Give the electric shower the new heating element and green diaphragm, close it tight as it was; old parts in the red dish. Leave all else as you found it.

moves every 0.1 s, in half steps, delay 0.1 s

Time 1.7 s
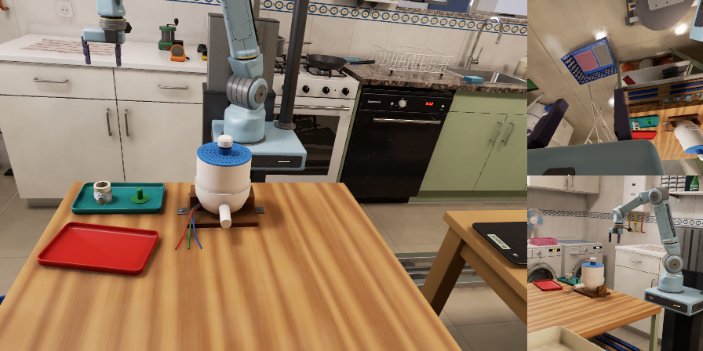C529 R398565519500600501599500516072e473486533

hold
R509496489500502500500
R526492472500506500500
R547490446500520500500
R565490421500536500468
R571492408500550500500
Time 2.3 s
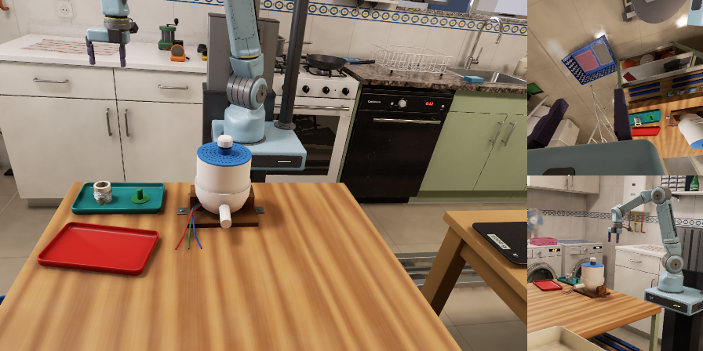C529 R407563508500600501600500501066e478484535

R568496408500560500500
R561498413500566500500
R554498418500568500500
R553496417500570497500
R551498415500572497500
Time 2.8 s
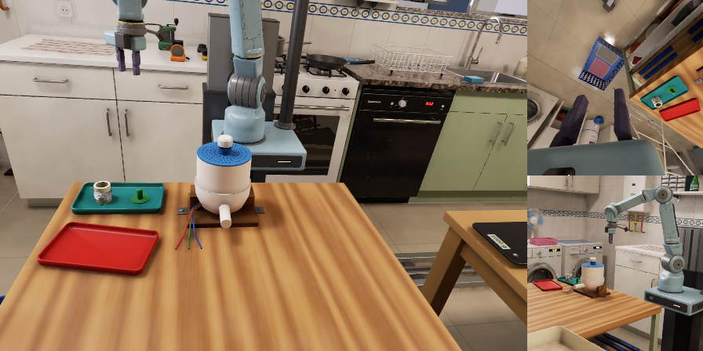C529 R423562484500600501582501443040e484484531

R551498415500576500500
R553498417500578500500
R556498416498582499500
R556500416498584499500
R556500419500584500500
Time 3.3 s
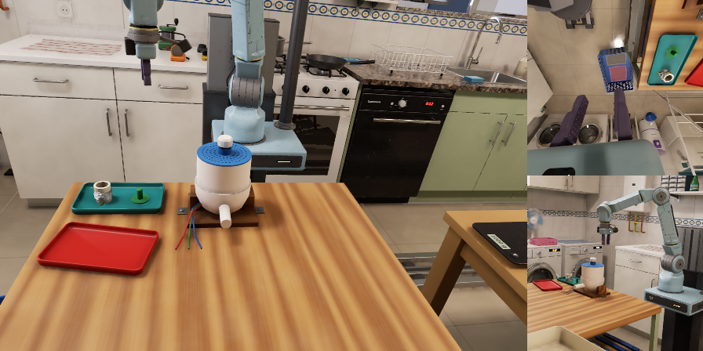C529 R438562461500600500522500402040e488487520

R559500419501588498500
R563500420501590498500e541522443
R564498426500590500500e549524447
R569498425500592500500
R572500428498592499500
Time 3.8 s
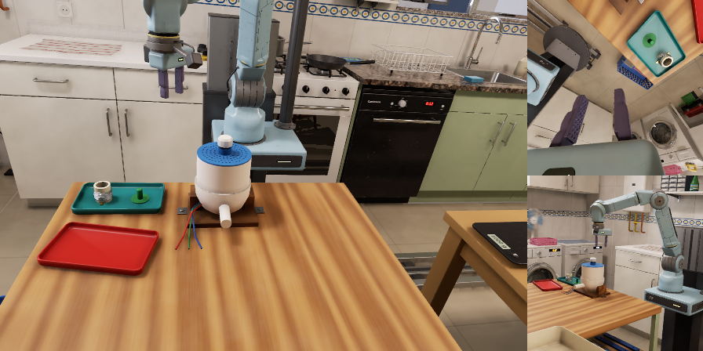C529 R455561439500600501441501419040e500493504

R574502429498592499500
R576502430500588500500
R578504427500574500500
R578506430500558500500
R567510441500540500500
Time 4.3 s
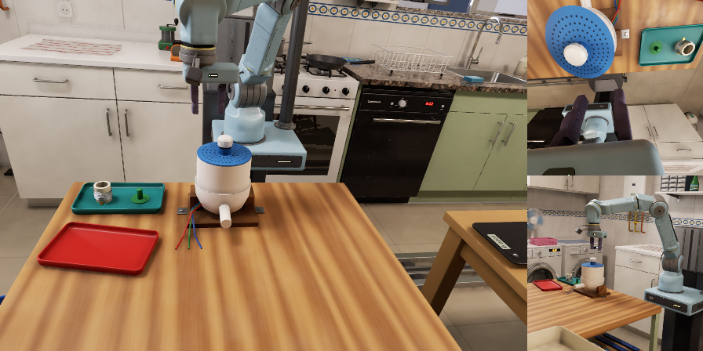C529 R476562419500600501402500481040e515505490

R546514457500522500500
R521510478498508499500
R506504492
hold
hold
R497508510500532500500
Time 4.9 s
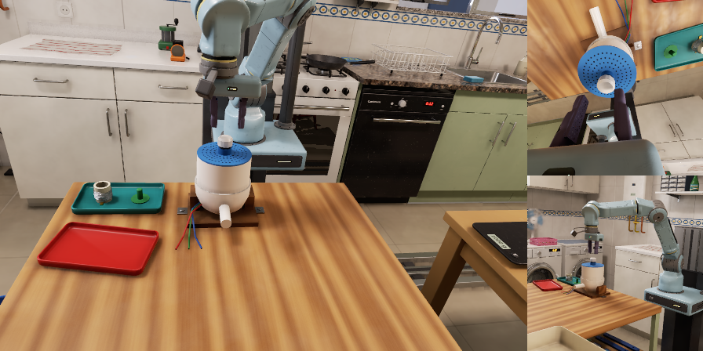C529 R483564413500600500400500491040e518509486

R493518521500564500500
R498528522502584501500
R503534518502594501500
R505532512500580503500
R506528508499560502500
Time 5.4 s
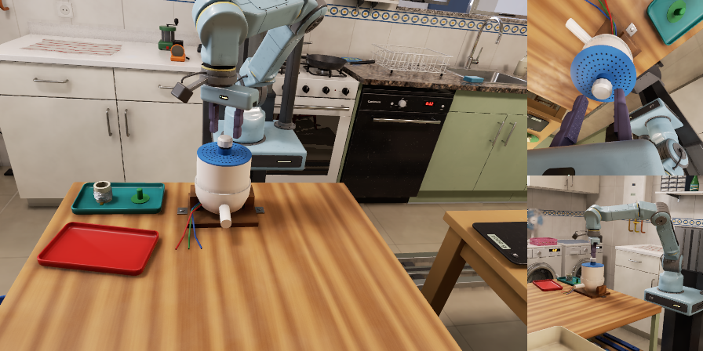C529 R482570417500600500416499554040e528515485

R507518501500534500500
R508508494500510500460
R504504495
hold
hold
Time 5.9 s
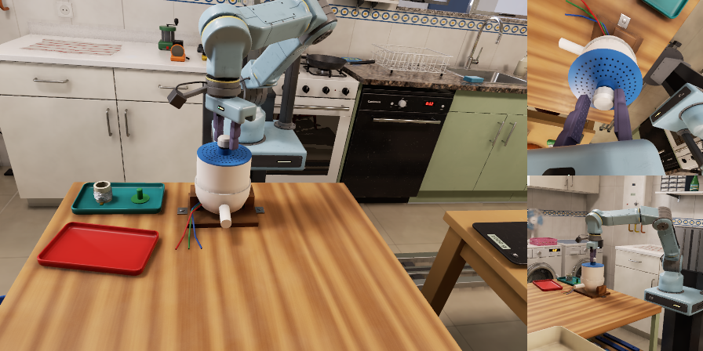C529 R484574417499600500430500571029e531517484

R500500500
hold
hold
hold
R498500499500474500500
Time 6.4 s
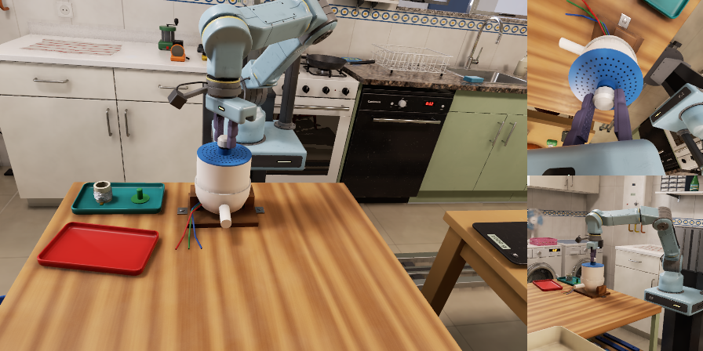C529 R484574417499600500430500571028e531517484

R495500496500446500500
R495500493500422500500
R495500491500404500500
R497500487500390500500
R500500487500386500500
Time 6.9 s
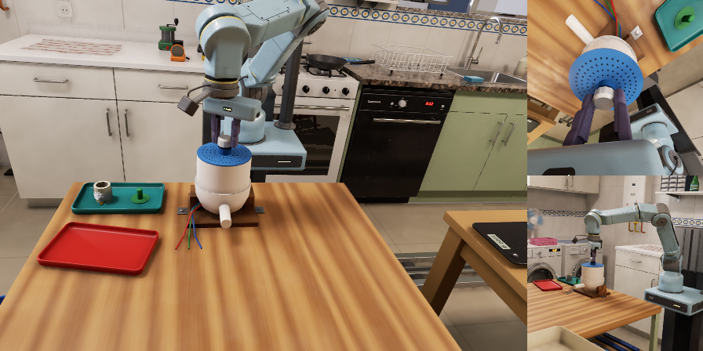C529 R483574415499600500401499514028e522511486

R503500487500382500500
R505500488500384500500
R508500491499384502500
R509498492499384502500
R512498495499384502500
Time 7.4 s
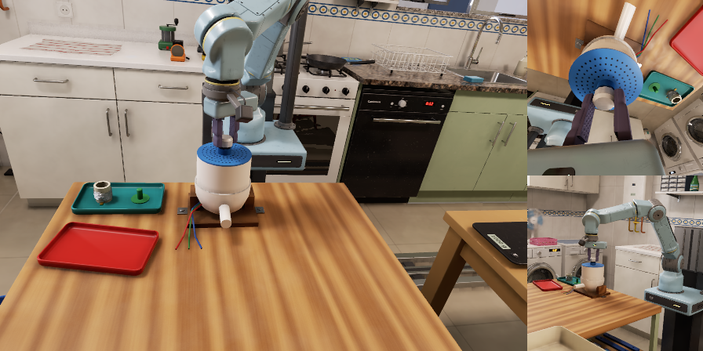C529 R485574412500600500443500418028e511506487

R513498497499386502500
R513498500499386502500
R513498503499384502500
R511498506498382499500
R511498509498384499500
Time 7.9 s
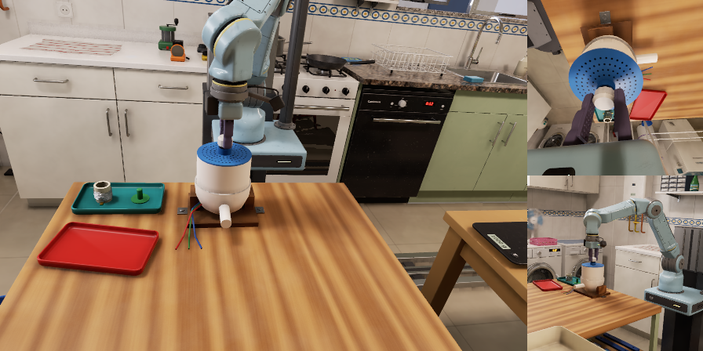C529 R488574412500600500547501412028e503503489

R508498509497386500500
R505498512497390500500
R503498513498390499500
R500498513500392500500
R497498513500390500500
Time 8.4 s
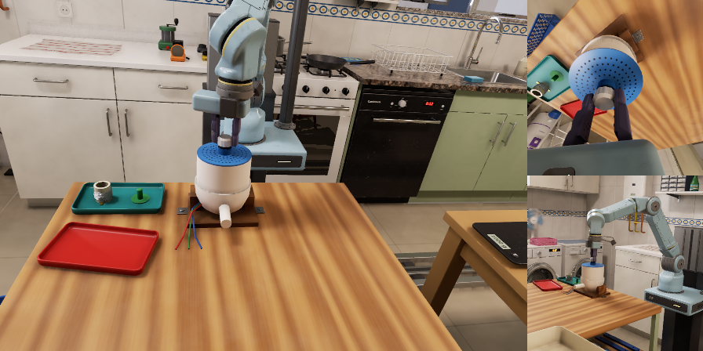C529 R490574415499600501600501500028e496500493

R495498512498394499500
R494498511498394499500
R492498509500396500500
R491498508500394500500
R489498507500396500500
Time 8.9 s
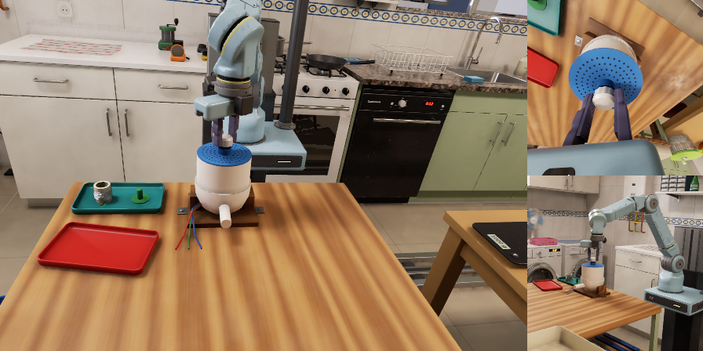C529 R488574418499600501554500584028e489499496

R489498504500396500500
R489498501500396500500e480500502
R488498498500392500500e482502500
R490496497500394500500
R491496495500398500500
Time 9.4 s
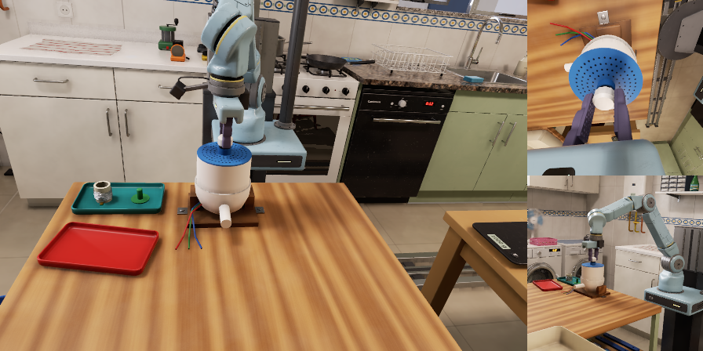C529 R485574418499600501458499591028e483499496

R493498496498414499500
R495498496498436499500
R498496499500464500500
hold
hold
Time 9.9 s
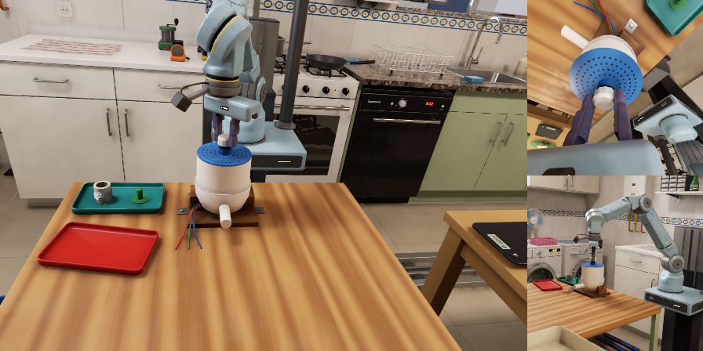C529 R483574416499600500414499552028e479500495

R500498503500500500512
hold
hold
R500498500
R500500500500504500500
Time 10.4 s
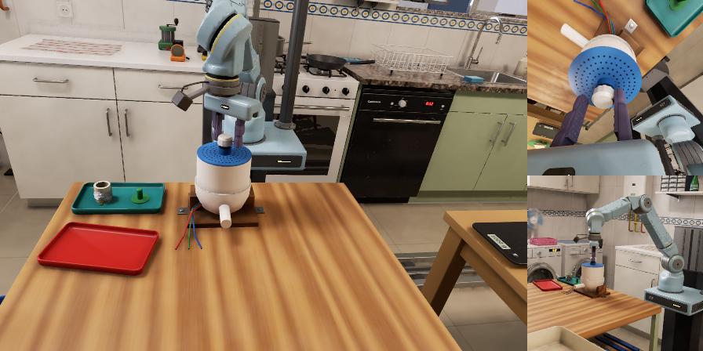C529 R483573417499600500414499551040e479500495

R498500506500524500500
R497500510500548500500
R503500513500572500500
R511502512500590500500
R516500508500598500500
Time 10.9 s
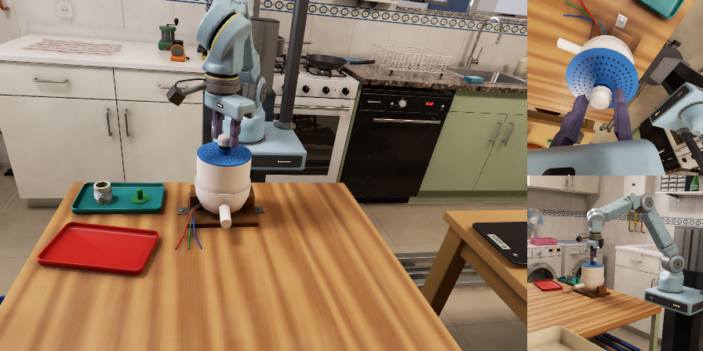C529 R484573419499600500444499583040e483498497

R516500506500598500500
R516502503500600500500
R517500498500602500500
R517500496500600500500
R515500491500602500500
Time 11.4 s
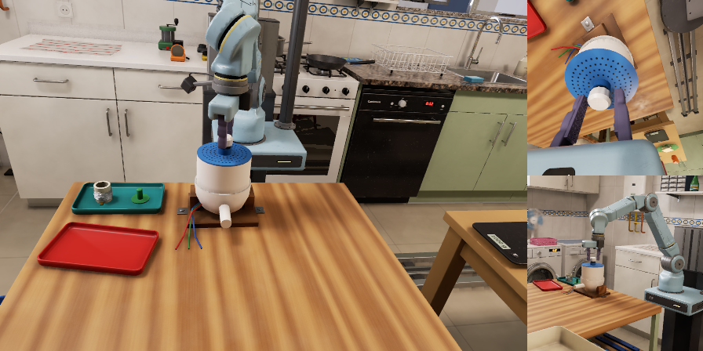C529 R488573419499600500535500594040e490498497

R513500487500604500500
R511500486500604500500
R510502485500604500500
R507500482501606498500
R502500481501608498500
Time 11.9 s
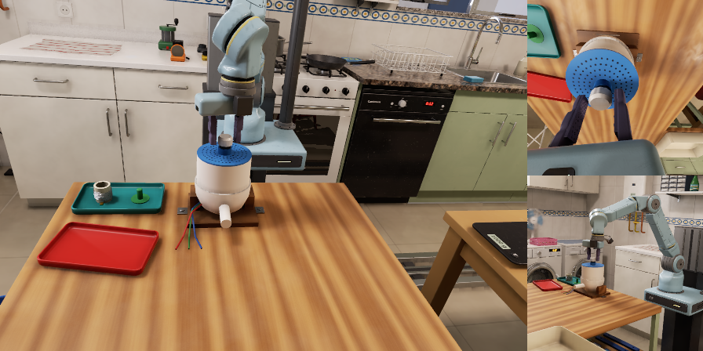C529 R491573416500600500597500523040e497500493

R498502480500612500500
R494500482500610500500
R490500484500610500500
R486500486500612500500
R483500489500614500500
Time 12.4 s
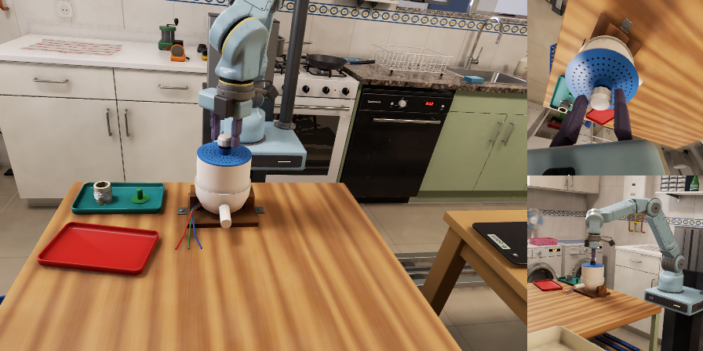C529 R490573411500600500568500427040e504504489

R481500492501616498500
R481502498501616498500
R480502502500616500500
R482500503500614500500
R482500509500614500500e534514494
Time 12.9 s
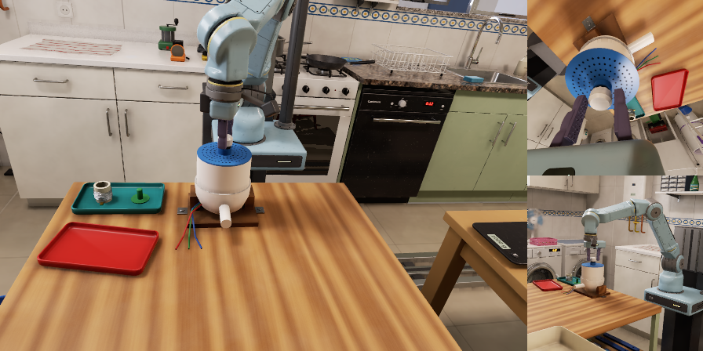C529 R485573410500600500465499406040e510507486

R484502513500614500500e538514495
R490500515500614500500
R492500516500614500500
R496500520500614500500
R501500521500612500500
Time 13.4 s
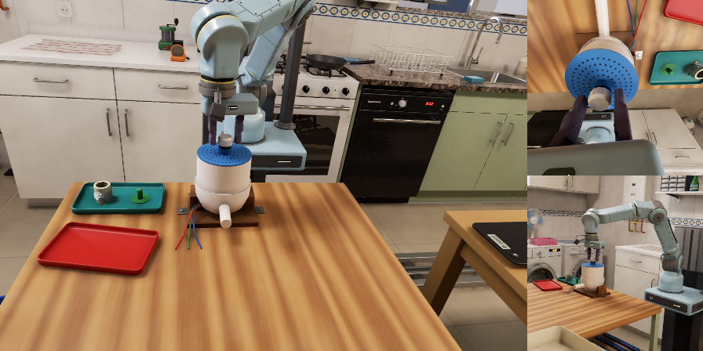C529 R482573414499600500401499489040e521511485

R503500518500604500500
R505502512500590500500
R505502509500570500500
R507500504500544500500
R510500498500524500460
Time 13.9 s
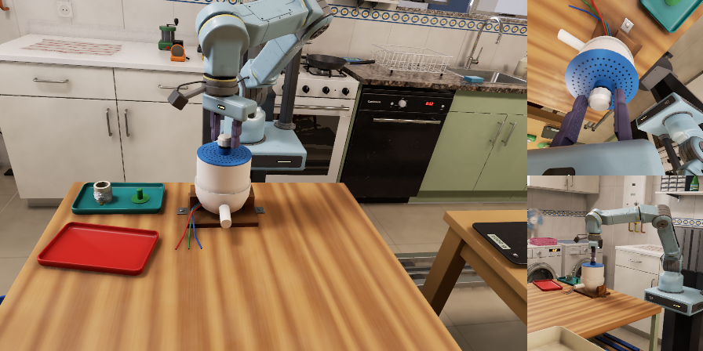C529 R483573418499600500425499566040e530516484

R507500495500510500500
hold
hold
hold
hold
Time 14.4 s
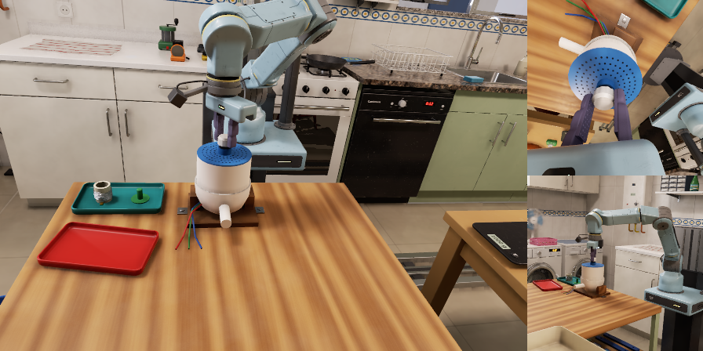C529 R484573417499600500429499571029e531517484

R500500500500498500500
R498500499500480500500
R497500495500456500500
R494500492500428500500
R495500491500408500500
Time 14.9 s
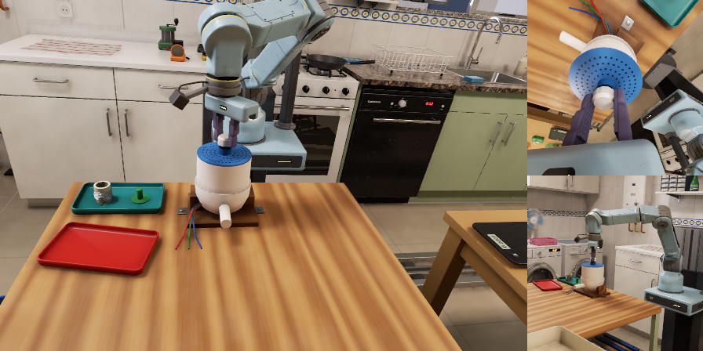C529 R484573417499600500415499552029e527514485

R497500487500396500500
R499500486500388500500
R503500487500384500500
R505500488500384500500
R509500489500382500500
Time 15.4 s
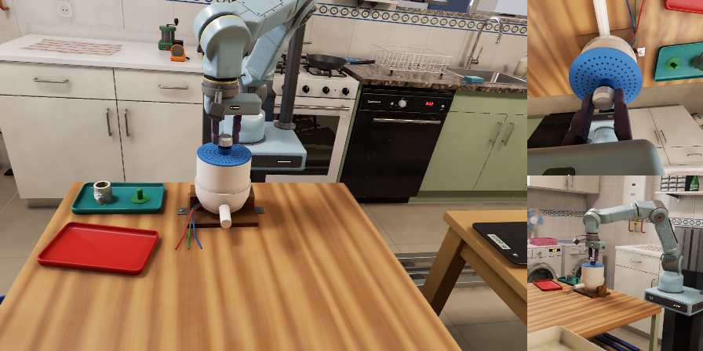C529 R483573413499600500411499454029e515508487

R510500490500384500500
R512500495500384500500
R513498497500382500500
R513498500500386500500
R513498503498386499500
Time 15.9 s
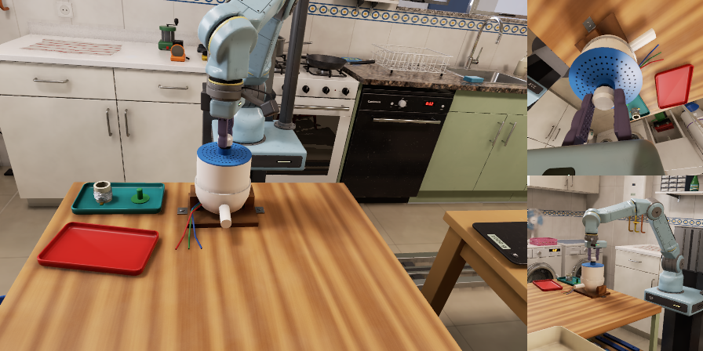C529 R487573411500600500502500400029e506505488

R513498506498386499500
R511498509498382499500
R508498512498386499500
R505498512498388499500
R504498514498390499500
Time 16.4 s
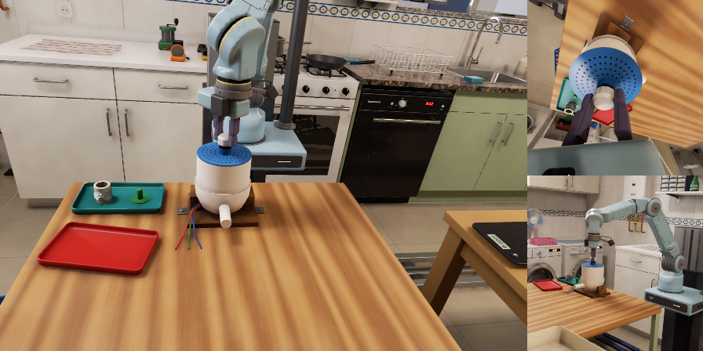C529 R490573413500600501589501455029e499501492

R501498514498390499500
R499498514498392499500
R495498512498394499500
R493498512500396500500
R491498511500396500500
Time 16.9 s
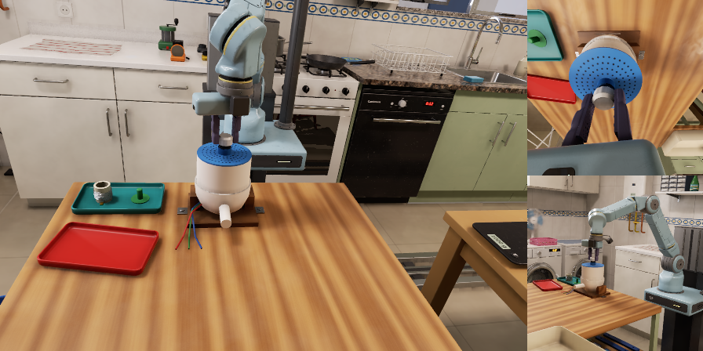C529 R490573417499600501585500553029e492499495

R490498510500394500500
R488498505500394500500
R486498504500394500500
R486498501500392500500
R487498500500396500500
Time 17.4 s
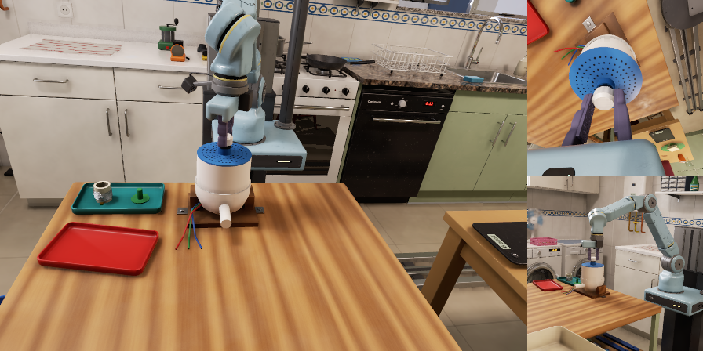C529 R486573418499600500500500600029e485499496

R487498497500396500500
R489498494500396500500
R492498494500410500500
R494496495500430500500
R497498497500458500500
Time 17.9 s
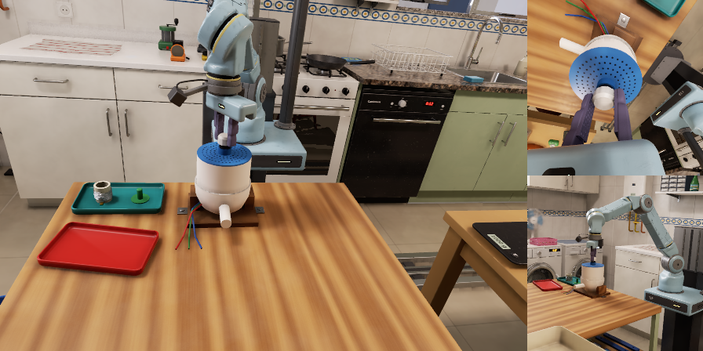C529 R484573417499600500421499562029e479500495

hold
hold
R499498502500500500511
hold
R502498501
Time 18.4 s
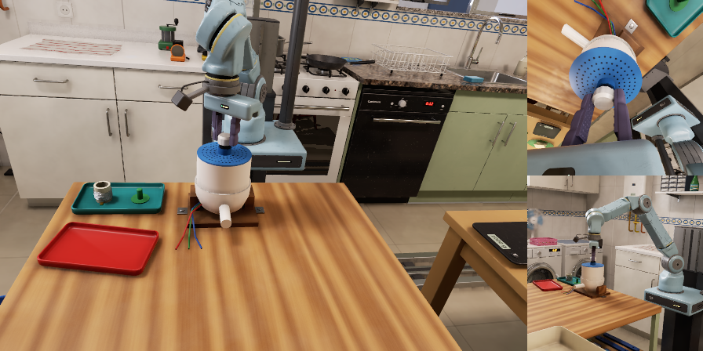C529 R483573417499600500414499551037e478500495

hold
R502500501500502500500
R499500504500520500500
R497500510500542500500
R500500513500566500500
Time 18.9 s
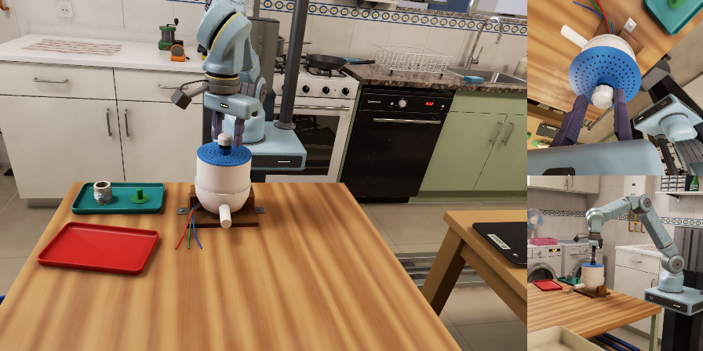C529 R483573417499600500420499560040e479499496

R507502511500586500500
R514502509500598500500
R518500507500602500500
R519498502500602500500
R517500498500602500500
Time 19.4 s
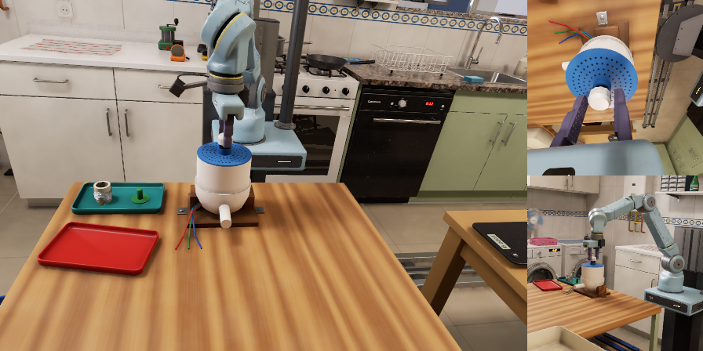C529 R486573420499600500492500600040e486498498

R517500496500604500500
R516500493500604500500
R515500489501604498500
R511500486501604498500
R510502485500604500500e534510487
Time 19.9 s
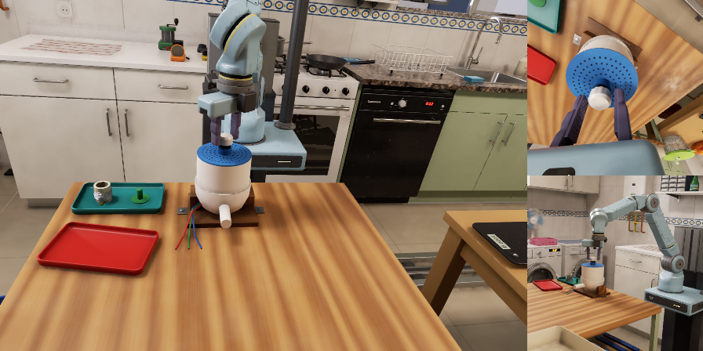C529 R490573418500600500579500562040e493499495

R507502482500606500500
R502500481500608500500
R497500482502610501500
R495500481502612501500
R491500482500614500500
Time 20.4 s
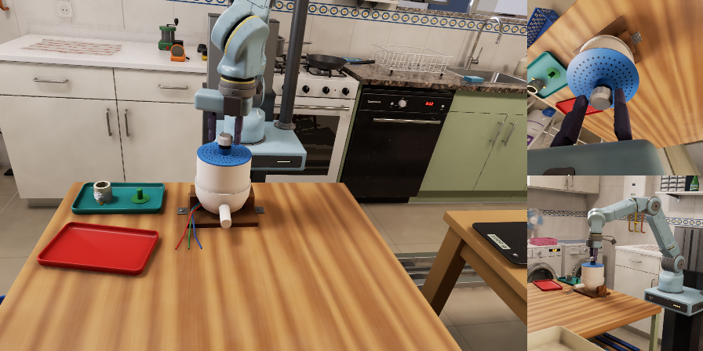C529 R491573413499600500593501464040e501502491

R486502486501614498500
R483500489500614500500
R481502492500616500500
R480500496500616500500
R480500499500614500500
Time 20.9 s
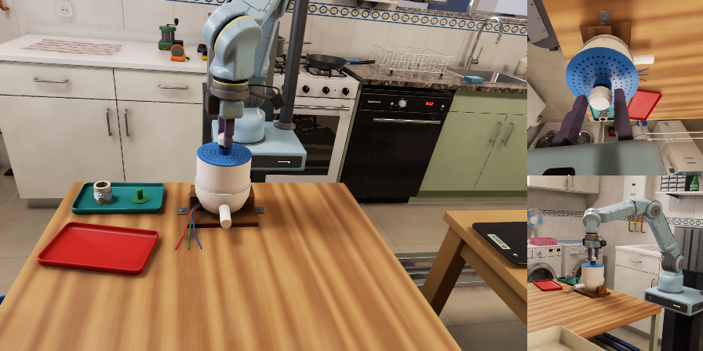C529 R487573410500600500510500401040e507506487

R483500504500614500500
R484500510500614500500
R484502513500612500500
R487502515500614500500
R490500518500616500500e544514497
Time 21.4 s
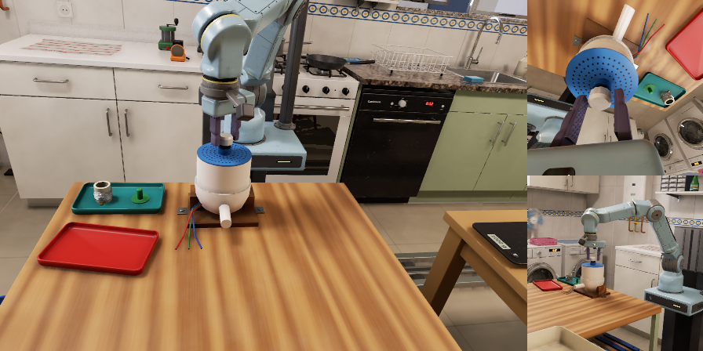C529 R482573412499600500417499445040e515509486

R495500519500614500500
R500500518500610500500
R503500518500606500500
R504500514500586500500
R505502509500566500500
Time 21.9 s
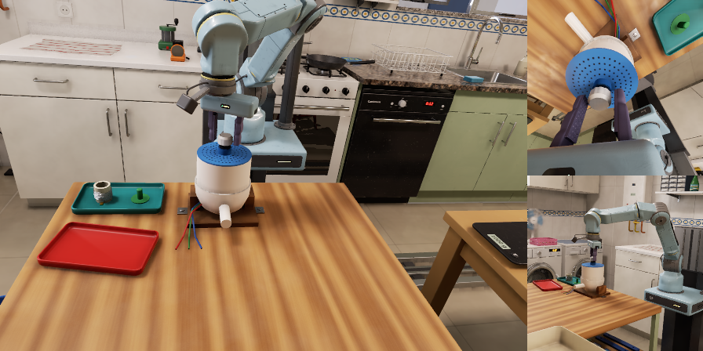C529 R482573417499600500410499544040e527514485

R507502504500544500500
R510500498500526500460
R508500496500510500500
hold
hold
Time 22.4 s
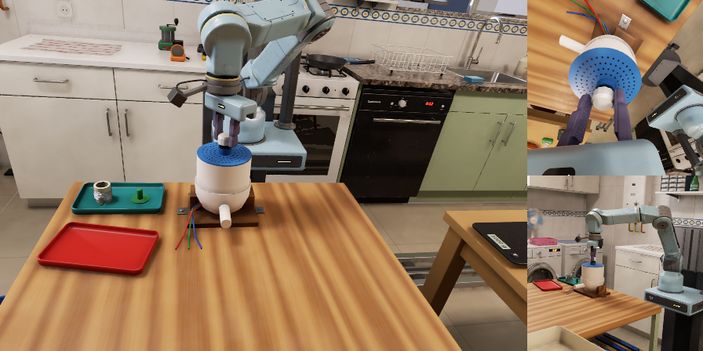C529 R484573417499600500427499569029e530516484

hold
hold
R500500500500498500500
R497500497500480500500
R495500496500454500500
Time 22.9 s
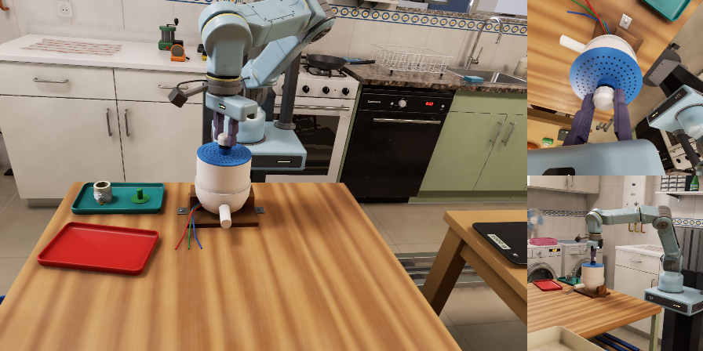C529 R484573417499600500425499567028e529516484

R495500493500428500500
R495500491500408500500
R496500489500396500500
R499500486500386500500
R503500487500384500500
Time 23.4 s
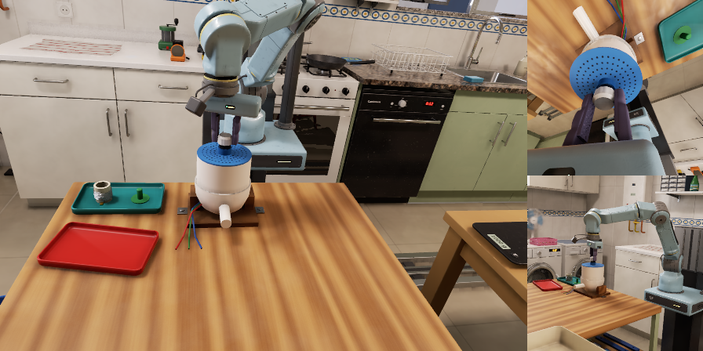C529 R483573414499600500400499492028e519509486

R505498488499386502500
R508498491499386502500
R509498492500386500500
R511498493500386500500
R513498497497384500500
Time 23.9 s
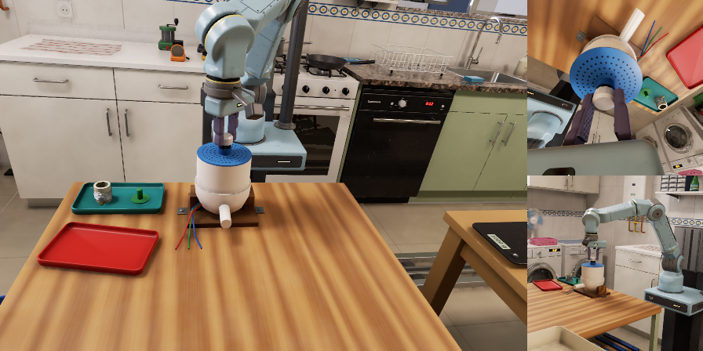C529 R485573411499600500461500408028e509506488

R513498500498386499500
R513498503500386500500
R512498507498382499500
R511498509498386499500
R508498509498388499500
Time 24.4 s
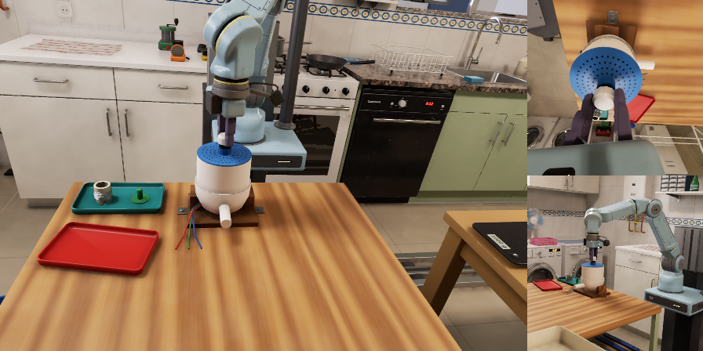C529 R489573412500600500564501423028e502502490

R505498512498390499500
R503498513498392499500
R501498514500390500500
R499498514500392500500
R495498512500392500500
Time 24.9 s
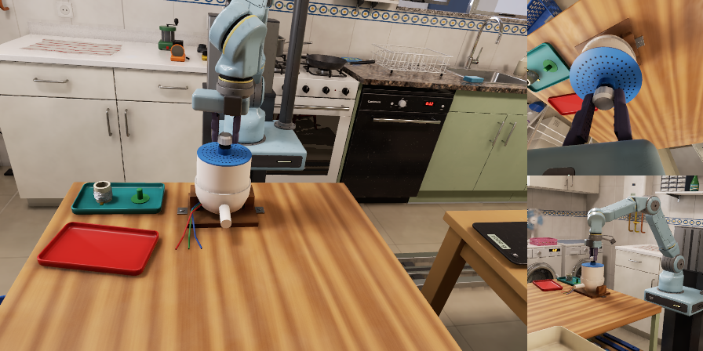C529 R490573415499600501598500518028e495500494

R493498512500396500500
R491498511498396499500
R490496510500396500500
R489496507500396500500
R488494505500396500500
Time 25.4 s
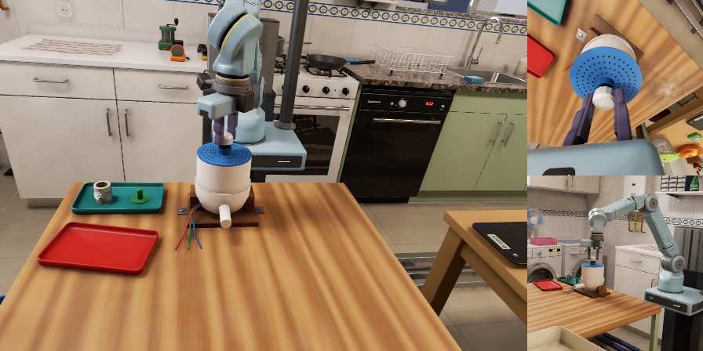C529 R488573418499600501539500592028e488498496

R487494503500396500500
R487492500500396500500
R487490497500394500500
R488490495498396499500
R492496494500412500500
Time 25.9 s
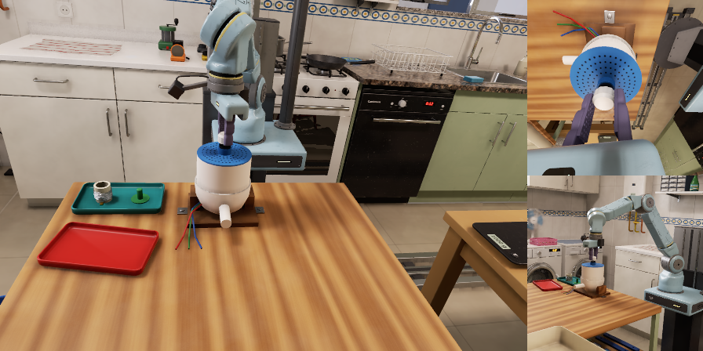C529 R484571418499600500444499583028e481499496

R494500492500430500500
R498500496500460500500
R498500499500484500500
hold
hold
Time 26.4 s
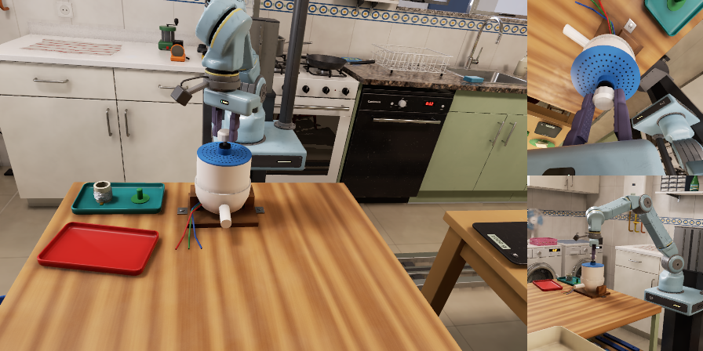C529 R483571417499600500414499551028e478500495

R504482501500506500500
R512466502500512500500
R528466500500526500500
R551478498500542500500
R581498496500554500500
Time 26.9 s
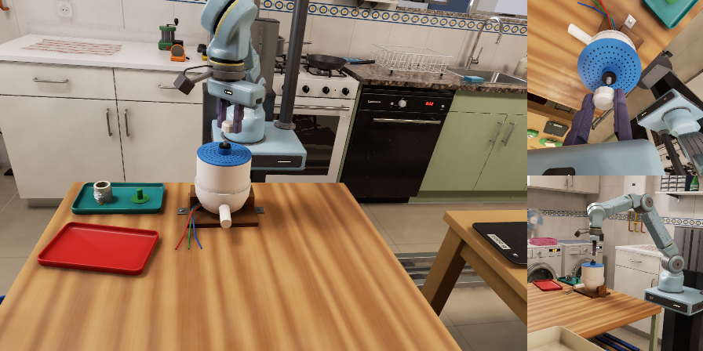C529 R488565416499600500423499563028e482499496

R602518496500558500500
R610534492500560500500
R615540489501562498500
R614544490500562500500
R611548491500562500500
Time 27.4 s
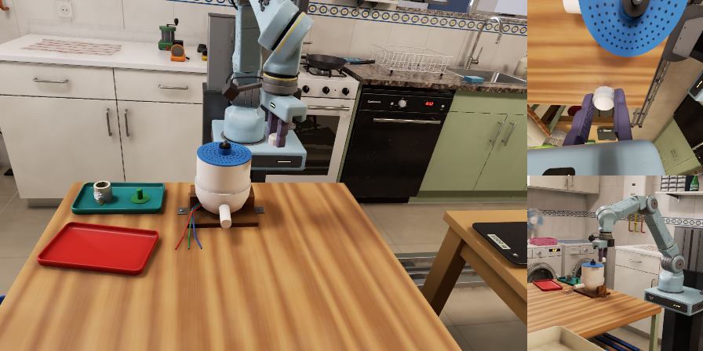C529 R516572414499600501468499595028e497503490

R611554491500562500500
R603560489500560500500
R597570489500562500500
R590578488500560500500
R576592490500556500500
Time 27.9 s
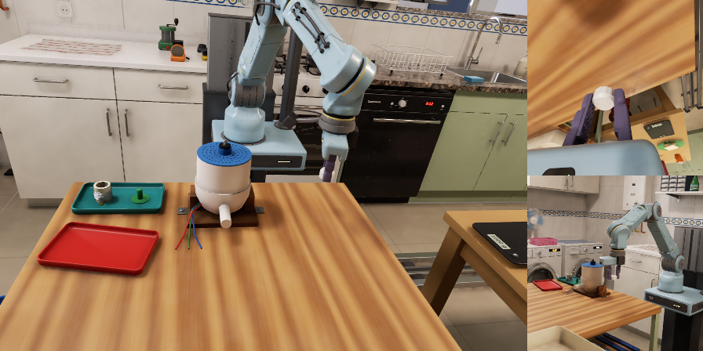C529 R545589411499600501526499597028e516514481

R559598491500546500500
R535594495498532499500
R515580497498516499500
R504554498500506500500
R501530498500502500500
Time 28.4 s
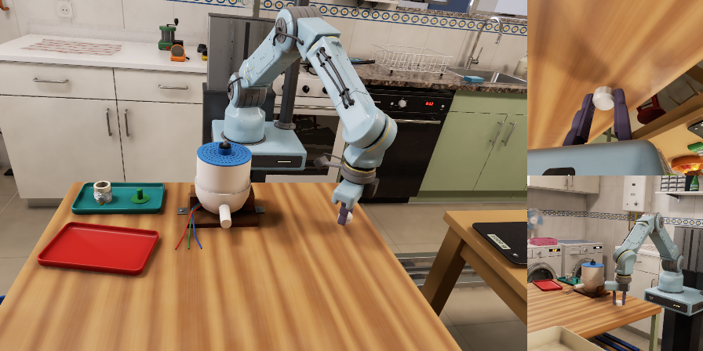C529 R556613409499600501554500584028e524525474

R500512500
R499504502
R500500500
hold
R500500500500500500512
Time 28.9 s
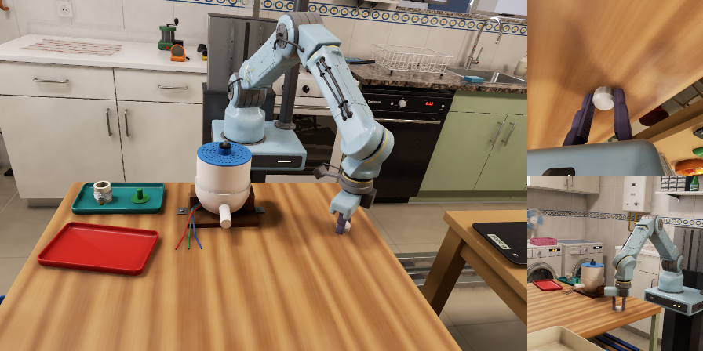C529 R556615409499600500554500584028e524526473

hold
hold
hold
hold
hold
R503480505
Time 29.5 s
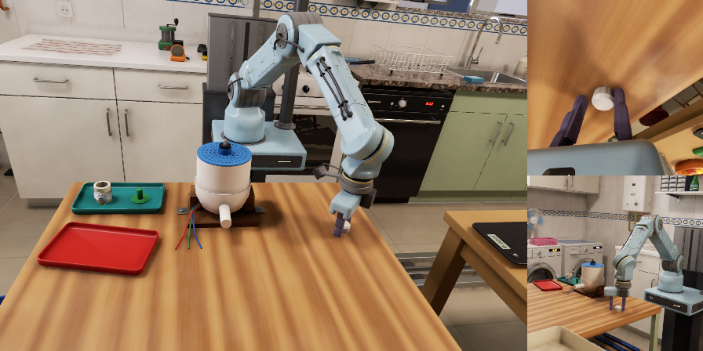C529 R556615409499600500554500584040e524526474

R504456508500502500500
R492428506500508500500
R475412502500518500500
R453406503500534500500
R438412503500546500500
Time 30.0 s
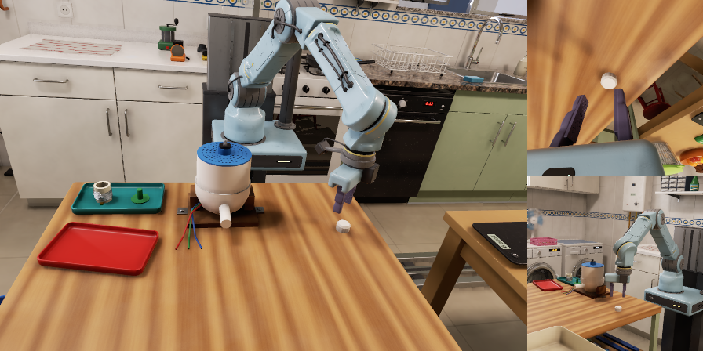C529 R551596411500600500566500575040e521516481

R426420502502554501500
R419426501502558501500
R413434501500558500500
R408438502501558498500
R402442502501558498500
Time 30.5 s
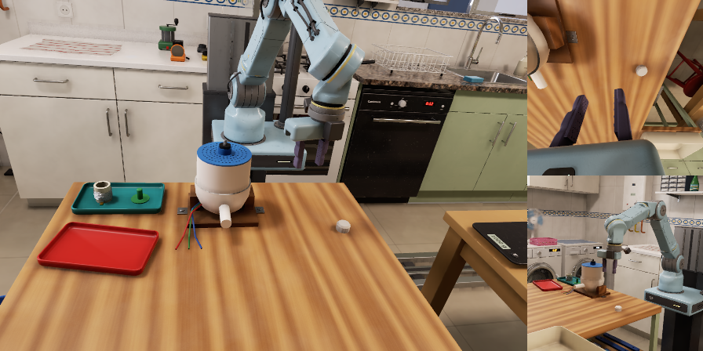C529 R529576412500600500596500530040e512505489

R401448501500558500500
R399450500502558501500
R399454500502558501500
R406466501500558500500
R416480501500556500500e485496503
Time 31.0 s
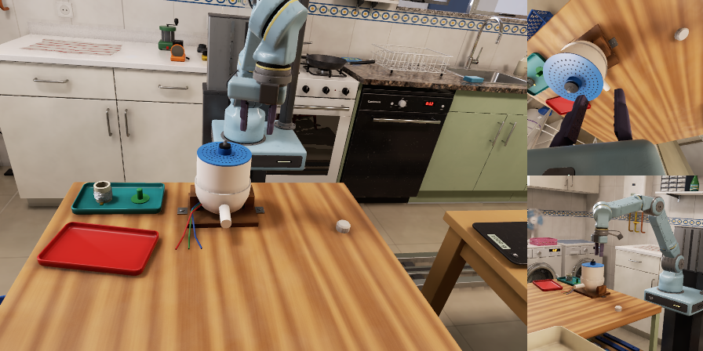C529 R502563412500600500597500474040e503501493

R436508499500548500500
R458534497500538500500
R476546498502524501500
R488546498502512501500
R497530500
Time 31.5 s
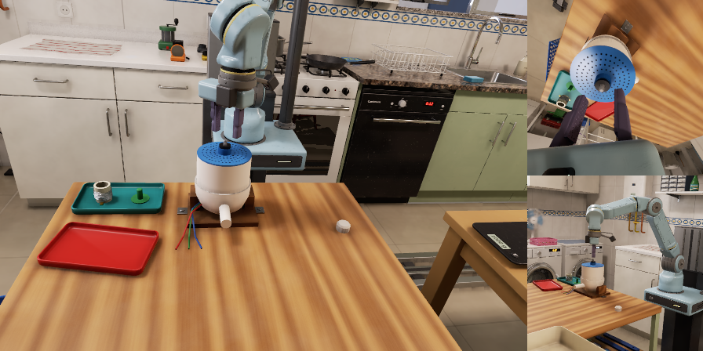C529 R491571412500600500584500446040e502502491

hold
hold
R501500498
hold
hold
R500512500
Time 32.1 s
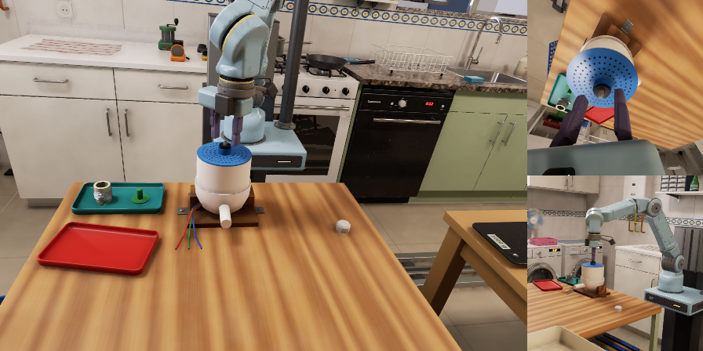C529 R491572412500600500584500446040e502502490

R498522499499502502500
R500526500
R500524500
R495516503
R489508507
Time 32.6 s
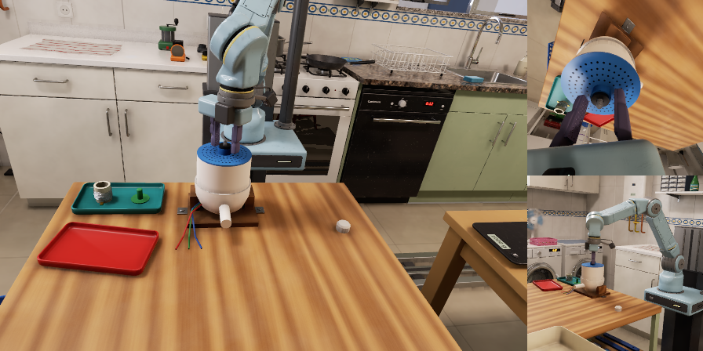C529 R491578412499600500584501445040e503503489

R491502505
hold
hold
R502500501500500500460
hold
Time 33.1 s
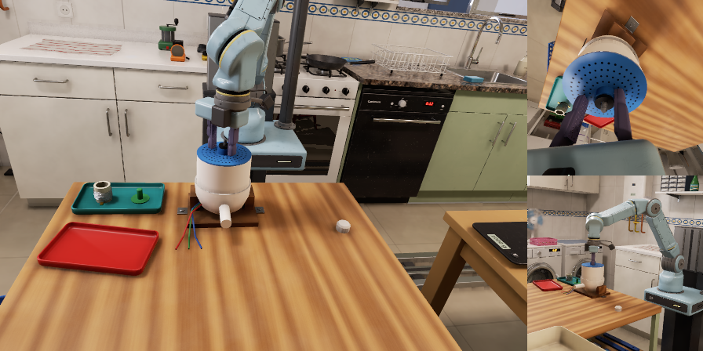C529 R489578413499600500584501445040e502503490

R500500500
hold
hold
hold
hold
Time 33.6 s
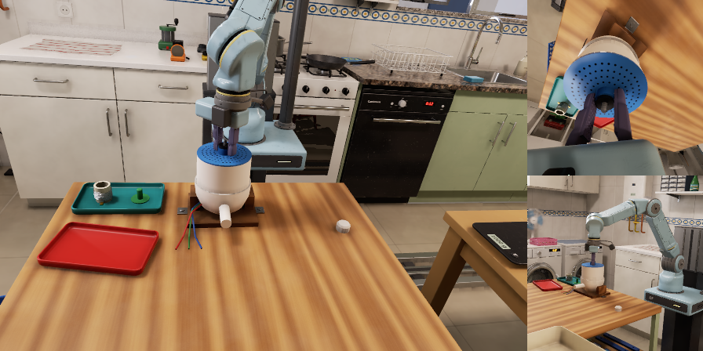C529 R489578413499600500584501445025e502503490

hold
R500478500
R500452500
R501420498500504500500
R507402495500514500500
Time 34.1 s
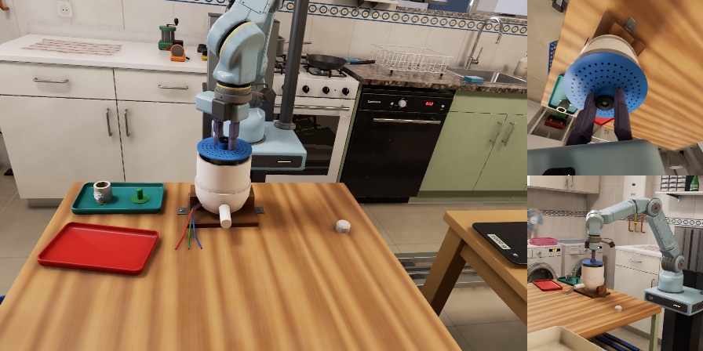C529 R489571413499600500583501445025e502501492

R517410488500532500500
R530432483500550500500
R546468473501562498500
R561498467501568498500
R578520458500570500500
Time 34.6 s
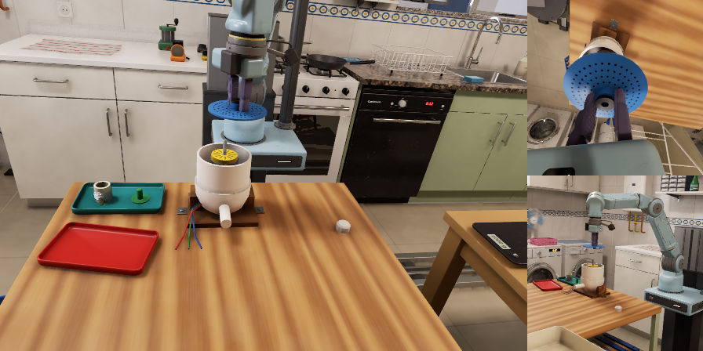C529 R497554408499600500553500415025e507505488

R592532454500572500500
R591548456500570500500
R585564459500572500500
R573580464500572500500
R561594470500570500500
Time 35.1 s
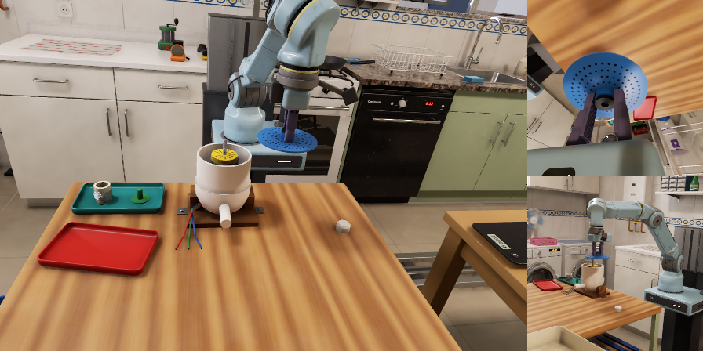C529 R520566396498600501488500401025e522521476

R542606480498562499500
R525612489498550499500
R512618495500530500500
R505620497500514500500
R500608500
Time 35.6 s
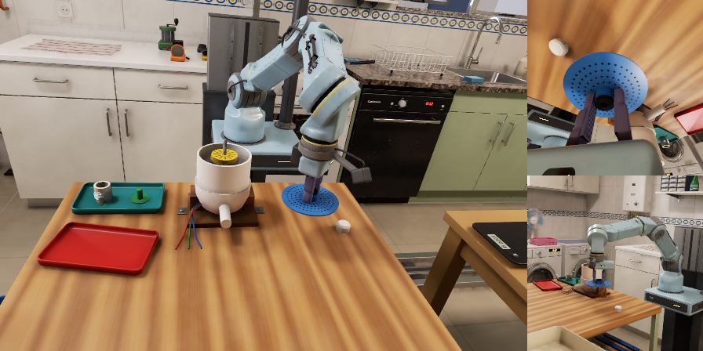C529 R529596392499600501446500416025e531533472

R499588502
R499562502
R500536500
R500514500
hold
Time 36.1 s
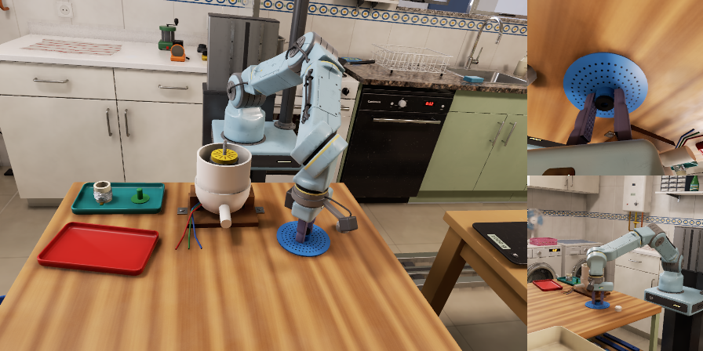C529 R529614392499600500445500416025e533538469

hold
R500502500500500500515
hold
hold
hold
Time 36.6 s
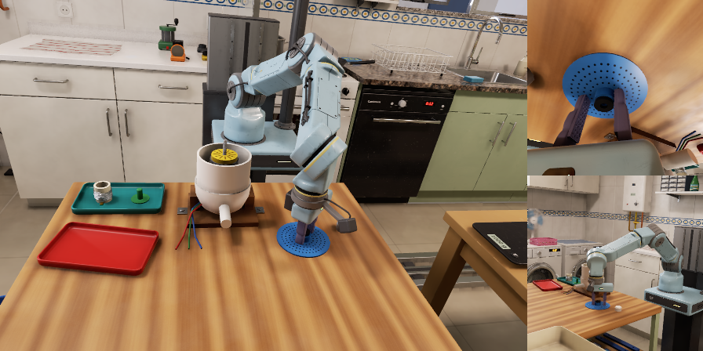C529 R529615392499600500445500416040e533538469

R500500500
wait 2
R497480495
R492458491500502500500
R487430494500512500500
R482412503500524500500
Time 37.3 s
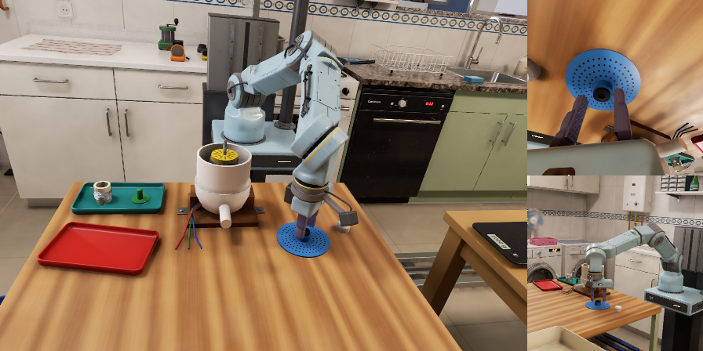C529 R528606391499600501442500418040e531536470

R467400512500542500500
R452398520500558500500
R435408529500566500500e490454528
R421418539500568500526
R412430547502570501500
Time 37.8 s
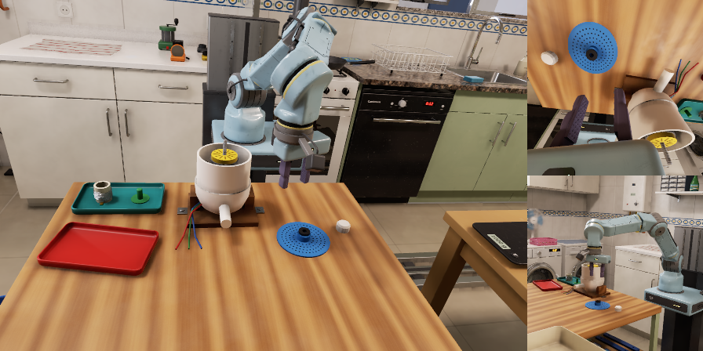C529 R513580398499600500409499460040e528523478

R407440550502568501500
R400450555500570500500
R401460558500570500500
R409474554500564500500
R422488547502556501500
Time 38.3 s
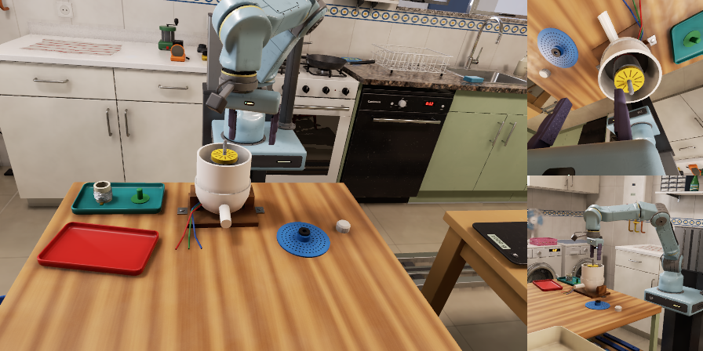C529 R487567413500600500403500523066e523512485

R445504535502540501500
R471518520500522500500
R491516505
hold
R500500500
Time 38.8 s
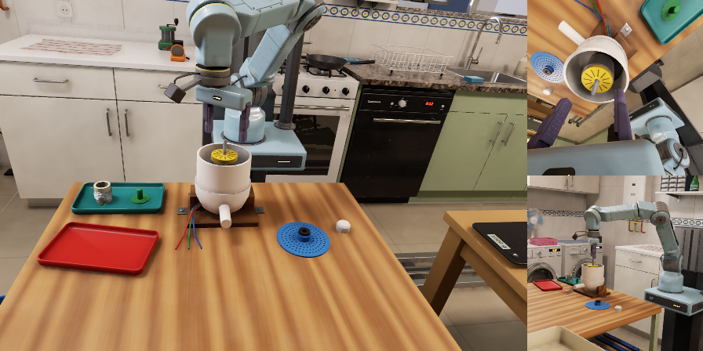C529 R479569418500600501409500542066e523511486

hold
R502504501500502500500
R502518504500514503500
R505536507500526503500
R506550508500534500500
R504556508500536500500
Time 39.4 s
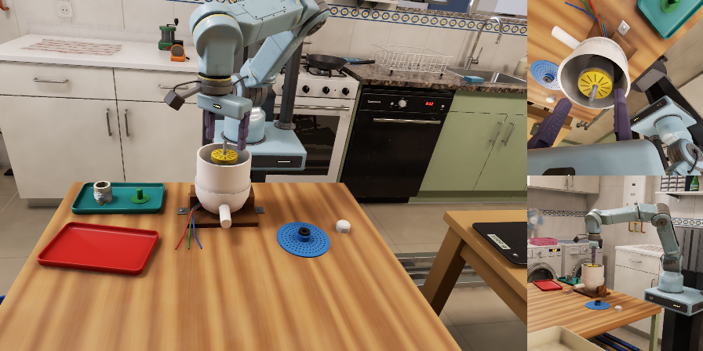C529 R480576420499600501418499557066e528515484

R505550507500532500500
R506542505499524502500
R506524499499512502500
R505510497500504500460
R503504497500500500460
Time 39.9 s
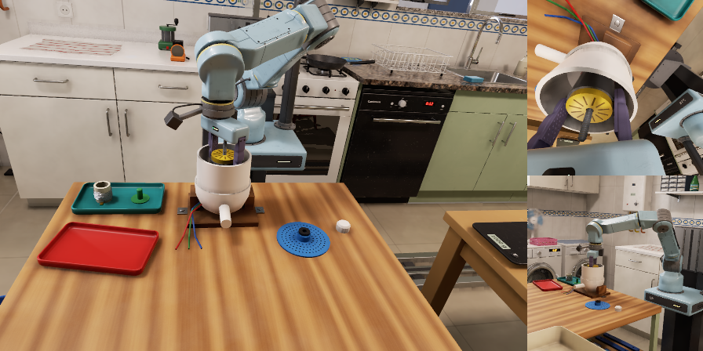C529 R481585420499600501430499571065e533520482

R501500498500498500460
R500500500500500500490
R500500500500500500490
R500500500500500500490
hold
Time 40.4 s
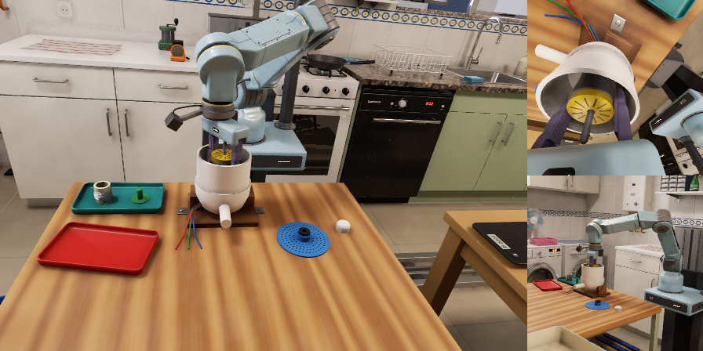C529 R482586420499600501430499571058e533520482

hold
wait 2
R497500495500474500500
R492500488500446500500
R490500484500422500500
R492500478500404500500
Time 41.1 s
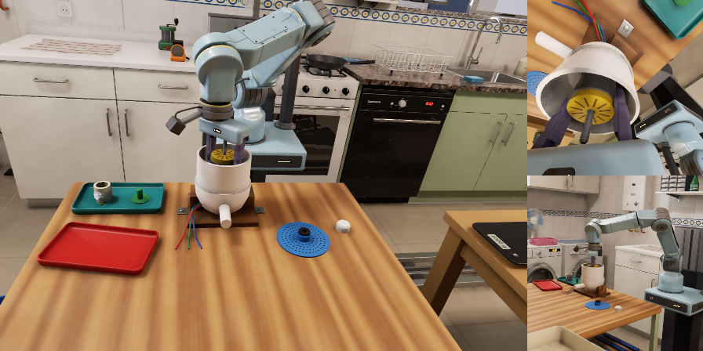C529 R480586418499600500409499542058e528517482

R496500473500392500500
R500500472500386500500
R507500472500386500500
R513498475500386500500
R518498478500384500500
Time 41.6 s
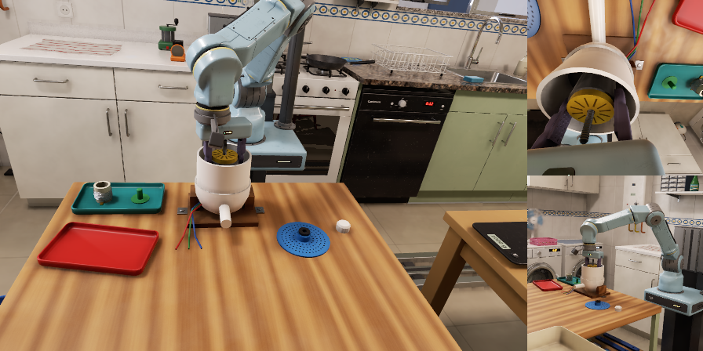C529 R481586410499600500419499441058e515512482

R522498482500384500500
R526498488500386500500
R528498494500384500500
R528498500500384500500
R528498507500386500500
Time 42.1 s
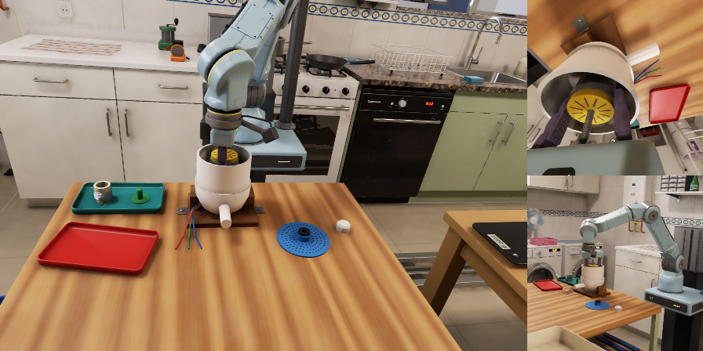C529 R488586408500600500516500401058e507510483

R525498513500384500500
R522498518500386500500
R518498522500386500500
R512498526500386500500
R508498528500386500500
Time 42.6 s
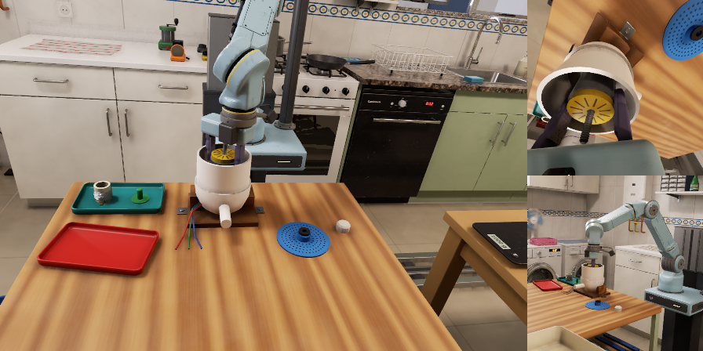C529 R493586413500600501595500470058e500505488

R503498528498390499500
R496498527498392499500
R491498526498390499500
R485498524498390499500
R481496520500392500500
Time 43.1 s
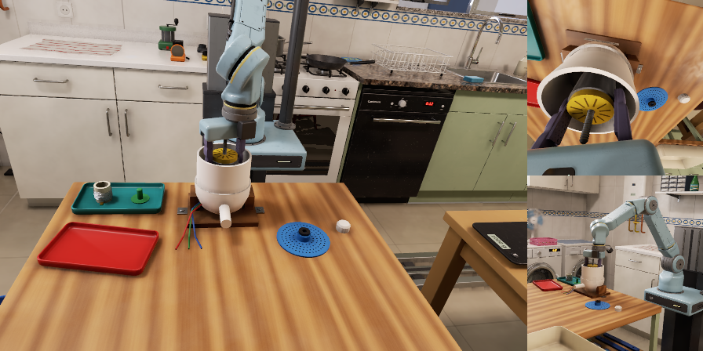C529 R492586420499600501574500567058e491500493

R477496515500394500500
R477496509500398500500
R475496505501396498500
R474496500501398498500
R475496495501398498500
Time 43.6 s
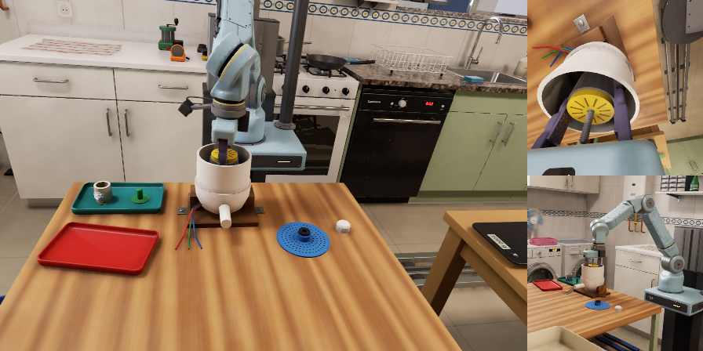C529 R485586422498600501484499599058e482500495

R476496491501398498500
R480496486501402498500
R485496487501418498500
R490496490501438498500
R495496493501468498500
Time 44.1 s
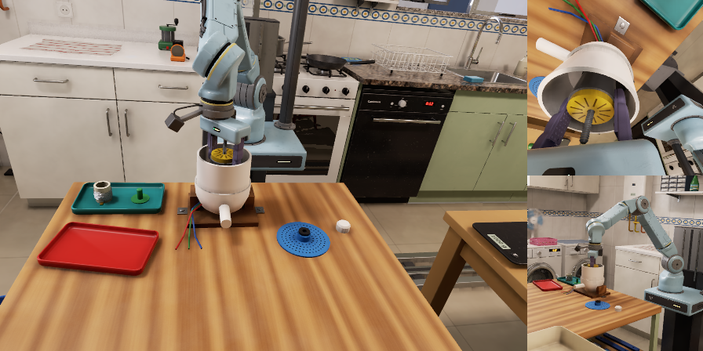C529 R481586419498600500417498555058e474503493

hold
hold
R500496500500500500510
R500496500500500500508
hold
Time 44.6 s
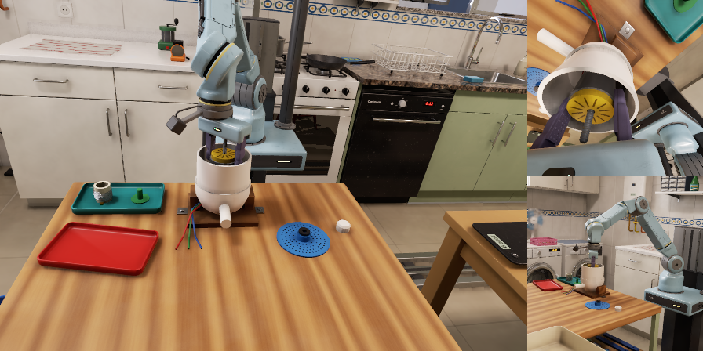C529 R480585418498600500414498551066e474503493

R502502501501502498500
hold
R501502506500514500500
R501502511500536500500
R507500516500562500500
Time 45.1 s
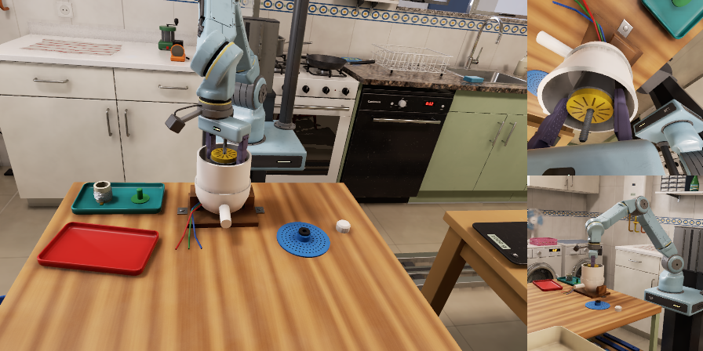C529 R480585420499600500422499562066e475502494

R516500518500584500500
R523500516500596500500
R525500510500600500500
R527500504500600500500
R528500500500600500500
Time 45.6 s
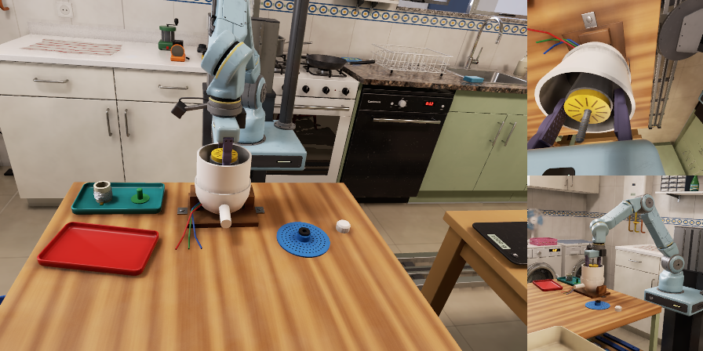C529 R486585423499600501499499600066e483499496

R528498494500600500500
R527500489500602500500
R525500485501604498500
R522500479501606498500
R516500474502608501500
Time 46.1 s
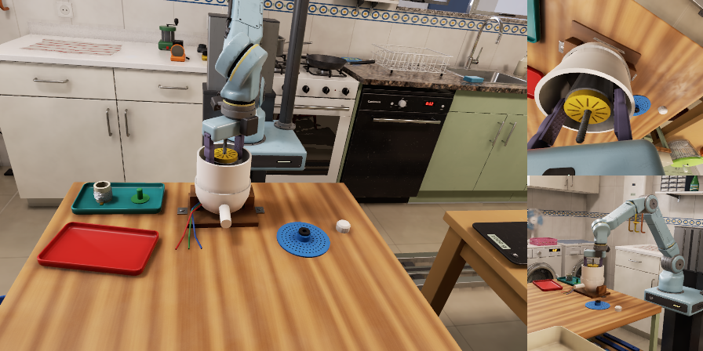C529 R493585420500600501583499556066e493500493

R511502470502608501500
R505500468500610500500
R499500470500610500500
R491500470500614500500
R484502472500614500500
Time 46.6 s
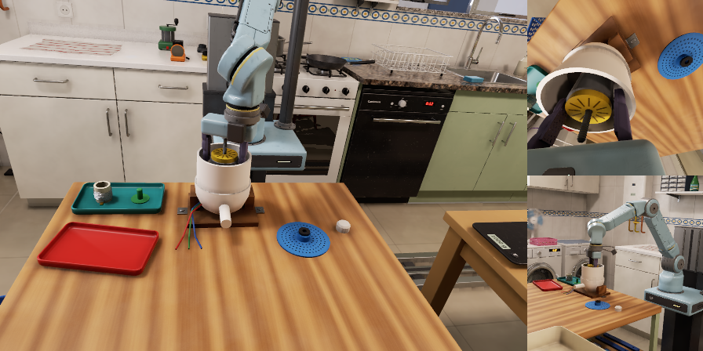C529 R494585411500600500590500456066e501505487

R479500475500616500500
R475500480500616500500
R470500486500616500500
R468502492500614500500e527518486
R467502499500616500500
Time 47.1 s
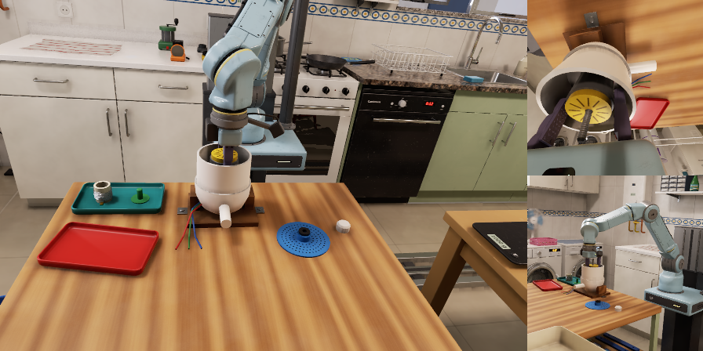C529 R487585407500600500501500400066e507510482

R471500507500614500500
R469500516500614500500
R475500521500614500500
R480502525500616500500
R486502530500614500500
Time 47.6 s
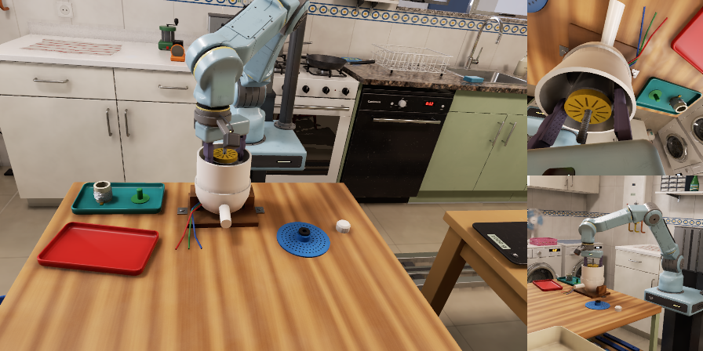C529 R479585411499600500411499454066e515513481

R492500532500614500500
R500500531500612500500
R504500529500606500500
R508502525500592500500
R509500518500572500500
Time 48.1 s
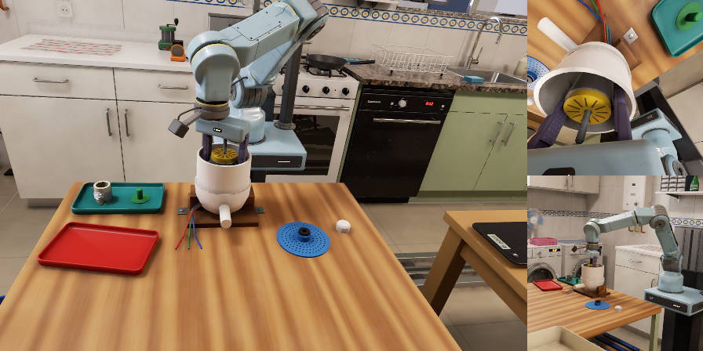C529 R480585419499600500414499551066e528517483

R511500509502548501500
R509500502502528501460
R507500498500514500460
R501500498500504500460
R500500500500500500490
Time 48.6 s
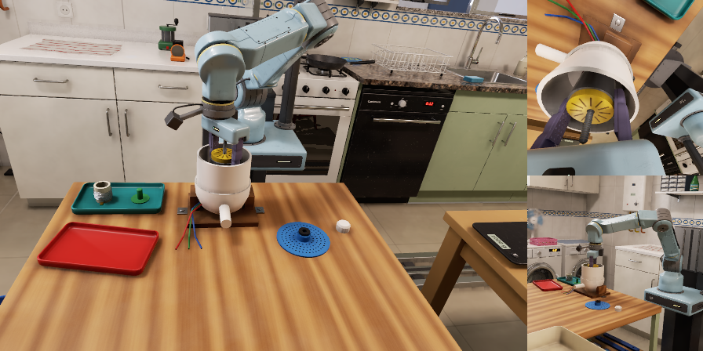C529 R482585420499600501430499571058e532519482

R500500500500500500490
R500500500500500500490
hold
R497500497500484500500
R494500492500460500500
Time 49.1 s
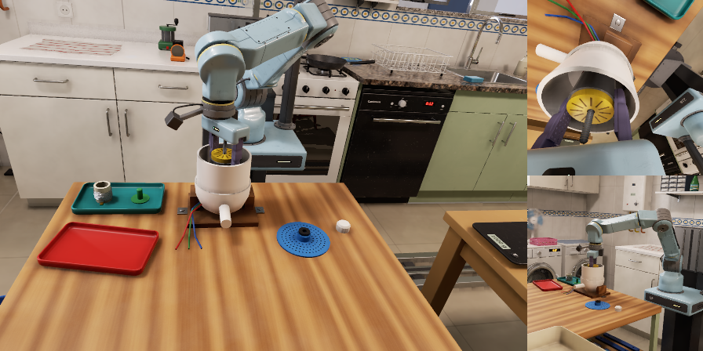C529 R481585420499600501427499568058e531519482

R490500487500432500500
R491500480500410500500
R493500476500398500500
R499500473500390500500
R504500473500384500500
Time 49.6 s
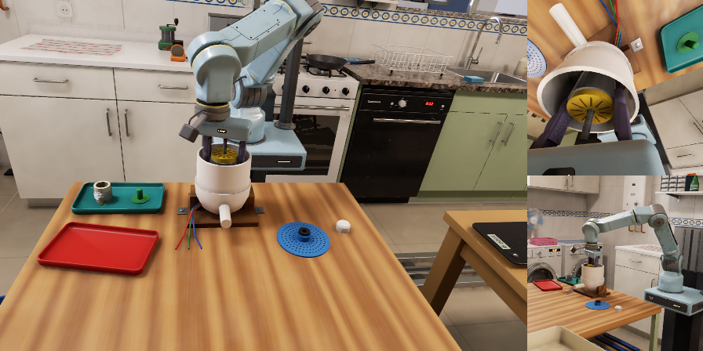C529 R479585414499600500401499490058e520513482

R512500473500384500500
R516500477500386500500
R521500481500384500500
R525498485500384500500
R528498492500386500500
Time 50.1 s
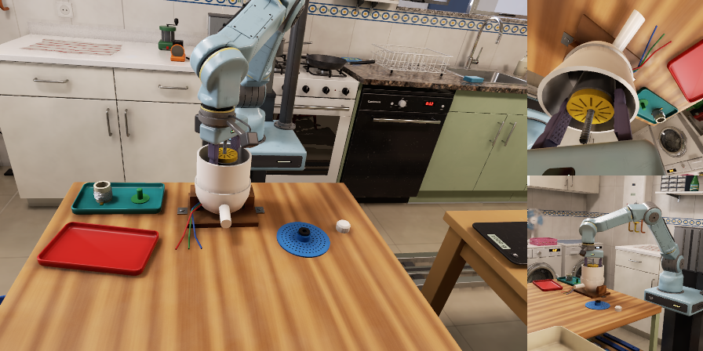C529 R484585408499600500464499407058e510511482

R530498499500384500500
R529498506501386498500
R527498512501384498500
R524498517501384498500
R521498522501386498500
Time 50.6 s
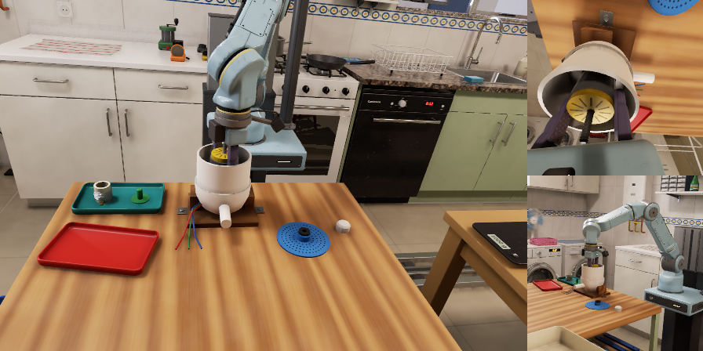C529 R491585409500600500568500427058e503507485

R517498527501386498500
R510498529501386498500
R504498529501388498500
R499498530500392500500
R492498529500390500500
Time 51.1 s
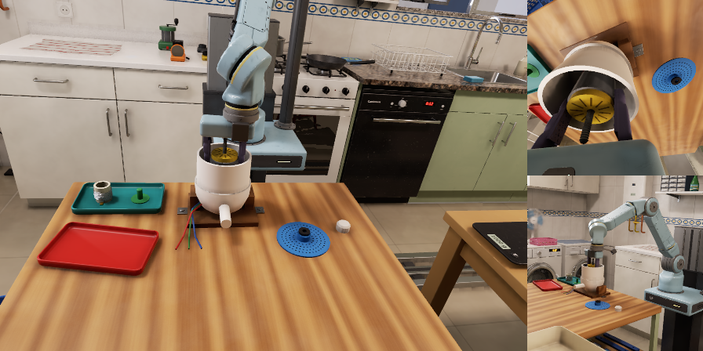C529 R494585416500600500597500525058e495502491

R487498525500392500500
R482498522500394500500
R479498519500396500500
R476498514500398500500
R475498508500400500500
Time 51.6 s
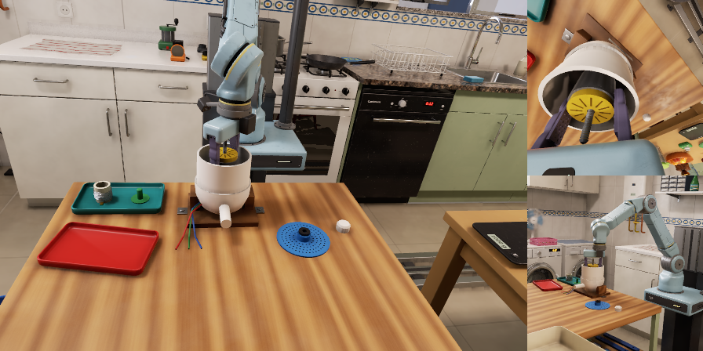C529 R489585422500600501531499595058e486499495

R475498502500400500500
R473498498500398500500
R475496492500400500500
R476496488500398500500
R480496486500408500500
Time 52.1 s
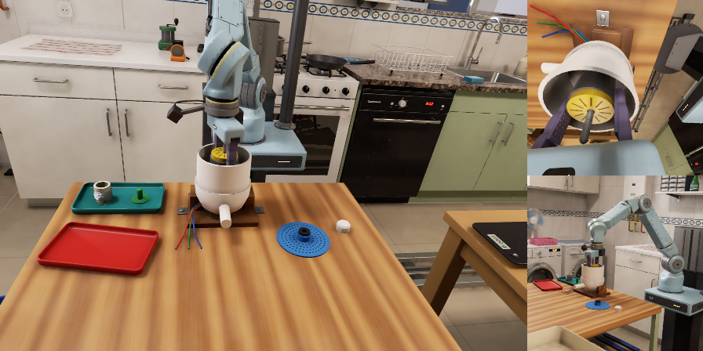C529 R482585420499600501440498580058e477501495

R487496487500426500500
R492496491500454500500
R497496497500480500500
hold
hold
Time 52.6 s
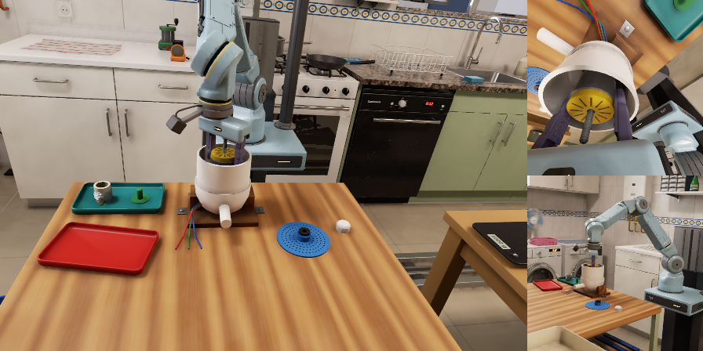C529 R480585418499600501414498552058e473503493

R500496500500500500510
R499496502500500500508
R500498500
hold
R500502503500506500500
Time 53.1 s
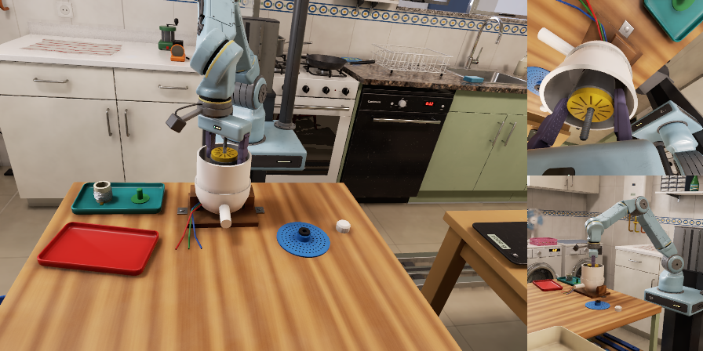C529 R480584418499600501414498552066e473503493

R501502508500526500500
R504500514500548500500
R512500517500574500500
R520500517500592500500
R525500513500598500500
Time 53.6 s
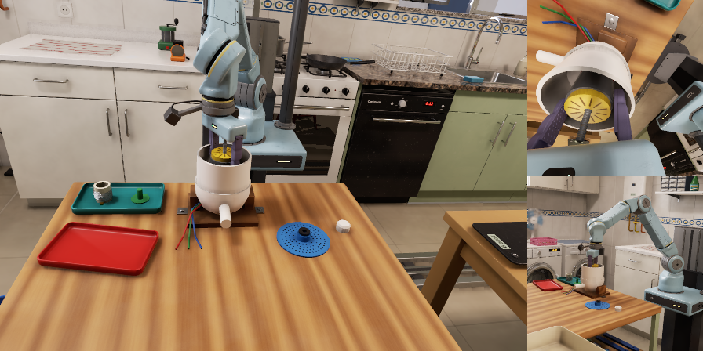C529 R483585422499600501453499588066e478500496

R526500509500600500500
R527500504500600500500
R528500497500600500500
R528500492500600500500
R527500486502604501500
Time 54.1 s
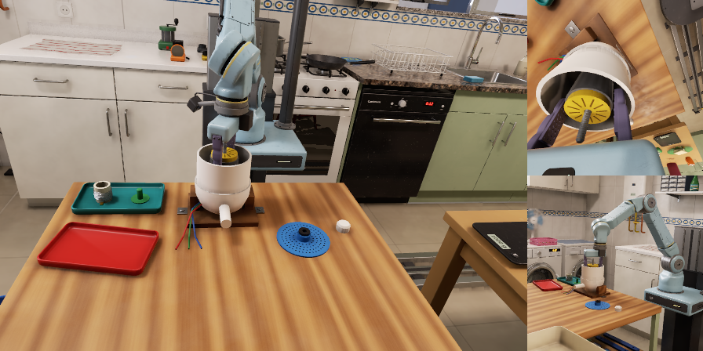C529 R490585422500600501545499590066e488499496

R524500481502604501500
R519500477500606500500
R513502475500608500500
R508500471500610500500
R503500468500610500500
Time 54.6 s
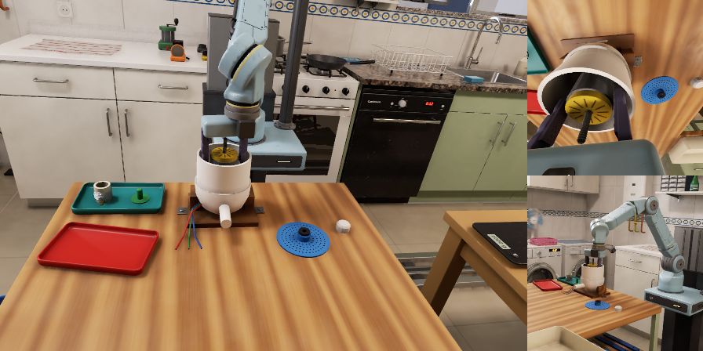C529 R495585416500600500600500508066e497502491

R496500471500610500500
R489500470500612500500
R483502473500614500500
R478502477500616500500
R473500483500616500500
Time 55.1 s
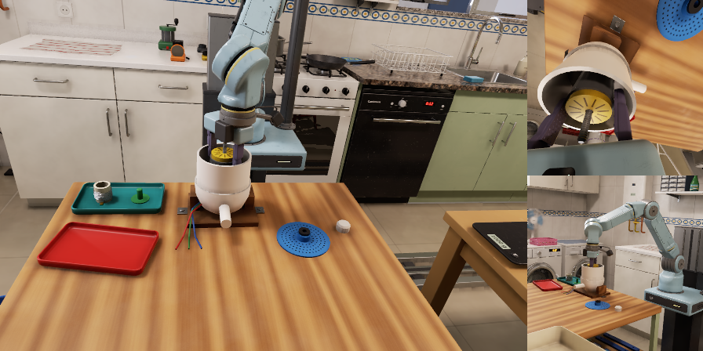C529 R491585408500600500554500416066e504508485

R470500489500612500500e525518485
R467500496500616500500e527516486
R469502503500614500500
R468500510500616500500
R472500516500614500500
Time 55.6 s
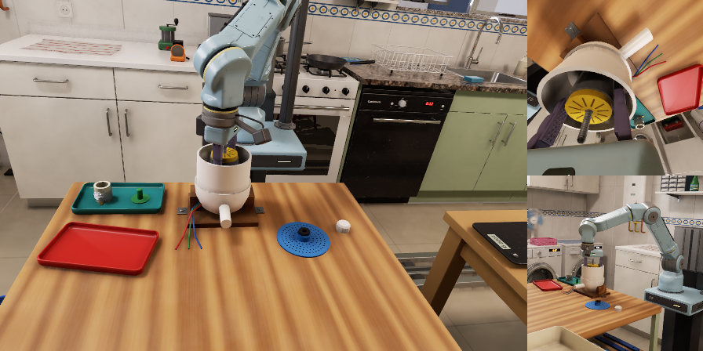C529 R483585408499600500451499413066e510511482

R477502522500614500500
R483500527500612500500
R489500530500612500500
R495502532500612500500
R501502530500610500500
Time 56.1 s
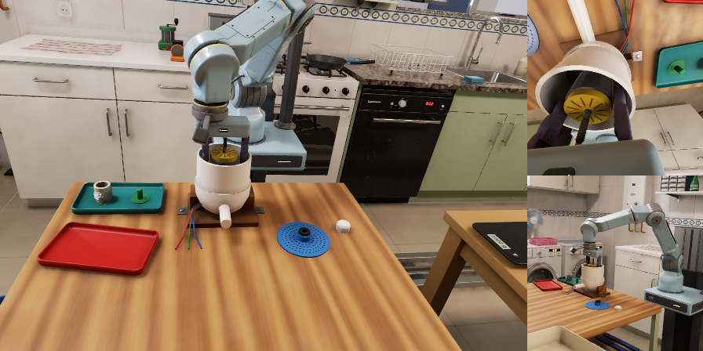C529 R478585415499600500400499503066e520514482

R507500526500600500500
R509500520500582500500
R509500515500562500500
R509500508502538501500
R509500502502520501460
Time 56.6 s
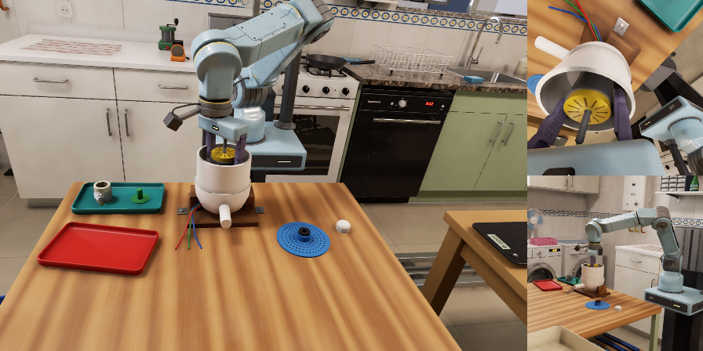C529 R481585420499600501425499566066e530518483

R504500498500506500460
R501500498500500500460
R500500500500500500490
R500500500500500500490
R500500500500500500490
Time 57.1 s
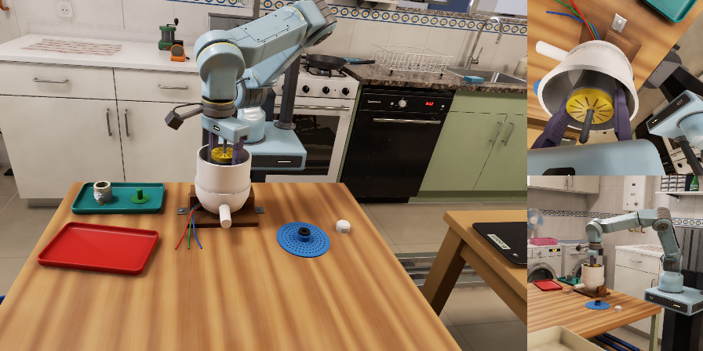C529 R482585420499600501427498569058e531518483

R498500499500494500500
R494500495500472500500
R492500488500446500500
R491500482500422500500
R492500478500404500500
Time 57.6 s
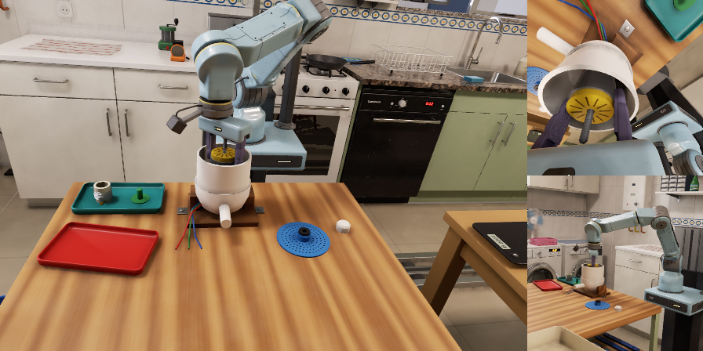C529 R480585418499600501407498536058e525515483

R496500473500394500500
R503500471500386500500
R509500474500386500500
R515500476498386499500
R519498480498386499500
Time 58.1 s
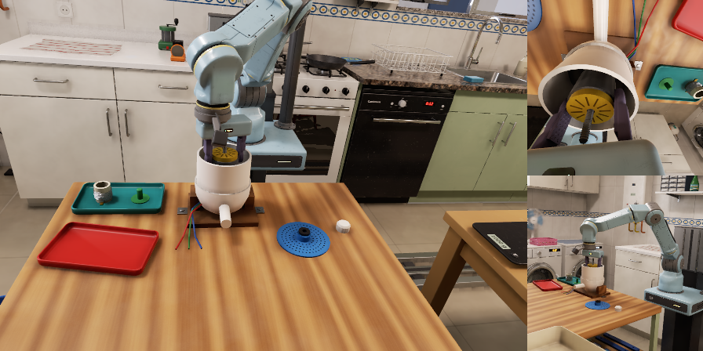C529 R481585410499600500422499437058e513511482

R524498483500384500500
R529498490500386500500
R529498496501386498500
R530498504501386498500
R529498508501386498500
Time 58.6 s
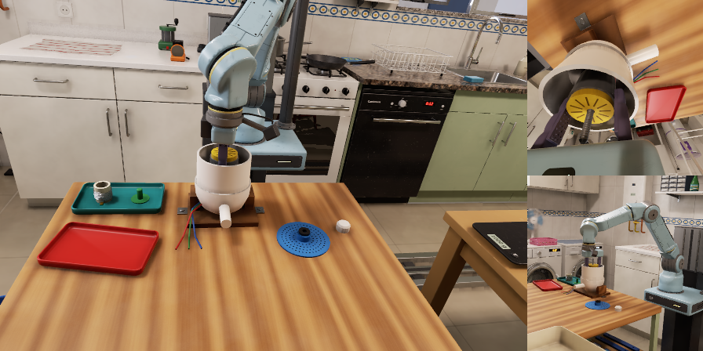C529 R488585408499600500521500402058e506509484

R527498517501386498500
R523498522501384498500
R518498525501388498500
R513498529501388498500
R507498532501388498500
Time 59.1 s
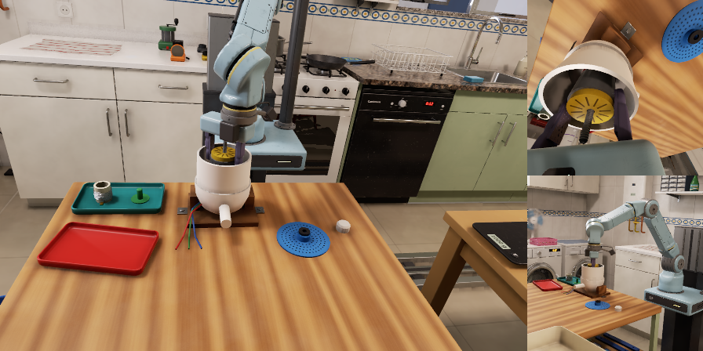C529 R493585413500600500597500474058e499504488

R500498531500392500500
R495498532500392500500
R489498530502392501500
R484498526502394501500
R481498520500398500500
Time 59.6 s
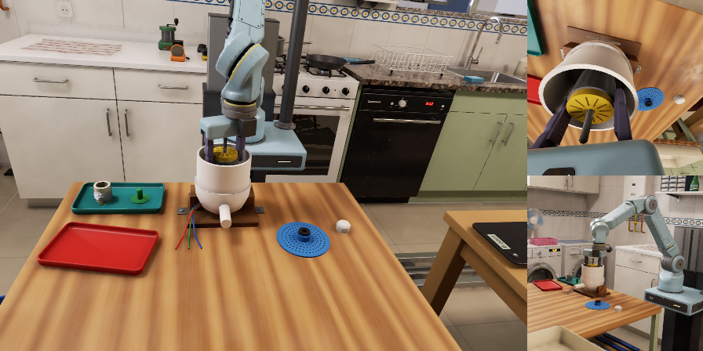C529 R492585420500600501571500571058e490500494

R476496517500400500500
R474496512500398500500
R474494507500400500500
R473494501500400500500
R474492497500400500500
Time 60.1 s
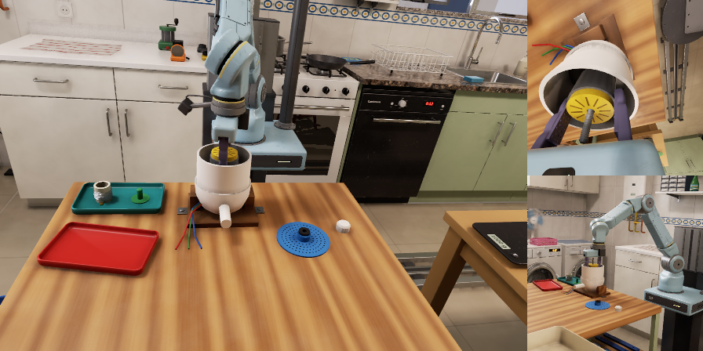C529 R485585422499600501482499598058e481500495

R476490491500400500500
R479490488500404500500
R483498486500418500500
R489500488500440500500
R495500493500466500500
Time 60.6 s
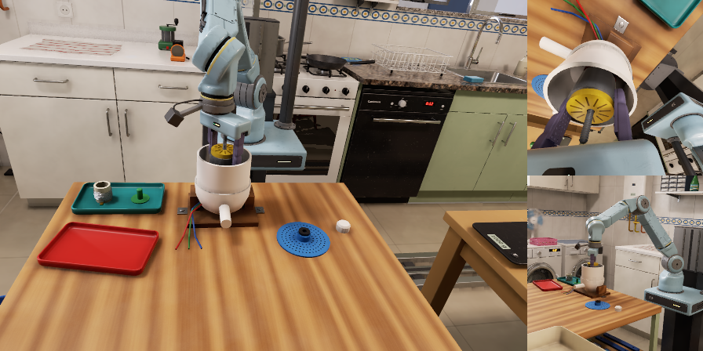C529 R481583419498600501417498555058e474502494

hold
hold
R500496503
R502480501
R500458500
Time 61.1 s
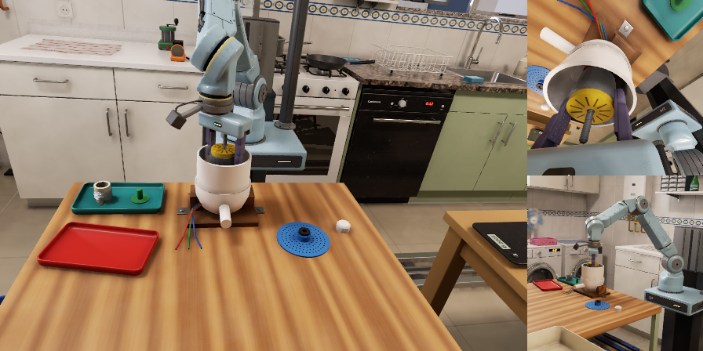C529 R480581419498600501415498552058e474502494

R502434501500504500500
R507418504500512500500
R527428512500528500500
R547452515500544500500
R575482523500556500500
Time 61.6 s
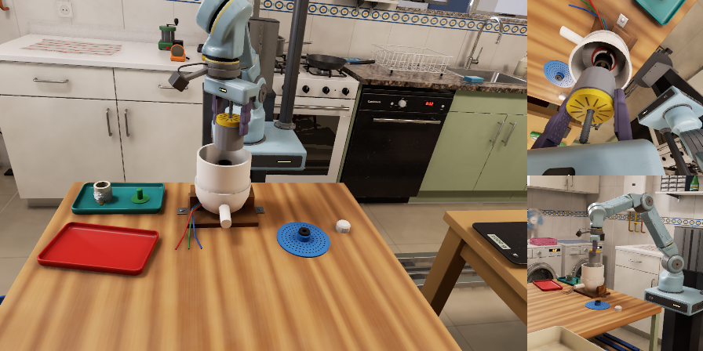C529 R486564421499600500427499568058e479497500

R595510526501562498500
R608532526500562500500
R610548523500562500500
R615558524500564500500
R612564522500564500500
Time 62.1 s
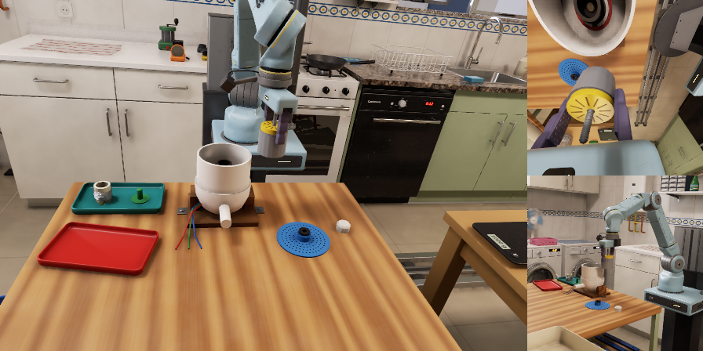C529 R514573427499600501477499597058e493495500

R608566519500564500500
R601570516500564500500
R584580512500558500500
R568590509500552500500
R540588505500534500500
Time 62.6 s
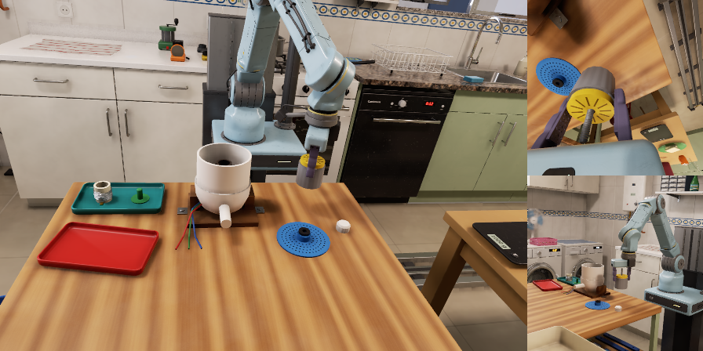C529 R539594431499600501532499595058e507502493

R518576500500518500500
R503552500
R500528500
R500512500
hold
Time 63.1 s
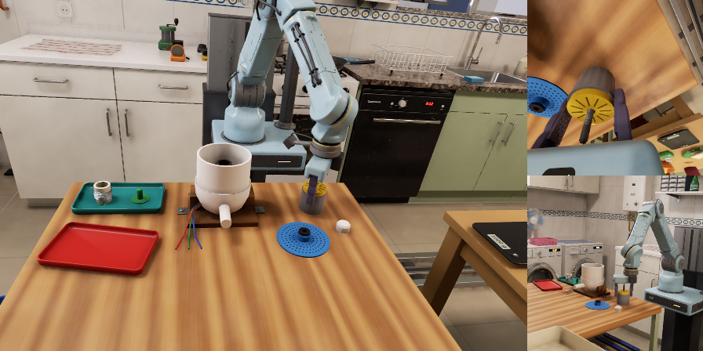C529 R542607431499600501539499592058e510506487

hold
R500500500500502500510
R500500500500502500508
hold
hold
hold
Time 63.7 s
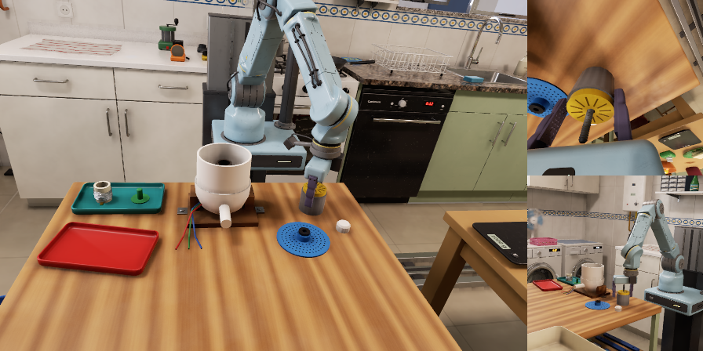C529 R542607431499600501540499592068e511506487

hold
hold
hold
hold
R502480504
R502458507
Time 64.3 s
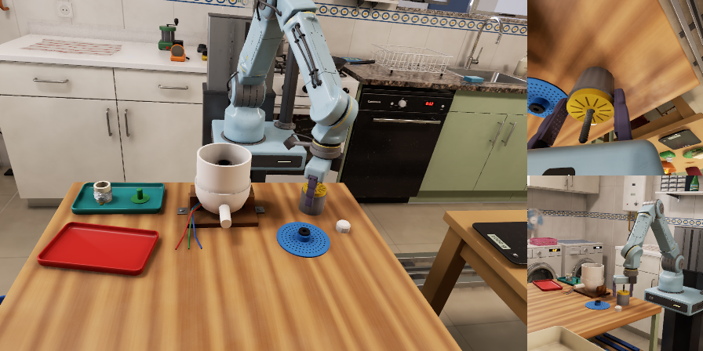C529 R542605431499600501540499592066e510506488

R501428506
R497408500
R490400497500510500500
R478406492500520500500
R459428484500532500500
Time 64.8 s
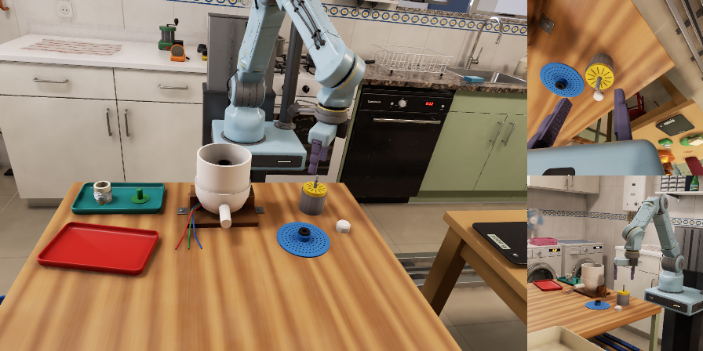C529 R540582431499600501547500588066e507498498

R439448476500544500481
R420460471500548500500
R406462469500550500500
R399470469500550500500
R396478466502548501500
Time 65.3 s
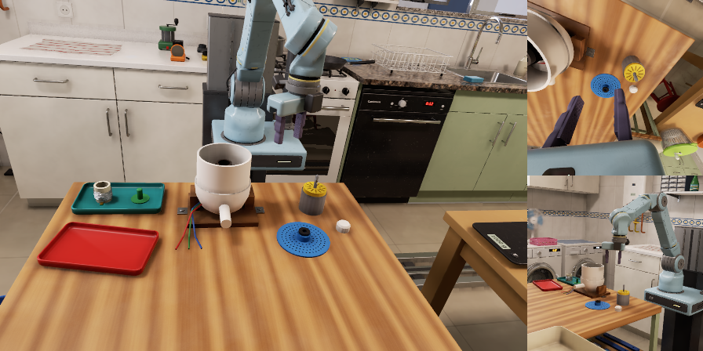C529 R517570424500600500581500559047e501496500

R397494467502548501500
R403512470500548500500
R421534474500546500500
R444550480500542500500
R469554487500530500500
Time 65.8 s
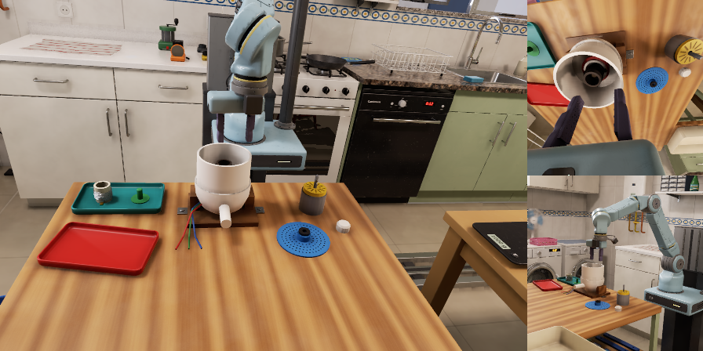C529 R494575416500600501598500519047e495500494

R485546493500518500500
R497528497
hold
hold
R500500500
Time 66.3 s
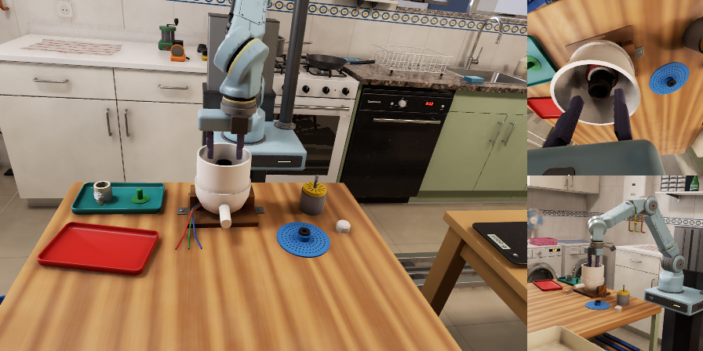C529 R493582416500600501599500512047e494501491

R500502500
R498512499499500502500
R498524499
R498528499
R498526499499500502500
R494516498
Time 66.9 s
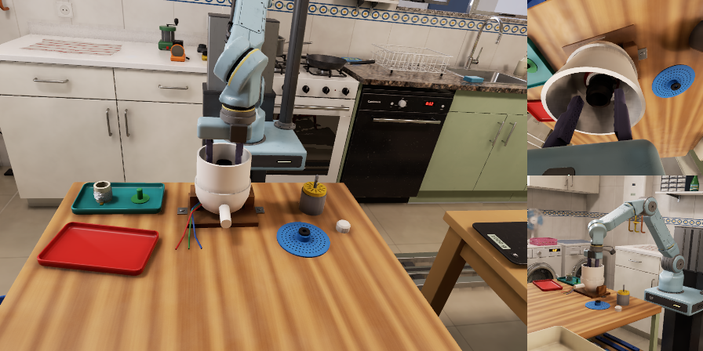C529 R492587415499600500599501512047e494503490

R490508500
hold
hold
R498500499500500500460
R498500499500500500460
R498500499500500500460
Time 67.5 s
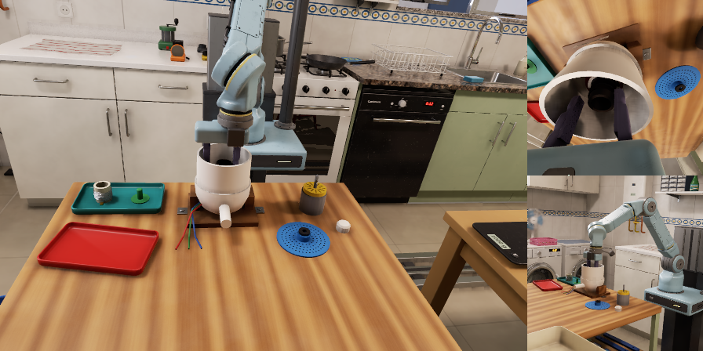C529 R491588415499600500599501512044e494503489

R498500499500500500461
hold
hold
R500500500
hold
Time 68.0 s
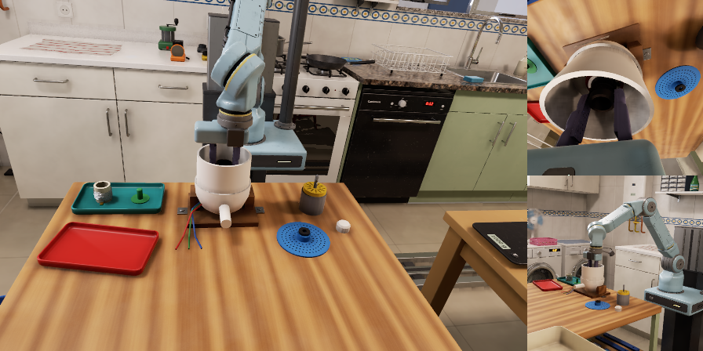C529 R491588415499600500599501512034e494503489

hold
R500492500
R500480500
R500464500
R498452499
R494438492500504500500
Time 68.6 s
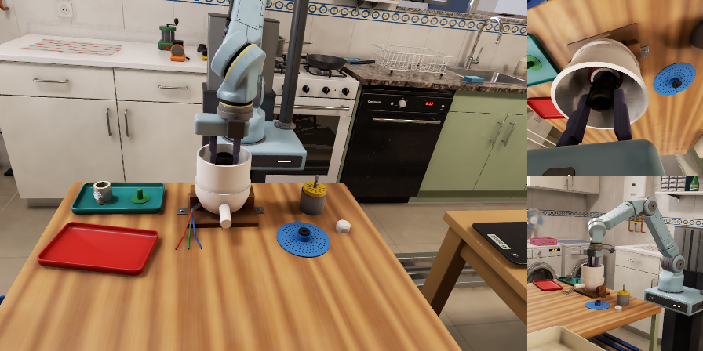C529 R491582415499600500599501512034e494501491

R484422484499508502500
R469432472497514500500
R455460458497518500500
R436494440497520500500
R425524428496522499500
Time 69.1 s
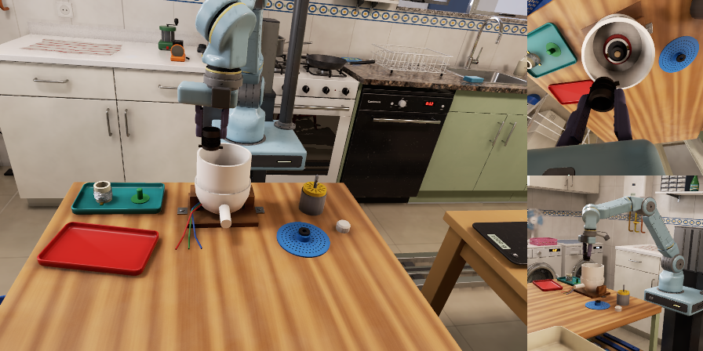C529 R481568406498600498600502498034e491505487

R419550423494522501500
R422560428494520501500
R423570429494520501500
R427576432494522501500
R434582438496520499500
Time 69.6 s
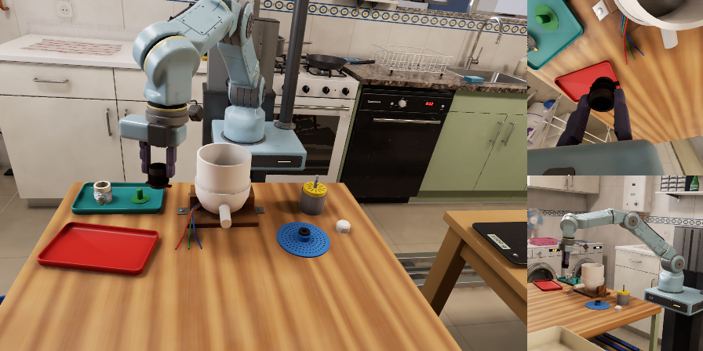C529 R459585386497600494598502478034e480527468

R445586447496518499500
R462578464497512500500
R481558482497506500500
R495528493
R498508499
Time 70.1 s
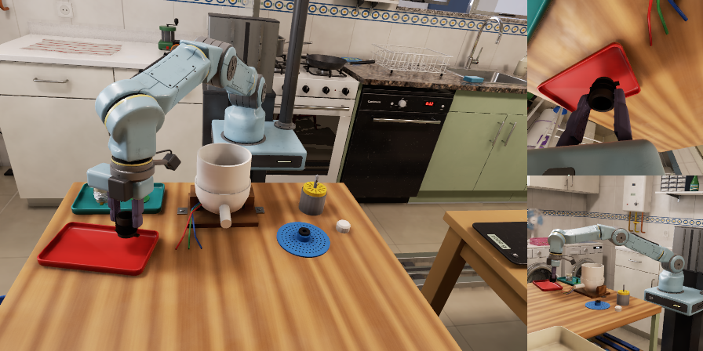C529 R451602378497600492595500469034e474544460

hold
hold
R500518500500502500500
R500536500
R503536500
R503522500
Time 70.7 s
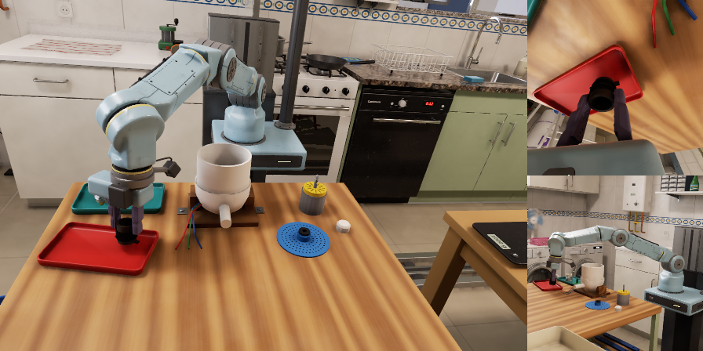C529 R451607378497600492595501468034e474545460

R500508500
hold
hold
R500502500
R500502500500500500513
hold
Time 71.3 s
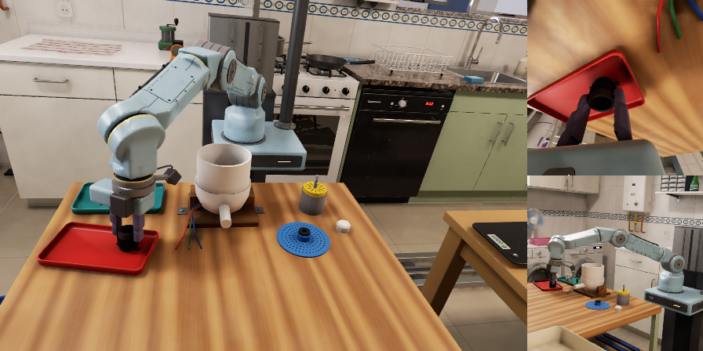C529 R451609378497600492595501468034e474546460

hold
hold
hold
hold
R506476499
R511448499
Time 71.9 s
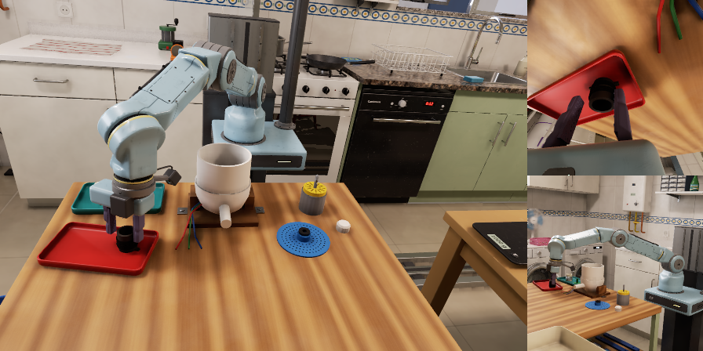C529 R451609378497600492595500468047e474545460

R515418504500498500500
R519404515502496501500
R538402536503492500500
R560416557506486499485
R572438570506484499500
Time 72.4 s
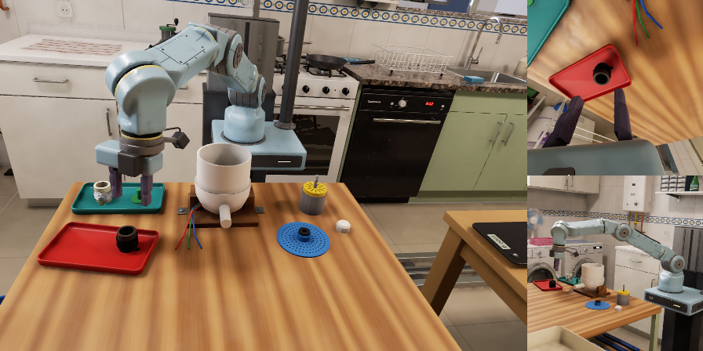C529 R458586383497600493596501472047e480528467

R577460576506486499500
R582476580506486499500
R588484585506484499500
R585494583506484499500
R575504572506486499500
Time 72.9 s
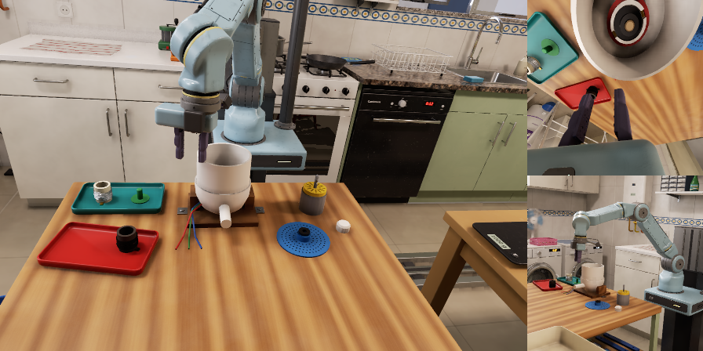C529 R480577405498600497599501487032e492505486

R553518552506490499500
R528532528503494500500
R510528510503496500500
R505510504
hold
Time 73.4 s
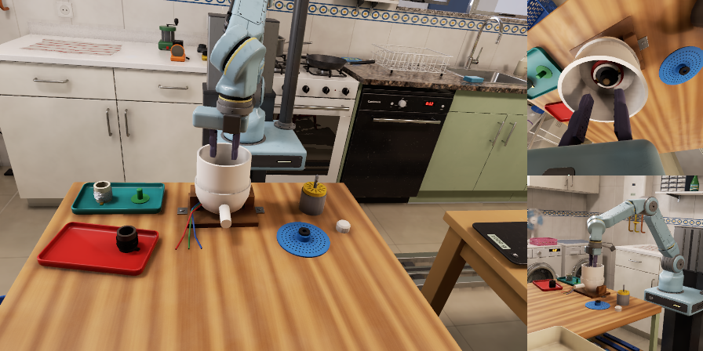C529 R490582415499600500600501494032e495502491

hold
R498522499
R498542499498500499500
R501548498
R500540500
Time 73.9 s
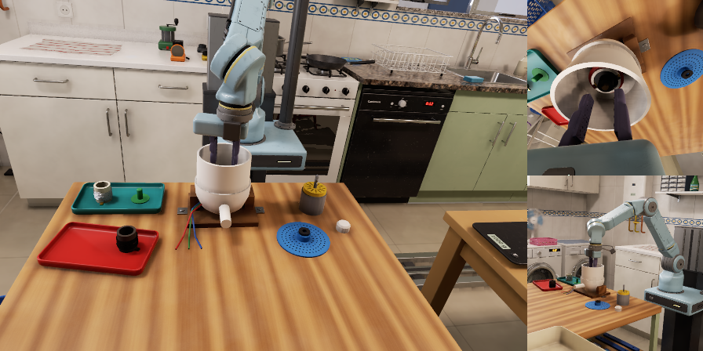C529 R490588414499600500600501494032e495504488

R494526501
R489512501
R492502501
hold
R498500499500500500468
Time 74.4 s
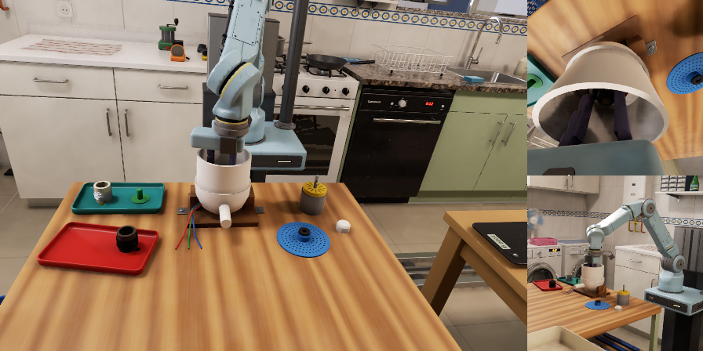C529 R489592414499600500600501494032e495505487

hold
hold
hold
hold
hold
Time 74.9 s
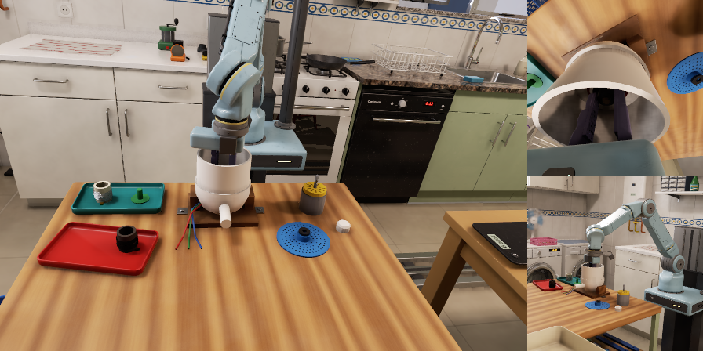C529 R489592414499600500600501494022e494505487

hold
hold
R500478500
R502454501
R506424505500504500500
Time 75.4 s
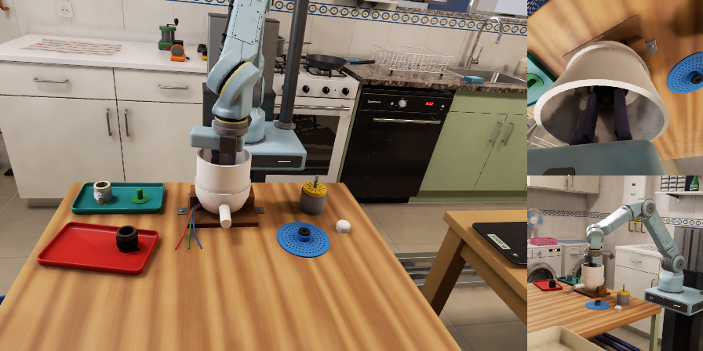C529 R489589414499600500600501494022e495503489

R514410509500508500500
R526422519500516500500
R540450530500524500500
R560486544502528501500
R574518555503530500500
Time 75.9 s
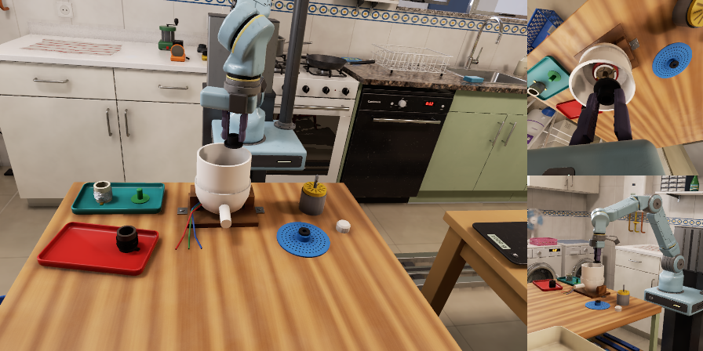C529 R496571420499600499598501479022e499496499

R581544559501530498500
R578560559500530500500
R574572558500530500500
R572580554500530500500
R560586547500528500500
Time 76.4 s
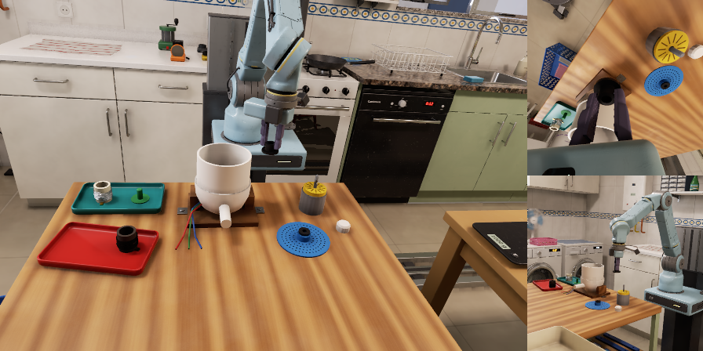C529 R517586435499600500588501453022e509494505

R551596539500526500500
R534596525500518500500
R517584514500510500500
R506558505
R502534501
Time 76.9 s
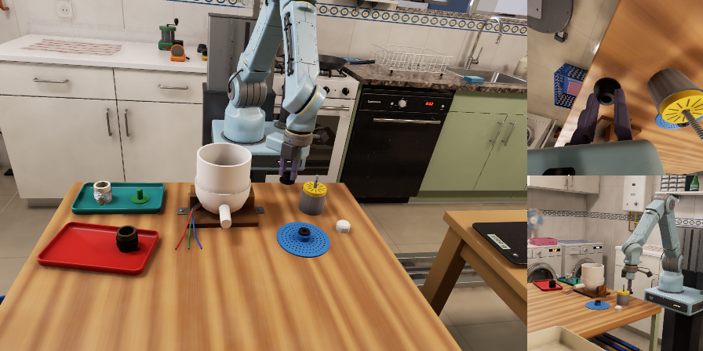C529 R527610443499600500579501438022e517500498

R500514500
hold
hold
R500502500500500500510
hold
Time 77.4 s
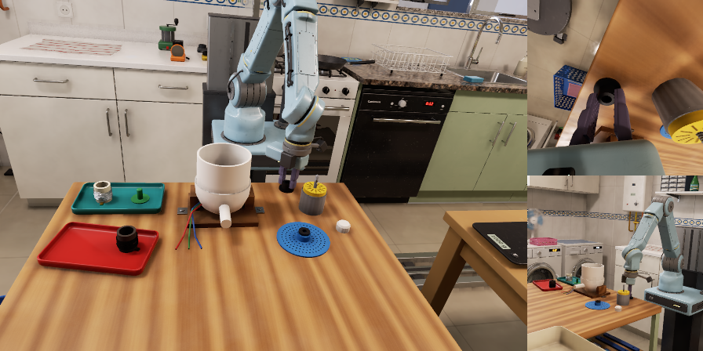C529 R527613443499600500579501438022e518501497

hold
hold
hold
hold
R503478497
R505450494500498500500
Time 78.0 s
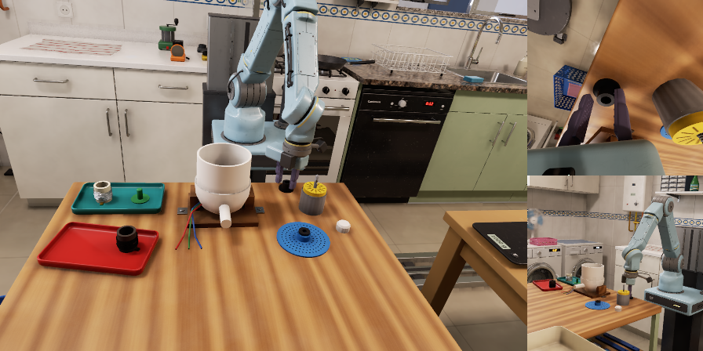C529 R528611443499600500579501438032e517500497

R499418492500490500500
R488398490500480500500
R470394480500474500500
R454398468500468500490
R434418451501466498500
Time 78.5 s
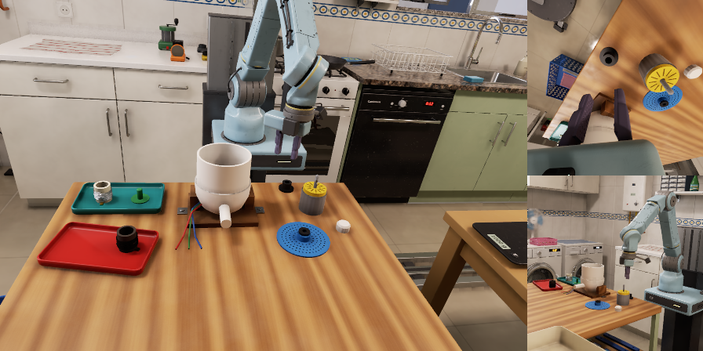C529 R522585438499600500589501454032e510493507

R419440441501466498500
R407464431500468500500
R402482427500468500500
R407500431500468500500
R416514439499470502500
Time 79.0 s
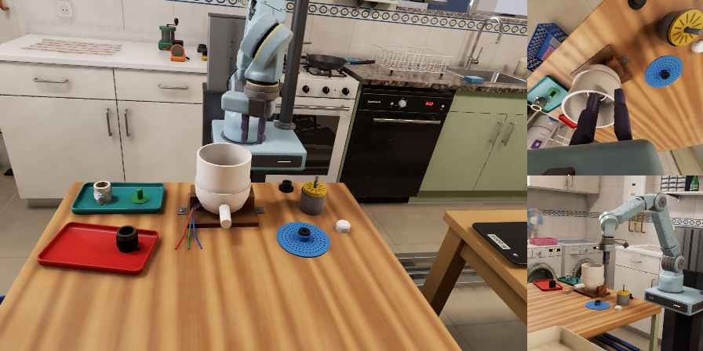C529 R497576420500600500599501484022e499498497

R445528460499480502500
R468534479500488500500
R489522491
R498508499
hold
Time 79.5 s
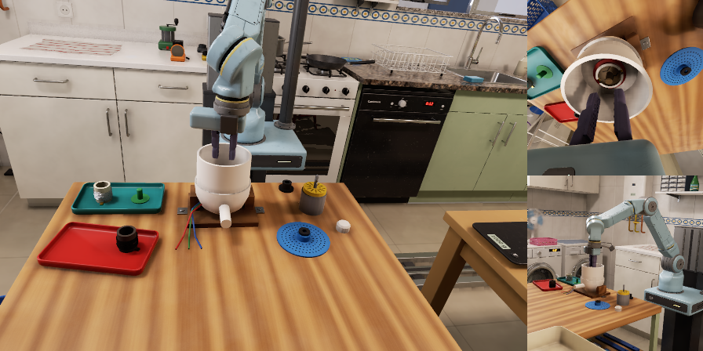C529 R489582414499600501600501495022e495502490

hold
R500520500
R502540501
R500546500
R500540500
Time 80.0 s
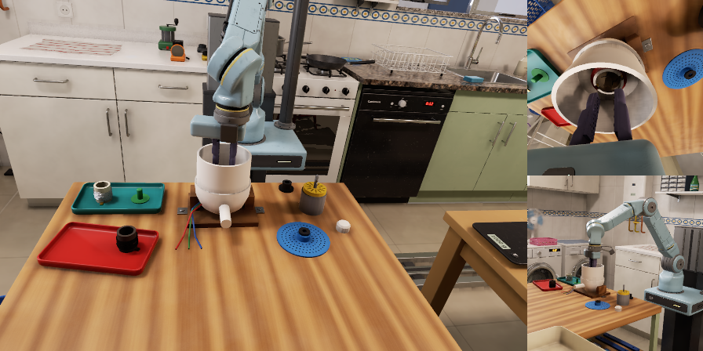C529 R489588415499600500600501494022e495504488

R494526501
R492512501
R492502501
hold
hold
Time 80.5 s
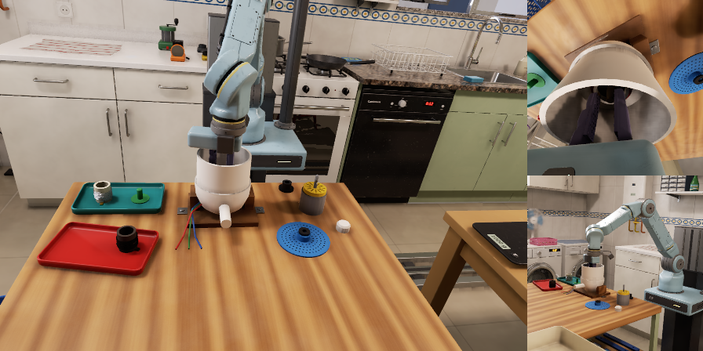C529 R488592415499600500600501494022e494505487

R500500500499500502486
hold
hold
hold
hold
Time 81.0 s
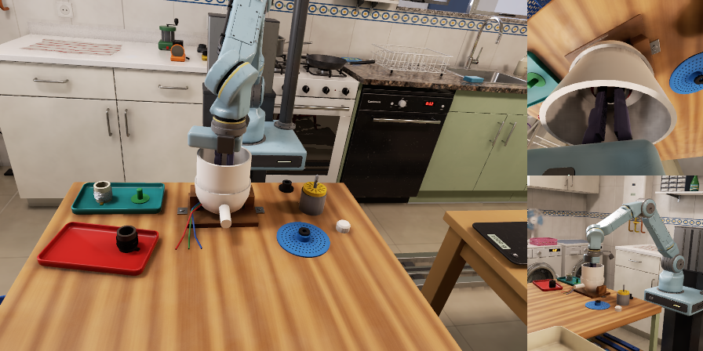C529 R488592415499600500600501494011e494505487

hold
R500500500500500500497
hold
hold
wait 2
R500480500
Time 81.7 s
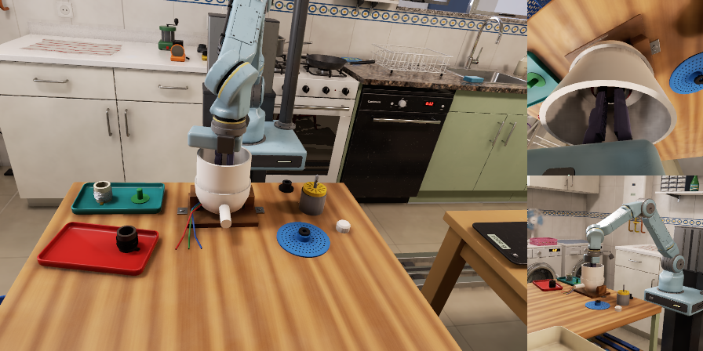C529 R488592415499600500600501494011e494505487

R498456499
R491432495498502499500
R483420489498504499500
R468428479497506500500
R453446469496510502500
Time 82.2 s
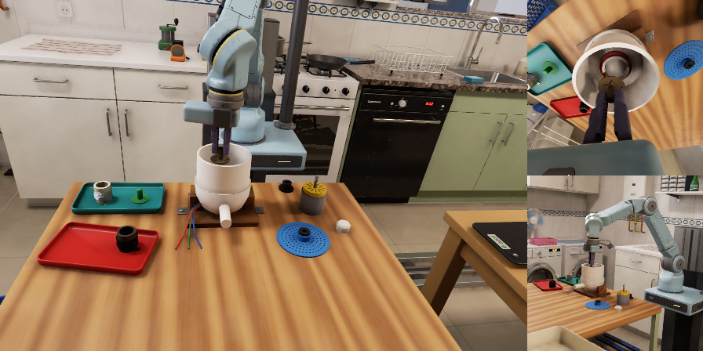C529 R484575412499600498600501491011e493502491

R432478457495512503500
R417502447493512502500
R410526442494510501500
R412542443494510501500
R415554446494510501500
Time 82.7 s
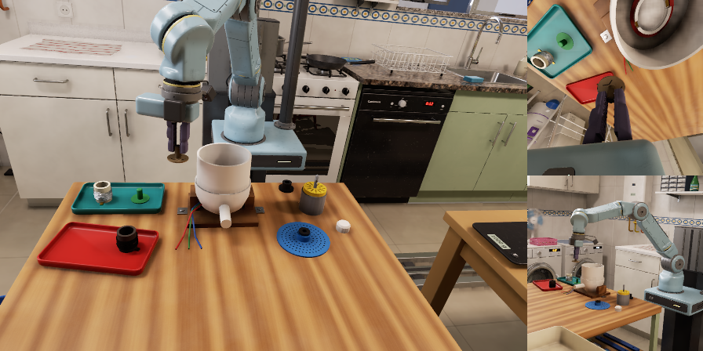C529 R462577398497600494598502481011e483512480

R417560447493512502500
R417566447493512502500
R418566448493512502500
R423566452494510501500
R432566457494508501500
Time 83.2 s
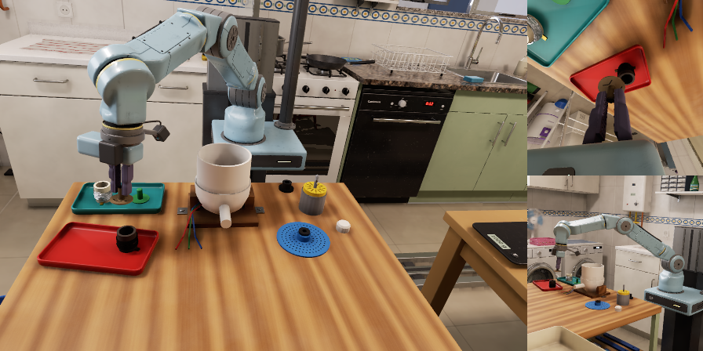C529 R440594385495599489596502471011e470534466

R451560468494506501500
R472544480
R489522491
hold
R500498500
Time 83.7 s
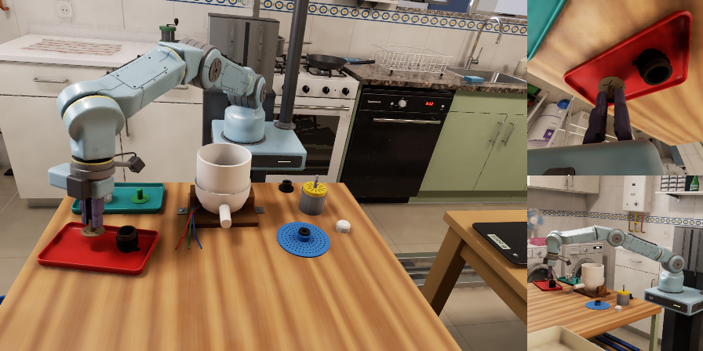C529 R433604380494599487595501469011e465546462

hold
R500504500
R500516500
R500532500
R500534500497500500500
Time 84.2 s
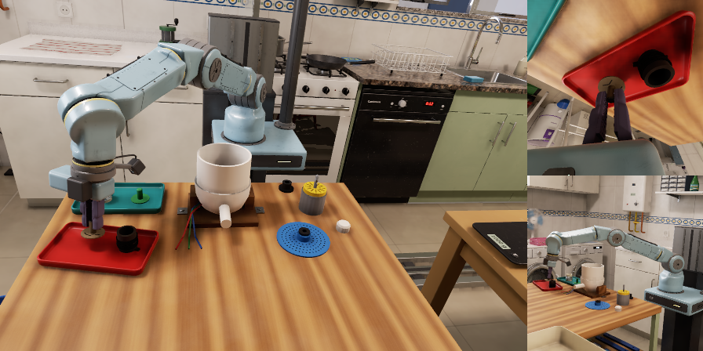C529 R432607380494599487595501469011e465547462

R500522500
R500510500
hold
hold
R500502500500500500511
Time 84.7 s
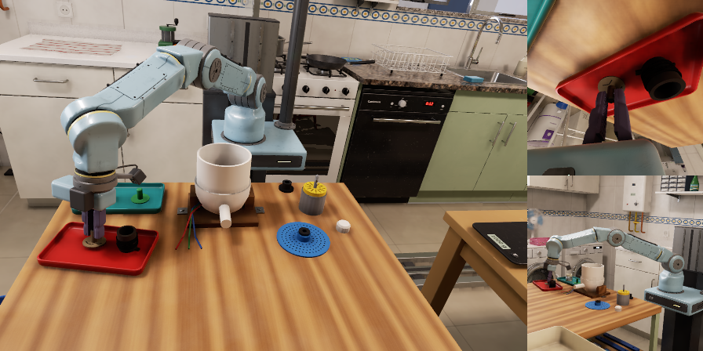C529 R432610380494599485595501469011e465546462

hold
hold
hold
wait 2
R506480499
R510458500
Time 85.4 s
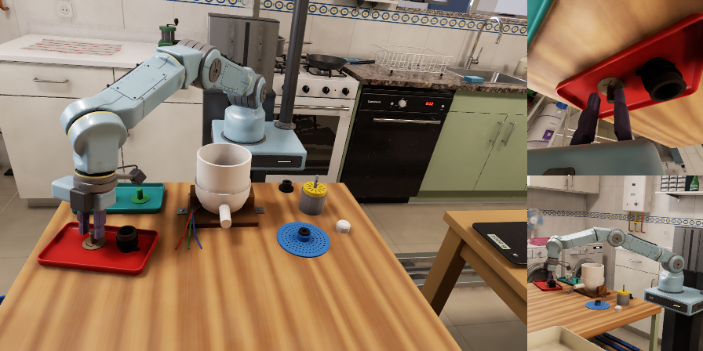C529 R433610380494599486595501469022e465546462

R511438512503496500500
R508432528506490499500
R512446551508486499500
R516466572511486499500
R520486586511484499500
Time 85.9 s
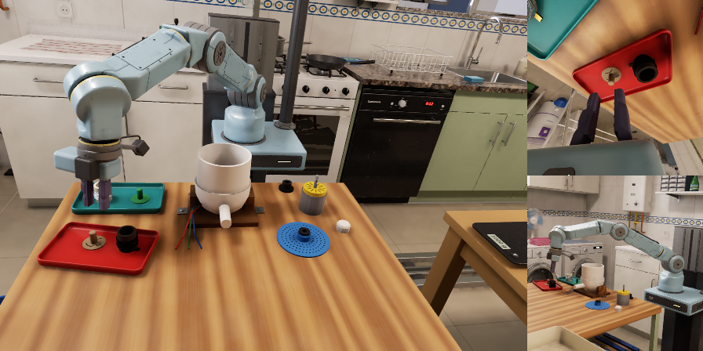C529 R436595388495599490597502476022e468530469

R522502593510484498500
R522516596510486498500
R521530597510484498500
R518538585510486498500
R513542557507490498500
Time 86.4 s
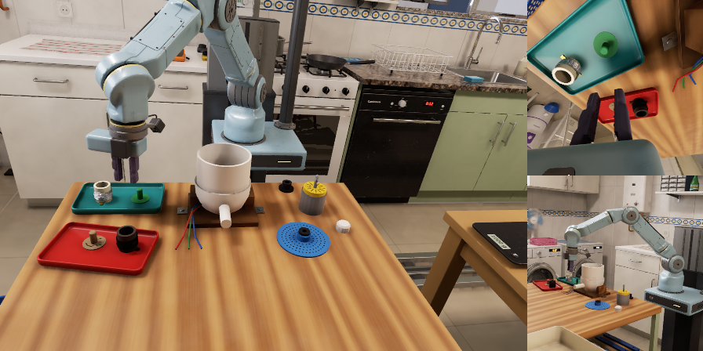C529 R441599413498600498600501491022e471512483

R507534524504494498500
R502518510
R500504503
hold
hold
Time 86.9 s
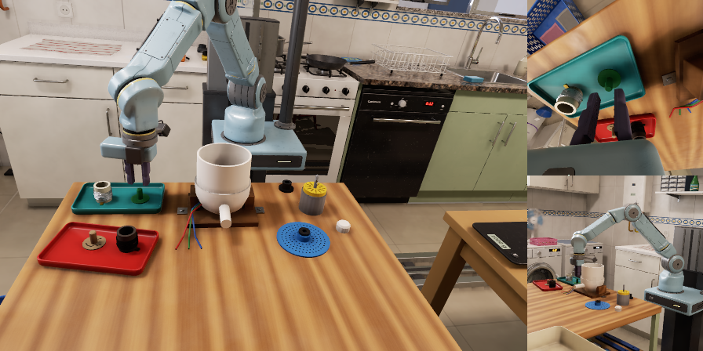C529 R443604419500600500600500494022e471512483

hold
R500512500
R500524500
R500528500499500502500
R500524500
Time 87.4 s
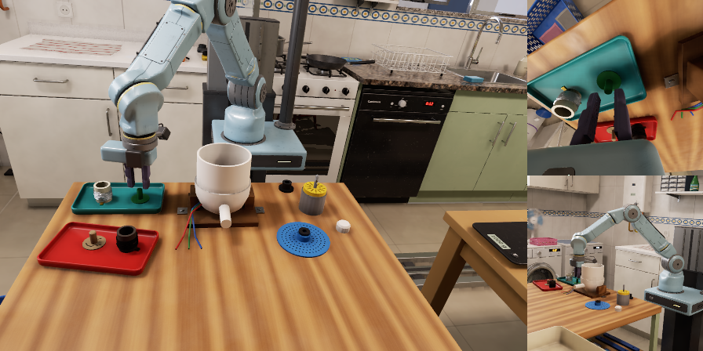C529 R443608419499600501600501494022e470514482

R496514499
R490508500
hold
hold
R500500500500500500487
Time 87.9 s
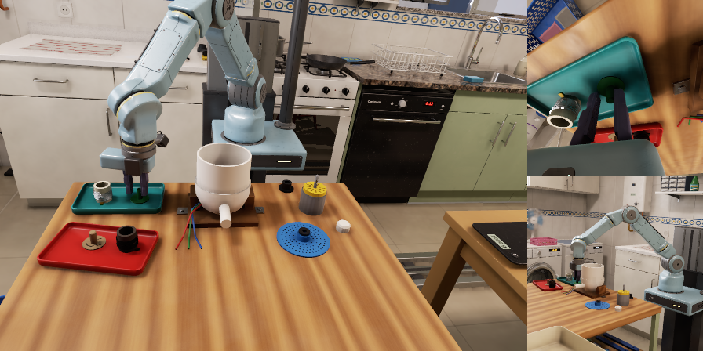C529 R442611419499600500600501494022e470515481

hold
hold
hold
hold
hold
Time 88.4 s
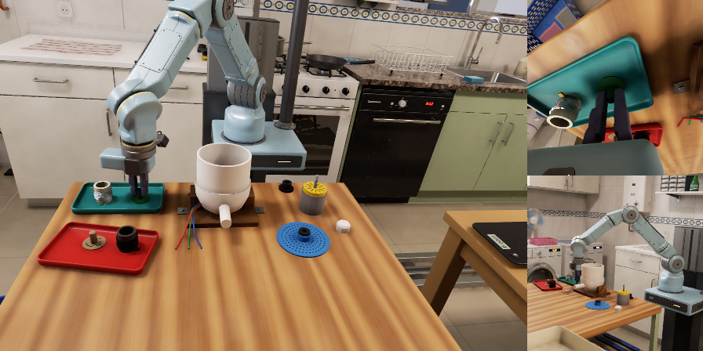C529 R442611419499600500600501494011e470515481

R500500500500500500497
hold
hold
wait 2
R500480500
R502454501
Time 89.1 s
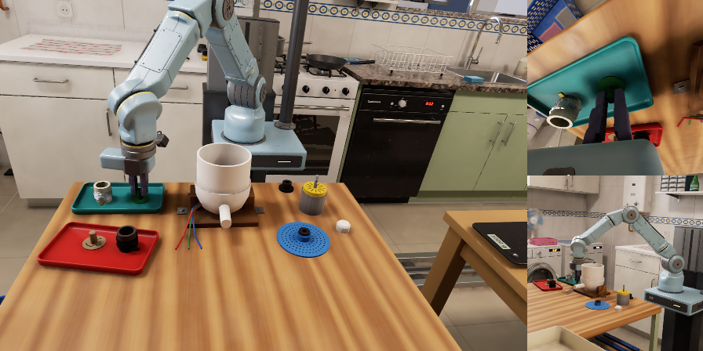C529 R442609419499600500600501494011e470514482

R508424499
R520404498
R541398497
R561400495
R578418494
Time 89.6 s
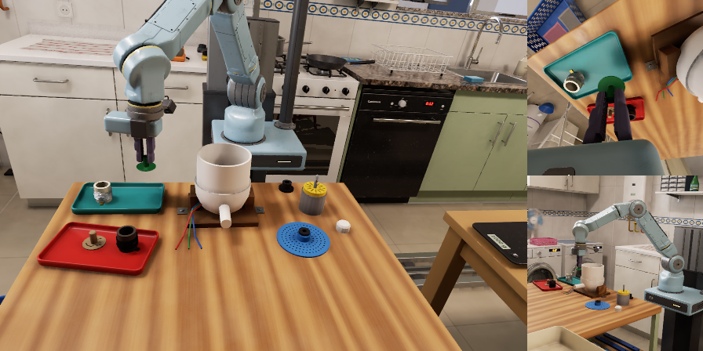C529 R450585418499600500600501494011e477504490

R590430491
R604444490
R609460491
R603486491
R589512493
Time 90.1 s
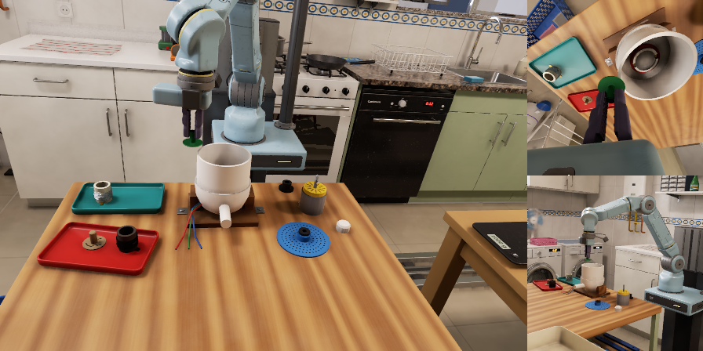C529 R477572416498600500600502494011e489500494

R565546494
R545568496
R525570498
R510556500
R503530500
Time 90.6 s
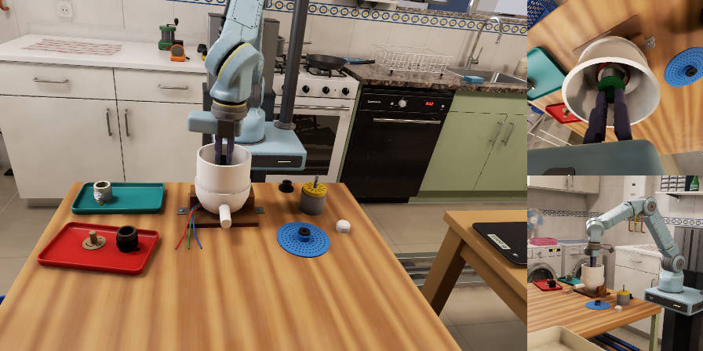C529 R488587415499600500600501494011e494503489

hold
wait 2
R498502499
R497506500500498500500
R499512502501488498500
R500514503500478500500
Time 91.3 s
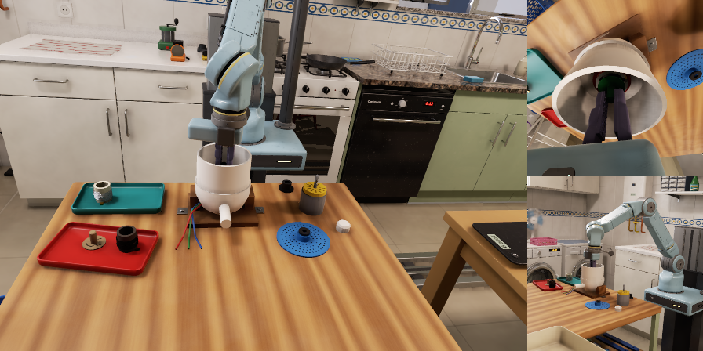C529 R488589415499600500600501496011e493504488

R500516500500472500500
R499516502500474500500
R500512500500484500500
hold
R500500500
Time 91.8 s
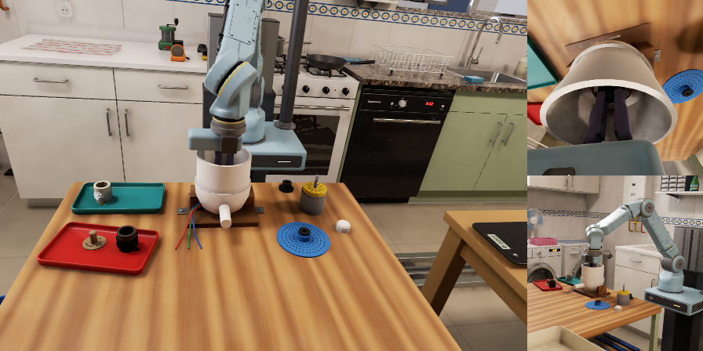C529 R488592415499600500599501516011e492504487

hold
R500500500500502500511
hold
R500500500500500500500
hold
hold
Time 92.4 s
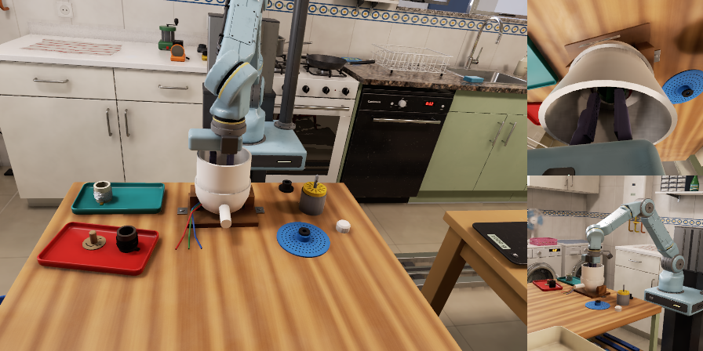C529 R488592415499600500599501515022e492504487

hold
R504480501
R510456503500502500500
R515430507500508500500
R520418511500516500500
R532430521500526500500
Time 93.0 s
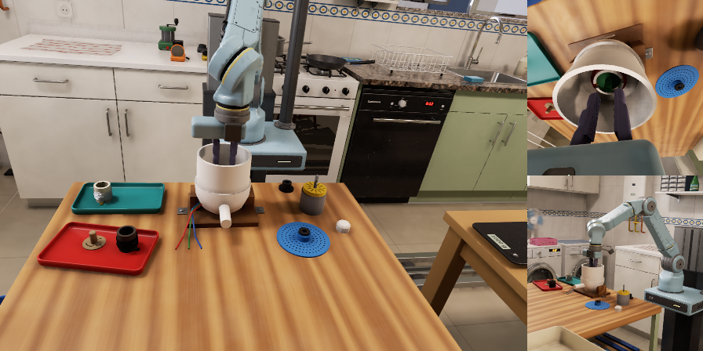C529 R490581416499600500599501511022e494500493

R547458531501534498510
R562496541503536500500
R573524552502538501500
R581544556500538500500
R578560556500538500500
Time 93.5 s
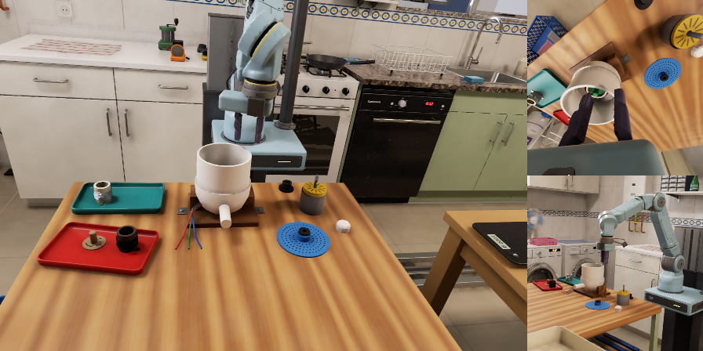C529 R506577427499600500598501478032e503495502

R573572552500540500500
R569574549500538500500
R561580542501536498500
R553584536501534498500
R533570522500522500500
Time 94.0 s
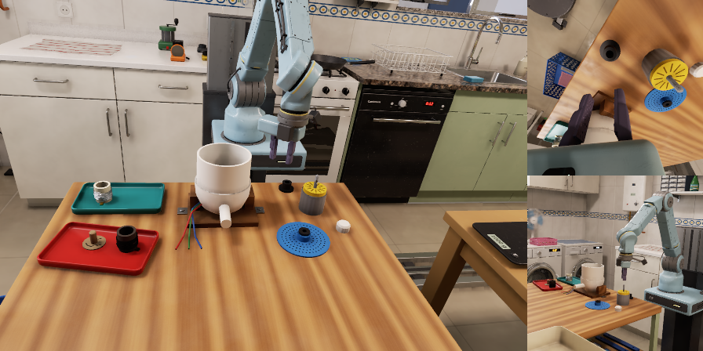C529 R525598440500600500584501445032e513497502

R515554513500512500500
R505528504
hold
R500500500500500500500
R500500500
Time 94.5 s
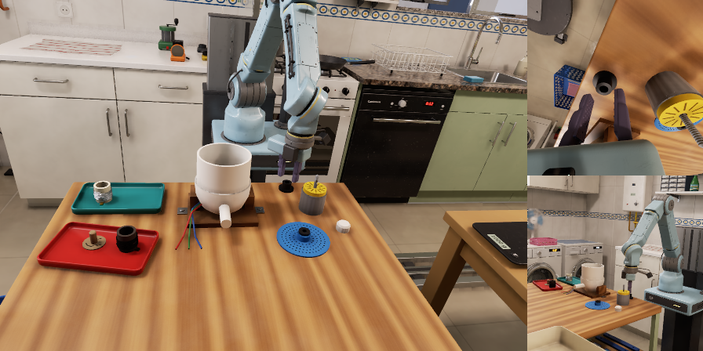C529 R528607442500600500579500439032e516499499

R500502500
R502510501
R500520503
R499522502
R499520502500502500500
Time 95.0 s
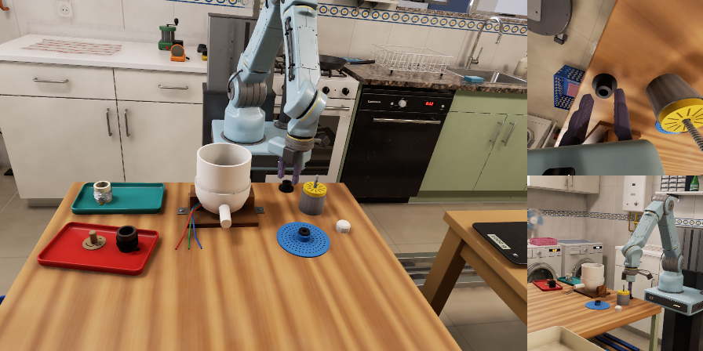C529 R528610443500600500579501439032e517500497

R496514502
R493506505
R493502505
hold
hold
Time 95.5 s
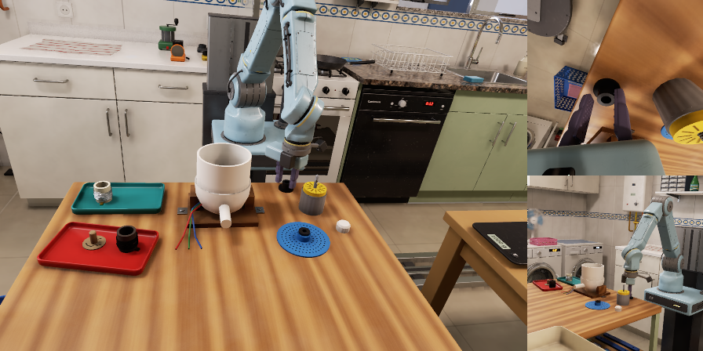C529 R527613443500600500578501438032e516501496

R500500500500500500468
hold
hold
hold
hold
hold
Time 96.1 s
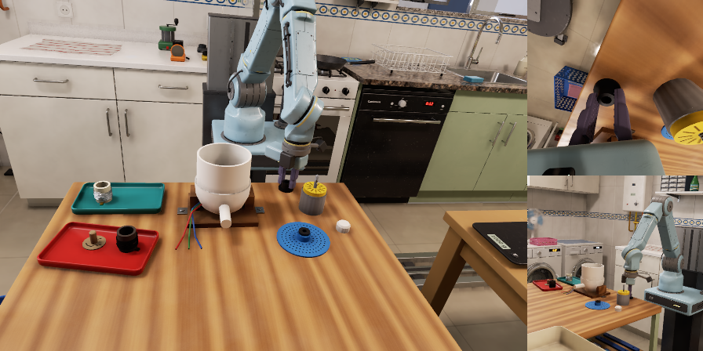C529 R527613443500600500578501438022e517501496

hold
hold
R500478500
R498452499500498500500
R495424496500494500500
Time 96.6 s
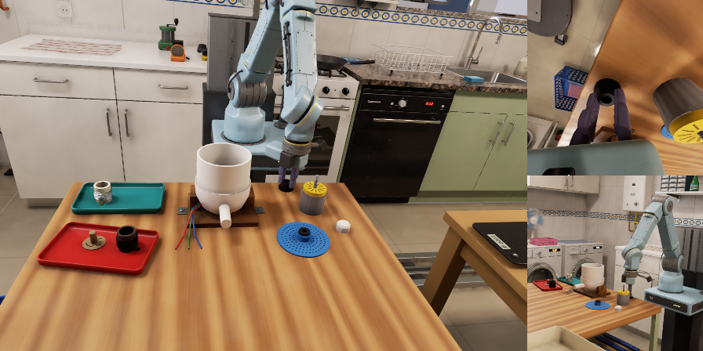C529 R527609443500600500578500438022e515499499

R491404492502488501500
R480392483500480500500
R465396474500474500500
R448410460500472500500
R432424447500470500500
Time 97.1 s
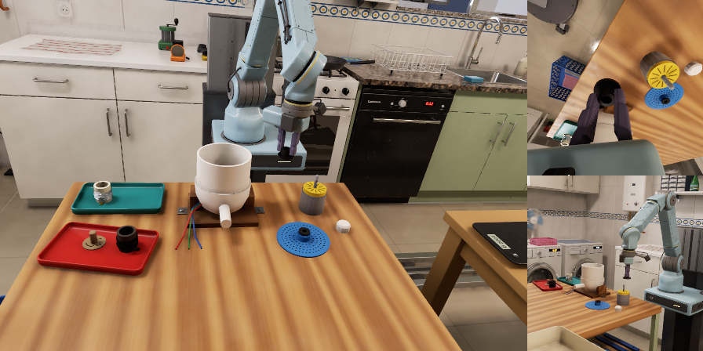C529 R521583439499600501588501452022e508492508

R420446437500470500500
R414466432500472500500
R414488432500472500500
R417506434500472500500
R429530447499472502500
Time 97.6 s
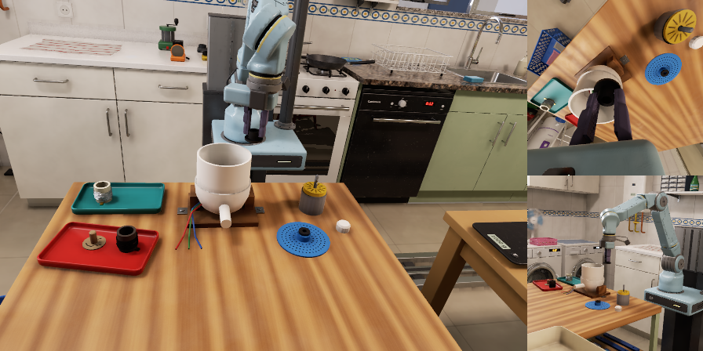C529 R499572422499600501597501478022e498498497

R450548464497476500500
R474554478498484499500
R489550491500490500500
R498532499
hold
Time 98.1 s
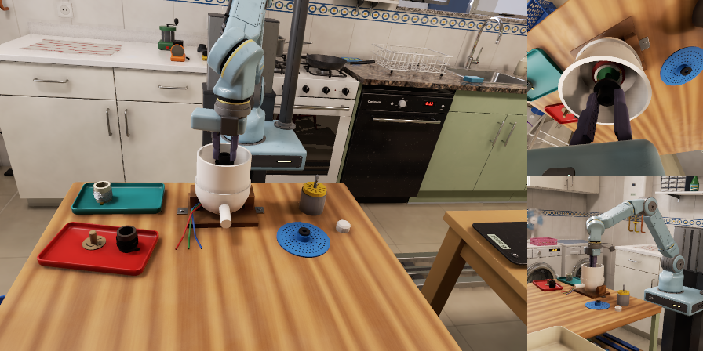C529 R489585414499600501600501495022e495503489

R500500500
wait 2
R499502502
R497506500
R499510502500494500500
R500514503500486500500
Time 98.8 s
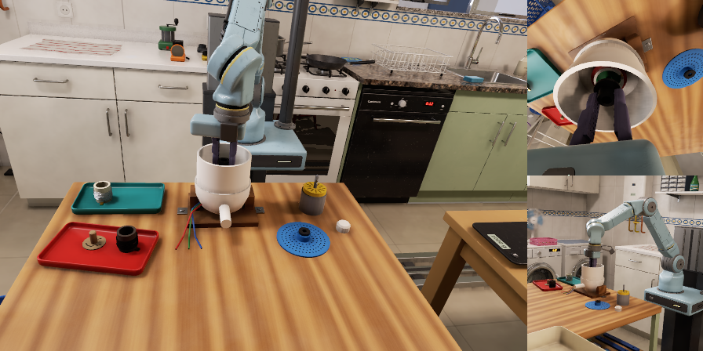C529 R489586415499600501600501496022e494503489

R500520503500482500500
R500526500500478500500
R500526500500480500500
R499520502500484500500
R499516502
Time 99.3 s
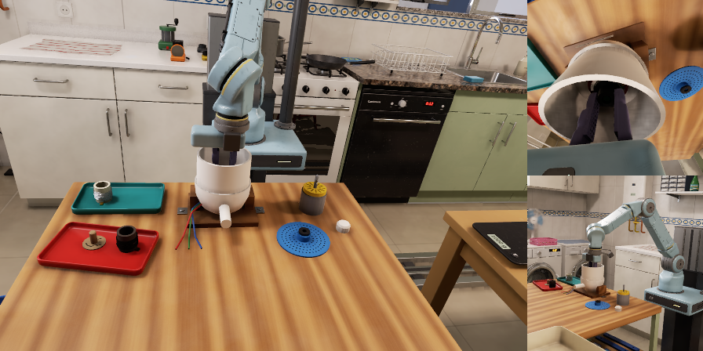C529 R489591415498600500599502514022e493504488

hold
hold
R500504500
R500494500
R500484500
R500474500
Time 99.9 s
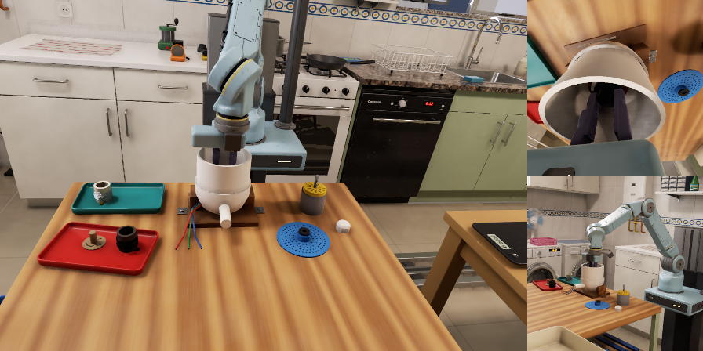C529 R489590415499600501599501515021e493504489

R500474500
R500478500
R501486498
hold
R500500500
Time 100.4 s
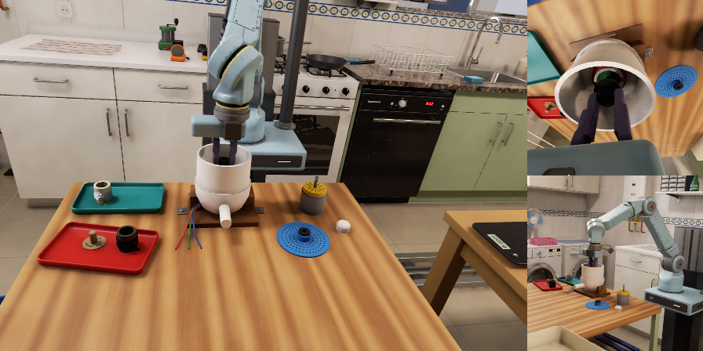C529 R489585415499600500599501515021e493502490

hold
R500500500502500501500
R500502500512500502500
R500504500522500502500
R498504499519500502500
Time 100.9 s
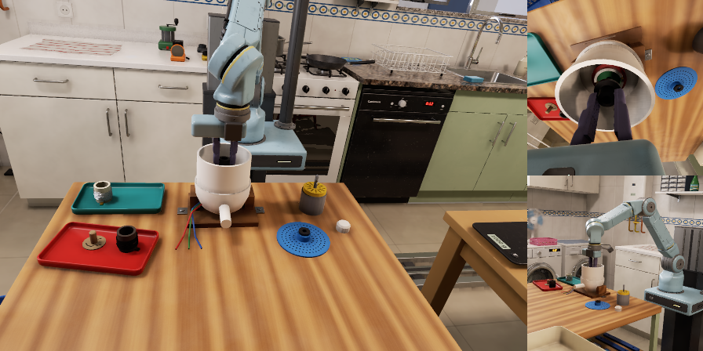C529 R489585415498600509599501515021e493505487

hold
hold
hold
R500504500
R500506500
R500510500499506502500
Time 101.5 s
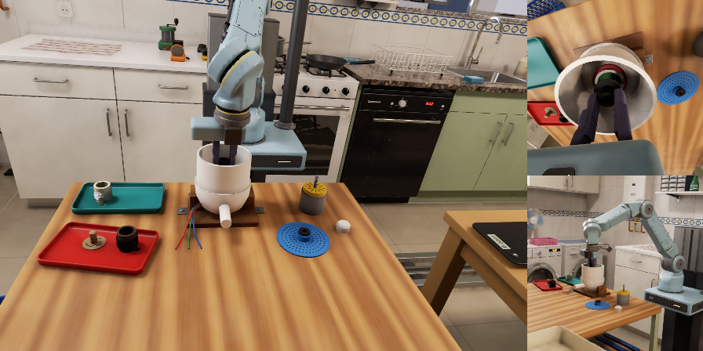C529 R489586415497599512599501515021e494506485

R501514498499512502500
R500522497499518502500
R500528497500522503500
R501526498500520503500
R501520498500516503500
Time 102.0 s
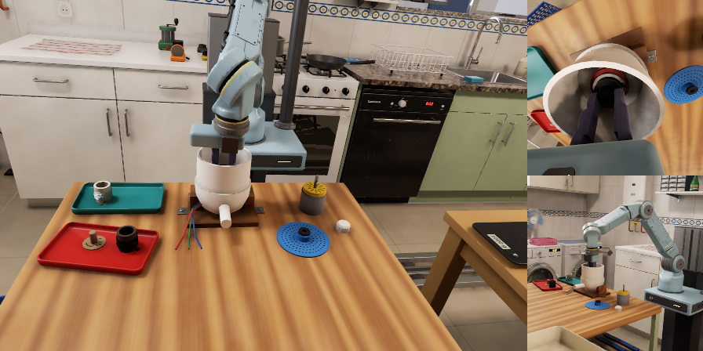C529 R489591415497599512600503500021e495508483

R498520499500510500500
hold
hold
hold
R500504500500500500511
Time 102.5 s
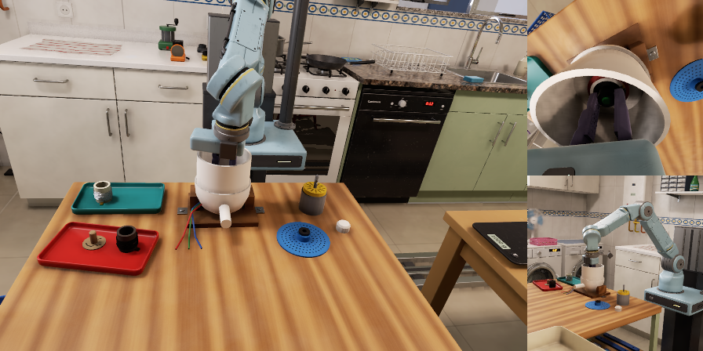C529 R489593415498599512600503494021e495509483

hold
hold
hold
hold
hold
R506484499
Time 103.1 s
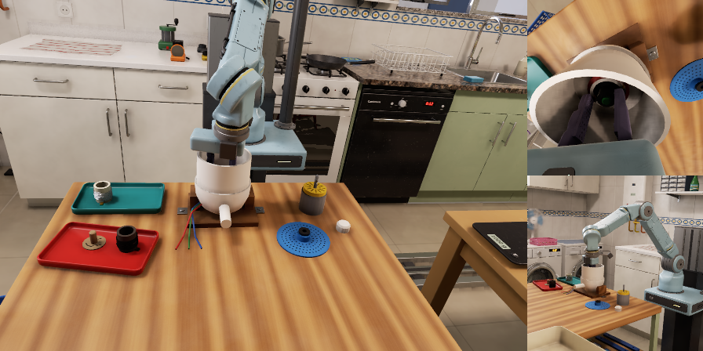C529 R489593415498599511600503494032e495508483

R508460499
R500428500
R487412500
R469424500497498500500
R453450500496498499500
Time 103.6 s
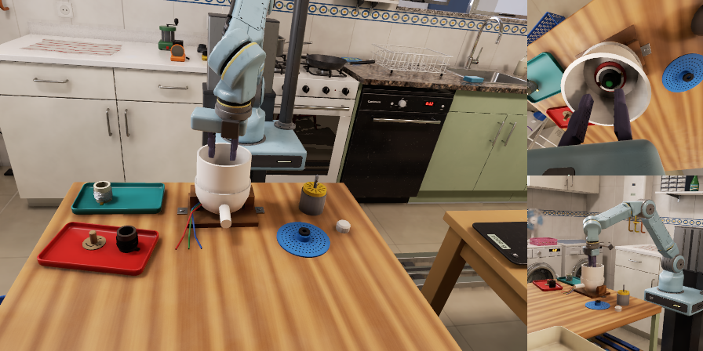C529 R488577414497599511600503494032e494504488

R431482503496500499500
R415510503496500499515
R403534501496500499500
R401548501496500499500
R399554503494500501500
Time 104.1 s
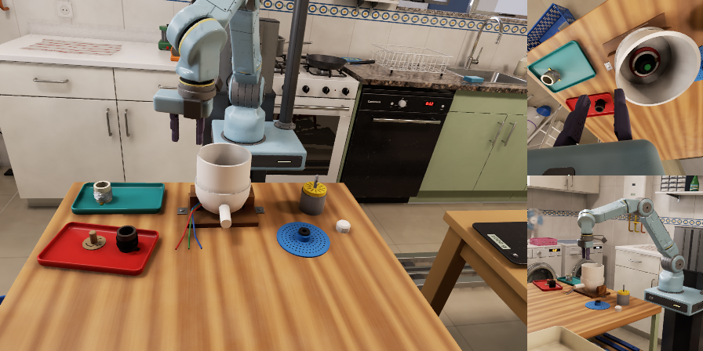C529 R467578415498600507600502495047e484505488

R399554503493500499500
R401556504493500499500
R401556504
R404556504496500499500
R411556502494500501500
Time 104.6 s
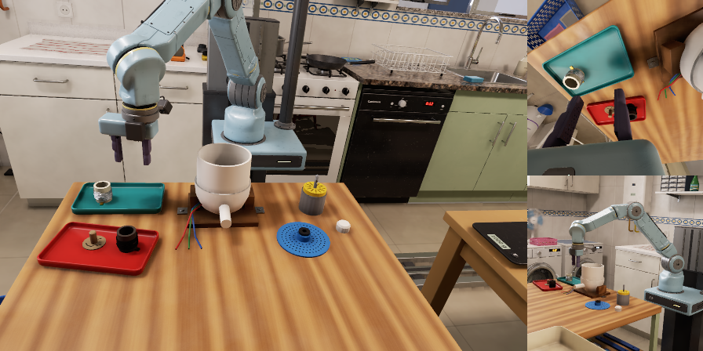C529 R440593416499600502600501495047e469512484

R433544502
R458534501
R480518499
R493506499
hold
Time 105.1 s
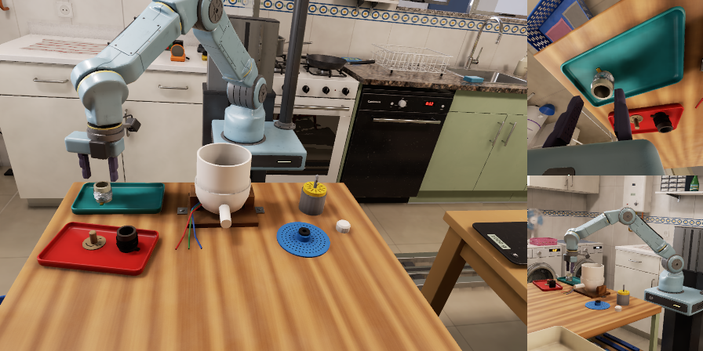C529 R426602417499600500600501495047e463517482

hold
R505512497
R507524495
R505530497501498498500
R501528498
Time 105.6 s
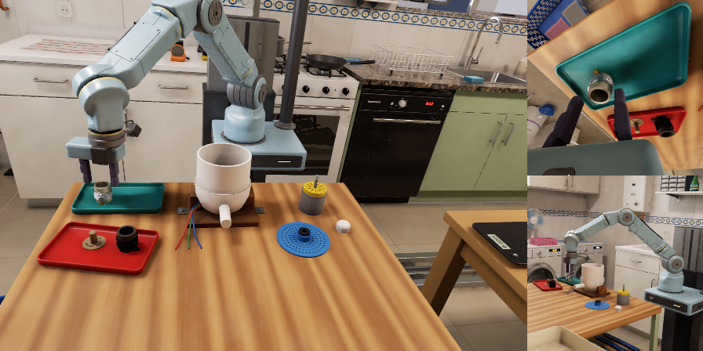C529 R427606416499600501600501496047e462519480

R494518501
R492510501
R492502501
hold
hold
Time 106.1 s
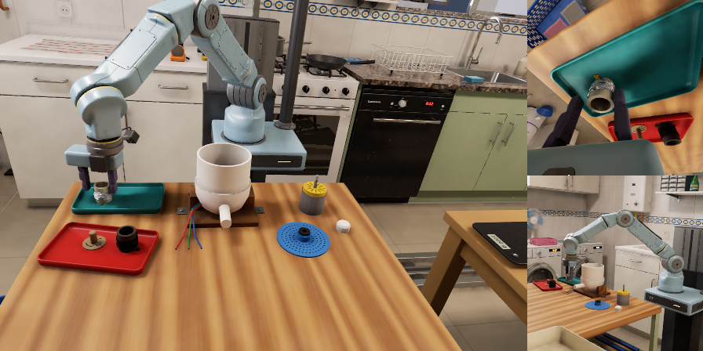C529 R426609416499600501600501496047e461520479

R500500500500500500460
R500500500500500500460
R500500500500500500460
R500500500500500500463
hold
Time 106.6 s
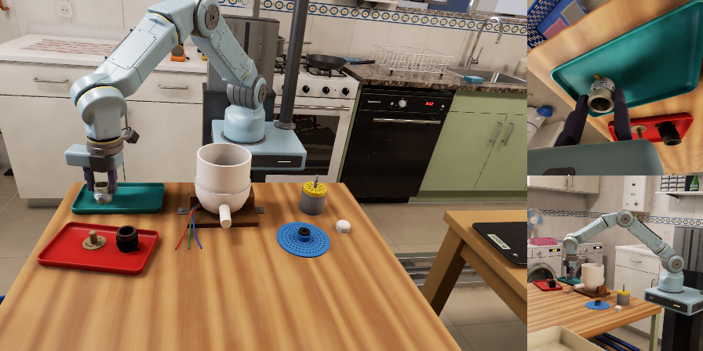C529 R426609416499600501600501496036e461520479

hold
hold
hold
R500480500
R504454501500496500500
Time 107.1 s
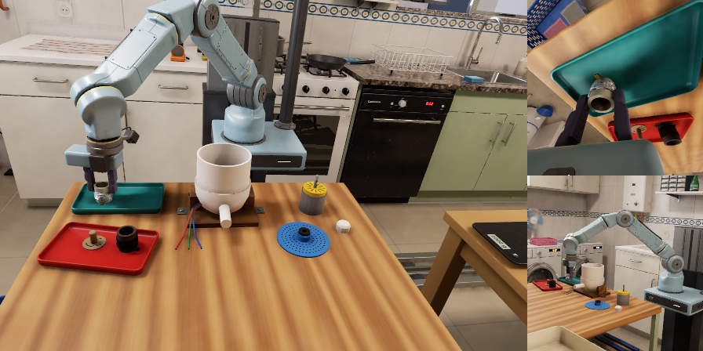C529 R426607416499600501600501496035e461520480

R522428502500486500500
R542414503500474500500
R563410505500456500500
R579418508500444500500
R589430508500440500500
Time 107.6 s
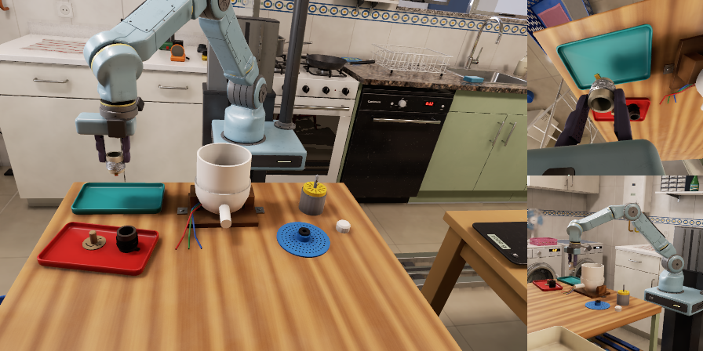C529 R439586417499600500596501527035e469508488

R596436509500436500500
R600440507500436500500
R600446504501438498500
R603454504501438498500
R603466504500436500500
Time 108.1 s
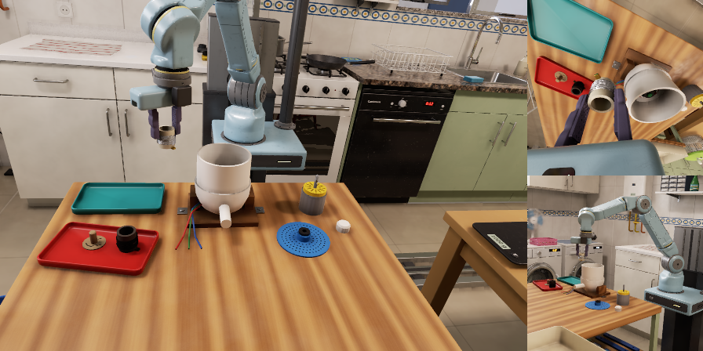C529 R466570419500600500564500577035e479499497

R596486503500436500500
R586508503500438500500
R563540502501444498500
R541560500501450498500
R521564499500464500500
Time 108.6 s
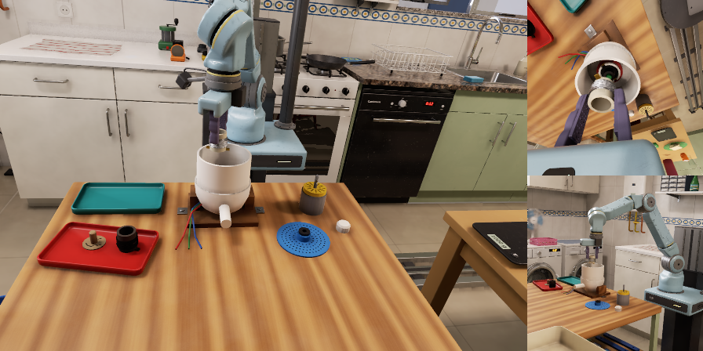C529 R486576419500600501513499599035e483499496

R508552499500482500500
R502530501498492499500
hold
hold
R500500500
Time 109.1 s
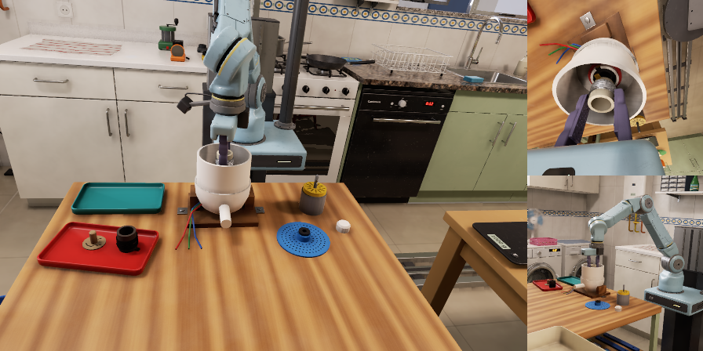C529 R487583419500600500504500600035e482500494

hold
hold
R500502500502498501500
R498506499500496503500
R498508499
R500510500500498500500
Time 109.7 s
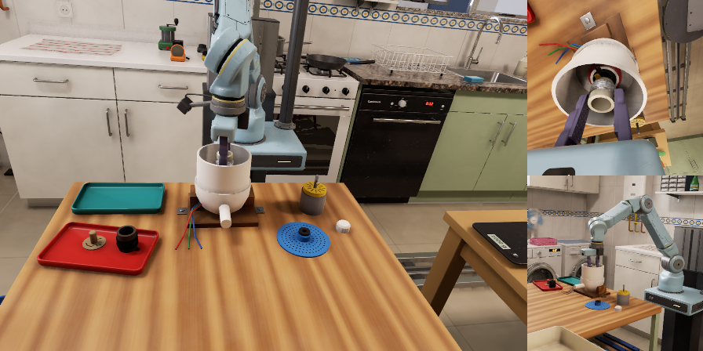C529 R487584419499600500503500600035e482501494

R500514500
R500518500
R500518500
R500514500
R500508500
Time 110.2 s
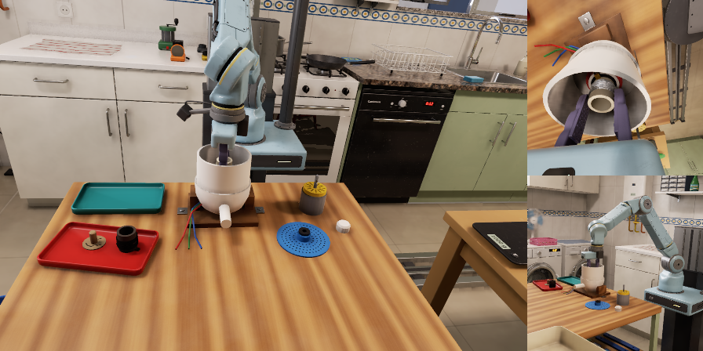C529 R487588419499600501502499600035e482502492

hold
hold
R500508500
R500516500
R500520500
R500526500
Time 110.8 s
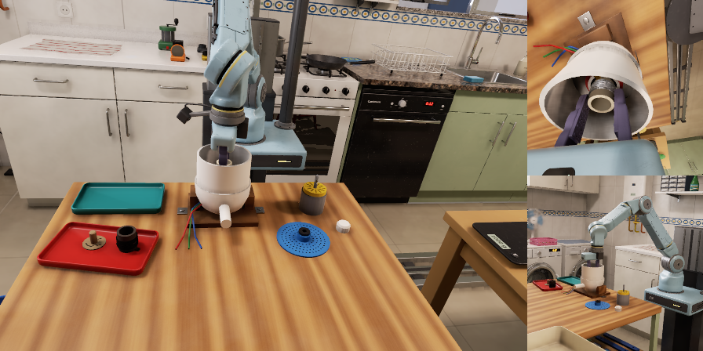C529 R487588419499600499502501600035e482502492

R500530500
R500530500
R500530500
hold
hold
R500520500
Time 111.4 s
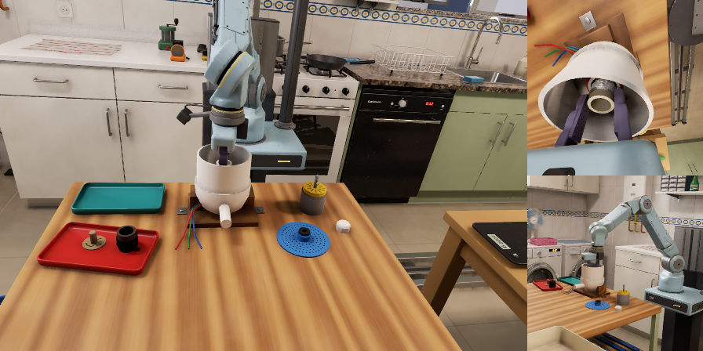C529 R487589419499600498501502600035e482502492

R500510500
R500502500
R500496500
hold
hold
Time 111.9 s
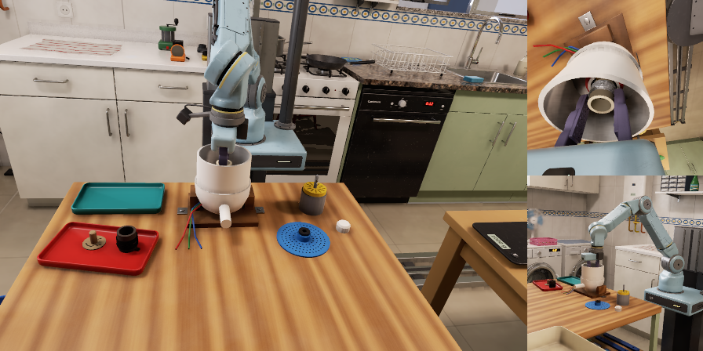C529 R486589419499600500501500600035e482502492

R502496501503502500512
hold
hold
hold
hold
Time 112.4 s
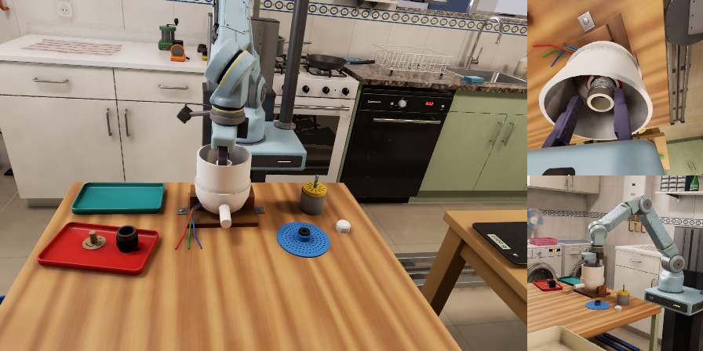C529 R487588419499600501502499600047e482502492

hold
R499480504
R502458510500502500500
R515440513500506500500
R532436511500510500500
R558452514500516500500
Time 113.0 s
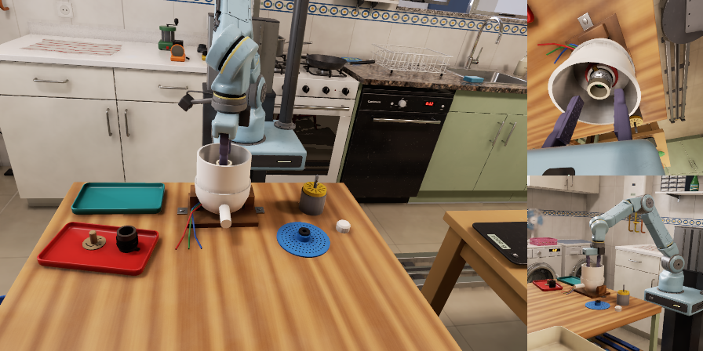C529 R489578421499600501505499600047e484498497

R583476519500520500518
R603502523500520500500
R613522526500520500500
R617536524500522500500
R614542521500522500500
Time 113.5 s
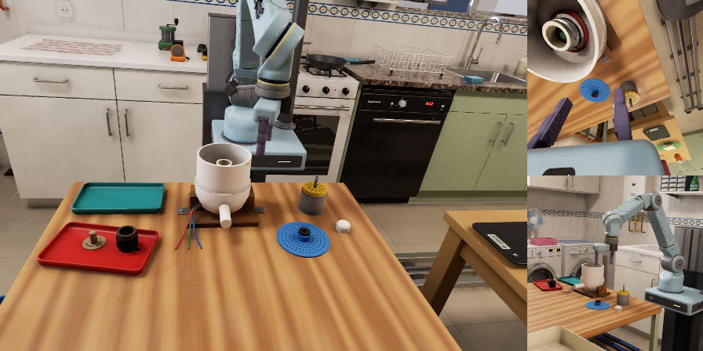C529 R514577427499600500523500597065e496496499

R613546523501522498500
R603544523501518498500
R575540515500512500500
R551534511500508500500
R525518505
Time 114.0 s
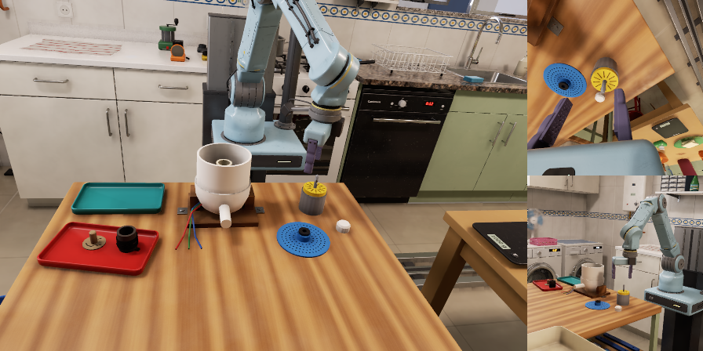C529 R540588432499600501539500592065e508500495

R506506502
hold
hold
R500518497
R498540496
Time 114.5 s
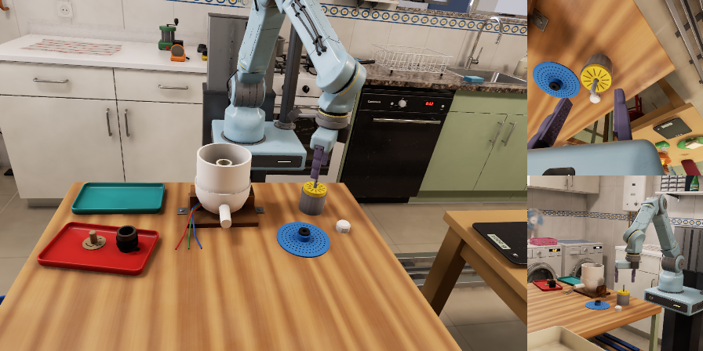C529 R542590432499600501539500592065e508501494

R498554496
R498556499
R500550500
R500542500497500500500
R498526496
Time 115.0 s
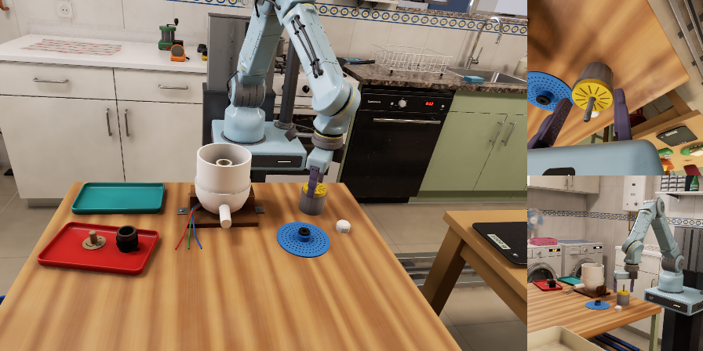C529 R542604432499600501539500592065e510505488

R497512495500500500500
hold
hold
R500500500500500500460
R500500500500500500460
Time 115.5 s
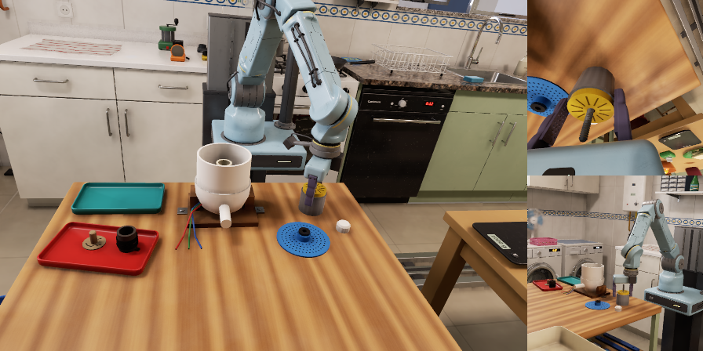C529 R542607431499600500539500592065e510506487

R500500500500500500460
R500500500500500500460
R500500500500500500490
R500500500500500500490
R500498500500500500490
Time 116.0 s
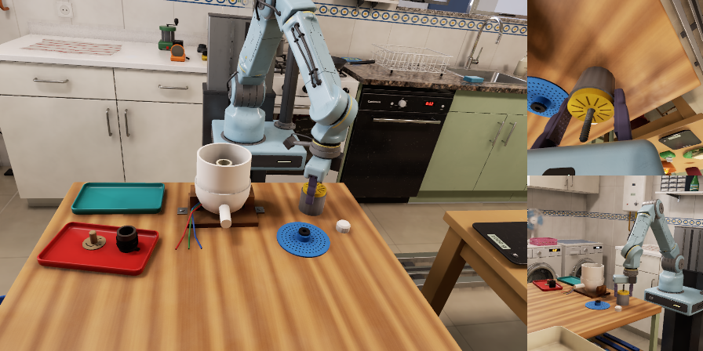C529 R542607431499600500540500592058e510506487

hold
hold
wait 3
R500480500
R498454499500498500500
R490422500500486500500
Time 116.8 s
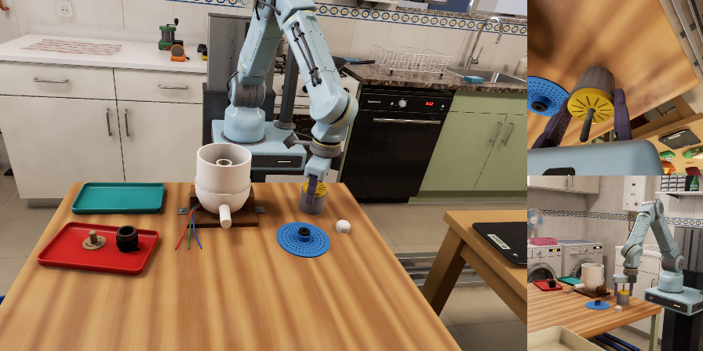C529 R542603431499600500539500592058e509504489

R479400501500472500500
R457392499500456500500
R437396492500440500500
R415414487500436500500
R399430484500436500500
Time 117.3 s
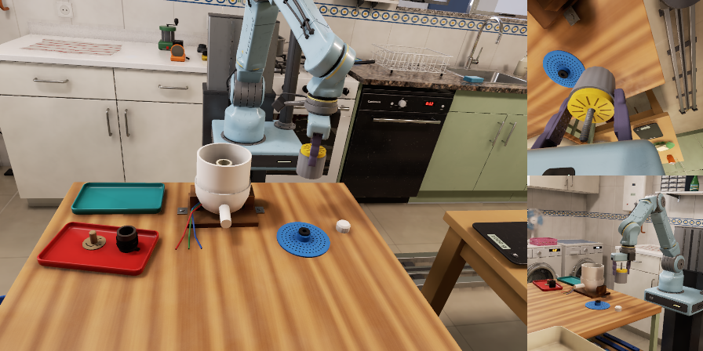C529 R530577430499600500502500600058e498496500

R384448477500434500500
R381468475501436498500
R376482471500434500500
R370490469500432500500
R386506471500436500500
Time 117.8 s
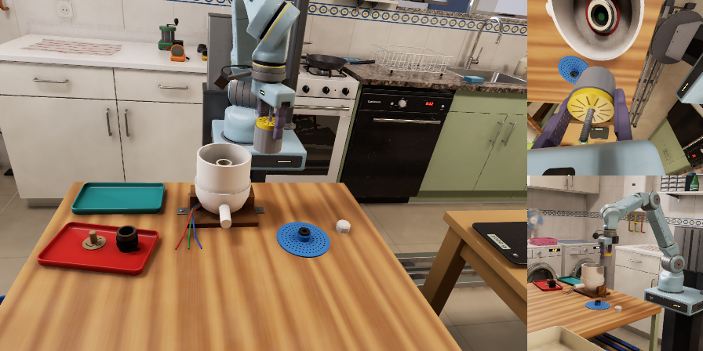C529 R498566423499600500443500582058e482496501

R408522474500440500500
R443540481500454500500
R473558488500472500500
R494560495
R500550500
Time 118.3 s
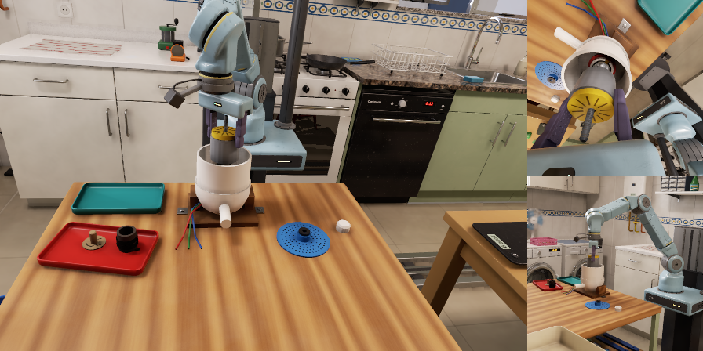C529 R480576418500600501415499552058e473501495

R502530501
R500510500
hold
hold
R500502500499498502500
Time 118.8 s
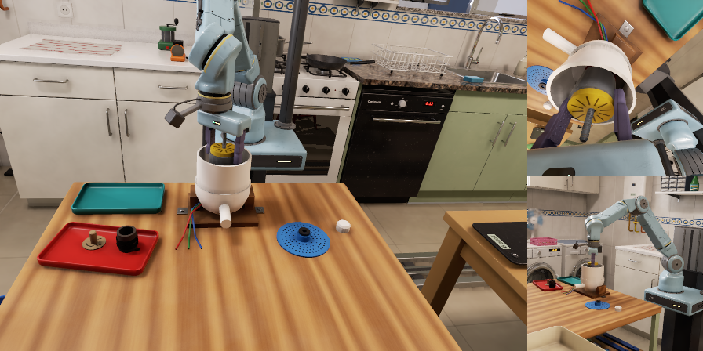C529 R480582418500600501415499552058e473502494

R502506501
R502510501
R500512500
hold
hold
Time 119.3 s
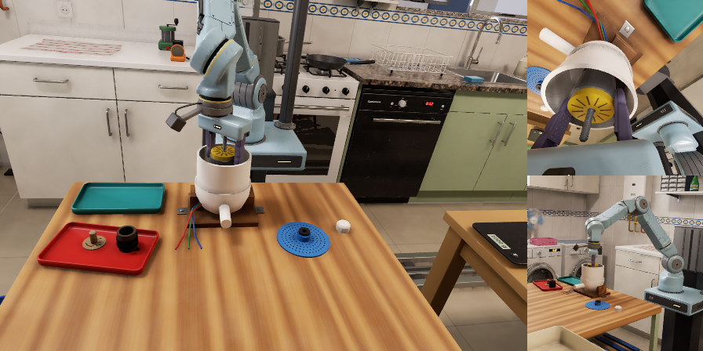C529 R480584418499600500414499552058e473503494

hold
hold
R502500504498526499500
R507500511498554499500
R513498513500576500500
R517500514500592500500
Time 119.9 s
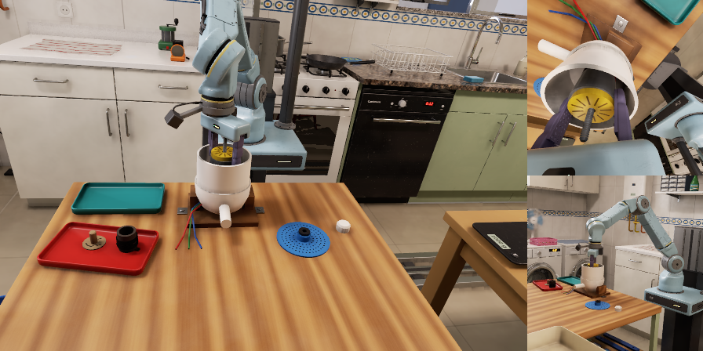C529 R482584420499600500438499578058e476501495

R522500511500598500500
R523500506500600500500
R524500502500600500500
R525500498500602500500
R524500493500602500500
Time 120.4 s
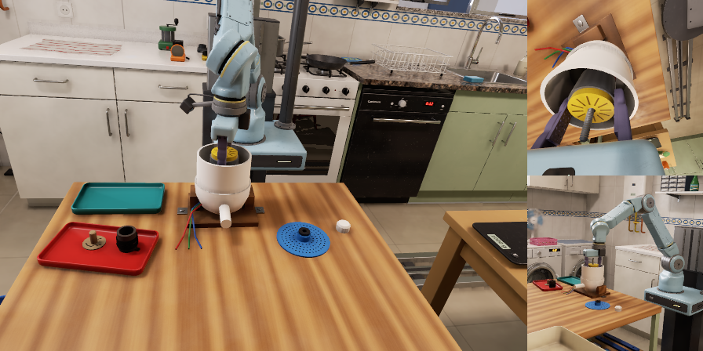C529 R489584422499600501528500596058e486499495

R522500489500602500500
R521500484500606500500
R517500480500606500500
R512500476500610500500
R506500474500610500500
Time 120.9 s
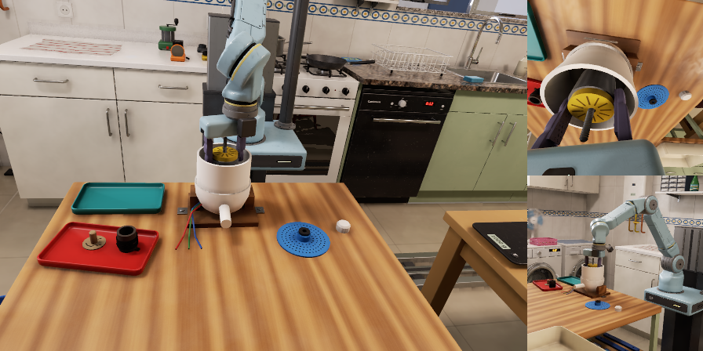C529 R493584417499600501596500529058e495501491

R502500473500610500500
R496500473500614500500
R490500474500614500500
R483500476500616500500
R480500481500616500500
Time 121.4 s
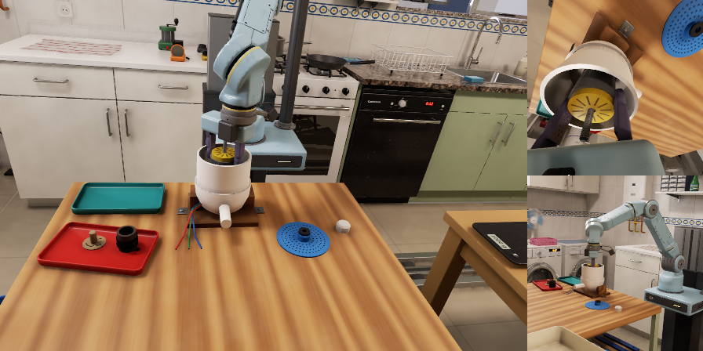C529 R492584409499600500570501429058e502506486

R476500485500614500500
R472502490501616498500
R471500497500616500500
R472502503500614500500
R472502508500616500500
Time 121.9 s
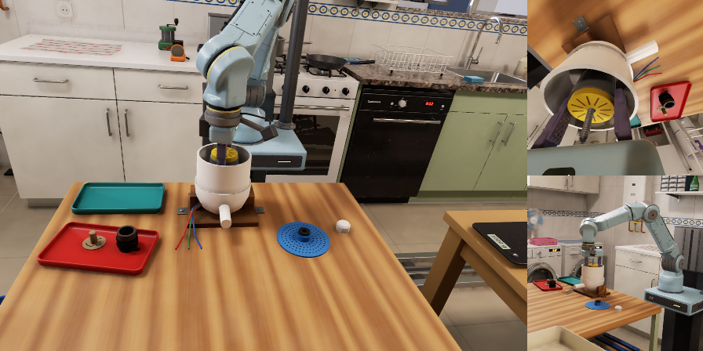C529 R484584408500600500470500405058e508510482

R476502514500616500500
R479502519500616500500
R485502524500616500500
R491502526502614501500
R496502527503614500500
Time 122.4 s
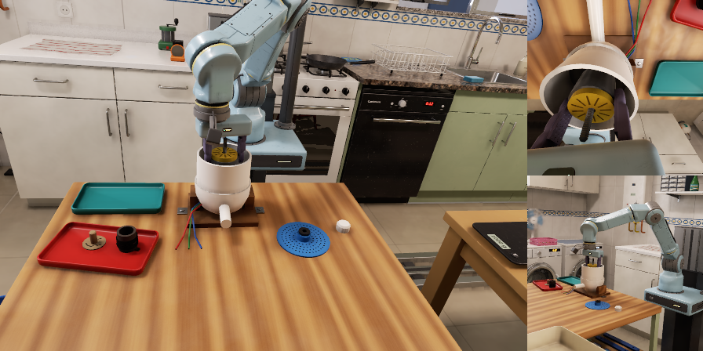C529 R479584414499600499401499484058e517512483

R501502527501610498500
R508502525500606500500
R510502519500588500500
R510502513500566500500
R505502507500538500500
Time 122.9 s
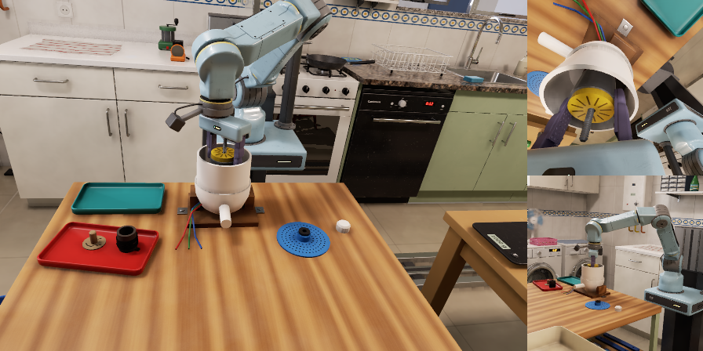C529 R481584420499600500425499566058e529516484

hold
hold
R498502499500500500510
R498502499500500500508
hold
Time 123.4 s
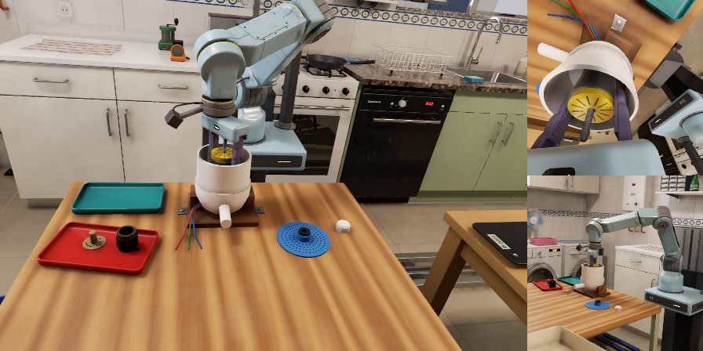C529 R481584420499600500429499571065e530517484

hold
R500500500500498500500
R497500497500480500500
R489498494500456500500
R486498486501430498500
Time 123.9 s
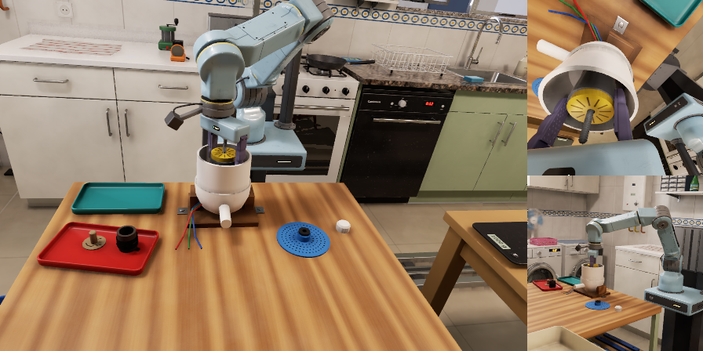C529 R480584419499600500419499558066e527515484

R487500479500410500500
R492500472500396500500
R499498470500388500500
R505498468500386500500
R513500469500384500500
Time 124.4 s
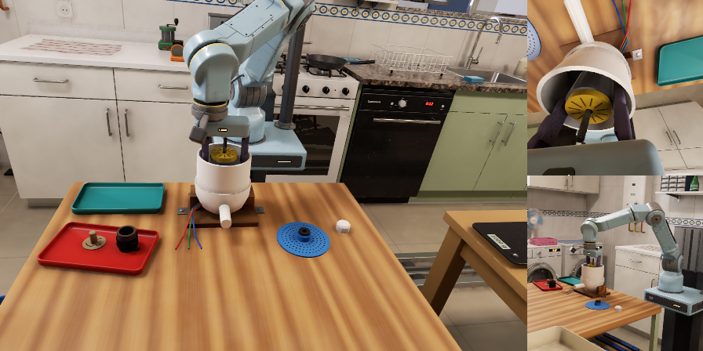C529 R479584412499600500406499465066e514512482

R520500472501384498500
R523500478501384498500
R527500486498386499500
R530500491498384499500
R533498498500386500500
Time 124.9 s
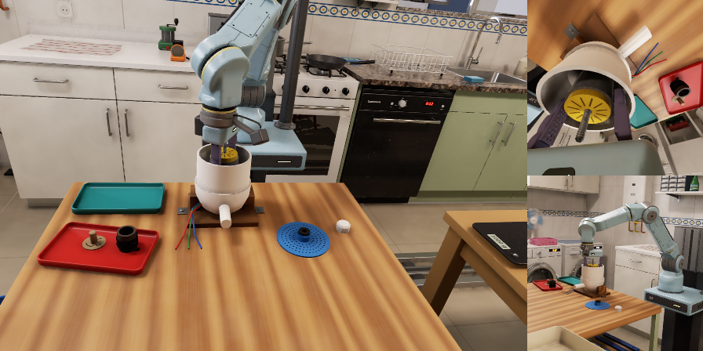C529 R486584407500600500489500401066e506510482

R533498504500386500500
R531500513500384500500
R526500519500384500500
R522500523500384500500
R518500528500384500500
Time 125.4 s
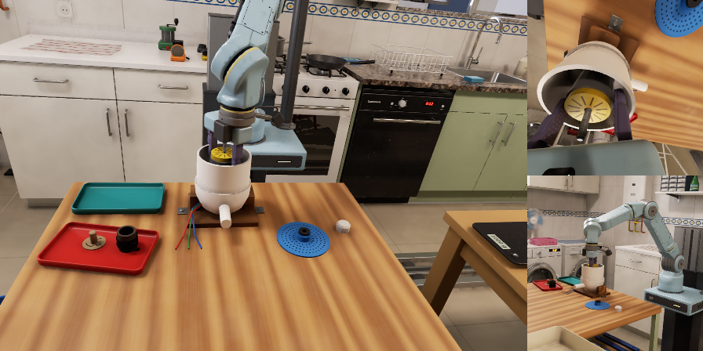C529 R493584410500600501583501444066e500506486

R511500530500384500500
R503500531500386500500
R495500532500388500500
R490498531500390500500
R486500527500392500500
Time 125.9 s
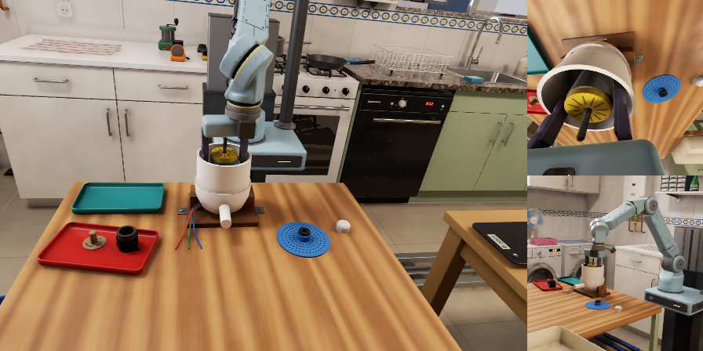C529 R494584419499600501588501548066e493500493

R481500520500396500500
R476500517500396500500
R474500512500400500500
R474500507500400500500
R472500503500400500500
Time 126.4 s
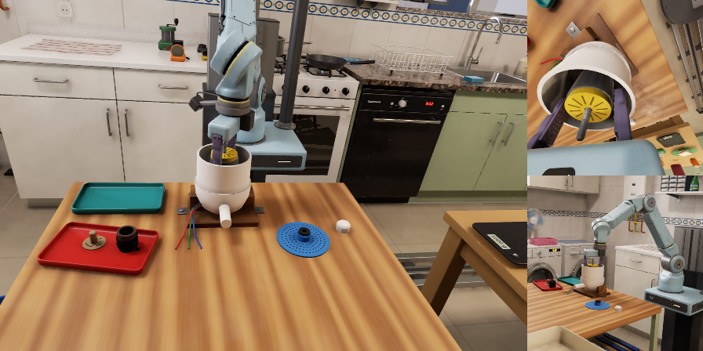C529 R487584423498600500509500600066e483499496

R471500497501400498500
R472500490501400498500
R476500485498404499500
R481500485498418499500
R487500487500432500500
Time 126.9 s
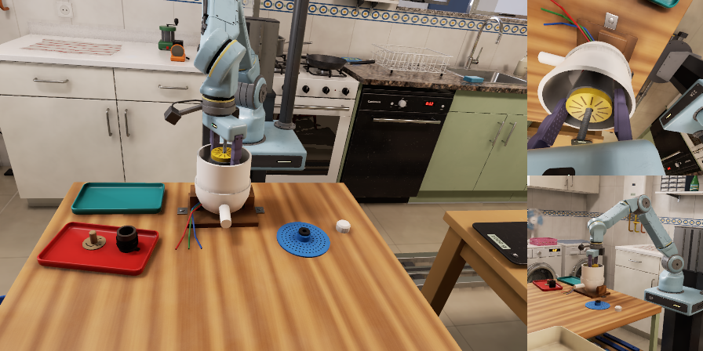C529 R481584420499600500428500570066e474501495

R495502488500456500500
R502500491500478500460
R504500495500490500460
R503500500500498500460
R500500500500500500490
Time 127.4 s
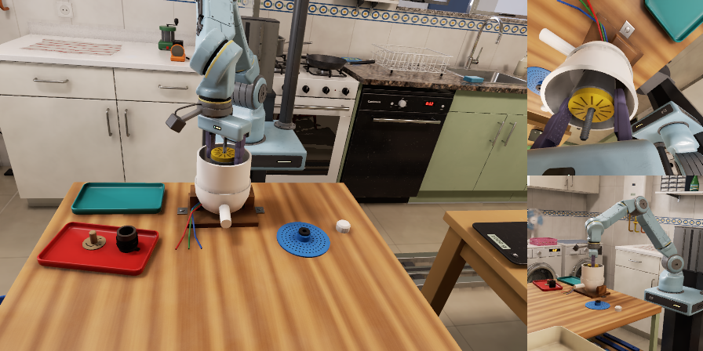C529 R480584418499600500414499552058e472503494

R500500500500500500490
R500500500500500500490
R502500501500504500500
R503500505500522500500
R508500509500548500500
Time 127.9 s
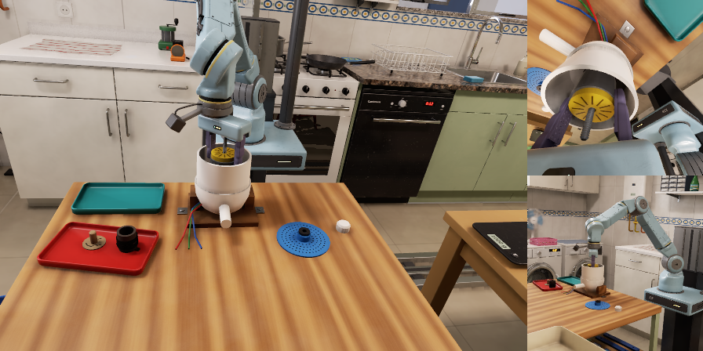C529 R481584419499600500418499558058e473502494

R513500513500572500500
R518500512500590500500
R522500511500600500500
R525500508500600500500
R524500502500598500500
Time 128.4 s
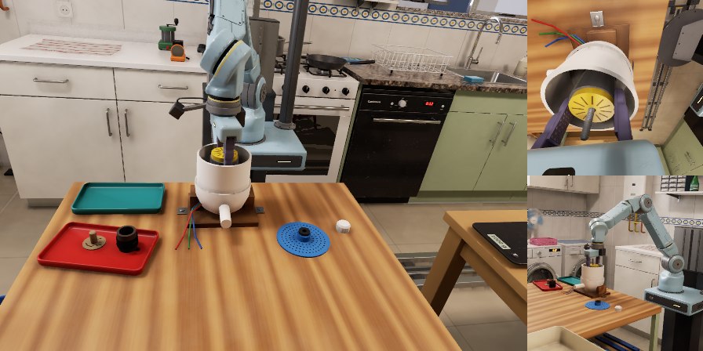C529 R486584422499600500488500599058e481499496

R525500498500598500500
R525500492500600500500
R523500488500604500500
R521500484500606500500
R518500478500608500500
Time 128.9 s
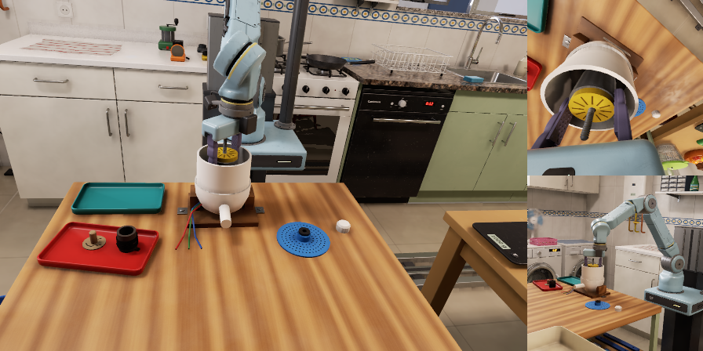C529 R492585420499600500575501566058e490500494

R513500475500608500500
R507502472500608500500
R503502471500612500500
R496502471500612500500
R489502473500612500500
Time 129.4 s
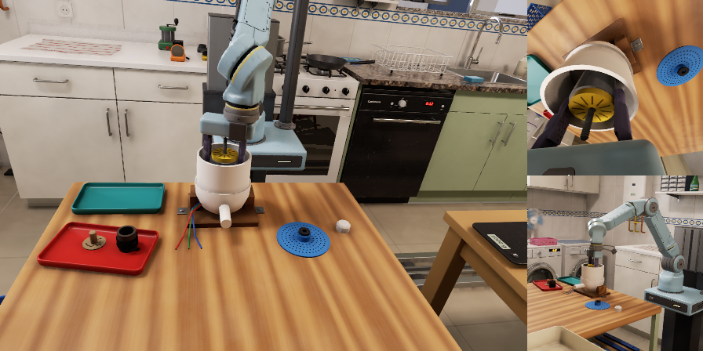C529 R493585412499600501595501469058e499504488

R485502475500616500500
R478502479500618500500
R474502484500616500500
R472502490500616500500
R470502496500616500500
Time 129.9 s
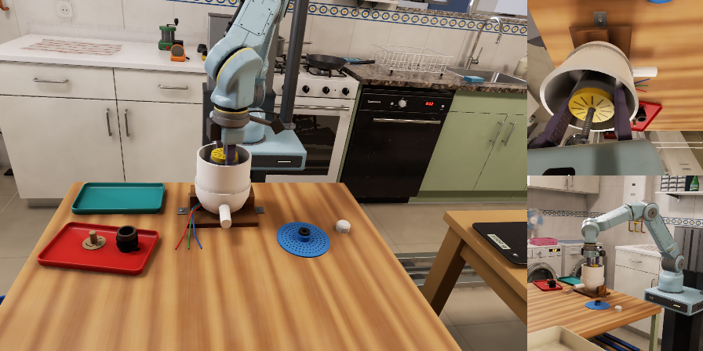C529 R488585408500600501515501401058e505509483

R470502501500616500500
R472502508500616500500
R475502515500616500500
R479502519500616500500
R484502523502614501500
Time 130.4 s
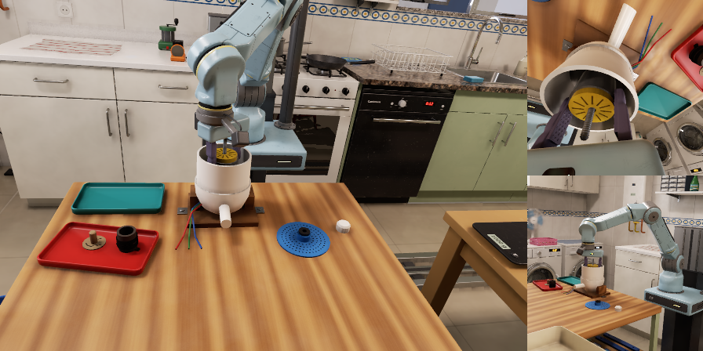C529 R481585410500600500419500442058e512511482

R490502528502616501500
R496504527500614500500
R501504527500610500500
R508502525502606501500
R509504520501592498500
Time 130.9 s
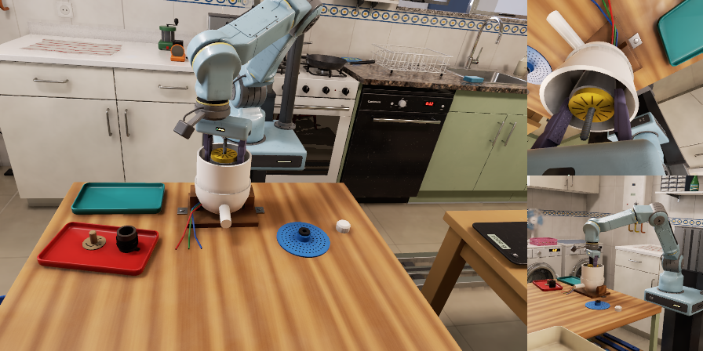C529 R480585418499600499410500544058e524514484

R510504513500568500500
R506502508500542500500
hold
hold
R501502498500500500510
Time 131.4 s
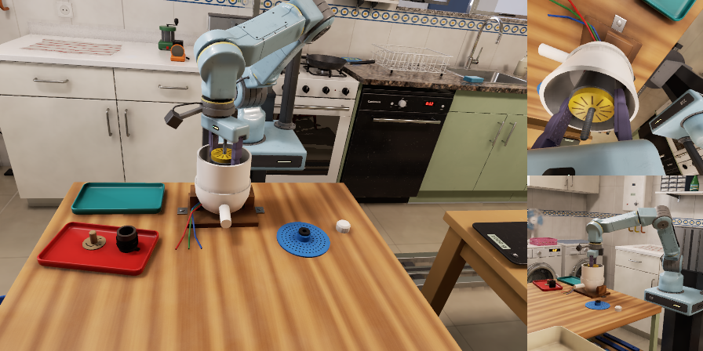C529 R481585420499600500429500571058e529516484

R501502498500500500508
hold
R501502498
R501502498500498500500
R495502496500480500500
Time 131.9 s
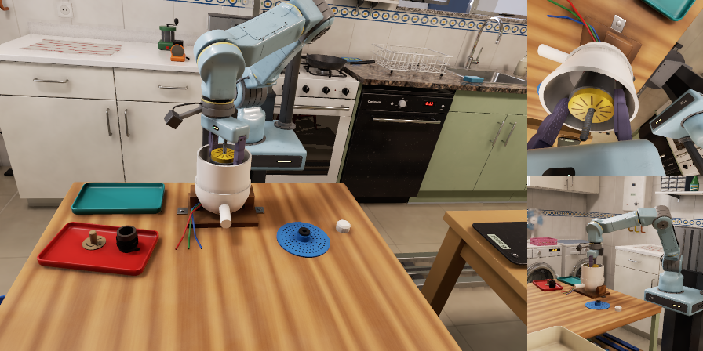C529 R481585420499600500429499571066e529516484

R489502494500456500500
R485500487500432500500
R488500480500412500500
R492500472500398500500
R500498469500390500500
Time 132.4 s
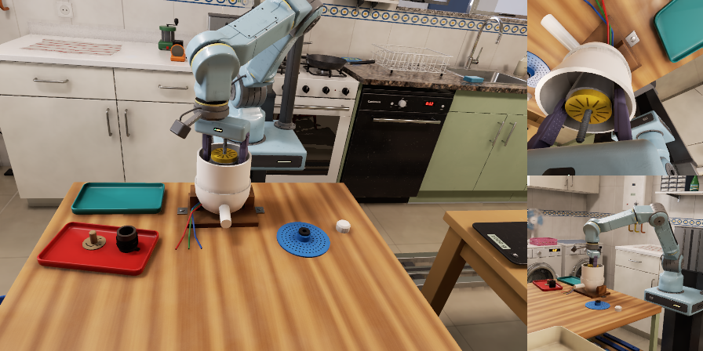C529 R479585416499600500401499511066e519512483

R504498467500384500500
R511500470500386500500
R517500473500386500500
R523498478500386500500
R528500484500386500500
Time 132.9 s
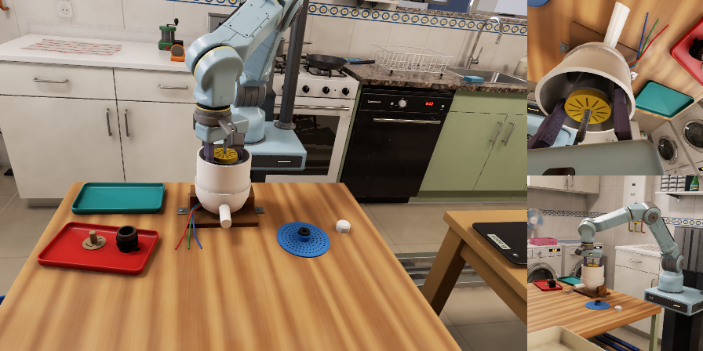C529 R482585408500600500446500416066e508511482

R530500491500386500500
R531500497500386500500
R532500503500384500500
R530500511500386500500
R529500518500384500500
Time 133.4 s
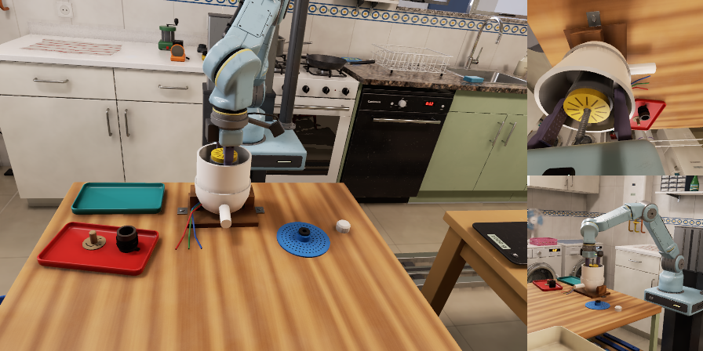C529 R491585407500600500550500413066e502508484

R522498523500388500500
R518500525500386500500
R511500530500384500500
R505500532500386500500
R497498532500388500500
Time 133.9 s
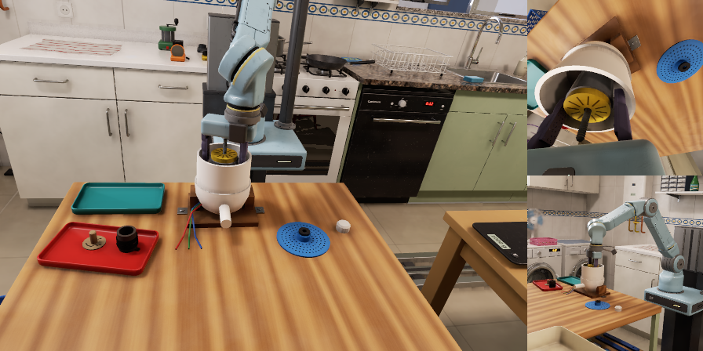C529 R495585415499600501600501504066e496503490

R492500529500390500500
R486500527500390500500
R481500523500396500500
R478500518500398500500
R474500512500398500500
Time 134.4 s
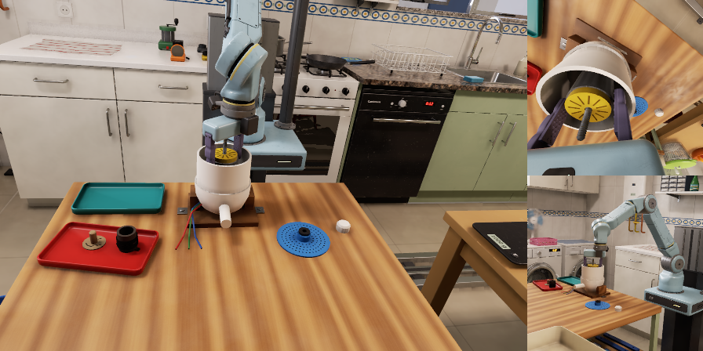C529 R491585422499600501549500587066e487499495

R472500508500398500500
R472500503500400500500
R471500497500400500500
R474500491500402500500
R476500488500404500500
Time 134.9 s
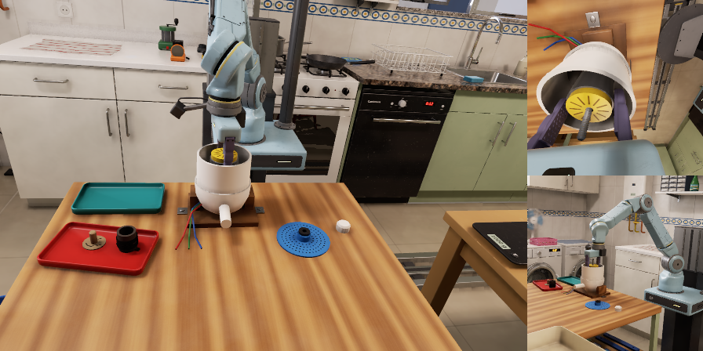C529 R483585422498600500457499590066e477500496

R480500486500414500500
R486500486500430497500
R495500488501454498500
R500500490500476500460
R504500495500490500460
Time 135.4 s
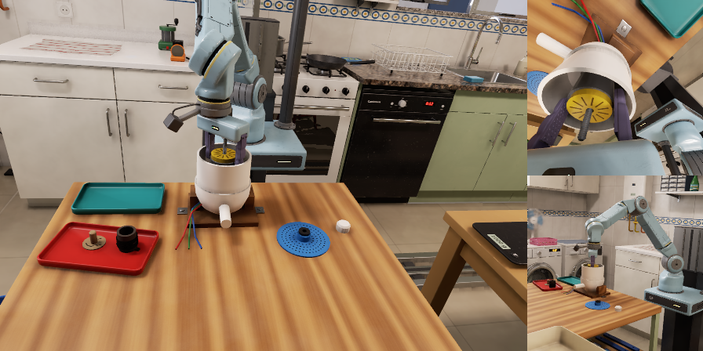C529 R480585419499600500416499554066e472503494

R501500498500498500460
R501500498500500500460
R500500500500500500490
R500500500500500500490
R500500500500502500490
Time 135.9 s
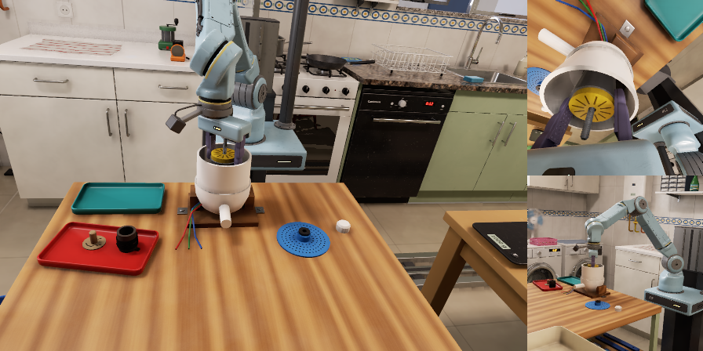C529 R480585418499600500415499553058e472503493

R502500504500520500500
R506500508500546500500
R513500513500572500500
R518500512500590500500
R522502511499600502500
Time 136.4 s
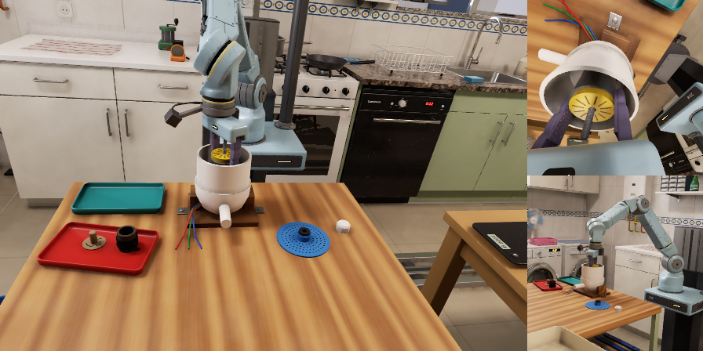C529 R483585421500600500451500587058e477501495

R525502508500602503500
R527502502500606500500
R527502496500602500500
R525502492500602500500
R523502488500604500500
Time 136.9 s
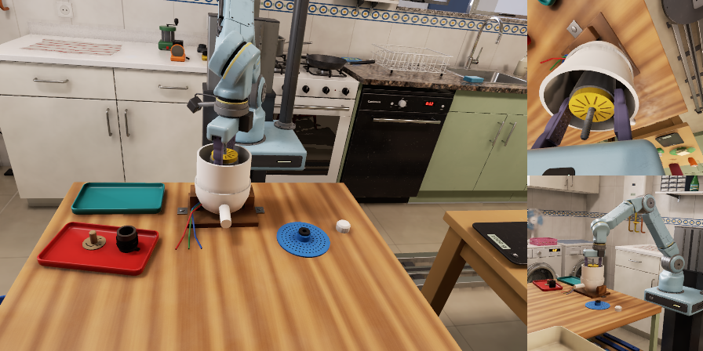C529 R490585421499600500546500589058e487499495

R520502482502604501500
R516502477502608501500
R513502475500608500500
R507502472500612500500
R500502472500612500500
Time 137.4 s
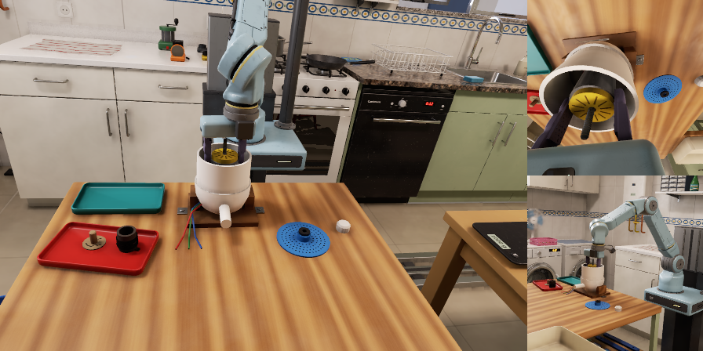C529 R494585415499600501600501508058e496502490

R496502471500614500500
R489502473500614500500
R483502476501614498500
R478502479501612498500
R474502484500614500500
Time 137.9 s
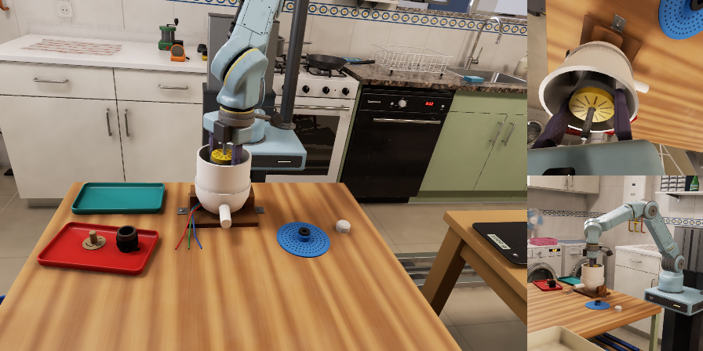C529 R491585409500600501554501416058e502507484

R472502490500616500500
R471502497500612500500
R470504501500616500500
R472504508500614500500
R476504514500614500500
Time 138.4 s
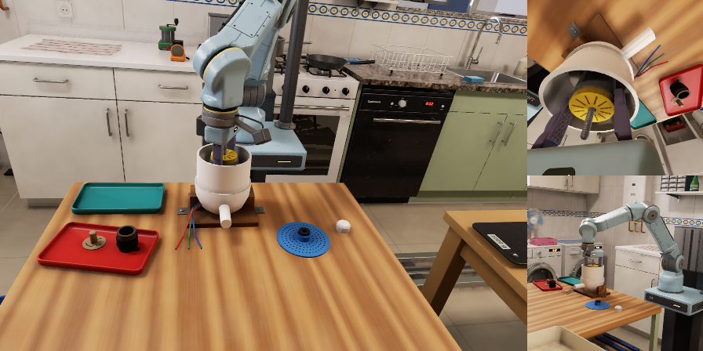C529 R483585408500600500451500413058e508510482

R479504519500614500500
R484504523500616500500
R490504525500616500500
R496504527500614500500
R501504527500614500500
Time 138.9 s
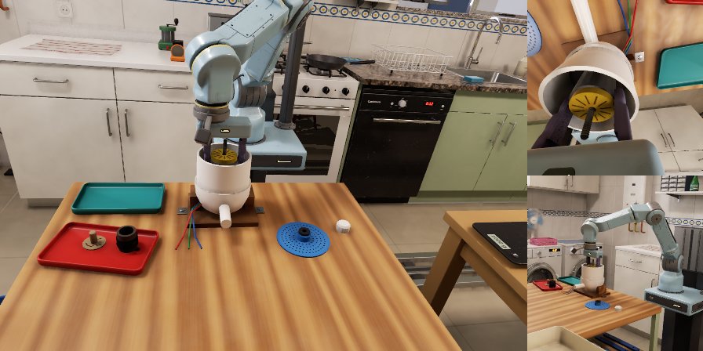C529 R479585415499600499400499502058e518512483

R507504526500614500500
R512504523500610500500
R516506518500604500500
R517506514501592498490e564550488
R515504510501570498490e563562480
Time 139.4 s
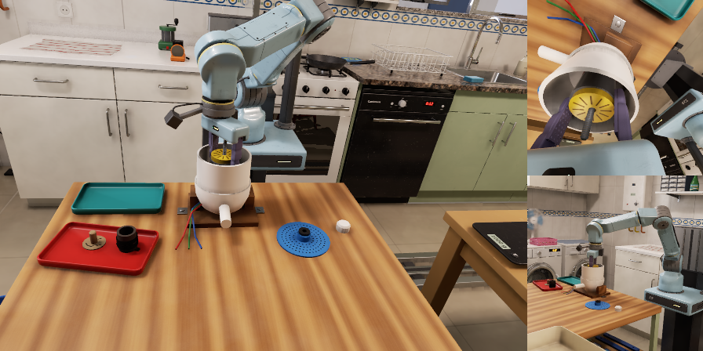C529 R482585421499600500442500581059e533519483

R510504503500540500490e541544485
R506504499501518498500
hold
hold
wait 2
R501504498500506500510
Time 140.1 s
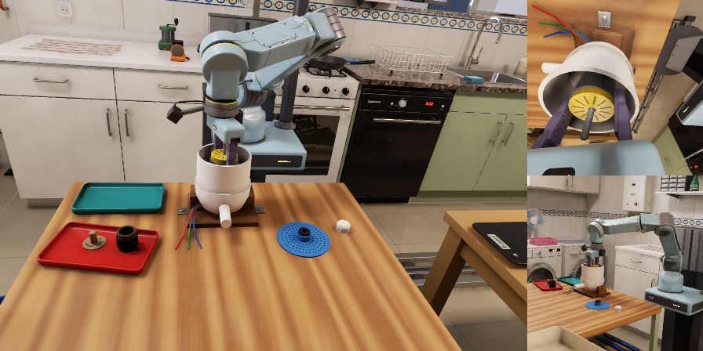C529 R483585421499600500455500590058e538524481

R501504498500506500508
hold
hold
hold
hold
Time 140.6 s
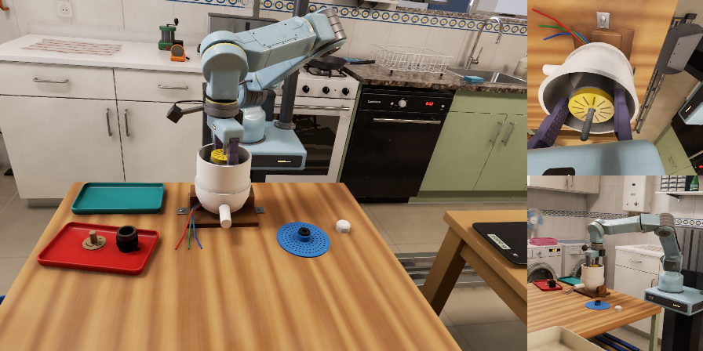C529 R483585421499600500458500591066e538525481

R500480503e500498503
R499452504e502498504
R497416503500496500500e500498503
R498396499501490498500e495500496
R505406491501472498500e482486500
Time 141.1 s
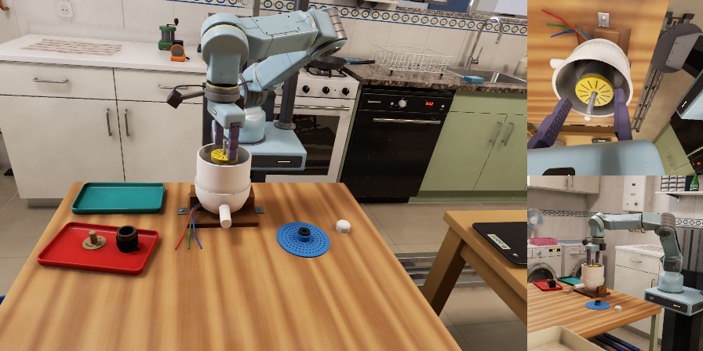C529 R483571422499600499456500590066e539524482

R510432482502450501500e467466509
R518472471502426501500e467468509
R533512460500408500500
R553550448501404498500
R571572445501404498474
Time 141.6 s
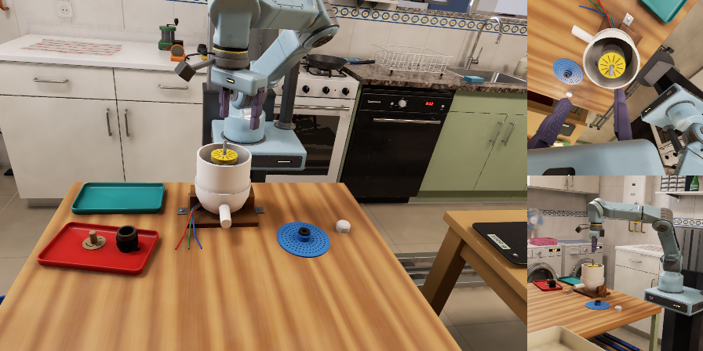C529 R489563414499600500412499547066e532519483

R582586441500402500500
R587588442498404499500
R588590446498404499500
R592592448498404499500
R588592456498410499500
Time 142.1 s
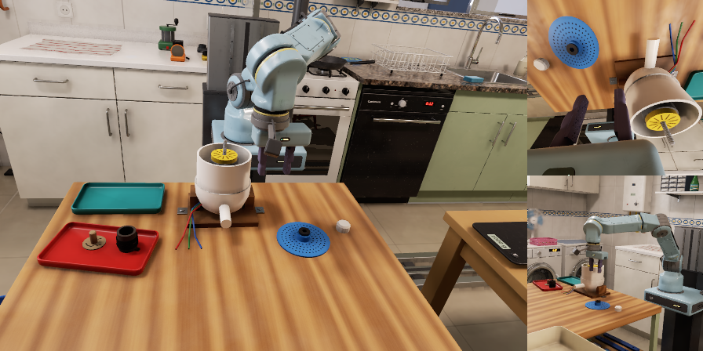C529 R512587398499600500410499457040e535530475

R580592462500418500500
R560578474500442500500
R534556487501470498500
R512530495500488497500
hold
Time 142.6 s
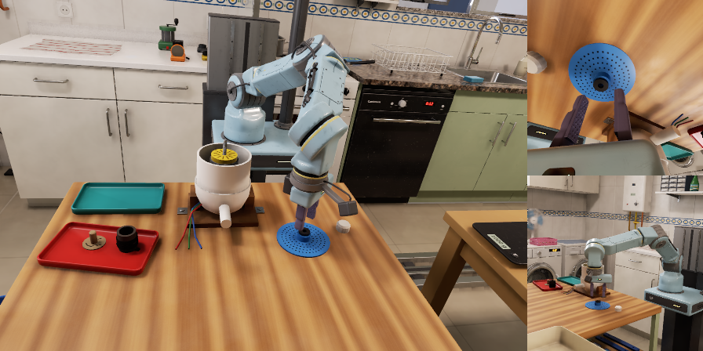C529 R528607391500600501445500416040e537540470

hold
hold
R502514501
R502526504500502503500
R500530503
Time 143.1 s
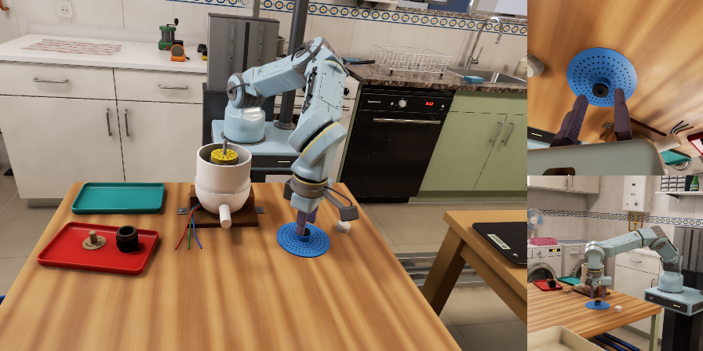C529 R528609391500600500446500416040e537541470

R500526503
R503516505
R508508509
R506502508
hold
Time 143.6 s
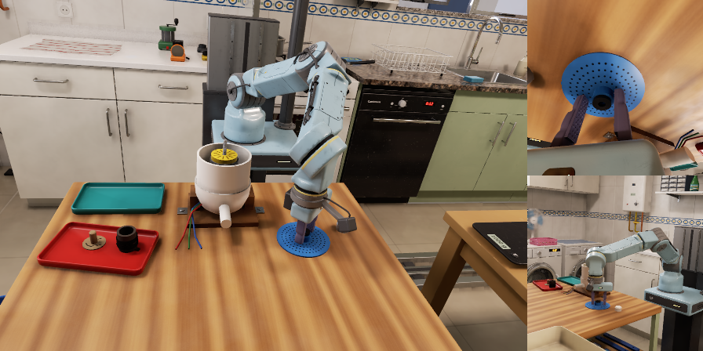C529 R529614392499600500445500416040e539542471

hold
R500500500500500500460
hold
hold
hold
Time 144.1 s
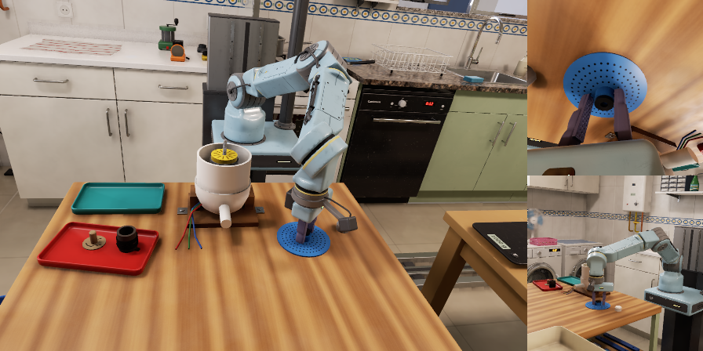C529 R529614392499600500445500416026e539542471

hold
hold
hold
hold
R498480499
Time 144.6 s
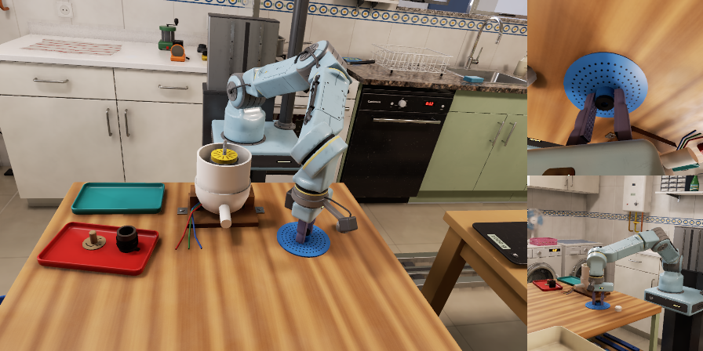C529 R529614392499600500445500416025e539542471

R498456499
R499428502
R500408500502498501500
R499392502502492501500
R493390502500480500500
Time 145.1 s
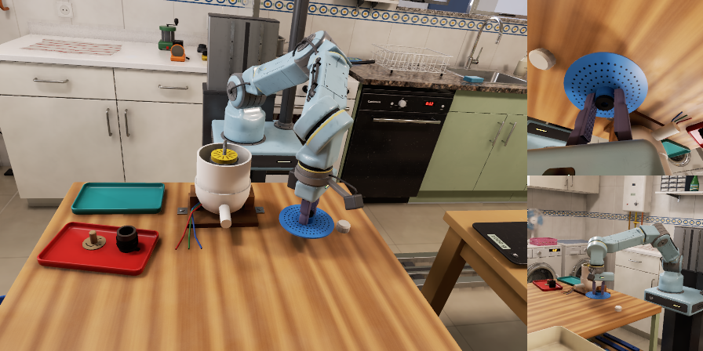C529 R529597392499600501446500416025e536534473

R484398507500458500500
R473416511500440500500
R458436520500428500500e468452520
R440454529500424500500
R425462537500422500500
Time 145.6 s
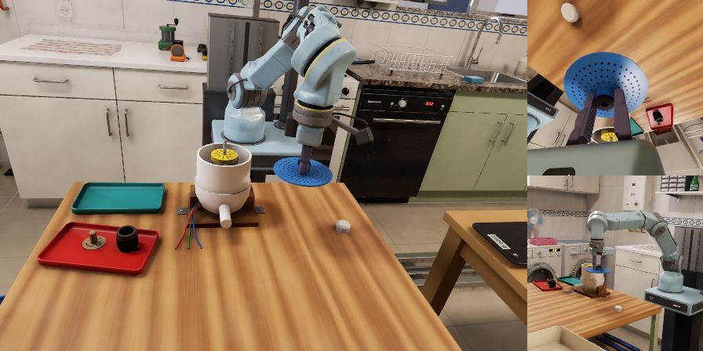C529 R521573396499600500494500400025e526520478

R416462542500422500500
R411464546500422500500
R408470546500422500500
R418486544502426501500
R430502538502432501500
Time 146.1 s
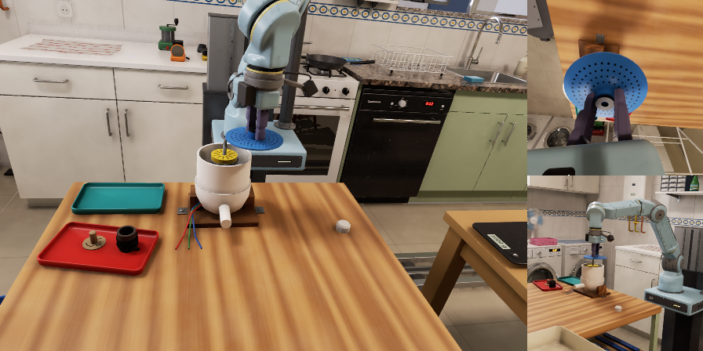C529 R498564408500600499562500422025e511505489

R456520526500452500500
R476528514500474500500
R492520504499490502500
hold
R502500501500500500500
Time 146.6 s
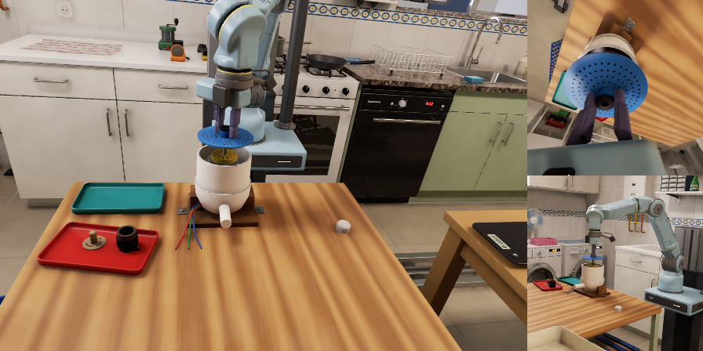C529 R489569413499600500584500445025e507502491

hold
hold
R500502500
R498506499
R498510499
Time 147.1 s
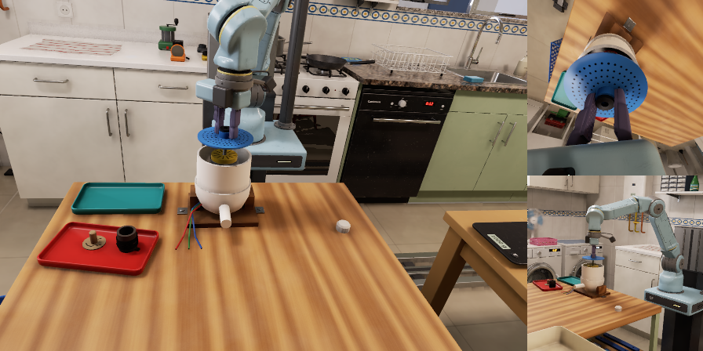C529 R489570413499600500584500445025e507502491

R500512500
R500516500
R500522500
R500526500
R500526500
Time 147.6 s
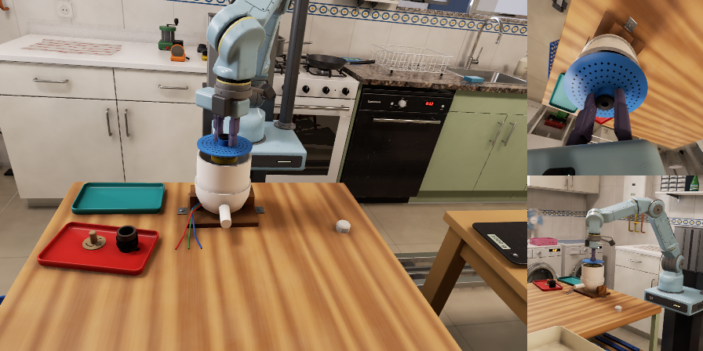C529 R489575413499600500584500445025e507503490

R500522500
R500516500
R500508500
hold
R500502500
hold
R500502500500500500515
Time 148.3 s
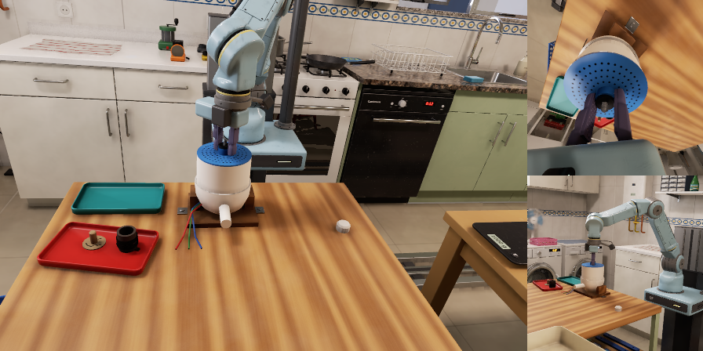C529 R489578413499600500584501445025e507504489

hold
hold
hold
hold
hold
R505478497
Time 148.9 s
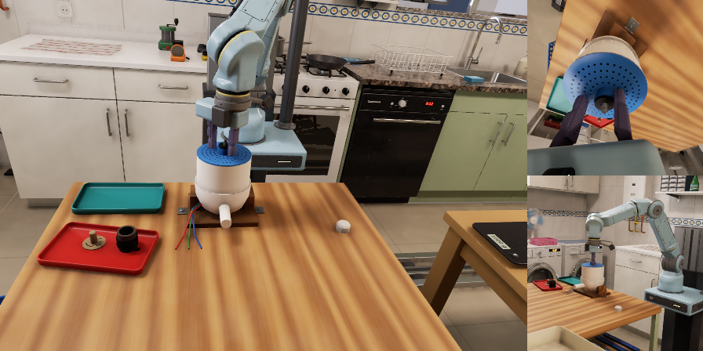C529 R489578413499600500584501445040e507504489

R512452492
R515424494500494500500
R517410498500488500500
R529426503500474500500
R546458501500460500500
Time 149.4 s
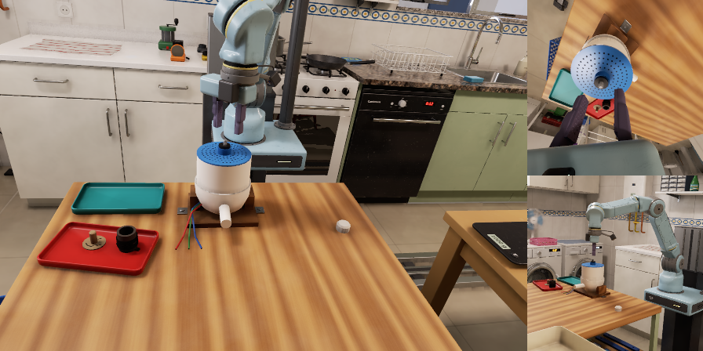C529 R493561412499600500587501451040e507502492

R570494500500448500500
R585524500500442500500
R599544499500440500500
R605554498500442500500e542516490
R608558498500442500500
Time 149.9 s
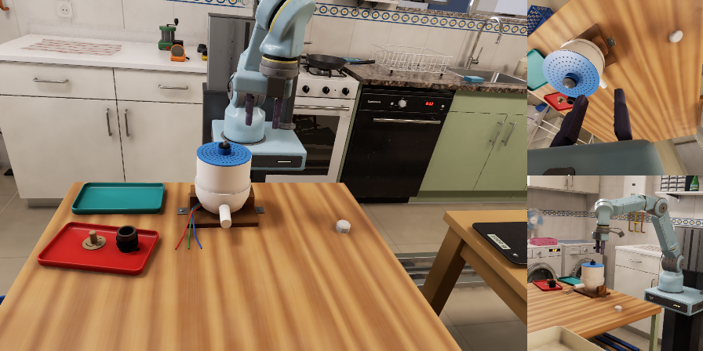C529 R515565412499600500600501500040e514503492

R605562498500442500500
R599568499500440500500
R595570498500440500500
R589576498500440500500
R579582498500444500500
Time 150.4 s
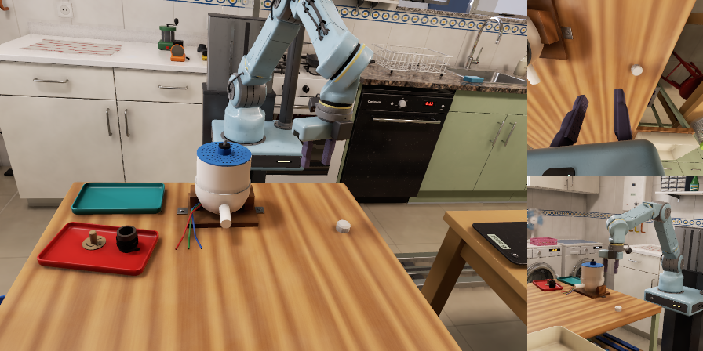C529 R543583411499600500584501555040e524511486

R568590499501448498500
R554594498501456498500
R530580499498472499500
R513558500498484499500
R504530501
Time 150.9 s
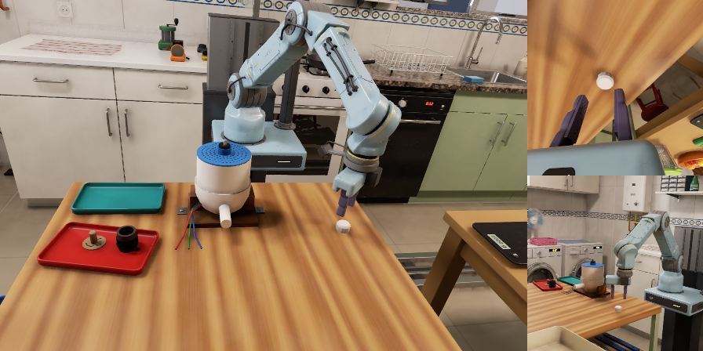C529 R557606411499600500556500583040e529522479

hold
hold
hold
hold
R498514499
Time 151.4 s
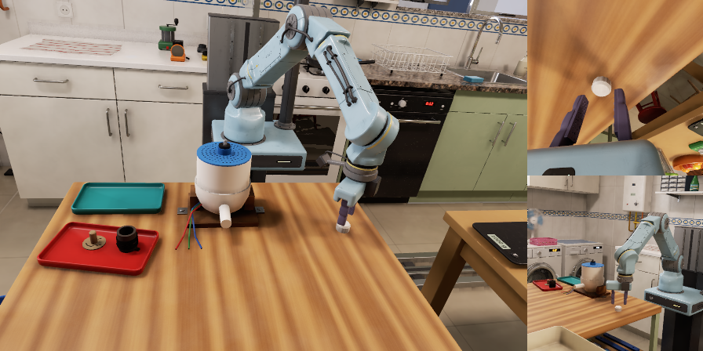C529 R557608411499600500555500584040e529522479

R498528496
R498530496
R500524497
R498516496
R496510492
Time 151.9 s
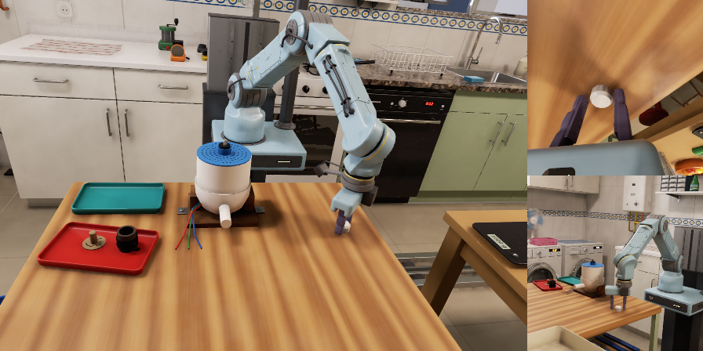C529 R557615410499600501555500584040e530525476

R495502493
hold
hold
R500500500499500502460
hold
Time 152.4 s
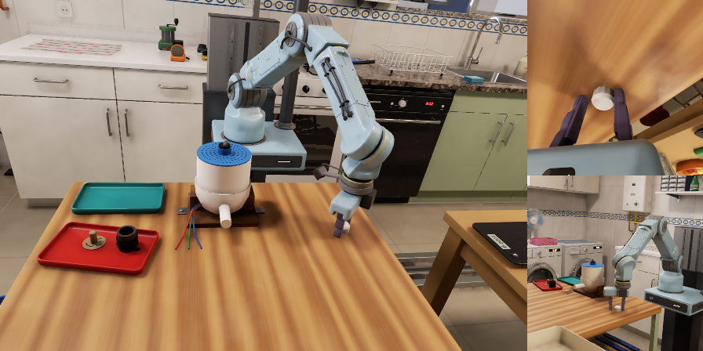C529 R556615409499600500555501584039e530526476

hold
hold
hold
hold
hold
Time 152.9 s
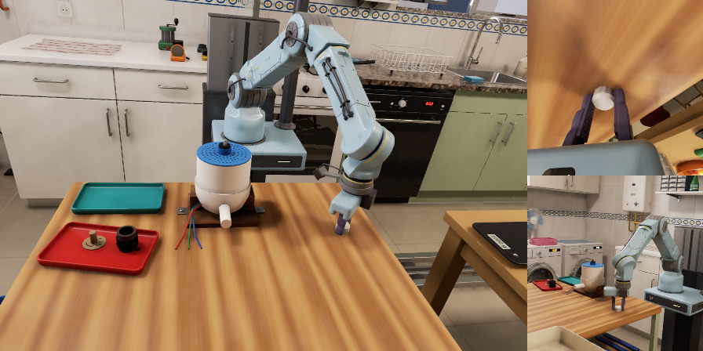C529 R556615409499600500555501584028e530526476

hold
R500480500
R499454502500498500500
R487426503500488500500
R473408504501474498500
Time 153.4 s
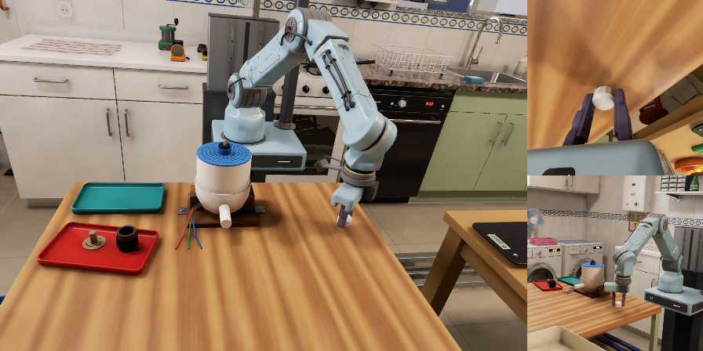C529 R555606409499600500552501586028e528522478

R448400507501456498500
R427406510500444500500
R413418511500438500500
R402428512500434500500
R392438512500432500500
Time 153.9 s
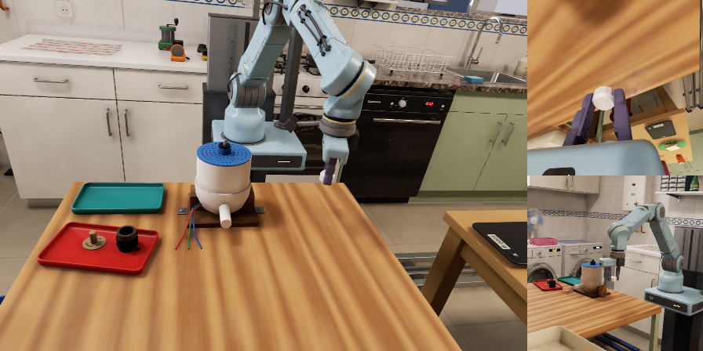C529 R535582412499600500502500600028e511507486

R387446511500432500500
R385454511500432500500
R381458509500432500500
R383464507500432500500e445482522
R383470507500434500500
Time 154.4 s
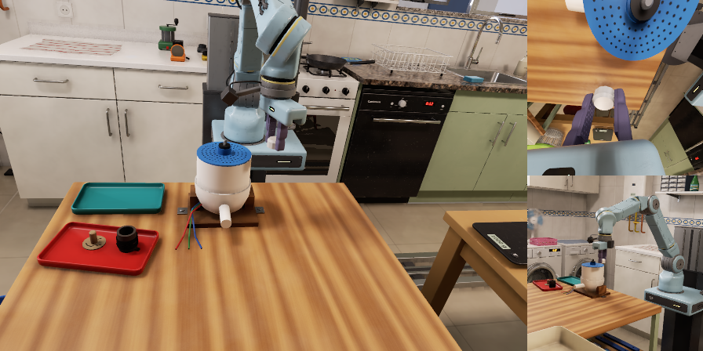C529 R503570415500600500442500582028e493500494

R396480507500438500500
R414494504500448500500
R443510503502464501500
R473522501500482500500
R493518499
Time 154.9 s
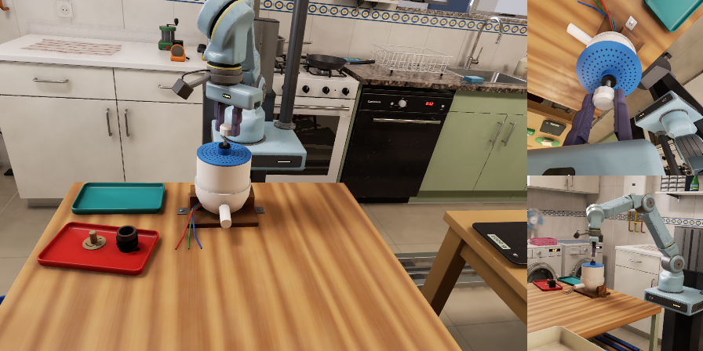C529 R484569416500600500415500552028e483499496

R497506500
R500500500
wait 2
R500502500500500503500
R500504500
R500508500
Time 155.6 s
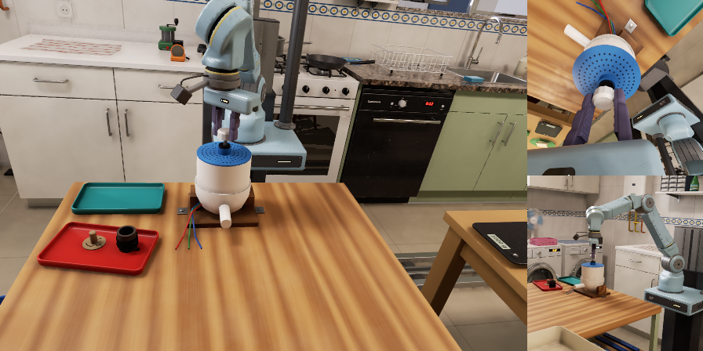C529 R484571416499600500415499552028e483499495

R500510500
R500510500
R500508500
R500506500
R500506500
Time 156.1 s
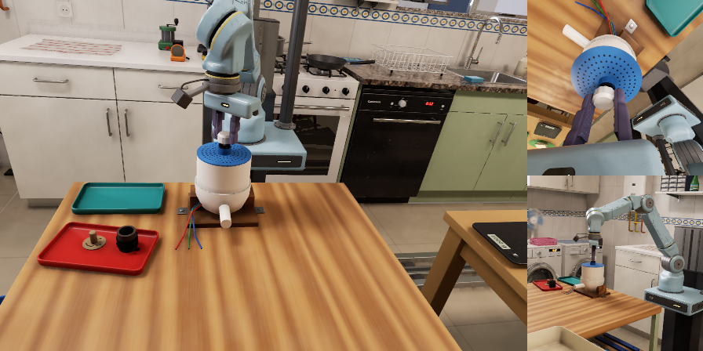C529 R484572416499600500414499552028e483499495

hold
hold
R502500501502524501500
R502500504502552501500
R506500505500578500500
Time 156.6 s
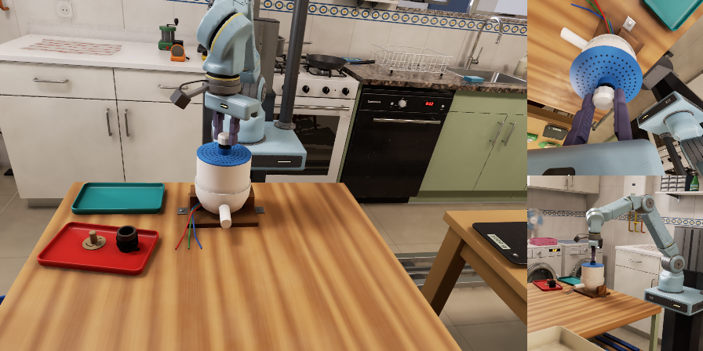C529 R484573417499600500425499567028e484499495

R508502506500596500500
R510500503502604501500
R512500502502604501500
R513502500502606501500
R513502497502604501500
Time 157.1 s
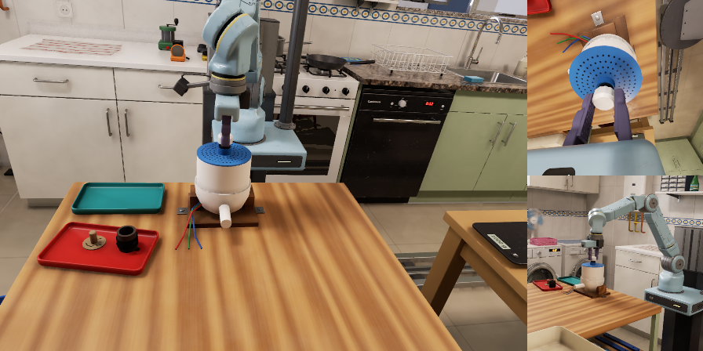C529 R487573418499600501512499599028e491498496

R511502496502606501500
R511502493500606500500
R508502491500608500500
R506502489503608500500
R505502488501612498500
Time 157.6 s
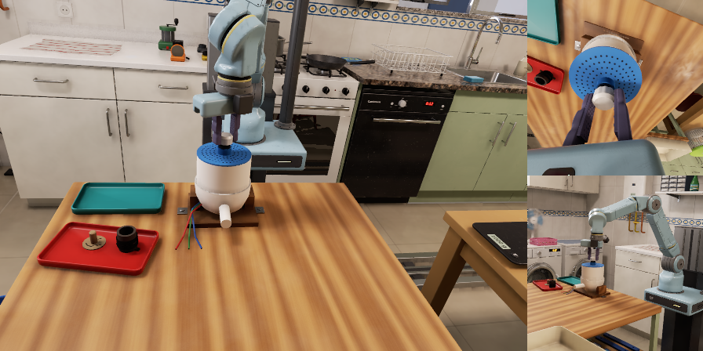C529 R490573416499600501590500543028e498500494

R503502487501612498500
R499502486501612498500e534516484
R496502486501614498500
R493502486501616498500
R492502488500616500500
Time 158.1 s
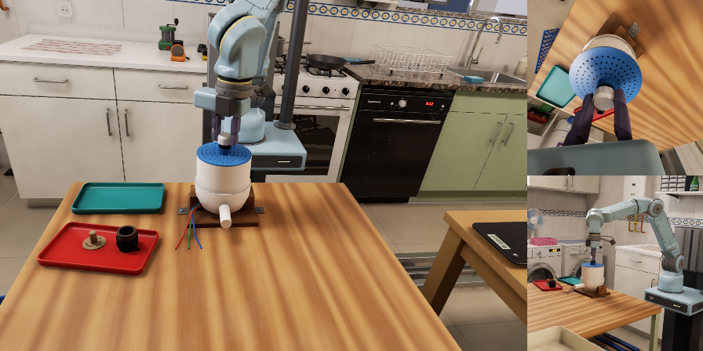C529 R489573413500600500581500442028e507503490

R489502491500618500500
R488502493500614500500
R485502496500614500500
R486504499500614500500
R486504501500614500500
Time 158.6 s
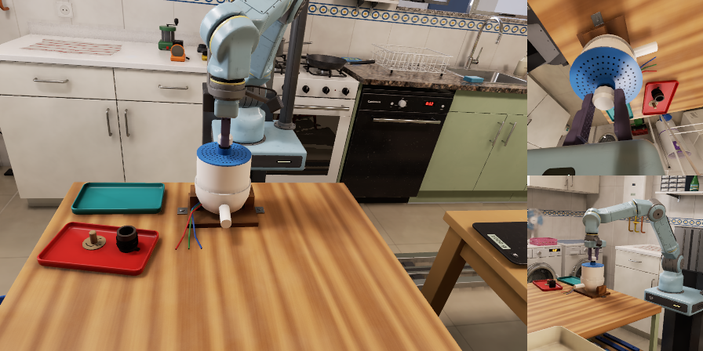C529 R486573411499600500484500401028e514508486

R486504504500616500500e539522488
R489504507500618500500e543526489
R491504508500614500500e542526490
R494504511500616500500
R495504512500616500500
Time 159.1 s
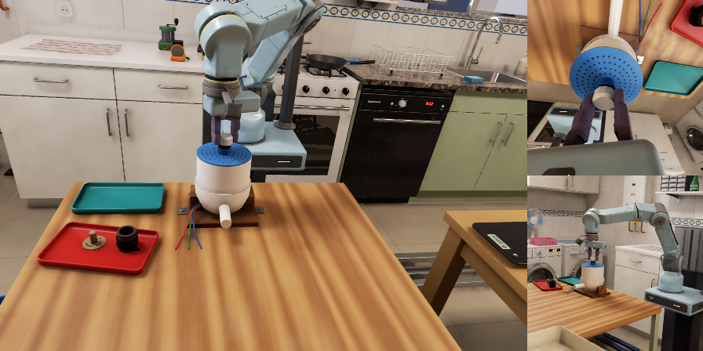C529 R483573414499600500405499469028e525514484

R498504512500616500500
R501504511500608500500
R502504510500600500500
R504504508502584501500
R502504504502560501500
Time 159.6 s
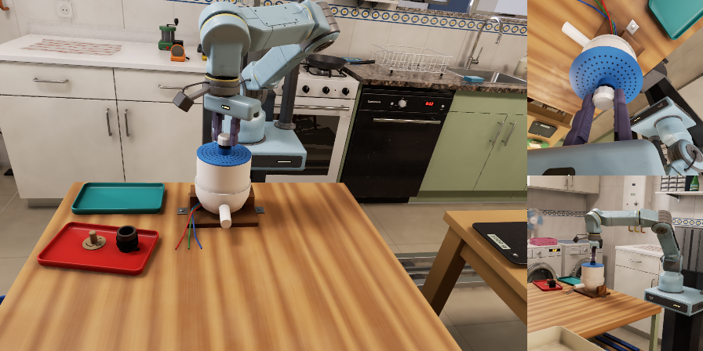C529 R484573417499600500420499560028e535523480

R502504501500530500500
R498504499500508500500
R498504499
hold
R498504499500500500512
hold
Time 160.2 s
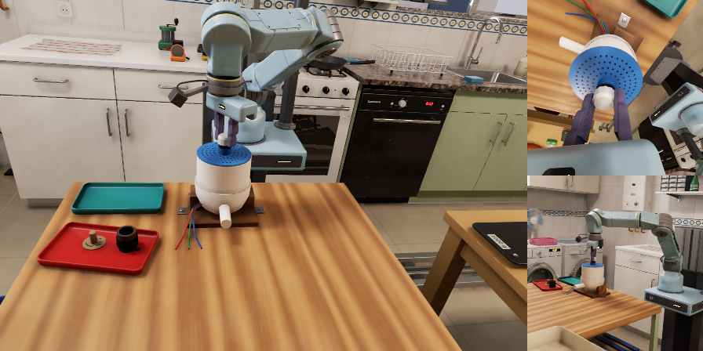C529 R484573417499600500430499571028e537525480

hold
hold
R498502499500492500500
R493502499500472500500
R488500498500448500500
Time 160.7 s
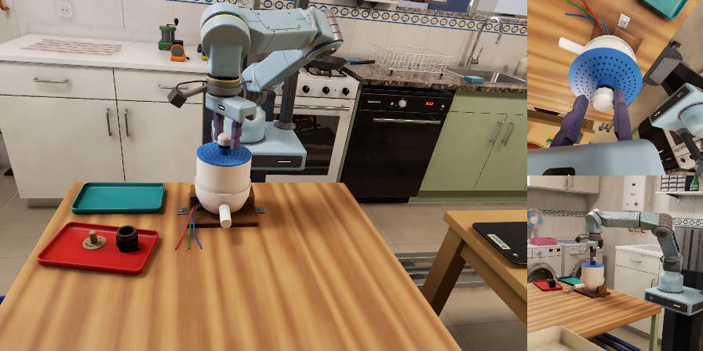C529 R484573417499600500426499568040e535524480

R488498493500424500500
R493498486500404500500
R497500482500394500500
R500500482500388500500
R505498481500384500500
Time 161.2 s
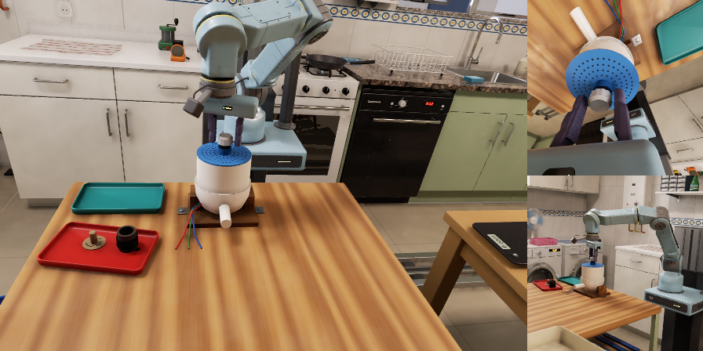C529 R482573414499600500400499491040e524515483

R510498482500384500500
R513500485500384500500e466482506
R515500489500384500500e469484506
R518500491500384500500e470484509
R519498495500384500500e470484509
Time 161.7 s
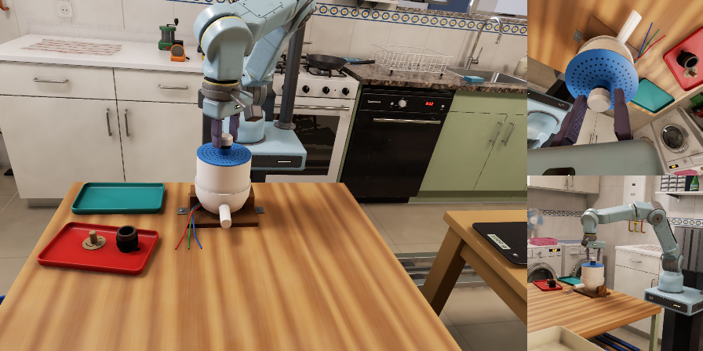C529 R485573410499600500463499407040e515509485

R520500501500386500500e473482511
R519500505500386500500e474482512
R516500508500384500500e473482514
R515500513500384500500e475482515
R513498516500386500500
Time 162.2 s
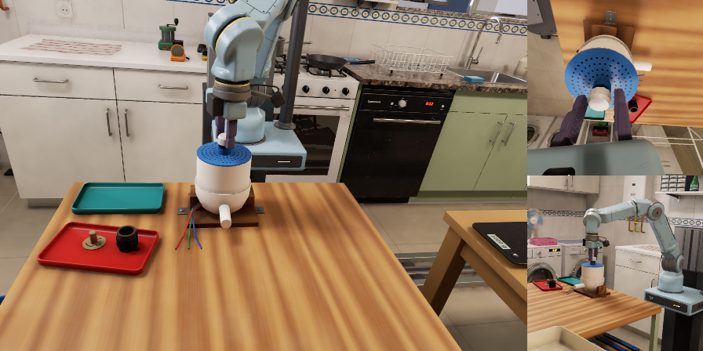C529 R490573411500600500566500425040e507504489

R512500517500386500500
R505500519500386500500
R500500518500390500500
R496498517500390500500
R493500518500390500500
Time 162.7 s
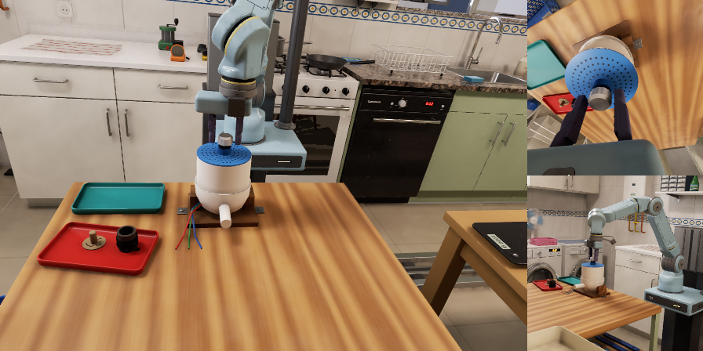C529 R491573416500600501598500522040e500500494

R489500517500394500500
R487500513500394500500
R485500509500396500500
R484500507500396500500
R483498504500396500500
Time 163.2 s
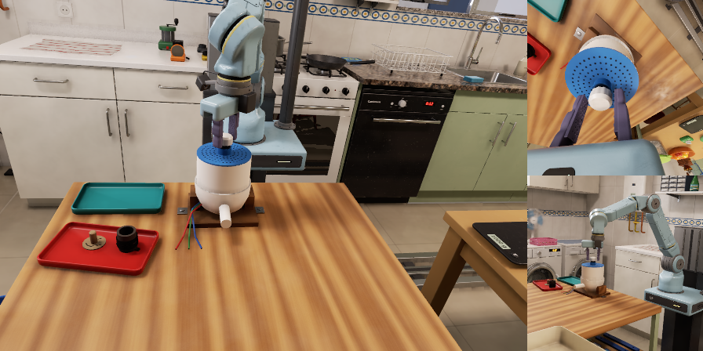C529 R488573419499600501533499594040e492498496

R482500500500394500500
R483500496498394499500
R482500493498394499500
R485500490500404500500
R489500491500422500500
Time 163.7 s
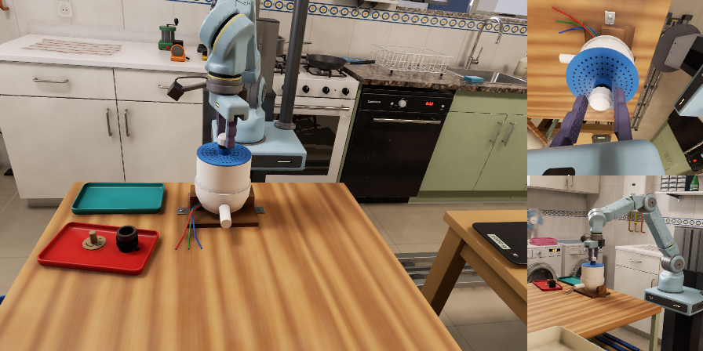C529 R483573419499600500439499579040e484499496

R496500492500446500500
R504500493500468500500
R508502491500484500460
R504500495
hold
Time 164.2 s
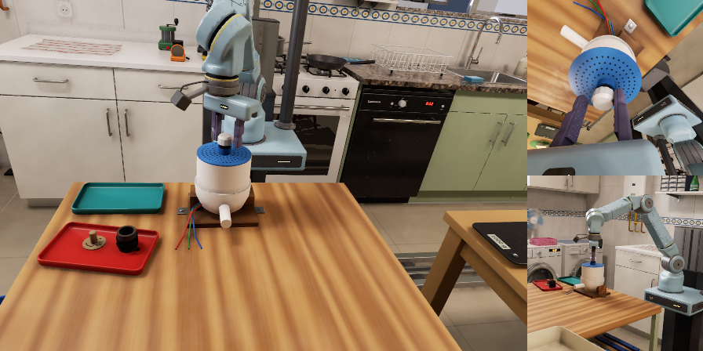C529 R483573416498600500414499551037e482500495

hold
hold
hold
R502500501500512500500
R505500504500536500500
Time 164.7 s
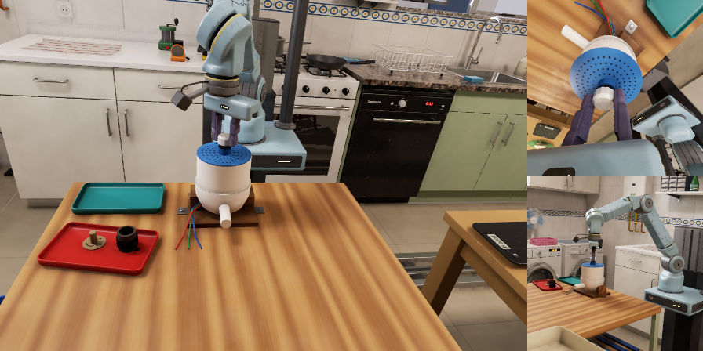C529 R483573416499600500415499553029e482500495

R506500505500562500500e523496503
R509500508501584498500e529494503
R511500506500598500500
R513500503500602500500
R514500501500604500500
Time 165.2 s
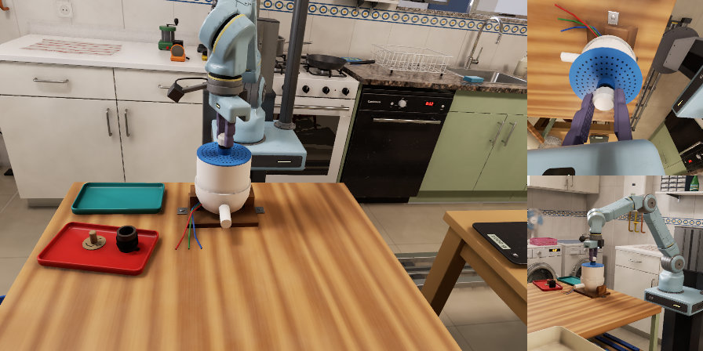C529 R485573418499600501470499596029e489499496

R514500499500606500500
R514500496500608500500
R514500493500608500500
R512500489500604500500
R510500488500606500500
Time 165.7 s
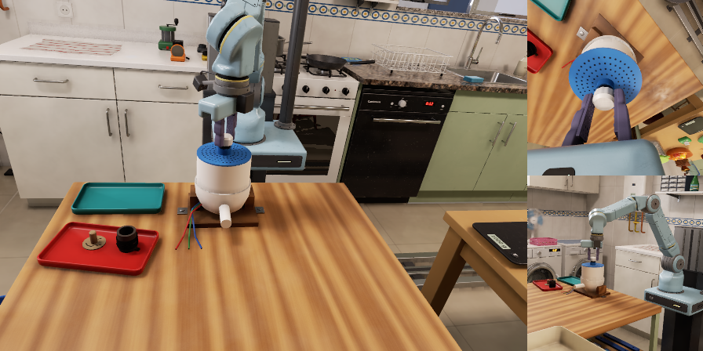C529 R489573418499600501565500576029e496499495

R507502485500608500500
R506502484500610500500
R501502483500610500500
R498502483500610500500
R496502483500614500500
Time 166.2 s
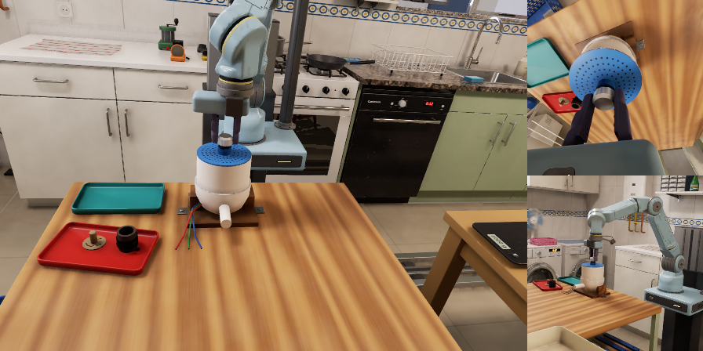C529 R490573414500600501599501484029e503502491

R493502484500616500500e532518483
R489502485500614500500e532520483
R486502489500618500500e531520484
R484502492500618500500
R484502494500618500500
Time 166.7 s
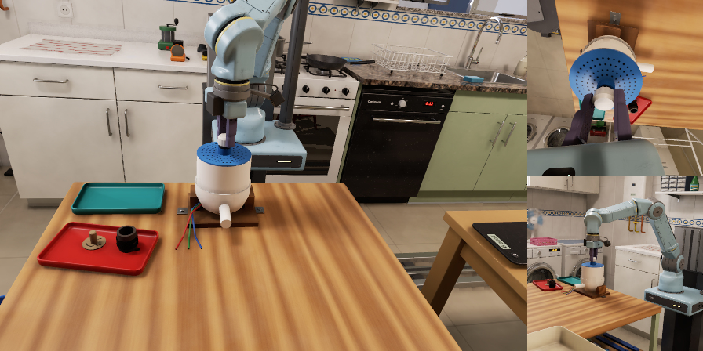C529 R488573411500600500530500405029e512507487

R483502499500618500500
R483502502500614500500
R485502506500614500500
R488504508500616500500
R490504510500616500500e544528487
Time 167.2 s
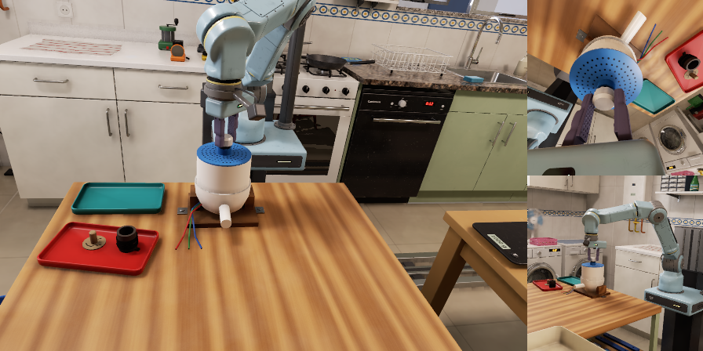C529 R484573412499600500429499430029e520511485

R493504512500618500500e547534487
R496504515500616500500e547536487
R499504514500612500500
R503504513500608500500
R504504511500596500500
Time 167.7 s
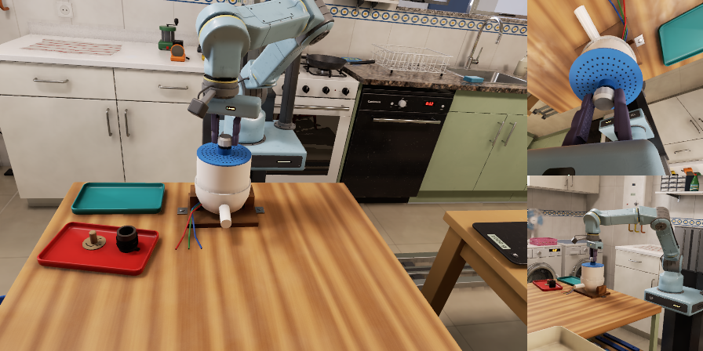C529 R483573416499600500405499531029e533521481

R505504507500572500500
R505504504500548500500
hold
R501504498500504500500
hold
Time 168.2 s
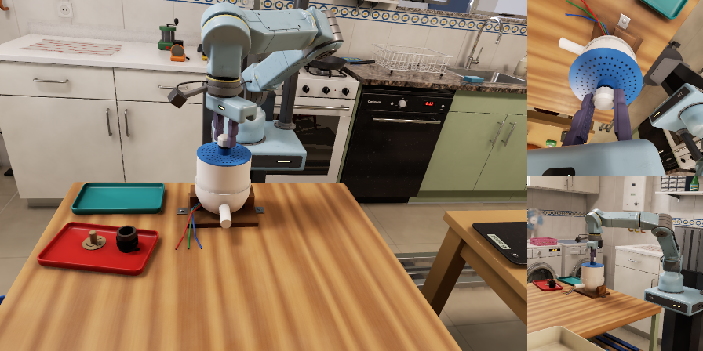C529 R484573417499600500430499571029e537525480

R501504498500500500511
hold
hold
hold
hold
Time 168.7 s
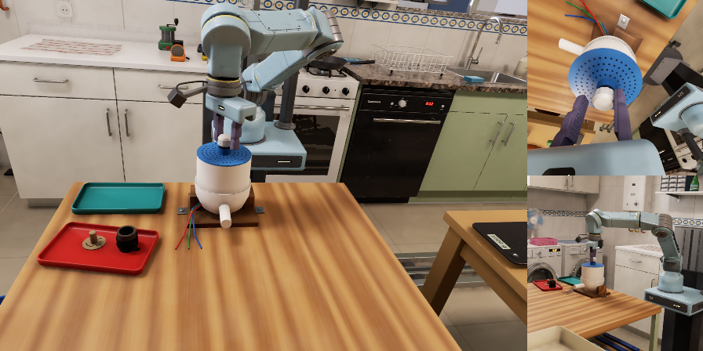C529 R484573417499600500430499572040e537526480

R497504497500484500500
R490502500500462500500
R487502497501436498500
R489500491500416500500
R496500483500400500500
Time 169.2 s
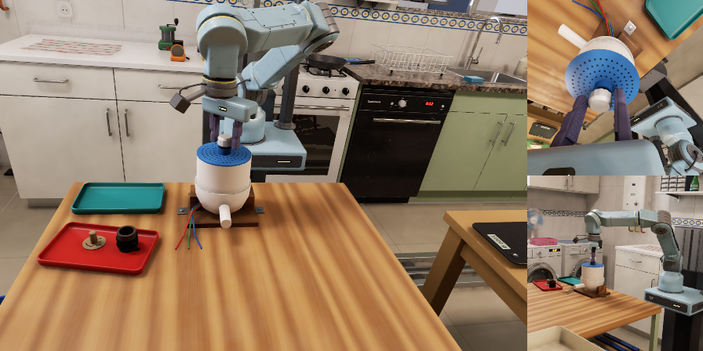C529 R482574416499600500406499534040e531520481

R500498482500392500500
R501498480500388500500
R507500482500386500500
R511500483500384500500
R513498487500386500500
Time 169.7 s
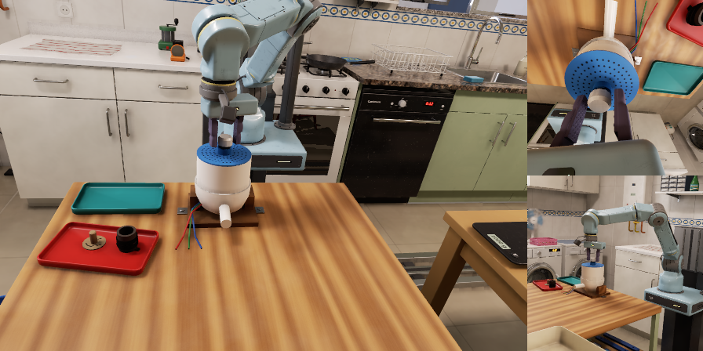C529 R483574411499600500425499434040e519512484

R516498490501384498500
R519500492501388498500
R519500495500386500500
R520500501500386500500
R518500507500384500500e480484512
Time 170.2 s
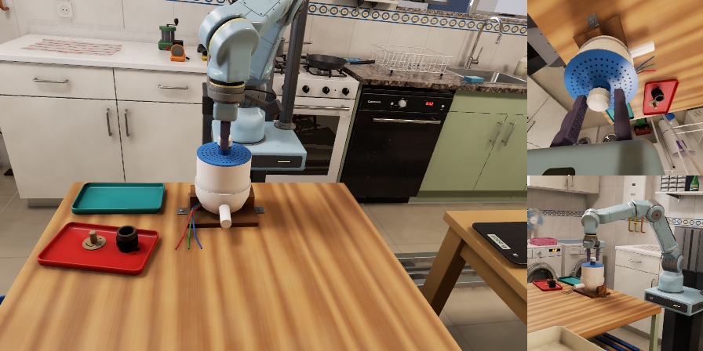C529 R488574410500600500523500403040e510507486

R518500510500384500500
R515500513500386500500
R510500516500386500500
R508500519500388500500
R505500519500388500500
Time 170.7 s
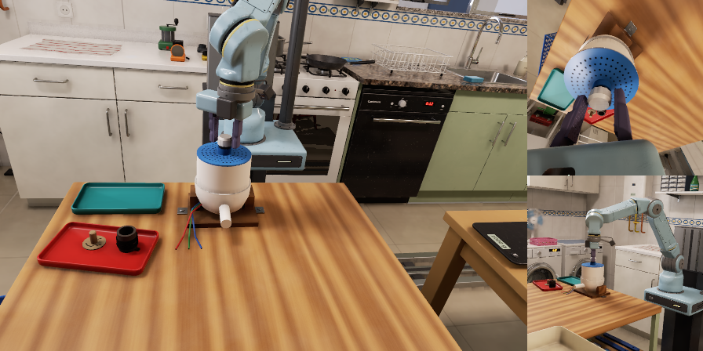C529 R491574413500600501597500475040e504502491

R500498518500388500500
R495500519500390500500
R493500518500392500500
R490500515500394500500
R487500513500396500500
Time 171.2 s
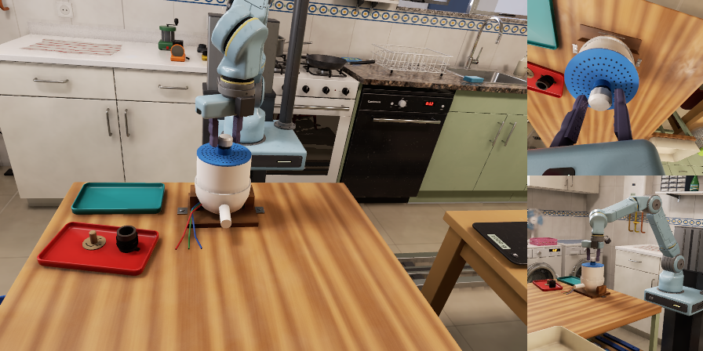C529 R490574418499600501571500571040e496499495

R484498510500394500500
R482498506500394500500
R483500502501396498500
R481500498501396498500
R481500495500396500500
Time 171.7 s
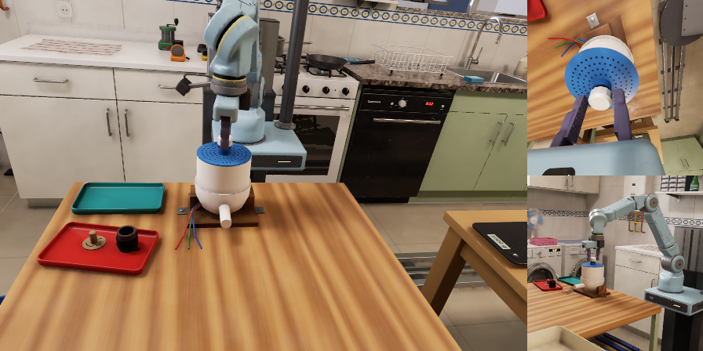C529 R485574419499600501479499598040e488498496

R484500492498398499500e480504496
R488500493498412499500
R494500492500432500500
R499500492500456500500
R505500491500474500460
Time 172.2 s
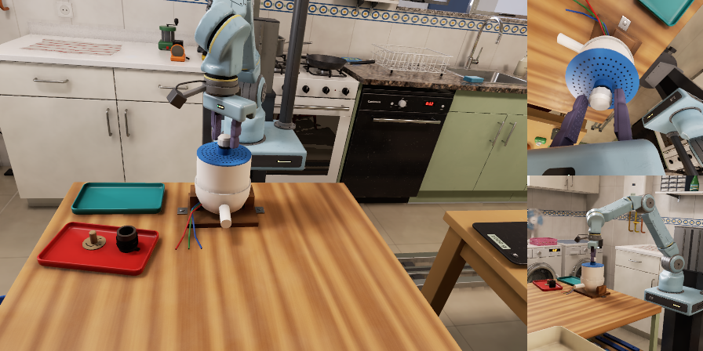C529 R483574417499600500419499559040e483499495

R505500494
R501500498500498500500
hold
hold
hold
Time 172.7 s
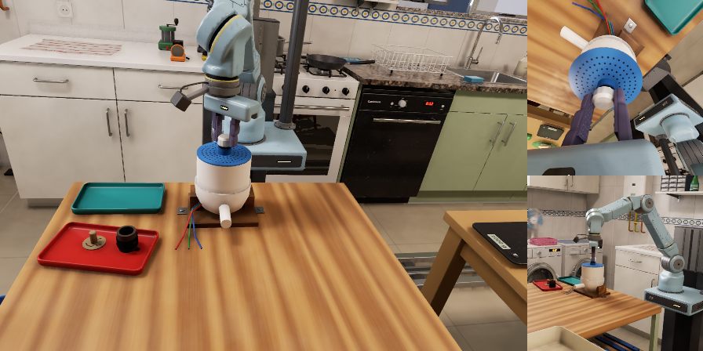C529 R483573416499600500416499554029e483500495

R500502500500502500500
R502502501500520500500
R505502504500544500500
R506502505500570500500
R511502506500592500500
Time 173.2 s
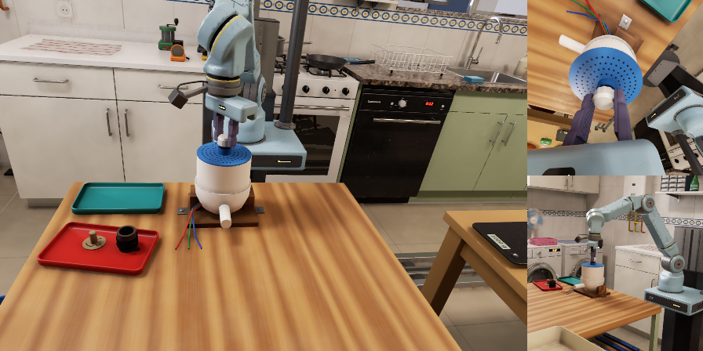C529 R484573417499600500438499578028e485499495

R512502505500600500500
R513502503500604500500
R513502500500602500500
R513502497500604500500
R512502495500604500500
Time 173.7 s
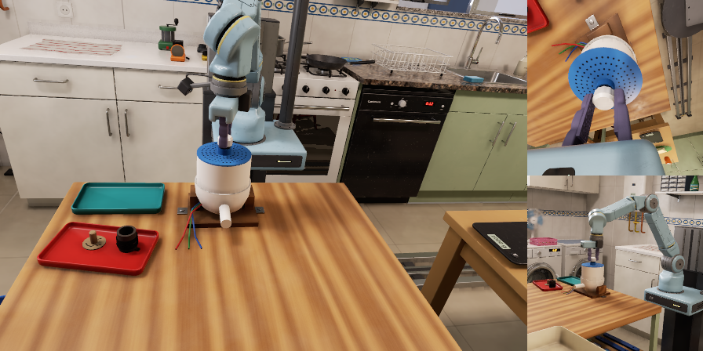C529 R487574418499600501528499596028e492498495

R512502492500608500500
R512502489500608500500
R509502486500608500500
R506502487500606500500
R503502484500608500500
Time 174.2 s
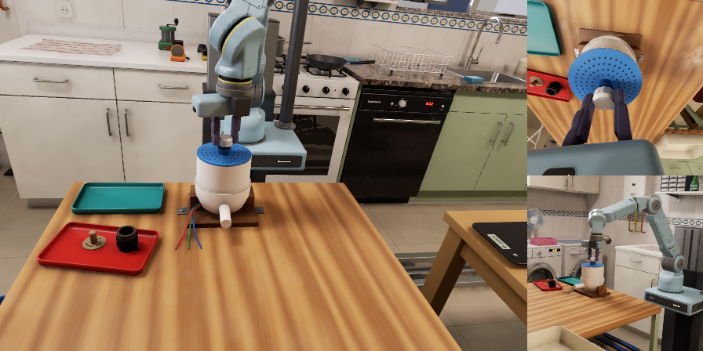C529 R490574416500600501597500526028e499500493

R500502484500610500500
R497502485500610500500
R494502485500612500500e532518483
R491504485500614500500e532520483
R489504488500614500500e530518483
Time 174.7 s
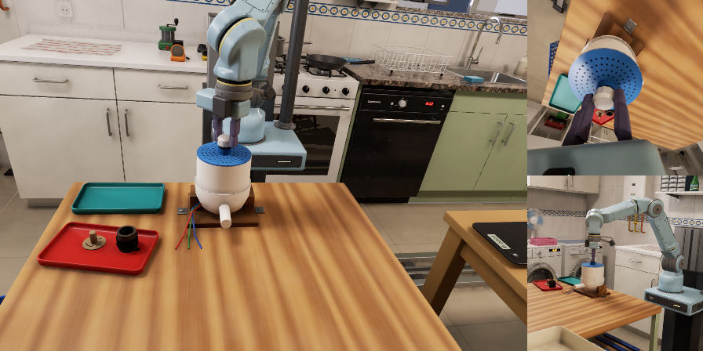C529 R489574412500600500569500428028e507504489

R486504491500612500500e528518484
R485504493500614500500e530518486
R484504497500616500500e530520486
R484504500500616500500e531520487
R485504503500614500500e533520488
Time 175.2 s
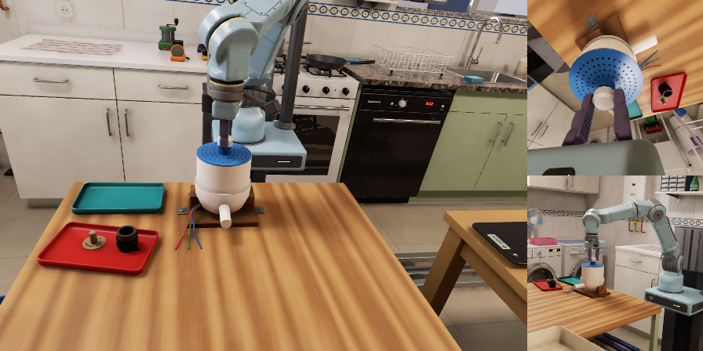C529 R486574411500600500469500405028e516509486

R488504505500612500500
R488504508500616500500
R491504511500612500500
R493506512500614500500
R497506513500616500500
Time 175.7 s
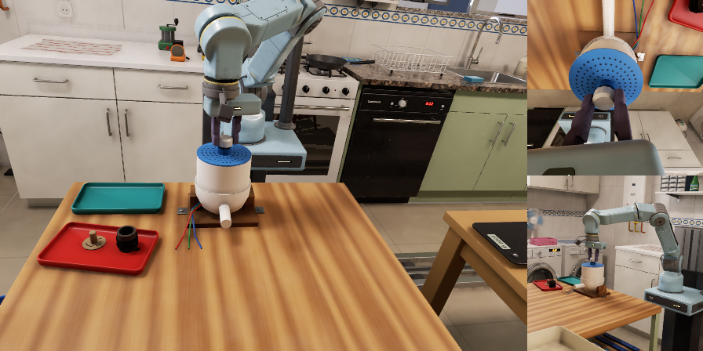C529 R483574414499600500402499481028e525515483

R500506513500616500500
R503506513500612500500e548548483
R507506511500608500500
R508506509500604500500
R508506506502586501500
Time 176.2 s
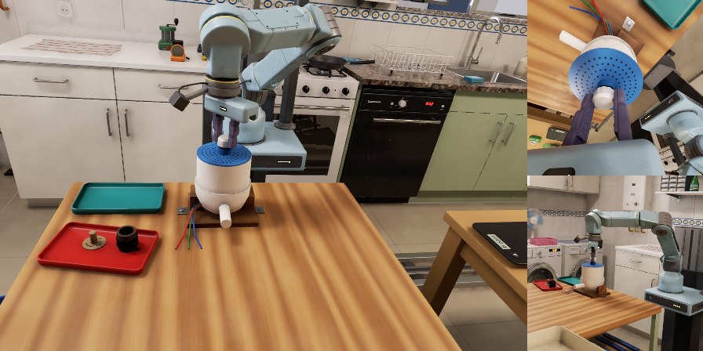C529 R484574417499600500433499575029e537526480

R507506504502564501500e530556476
R504506501500536500500e521544481
hold
hold
R501504498503502500512
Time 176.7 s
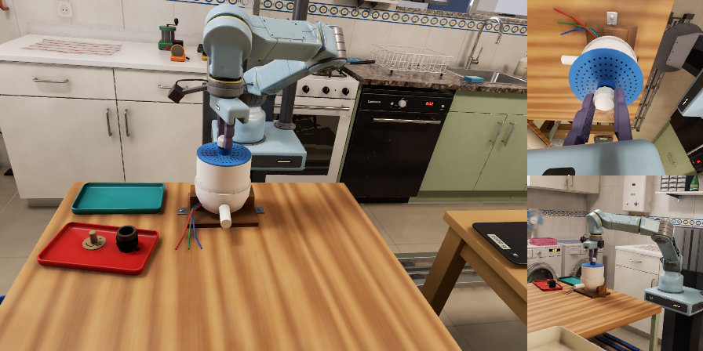C529 R485574418499600500458499591027e541533477

hold
hold
R501506498
hold
hold
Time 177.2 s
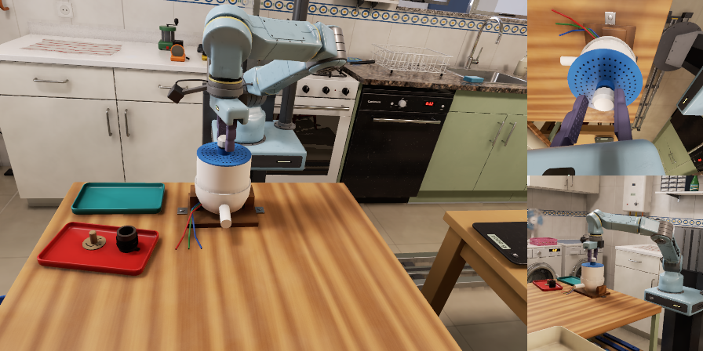C529 R485574418498600501459498591040e541533477

R501500498
R500482503
R498458509498498499500
R496432515e489468514
R498418519500498500500e487468515
R501426524e489464522
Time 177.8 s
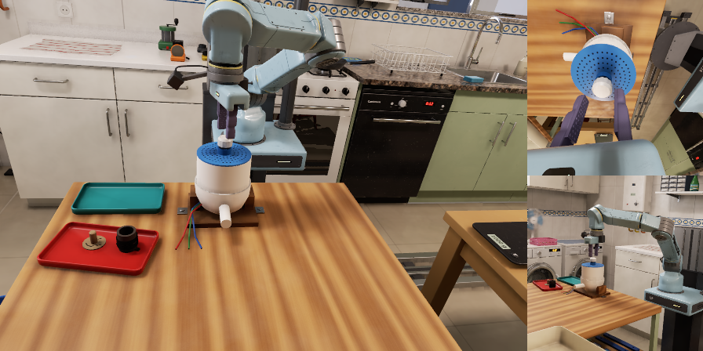C529 R485563420499600500458499591040e539527480

R501442530
R501470527
R500492518
R501502508
hold
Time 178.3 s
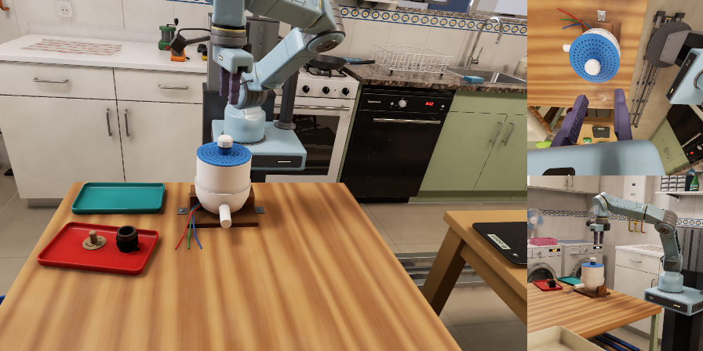C529 R485553427499600501458499591040e539521485

hold
hold
hold
hold
hold
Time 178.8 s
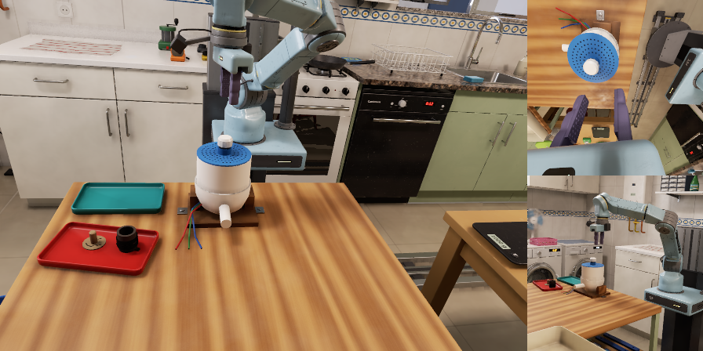C529 R485553427499600501458499591040e539521485

hold
hold
hold
hold
hold
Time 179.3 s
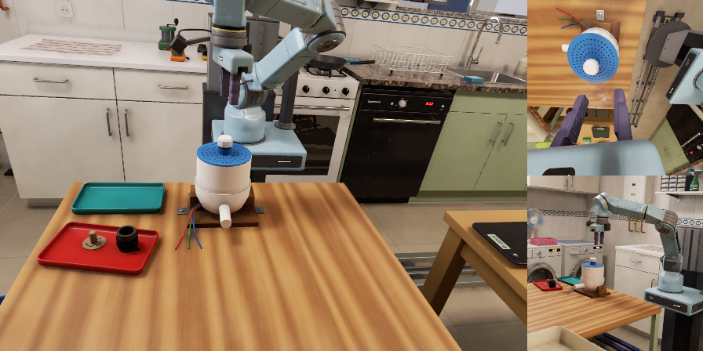C529 R485553427499600501458499591040e539521485

done
